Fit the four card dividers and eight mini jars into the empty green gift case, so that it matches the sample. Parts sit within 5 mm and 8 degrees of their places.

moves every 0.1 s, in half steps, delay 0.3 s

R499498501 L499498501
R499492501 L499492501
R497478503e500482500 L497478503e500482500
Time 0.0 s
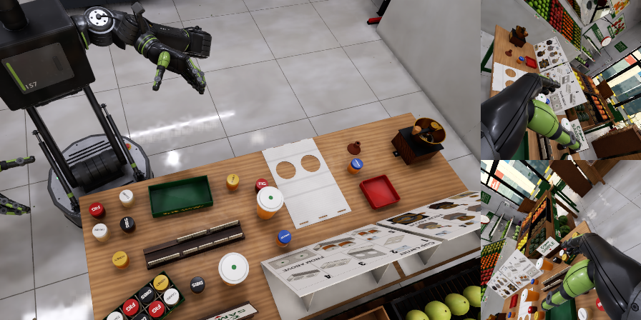C559 R392693341599515508504528404096t515488623i521606624m504606625r487607622l472604602e294736361 L477668402519516403403489479096t515512623i521394624m504394625r487393622l472396602e483705486

R497462503e499464501 L497462503e500464500
R499448501e500452500 L497450503e500452500
R499446501e501450496 L499446501e501452496
R499448501e501452496 L499448501e501454496
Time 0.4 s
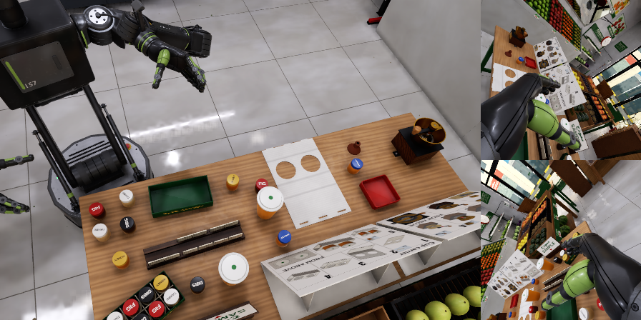C559 R392690341599515508504529404096t515488623i521606624m504606625r487607622l472604602e295735361 L477665402519516403403489479096t515512623i521394624m504394625r487393622l472396602e484704486

R497456503e500458500 L499456501e500458500
R497468503e496468507 L497466503e499464507
Re494484508 Le500480508
R499496501
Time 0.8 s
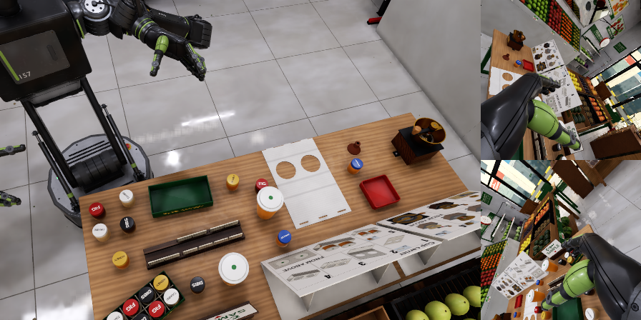C559 R392678341599515508504528404096t515488623i521606624m504606625r487607622l472604602e295722360 L477653402519516403403489479096t515512623i521394624m504394625r487393622l472396602e484691485

hold
hold
L497496500
hold
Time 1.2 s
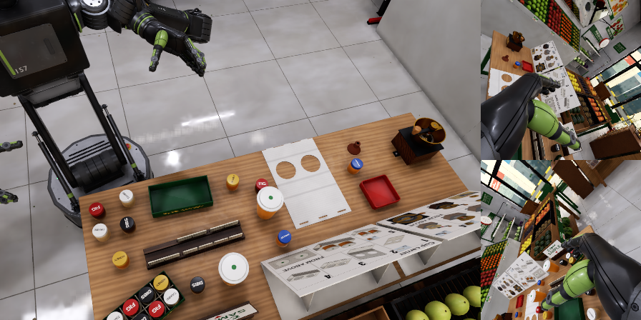C559 R392676341599515508504528404096t515488623i521606624m504606625r487607622l472604602e294720361 L477652402519516403403489479096t515512623i521394624m504394625r487393622l472396602e483688486

B502505500
B505514500
B508524500
B512533500
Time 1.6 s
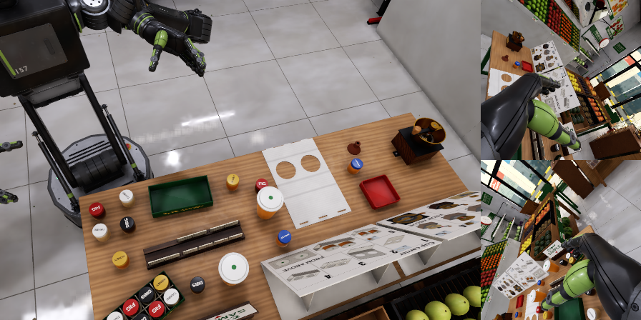C559 R392676341599515508504528404096t515488623i521606624m504606625r487607622l472604602e294720361 L477652402519516403403489479096t515512623i521394624m504394625r487393622l472396602e483688486

B515542500
B518549500
B519555500
B521559500
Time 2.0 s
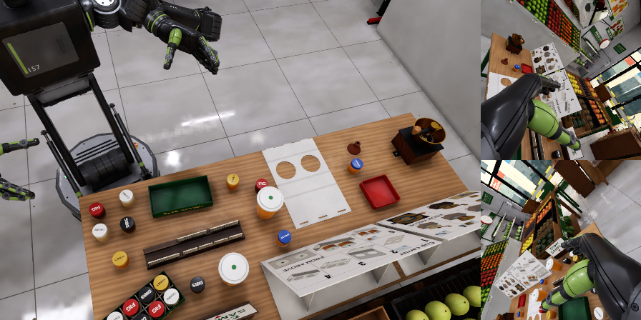C559 R406676344599515508504528404096t515488623i521606624m504606625r487607622l472604602e309720364 L491651405519516403403489479096t515512623i521394624m504394625r487393622l472396602e498689490

B522562500
B522563500
B522562500
B521560500
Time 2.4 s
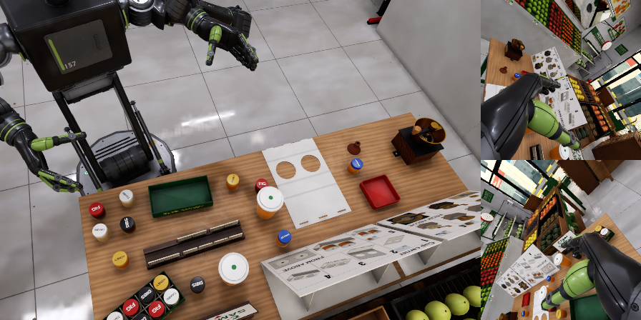C559 R428676349599515508504528404096t515488623i521606624m504606625r487607622l472604602e328720369 L513651411519516403403489479096t515512623i521394624m504394625r487393622l472396602e517688494

B520556500
B518551500
B516544500
B513536500
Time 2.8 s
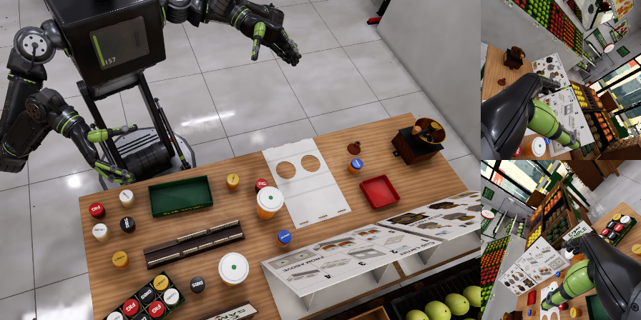C559 R459676357599515508504528404096t515488623i521606624m504606625r487607622l472604602e361720377 L544652418519516403403489479096t515512623i521394624m504394625r487393622l472396602e550688502

B510527500
B506517500
B502508500
hold
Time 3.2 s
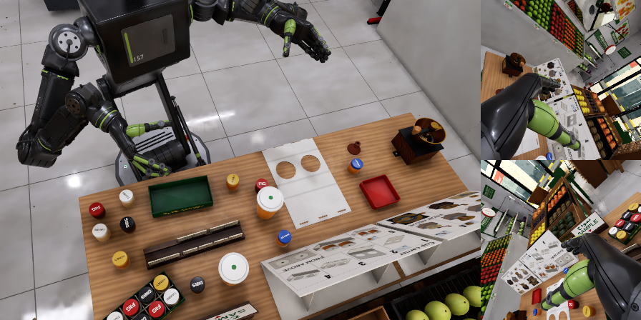C559 R475676361598515508504528404096t515488623i521606624m504606625r487607622l472604602e375720381 L560652422519516403403489479096t515512623i521394624m504394625r487393622l472396602e564688505

hold
hold
hold
hold
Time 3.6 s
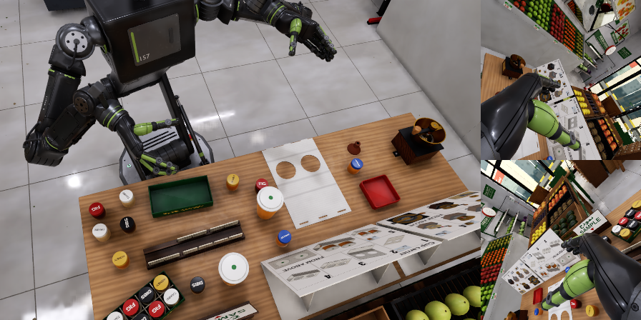C559 R477676362599515508504528404096t515488623i521606624m504606625r487607622l472604602e379720382 L562651423519516403403489479096t515512623i521394624m504394625r487393622l472396602e569688506

hold
hold
hold
hold
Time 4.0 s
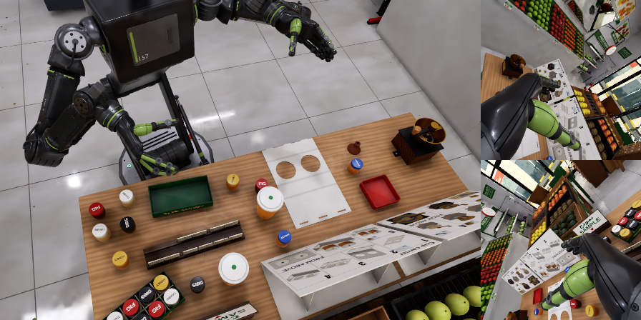C559 R478676362599515508504528404096t515488623i521606624m504606625r487607622l472604602e380720382 L563652423519516403403489479096t515512623i521394624m504394625r487393622l472396602e569688507

hold
Ri499500500m500495500r500499500
Ri497500500m500471496r500482501l500495503
Ri495500500m501446477r501452490l503467506
Ri495500500m502447460r502438461l507440489
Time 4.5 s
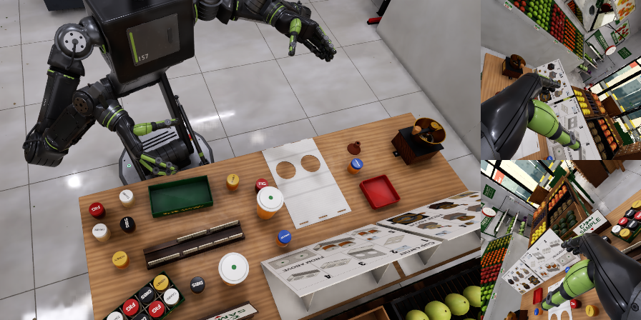C559 R477676362599515508504528404096t515488623i521606624m504606625r487607622l472604602e380720382 L562651423519516403403489479096t515512623i521394624m504394625r487393622l472396602e569688507

Rm502469455r502456449l507443460
Rm501490471r501482461l502470455
Rr501498481l500495471
Rl501501489
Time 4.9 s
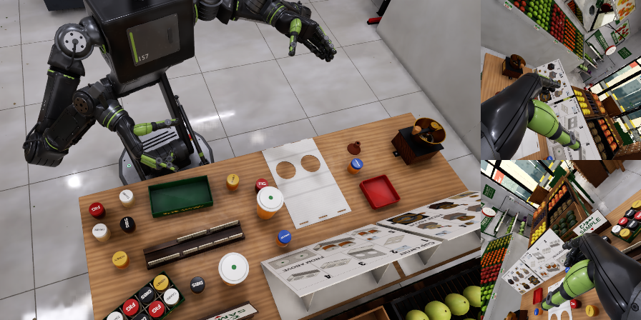C559 R477676362599515508504528404074t515488623i516605624m505548595r489547598l477555602e380720382 L562651423519516403403489479096t515512623i521394624m504394625r487393622l472396602e569688507

Rr500500495l501500495
Rl501500497
R500498503501500499500
R504496507504496496500
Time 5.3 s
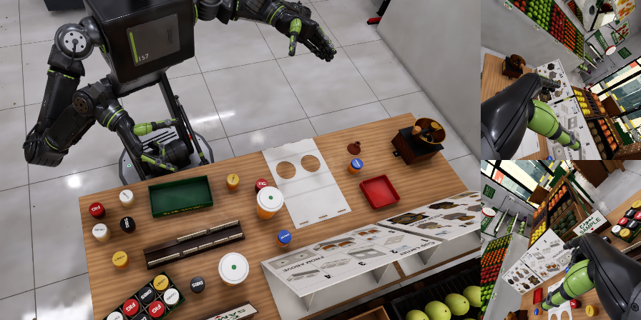C559 R477676362599515508504528404072t515488623i515605624m506544575r490540569l478539562e380720382 L562651423519516403403489479096t515512623i521394624m504394625r487393622l472396602e569688507

R511494511509492492500e501500499
R516492516516490487500e501498499
R521488521523486483500e504498499
R527484527528482480500e507500499
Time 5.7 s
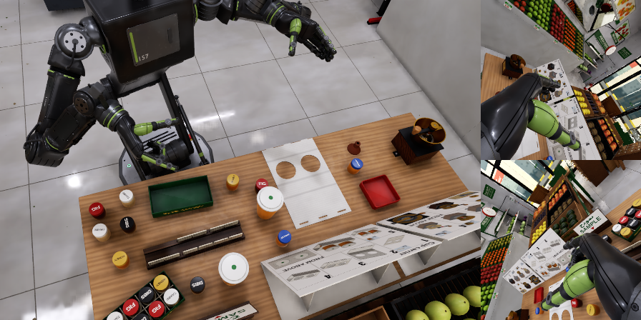C559 R478676363599513511506531405072t515488623i515605624m506544575r490540566l479539560e380720382 L562651423519516403403489479096t515512623i521394624m504394625r487393622l472396602e569688507

R530482533537478475500e507500499
R531474537544474470500e507502499
R530468535552472468500e510502499
R527460533561472465500e511502497
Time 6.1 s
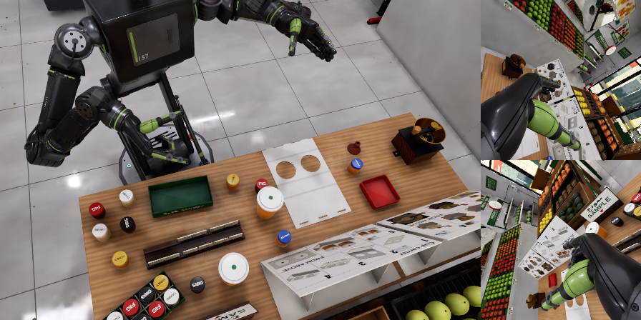C559 R484673368597497522521546414072t515488623i515605624m506544575r490540566l479539560e382720381 L562651423519516403403489479096t515512623i521394624m504394625r487393622l472396602e569688507

R523454528569470462500e511502497
R518448518579468461500e511500497
R511442506588468461500e514500497
R507442490596466461500e517500497
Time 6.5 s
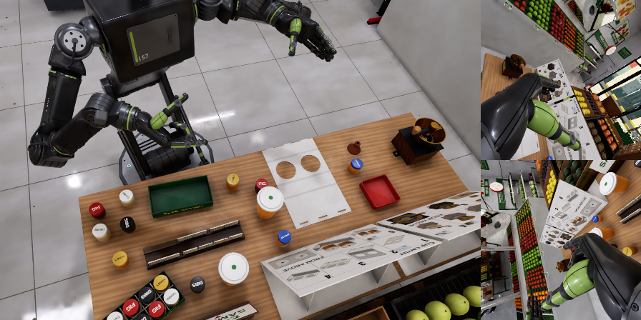C559 R489666374589466532546565440072t515488623i515605624m506544575r490540566l479539560e384720381 L562652423519516403403489479096t515512623i521394624m504394625r487393622l472396602e569688507

R503444472602466461500e517502497
R500450452609468459500e517500497
R499462431616468461500e518500499
R500478412620468462500e518502499
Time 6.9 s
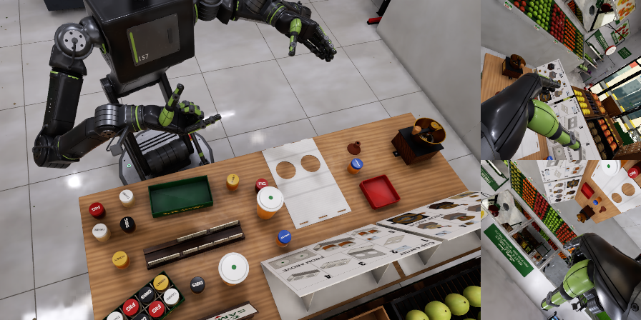C559 R492651373563423508576564509072t515488623i515605624m506544575r490540566l479539560e388720380 L562652423519516403403489479096t515512623i521394624m504394625r487393622l472396602e569688507

R502500397625470461500e521502499
R503524387626472459500e521502499
R507548383627476461500e521502499
R512574384630482461500e521500499
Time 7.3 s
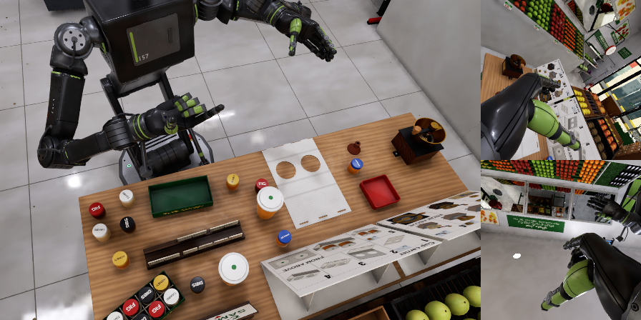C559 R492645354545426450579506561072t515488623i515605624m506544575r490540566l479539560e391719379 L562652423519516403403489479096t515512623i521394624m504394625r487393622l472396602e569688507

R514604387633486464500e521498499
R514624404630492464500e520498497
R513638425625500466500e520498497
R511648446619508469500e520496497
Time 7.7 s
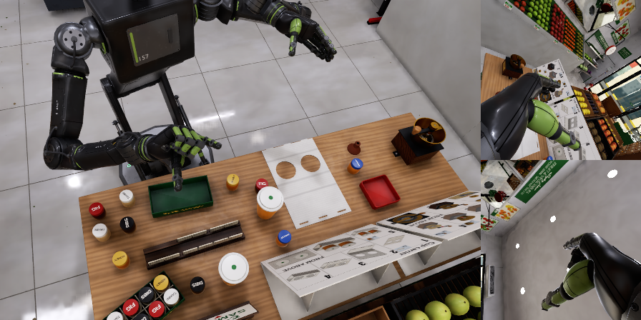C559 R494660327542486410560431540072t515488623i515605624m506544575r490540566l479539560e396719379 L562651423519516403403489479096t515512623i521394624m504394625r487393622l472396602e569688507

R507650467613514475500e520496497
R504638487603516482500e518494496
R501610504586514488500e514490494
R499578516569508496500e510486493
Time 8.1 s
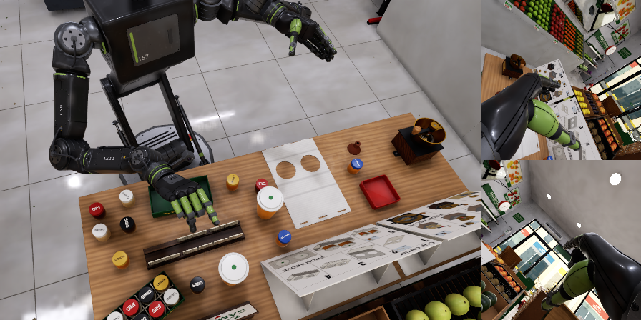C559 R497694313545553428539416463072t515488623i515605624m506544575r490540566l479539560e400719379 L562651423519516403403489479096t515512623i521394624m504394625r487393622l472396602e569688507

R497556520557502500500e507484490
R499542524549500502500e507484490
R499534527544498502500e506486492
R500526531538496502500e506488494
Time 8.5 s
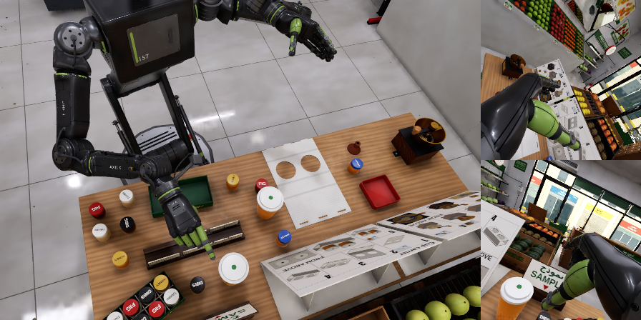C559 R498718316545583466529451418072t515488623i515605624m506544575r490540566l479539560e402717377 L563652423519516403403489479096t515512623i521394624m504394625r487393622l472396602e569688507

R498522530534496503500e506488494
R499516527531496503500e506488494
R499512524527496501500e504490496
R499506521520498500500e504492496
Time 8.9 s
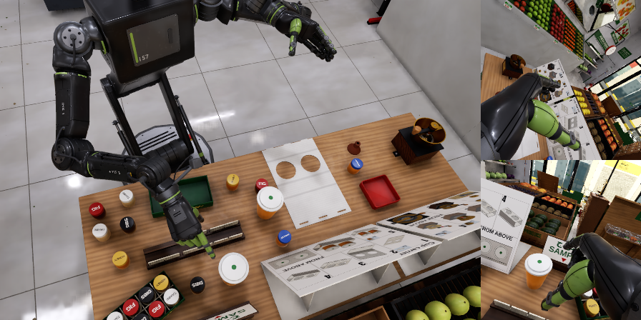C559 R498726323544589494530479407072t515488623i515605624m506544575r490540566l479539560e402714376 L562651423519516403403489479096t515512623i521394624m504394625r487393622l472396602e569688507

R499504518516498501500
R497502514511498500500
hold
hold
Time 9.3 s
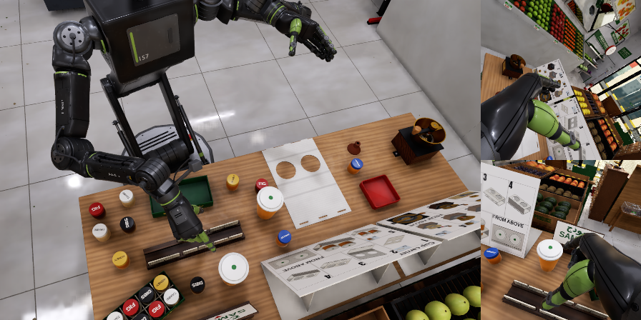C559 R498728328543590510532495405072t515488623i515605624m506544575r490540566l479539560e403713375 L563652423519516403403489479096t515512623i521394624m504394625r487393622l472396602e569688507

R499498501
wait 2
R497496503
hold
R496498501501500501500
hold
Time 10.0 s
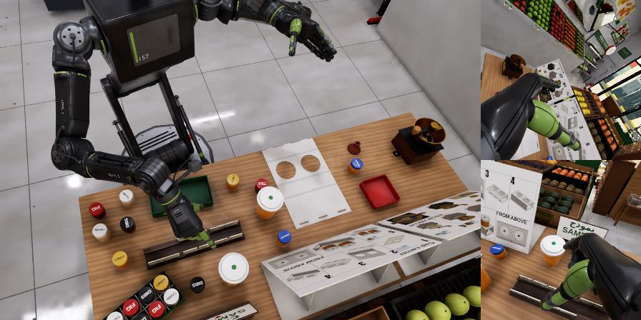C559 R498729330543589515533500406072t515488623i515605624m506544575r490540566l479539560e403713375 L563652423519516403403489479096t515512623i521394624m504394625r487393622l472396602e569688507

hold
hold
hold
R499498501t500508502i500486502
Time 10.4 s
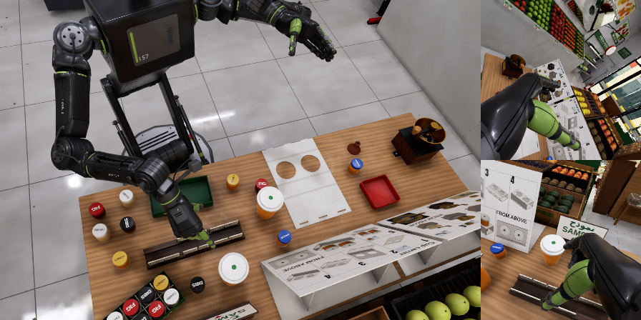C559 R498729330542589515533500406072t515488623i515605624m506544575r490540566l479539560e403713375 L563652423519516403403489479096t515512623i521394624m504394625r487393622l472396602e569688507

R499500501t500512502i500483502
R499504501t500511501i500485501
R497508500t500511500i500489500
R497510500t500509500i500489500
R497510500t500510500i500489500
R499512501t500510500i500489500
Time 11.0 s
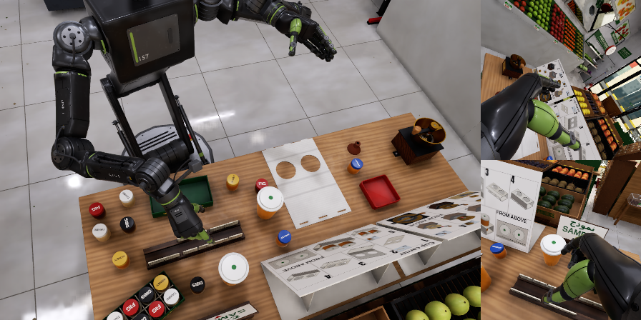C559 R498730330542589515533500406051t515500625i515588626m506544575r490540566l479539560e403713375 L562652423519516403403489479096t515512623i521394624m504394625r487393622l472396602e569688507

R499516501t500509500i500488500
R499520501t500509500i500492500
R499520501499500499500t500509500i500494500
R499522501t500510500i500496500
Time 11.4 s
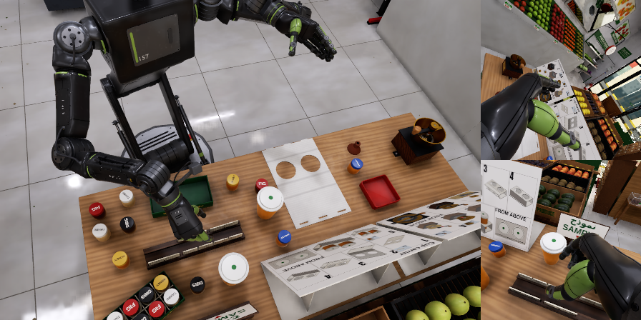C559 R498732330542589515533500406035t515510625i515576626m506544575r490540566l479539560e403714376 L562652423519516403403489479096t515512623i521394624m504394625r487393622l472396602e569688507

R497524500t500501499i500496499
R497528500t500505498i500492498m500500498r500501498l500500499
R497530500t500502499i500498499m501500500r500501500l501500500
R499528501t500507499i500496499m500500499r500500499l500500499
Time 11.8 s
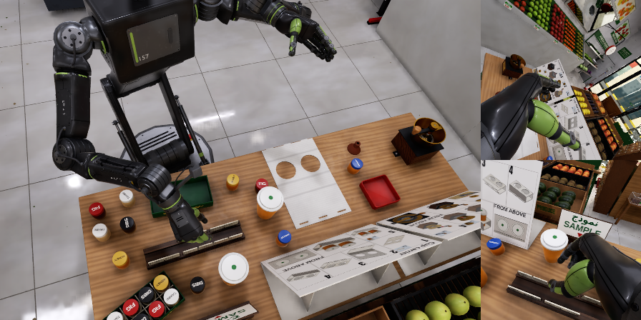C559 R498738330543589515533500406018t515523625i515567626m506544575r490540566l479539560e402717378 L562652423519516403403489479096t515512623i521394624m504394625r487393622l472396602e569688507

R499526501t501508499i501495499m500500497r500500497l501500497
R499526501
R497526500t499500501i499505501m500500502r500500502l500500501
R497524500m500500502r500500502l500500502
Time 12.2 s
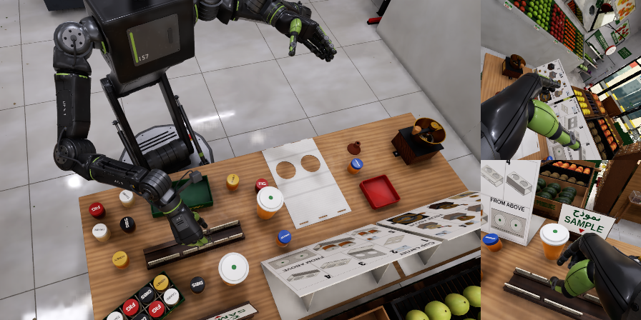C559 R498744330543589515533500406011t515527623i516562624m506544573r490540565l479539559e402720379 L562652423519516403403489479096t515512623i521394624m504394625r487393622l472396602e569688507

R499522501m500500502r500500502
R499520501m500500501r500500501l500500501
R499516501
R499514501r500500501
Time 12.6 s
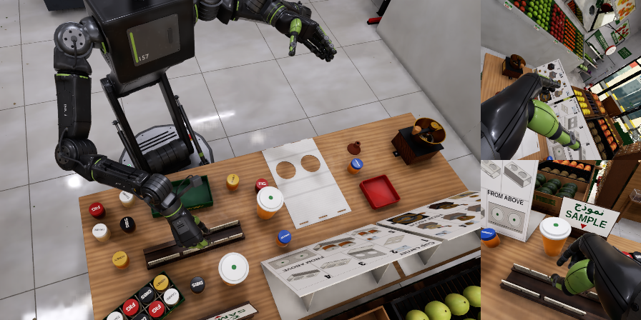C559 R498749330543589515533500406009t515529624i515563625m506544573r490540565l479539558e401721380 L563652423519516403403489479096t515512623i521394624m504394625r487393622l472396602e569688507

R499512501
R499510501e499498499
R499506501
R497504500
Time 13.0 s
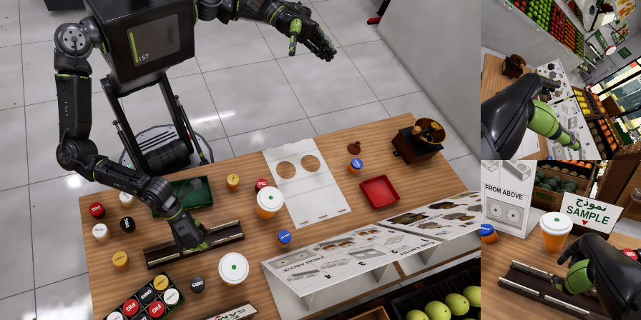C559 R498754330543589515533500406011t515528624i515565625m506544574r490540566l478539559e402723382 L563652423519516403403489479096t515512623i521394624m504394625r487393622l472396602e569688507

hold
R497500500
hold
hold
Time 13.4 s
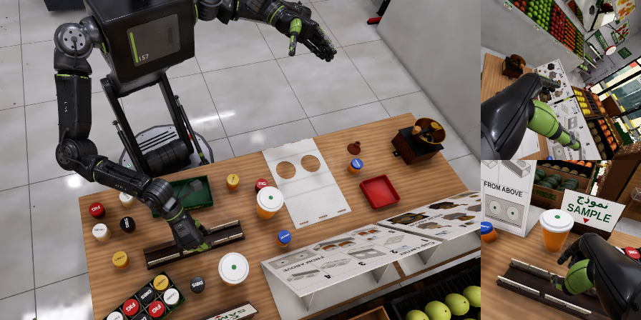C559 R498756330543589515533500406011t515528624i515565625m506544574r490540566l478539559e401723381 L562652423519516403403489479096t515512623i521394624m504394625r487393622l472396602e569688507

R500512500
R499528499
R501540499
R503540497
R504534501
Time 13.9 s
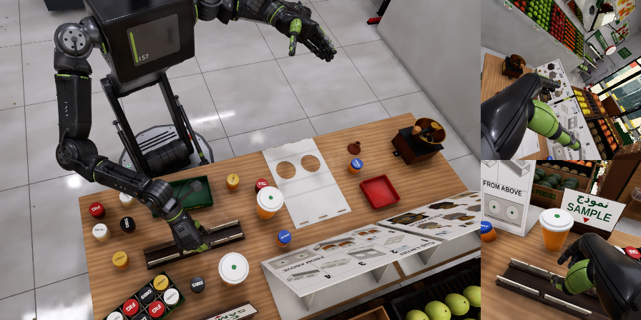C559 R498757330543589515533500406011t515528624i515565625m506544574r490540566l478539559e401723382 L562651423519516403403489479096t515512623i521394624m504394625r487393622l472396602e569688507

R506526503
R504516504
hold
R497498500
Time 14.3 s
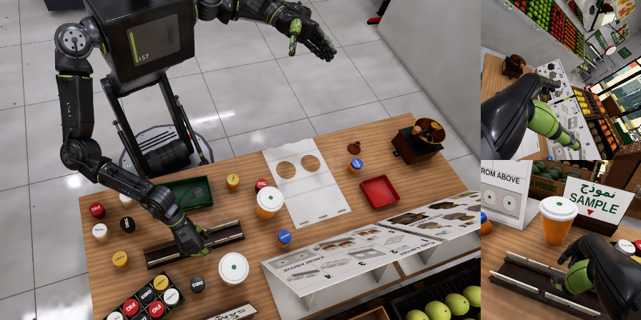C559 R499765330543589515533500406011t515528624i515565625m506544574r490540566l478539559e403726384 L563652423519516403403489479096t515512623i521394624m504394625r487393622l472396602e569688507

Rt500505500i500496500
hold
hold
Rt500504500i500496500
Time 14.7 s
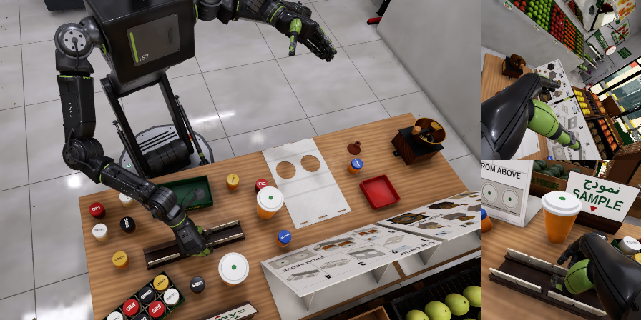C559 R500768330543589515533500406011t515528624i515565625m506544574r490540566l478539559e404726384 L563652423519516403403489479096t515512623i521394624m504394625r487393622l472396602e569688507

Rt500504500i500496500
Rt500504500i500496500
Rt500504500i500496500
Rt500504500i500496500
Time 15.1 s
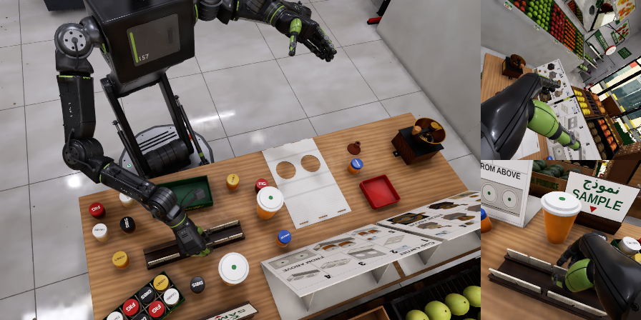C559 R499768330543589515533500406004t515533624i515561625m506544574r490540566l478539559e404726384 L563652423519516403403489479096t515512623i521394624m504394625r487393622l472396602e569688507

Rt500504500i500496500
Rt500504500i501495500
Rt500502500
Rt501504498i501495498m500500499r500500499l501500499
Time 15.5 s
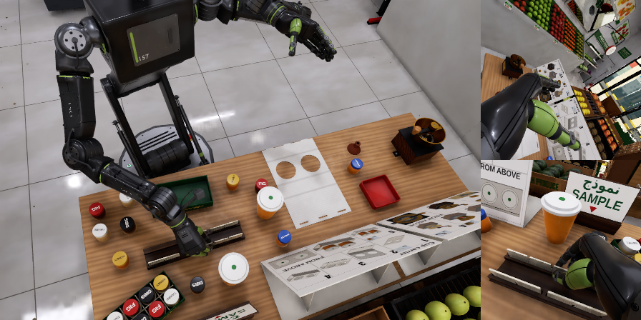C559 R499768330543589515533500406000t515539624i516556626m506544574r490540566l478539559e404726384 L563652423519516403403489479096t515512623i521394624m504394625r487393622l472396602e569688507

Rt501508496i501492496m500500497r500500497l501500497
hold
Rt500510497i501492497m500500497r500500497
R499494501m500500497r500500497l501501498
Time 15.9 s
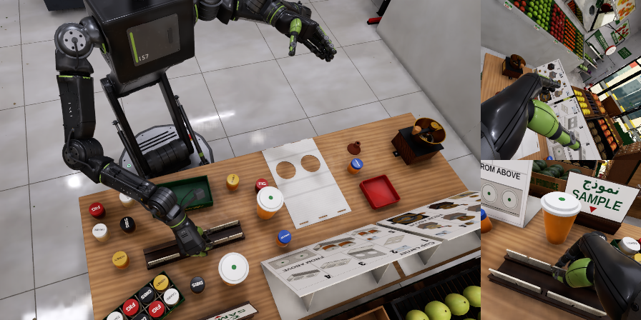C559 R499768330543589515533500406000t515539624i517553626m506544574r490540565l479539559e404726384 L562652423519516403403489479096t515512623i521394624m504394625r487393622l472396602e569688507

R499484501m500500497l501501498
R496470501t501508498m500500497r500500497l500501498
R494458506
R491450511m500500497r500501497l500500498
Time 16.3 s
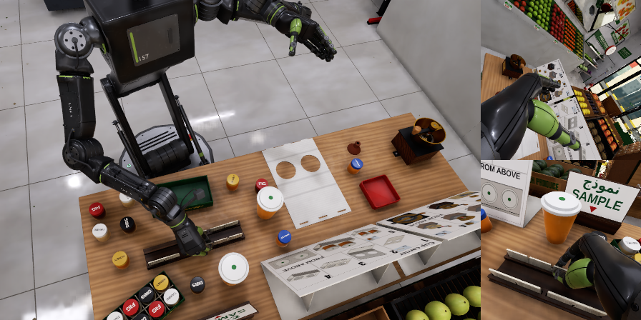C559 R499768330543589515533500406000t515541624i516554625m506544570r490540562l479539556e404726384 L563652423519516403403489479096t515512623i521394624m504394625r487393622l472396602e569688507

R482454527501500499500
R467464544501502499500m500500497r500501498l500501498
R453480563500504500500e441512511
R446490576500504500500e432514517
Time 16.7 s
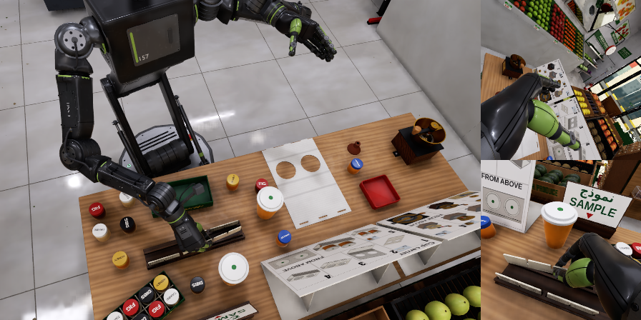C559 R498758332543589514533499406000t515541624i516554625m506544566r490540559l479540553e400725383 L563652423519516403403489479096t515512623i521394624m504394625r487393622l472396602e569688507

R442496583501504501500m500501498r500501499l500501499
R442496583503504500500
R443496585501504499500
R445498583500504500500r499501499
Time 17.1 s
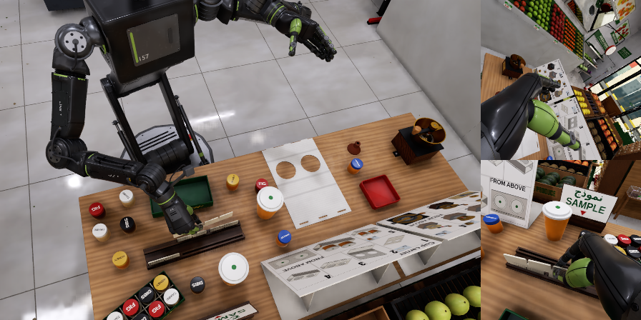C559 R489755345544589513530499405000t515541624i516554625m506544564r490541557l478541552e386728386 L562651423519516403403489479096t515512623i521394624m504394625r487393622l472396602e569688507

R446502579
R452506571501502501500e449500525
R466512548
R482518527
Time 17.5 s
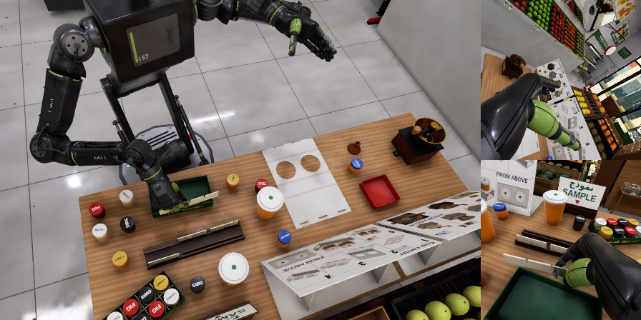C559 R476754363544589511526499404000t515541624i516554625m506545563r490542556l478542551e373731393 L562651423519516403403489479096t515512623i521394624m504394625r487393622l472396602e569688507

R491512511
hold
R499498501
R499498501500502500500
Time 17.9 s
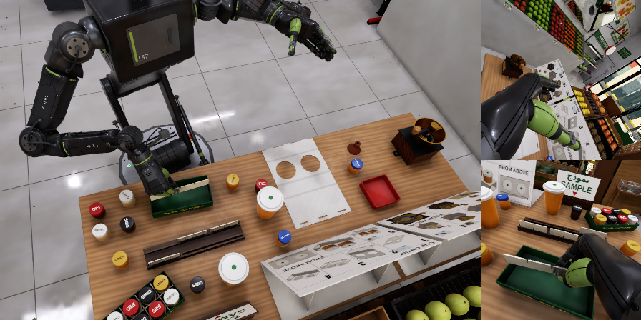C559 R470757372544589511525500403000t515541624i516554625m506545563r490542556l478542551e368731397 L562652423519516403403489479096t515512623i521394624m504394625r487393622l472396602e569688507

hold
hold
R500504497501492499500
R500508494501484499500
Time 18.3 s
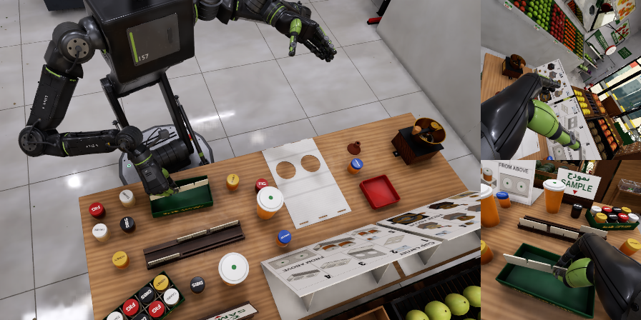C559 R470757372544589511525500403000t515541624i516554625m506545563r490542556l478542551e368731397 L562652423519516403403489479096t515512623i521394624m504394625r487393622l472396602e569688507

R500512492501486499500
R499516496501492499500
R499520499501500499500
R499522504501510499500
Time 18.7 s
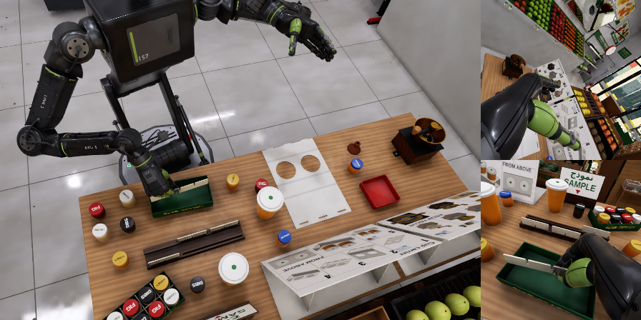C559 R470758371544589515531500405000t515541624i516554625m506545563r490542556l478542551e366729396 L562651423519516403403489479096t515512623i521394624m504394625r487393622l472396602e569688507

R499524507499518499500
R497522506499522499500
R497520503500520500500
R497518503500514500500
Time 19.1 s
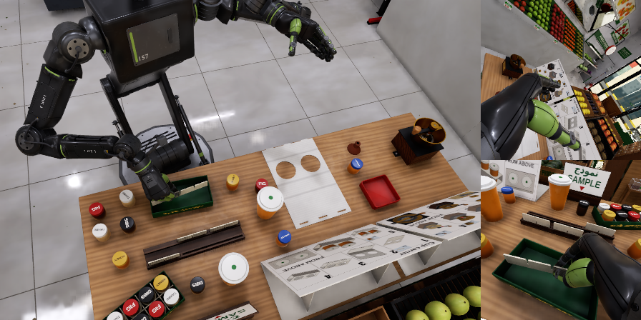C559 R470763371545588515529501404000t515541624i516554625m506545563r490542556l478542551e367732399 L562651423519516403403489479096t515512623i521394624m504394625r487393622l472396602e569688507

R500514503500508500500
R499510501500504503500
R500504503497500508500
R500500503496500513500
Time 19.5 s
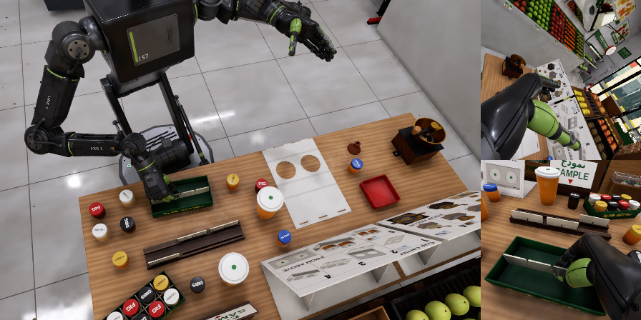C559 R470767371546588509517501401000t515541624i516554625m506545563r490542556l478542551e368736403 L562651423519516403403489479096t515512623i521394624m504394625r487393622l472396602e569688507

R501500501499500510500
hold
hold
hold
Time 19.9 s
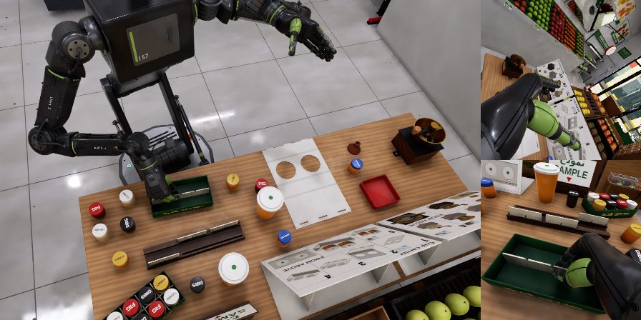C559 R470768371541591506516500401000t515541624i516554625m506545563r490542556l478542551e372737402 L562651423519516403403489479096t515512623i521394624m504394625r487393622l472396602e569688507

Rt501504499i501496499
Rt499500500i500499500
Rt500498500i500502500
Rt500496500i499504500
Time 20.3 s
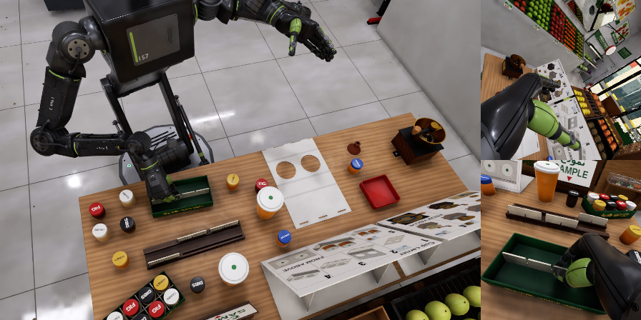C559 R471768371540591507516500401000t515541624i516554625m506545563r490542556l478542551e372737402 L562651423519516403403489479096t515512623i521394624m504394625r487393622l472396602e569688507

Rt501489499i499511499m500500502r500499502l500499501
Rt500488500i498512500m500497504r501497503l501498505
Rt500491500i499508500m500500505r500498506l500499503
Ri500502500m500498506r500499504l501498505
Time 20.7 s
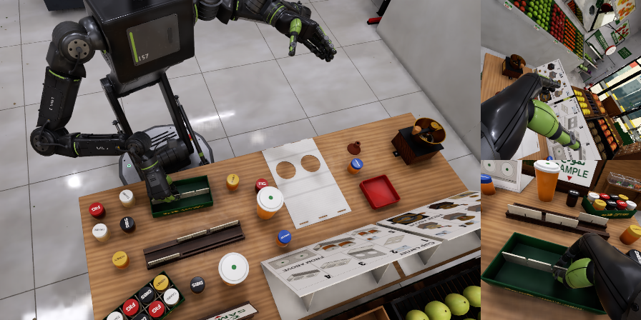C559 R471768371540591507516501401000t515538624i516557625m506545563r490542556l478542551e372737402 L563652423519516403403489479096t515512623i521394624m504394625r487393622l472396602e569688507

Rt500499500m500500507r500500503l501499504
Ri500499500r500500502
Rr500500502
Rm500501502r500500502l500500502
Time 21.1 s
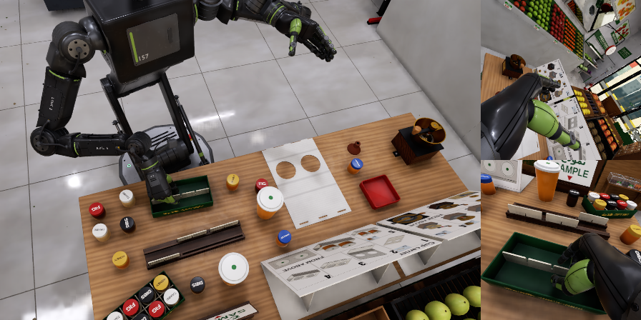C559 R471768371540591507516501401012t515528624i515567625m507543568r490540561l478540555e372737402 L562652423519516403403489479096t515512623i521394624m504394625r487393622l472396602e569688507

Rr500500502
Rr500500502l500500501
hold
R499490501e497494492
R497478503
R496460499
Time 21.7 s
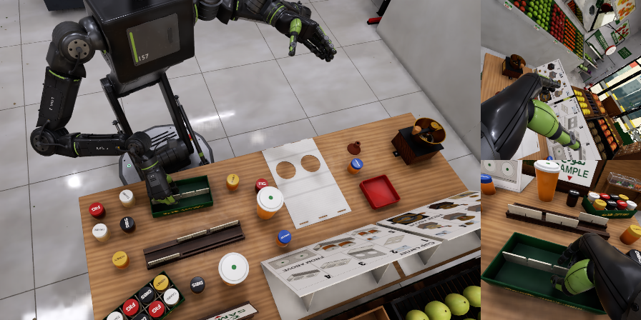C559 R471768371540591507516500401012t515527624i515566625m507544574r490540565l479539560e372737402 L562652423519516403403489479096t515512623i521394624m504394625r487393622l472396602e569688507

R494446489500498500500
R492450469499496499500
R486466438500494497500
R480484415501492496500
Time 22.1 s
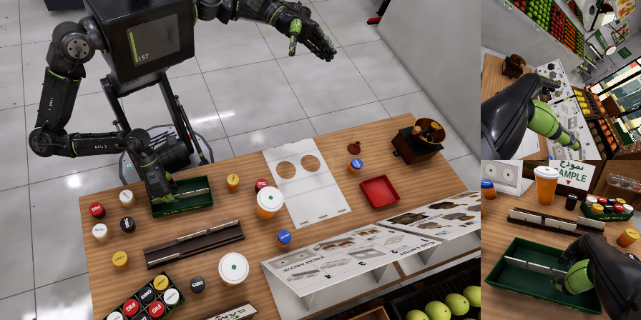C559 R470761370540591507516500401012t515527624i515566625m507544574r490540566l479539560e372735399 L562652423519516403403489479096t515512623i521394624m504394625r487393622l472396602e569688507

R476492402501492496500
R475496401500492494500
R475496401500492494500
R475496401499490496500
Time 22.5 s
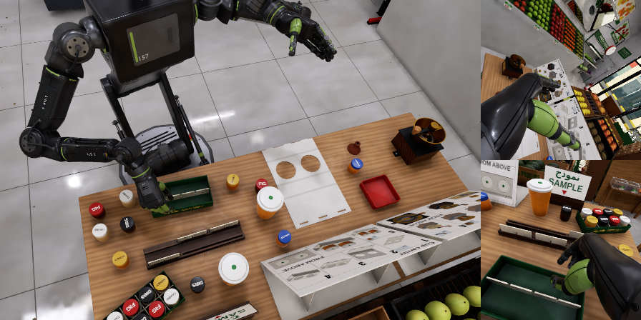C559 R467757354542590510522501402012t515527624i515566625m507544574r490540566l479539560e369728393 L562652423519516403403489479096t515512623i521394624m504394625r487393622l472396602e569688507

R476496400499490496500
R478498404499492496500
R480502412500494494500
R483510432500494497500
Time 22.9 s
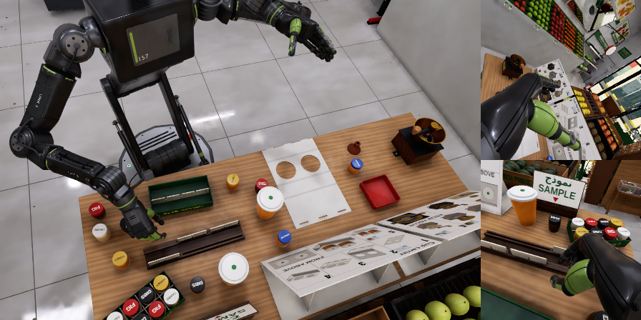C559 R462757332544589514529500404012t515527624i515566625m507544574r490540566l479539560e368721388 L562651423519516403403489479096t515512623i521394624m504394625r487393622l472396602e569688507

R489516458
R494514480
hold
hold
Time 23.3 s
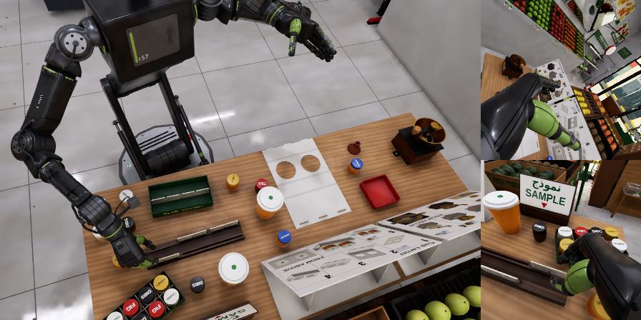C559 R459759317545588516533500406012t515527624i515566625m507544574r490540566l479539560e373719384 L562652423519516403403489479096t515512623i521394624m504394625r487393622l472396602e569688507

R499498501
hold
hold
R504506501
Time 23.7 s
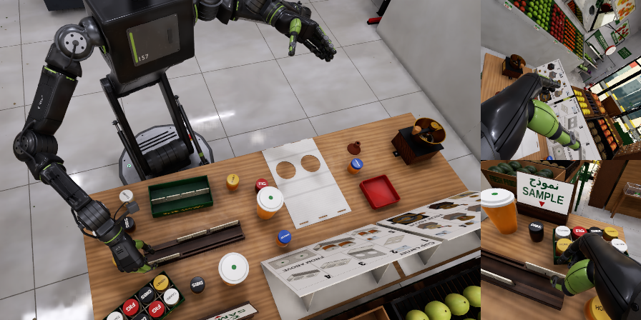C559 R459760316545588516533500406012t515527624i515566625m507544574r490540566l479539560e373719384 L562651423519516403403489479096t515512623i521394624m504394625r487393622l472396602e569688507

R508516503501500499500
R510522504
R507524504
R507522504
R506518503
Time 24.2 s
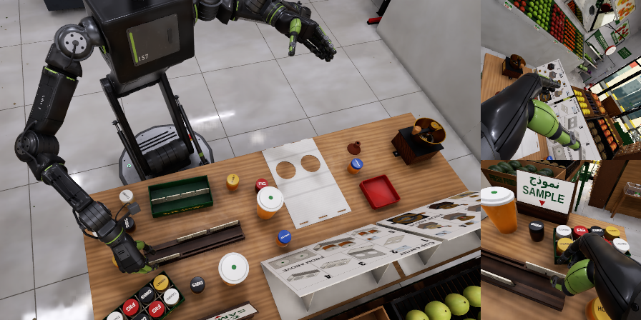C559 R460763316546587516533500406012t515527624i515566625m507544574r490540566l479539560e375721384 L562651423519516403403489479096t515512623i521394624m504394625r487393622l472396602e569688507

hold
hold
R499498501
Rt500505500i500495500
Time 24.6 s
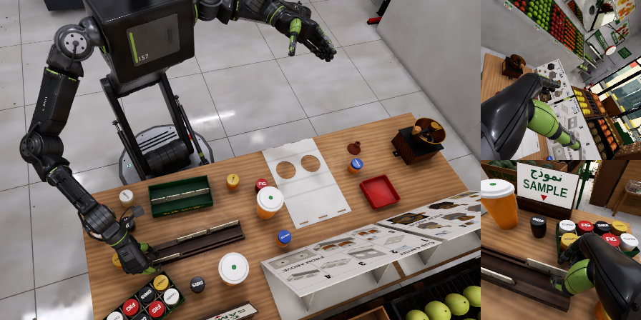C559 R462767317546587516533501406012t515527624i515566625m507544574r490540566l479539560e377722385 L562651423519516403403489479096t515512623i521394624m504394625r487393622l472396602e569688507

hold
Ri500495500
Rt500504500i501495500
Rt500504500i501495500
Rt500504500i501495500
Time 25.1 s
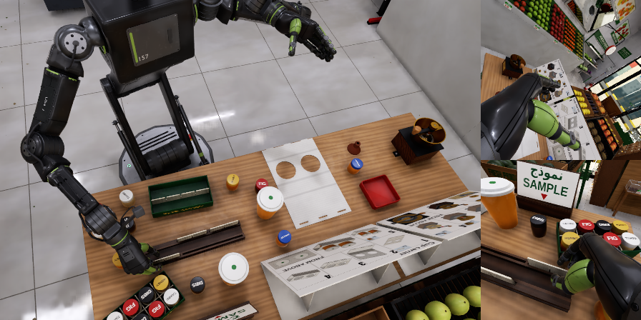C559 R462768317546587516533500406006t515531624i515562626m507544574r490540566l479539560e377722385 L562651423519516403403489479096t515512623i521394624m504394625r487393622l472396602e569688507

Rt500504500i500495500
Rt500504500i500495500
Rt500504500i501495500
Rt500504500
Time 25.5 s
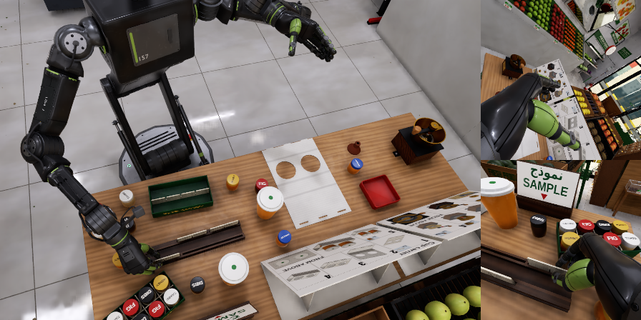C559 R462768317546587516533500406000t515536624i516556626m507544574r490540566l479539560e377722385 L562651423519516403403489479096t515512623i521394624m504394625r487393622l472396602e569688507

Rt500502499i501496499
Rt501507497i501493497m500500498r500501499l500500498
Rt501512496i501489496m500500497r500500497l501500497
Rt501512496m500500497
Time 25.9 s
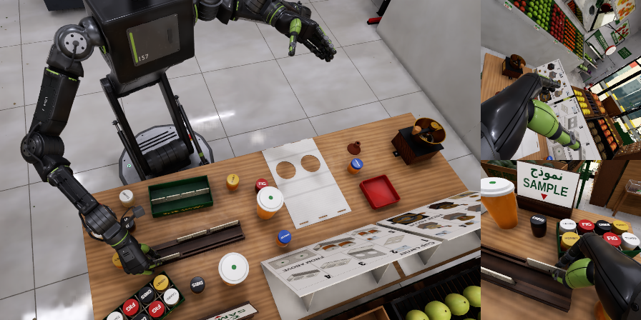C559 R462767317546587516533500406000t515538625i517552626m507544574r490540566l479539560e377722385 L562651423519516403403489479096t515512623i521394624m504394625r487393622l472396602e569688507

Ri502489496m500500497r500500497l501501497
Rm500500497r500500497
Rm500500497l500500498
Rm500500497r500500497l500500498
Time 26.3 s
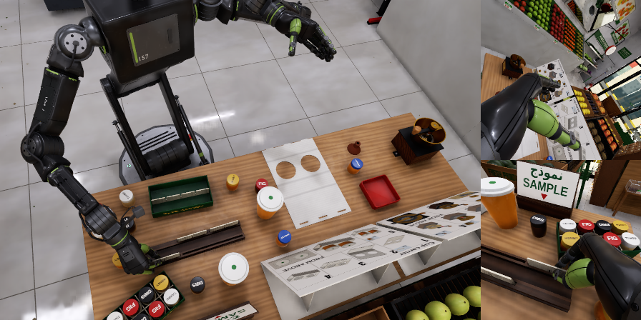C559 R462768317546587516533500406000t515539624i516552626m507544572r490540563l479539557e377722385 L562651423519516403403489479096t515512623i521394624m504394625r487393622l472396602e569688507

hold
R500490503m500500497r500501497l500501498
R500476503
R500460506499496499500m500500497l500501498
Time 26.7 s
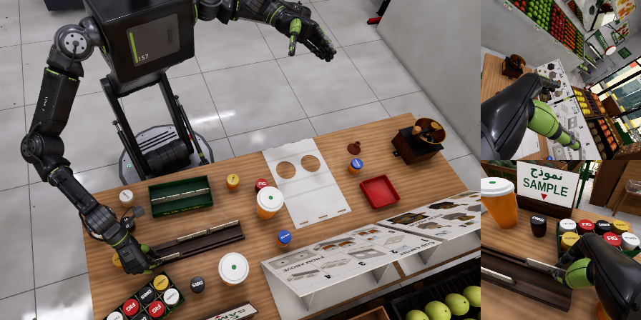C559 R462768317546587516533500406000t515539624i517552626m507544567r490540559l479540554e377722385 L562651423519516403403489479096t515512623i521394624m504394625r487393622l472396602e569688507

R501450513499490499500r500501499e486478489
R506452523500482500500
R508466534500472500500t502511496m500501499r499501499l500501499
R510480541500464500500
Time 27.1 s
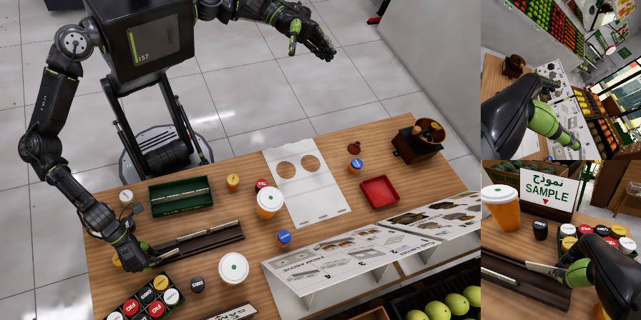C559 R462761318546587517536500407000t515539624i517552626m507544564r490541557l478541552e374720384 L562651423519516403403489479096t515512623i521394624m504394625r487393622l472396602e569688507

R511486542499462501500
R513488544499462501500r500501499
R513492544500464500500
R514494542500464500500
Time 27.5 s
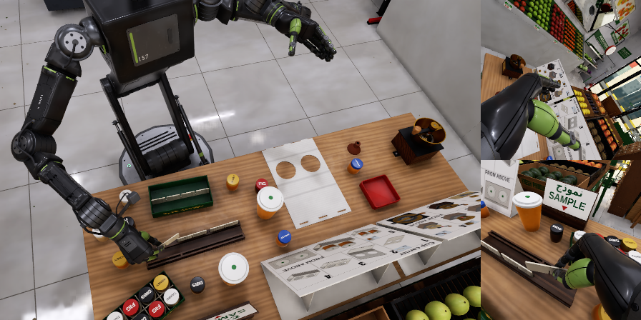C559 R464756326540588527557500418000t515539624i517552626m507545563r490542556l478542551e373717382 L562651423519516403403489479096t515512623i521394624m504394625r487393622l472396602e569689507

R514494542500462500500
R513494544501462501500
R513496544501464501500
R514498545500464500500
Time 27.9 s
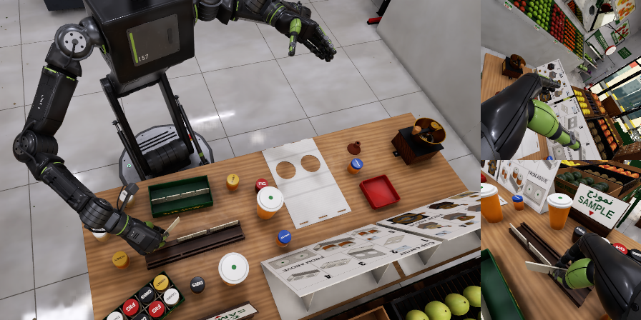C559 R466754334532588536575499434000t515539624i517552626m507545563r490543556l478542551e375717382 L562651423519516403403489479096t515512623i521394624m504394625r487393622l472396602e569689507

R513500544499464501500
R513500544499462501500
R514498545500462500500
R514496545500464500500
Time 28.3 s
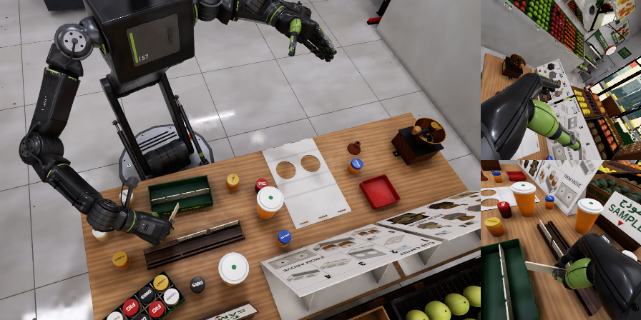C559 R469754345519588544592500460000t515539624i517552626m507545563r490543556l478542551e380717380 L562651423519516403403489479096t515512623i521394624m504394625r487393622l472396602e569689507

R514496545500464500500
R514496545499464501500
R514496545499464501500
R514498545500464500500
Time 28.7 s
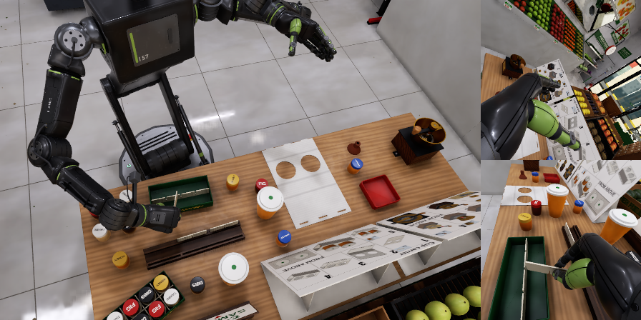C559 R472754355507588548599500487000t515539624i517552626m507545563r490543556l478542551e386718379 L562651423519516403403489479096t515512623i521394624m504394625r487393622l472396602e569689507

R513500544501464501500
R511506540501468501500
R507512527500478500500
R503514514500488500500
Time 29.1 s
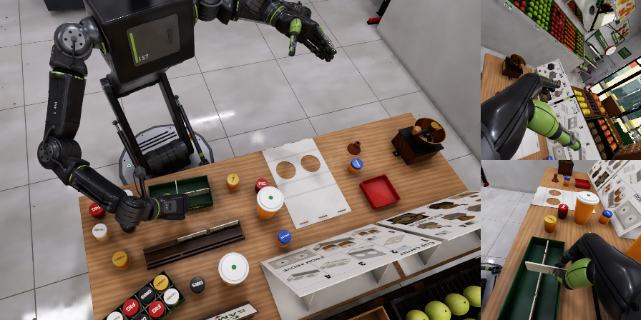C559 R474754363495588548599500510000t515539624i517552626m507545563r490543556l478542551e392718378 L562651423519516403403489479096t515512623i521394624m504394625r487393622l472396602e569688507

R500506506
hold
hold
hold
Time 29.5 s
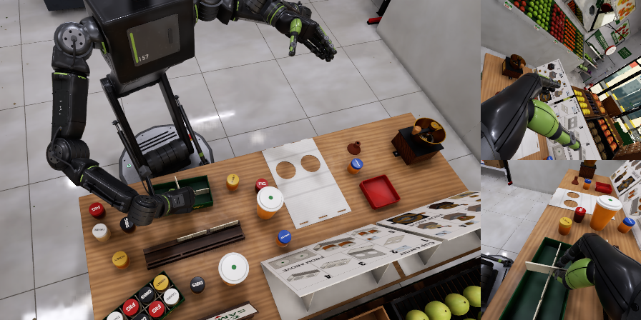C559 R476756368488587547597500525000t515539624i517552626m507545563r490543556l478542551e397718378 L563652423519516403403489479096t515512623i521394624m504394625r487393622l472396602e569688507

R497502500501506499500
R496504499503514500500t503511496r500501500
R496508499504516499500
R499510499504512499500
R500514500501506499500
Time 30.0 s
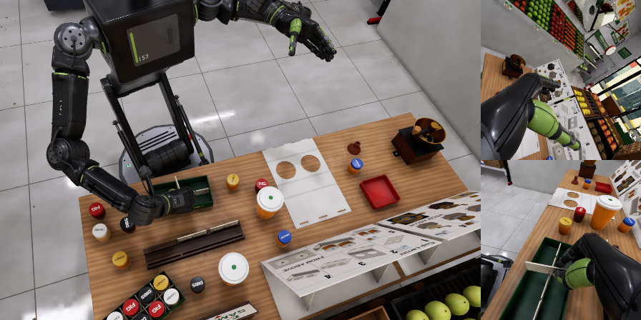C559 R476756368489587548597500523000t515539624i517552626m507545563r490543556l478542551e397719378 L563652423519516403403489479096t515512623i521394624m504394625r487393622l472396602e569688507

R500516500
R499518501500502500500
R499518501
R497518500500500500500
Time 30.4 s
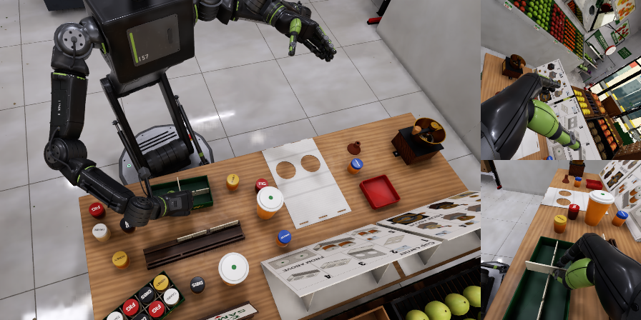C559 R476759367494586550599499514000t516539624i517552626m507545563r490543556l478542551e395721380 L562651423519516403403489479096t515512623i521394624m504394625r487393622l472396602e569688507

R497516500
R499516501e503498500
R499516501
R499512499
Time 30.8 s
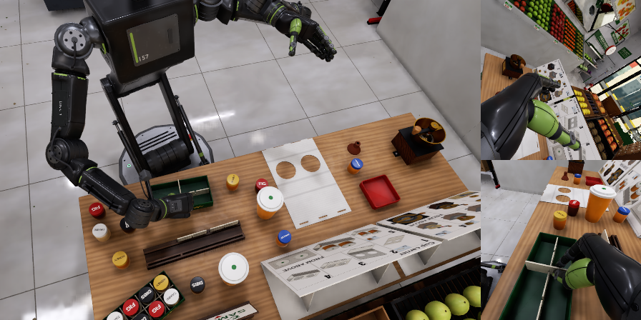C559 R475764367494586551599499514000t516539624i517552626m507545563r490543556l478542551e395722381 L562652423519516403403489479096t515512623i521394624m504394625r487393622l472396602e569689507

R499510501
hold
R499500501
hold
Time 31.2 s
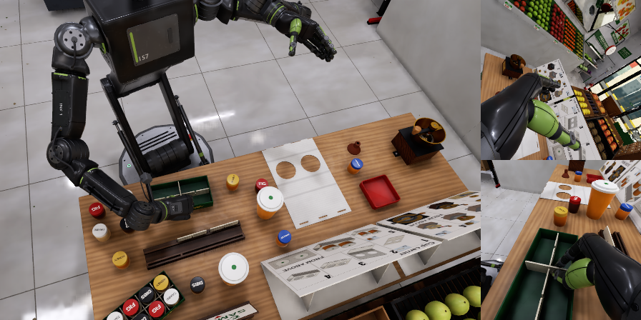C559 R476767367494586551599499514000t516539624i517552626m507545563r490543556l478542551e396722381 L562652423519516403403489479096t515512623i521394624m504394625r487393622l472396602e569688507

hold
Rt501505498i500494498
Rt500501500i500499500
Rt500498500i500502500
Rt500496500i500504500
Rt500489500i499513499m500499503r500499502l500499501
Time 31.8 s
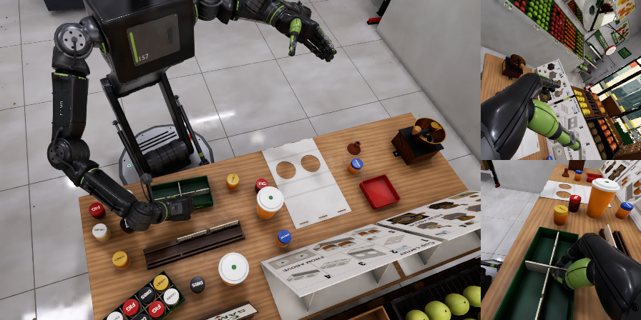C559 R476768367494586550599499514000t516539624i516552626m507545563r490543556l478542551e396722381 L562652423519516403403489479096t515512623i521394624m504394625r487393622l472396602e569688507

Rt500487500i499514499m500500503r500496504l501497503
Rt500493500i499510500m500499507r500499505l500499504
Ri499503500m500500505r500499503l501499506
Rm499501504r500501505l501499505
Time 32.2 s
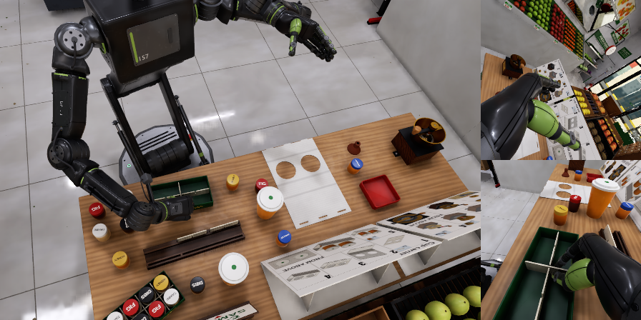C559 R476768367494586550599499514001t516534624i516557626m507545564r490543556l478542551e396722381 L562652423519516403403489479096t515512623i521394624m504394625r487393622l472396602e569688507

Rm499500502
Rm500500502l500500502
Rm500500502r500500502l500500501
Rm500500502l500500501
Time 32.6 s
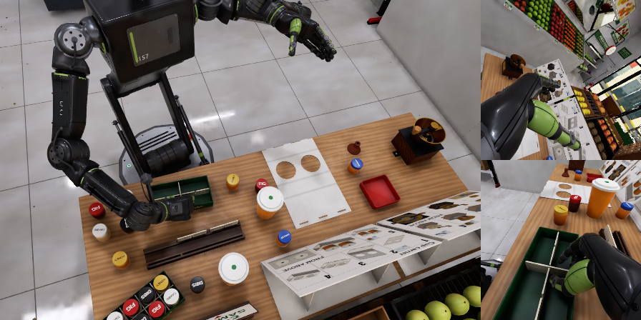C559 R476768367494586550599499514013t516527624i515566625m506544570r490541563l479539558e396723381 L562652423519516403403489479096t515512623i521394624m504394625r487393622l472396602e569688507

R497490500m500500502r500499501
R497476500r500499501
R501458499500504500500m500500501
R507446496500512500500m500500501
R511450489500520500500
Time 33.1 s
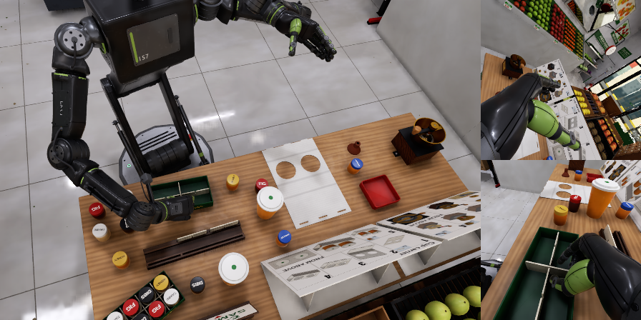C559 R476767367494586551599499514013t516527624i515566625m506544573r490541565l479539559e395722381 L562652423519516403403489479096t515512623i521394624m504394625r487393622l472396602e569688507

R517468483500530500500
R521484482500536500500
R523494480499536499500
R524496479500536497500
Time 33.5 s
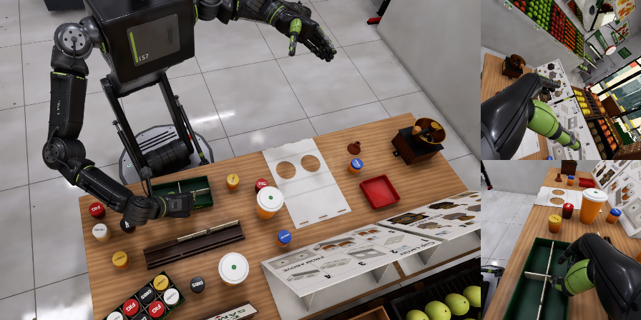C559 R478757365499586551600499503013t516527624i515566625m506544574r490540566l479539560e392720380 L562651423519516403403489479096t515512623i521394624m504394625r487393622l472396602e569688507

R524496479500538497500
R523498480500538500500
R521498482499536501500
R523498480500536500500
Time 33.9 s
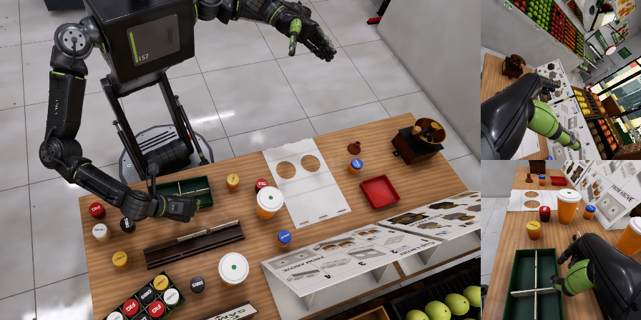C559 R483756361511586549598499479013t516527624i515566625m506544574r490540566l479539560e391721380 L562652423519516403403489479096t515512623i521394624m504394625r487393622l472396602e569688507

R523498480499538499500
R524498482499538499500
R526498483500536500500e508502500
R526498483500536500500
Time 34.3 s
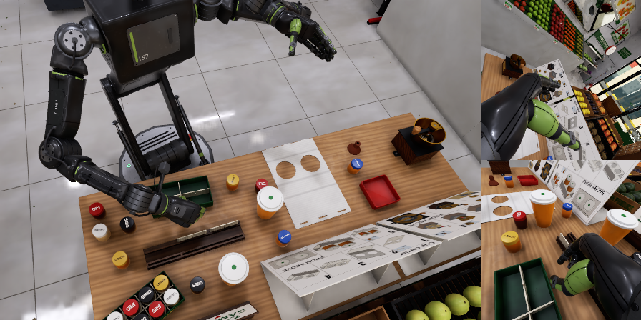C559 R490756356525587543586500450013t516527624i515566625m506544574r490540566l479539560e390722382 L562652423519516403403489479096t515512623i521394624m504394625r487393622l472396602e569688507

R524498482500538500500
R524498482500538500500
R524500482500538500500
R526502483500536500500
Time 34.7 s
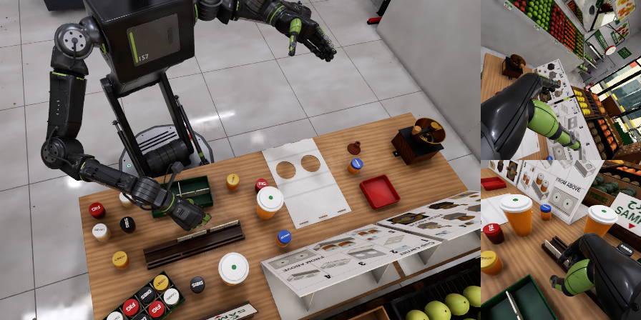C559 R496756351535587534570500428013t516527624i515566625m506544574r490540566l479539560e393724382 L562652423519516403403489479096t515512623i521394624m504394625r487393622l472396602e569688507

R524504482500536500500
R520508483500532500500
R514512489500524500500
R509512494500514500500
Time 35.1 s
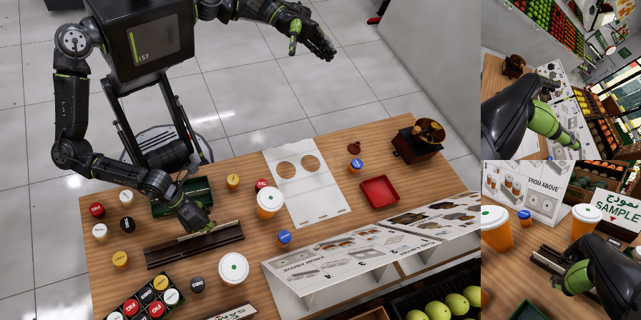C559 R502757346543587523547500412013t516527624i515566625m506544574r490540566l479539560e400727384 L562652423519516403403489479096t515512623i521394624m504394625r487393622l472396602e569688507

R501504499499506499500
hold
R497498500
hold
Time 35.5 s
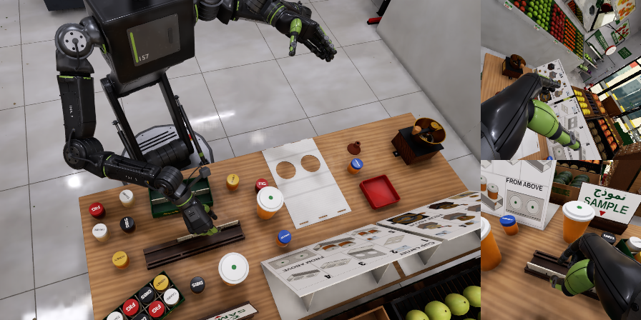C559 R505760344546587517534501406013t516527624i515566625m506544574r490540566l479539560e403729386 L563652423519516403403489479096t515512623i521394624m504394625r487393622l472396602e569688507

R501504501
R501512501
R501522501500500503500
R503526500
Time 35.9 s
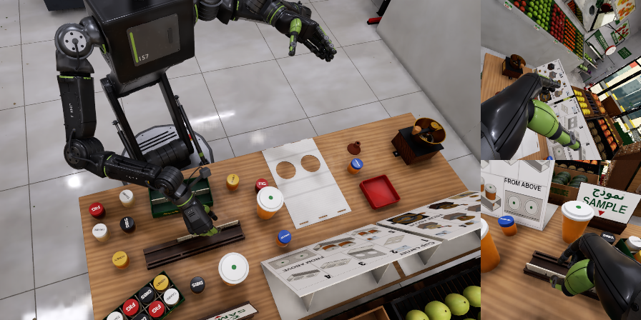C559 R505760344546587516533500406013t516527624i515566625m506544574r490540566l479539560e404729387 L562651423519516403403489479096t515512623i521394624m504394625r487393622l472396602e569688507

R504524501
R504522501
R503514503
hold
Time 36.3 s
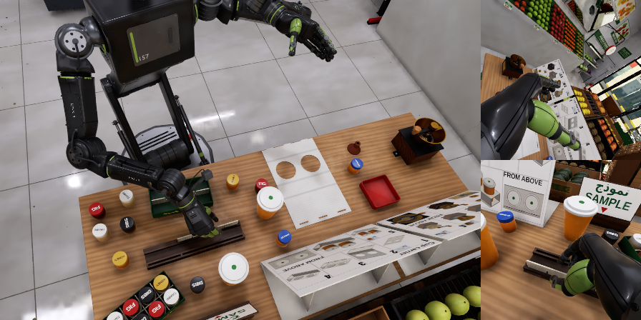C559 R506765344545588516533500406013t516527624i515566625m506544574r490540566l479539560e405730388 L563652423519516403403489479096t515512623i521394624m504394625r487393622l472396602e569688507

R499498501
Rt499504500i500496500
hold
Rt499504500i500496500
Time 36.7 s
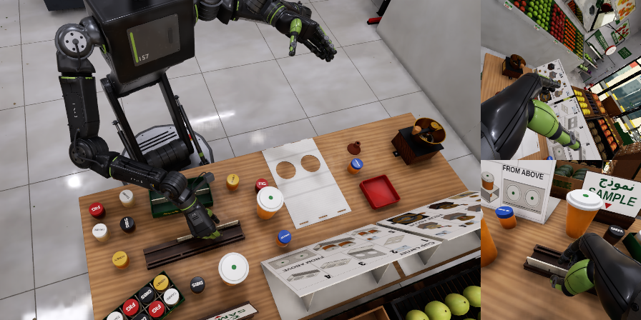C559 R507768344545588516533500406013t516527624i515566625m506544574r490540566l479539560e406731389 L563652423519516403403489479096t515512623i521394624m504394625r487393622l472396602e569688507

Rt500504500i500496500
Rt500504500i500496500
Rt500504500i500496500
Rt500504500i500495500
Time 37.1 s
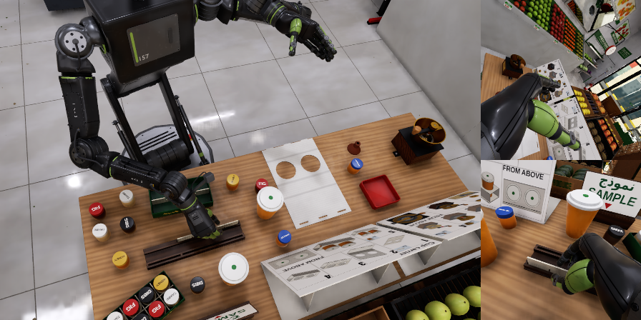C559 R507768344545588516533500406006t515532624i515561625m506544574r490540566l479539560e406731389 L563652423519516403403489479096t515512623i521394624m504394625r487393622l472396602e569688507

Rt500504500i500495500
Rt500504500i501495500
Rt500504500i501495500
Rt500504500
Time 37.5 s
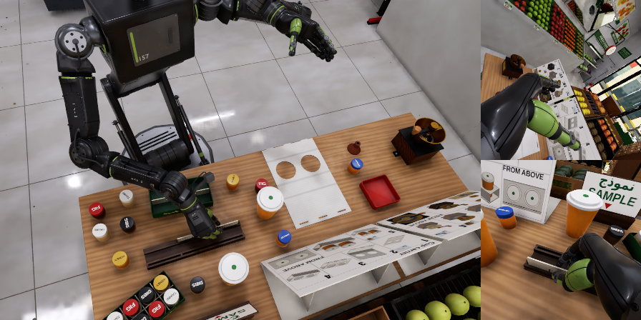C559 R507768344545588516533500406000t515536624i516557626m506544574r490540566l479539560e406731389 L563652423519516403403489479096t515512623i521394624m504394625r487393622l472396602e569688507

Rt500502499i500497499
Rt501506498i501493497m500500498r500500498l500500499
Rt501510496i502489495m500500497r500500497l501500497
Rt501511496m500500497
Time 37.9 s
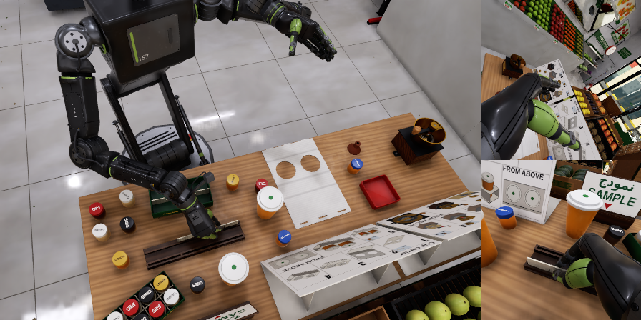C559 R507768344545588516533500406000t515539625i517554626m506544574r490540566l479539560e406731389 L563652423519516403403489479096t515512623i521394624m504394625r487393622l472396602e569688507

R499496501t501511496i502489496m500500497r500500497l501501497
R499484501m500500497r500500497l501500497
R497468500501498499500m500500497
R493454504500492500500m500500497r500500497l500500498e489480480
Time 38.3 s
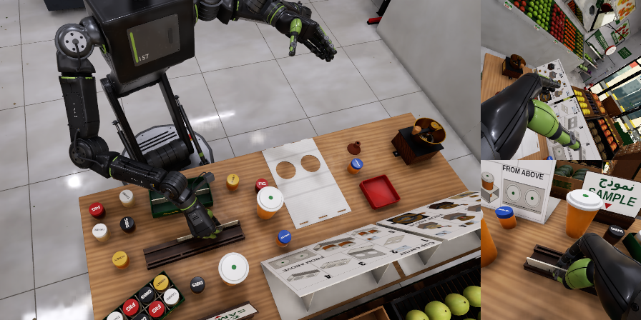C559 R507768344545588516533500406000t515540624i517552625m506544571r490540563l479539557e406731389 L563652423519516403403489479096t515512623i521394624m504394625r487393622l472396602e569688507

R490450510500484500500
R486458514499476499500m500500497r500501497l500500498
R483470520500468500500
R482482521500464500500m500500497l500501498
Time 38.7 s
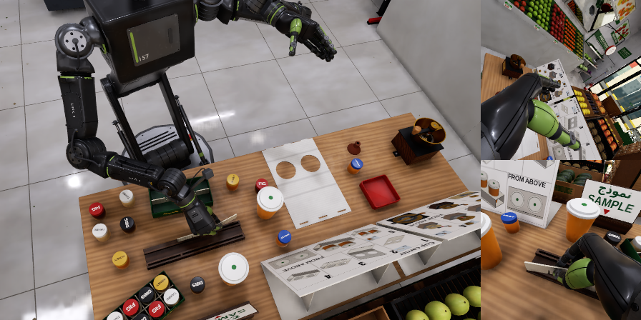C559 R506760345544588518538500408000t515540624i517552626m506544567r490540559l479540554e404728385 L563652423519516403403489479096t515512623i521394624m504394625r487393622l472396602e569688507

R483488520500462500500r499501499
R483494520500462500500
R483494520500464500500t502510497m500501499r499501499l500501499
R482494521500464500500
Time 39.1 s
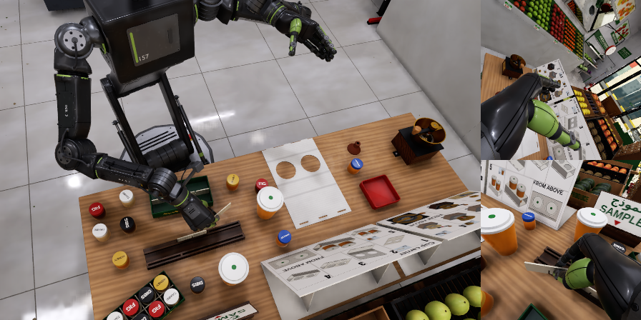C559 R503755350538588529561500420000t515540624i517552626m506544564r490541557l479540552e399724382 L562651423519516403403489479096t515512623i521394624m504394625r487393622l472396602e569688507

R483496523499464501500
R484496521499464501500r500502499l500501500
R484496521500464500500
R483494523500464500500
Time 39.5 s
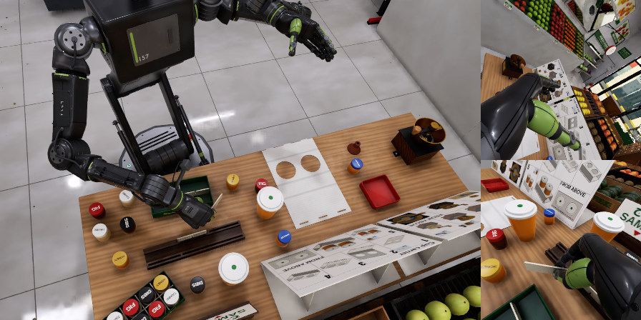C559 R499755354530588537578500437000t515540624i517552625m506545563r490542556l478541551e396722380 L563652423519516403403489479096t515512623i521394624m504394625r487393622l472396602e569688507

R483496523499464499500
R484496521500464500500
R483496523500462500500
R484496524500462500500
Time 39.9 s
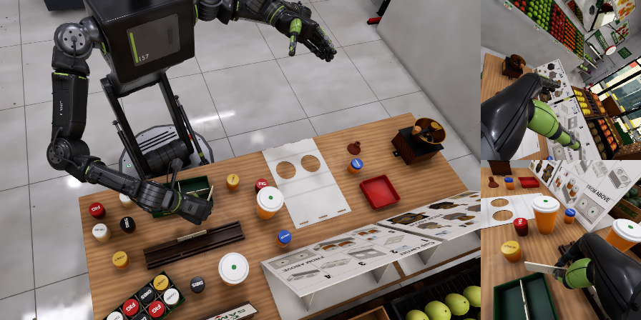C559 R495754359518588544593499463000t515540624i517552626m506545563r490543556l478542551e397720379 L563652423519516403403489479096t515512623i521394624m504394625r487393622l472396602e569688507

R484498524499464501500
R484498524499464501500
R484500524500464500500
R484502524500464500500
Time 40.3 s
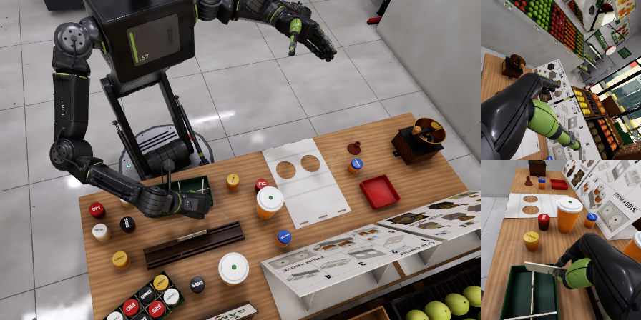C559 R492754364505588547599499490000t515540624i517552626m506545563r490543556l478542551e400718378 L563652423519516403403489479096t515512623i521394624m504394625r487393622l472396602e569688507

R486504523499464501500
R487508518499472501500
R491510514500480500500
hold
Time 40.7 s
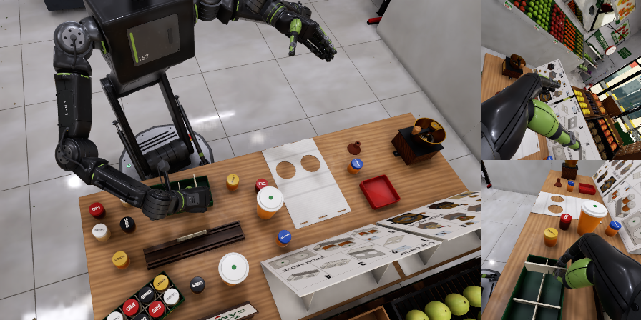C559 R488754369493588547599499517000t515540624i517552626m506545563r490543556l478542551e405717378 L562652423519516403403489479096t515512623i521394624m504394625r487393622l472396602e569688507

R497500503
hold
hold
R499502499501508501500t503510497
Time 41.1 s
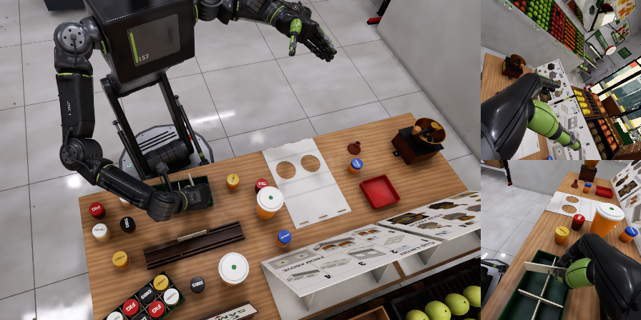C559 R487756371489588546597499525000t515540624i517552626m506545563r490543556l478542551e407717378 L563652423519516403403489479096t515512623i521394624m504394625r487393622l472396602e569688507

R497506497504516501500
R497508497504518501500
R497510497504518501500e483504503
R499514499503512500500
R497516500
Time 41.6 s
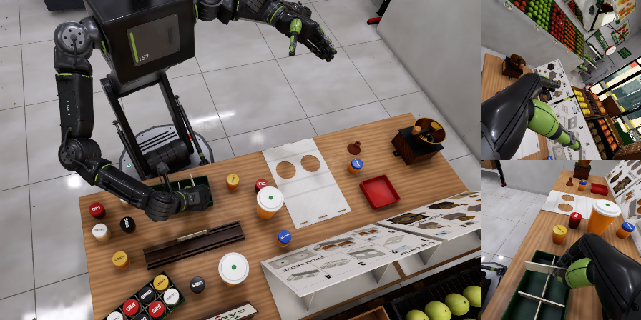C559 R487757370492587549599500517000t516540624i517552626m506545563r490543556l478542551e404719379 L563652423519516403403489479096t515512623i521394624m504394625r487393622l472396602e569688507

R499518501
R499518501
R499520501
R499520501
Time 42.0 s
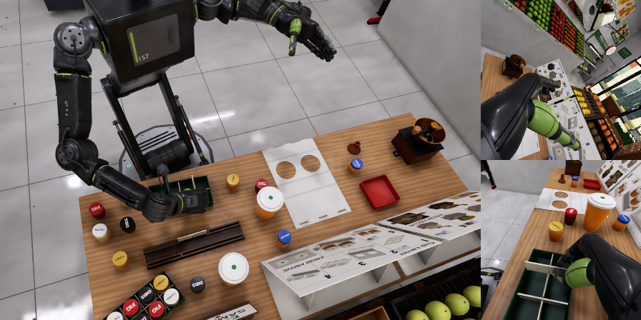C559 R487761370494586550599500511000t516540624i517552626m506545563r490543556l478542551e403720379 L562652423519516403403489479096t515512623i521394624m504394625r487393622l472396602e569688507

R497518500
R497516500
R497514500500502500500
R499510501
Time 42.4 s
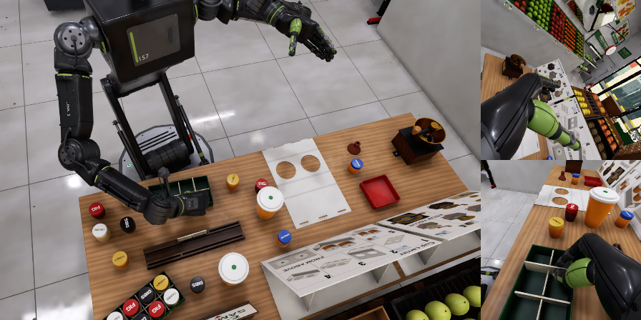C559 R487765370494586550599500512000t516540624i517552626m506545563r490543556l478542551e404721380 L563652423519516403403489479096t515512623i521394624m504394625r487393622l472396602e569688507

R499504501
hold
hold
Rt501505498i500495498
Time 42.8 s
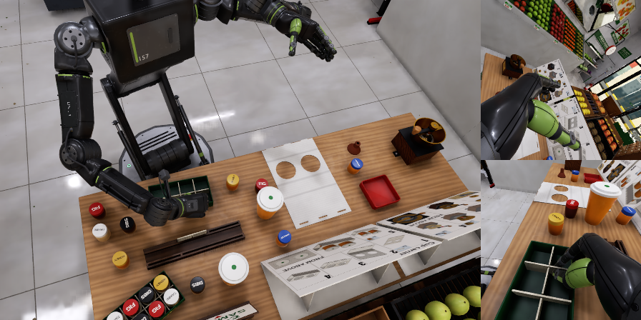C559 R487768370494586550599500511000t516540624i517552626m506545563r490543556l478542551e404722381 L562651423519516403403489479096t515512623i521394624m504394625r487393622l472396602e569688507

Rt500501500i500499500
Rt500498500i500502500
Rt500496500i500504500
Rt500489500i499511499m500499503r500499502l500499501
Rt500488500i498513499m500499505r500496504l501498505
Rt500492500i499509500m500499503r500499504l500499503
Rt500498500m500500507r500498504l501498506
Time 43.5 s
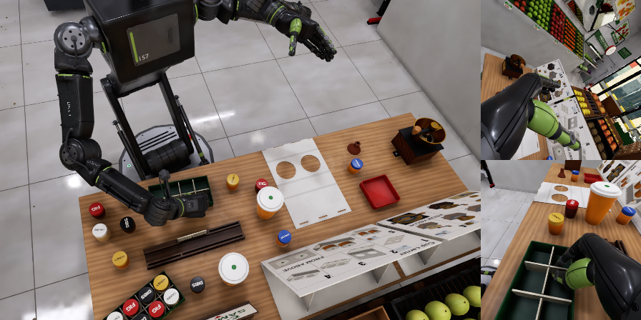C559 R487768370494586550599500511000t515537624i517555626m506545563r490543556l478542551e404722381 L563652423519516403403489479096t515512623i521394624m504394625r487393622l472396602e569688507

Rr500500506
hold
Ri499499500m500500502l500500502
Rm500500502r500500502
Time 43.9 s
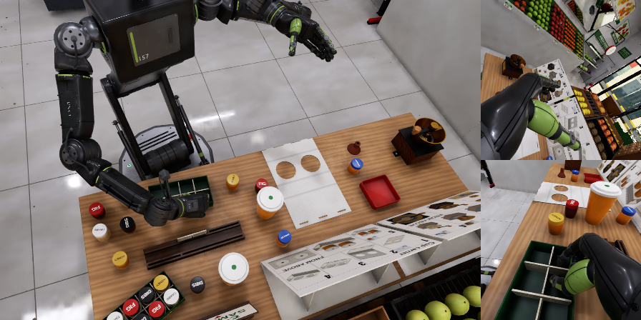C559 R487768370494586550599500511012t515528624i516566625m507543570r490541561l478540556e404722381 L563652423519516403403489479096t515512623i521394624m504394625r487393622l472396602e569688507

hold
hold
R497484500
R497468500
R497450494500506500500
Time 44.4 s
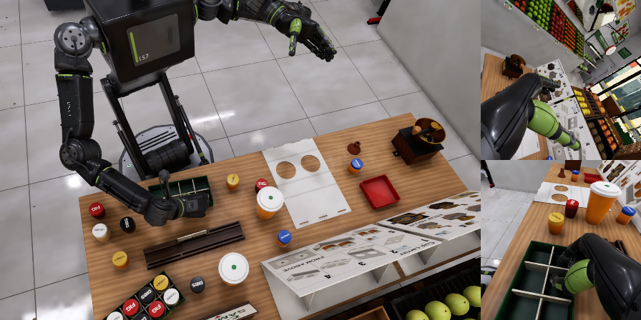C559 R487768370494586550599500511012t515528624i515566625m507544574r490540566l478539559e404722381 L563652423519516403403489479096t515512623i521394624m504394625r487393622l472396602e569688507

R493444487500514500500
R490456479500524497500
R486476472501532499500
R486490469500536500500
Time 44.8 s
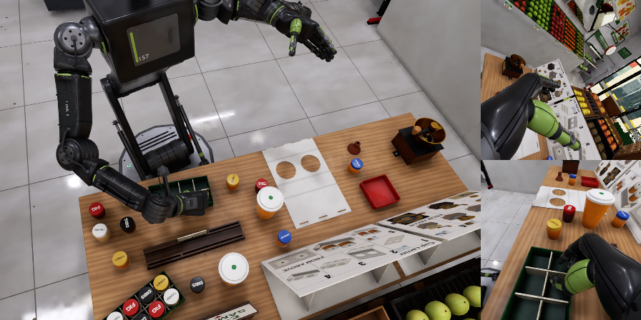C559 R487759368497586550600500506012t515528624i515566625m507544574r490540566l478539559e401720379 L563652423519516403403489479096t515512623i521394624m504394625r487393622l472396602e569688507

R487496467500538500500
R489498469499536499500e463500503
R489498469499536499500e465498501
R489498469500536500500
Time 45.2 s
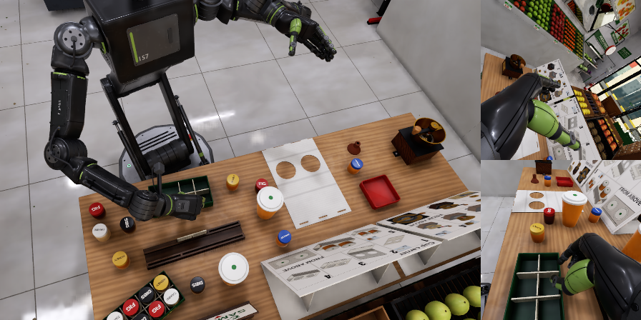C559 R485756363508586550599500484012t515528624i515566625m507544574r490540566l478539559e395720379 L562651423519516403403489479096t515512623i521394624m504394625r487393622l472396602e569688507

R489498469501536499500
R487496470499536499500
R487496470499536499500
R489496469500536500500
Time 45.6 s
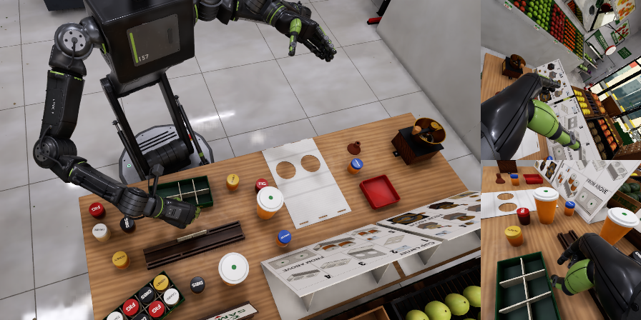C559 R484756355523587545589500455012t515528624i515566625m507544574r490540566l478539559e386720380 L562651423519516403403489479096t515512623i521394624m504394625r487393622l472396602e569688507

R489500469500536500500
R490498470500536500500
R489498472500536500500
R489500472500536500500
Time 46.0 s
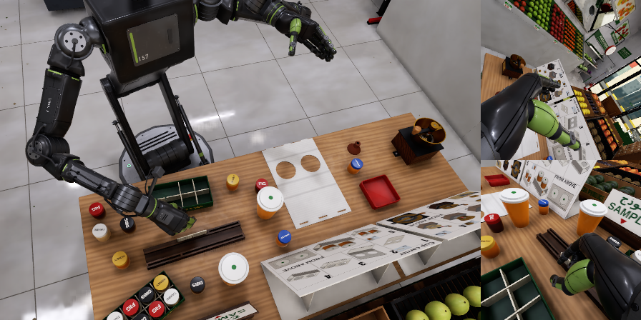C559 R482756347533587536574500432012t515528624i515566625m507544574r490540566l478539559e381720382 L562651423519516403403489479096t515512623i521394624m504394625r487393622l472396602e569688507

R490502470500536500500
R492502472500536500500
R490506473500536500500
R493510479500528500500
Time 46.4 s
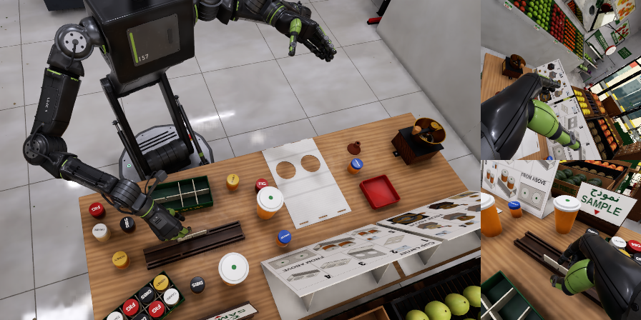C559 R480757341541587528556500417012t515528624i515566625m507544574r490540566l478539559e379721383 L562651423519516403403489479096t515512623i521394624m504394625r487393622l472396602e569688507

R496514487500518500500
R497510494
hold
hold
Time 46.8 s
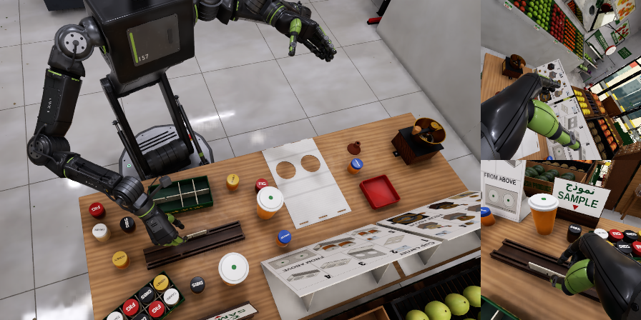C559 R479759335546587517534500406012t515528624i515566625m507544574r490540566l478539559e381724385 L562652423519516403403489479096t515512623i521394624m504394625r487393622l472396602e569688507

hold
R501506501
R503516503
R506526503499502501500
R506526503
R506524503499500499500
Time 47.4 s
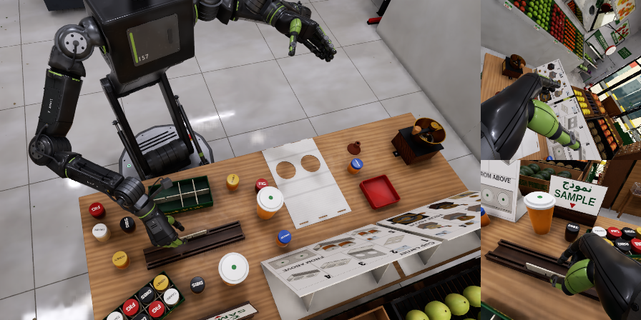C559 R479761335546587517534500406012t515528624i515566625m507544574r490540566l478539559e381725385 L562651423519516403403489479096t515512623i521394624m504394625r487393622l472396602e569688507

R504518504e504502501
R503510503
hold
R499498501
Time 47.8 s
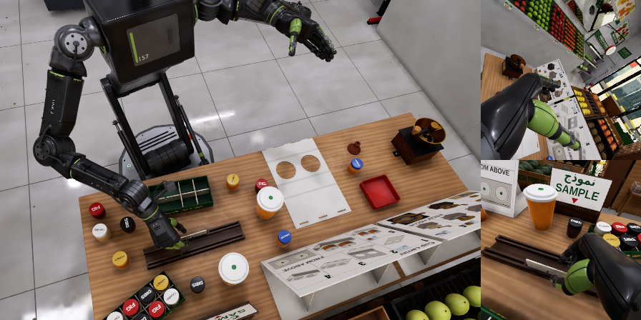C559 R481767335546587516533500406012t515528624i515566625m507544574r490540566l478539559e383727387 L562652423519516403403489479096t515512623i521394624m504394625r487393622l472396602e569688507

Rt500505500i501495500
hold
Rt500505500i501495500
Rt499505500i500495500
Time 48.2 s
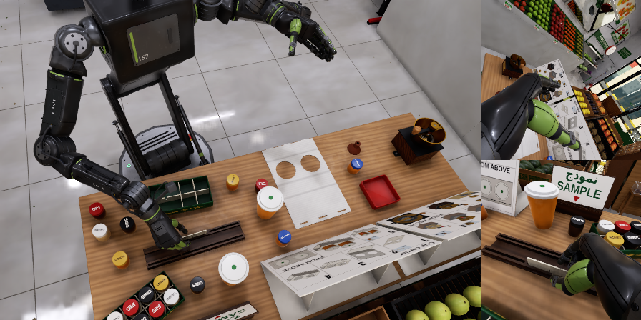C559 R481768335546587516533499406010t515529624i515565626m507544574r490540566l478539559e383727387 L562652423519516403403489479096t515512623i521394624m504394625r487393622l472396602e569688507

Rt499504500i500495500
Rt499505500i500495500
Rt500505500i501494500
Rt501505500i501494500
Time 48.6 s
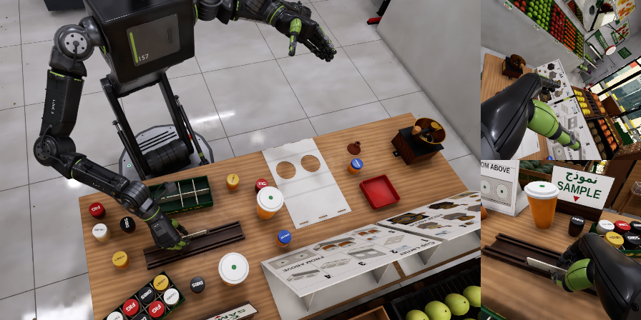C559 R481768335546587516533499406000t515535625i516558626m507544574r490540566l478539559e383727387 L562652423519516403403489479096t515512623i521394624m504394625r487393622l472396602e569688507

Rt501505500
Rt501504498i501495498r500500499
Rt501509496i501492496m500500497r500500497l501500498
Rt501513495i502489496
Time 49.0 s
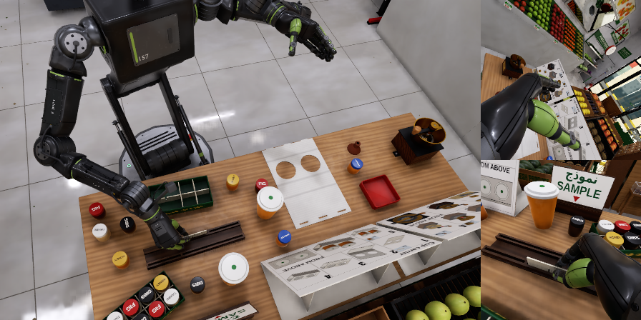C559 R481767335546587516533499406000t515539625i516554626m507544574r490540566l478539559e383727387 L562651423519516403403489479096t515512623i521394624m504394625r487393622l472396602e569688507

Rt501514495i501492496m500500497r500500497l501501497
R499496501t501513496i501493497m500500497r500500497
R499482501i501494497m500500497l501501498
R497464503500498500500i501494497m500500497r500500497l500500498
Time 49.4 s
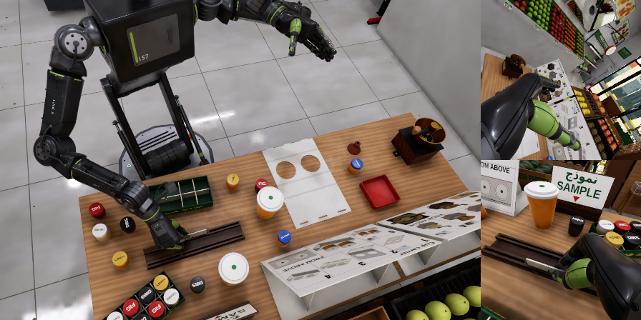C559 R481768335546587516533499406000t515538625i517550625m507544571r490540564l479539557e383727387 L562652423519516403403489479096t515512623i521394624m504394625r487393622l472396602e569688507

R494450508500490500500
R491448514500482500500i501494497m500500497r500501497l500500498
R487458518499472501500
R483474523499464501500i501494497m500500497r500501497l500501498
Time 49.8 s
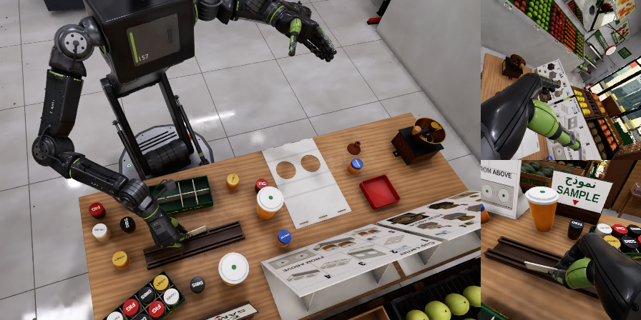C559 R481763336546587516534499406000t514538625i517550625m507544568r490540560l479540555e382726386 L562652423519516403403489479096t515512623i521394624m504394625r487393622l472396602e569688507

R483482523500460500500
R484490524500460500500t502514495i501494497m500501498r500501498l500501498
R483494525500460500500
R483496525500460500500
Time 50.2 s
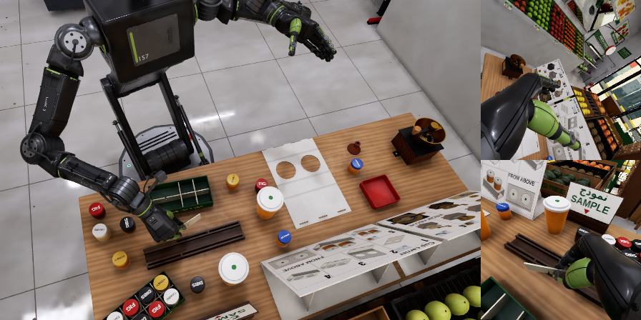C559 R478755340541588525554499416000t514538625i517550625m507544565r490541557l478541552e378720383 L562651423519516403403489479096t515512623i521394624m504394625r487393622l472396602e569688507

R483494525500460500500
R484496527500460500500
R486496525500460500500
R486496525499460501500
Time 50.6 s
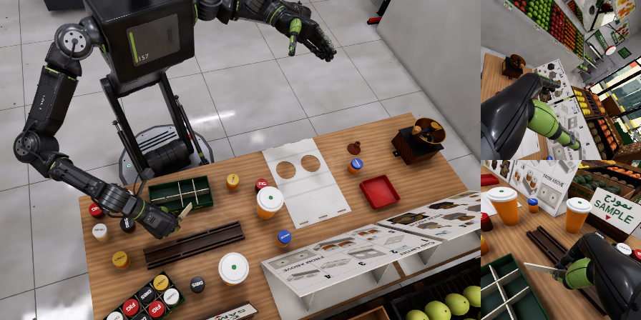C559 R474754346530587538579499439000t514538625i517550625m507545563r490542556l478541551e375717381 L562652423519516403403489479096t515512623i521394624m504394625r487393622l472396602e569688507

R484494527499462501500
R486496528500460500500
R486496528501460501500
R486496525500460503500
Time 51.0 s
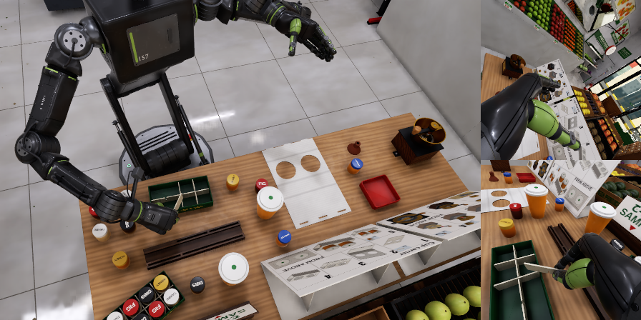C559 R471754351519588544592499461000t514538625i517550625m507545563r490542556l478541551e377716380 L562652423519516403403489479096t515512623i521394624m504394625r487393622l472396602e569688507

R484498527499462501500
R486500528500462500500
R486502528500460500500
R486504528500460500500
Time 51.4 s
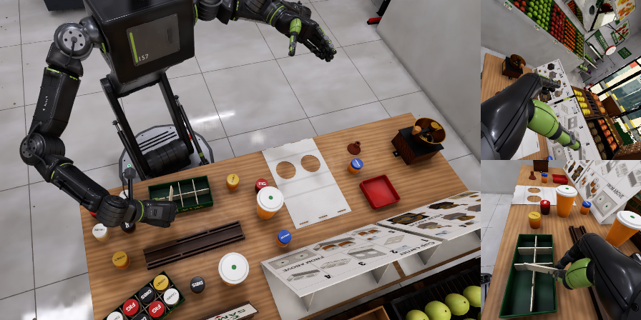C559 R467753358504588548600499493000t514538625i517550625m507545563r490542556l478541551e382715379 L562652423519516403403489479096t515512623i521394624m504394625r487393622l472396602e569688507

R489508523500468500500t503514495i501495497m500500499r499501500
R491512517499478501500
R496508510
hold
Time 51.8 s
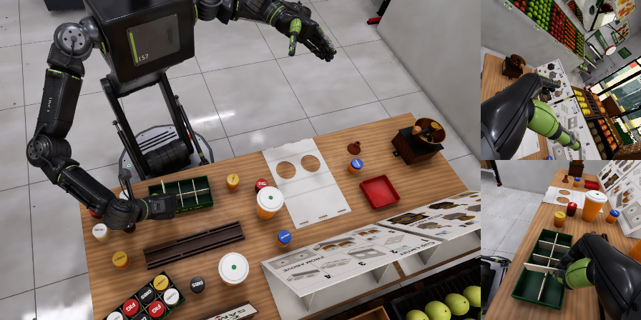C559 R464754363491587548598499520000t514538625i517550625m507545563r490542556l478541551e386715378 L562651423519516403403489479096t515512623i521394624m504394625r487393622l472396602e569688507

R497498500501500501500
hold
R499498501
hold
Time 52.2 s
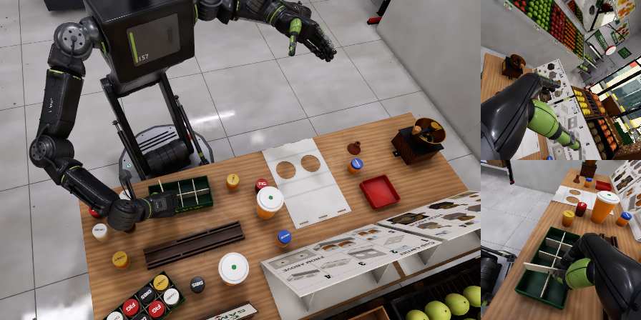C559 R463756364488587547597500525000t515538625i517550625m507545562r490543556l478541551e388716378 L562651423519516403403489479096t515512623i521394624m504394625r487393622l472396602e569688507

R501502501501506504500
R503506500501512510500
R504508501503514511500
R504508501503514511500
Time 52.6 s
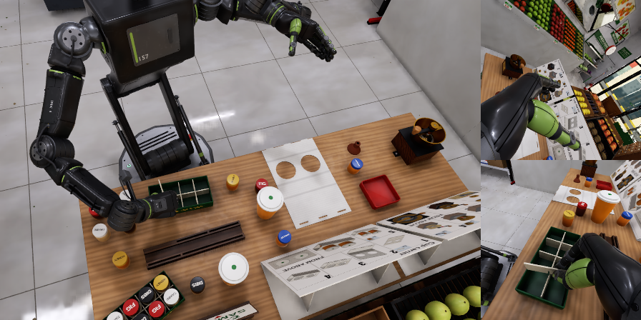C559 R463756364488587548597501523000t515538625i517550625m507545562r490543556l478541551e388716378 L562651423519516403403489479096t515512623i521394624m504394625r487393622l472396602e569688507

R501514501503510508500
R500516500
R499518501
R499518501
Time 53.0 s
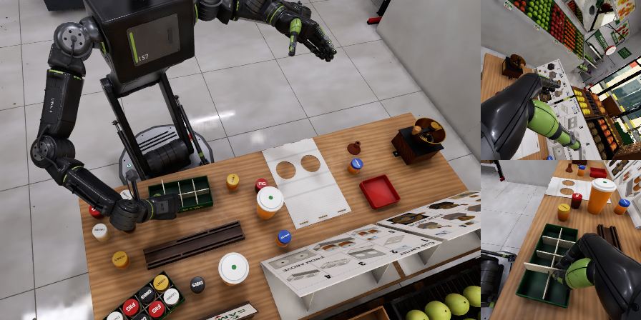C559 R464758364485585550599508515000t515538625i517550625m507545562r490543556l478541551e388716378 L562652423519516403403489479096t515512623i521394624m504394625r487393622l472396602e569688507

R499520501
R499520501
R499518501
R500516500t504514495i501496498
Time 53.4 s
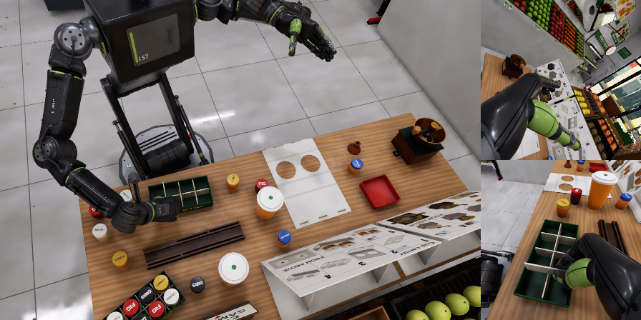C559 R464763364485585551599509514000t515538625i517550625m507545562r490543556l478541551e389717378 L562651423519516403403489479096t515512623i521394624m504394625r487393622l472396602e569688507

R500514500
R499510501
R499504501
hold
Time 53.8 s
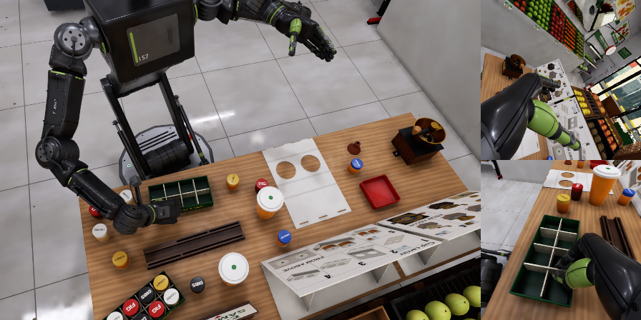C559 R464767364485585551599509514000t515538625i517550625m507545562r490543556l478541551e390719379 L562651423519516403403489479096t515512623i521394624m504394625r487393622l472396602e569688507

hold
Rt501507498i500498499
Rt499500500i500501500
Rt500498500i500502501
Rt500496500i499505502
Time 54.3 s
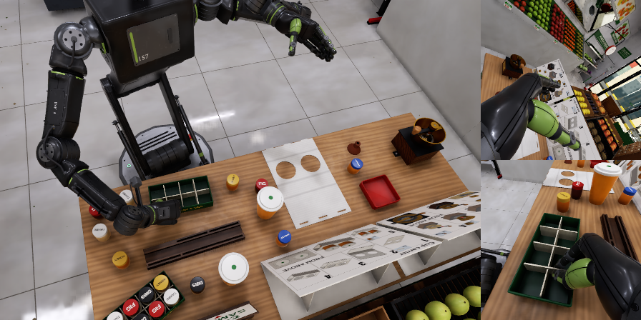C559 R464768364485585551599509514000t515538625i517550625m507545562r490543556l478541551e390719379 L562651423519516403403489479096t515512623i521394624m504394625r487393622l472396602e569688507

Rt501491499i498514501m500499503r500499502l500499501
Rt501486499i498518499m500499507r500499504l501497503
Rt500493500i498512499m500499508l501498505
Rt499499500i499505499r500499506
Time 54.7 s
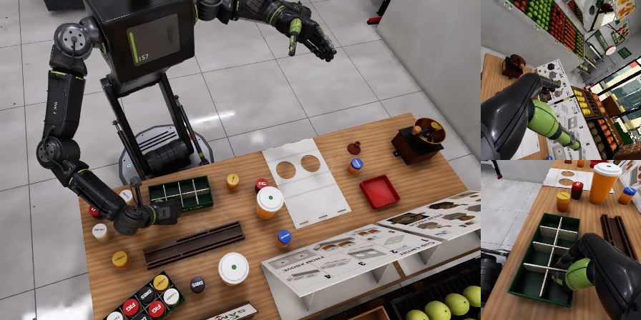C559 R464768364485585551599509514002t515533625i516555626m507545563r490542556l478541551e390719379 L562652423519516403403489479096t515512623i521394624m504394625r487393622l472396602e569688507

Rm499501503
Rt500502500i500499500m500500502r500499505l500501503
Rt500501500m500500502r500500502
Rm500500502r500500502l500500502
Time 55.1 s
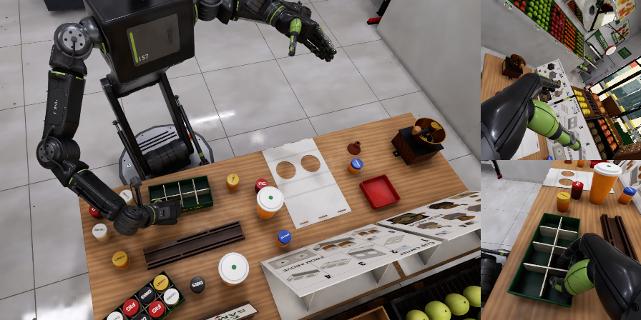C559 R464768364485585551599509514014t515527624i515567625m507544571r490541563l479539556e390719379 L562652423519516403403489479096t515512623i521394624m504394625r487393622l472396602e569688507

Ri500499500m500500502
Rl501500501
Rl501500501
R499490501
R499474501
R503458503500504500500e489482491
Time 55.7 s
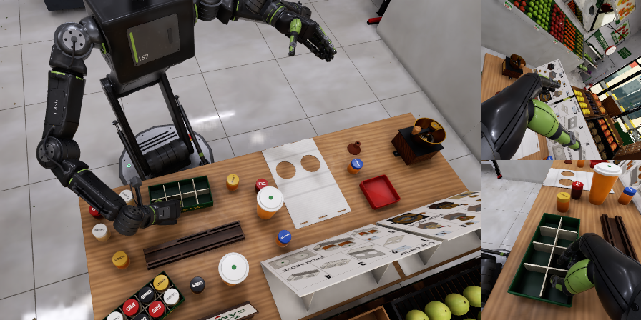C559 R464768364485585551599509514012t515527624i515566625m507543574r490541566l479539559e390719379 L562651423519516403403489479096t515512623i521394624m504394625r487393622l472396602e569688507

R507446507500512500500
R514450509501524499500t500488500i500512500
R520468511503532497500t500482500i500518500
R524484513503536497500
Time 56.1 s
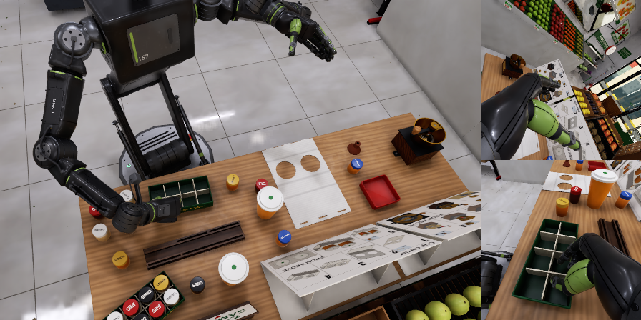C559 R465762364486585551599509512012t515527624i515566625m507543574r490541566l479539559e389717378 L562651423519516403403489479096t515512623i521394624m504394625r487393622l472396602e569688507

R525494514503538497500
R525496514503538497500
R524496516504538496500
R524496516504538496500
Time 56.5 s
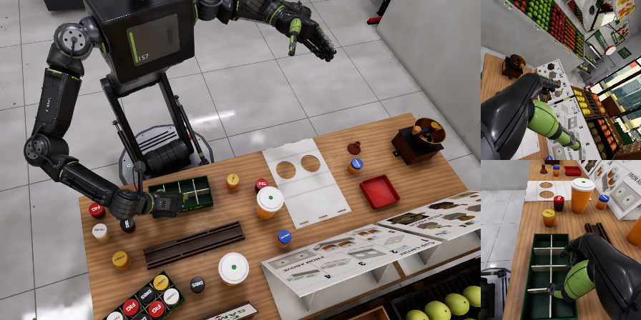C559 R471756367502584554598508485038t515510624i515584625m507543574r490541566l479539559e382717380 L562651423519516403403489479096t515512623i521394624m504394625r487393622l472396602e569688507

R524496516503538497500
R525496514501538496500
R527496516501538496500
R525498517501538496500
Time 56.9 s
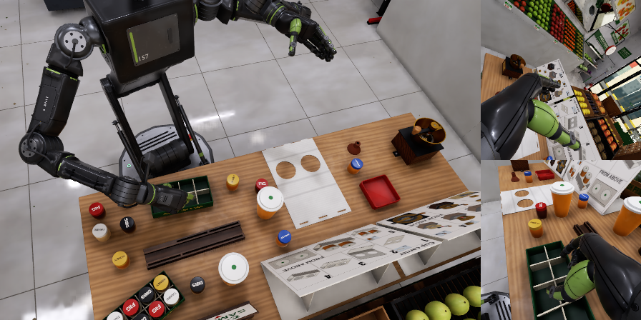C559 R477755370518583553590507458039t515509624i515584625m507543574r490541566l479539559e377719383 L562651423519516403403489479096t515512623i521394624m504394625r487393622l472396602e569688507

R525496517501538496500
R527496518503538497500
R527496518503538497500
R525496517501538496500
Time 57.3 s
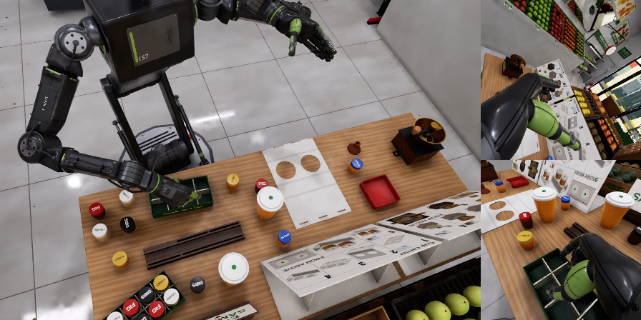C559 R484755372535582546575505434039t515509624i515584625m507543574r490541566l479539559e375722385 L562651423519516403403489479096t515512623i521394624m504394625r487393622l472396602e569688507

R525498517499538496500
R528498517500538497500
R528496517501538496500
R528496517499538496500
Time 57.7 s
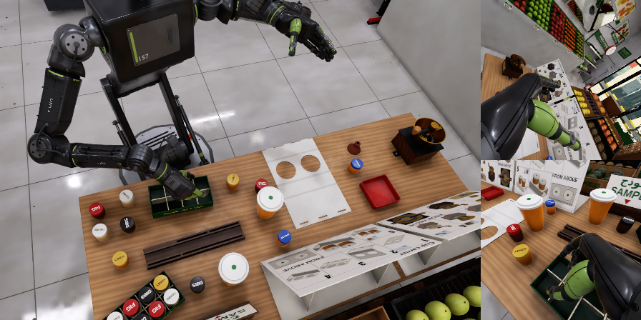C559 R490755376548581534554504416039t515509624i515584625m507543574r490541566l479539559e379730390 L562652423519516403403489479096t515512623i521394624m504394625r487393622l472396602e569688507

R525498517499538496500e551538534
R527498518500538497500
R528496517500538497500
R528498517499538496500
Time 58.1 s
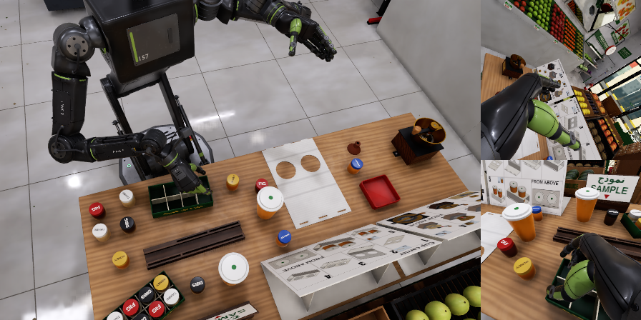C559 R497754378558579519528503404039t515509624i515584625m507543574r490541566l479539559e389739398 L563652423519516403403489479096t515512623i521394624m504394625r487393622l472396602e569688507

R528498517497538497500
R528498517497538497500
R530498518497538497500e569512541
R530500518499538496500e569506538
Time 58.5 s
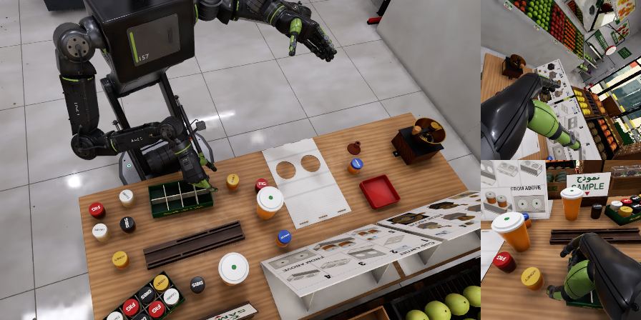C559 R503754381562578504503502400039t515509624i515584625m507543574r490541566l479539559e399745405 L563652423519516403403489479096t515512623i521394624m504394625r487393622l472396602e569688507

R528498517500538497500
R530502518499538499500e572494530
R530504518497538497500e569480510
R525508514497532497500e558476499
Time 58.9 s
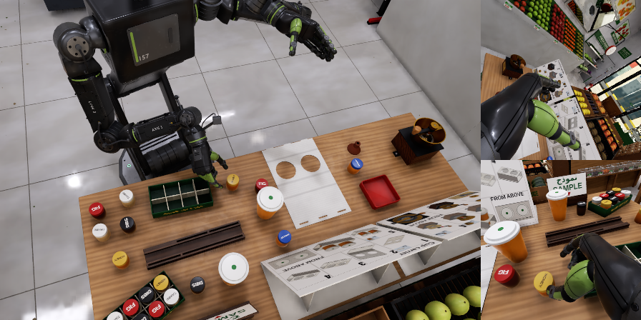C559 R509754384562577485475501403039t515509624i515584625m507544574r490541566l479539559e414748414 L563652423519516403403489479096t515512623i521394624m504394625r487393622l472396602e569688507

R518512510499524499500e544482502
R508512506500514500500e527490504
R501504504500506500500e513496501
R499498501
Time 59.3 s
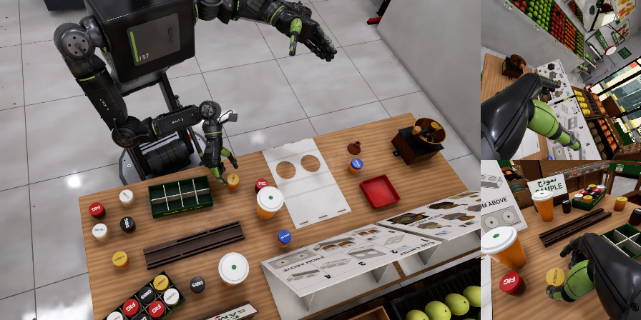C559 R516756387556575467450499414039t515509624i515584625m507544574r490541566l479539559e430744418 L563652423519516403403489479096t515512623i521394624m504394625r487393622l472396602e569688506

hold
hold
hold
R500510500e500496492
R500524500501500499500e497492483
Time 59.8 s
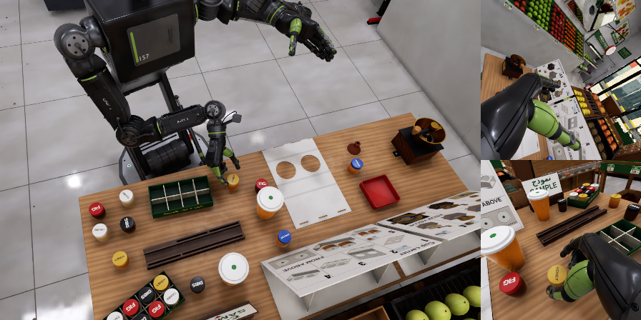C559 R516757387555576465447499415039t515509624i515584625m507544574r490541566l479539559e431743418 L562651423519516403403489479096t515512623i521394624m504394625r487393622l472396602e569688506

R499528499e497490477
R500526497e499490479
R499516499e501494487
R497504500
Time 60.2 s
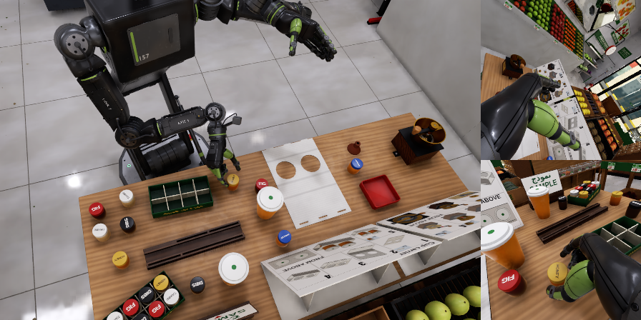C559 R517761387556575465447500415039t515509624i515584625m507544574r490541566l479539559e430742415 L563652423519516403403489479096t515512623i521394624m504394625r487393622l472396602e569688507

hold
Rt500506500i500495500
hold
Ri500495500
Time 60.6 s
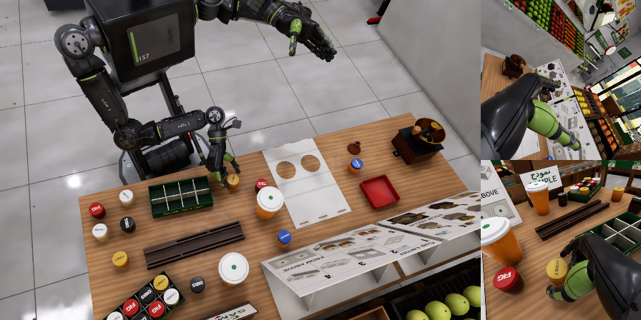C559 R517763387556575465447500415039t515509624i515584625m507544574r490541566l479539559e430742413 L563652423519516403403489479096t515512623i521394624m504394625r487393622l472396602e569688507

Rt500504500i500495500
Ri500495500
R499498501t500503500i500495500
Rt500504500i500495500
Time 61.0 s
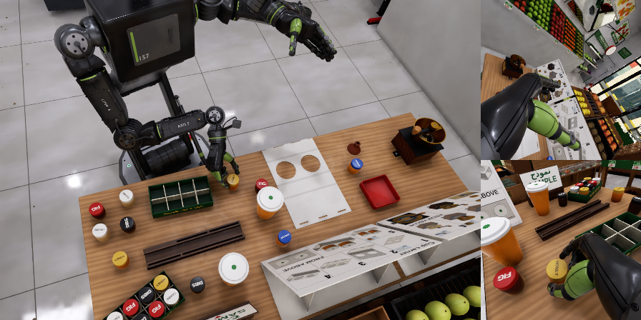C559 R517763387556575465447500415031t515515624i515578625m507544574r490541566l479539559e430742413 L563652423519516403403489479096t515512623i521394624m504394625r487393622l472396602e569688507

Rt500504500i500501500
Rt501500500
Rt501506499i501492499r500500499
Rt502514497i502483497m500500497r500500497l500500497
Rt502520496i503478495
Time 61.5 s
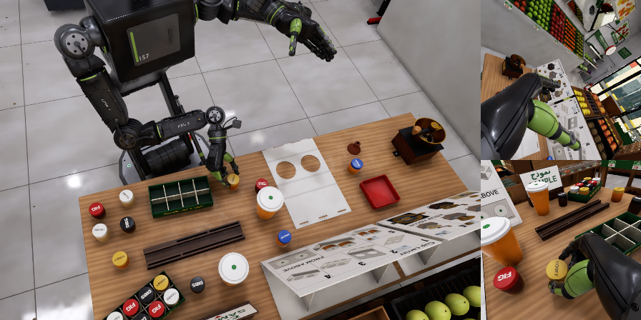C559 R517763387556575465447500415026t515519624i515575625m507544574r490541566l479539559e430742413 L563652423519516403403489479096t515512623i521394624m504394625r487393622l472396602e569688507

Ri502481495m500500497r500500497
Rt501521495i502480495m500500497r500500497l501501498
Rm500500497l501501498
Rm500500497r500500497l501501498
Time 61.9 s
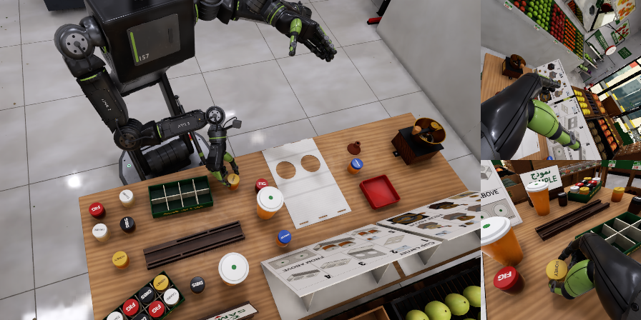C559 R517763387556576465447500415023t515520624i516572625m507544571r490540563l479539557e430742413 L563652423519516403403489479096t515512623i521394624m504394625r487393622l472396602e569688507

Rt502521495m500500497l500500498
Rm500500497r500501497l500500498
hold
Rm500500497r500501497l500501498
R496496499
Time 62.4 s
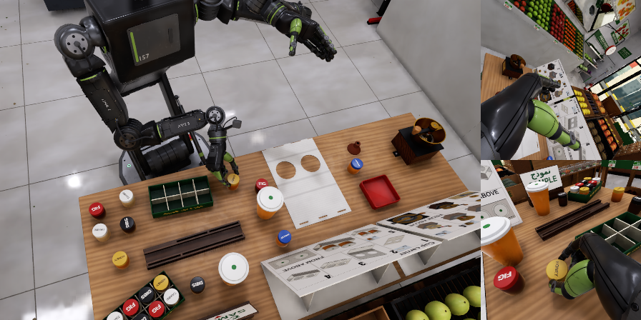C559 R517763387556575465447500415023t515520624i515572625m507544567r490540560l479540554e430742413 L563652423519516403403489479096t515512623i521394624m504394625r487393622l472396602e569688507

hold
Rm500501499r500501499l500501499
hold
hold
R497482500e506490486
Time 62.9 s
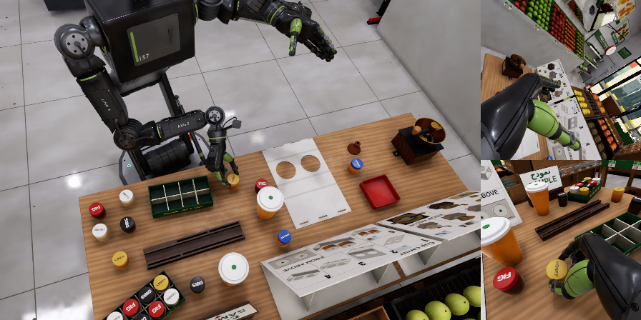C559 R517763387556576465447500415023t515520624i515572625m507544563r490542556l478542551e430742413 L563652423519516403403489479096t515512623i521394624m504394625r487393622l472396602e569688507

R494466500500496500500e504482467
R490456499500484500500e486484458
R483456497500472500500e466490457
R479462496500464500500e449492457
R477472494500462500500e444492457
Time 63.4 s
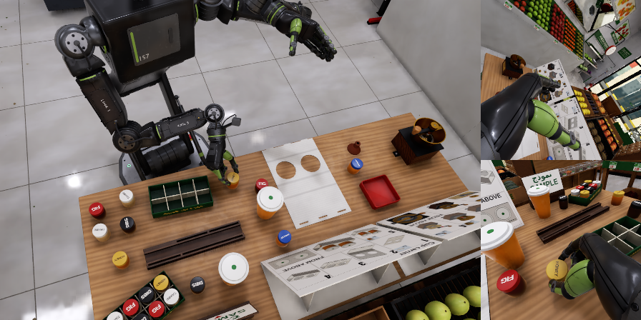C559 R516758386557576468452500413023t515520624i515572625m507545563r490542556l478542551e429739407 L563652423519516403403489479096t515512623i521394624m504394625r487393622l472396602e569688506

R480482494500462500500
R480486494500460500500e439496470
R480488494499460499500
R480490494499462499500
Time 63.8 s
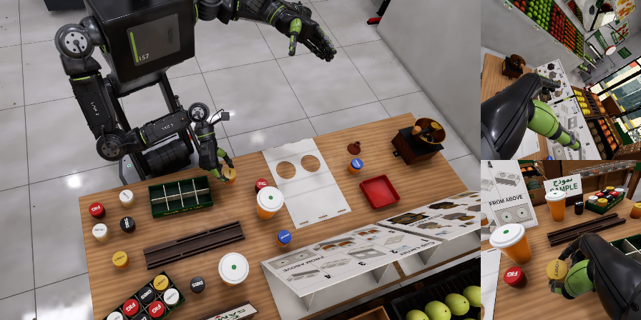C559 R513752386564576485477500403023t515520624i515572625m507545563r490542556l478542551e417737398 L562652423519516403403489479096t515512623i521394624m504394625r487393622l472396602e569688507

R480490494500462500500
R480492494500460500500
R480494494499460499500
R482494493499462499500e445462467
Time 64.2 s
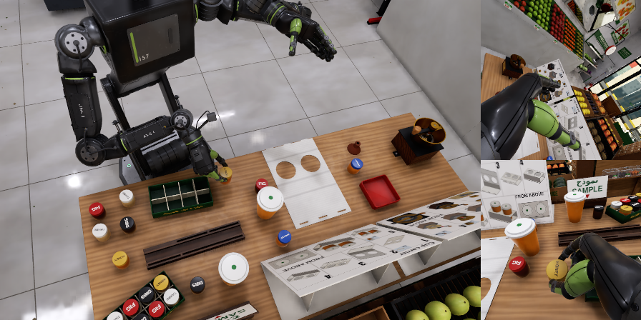C559 R510751385565576502502500400023t515520624i515572625m507545563r490542556l478542551e407736394 L563652423519516403403489479096t515512623i521394624m504394625r487393622l472396602e569689507

R482494493500460500500
R482496493500460500500
R480496494500460500500
R482496496500462500500
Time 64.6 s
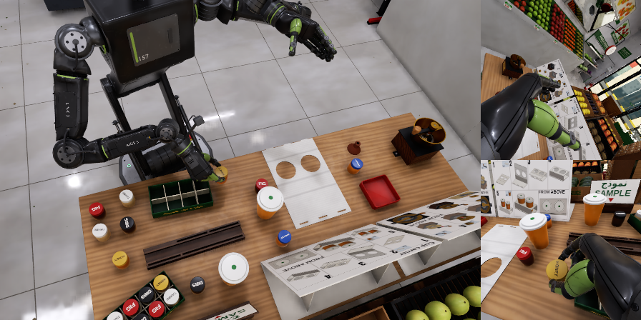C559 R506750385561576523535500406023t515520624i515572625m507545563r490542556l478542551e392727385 L563651423519516403403489479096t515512623i521394624m504394625r487393622l472396602e569688507

R482494493500462500500
R483496494500460500500
R484496493500460500500
R484496493500462500500
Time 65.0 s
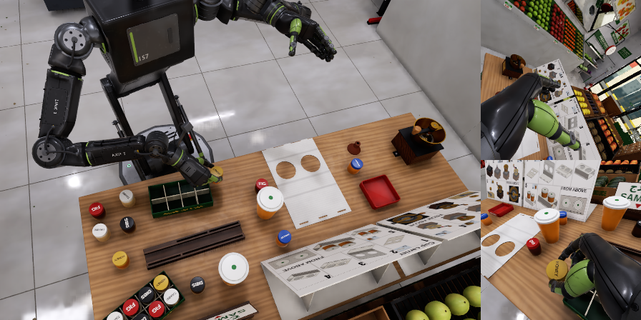C559 R502750384552575540561500420023t515520624i515572625m507545563r490542556l478542551e385718379 L562652423519516403403489479096t515512623i521394624m504394625r487393622l472396602e569688507

R484494493499462501500
R483496494499462501500
R484496496500462500500
R486498497500460500500
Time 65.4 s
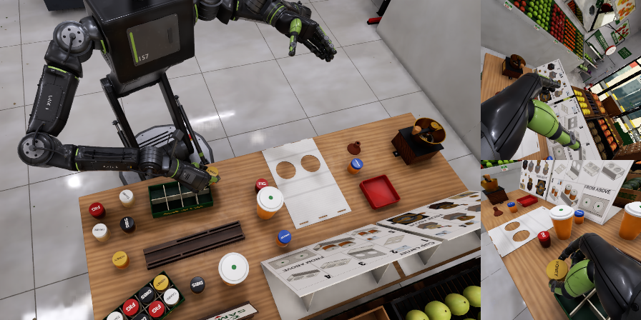C559 R499749383540575552579500438023t515520624i515572625m507545563r490542556l478542551e383709375 L563652423519516403403489479096t515512623i521394624m504394625r487393622l472396602e569688507

R487496499499460499500
R486498500500460500500
R483500500500460500500
R486500500500462500500
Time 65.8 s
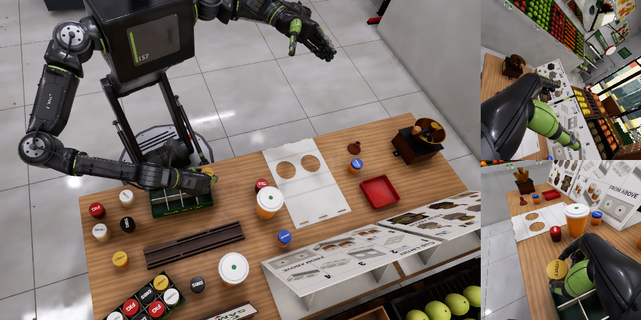C559 R495749382524575561593501463023t515520624i515572625m507545563r490542556l478542551e386706373 L562652423519516403403489479096t515512623i521394624m504394625r487393622l472396602e569688507

R487504499500468500500
R490506499497474500500
R494504500
R499500501500496500500
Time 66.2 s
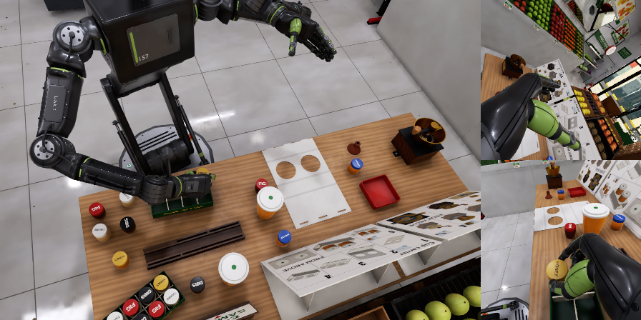C559 R491750382504575566600500493023t515520624i515572625m507545563r490542556l478542551e394708373 L562652423519516403403489479096t515512623i521394624m504394625r487393622l472396602e569688507

hold
hold
R496504499500498500500
R497512497
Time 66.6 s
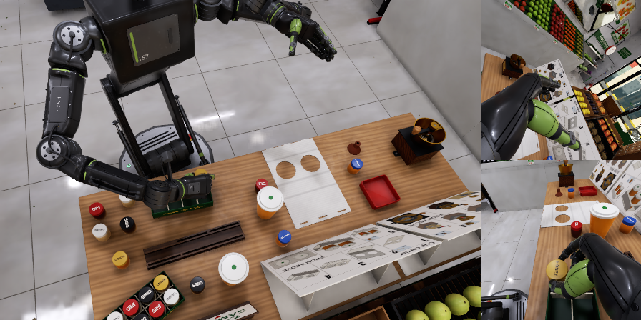C559 R491750382500575566600500500023t515520624i515572625m507545563r490542556l478542551e396709373 L562651423519516403403489479096t515512623i521394624m504394625r487393622l472396602e569688507

R500520497499498501500
R499524499
R499528501
R499528501
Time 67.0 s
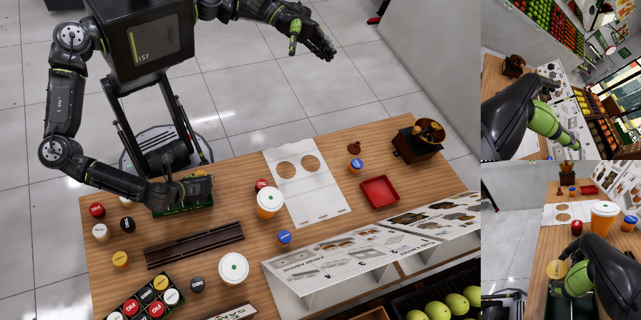C559 R491753381499575566600500501023t515520624i515572625m507545563r490542556l478542551e397710374 L562652423519516403403489479096t515512623i521394624m504394625r487393622l472396602e569688507

R499526499e508508503
R497524500e507506501
R499516501
R499510501
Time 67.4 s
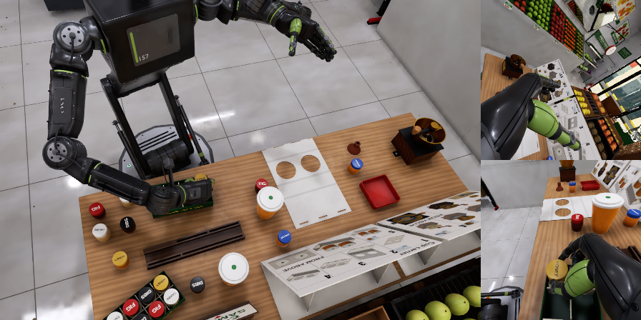C559 R491760381499575566600501501023t515520624i515572625m507545563r490542556l478542551e398712375 L562652423519516403403489479096t515512623i521394624m504394625r487393622l472396602e569688507

hold
hold
R497502503t501515497i502485497r500501500
Rt500505499i500495499r500501500
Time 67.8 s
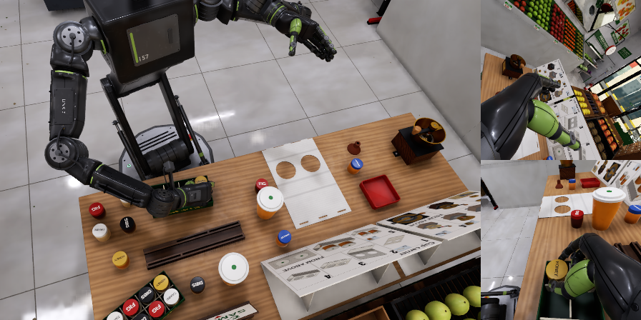C559 R491762381499575566600500501023t515520624i515572625m507545563r490542556l478542551e399713375 L562651423519516403403489479096t515512623i521394624m504394625r487393622l472396602e569688507

Rt500499500i500501500r500499500
Rt500497500i500503500r500499500
Rt500495500i500505500
Rt500494500i500506500m500499505r500499504l500498503
Rt500496500m500498507
Rt500499500i500502500m500498508r500499507l501498506
Rm500500506l501500504
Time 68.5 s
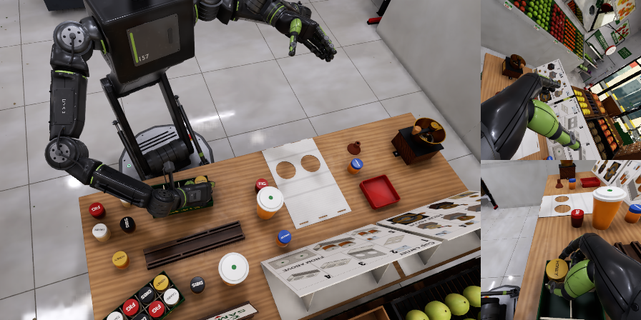C559 R491763381499576566600501501030t516516624i515577625m507545563r490542556l478542551e399713375 L563652423519516403403489479096t515512623i521394624m504394625r487393622l472396602e569688507

Rm500501504r500500504l500500502
Rl500500502
Rm500500502r500500502
hold
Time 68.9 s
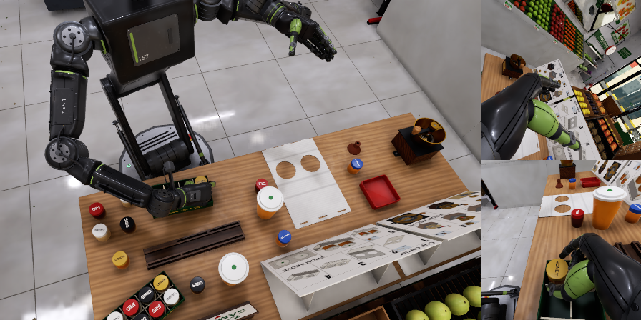C559 R491763381499576566600501501033t516513624i515580625m507542571r490540563l479540556e399713375 L562652423519516403403489479096t515512623i521394624m504394625r487393622l472396602e569688507

Rl500500501
Re504516510
Re507532518
R499498501l501499501e508540523
Re511540525
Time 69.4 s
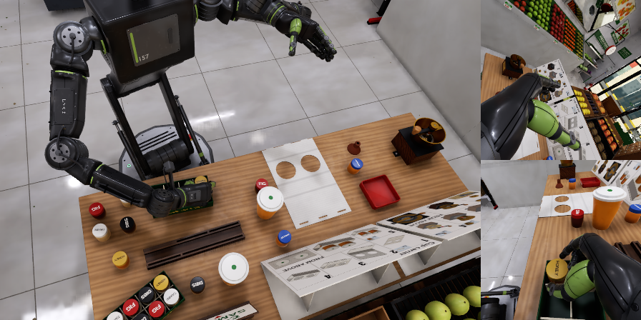C559 R491763381499576565600500501033t516514624i515580625m507543574r490541566l478540558e399715376 L563652423519516403403489479096t515512623i521394624m504394625r487393622l472396602e569688507

Re514540528
Re517538528
Re520536528
Re523534531
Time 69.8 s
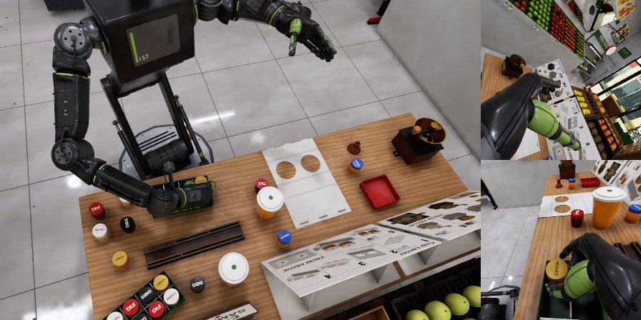C559 R491763381499576566600500501033t516514624i515580625m507543574r490540566l479539560e401723381 L563651423519516403403489479096t515512623i521394624m504394625r487393622l472396602e569688507

R497498500e525532531
Re528530531
hold
hold
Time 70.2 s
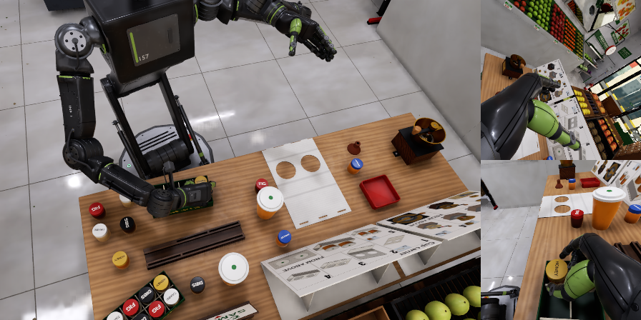C559 R491763381499575566600500501033t516514624i515580625m507543574r490540566l479539560e405731388 L563651423519516403403489479096t515512623i521394624m504394625r487393622l472396602e569688507

hold
R497482500
R496466501
R487450499500506500500
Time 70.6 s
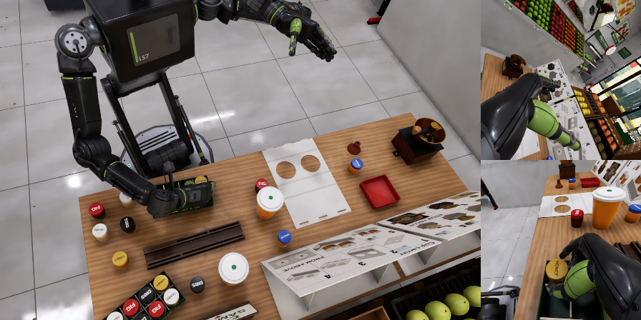C559 R491763381499575566600500501033t516514624i515580625m507543574r490540566l479539560e407733391 L563652423519516403403489479096t515512623i521394624m504394625r487393622l472396602e569688507

R475444497501514499500t500496500i500504500
R456458493500524497500e443514511
R442482490499532499500
R432496488500536500500
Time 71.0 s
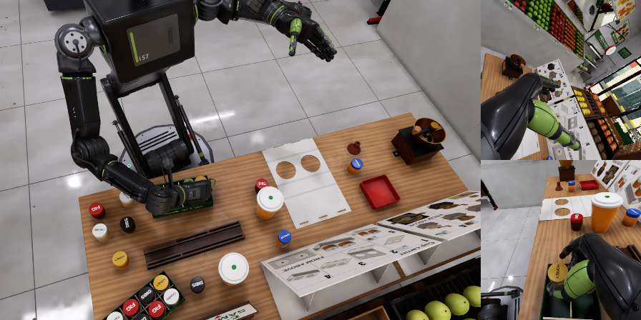C559 R489755381501576565600501498033t516514624i515580625m507543574r490540566l479539560e403732389 L563652423519516403403489479096t515512623i521394624m504394625r487393622l472396602e569688507

R434500487500538500500
R435500488500538500500
R436500490500536500500
R436500490499536501500
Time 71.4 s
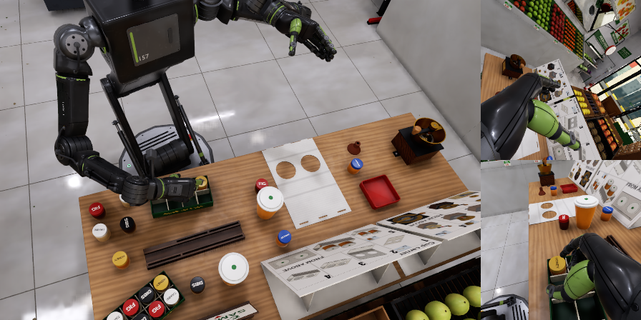C559 R480751379514576563597500478038t515510624i515584625m507543574r490540566l479539560e390735393 L562651423519516403403489479096t515512623i521394624m504394625r487393622l472396602e569688507

R436500490499536501500
R436500490497536500500
R436502490499536499500
R438502491500538500500
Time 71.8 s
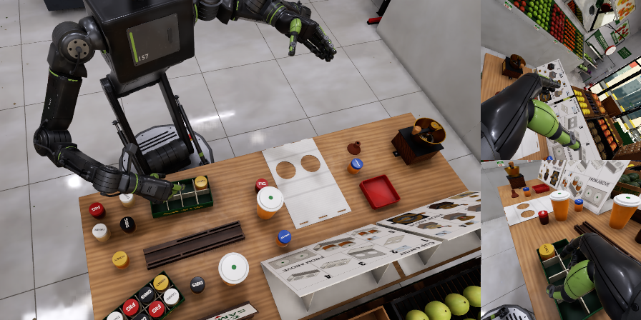C559 R465752375532577555586501448038t515510624i515584625m507543574r490540566l479539560e368736404 L562651423519516403403489479096t515512623i521394624m504394625r487393622l472396602e569688507

R438500491499538501500e450496558
R438500491499536501500
R438500491500536500500
R438502491501536501500
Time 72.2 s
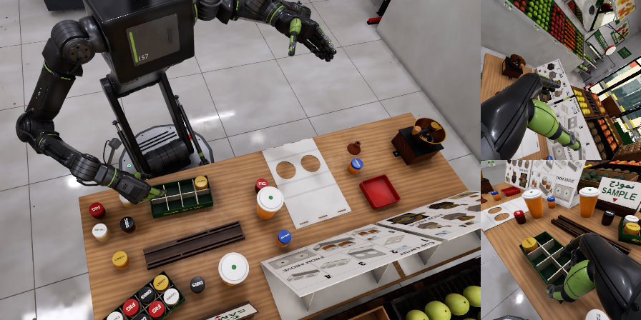C559 R452752372546578542568500426038t515510624i515584625m507543574r490540566l479539560e354735416 L562651423519516403403489479096t515512623i521394624m504394625r487393622l472396602e569688507

R439504490500536503500
R441506491499536501500
R443510491499534501500
R458516494501526501500
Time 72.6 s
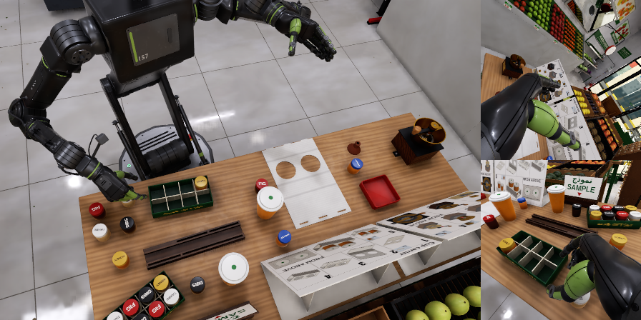C559 R439753370555579528545500411038t515510624i515584625m507543574r490540566l479539560e347734429 L562651423519516403403489479096t515512623i521394624m504394625r487393622l472396602e569688507

R476518496501516501500
R489512497500508500500
hold
hold
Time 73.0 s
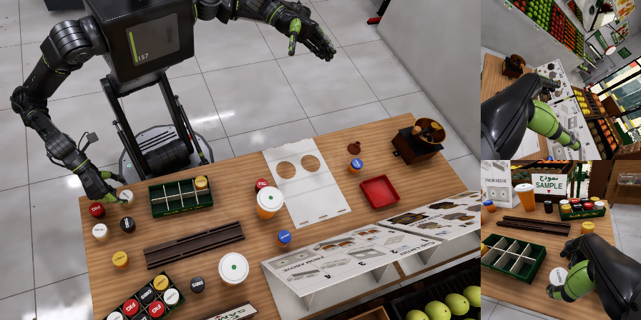C559 R429755367559579515525500403038t515510624i515584625m507543574r490540566l479539560e346736440 L562651423519516403403489479096t515512623i521394624m504394625r487393622l472396602e569688507

hold
hold
hold
R501500501
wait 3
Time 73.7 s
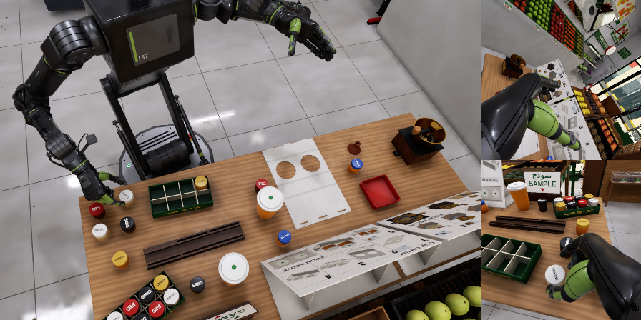C559 R428757367559579514522500403038t515510624i515584625m507543574r490540566l479539560e347736441 L562651423519516403403489479096t515512623i521394624m504394625r487393622l472396602e569688507

R503510503499502501500
R506522506
R507528504
R506526503
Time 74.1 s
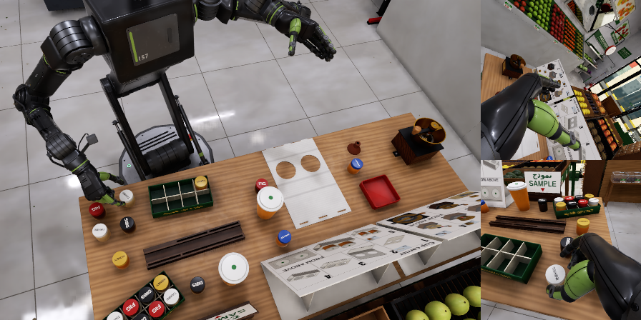C559 R428757367559580514522500403038t515510624i515584625m507543574r490540566l479539560e347736441 L562651423519516403403489479096t515512623i521394624m504394625r487393622l472396602e569688507

hold
R500504500
hold
Rt500506500i500495500
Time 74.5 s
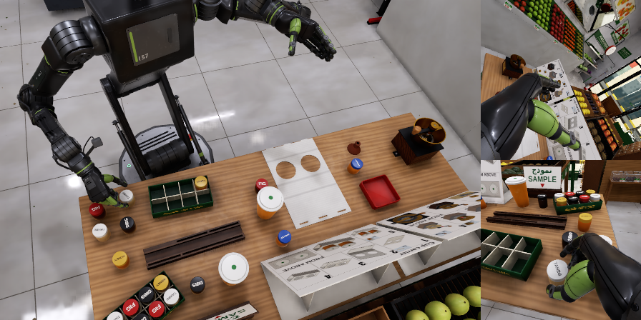C559 R430763368559580513522500402038t515510624i515584625m507543574r490540566l479539560e349738443 L562651423519516403403489479096t515512623i521394624m504394625r487393622l472396602e569688507

hold
Ri500495500
Rt500504500i500495500
Ri500495500
Rt500503500i500495500
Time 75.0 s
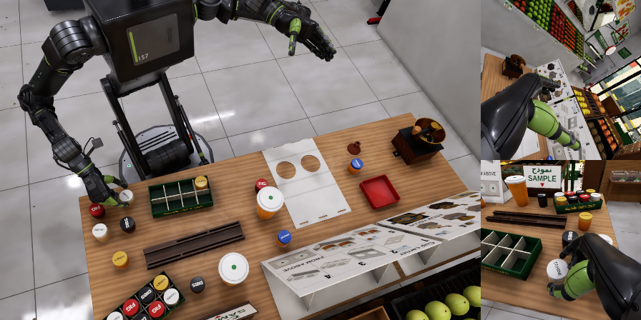C559 R430763368559580513522500402031t515515624i515579625m507543574r490540566l479539560e349738443 L562651423519516403403489479096t515512623i521394624m504394625r487393622l472396602e569688507

Rt500503500i499500500
Rt500504500i500501500
hold
Rt500506499i501492499m500500499
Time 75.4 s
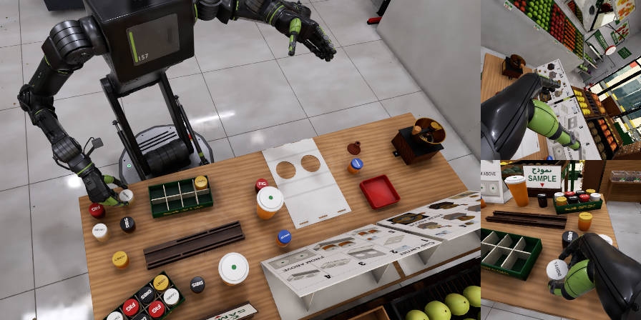C559 R430763368559580513522500402026t515518624i515575625m507543574r490540566l479539560e349738443 L562651423519516403403489479096t515512623i521394624m504394625r487393622l472396602e569688507

Rt501512497i502484497m500500497r500500497l500500498
Rt501519495i502478495
Rt501519496i502481496m500500497l501500497
Rt501520496i502480496m500500497r499500497l501501497
Rm500500497
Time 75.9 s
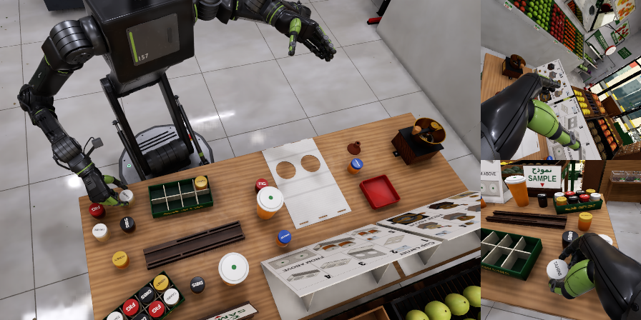C559 R430763368559580513522500402023t515520624i515574625m507543572r491540564l479539558e349738443 L562651423519516403403489479096t515512623i521394624m504394625r487393622l472396602e569688507

Rm500500497r500500497l500500498
Ri503480495m500500497r500501497l500500498
R499492501
R499478501m500500497r500501497l500501498
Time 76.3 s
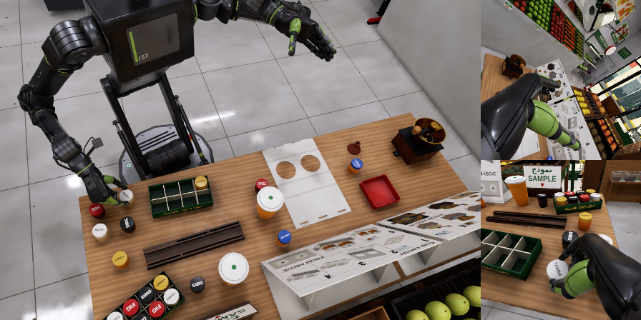C559 R430763368559580513522500402022t515521624i515573625m507543568r490540561l479540555e349738443 L562651423519516403403489479096t515512623i521394624m504394625r487393622l472396602e569688507

R504462501
R513452501500496500500
R527452499500488500500t503520495m500501498r499501499l500501499
R547458499500480500500
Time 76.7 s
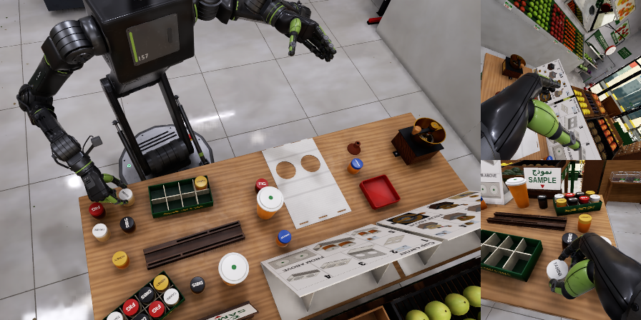C559 R430760368559580513522500402022t515521624i515573626m507543565r490541558l479540553e348738443 L562651423519516403403489479096t515512623i521394624m504394625r487393622l472396602e569688507

R564468499500472500500
R575478499500468500500
R582486500500464500500e543502415
R585488500500464500500e554504418
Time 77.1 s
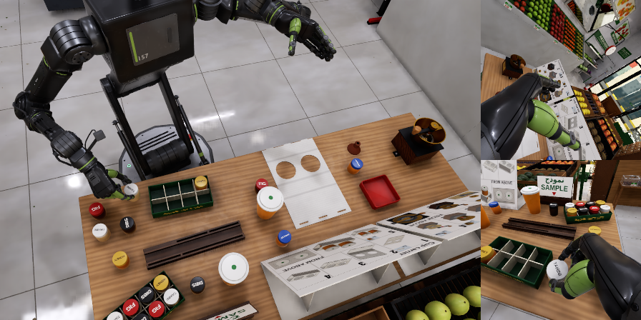C559 R437751368557580519532500405023t515521624i515573625m507544563r490542557l478541552e349737433 L562651423519516403403489479096t515512623i521394624m504394625r487393622l472396602e569688507

R583486499499464501500e562502424
R585486500499464501500e570500428
R585486500500464500500e577500435
R583488502501466499500e582500441
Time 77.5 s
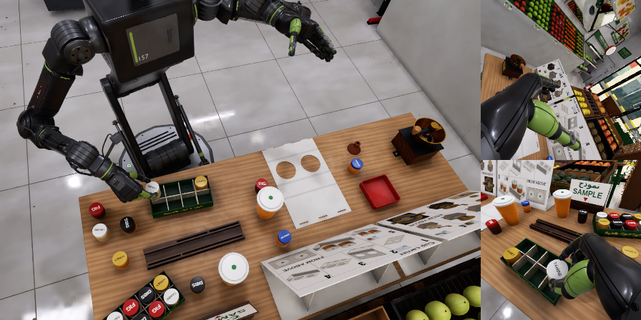C559 R457748368548580535558500419023t515521624i515573626m507544563r490542557l478541552e361737411 L562651423519516403403489479096t515512623i521394624m504394625r487393622l472396602e569688507

R583486502499466499500
R585488503499464499500
R583490502499466499500
R578494502500468500500
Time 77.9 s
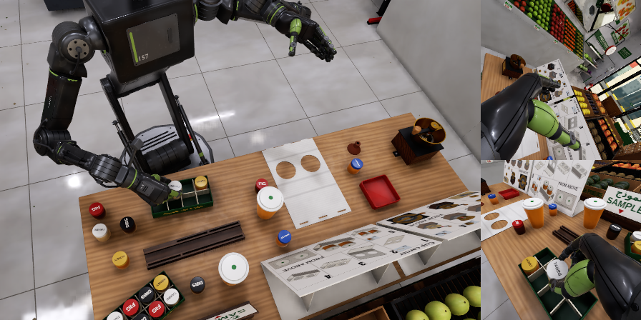C559 R475746369537580547578501437023t515521624i515573626m507544563r490542557l478541552e378736398 L562652423519516403403489479096t515512623i521394624m504394625r487393622l472396602e569689507

R561500502500474500500
R538508502499484499500
R518512501499492499500
hold
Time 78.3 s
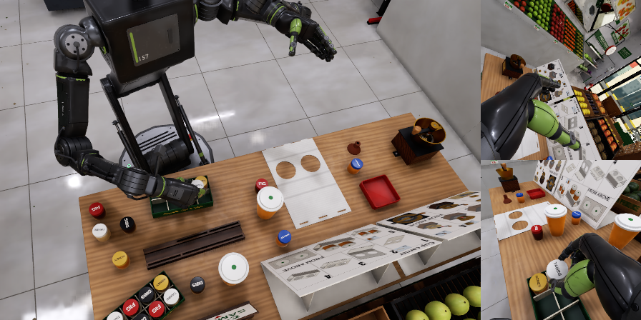C559 R491746369525580555591501458023t515521624i515573626m507544563r490542557l478541552e397733390 L563652423519516403403489479096t515512623i521394624m504394625r487393622l472396602e569688507

hold
hold
hold
hold
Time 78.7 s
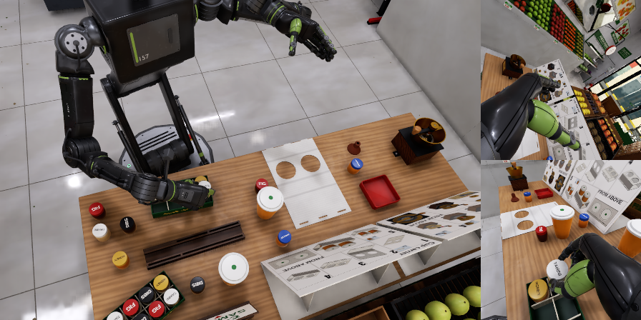C559 R494747369523580556592500461023t515521624i515573626m507544563r490542557l478541552e400732389 L562651423519516403403489479096t515512623i521394624m504394625r487393622l472396602e569688507

hold
R496496499
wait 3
R497504503500504500500
R499512504500506500500
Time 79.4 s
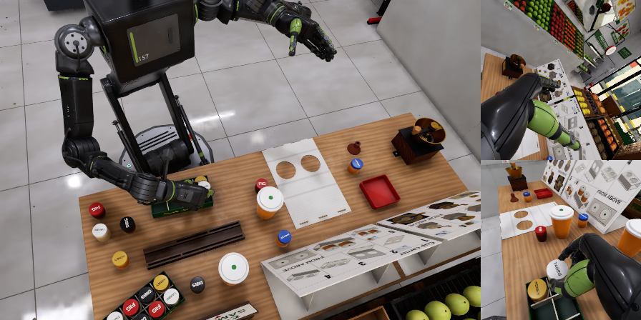C559 R493747369524580555592500461023t515521624i515573626m507544563r490542557l478541552e399732389 L563652423519516403403489479096t515512623i521394624m504394625r487393622l472396602e569688507

R497518503
R499522501499502499500
R499526501
R499528501
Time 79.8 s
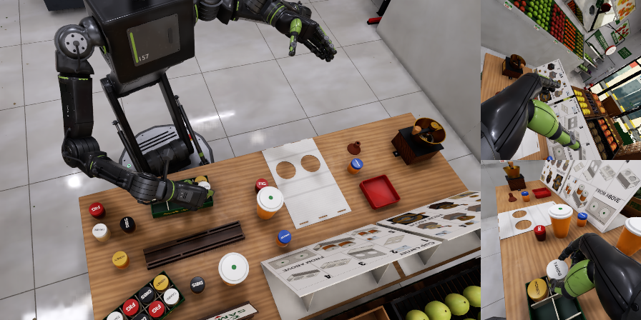C559 R493749369525580555591500459023t515521624i515573626m507544563r490542557l478541552e399734391 L563652423519516403403489479096t515512623i521394624m504394625r487393622l472396602e569688507

R497528500
R497528500
R499526501
R499522501
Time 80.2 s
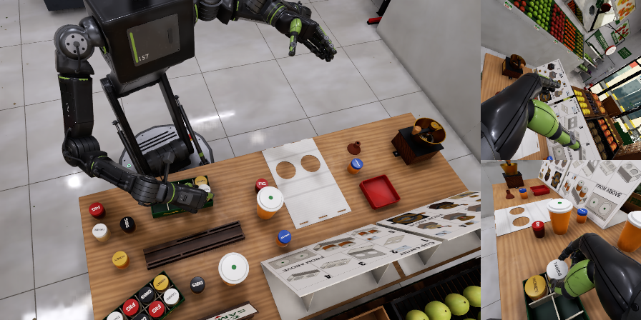C559 R493755370526580554591499458023t515521624i515573626m507544563r490542557l478541552e398735392 L563652423519516403403489479096t515512623i521394624m504394625r487393622l472396602e569688507

R499516501
R497510500
Rt504520496m500501500r500501499l500501499
hold
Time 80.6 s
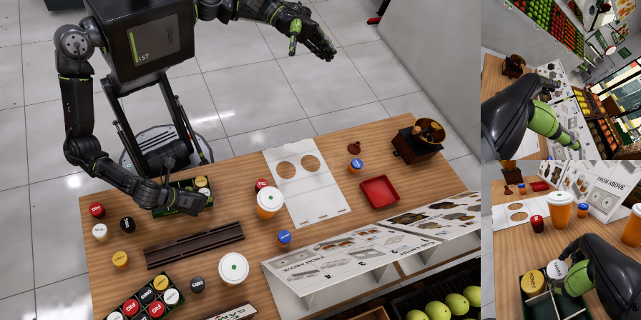C559 R493761370525580554591500458023t515521624i515573626m507544563r490542557l478541552e398737394 L563652423519516403403489479096t515512623i521394624m504394625r487393622l472396602e569688507

hold
Rt501510498i501490498
R499500501t499500500i500500501m500499500r500499501l500499501
Rt499498500i500502500
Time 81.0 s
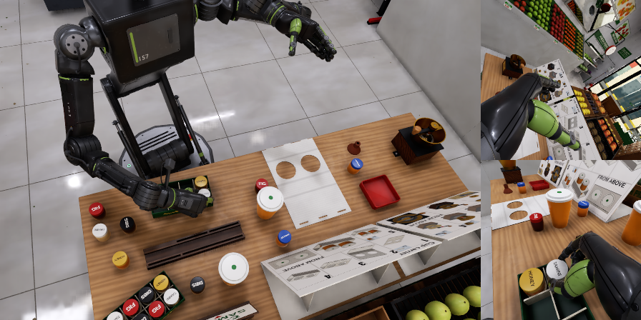C559 R493762370526580554591499458023t517521624i515573625m507545563r490543556l478542551e398737394 L562652423519516403403489479096t515512623i521394624m504394625r487393622l472396602e569688507

Rt499496500i500504500
Rt499494499i500506499m500499503r500499502l501500501
Rt499495500m500500506r500499504l501499504
Rt499497500i500502500m500500508
Rl501498505
Rm499500505r500499505
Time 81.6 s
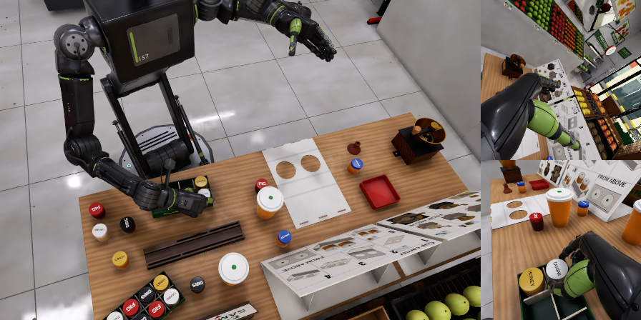C559 R493762370525580554591499458031t516515624i515579625m507544565r490541558l478541552e398737394 L563652423519516403403489479096t515512623i521394624m504394625r487393622l472396602e569688507

Rl501499503
Rm500500502r500500504l500500502
hold
hold
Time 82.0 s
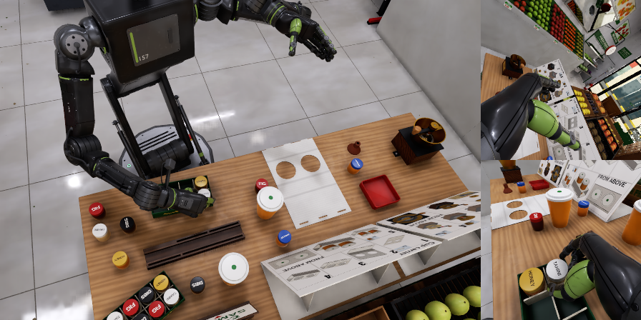C559 R493762370526580554591499458034t515513624i515580626m506544573r490540563l479539558e398737394 L563652423519516403403489479096t515512623i521394624m504394625r487393622l472396602e569688507

R497482500
R497464500
R487448499500504500500
R473444499500510500500t500496500i500505500
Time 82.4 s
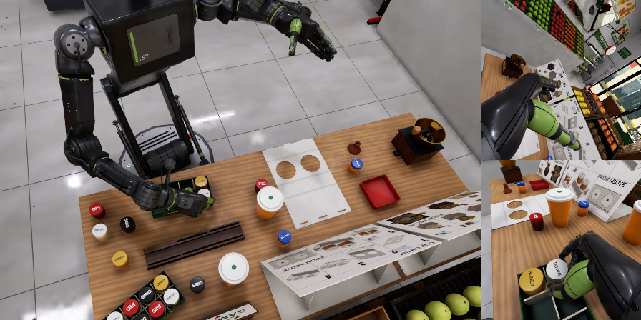C559 R493761370525580554591500458034t515513624i515580626m506544574r490540566l478539559e398737394 L563652423519516403403489479096t515512623i521394624m504394625r487393622l472396602e569688507

R443460494500520500500
R417484493503530500500
R401496488501534499500
R398500488501536499500
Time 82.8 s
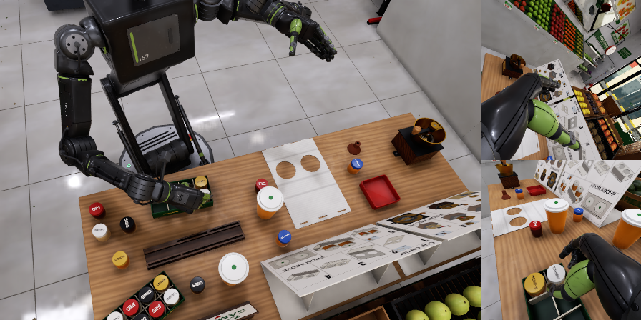C559 R490752369528580552588499453036t515512624i515582626m506544574r490540566l478539559e395735393 L563652423519516403403489479096t515512623i521394624m504394625r487393622l472396602e569688507

R398502488500536500500
R400502490500536500500e412496556
R401500488501536499500
R401502488501536499500
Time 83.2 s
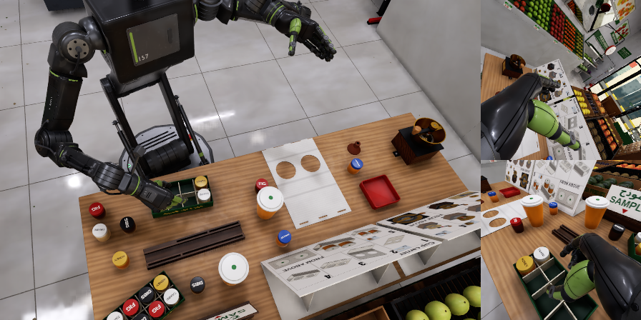C559 R467751365543580542571500429040t515509624i515584626m506544574r490540566l478539559e370736402 L562651423519516403403489479096t515512623i521394624m504394625r487393622l472396602e569688507

R401502488501536501500
R401502488501536501500
R402502490500536500500
R401502491500536500500e464498580
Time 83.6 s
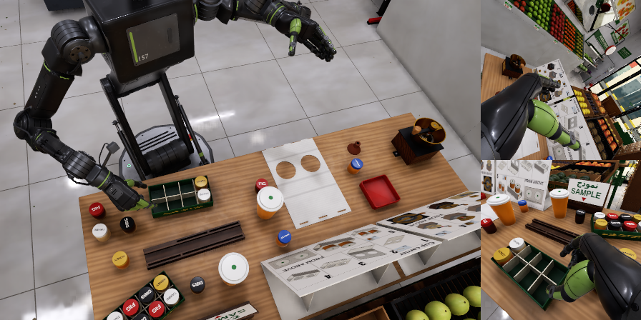C559 R446752362552580529548500413040t515509624i515584626m506544574r490540566l478539559e353734416 L562651423519516403403489479096t515512623i521394624m504394625r487393622l472396602e569688507

R400504490501538499500
R402506490501538499500
R408508490500534500500
R419512490501530501500
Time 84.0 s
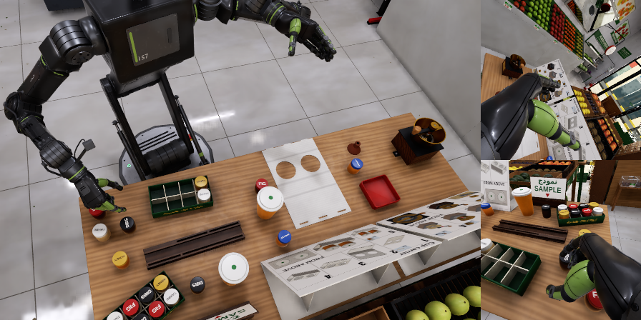C559 R427752359558580516526500404040t515509624i515584626m506544574r490540566l478539559e345733428 L562651423519516403403489479096t515512623i521394624m504394625r487393622l472396602e569689507

R443518491501522501500
R467520496500514500500
R487512499500506500500
hold
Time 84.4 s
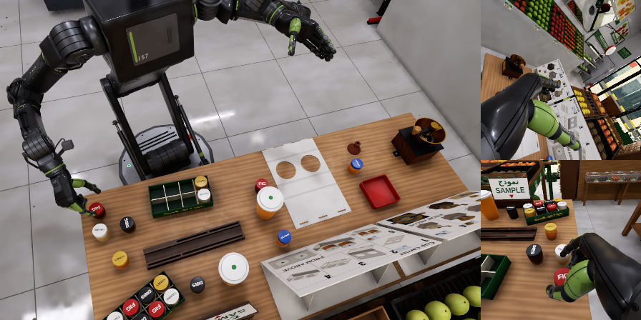C559 R408754356560580501501500400040t515509624i515584626m506544574r490540566l478539559e343733445 L562651423519516403403489479096t515512623i521394624m504394625r487393622l472396602e569688507

R500500500
hold
hold
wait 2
R503500500
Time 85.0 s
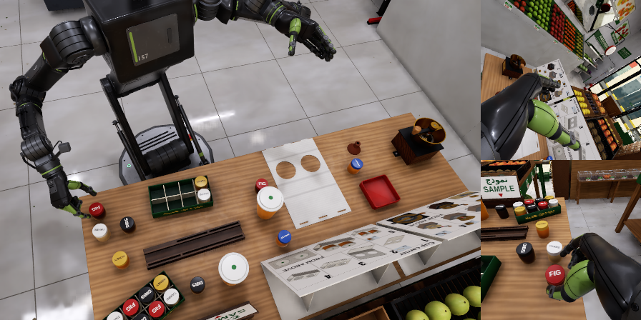C559 R406756356560580499498500400040t515509624i515584626m506544574r490540566l478539559e343734447 L562651423519516403403489479096t515512623i521394624m504394625r487393622l472396602e569688507

hold
R501498501
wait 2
R501508501
R504516501
R506520500
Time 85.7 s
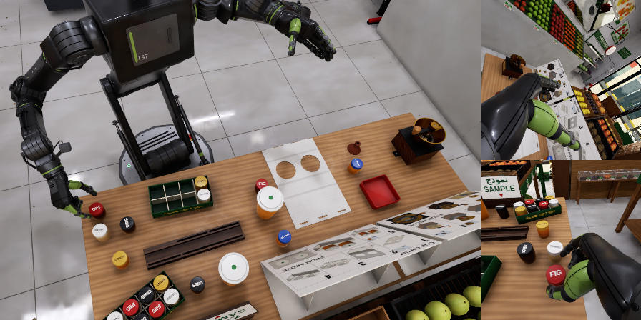C559 R407756356560580499498500400040t515509624i515584626m506544574r490540566l478539559e344734447 L562651423519516403403489479096t515512623i521394624m504394625r487393622l472396602e569688507

R506522500
R504522499
R503518500
hold
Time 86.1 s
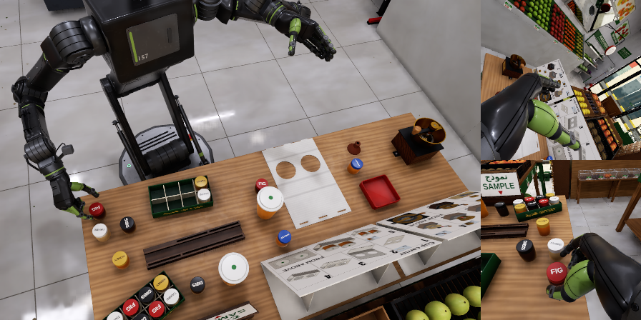C559 R408760356560580499499500400040t515509624i515584626m506544574r490540566l478539559e345735447 L562651423519516403403489479096t515512623i521394624m504394625r487393622l472396602e569688507

hold
hold
Rt500506500i500496500
hold
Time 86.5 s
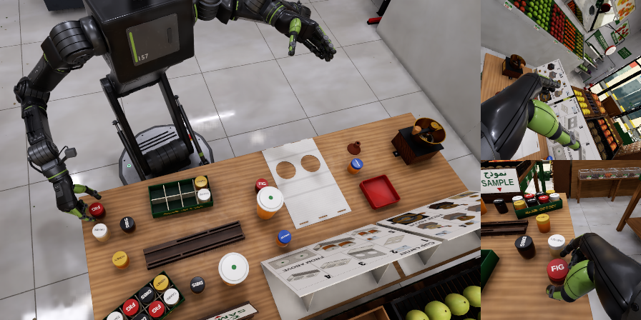C559 R408763356560580499499500400040t515509624i515584626m506544574r490540566l478539559e346736448 L562651423519516403403489479096t515512623i521394624m504394625r487393622l472396602e569688507

R500500500i500496500
Rt500504500i500495500
Ri500495500
Rt500503500i500495500
Rt500503500i500495500
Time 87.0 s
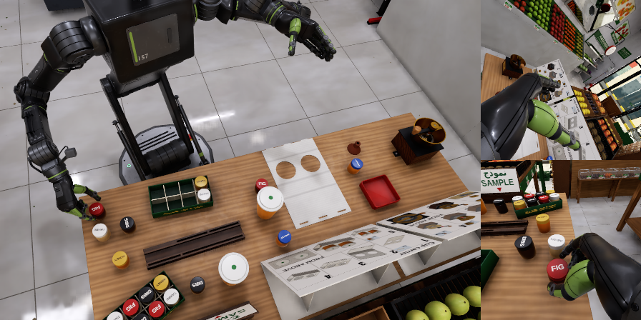C559 R408763356560580499498500400031t515515624i515580626m506544574r490540566l478539559e346736448 L562651423519516403403489479096t515512623i521394624m504394625r487393622l472396602e569688507

Rt500504500i499500500
Rt500504500i500501500
Rt500499500i500498500
Rt500506499i501490499r500500499
Rt501514497i502482496m500500497r500500497l501500497
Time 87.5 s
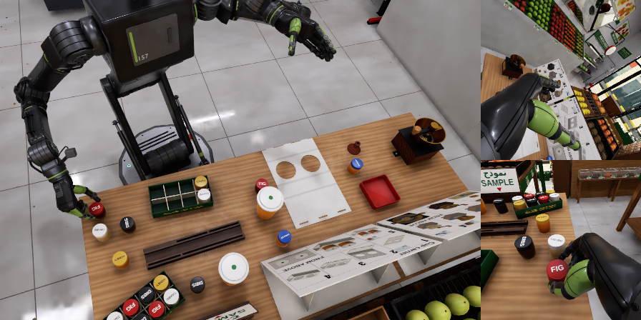C559 R408763356560580499498500400026t515519624i515575626m506544574r490540566l478539559e346736448 L562651423519516403403489479096t515512623i521394624m504394625r487393622l472396602e569688507

Rt501520495i502479494
Rt501520495i502481495m500500497r500500497
Rt501521495i502481495m500500497r500500497l501501498
Rm500500497l501501498
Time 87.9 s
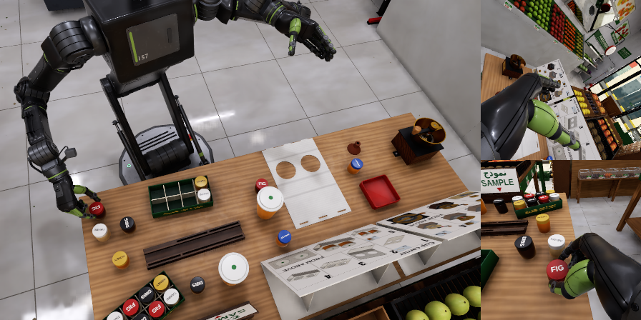C559 R408763356560580499498500400023t515520624i515572625m507544572r490540564l479539558e346736448 L562651423519516403403489479096t515512623i521394624m504394625r487393622l472396602e569688507

Rm500500497r500500497l500500498
Rm500500497l500500498
Rm500500497r500501497l500500498
R500490500
R500478500m500500497r500501498l500501498
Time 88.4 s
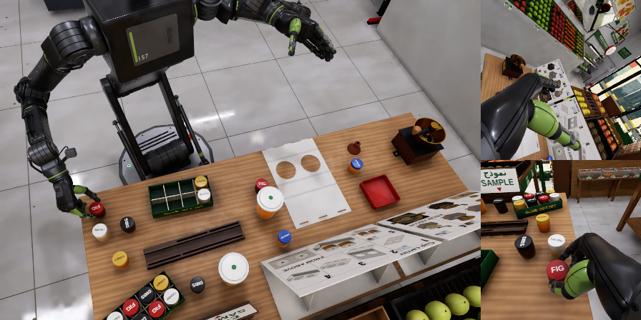C559 R408763356560580499498500400023t515520624i515572625m507544567r490540559l479540554e346736448 L562651423519516403403489479096t515512623i521394624m504394625r487393622l472396602e569688507

R507464501500502500500
R521456504
R544458507500504500500t502521495m500501499r500501499l500501499
R572470510501508499500
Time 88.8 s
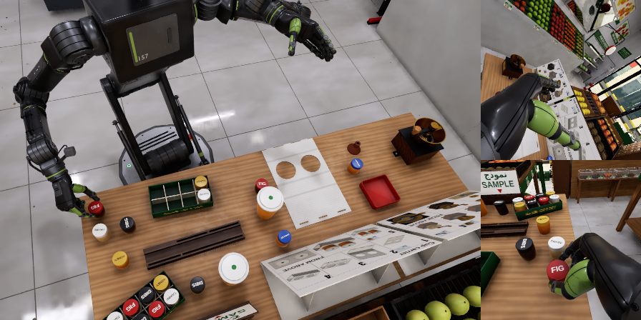C559 R409759356560580499498500400023t515520624i515572625m507544564r490541557l478541552e345735447 L562651423519516403403489479096t515512623i521394624m504394625r487393622l472396602e569688507

R592478513501510499500
R599480514500510500500
R599480514500510500500
R599480514499510499500
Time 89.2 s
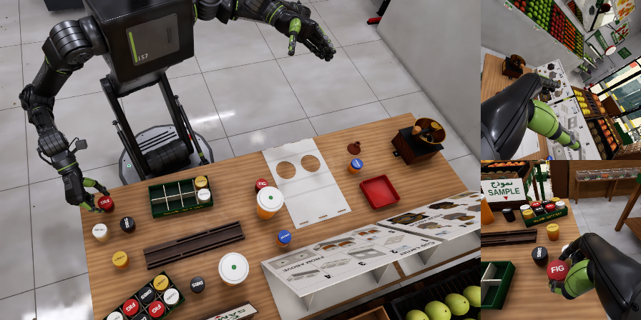C559 R420753358560580497494501400023t515520624i515572625m507545563r490542556l478542551e350739443 L562651423519516403403489479096t515512623i521394624m504394625r487393622l472396602e569688507

R598480513499510499500
R599480514500510500500
R599480514500510500500
R599482514500510500500e591510466
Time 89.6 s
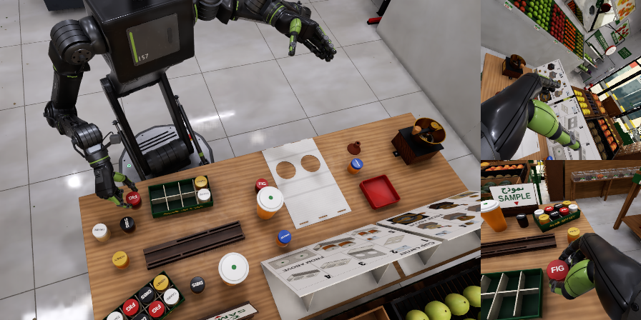C559 R444749361560580491485500401023t515520624i515572625m507545563r490542556l478542551e373751435 L562651423519516403403489479096t515512623i521394624m504394625r487393622l472396602e569688507

R595484513501508499500e565498449
R588488512501508499500e550490442
R568498509500508500500e536488451
R541508507e517492472
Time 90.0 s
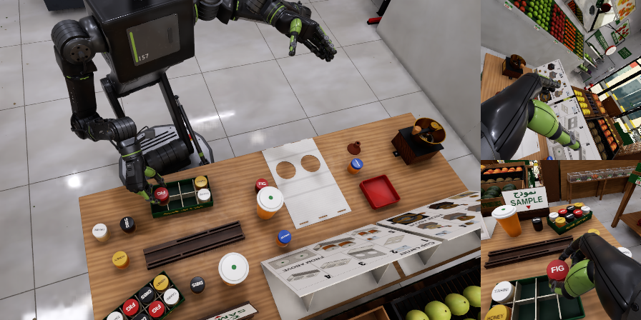C559 R463746363559580487478500402023t515520624i515572625m507545563r490542556l478542551e389754430 L563652423519516403403489479096t515512623i521394624m504394625r487393622l472396602e569688507

R518510504e506498492
R506504503e501500499
hold
hold
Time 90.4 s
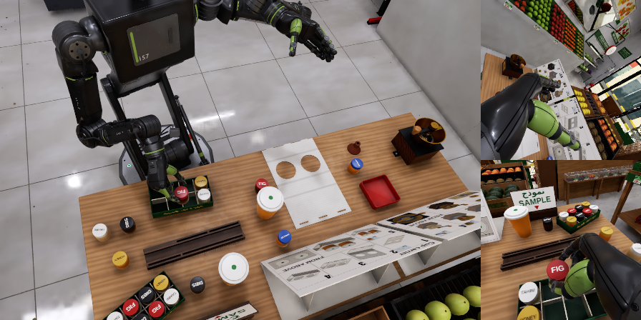C559 R477747365558580484474500403023t515520624i515572625m507545563r490542556l478542551e397752421 L563652423519516403403489479096t515512623i521394624m504394625r487393622l472396602e569688507

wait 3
R494498500500502500500
hold
hold
R496496501
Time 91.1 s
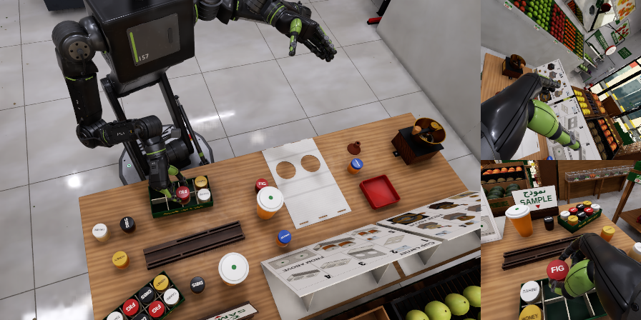C559 R477747365558580485474500403023t515520624i515572625m507545563r490542556l478542551e397752421 L563652423519516403403489479096t515512623i521394624m504394625r487393622l472396602e569688507

hold
R499498501
R510498507
R520500514e507498493
R521504516499498499500e503498492
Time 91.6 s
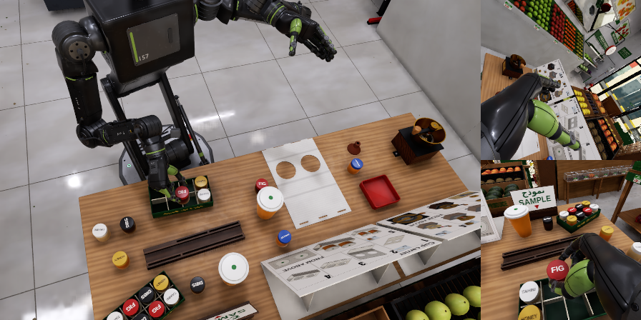C559 R476747365558580484473500404023t515520624i515572625m507545563r490542556l478542551e397752421 L563652423519516403403489479096t515512623i521394624m504394625r487393622l472396602e569688507

R514508511
R504514507
R500520503
R497526500
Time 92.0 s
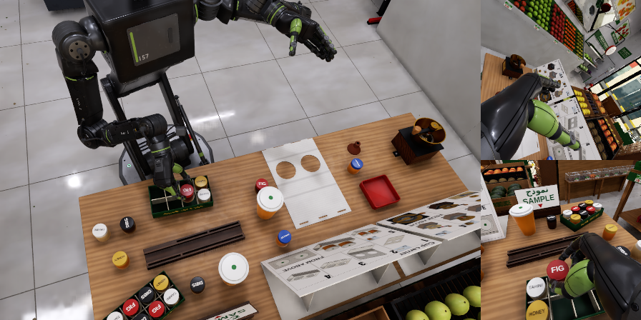C559 R481748367558580484474500403023t515520624i515572625m507545563r490542556l478542551e398752420 L563652423519516403403489479096t515512623i521394624m504394625r487393622l472396602e569689507

R497528500
R497530500
R499530501
R499528501
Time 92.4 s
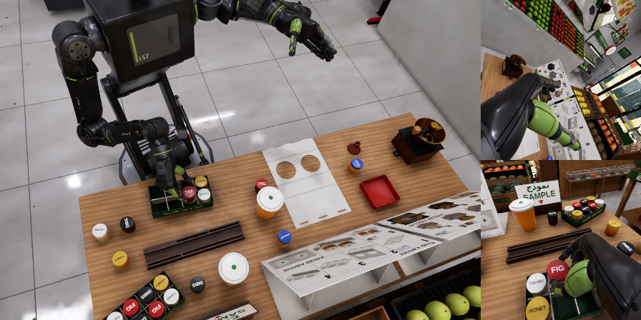C559 R481754368558580484474500403023t515520624i515572625m507545563r490542556l478542551e396753423 L563652423519516403403489479096t515512623i521394624m504394625r487393622l472396602e569688507

R499526501e487500504
R497518500
R497510500
hold
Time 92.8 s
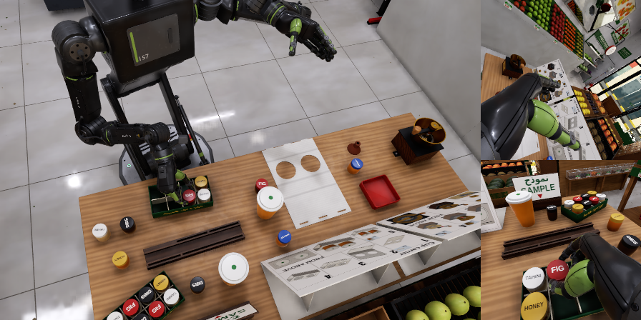C559 R481760368558580484474500403023t515520624i515572625m507545563r490542556l478542551e395753425 L563652423519516403403489479096t515512623i521394624m504394625r487393622l472396602e569689507

hold
R497498500
hold
Rt501516497i502486497r500501500
Rt501505499i501495499
Rt500499500i500501500r500499500
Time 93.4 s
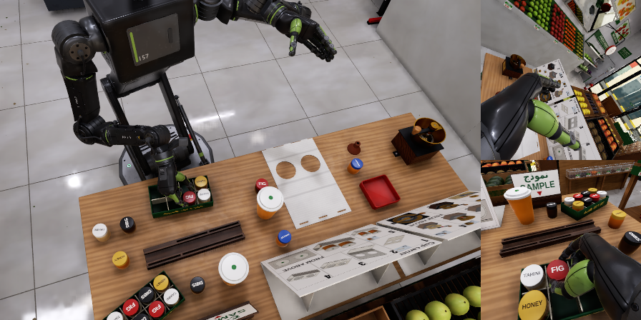C559 R481762368558580484474500403023t515520624i515572625m507545563r490542556l478542551e393753425 L563652423519516403403489479096t515512623i521394624m504394625r487393622l472396602e569688507

Rt500497500i500503500r500499500
Rt500495500i500504500
Rt500495500i500506500m500499505r500499504l500499504
Ri500504500m500499506l500499503
Rt500499500m500500506r500499507l501498506
Rm500500506l500499503
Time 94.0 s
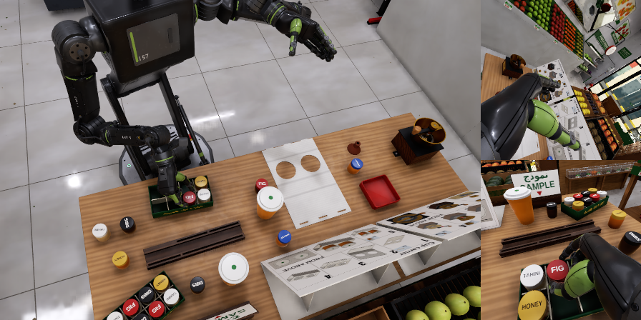C559 R481762368558580484474500403030t515516624i515576625m507545563r490542556l478542551e393753425 L563652423519516403403489479096t515512623i521394624m504394625r487393622l472396602e569688507

Rm500500505r500500504l500500503
Rm500499504l500500502
Rr499500502l501499503
hold
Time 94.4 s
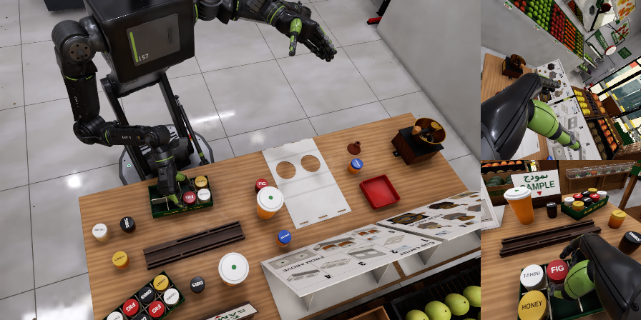C559 R481762368558580484474500403033t515514624i515579625m507544571r491540563l478540557e393753425 L563652423519516403403489479096t515512623i521394624m504394625r487393622l472396602e569688507

R497496500r500500501
R496482501
R496464501
R486448497501504499500
R469444489501510499500t500495500i500505500
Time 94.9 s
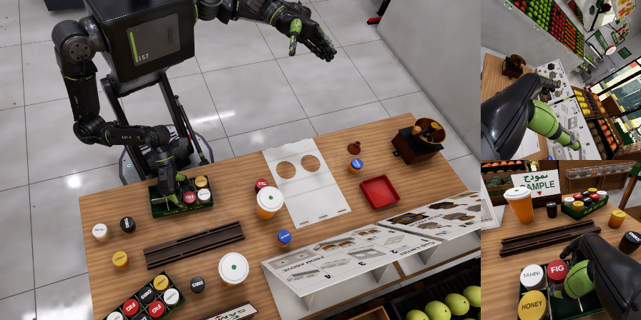C559 R481762368558580484474500403032t515514624i515579625m507543574r490540566l479539560e394753425 L563652423519516403403489479096t515512623i521394624m504394625r487393622l472396602e569688507

R441464477500520500500e489496491
R415488466500530500500e469498503
R400500459500536500500e460500511
R395504457500536500500e462500513
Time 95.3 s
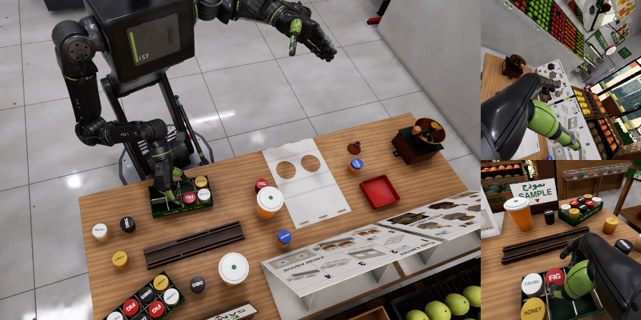C559 R477752366558579481469500405036t515512624i515582625m507543574r490540566l479539560e394752423 L563652423519516403403489479096t515512623i521394624m504394625r487393622l472396602e569688507

R395504457500536500500e463498511
R398506457500536500500e467496510
R405508459500534500500e472496508
R415512466501530501500e477498508
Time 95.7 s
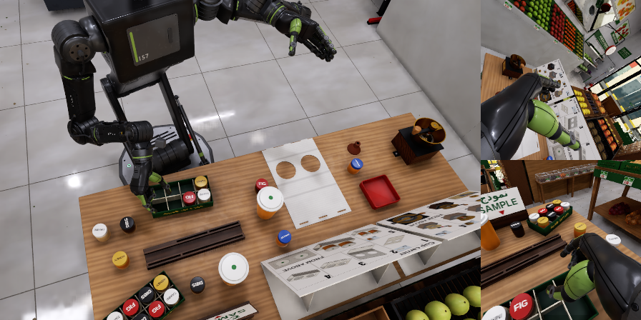C559 R455752356551580467446500416039t515509624i515584625m507543574r490540566l479539560e386752425 L562652423519516403403489479096t515512623i521394624m504394625r487393622l472396602e569689507

R439516476501522501500e483498508
R465518484500512500500
R486512494500506500500
R494504500
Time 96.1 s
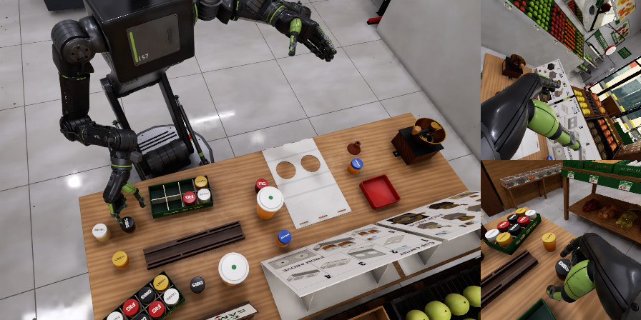C559 R436754348542580457428500431039t515509624i515584625m507543574r490540566l479539560e380751427 L562652423519516403403489479096t515512623i521394624m504394625r487393622l472396602e569688507

hold
hold
hold
hold
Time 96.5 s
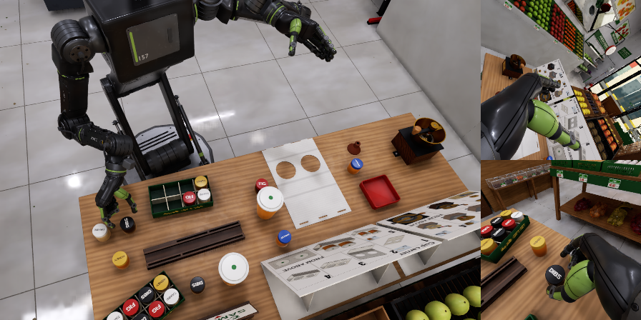C559 R433757346540580455425500434039t515509624i515584625m507543574r490540566l479539560e380751428 L562652423519516403403489479096t515512623i521394624m504394625r487393622l472396602e569688507

hold
R501498501
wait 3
R500508500
R503516497
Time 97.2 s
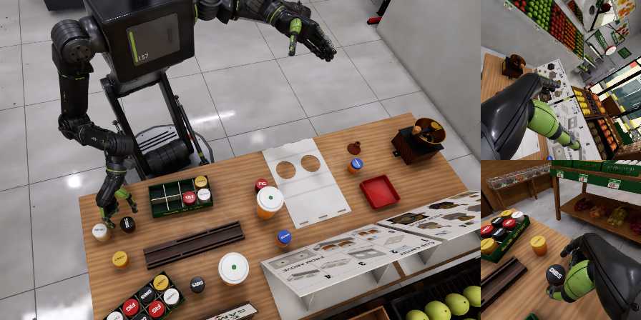C559 R434757346540580455425500434039t515509624i515584625m507543574r490540566l479539560e380751428 L562652423519516403403489479096t515512623i521394624m504394625r487393622l472396602e569688507

R501520496
R501522496497500500500
R500520497
R500516500
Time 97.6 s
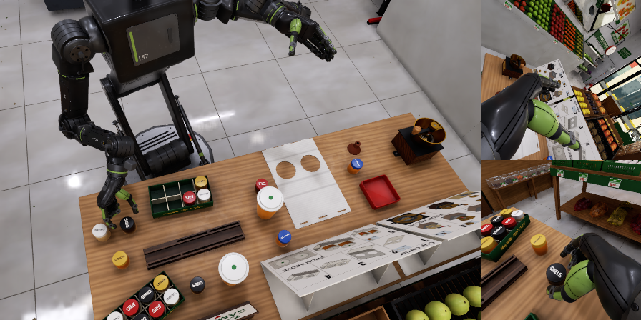C559 R434759346540580455425500434039t515509624i515584625m507543574r490540566l479539560e380752429 L562651423519516403403489479096t515512623i521394624m504394625r487393622l472396602e569688507

R500510500
hold
hold
Rt500507500i500494500
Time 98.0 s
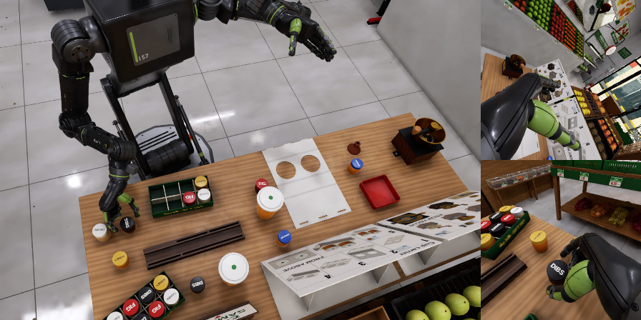C559 R435763345540580455425499434039t515509624i515584625m507543574r490540566l479539560e380752430 L562652423519516403403489479096t515512623i521394624m504394625r487393622l472396602e569688507

hold
Ri500494500
Rt500504500i500495500
Ri500495500
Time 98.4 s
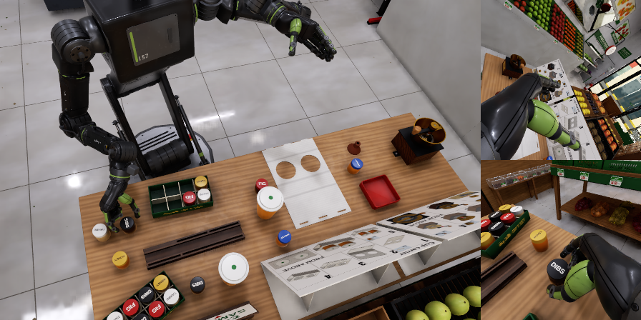C559 R435763345540580454425499434033t515514624i515580625m507543574r490540566l479539560e380752430 L562652423519516403403489479096t515512623i521394624m504394625r487393622l472396602e569688507

Rt500503500i500495500
Rt500503500i501500500
Rt500504500
Rt501500500i500499500
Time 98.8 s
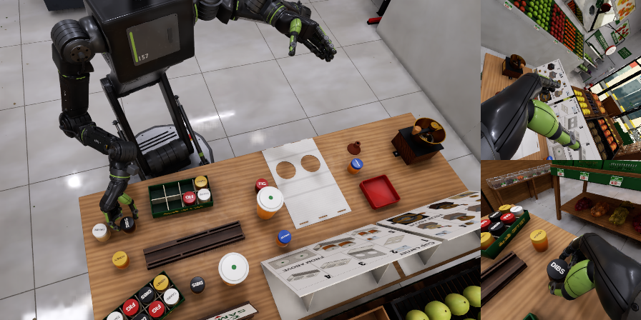C559 R435763345540580454425499434027t515517624i515575625m507543574r490540566l479539560e380752430 L562652423519516403403489479096t515512623i521394624m504394625r487393622l472396602e569688507

Rt501507499i501491499m500500499r500500499l500500499
Rt501514497i501483497m500500497r500500497l500500497
Rt501520496i502480496l501500497
Rm500500497r500500497
Rt502521495i503480495m500500497r500500497l501501497
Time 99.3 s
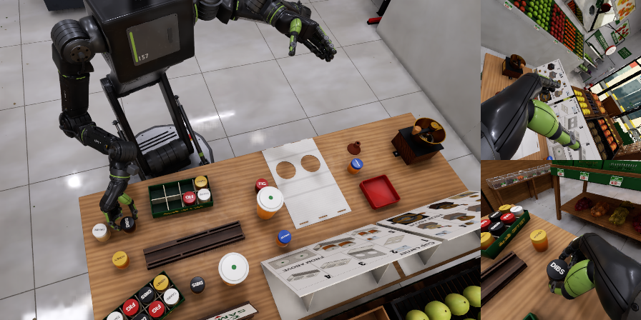C559 R435763345540580454425499434024t515520624i515574625m507543573r490540565l479539559e380752430 L562652423519516403403489479096t515512623i521394624m504394625r487393622l472396602e569688507

Rm500500497
Rm500500497r500500497l500500498
Rm500500497r500500497l500500498
R499494501
R499482501m500500497r499501497l500501498
R500466503500496500500
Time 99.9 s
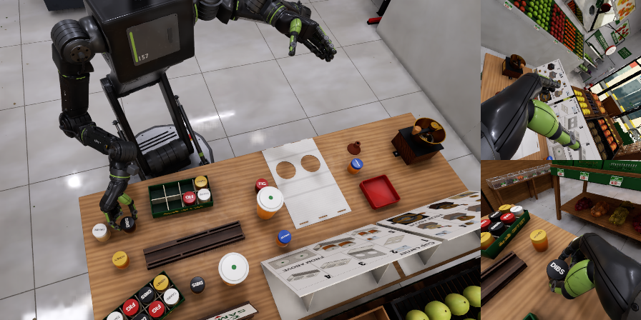C559 R435763345540580454425499434022t515521624i515573625m507543568r491540560l479540554e380752430 L562652423519516403403489479096t515512623i521394624m504394625r487393622l472396602e569688507

R507454507500488500500e492494477
R514450509500478500500m500501499r500501499l500501499
R521460513500468500500
R525472514500462500500
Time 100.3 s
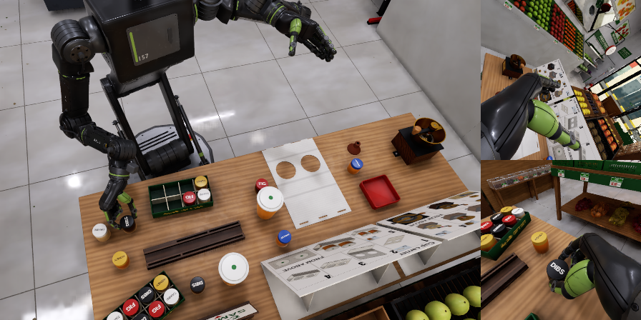C559 R435759346541580456427500432022t515521624i515573625m507543564r490541557l479540552e380751428 L562652423519516403403489479096t515512623i521394624m504394625r487393622l472396602e569688507

R527482516500462500500m500501499r500502499l500501500
R527486516500462500500
R527490516500460500500e460480483
R528488514499460499500e462476479
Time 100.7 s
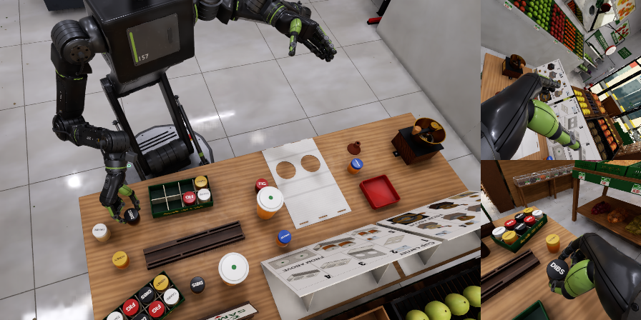C559 R441752348550580467445500416023t515521624i515573625m507544563r490542556l478541551e374749424 L562651423519516403403489479096t515512623i521394624m504394625r487393622l472396602e569688507

R530488516499462499500e466476477
R530488516499462499500e472478474
R530488516500460500500
R528488514500460500500
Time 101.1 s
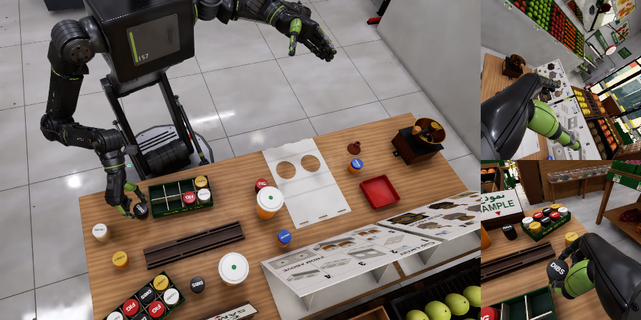C559 R447750352558580482471500404023t515521624i515573625m507545562r490543556l478542551e367744420 L562651423519516403403489479096t515512623i521394624m504394625r487393622l472396602e569688507

R528488514500460500500
R530488516499462499500
R530488516499462499500
R531490514500462500500
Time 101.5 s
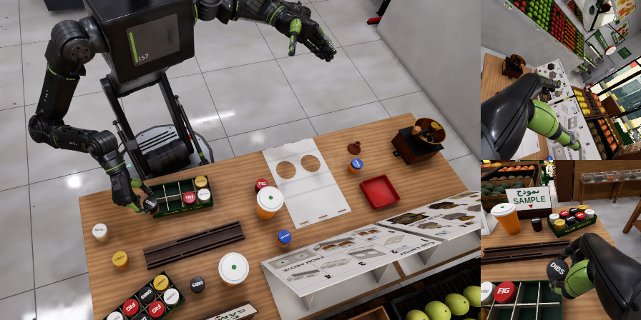C559 R454748356560580500500500400023t515521624i515573625m507545562r490543556l478542551e362739413 L562651423519516403403489479096t515512623i521394624m504394625r487393622l472396602e569689507

R531490514500462500500
R531490514500462500500
R530494516500460500500
R528496514499462499500
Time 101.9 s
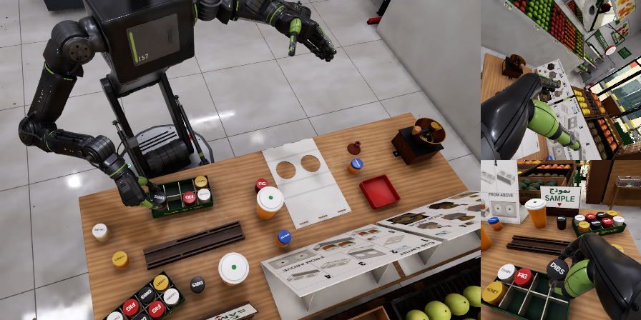C559 R461746360558580517528500404023t515521624i515573625m507545562r490543556l478542551e361734405 L562651423519516403403489479096t515512623i521394624m504394625r487393622l472396602e569689507

R523502511499470499500
R517508509500480500500
R508506506500490500500
hold
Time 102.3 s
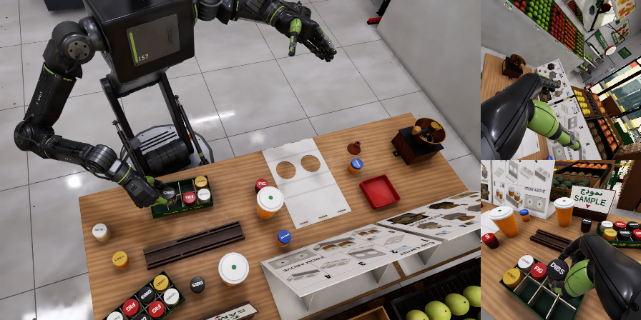C559 R467746363552579531552500414023t515521624i515573625m507545562r490543556l478542551e363731400 L562652423519516403403489479096t515512623i521394624m504394625r487393622l472396602e569689507

R499498501
hold
hold
R499506501
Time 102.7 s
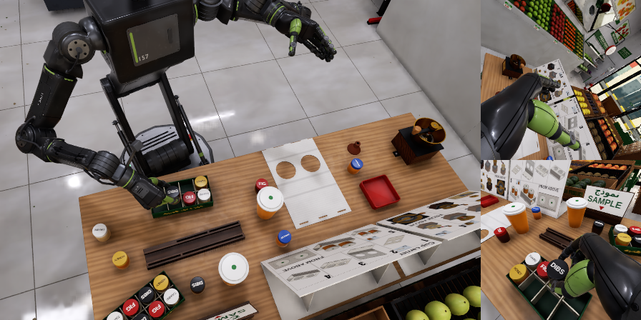C559 R469747364549579536560500420023t515521624i515573625m507545562r490543556l478542551e365730398 L562651423519516403403489479096t515512623i521394624m504394625r487393622l472396602e569688507

R499514501500498500500
R499518501
R499520501t503520496i502480495
R500524500
R499528499
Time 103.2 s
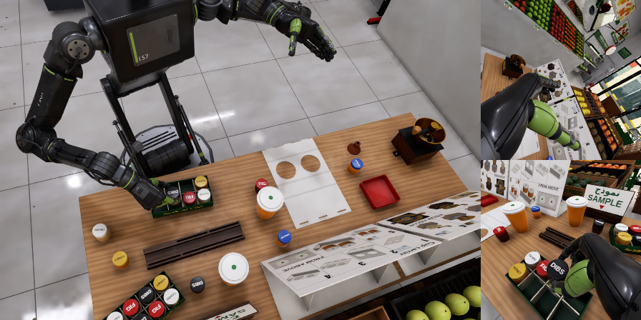C559 R469749364549579536560500420023t515521624i515573625m507545562r490543556l478542551e365731399 L562651423519516403403489479096t515512623i521394624m504394625r487393622l472396602e569689507

R497530500
R499530501
R499526501
R500522500
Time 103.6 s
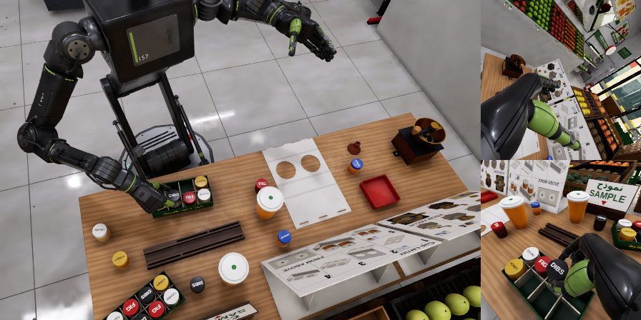C559 R469755364548579537561500420023t516521624i515573625m507545562r490543556l478542551e365733401 L562651423519516403403489479096t515512623i521394624m504394625r487393622l472396602e569689507

R499516501
R499510501
R499504501
hold
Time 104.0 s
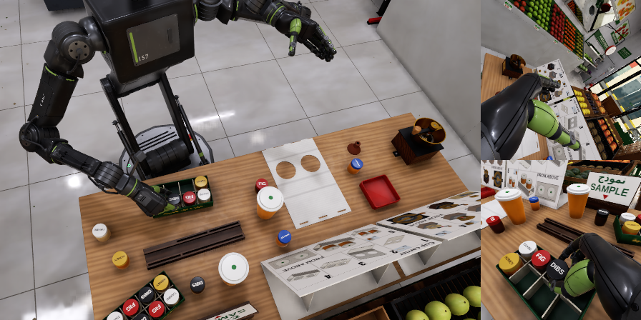C559 R469761364549579537561500420023t516521624i515573625m507545562r490543556l478542551e365734402 L562651423519516403403489479096t515512623i521394624m504394625r487393622l472396602e569689507

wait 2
R499498501t500510498i501490498
Rt500501500i500499500
Rt500498500i500502500
Rt500496500i500504500
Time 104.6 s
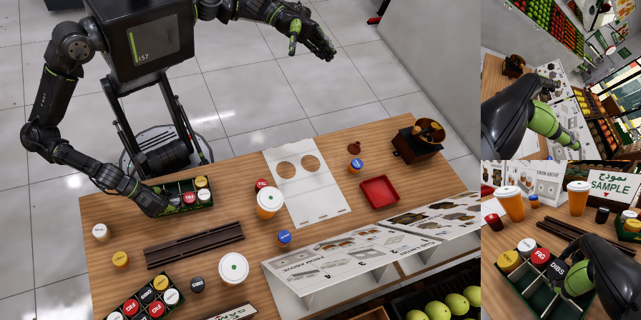C559 R469763364549579537560500420025t516519625i515574625m507545562r490543556l478542551e365734402 L562651423519516403403489479096t515512623i521394624m504394625r487393622l472396602e569689507

Rt500493500i500506500m500499503r500499502l500499501
Rm500499507r500496504l501498505
Rt499497500m500498507r500499505l500499503
Rm500499507r500499503l501499505
Rm500500505r500501504l501499504
Rt500501500
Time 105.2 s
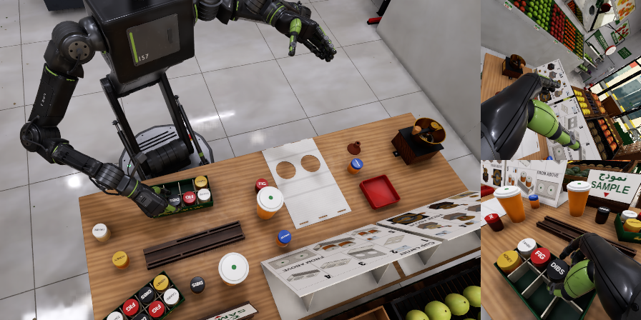C559 R469763364549579537561500420033t516514625i515579625m507544566r490542558l478541553e365734402 L562651423519516403403489479096t515512623i521394624m504394625r487393622l472396602e569689507

Rr500500503l500499502
Rm500500501r500500502
Rl500500501
R499490501r500499502
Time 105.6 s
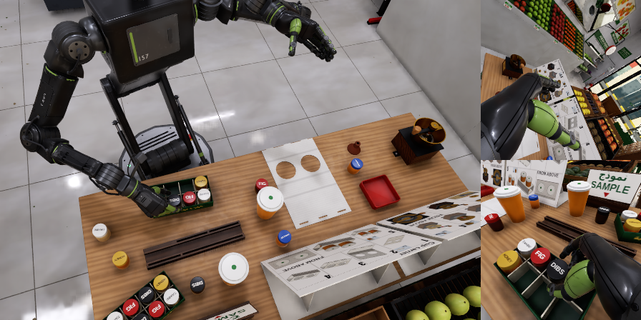C559 R469763364549579537561500420033t515513625i515580625m507543573r490541564l479539559e365734402 L562651423519516403403489479096t515512623i521394624m504394625r487393622l472396602e569689507

R499476501
R494458497
R490444490499502501500
R475448472500508500500t500496500i500504500
R453470448500514500500
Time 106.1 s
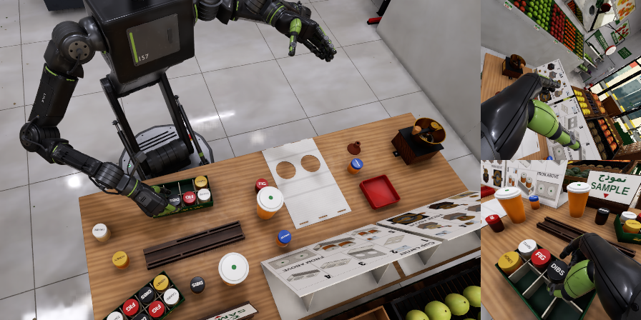C559 R469761364549579537560500420033t515514625i515580625m507543574r490540566l479539559e365734402 L562651423519516403403489479096t515512623i521394624m504394625r487393622l472396602e569689507

R439490428500520500500t500496500
R434498419499522499500
R431502419500522500500
R432500418500522500500
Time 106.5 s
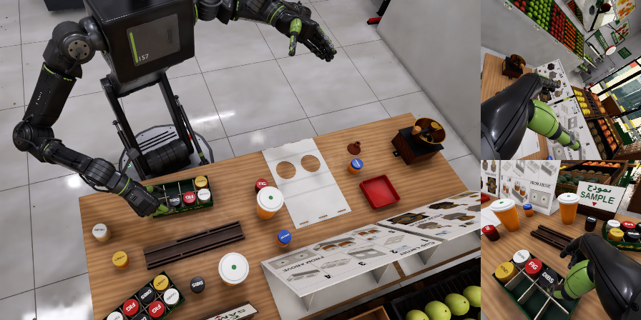C559 R464751357550580533556500417037t515511625i515583625m507543574r490540566l479539560e362729399 L562652423519516403403489479096t515512623i521394624m504394625r487393622l472396602e569689507

R434500419500522500500
R434500419500522500500
R435504423499522501500
R439506428499522501500
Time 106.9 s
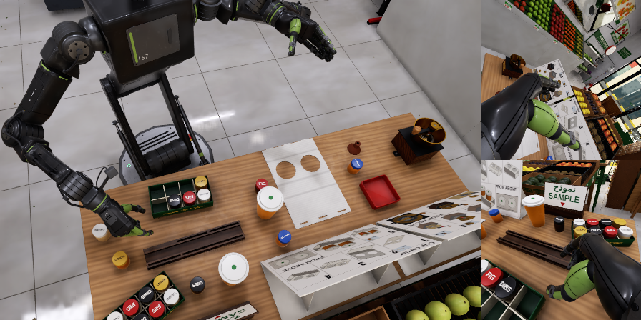C559 R448752337556580524540500408039t515510625i515584625m507543574r490540566l479539560e356724399 L562651423519516403403489479096t515512623i521394624m504394625r487393622l472396602e569689507

R452512443500516500500
R470516465499510499500
R486516483499506501500
hold
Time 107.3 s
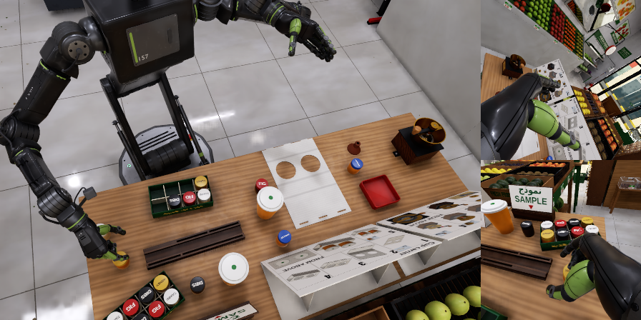C559 R437753322558580516527500404039t515510625i515584625m507543574r490540566l479539560e356723397 L562651423519516403403489479096t515512623i521394624m504394625r487393622l472396602e569689507

hold
hold
hold
hold
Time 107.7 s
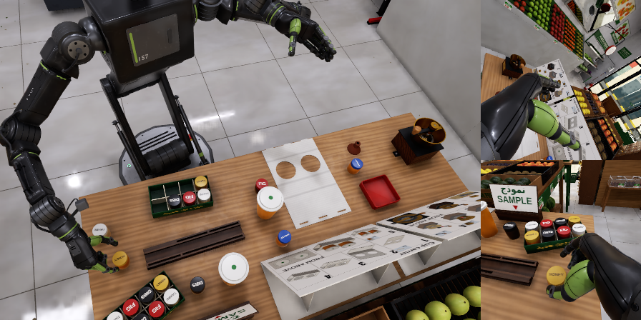C559 R432756316558580513522500402039t515510625i515584625m507543574r490540566l479539560e357723397 L562651423519516403403489479096t515512623i521394624m504394625r487393622l472396602e569689507

R500496503
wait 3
R500506503
R501516504500502497500
R504524504
R503524503
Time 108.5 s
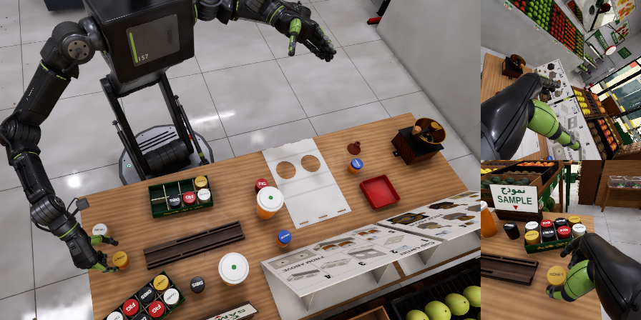C559 R433756317558580513522500402039t515510625i515584625m507543574r490540566l479539560e357723397 L562651423519516403403489479096t515512623i521394624m504394625r487393622l472396602e569689507

R503522503
R503518503
hold
hold
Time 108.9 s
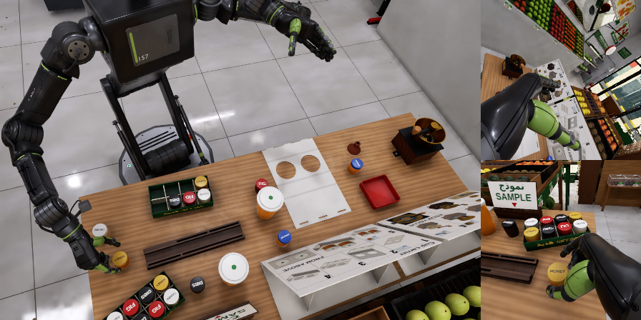C559 R433761317559580512521500402039t515510625i515584625m507543574r490540566l479539560e358726398 L562651423519516403403489479096t515512623i521394624m504394625r487393622l472396602e569689507

R499498501
Rt500505500i500495500
hold
Rt500505500i500495500
Rt500504500i500495500
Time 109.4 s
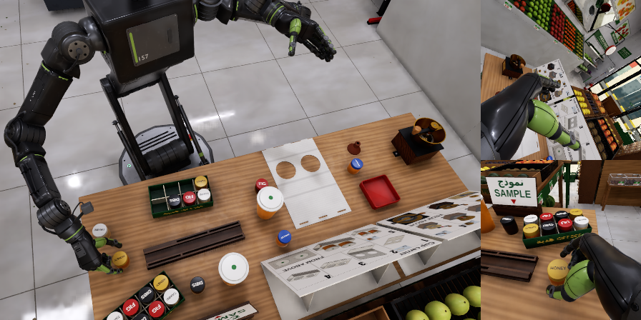C559 R434763317559580512521499402039t515510625i515584625m507543574r490540566l479539560e358726399 L562651423519516403403489479096t515512623i521394624m504394625r487393622l472396602e569689507

Rt500503500i500495500
Rt500503500i500495500
Rt500504500i500499500
Rt500504500
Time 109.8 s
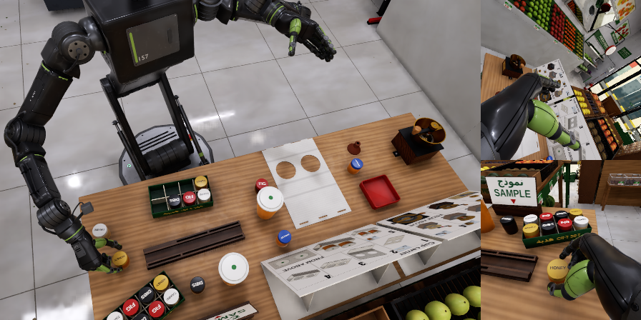C559 R433764317559580512521500402031t515515625i515578625m507543574r490540566l479539560e358726399 L562651423519516403403489479096t515512623i521394624m504394625r487393622l472396602e569689507

Rt500504500
Ri501496499
Rt501510498i502488498m500500498r500500498l500500498
Rt501518496i502481496m500500497r500500497l501500497
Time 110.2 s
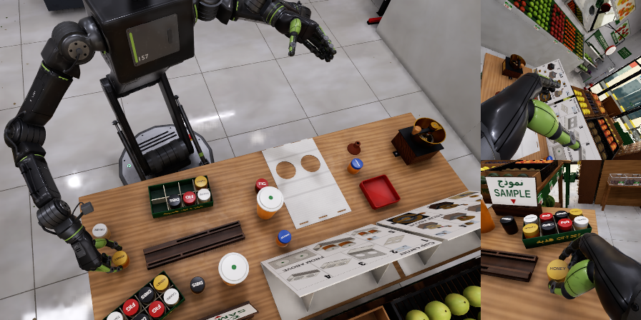C559 R433764317559580512521500402026t515519625i515576625m507543574r490540566l479539560e358726399 L562651423519516403403489479096t515512623i521394624m504394625r487393622l472396602e569689507

Rt501520495i502480496m500500497
Rt501521495i502480495m500500497r500500497l501501497
Rt502520495m500500497r500500497
Rm500500497l500500498
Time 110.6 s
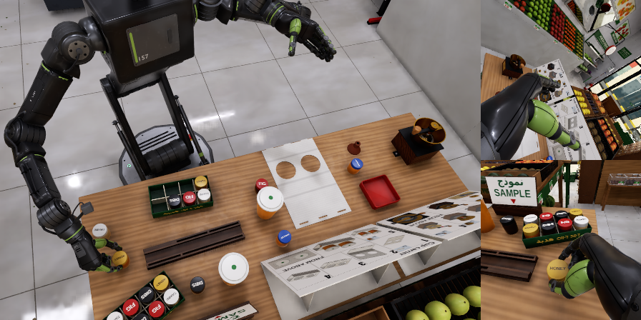C559 R433764317559580512521500402023t515521624i515573625m507543571r490540563l479539557e358726399 L562651423519516403403489479096t515512623i521394624m504394625r487393622l472396602e569689507

Rm500500497r500500497l500500498
R500490503
R500476503m500500497r500501497l500501498
R503462508500502500500
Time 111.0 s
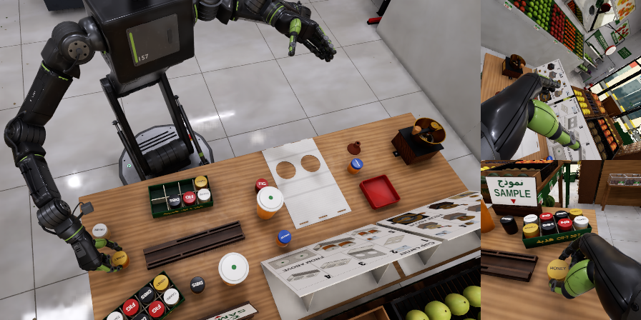C559 R433764317559580512521500402022t515521624i515573625m507543568r491540560l479540554e358726399 L562651423519516403403489479096t515512623i521394624m504394625r487393622l472396602e569689507

R508454520500504500500
R520456540500506500500m500501498r499501499l500501498
R531462562500508500500
R539470579501510499500
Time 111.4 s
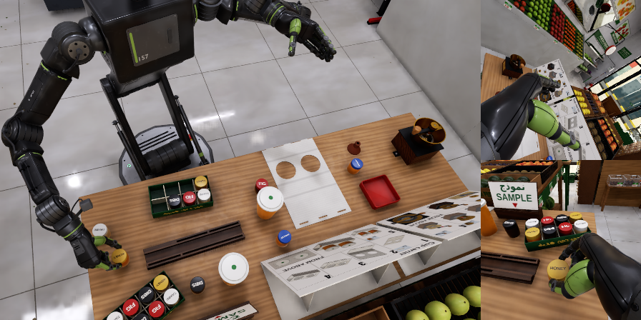C559 R434757319559580511519500402022t515521624i515573625m507543565r491541558l479541552e356724399 L562651423519516403403489479096t515512623i521394624m504394625r487393622l472396602e569689507

R545472588501512499500m500501499r500501499
R548474591500514500500
R548472588500514500500
R545476585501512499500
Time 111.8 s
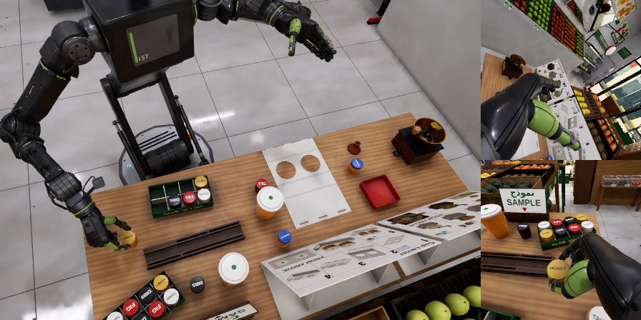C559 R441751331560580508513500401023t515521624i515573625m507544563r490542557l478542551e354726402 L562651423519516403403489479096t515512623i521394624m504394625r487393622l472396602e569689507

R541482581501510499500
R532492564501508501500
R521504541500506500500
R510508521
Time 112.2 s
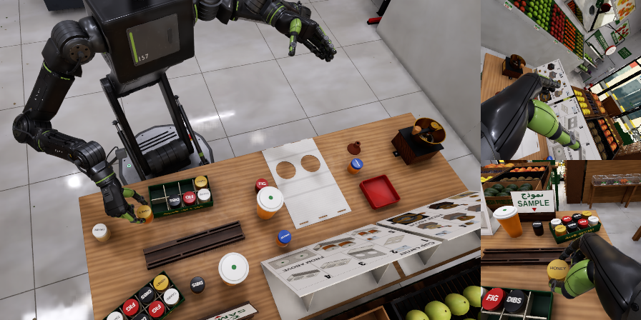C559 R452746351561580501502499400023t515521624i515573625m507545563r490542556l478542551e359736410 L562652423519516403403489479096t515512623i521394624m504394625r487393622l472396602e569689507

hold
hold
R499498501
hold
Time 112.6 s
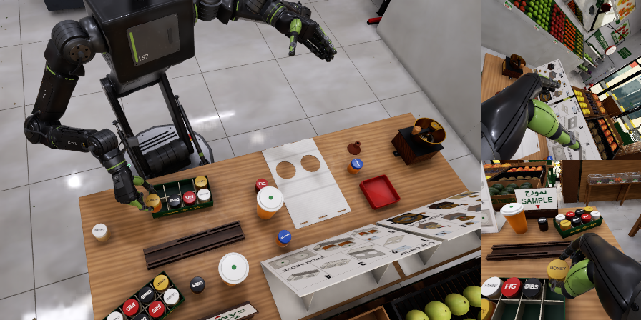C559 R455747357561580499499499400023t515521624i515573625m507545563r490542556l478542551e362739413 L562652423519516403403489479096t515512623i521394624m504394625r487393622l472396602e569689507

R503498508
R508498517501498501500
R511502523501496501500
R508506520
R504514513
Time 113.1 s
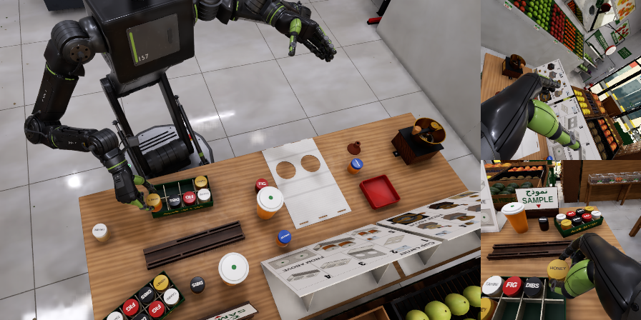C559 R455747358560580499499500400023t515521624i515573625m507545563r490542556l478542551e362739413 L562651423519516403403489479096t515512623i521394624m504394625r487393622l472396602e569689507

R500520506
R499524501
R499526501
R499528501
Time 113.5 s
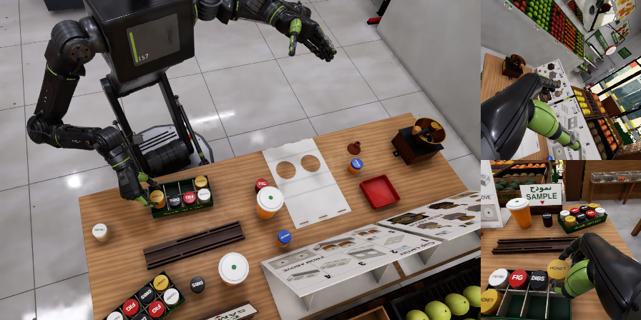C559 R457750361560580501501500400023t515521624i515573625m507545563r490542556l478542551e364741415 L562652423519516403403489479096t515512623i521394624m504394625r487393622l472396602e569689507

R499530501
R500528500
R499528501
R497522500e493498507
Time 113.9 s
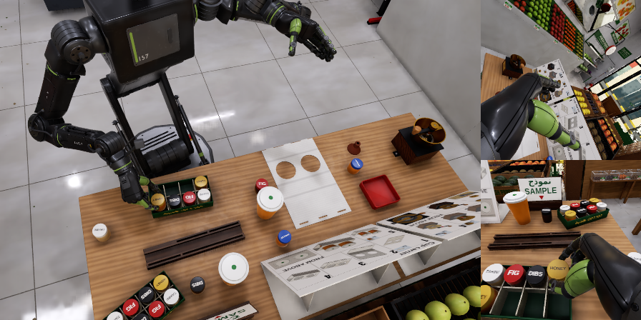C559 R457757361560580501501500400023t515521624i515573625m507545563r490542556l478542551e363742419 L562651423519516403403489479096t515512623i521394624m504394625r487393622l472396602e569689507

R497514500
R499506501
hold
R499498501
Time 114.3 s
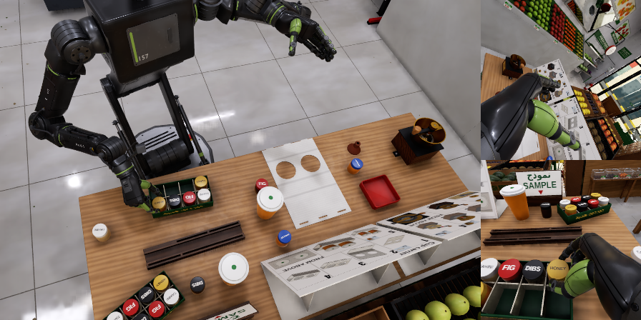C559 R457762361560580501501500400023t515521624i515573625m507545563r490542556l478542551e362742420 L562651423519516403403489479096t515512623i521394624m504394625r487393622l472396602e569688507

hold
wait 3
R497498500
hold
R497500500
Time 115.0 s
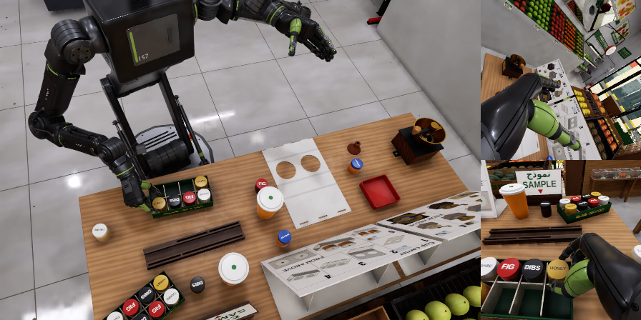C559 R457762361560580500501500400023t515521624i515573625m507545563r490542556l478542551e362742421 L562651423519516403403489479096t515512623i521394624m504394625r487393622l472396602e569688507

hold
Rt500520495i503480495r500501499
Rt500515497i502485497
Rt500505499i501495499r499500500
Rt501499500i500501500r500499500
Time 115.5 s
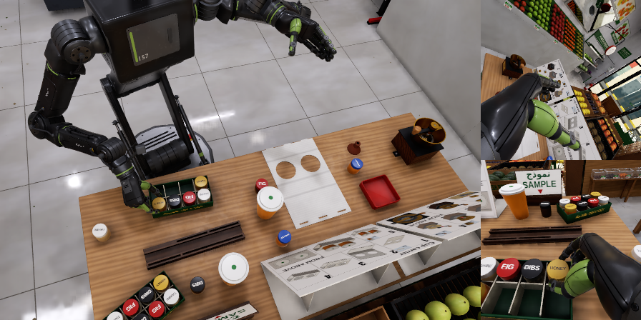C559 R457762361560580500501500400023t516521624i515573625m507545563r490542556l478542551e362742421 L562651423519516403403489479096t515512623i521394624m504394625r487393622l472396602e569688507

Rt501497500i500503500
Rt500495500i499505500
Rt500494500i500506500m500499505r500499502l501498502
Rt499496500i500503500m500498507r500499506l500498505
Rm500499508l500499504
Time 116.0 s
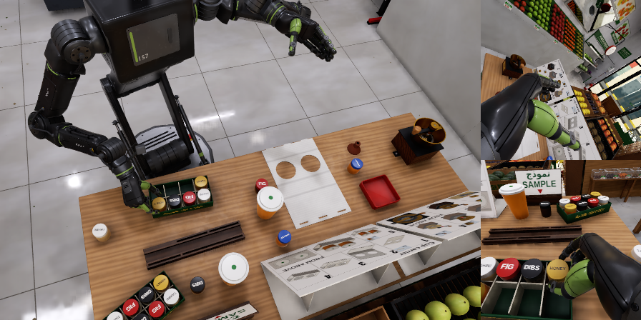C559 R457763361560580500501500400028t516518624i515576625m507545563r490542556l478542551e362742421 L562651423519516403403489479096t515512623i521394624m504394625r487393622l472396602e569688507

Rm500500506l500499506
Rm500500504r500500502
Rm500500503r500500502l501500504
Rr500500502
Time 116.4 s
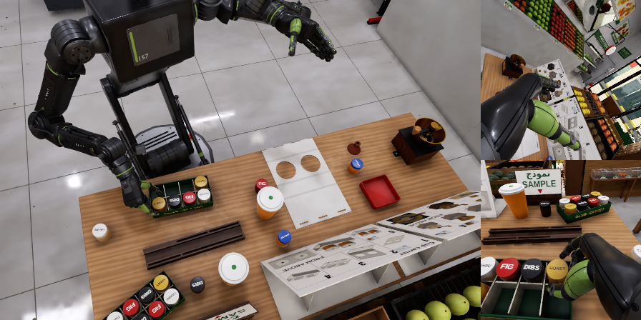C559 R457763361560580500501500400033t515513624i515580625m507543570r490541561l478540555e362742421 L562651423519516403403489479096t515512623i521394624m504394625r487393622l472396602e569688507

Rr500500502
Rt500501500r500500502
Li499500500m500507500r500502500
Rr500499501 Li497500500m500533494r500520501l501508504
Li495500500m501555473r501551487l503537506
Li495500500m502551457r502562458l507561486
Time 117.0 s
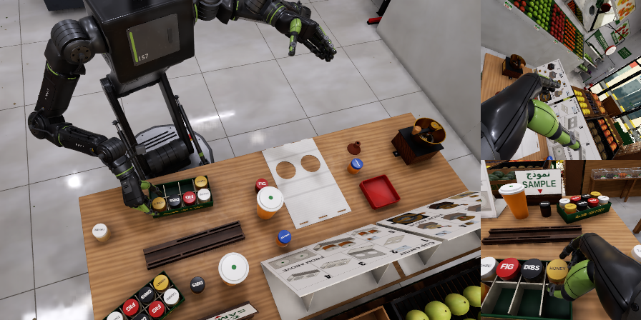C559 R457763361560580500501500400033t515513624i515580625m507544574r490541565l479539560e362742421 L562651423519516403403489479096t515512623i521394624m504394625r487393622l472396602e569688507

Lm502528461r502542447l506554460
Lr502516462l505527456
Lm500503492r501502486l501504474
Lm500501494r500500498l500500491
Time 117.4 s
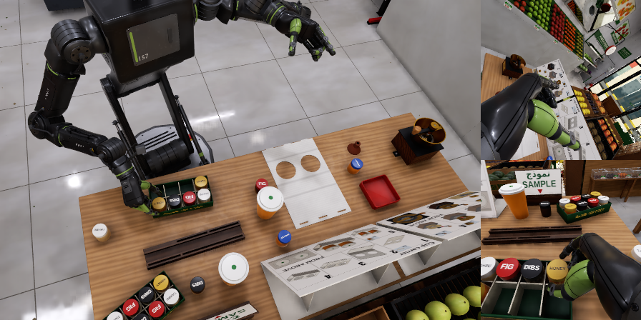C559 R457763361560580500501500400033t515514624i515580625m507544574r490540566l479539560e362742421 L562652423519516403403489479073t515512623i516395624m505453591r489455595l476448600e569688507

Lr500500498
Lm500499497l500500498
Lr500500498l501500498
Lr500500498
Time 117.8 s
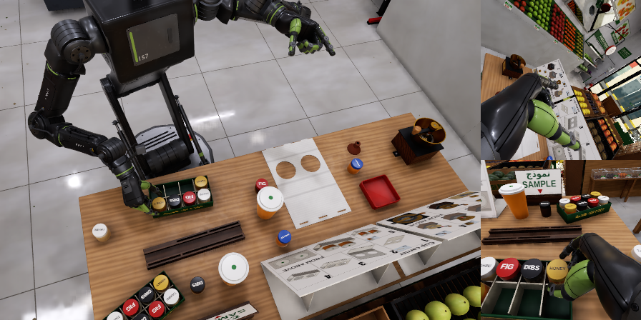C559 R457763361560580500501500400033t515514624i515580625m507544574r490540566l479539560e362742421 L562651423519516403403489479071t515512623i515395624m506457576r490460570l479462563e569688507

Ll500500498
Lr500499499
hold
Ll500499499
Lt500499501i500502501
R499488501 Lt500488502i500517502
R499472501499500501500 Lt500488501
R496454499 Lt500487501i500513500
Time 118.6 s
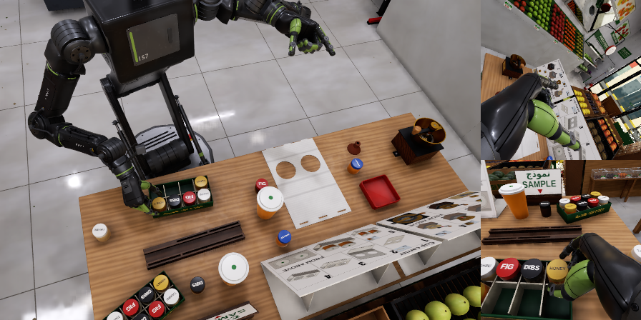C559 R457763361560580500501500400033t515514624i515580625m507544574r490540566l479539560e362742421 L562651423519516403403489479072t515512623i515395624m506456574r490460566l479461560e569688507

R490438496500502500500 Li500502499
R472430486500508497500 Li500504500
R451432473500516497500 Lt500497498
R434434464500520497500 L497506497503500500500t500503499i500502500
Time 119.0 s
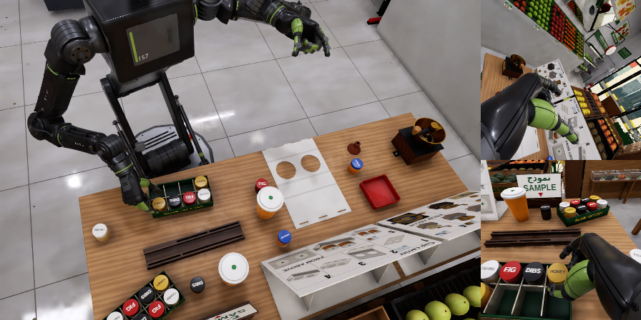C559 R456756361559580500500499400033t515514624i515579625m507544574r490540566l479539560e362741417 L562651423519516403403489479049t515498627i515412625m506456574r490460566l479461559e569688507

R427434460499522496500e466470486 L497518489506498500500t500496500i500508500m500500499r500500499l500500499
R424434457499524496500e466468486 L496540473510498501500t500496500i500501500m501500500l501500500
R425434456499524496500 L494560460516496501500m500500501
R427440457500524497500 L493578450520494503500t499500500i500498500m500500501l500500501
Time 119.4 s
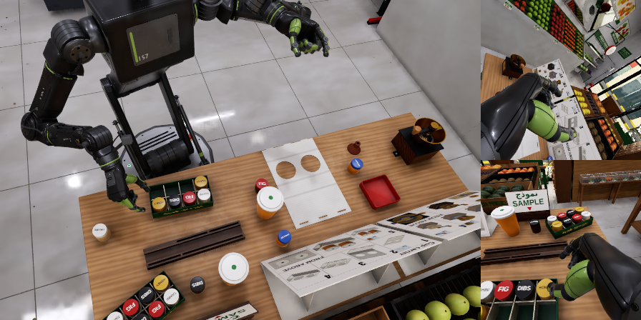C559 R446741354561579492488500401033t515514624i515579625m507544574r490540566l479539560e357736414 L562653422519517403403489479046t515496624i515415625m506456574r490460566l479461559e569689506

R429446460500524497500 L493588445523494503500t500498500i500498500
R444464466500518497500 L492590446524496504500i500499500e487528453
R462486479499512499500 L489592449524494504500r500500501e486526452
R480498491499506499500 L486592452524494504500e482526450
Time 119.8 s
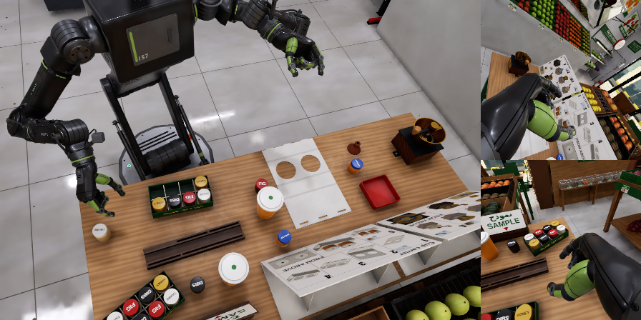C559 R430728344560578481471499404033t515514624i515579625m507544574r490540566l479539560e352730411 L561667413522529407404491475041t515493625i515417626m506456575r490460566l479461559e567695497

R493500499 L485594453524494504500e479530450
L482594456524494504500e476530450
L478596460525494506500e473532450
L473596465525494506500e470530453
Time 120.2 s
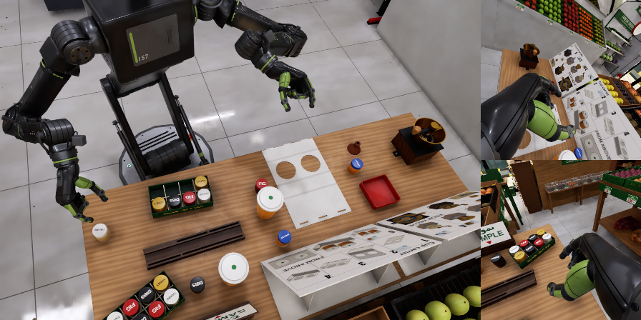C559 R423725340560577476463500407033t515514624i515579625m507544574r490540566l479539560e351730412 L560686403524544413405493470039t515491625i515416626m506456575r490460566l478461560e565699489

L472598469524492507500e466534455
L470598473524492507500e465532456
L469598474525492509500e463532457
R500496503 L469600477525492509500e462530459
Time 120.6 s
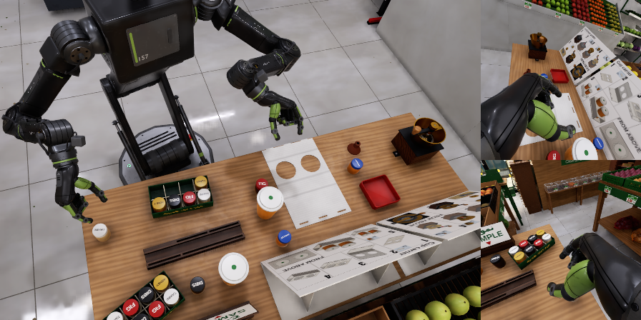C559 R423725339560576476463499407033t515514624i515579625m507544574r490540566l479539560e351730412 L555707394526560424407496465039t515491625i515416626m506456575r490460566l478461560e559706479

L468600479525494509500e459528462
L470596482523494509500e458528466
L473592484521494507500e458528469
L482574490516496504500e466524477
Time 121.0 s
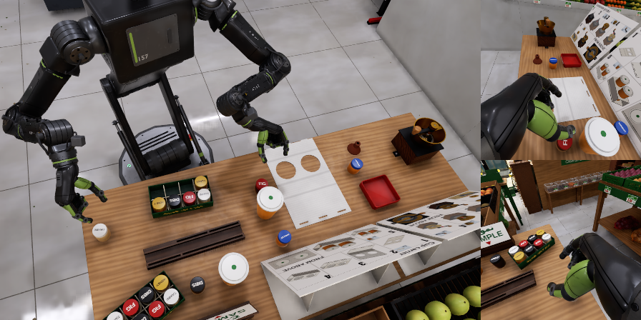C559 R422725339560576476463499407033t515514624i515579625m507544574r490540566l479539560e351730412 L548733388527576440410498457039t515491625i515416626m506456575r490460566l478461560e549714468

L487552496510498504500e477516489
L496528499503498503500
hold
hold
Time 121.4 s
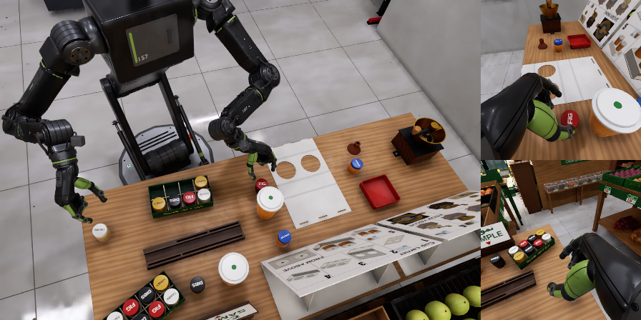C559 R422725339560576476463500407033t515514624i515579625m507544574r490540566l479539560e351730412 L543751385525584452411501454039t515491625i515416626m506456575r490460566l478461560e542719463

hold
hold
L500498503
hold
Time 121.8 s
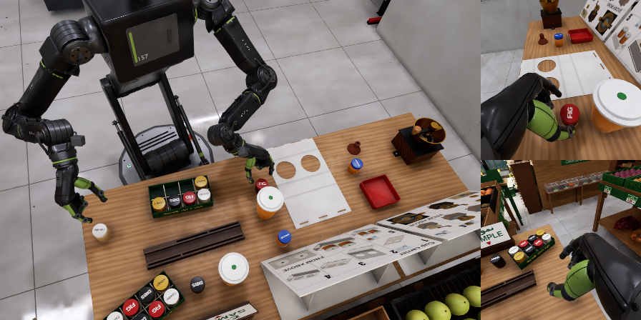C559 R422725339560576476463499407033t515514624i515579625m507544574r490540566l479539560e351730412 L542753385525585453412500453039t515491625i515416626m506456575r490460566l478461560e541720463

R503496503 L500496506
hold
L501498504
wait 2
L503506497
L506514492
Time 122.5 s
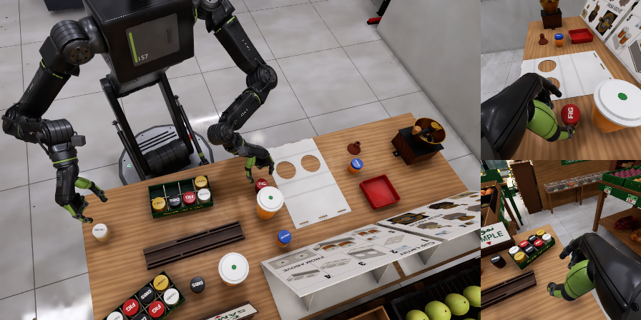C559 R423725339560576476463499407033t515514624i515579625m507544574r490540566l479539560e351730412 L542753385525585453412500453039t515491625i515416626m506456575r490460566l478461560e541720463

L506522489
L506526489
L503524494
L501518499
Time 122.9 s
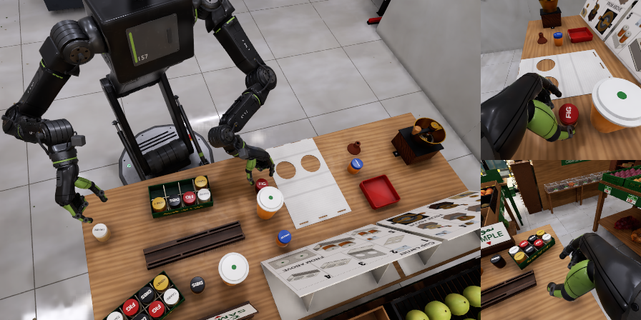C559 R423725339560576476463499407033t515514624i515579625m507544574r490540566l479539560e351730412 L543756383525585453412500453039t515491625i515416626m506456575r490460566l478461560e540721463

L501510501
hold
hold
Lt500496500i500504500
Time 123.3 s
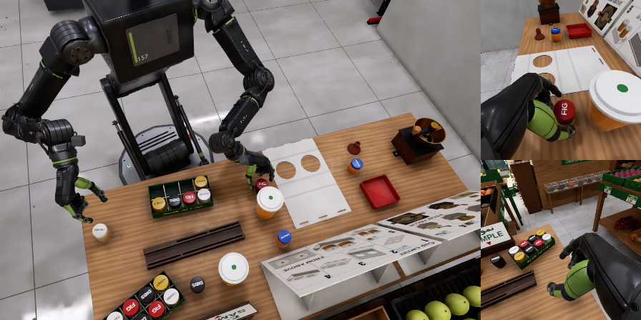C559 R423725339560576476463499407033t515514624i515579625m507544574r490540566l479539560e351730412 L544761382525585453411500453039t515491625i515416626m506456575r490460566l478461560e539722462

hold
Lt500496500i500505500
Lt500497500i500505500
Lt500497500i500505500
Lt500497500i500505500
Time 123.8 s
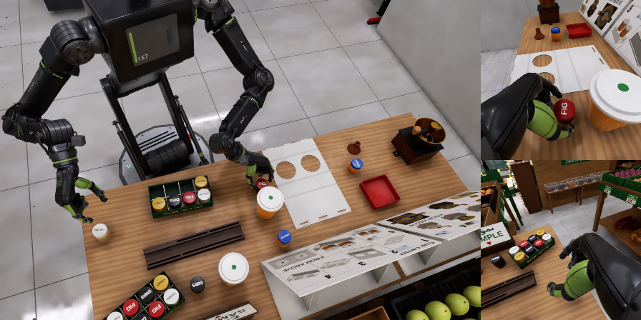C559 R423725339560576476463499407033t515514624i515579625m507544574r490540566l479539560e351730412 L544761382525585453412500453035t515487625i515419626m506456575r490460566l478461560e539722462

Lt500496500i500505500
Lt500496500i500506500
Lt500496500i500500499
Lt500499500i500502500
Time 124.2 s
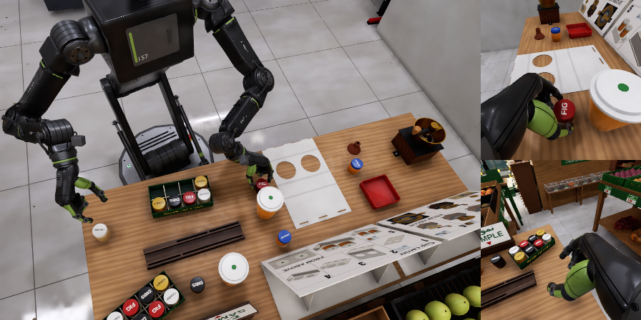C559 R423725339560576476463499407033t515514624i515579625m507544574r490540566l479539560e351730412 L544761382525585453412500453028t515483625i515425626m506456575r490460566l478461560e539722462

Lt500492498i501509498m500500499r500500499l501500499
Lt501485497i502518497m500500497r500500497l501500497
Lt501480495i502522494
Li502520495m500500497r500500497l501500497
Lt502479496i503521495m500500497r500500497l501500497
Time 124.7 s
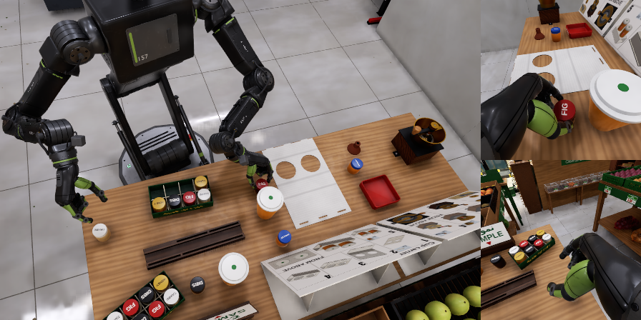C559 R423725339560576476463499407033t515514624i515579625m507544574r490540566l479539560e351730412 L544761382525585453412500453024t515481624i515428625m506456573r490460565l479461559e539722462

Lt502480496m500500497r500500497
Lm500500497r500500497l500500498
L500496503m500500497r500500497l500500498
L500482503
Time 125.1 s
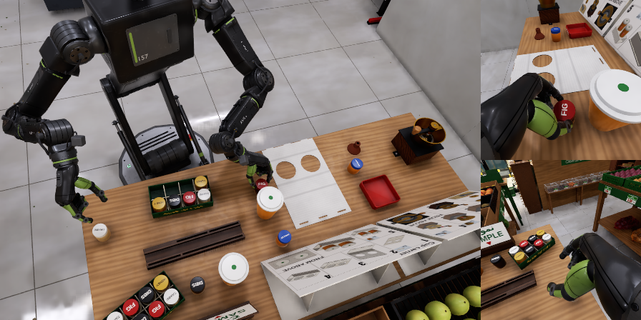C559 R423725339560576476463499407033t515514624i515579625m507544574r490540566l479539560e351730412 L544761382525585453412500453023t515481624i516428626m506456569r490460561l479461555e539722462

L499466501500502500500i501520494m500500497r500499497l500499498
L494452500500508500500e516478496
L490444501500516500500m500500497
L482448501500526500500m500499498r499499499l500499499
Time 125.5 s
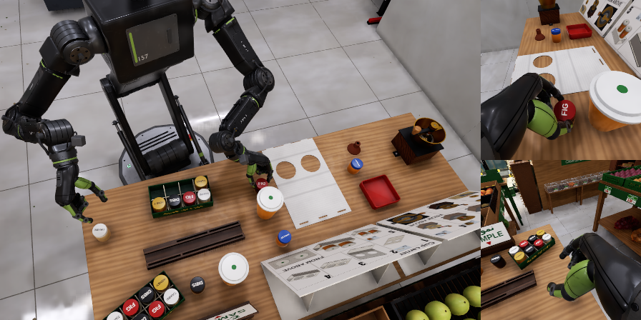C559 R423725339560576476463499407033t515514624i515579625m507544574r490540566l479539560e351730412 L544758382524585453411500454023t515481624i516429626m506456566r491460558l479460553e539721462

L475458500499532501500
L469470500499536501500
L470478501500538500500r500498499l500499499
L469486500499538499500e523488520
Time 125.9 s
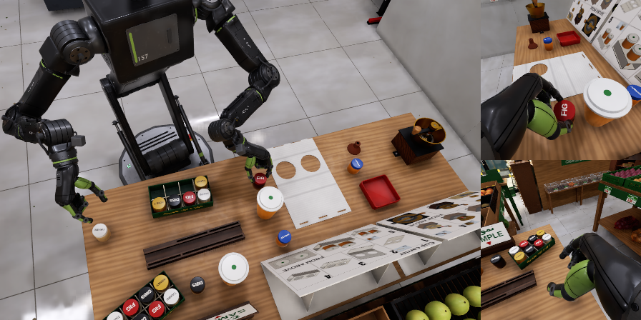C559 R423725339560576476463499407033t515514624i515579625m507544574r490540566l479539560e351730412 L540749382518585450406500467024t515481624i514429625m506456563r490459557l479459552e543718463

L470490498499538499500
L470492498500538500500
L470494498499540501500
L470494498499540501500
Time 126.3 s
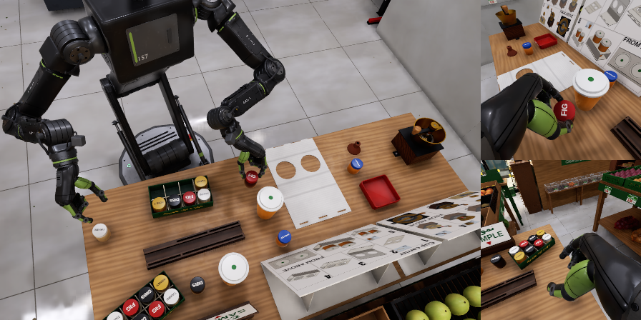C559 R423725339560576476463499407033t515514624i515579625m507544574r490540566l479539560e351730412 L533745381503585447400500494024t515481624i514429625m506455563r490457556l478458551e548715467

L469494500500538500500
L469494500500538500500e517486517
L470494498499538501500e518484518
L470494498497538500500e517486517
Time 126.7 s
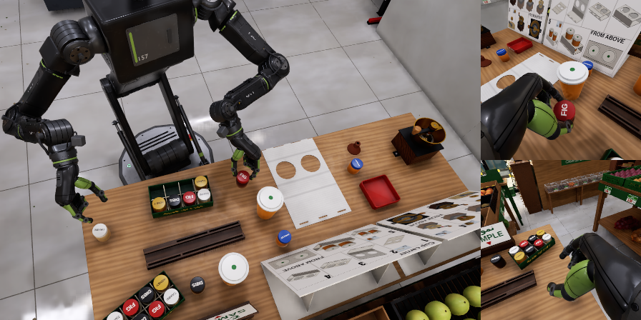C559 R423725339560576476463499407033t515514624i515579625m507544574r490540566l479539560e351730412 L525744380486585449404500526024t515481624i514429625m506455563r490457556l478458551e552714473

L470496498497538500500
L469494497500538500500
L469494497500538500500
L469494497499538501500
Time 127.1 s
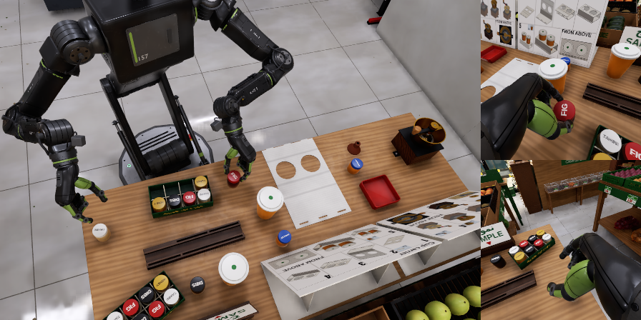C559 R423725339560576476463500407033t515514624i515579625m507544574r490540566l479539560e351730412 L517744380472585455415500552024t515481624i514429625m506455563r490457556l478458551e555711476

L469496497499538501500
L469494497500538500500
L469494497500540500500e509476494
L469494497499538501500e507476493
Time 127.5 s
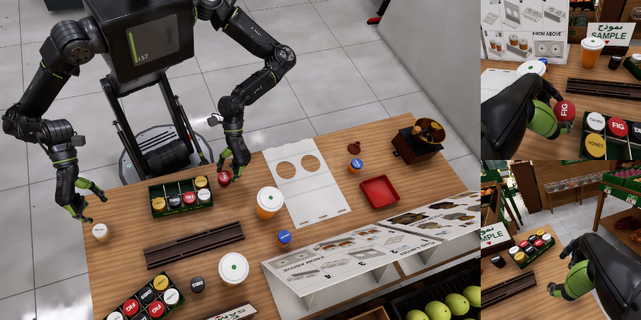C559 R423725339560576476463499407033t515514624i515579625m507544574r490540566l479539560e351730412 L511744379462585463430500572024t515481624i514429625m506455563r490457556l478458551e557709477

L469494497499538501500
L466494497497538500500
L467496496499538499500
L467496496500538500500
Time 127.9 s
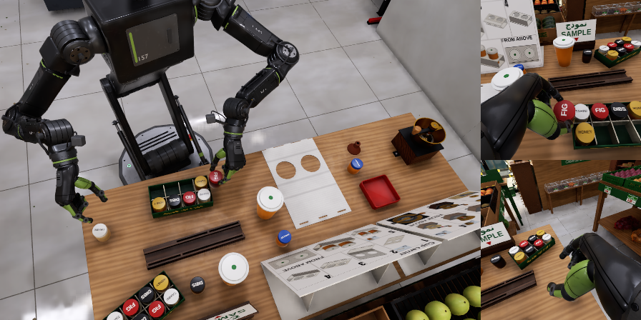C559 R423725339560576476463499407033t515514624i515579625m507544574r490540566l479539560e351730412 L504743378453585476453499588024t515481624i514429625m506455563r490457556l478458551e558705476

L467494496500538500500
L466494497499538501500
L466496497499540501500
L466496497500540500500
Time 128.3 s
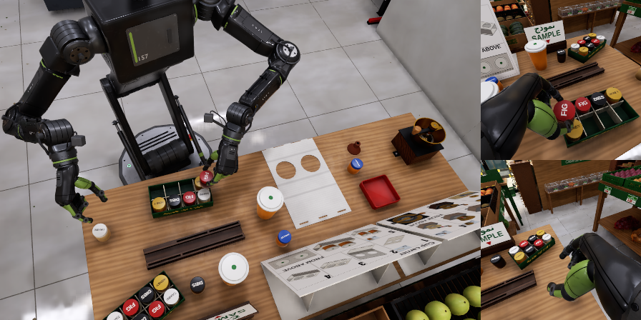C559 R423725339560576476463499407033t515514624i515579625m507544574r490540566l479539560e351730412 L495743377448585492484500599024t515481624i514429625m506455563r490457556l478458551e558700471

L466494497500538500500
L466494497497538500500
L466496497497538500500
L465496498500538500500
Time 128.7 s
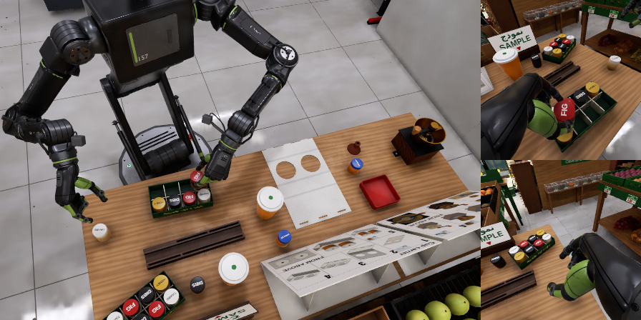C559 R423725339560576476463499407033t515514624i515579625m507544574r490540566l479539560e351730412 L488742377447585507512499599024t515481624i514429625m506455563r490457556l478458551e554699464

L463496497500538500500
L463498497500538500500
L466498497499538501500
L465496498499538501500
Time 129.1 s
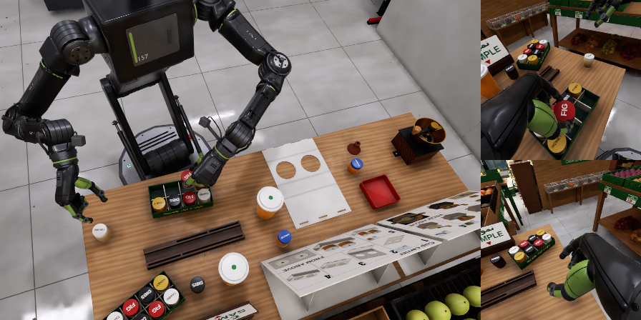C559 R423725339560576476463499407033t515514624i515579625m507544574r490540566l479539560e351730412 L481742376450584520537500593024t515481624i514429625m506455563r490457556l478458551e549701458

L465498498499538499500
L463500497499538499500
L465504498500538500500
L472510500500530500500e445488462
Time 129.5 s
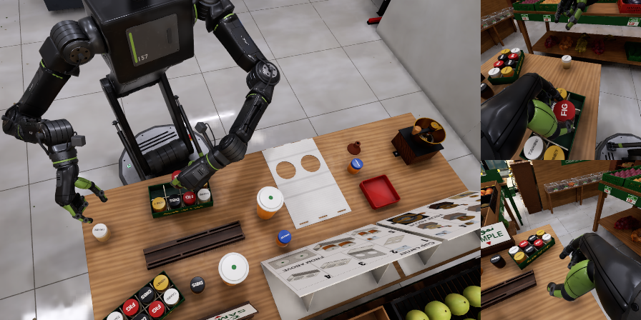C559 R423725339560576476463499407033t515514624i515579625m507544574r490540566l479539560e351730412 L474742375457584533561500579024t515481624i514429625m506455563r490457556l478458551e539703449

L480514500499520499500t501479496e460484472
L493508501499510499500
hold
hold
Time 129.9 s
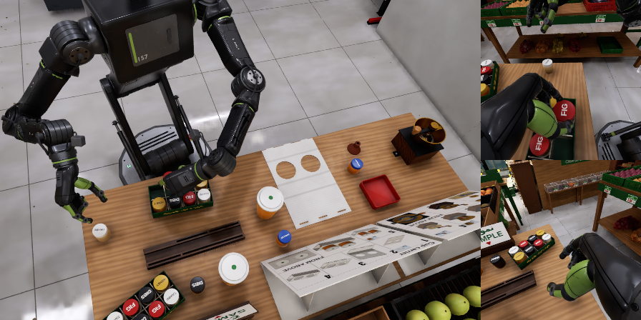C559 R423725339560576476463499407033t515514624i515579625m507544574r490540566l479539560e351730412 L468744375467584542579500562024t515481624i514429625m506455563r490457556l478458551e527701440

L500498503
hold
R500498503 L503504503499498501500
L506510503499496501500
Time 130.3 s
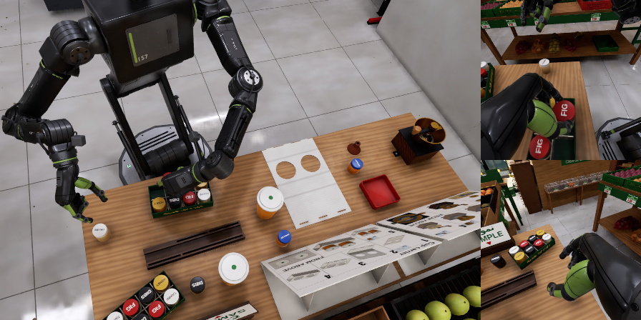C559 R423725339560576476463499407033t515514624i515579625m507544574r490540566l479539560e351730412 L467745375469585543581500559024t514481624i514429625m506455563r490457556l478458551e524700438

L506516503500496500500e504500504
L503520503500496500500e501500501
L503524503e496506501
L500528503e489512500
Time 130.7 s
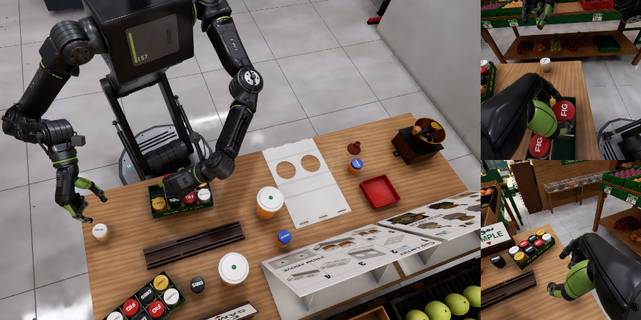C559 R423725339560576476463499407033t515514624i515579625m507544574r490540566l479539560e351730412 L468747375467585542579500561024t514481624i514429625m506455563r490457556l478458551e525701439

L500530503e486512497
L499532504
L500528503
L500524503
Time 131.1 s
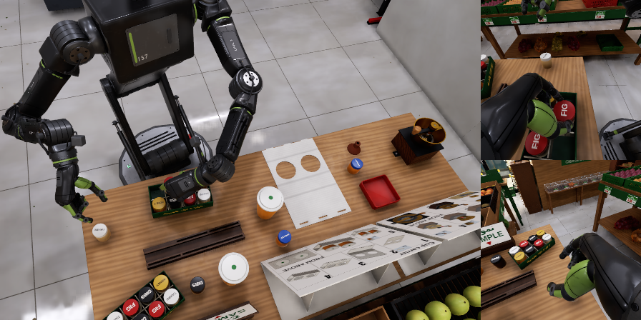C559 R423725339560576476463499407033t515514624i515579625m507544574r490540566l479539560e351730412 L468754375467585542579501562024t514481624i514429625m506455563r490457556l478458551e524703439

L501516504
L500510503
hold
hold
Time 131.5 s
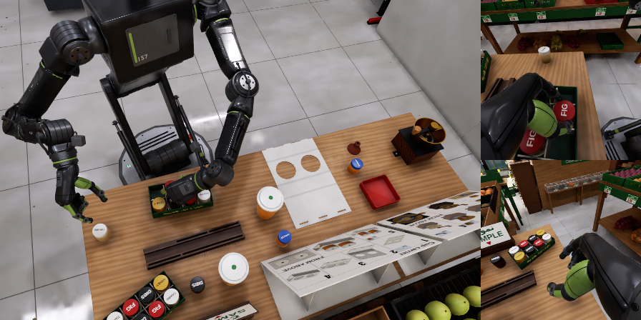C559 R423725339560576476463499407033t515514624i515579625m507544574r490540566l479539560e351730412 L468759375467585542579500562024t514481624i514429625m506455563r490457556l478458551e522706439

hold
Lt501489498i502510498
Lt500501500i500501500
Lt500502500i500498500
Lt500504500i500496500
Lt500506500i500492500m500501503r500501502l500501501
L501498504t500504500i500493500m500500506r500503503l501503503
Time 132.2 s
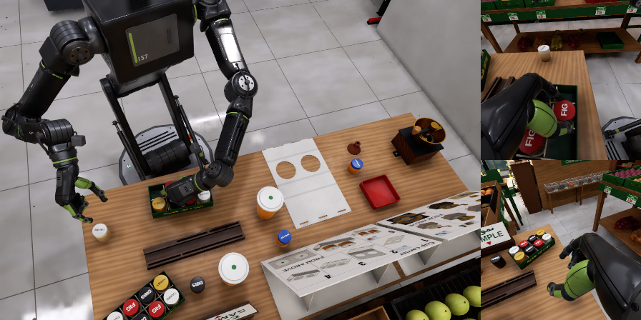C559 R423725339560576476463499407033t515514624i515579625m507544574r490540566l479539560e351730412 L468760374467585542579500562026t515482625i514428625m506455563r490457556l478458551e521706439

Lt500501500i500496500m500500506r500501505l500501504
Lm500500506r500501503l500501503
Lm500501505r500499505l501501506
Lm500501504r500501505
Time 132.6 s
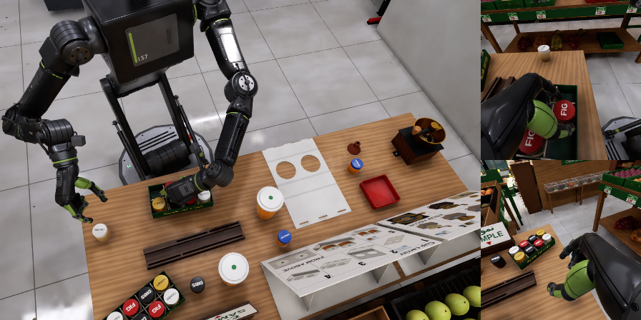C559 R423725339560576476463499407033t515514624i515579625m507544574r490540566l479539560e351730412 L468760375467585542579500562034t515487625i514421625m506456566r490458557l478459552e521706439

Lr500501505
Lr500500502
Lm500500501r500500501
hold
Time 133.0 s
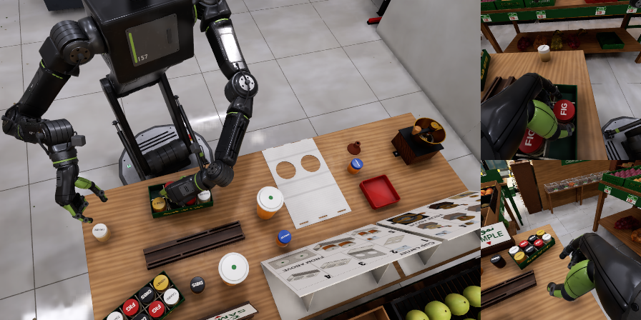C559 R423725339560576476463499407033t515514624i515579625m507544574r490540566l479539560e351730412 L468760375467585542579500562033t515486624i514420625m506457573r490459564l479461559e522706439

Le489518503
Le483530506
L501500504e482530507
Le480526506
Le476526504
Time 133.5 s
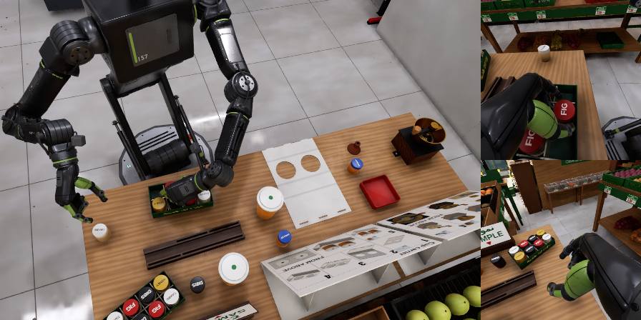C559 R423725339560576476463499407033t515514624i515579625m507544574r490540566l479539560e351730412 L468760375467585541579501562033t515486624i514420625m506457574r490460566l479461559e521707439

Le475524503
Le475522503
L503498503500500500500e473520501
Le475516500
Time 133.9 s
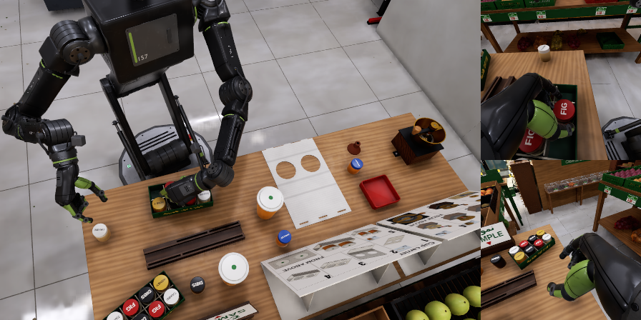C559 R423725339560576476463499407033t515514624i515579625m507544574r490540566l479539560e351730412 L468760375467585541579501562033t515486624i514420625m506457574r490460566l479461559e516715441

L500500503
hold
hold
hold
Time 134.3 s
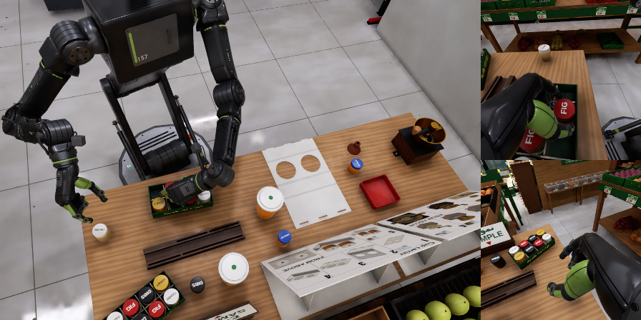C559 R423725339560576476463499407033t515514624i515579625m507544574r490540566l479539560e351730412 L468760375466585542579501562033t515486624i514420625m506457574r490460566l479461559e512718442

Rt500495500i500505500 L501480504
L504460504500498500500e523488500
Rt500496500 L513444507500494500500e544484507
L523438514500488500500
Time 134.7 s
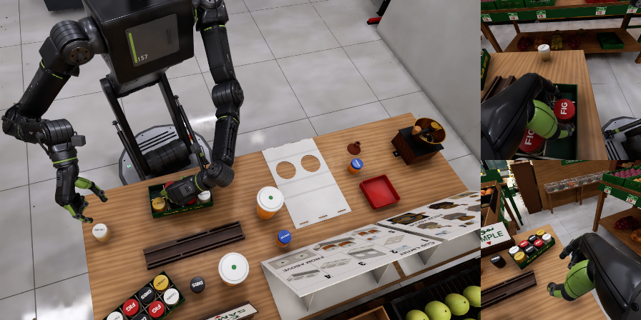C559 R423725339560576476463499407034t515513624i515580625m507544574r490540566l479539560e351730412 L468759375467585542579501562033t515486624i514420625m506457574r490460566l479461559e512719442

L541450527501476501500
R500498503500502500500 L558468536503466503500
R499508504501504501500 L566478541503460503500
R494522503501506504500 L566480541503460503500
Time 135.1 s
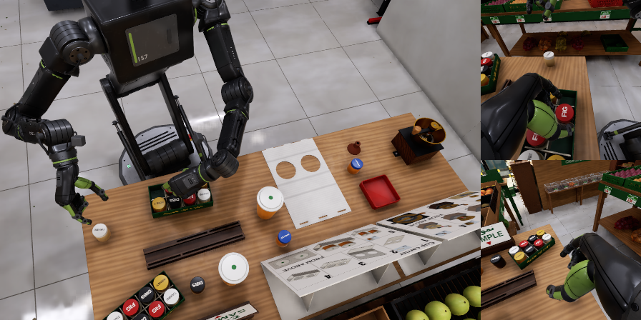C559 R423725339560576476463499407039t515509624i515584625m507544574r490540566l479539560e351730412 L472748377463585538572500569033t515486624i514420625m506457574r490460566l479461559e523719447

R489542503503510506500 L565482543501462501500
R483560503504516507500e501516527 L564484541500462503500
R479576501504520510500e504520533 L564484541500462503500
R477584503506522511500e510524535 L564482541503462503500
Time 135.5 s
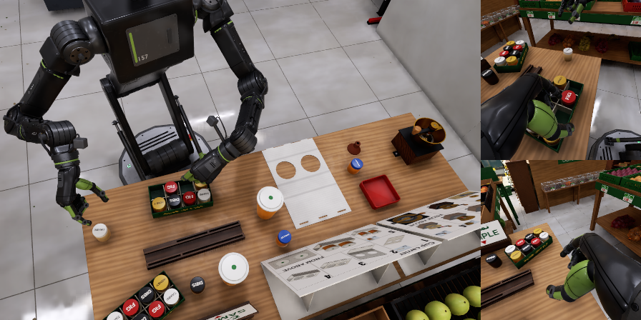C559 R421730340557578474459500409040t515509624i515584625m507544574r490540566l479539560e351732414 L486744385452584527549500587033t515486624i514420625m506457574r490460566l479461559e537726464

R480580503506520509500e514524531 L564482541503462503500
R483570503504518507500e513522524 L564484541501462501500
R487552501504512507500e511516517 L564484541501462501500
R492530503503508503500e508510511 L562482543500462503500
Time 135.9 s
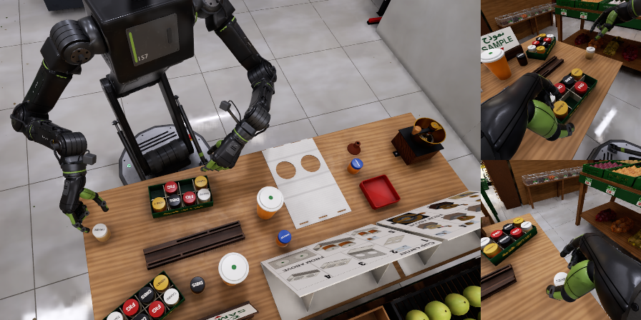C559 R417746340548582470447500415040t515509624i515584625m507544574r490540566l479539560e352735420 L497741392445583514525501597033t515486624i514420625m506457574r490460566l479461559e543728477

R496512501501504501500 L561482541500462503500
R500504503 L561484541500462503500
L561482541500462503500
L561482544501460501500
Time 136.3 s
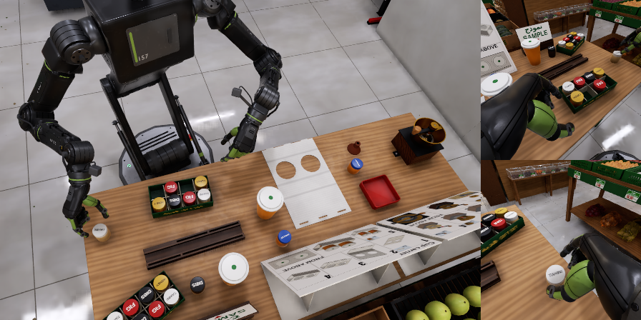C559 R414756340543585469441500420040t515509624i515584625m507544574r490540566l479539560e354739424 L512737401442582496493500600033t515486624i514420625m506457574r490460566l479461559e550728497

L559482543500462500500
L559482540499462501500
R499498501 L559482540500462503500
L558484541500462503500
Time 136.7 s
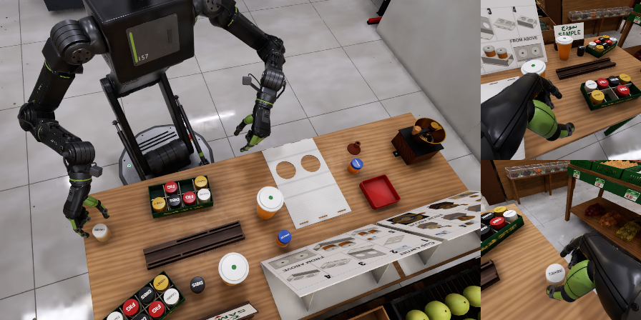C559 R414756340542585469441500419040t515509624i515584625m507544574r490540566l479539560e355739424 L525734409445581479464500593033t515486624i514420625m506457574r490460566l479461559e553725513

L558484541499462501500
L559482540499460501500
L558482538499460501500
L556484540499462501500
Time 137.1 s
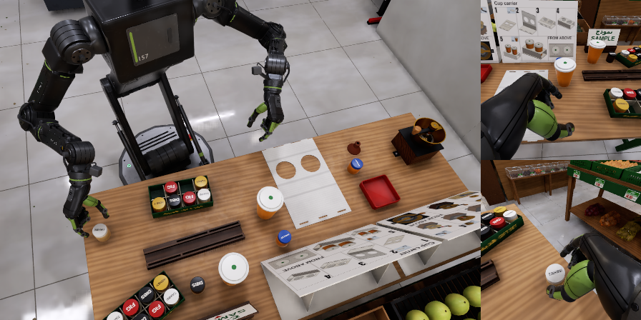C559 R414756340543585469441500419040t515509624i515584625m507544574r490540566l479539560e355739424 L537731416451580465442500581033t515486624i514420625m506457574r490460566l479461559e554721523

L556484540499462501500
L558482538499462501500
L558482538499462501500
L556484537500462500500
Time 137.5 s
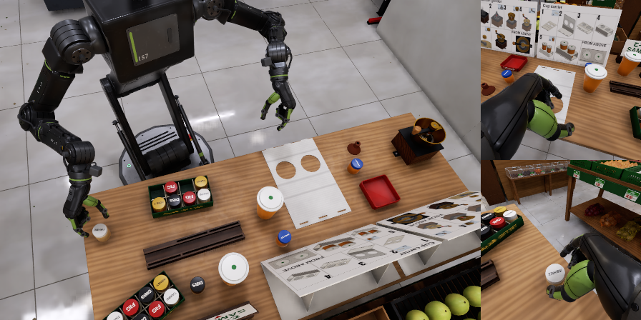C559 R414756340542585469441500419040t515509624i515584625m507544574r490540566l479539560e354739424 L550727424462578451421500561033t515486624i514420625m506457574r490460566l479461559e553717534

L555484538500460500500e493496518
L556484537499460501500
L556488537499462501500
L554494534499464499500
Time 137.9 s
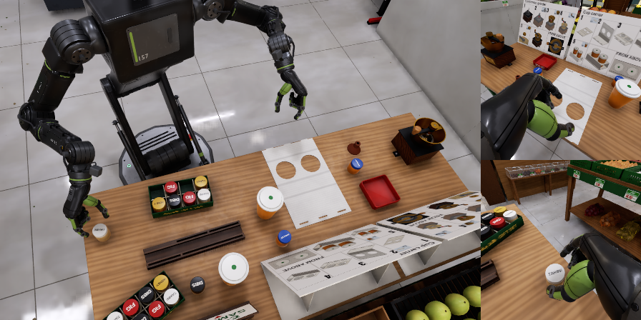C559 R414756340542585469441500420040t515509624i515584625m507544574r490540566l479539560e354739424 L565723432479577440405500532033t515486624i514420625m506457574r490460566l479461559e550715541

L541502527499472499500
L525510517500482500500
L511510509500490500500
hold
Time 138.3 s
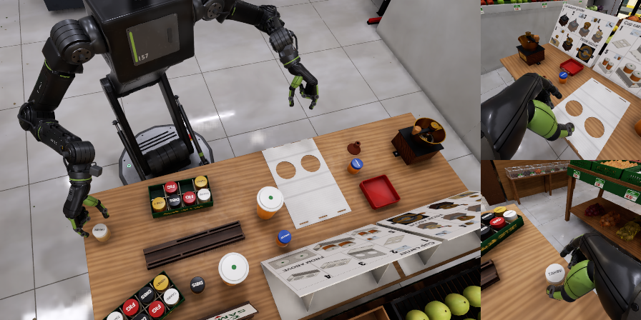C559 R414756340542585469441500420040t515509624i515584625m507544574r490540566l479539560e354739424 L576722439495576436400500508033t515486624i514420625m506457574r490460566l479461559e548717542

hold
L499498499
hold
hold
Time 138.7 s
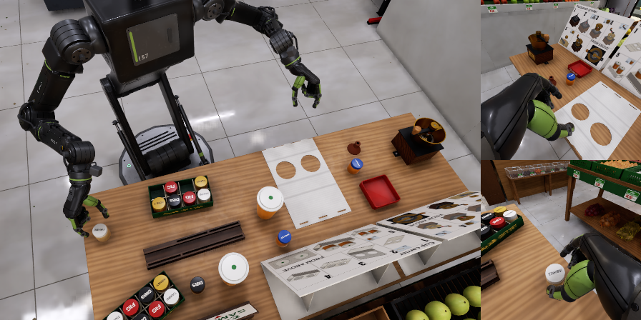C559 R414756340542585469441500420040t515509624i515584625m507544574r490540566l479539560e355739424 L578723440498576435400500503033t515486624i514420625m506457574r490460566l479461559e547718543

R499500499 L499498499
R497500497
L500498497
hold
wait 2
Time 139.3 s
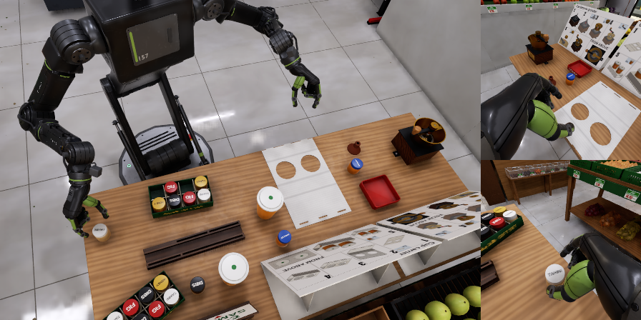C559 R414756340542585469441500420040t515509624i515584625m507544574r490540566l479539560e354739424 L578723440498576436400500503033t515486624i514420625m506457574r490460566l479461559e547718542

R503506500
R506516497
R506522497
R504522496499502499500
R503522497
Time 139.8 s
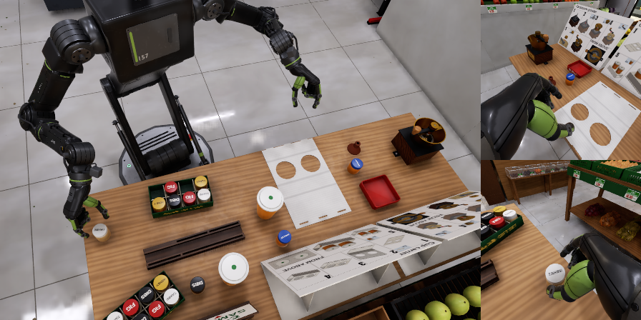C559 R414757340542585469441500419040t515509624i515584625m507544574r490540566l479539560e355739424 L578723440498576436400500503033t515486624i514420625m506457574r490460566l479461559e547718542

R501516499500500500500
R500510500
hold
hold
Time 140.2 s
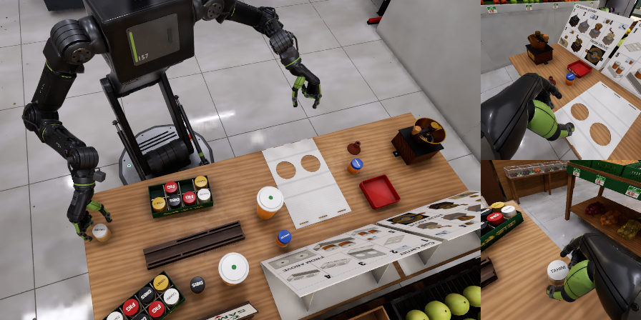C559 R415762339543585468440500420040t515509624i515584625m507544574r490540566l479539560e357741426 L578723440498576436400500503033t515486624i514420625m506457574r490460566l479461559e547718542

Rt500506500i500494500
hold
Ri500494500
Rt500504500i500495500
Rt500503500i500495500
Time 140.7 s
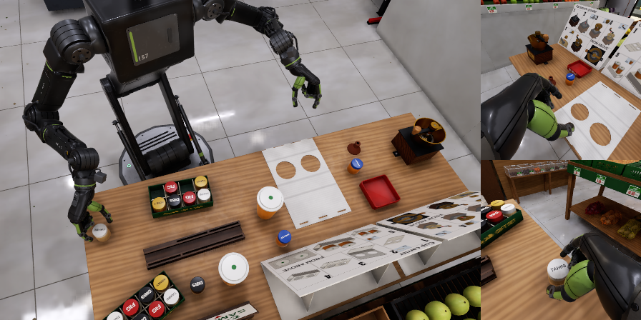C559 R415763339542585468440500420036t515512624i515581625m507544574r490540566l479539560e357741426 L578723440498576436400500503033t515486624i514420625m506457574r490460566l479461559e547718542

Rt500503500i500496500
Rt500504500i500501500
Rt500504500
Rt500504500
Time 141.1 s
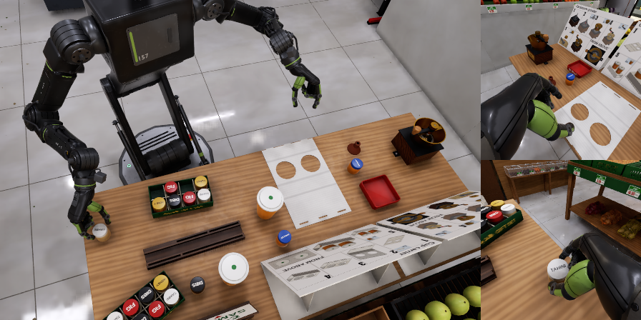C559 R415763339542585468440500420028t515517624i515575625m507544574r490540566l479539560e357741426 L578723440498576436400500503033t515486624i514420625m506457574r490460566l479461559e547718542

Rt501506499i501492499m500500499l500500499
Rt501513498i502484498m500500497r500500497l500500497
Rt502519496i503479496
Rt502519495i502481496m500500497r500500497
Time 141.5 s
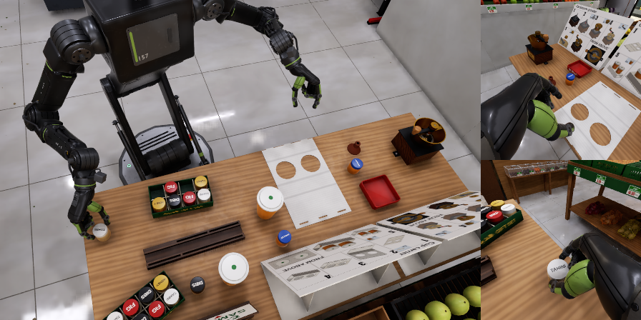C559 R415763339542585468440500420025t515520625i515577625m507544574r490540566l479539560e357741426 L578723440498576436400500503033t515486624i514420625m506457574r490460566l479461559e547718542

Rt502521494i502480495m500500497r500500497l501500498
Rt502521495m500500497l501501498
Rm500500497r500500497l501501498
Rm500500497r500500497l500500498
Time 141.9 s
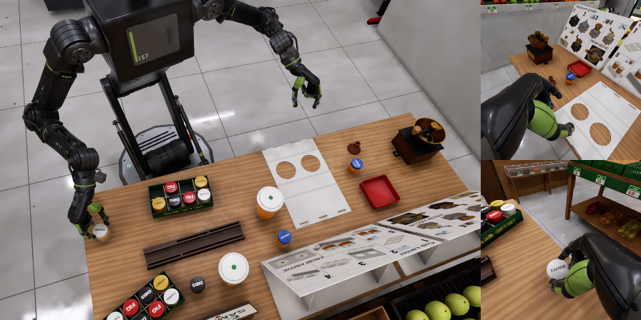C559 R415763339542585468440500420022t515521624i516574625m507544571r490540563l479539557e357741426 L578723440498576436400500503033t515486624i514420625m506457574r490460566l479461559e547718542

R500496500
R500482500m500500497r500501498l500500498
R503466503
R513456513500498500500e497492483
R527454527500494500500m500501498r499501499l500501499e501496484
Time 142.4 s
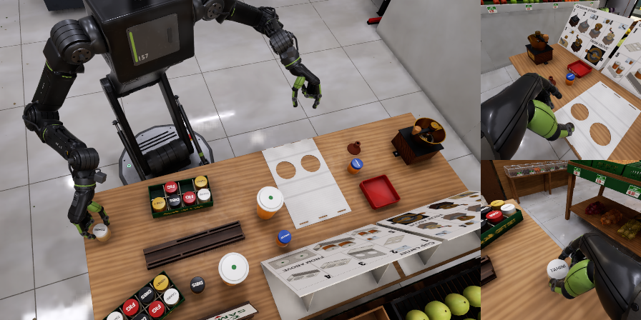C559 R415763339542585468440500420022t515521624i515574625m507544566r491540559l479540554e357741426 L578723440498576436400500503033t515486624i514420625m506457574r490460566l479461559e547718542

R549462547500492500500e516506490
R568472562500488500500e528516494
R578474570500486500500r500501499l500501499e537520494
R579476571500486500500e545522492
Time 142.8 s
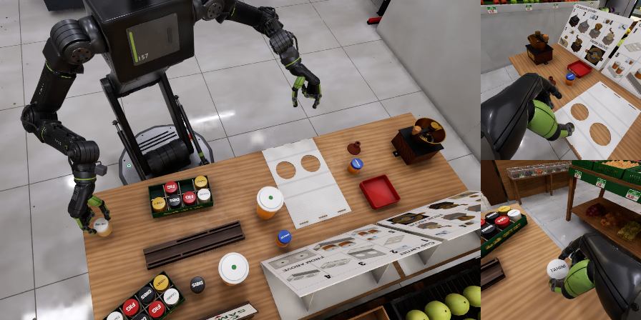C559 R419754343543585469442500418023t515521624i515574625m507544563r490541557l479541552e358741423 L578723440498576436400500503033t515486624i514420625m506457574r490460566l479461559e547718542

R579476571500486500500e552524490
R576478571500486500500e558524490
R573480568501486499500e561522493
R566486561501488499500e559518497
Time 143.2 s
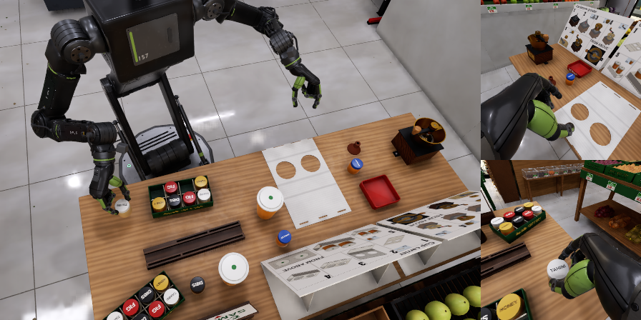C559 R436749358546585473450499413023t515521624i515574625m507545563r490542556l478542551e367745421 L578723440498576436400500503033t515486624i514420625m506457574r490460566l479461559e547718542

R548498543500492500500e540512503 L497498500
R528508526500494500500
R511510511
hold
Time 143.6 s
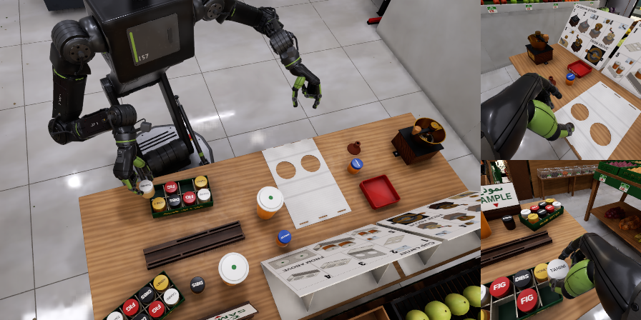C559 R450746371548585477458500409023t515521624i515574625m507545563r490542556l478542551e377749421 L578723440498576436400500503033t515486624i514420625m506457574r490460566l479461559e547718542

hold
R497498500
hold
hold
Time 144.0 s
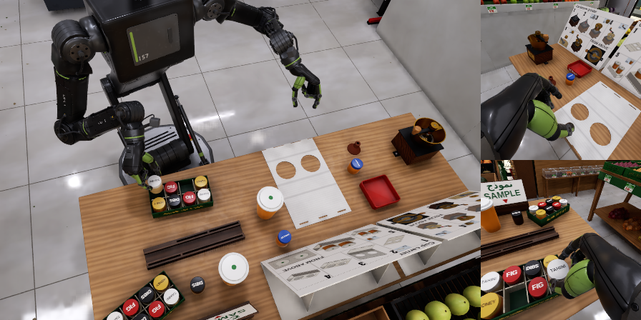C559 R454747374549585479460500408023t515521624i515574625m507545563r490542556l478542551e380750422 L578723440498576436400500503033t515486624i514420625m506457574r490460566l479461559e547718542

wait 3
R496506499500502500500
R496514496500504500500
R497518497500504500500
R497520497
R499524499500502500500
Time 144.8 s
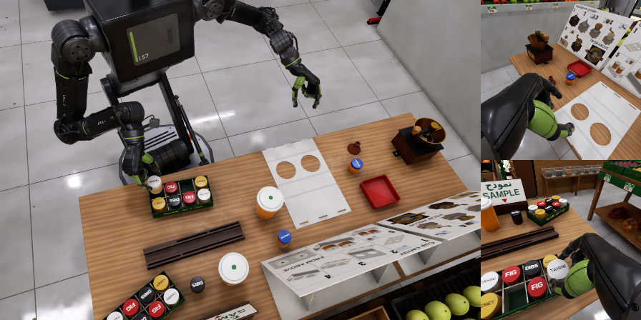C559 R454749374548585478459500409023t515521624i515574625m507545563r490542556l478542551e379750423 L578723440498576436400500503033t515486624i514420625m506457574r490460566l479461559e547718542

R499528499
R500532500
R497532500t504520495r500501499
R497530500e483496508
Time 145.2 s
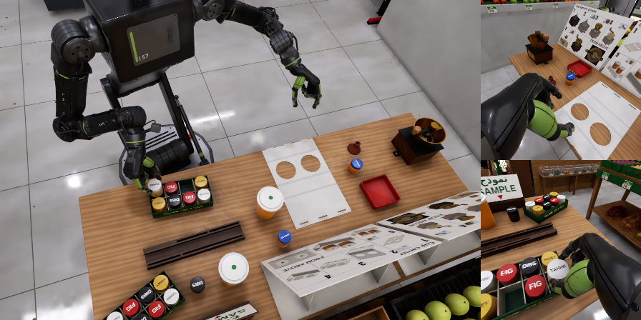C559 R454753374547585477457500410023t515521624i515574625m507545563r490542556l478542551e378750425 L578723440498576436400500503033t515486624i514420625m506457574r490460566l479461559e547718542

R499524499
R499518499
R497510500
R497504500t501521495
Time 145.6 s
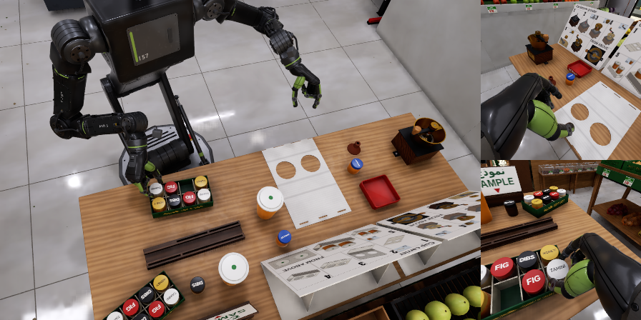C559 R454760374547585477457500410023t517521624i515573625m507545563r490543556l478542551e375750428 L578723440498576436400500503033t515486624i514420625m506457574r490460566l479461559e547718542

hold
hold
Rt500511498i500490498
Rt501500500i499500500
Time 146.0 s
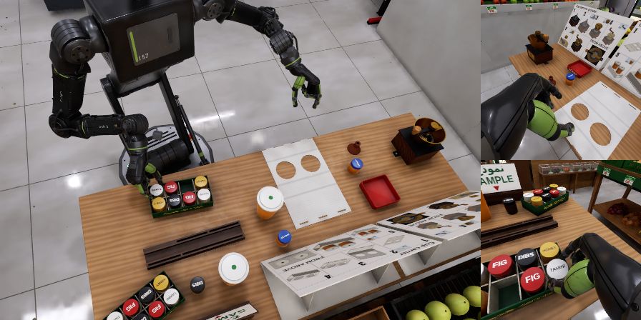C559 R454762374548585477457499410023t517521624i516573625m507545563r490543555l478542551e374750428 L578723440498576436400500503033t515486624i514420625m506457574r490460566l479461559e547718542

Rt500498500i500502500
R499502499501500499500t500496500i501504500
Rt499494500i501506500m500499503r500499502l500499501
Rt498494500i500505500m500499506r500498506l500500503
Rt498497500i499502500r500499504l500499503
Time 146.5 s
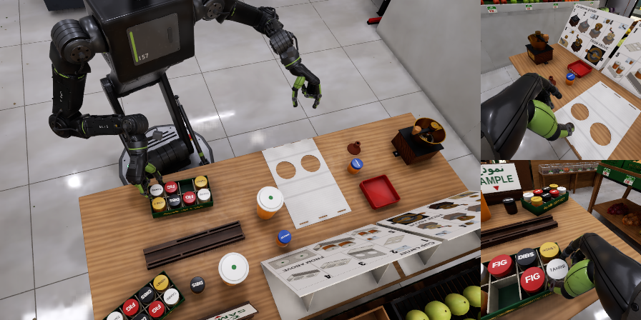C559 R454762374548585477457500410026t517519624i515575625m507545563r490543555l478542551e373750429 L578723440498576436400500503033t515486624i514420625m506457574r490460566l479461559e547718542

Rm500500506r500499503l501498506
Rm500500506r500499505
Rl500500503
Rr500500504l500500502
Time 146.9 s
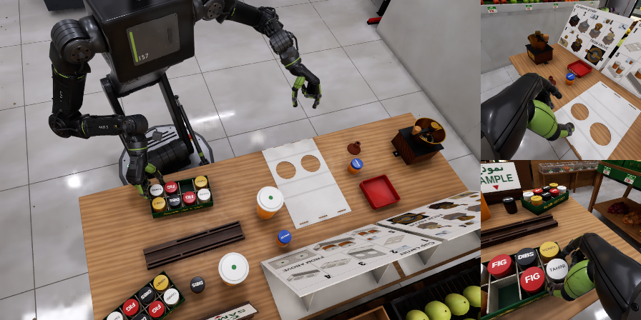C559 R454763374548585477457500410034t515513624i515580625m507544568r490541560l478541554e373750429 L578723440498576436400500503033t515486624i514420625m506457574r490460566l479461559e547718542

hold
hold
R497484500r500500501
R499466499l500499501
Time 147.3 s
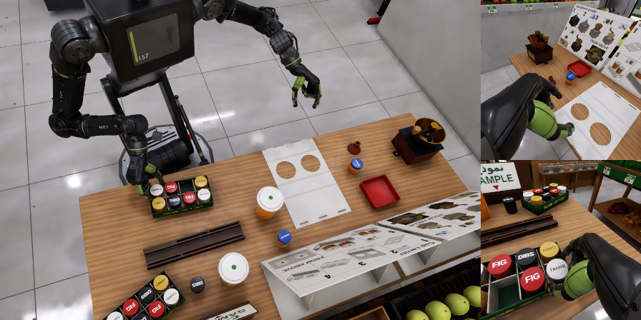C559 R454762374548585477457500410033t515514624i515580625m507544574r490540565l478540559e373750429 L578723440498576436400500503033t515486624i514420625m506457574r490460566l479461559e547718542

R503450492
R510446479t500496500i500504500
R524460451500498500500e541496448
R537482424500496500500e543490438
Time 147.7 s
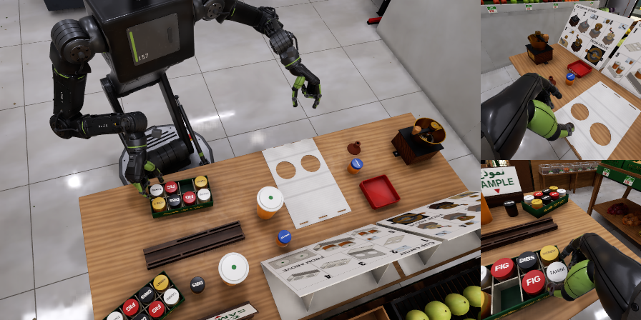C559 R454756373548585477457500410033t515514624i515580625m507544574r490540566l478539560e376750426 L578723440498576436400500503033t515486624i514420625m506457574r490460566l479461559e547718542

R541494408500496500500e545486441
R544498405500496500500e547484445
R544500403500496500500e547480448
R546500404499496499500e548478449
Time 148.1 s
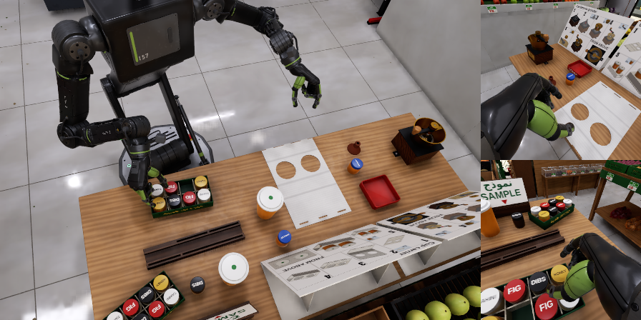C559 R460751361548585478459500409039t515510624i515584625m507544574r490540566l478539560e383749418 L578723440498576436400500503033t515486624i514420625m506457574r490460566l479461559e547718542

R544498405499496499500e548474449
R544498405e550470451
R544500405499496499500
R546500407
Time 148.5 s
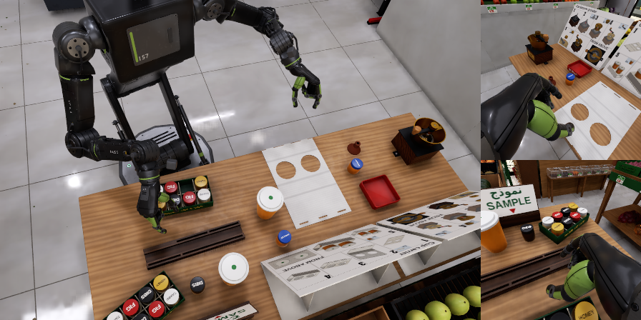C559 R472752338549585480462500407039t515510624i515584625m507544574r490540566l478539560e396744403 L578724440498576436400500503033t515486624i514420625m506457574r490460566l479461559e547718542

R544500405500496500500
R546500407
R543504410497496500500
R537508421
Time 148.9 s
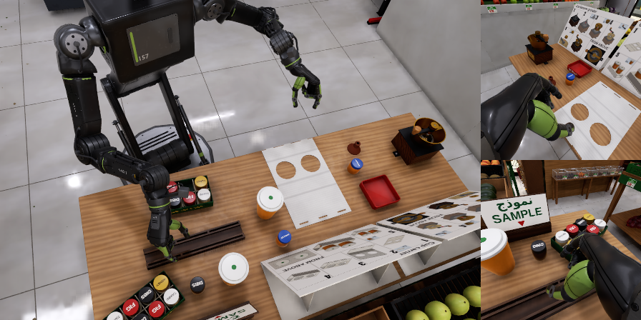C559 R482752318549585482465501406039t515510624i515584625m507544574r490540566l478539560e408735393 L578723440498576436400500503033t515486624i514420625m506457574r490460566l479461559e547718542

R524514445
R513516470499500499500
R504512487
hold
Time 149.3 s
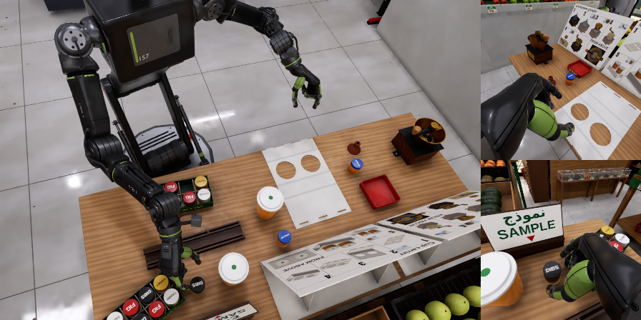C559 R490755301550585483467500406039t515510624i515584625m507544574r490540566l478539560e420725387 L578724440498576436400500503033t515486624i514420625m506457574r490460566l479461559e547718542

hold
hold
R499508501
R500518503
R501526501500502500500
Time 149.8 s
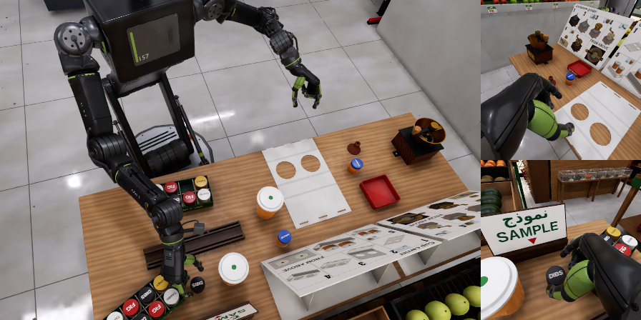C559 R491756300550585482467500406039t515510624i515584625m507544574r490540566l478539560e422724386 L578723440498576436400500503033t515486624i514420625m506457574r490460566l479461559e547718542

R501526501
R501524501
R500520500
hold
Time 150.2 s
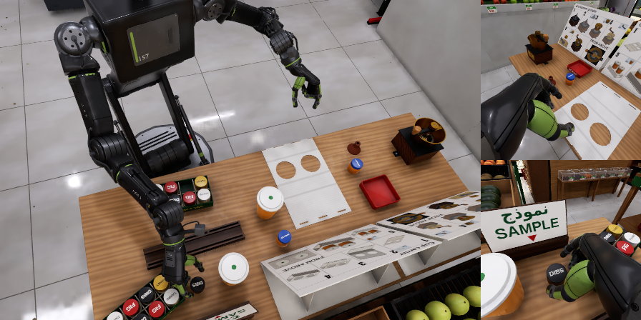C559 R492761300550585482466500406039t515510624i515584625m507544574r490540566l478539560e423724387 L578723440498576436400500503033t515486624i514420625m506457574r490460566l479461559e547718542

R497500500
hold
Rt500506500i500495500
hold
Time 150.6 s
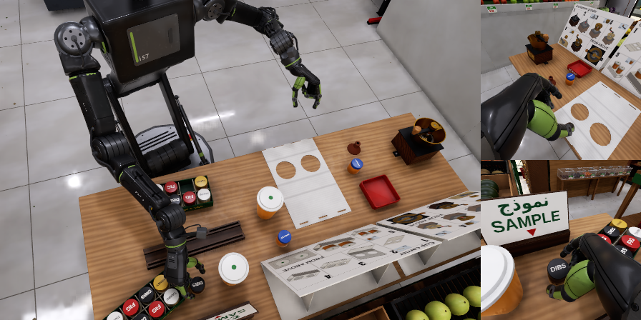C559 R492764300550585482466500406039t515510624i515584625m507544574r490540566l478539560e424724388 L578723440498576436400500503033t515486624i514420625m506457574r490460566l479461559e547718542

Ri500495500
Rt500504500i500495500
Rt500503500i500495500
Rt500503500i500495500
Rt500504500i500501500
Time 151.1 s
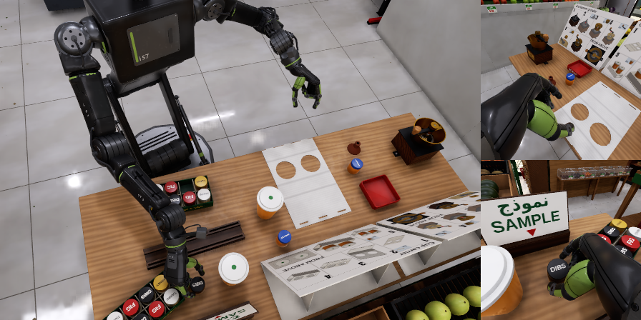C559 R492764300550585482466500406030t515516624i515578625m507544574r490540566l478539560e423724388 L578723440498576436400500503033t515486624i514420625m506457574r490460566l479461559e547718542

Rt500504500i500502500
Rt500499500i500499500
Rt500506499i501491499r500500499l501501499
Rt501514497i502483497m500500497r500500497l501500497
Rt502520495i503479495l501500497
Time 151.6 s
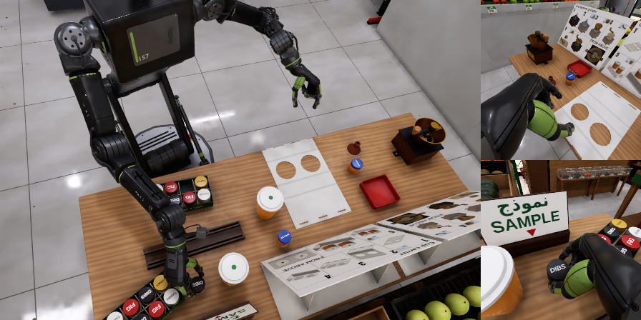C559 R492764300550585482466500406026t515520625i515577625m507544574r490540566l478539560e423724388 L578723440498576436400500503033t515486624i514420625m506457574r490460566l479461559e547718542

Ri502481496m500500497r500500497l501500497
Rt501520495i502480495m500500497r500500497l501500497
Rm500500497
Rt502519496m500500497r500500497l500500498
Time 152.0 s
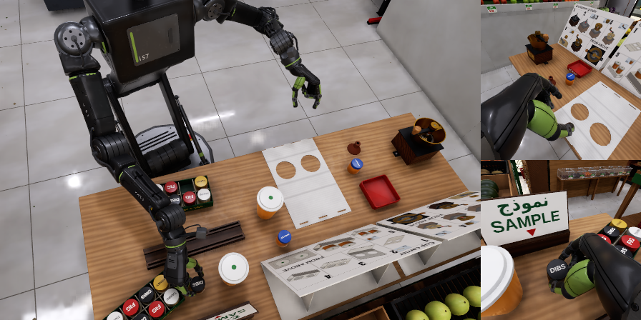C559 R492764300550585482466500406023t515521624i515573625m507544571r490540563l479539557e423724388 L578723440498576436400500503033t515486624i514420625m506457574r490460566l479461559e547718542

Rm500500497r500500497l500500498
hold
Rm500500497r499501498l500501498
hold
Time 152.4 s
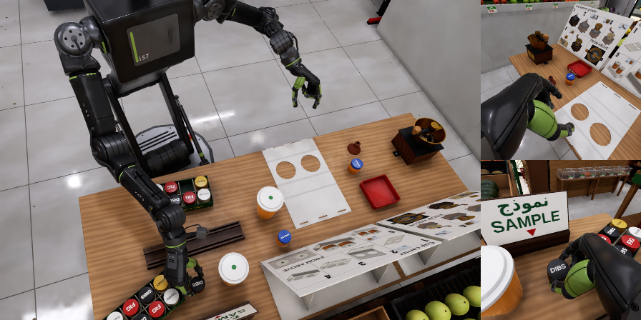C559 R492764300550585482466500406023t515521624i515573625m507544568r491540560l479539554e423724388 L578723440498576436400500503033t515486624i514420625m506457574r490460566l479461559e547718542

hold
R497480503m500501498r500501499l500501499
R496464504e492494491
R494450508e489496491
R493446518r500501499l500501499e487502496
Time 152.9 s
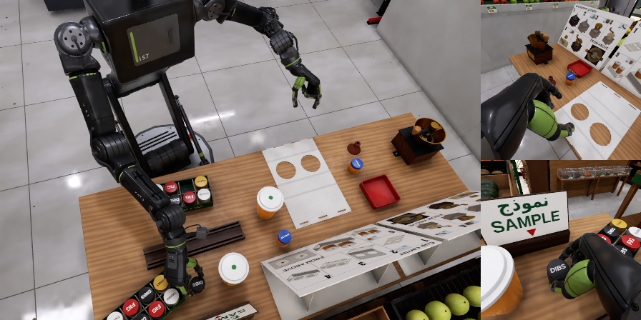C559 R492763300550585482466500406023t515521624i515573625m507544564r490541558l479540552e423724388 L578723440498576436400500503033t515486624i514420625m506457574r490460566l479461559e547718542

R491448540500502500500e483516506
R488456559e474528514
R486470582
R481482600501502499500
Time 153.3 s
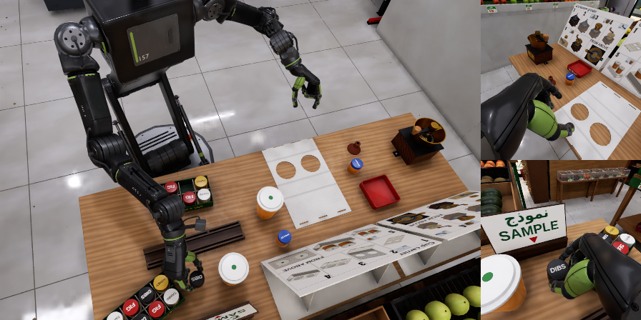C559 R491753304549585481465500406023t515521624i515573625m507545563r490542556l478542551e420726387 L578723440498576436400500503033t515486624i514420625m506457574r490460566l479461559e547718542

R480490607
R480492607500502500500
R480492607e473536541
R481492609501502501500e477532540
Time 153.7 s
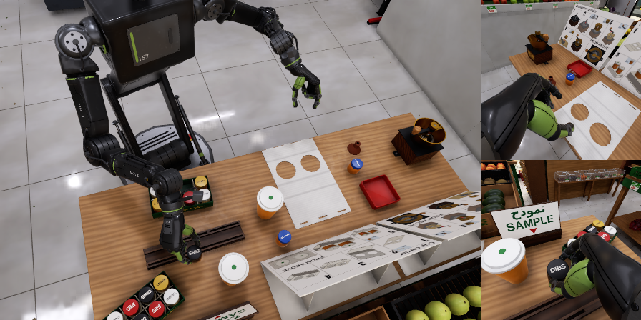C559 R488748321550585481464500407023t515521624i515573625m507545563r490542556l478542551e414733392 L578723440498576436400500503033t515486624i514420625m506457574r490460566l479461559e547718542

R481492609e483530542
R481492609501502499500e487530544
R480492610501502499500e490528544
R481492609501502501500e494524542
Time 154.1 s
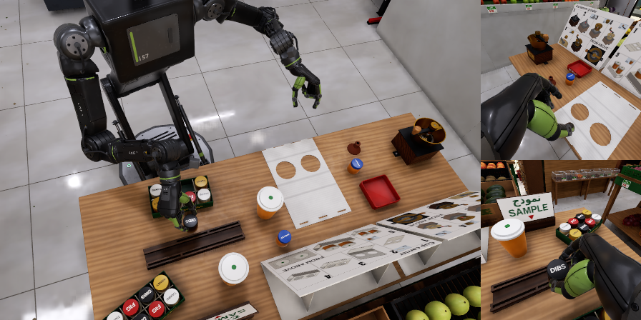C559 R484746347549585480462499407023t515521624i515573625m507545563r490542556l478542551e408743404 L578723440498576436400500503033t515486624i514420625m506457574r490460566l479461559e547718542

R483496605501502501500e497520542
R484500595500502500500e494518542
R487510566e493516535
R493516538e493510524
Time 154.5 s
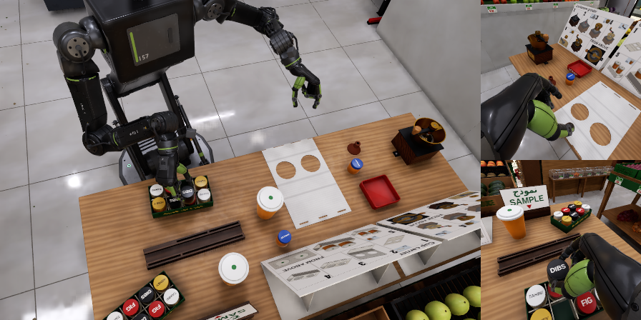C559 R480745370548585479461499408023t515521624i515573625m507545563r490542556l478542551e405748413 L578723440498576436400500503033t515486624i514420625m506457574r490460566l479461559e547718542

R497512517e496506513
Re500500503
hold
R497498500
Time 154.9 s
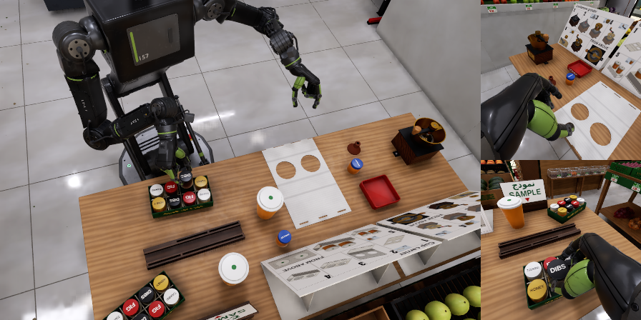C559 R478747380548585478460499408023t515521624i515573625m507545563r490542556l478542551e403751419 L578723440498576436400500503033t515486624i514420625m506457574r490460566l479461559e547718542

R497500500
R497506500501502499500
R496512499
R496518499500502500500
R496522499500502500500
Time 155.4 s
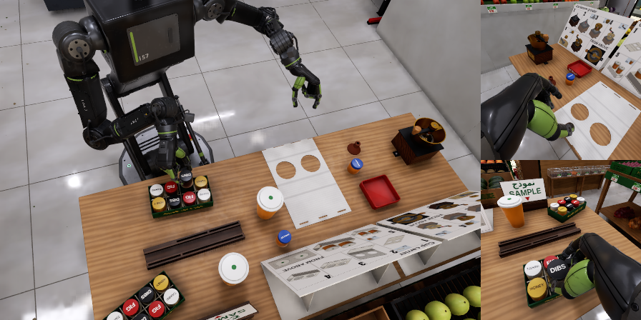C559 R478747380548585479460500408023t515521624i515573625m507545563r490542556l478542551e403751419 L578723440498576436400500503033t515486624i514420625m506457574r490460566l479461559e547718542

R497524500
R499526499
R499530499
R497532500
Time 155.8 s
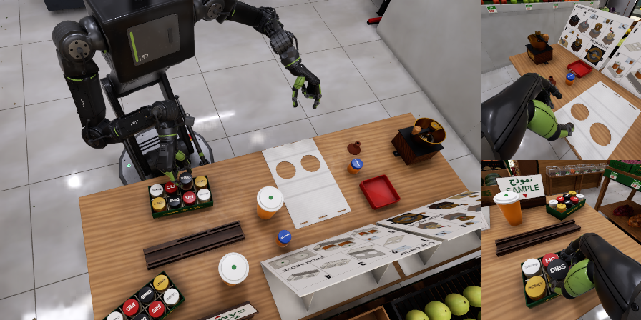C559 R478752380548585478459500409023t515521624i515573625m507545563r490542556l478542551e401752421 L578723440498576436400500503033t515486624i514420625m506457574r490460566l479461559e547718542

R499530501e486502503
R499524501e489500500
R497516500
R497510500
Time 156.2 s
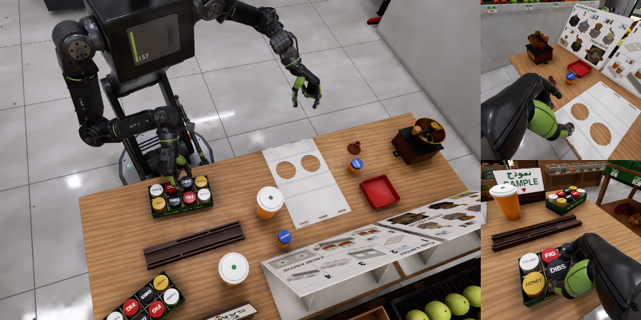C559 R478759379548585478459500409023t515521624i515573625m507545563r490542556l478542551e397753423 L578723440498576436400500503033t515486624i514420625m506457574r490460566l479461559e547718542

R497504500
hold
hold
R499500499t500515497i502485497r500501500
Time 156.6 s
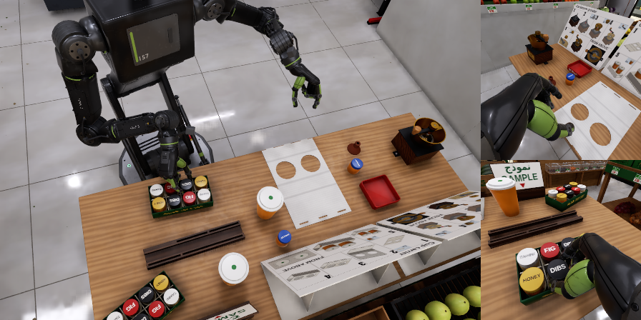C559 R478762380548585478459500409023t515521624i515573625m507545563r490542556l478542551e396753423 L578723440498576436400500503033t515486624i514420625m506457574r490460566l479461559e547718542

Rt500505499i501495499
Rt500499500i500501500r500499500
Rt500497500i500503500r500499500
Rt500495500i499505500
Rt500494500i500506500m500499505r500500503l500499503
Rt500496500i500503500m500499506r500499504
Rm500500506r500499508l501498506
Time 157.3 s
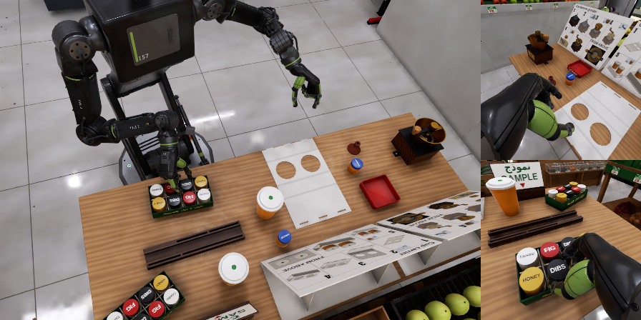C559 R478762380548585478459500409027t515518624i515576625m507545563r490542556l478542551e396753423 L578723440498576436400500503033t515486624i514420625m506457574r490460566l479461559e547718542

Rm499500506l500499503
Rm499500505
Rm500500504r500500502l500500502
Rm500500502
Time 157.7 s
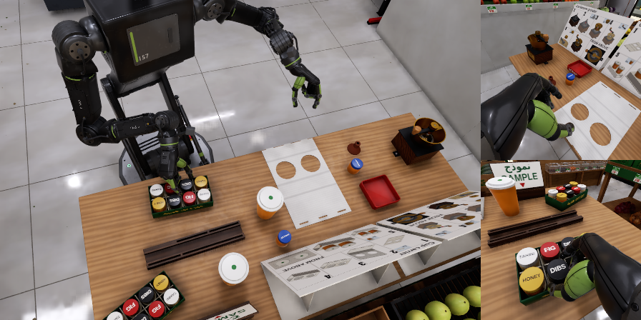C559 R478762380548585478459500409033t515514624i515580625m507544568r490541561l478540554e396753423 L578723440498576436400500503033t515486624i514420625m506457574r490460566l479461559e547718542

hold
R497496500l500500502
R497484500
R497470500
R494452497l501500501
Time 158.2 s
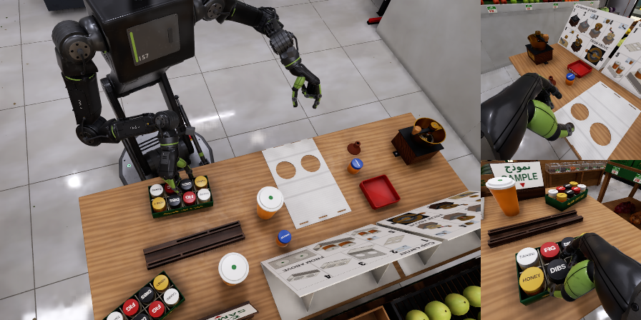C559 R478762380548585478459500409033t515513624i515580625m506544574r490540565l478540558e396753423 L578723440498576436400500503033t515486624i514420625m506457574r490460566l479461559e547718542

R486442491500498500500t500494500i500506500
R463442474499494496500t500491500i500510500e480488469
R441450457497490494500
R425458447497486492500
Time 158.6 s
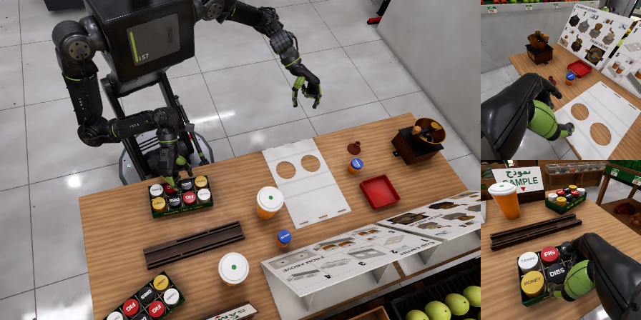C559 R478757379548585478459500409033t515513624i515580625m506544574r490540566l478540559e398752422 L578723440498576436400500503033t515486624i514420625m506457574r490460566l479461559e547718542

R420462445497486492500
R418460443497486492500e401466477
R421462443497486492500e397458481
R424466446497486492500e401456491
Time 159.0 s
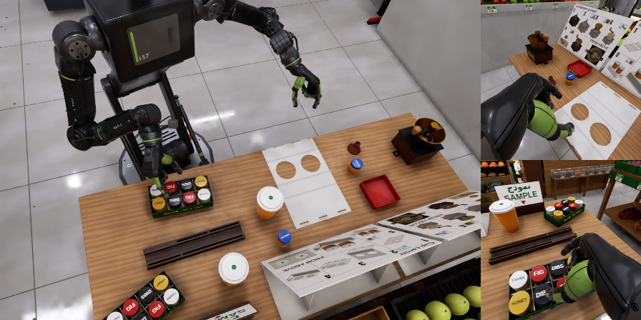C559 R467746371553583481465501406047t515505624i515589625m506544574r490540566l479540560e388749416 L578723440498576436400500503033t515486624i514420625m506457574r490460566l479461559e547718542

R432474452496488493500e412458503
R452490466497492494500e436470510
R470504479499496496500e460484514
R486506491e483496511
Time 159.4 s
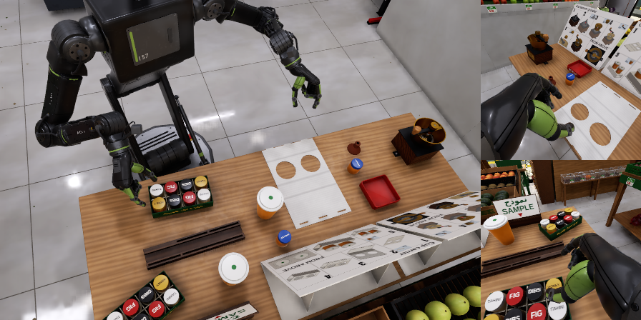C559 R449737358561578486476501403047t515504624i515589625m506544574r490540566l479540560e363739412 L578723440498576436400500503033t515486624i514420625m506457574r490460566l479461559e547718542

R494502497
hold
hold
hold
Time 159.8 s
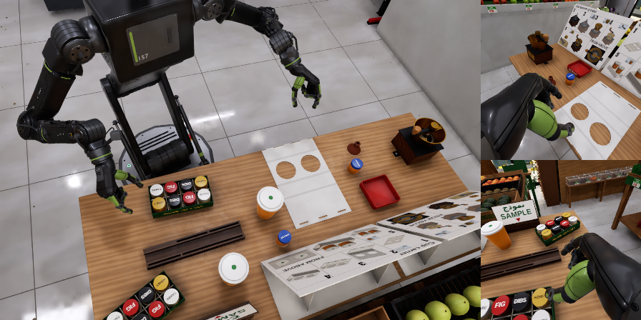C559 R444737354563576487479500402047t515504624i515589625m506544574r490540566l479540560e358737414 L578723440498576436400500503033t515486624i514420625m506457574r490460566l479461559e547718542

hold
R500500500
hold
R500500500
R500500500500498500500
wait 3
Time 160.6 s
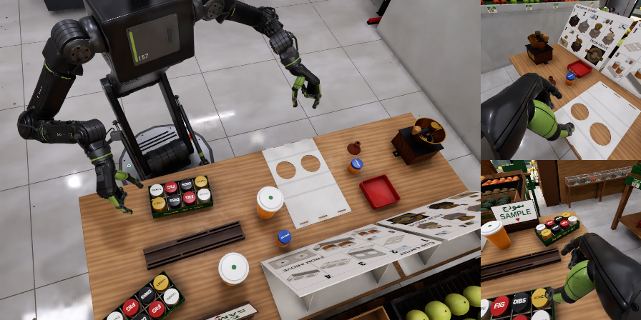C559 R444738354563577487480500402047t515504624i515589625m506544574r490540566l479540560e358737414 L578723440498576436400500503033t515486624i514420625m506457574r490460566l479461559e547718542

hold
hold
hold
hold
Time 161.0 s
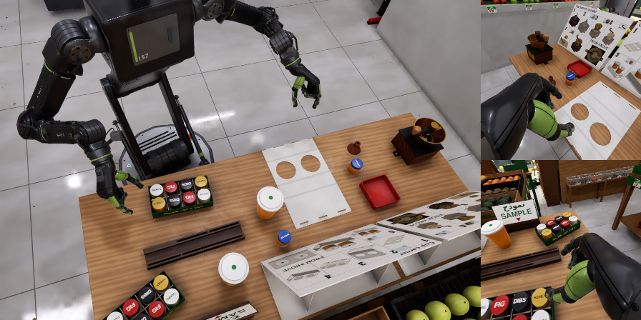C559 R444738354563577487480500402047t515504624i515589625m506544574r490540566l479540560e358737414 L578723440498576436400500503033t515486624i514420625m506457574r490460566l479461559e547718542

hold
hold
hold
hold
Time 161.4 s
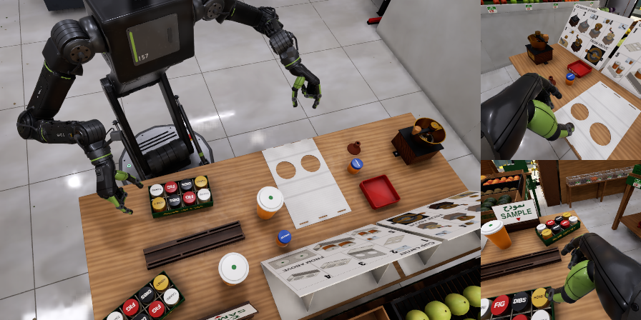C559 R444738354563577487480500402047t515504624i515589625m506544574r490540566l479540560e358737414 L578723440498576436400500503033t515486624i514420625m506457574r490460566l479461559e547718542

done
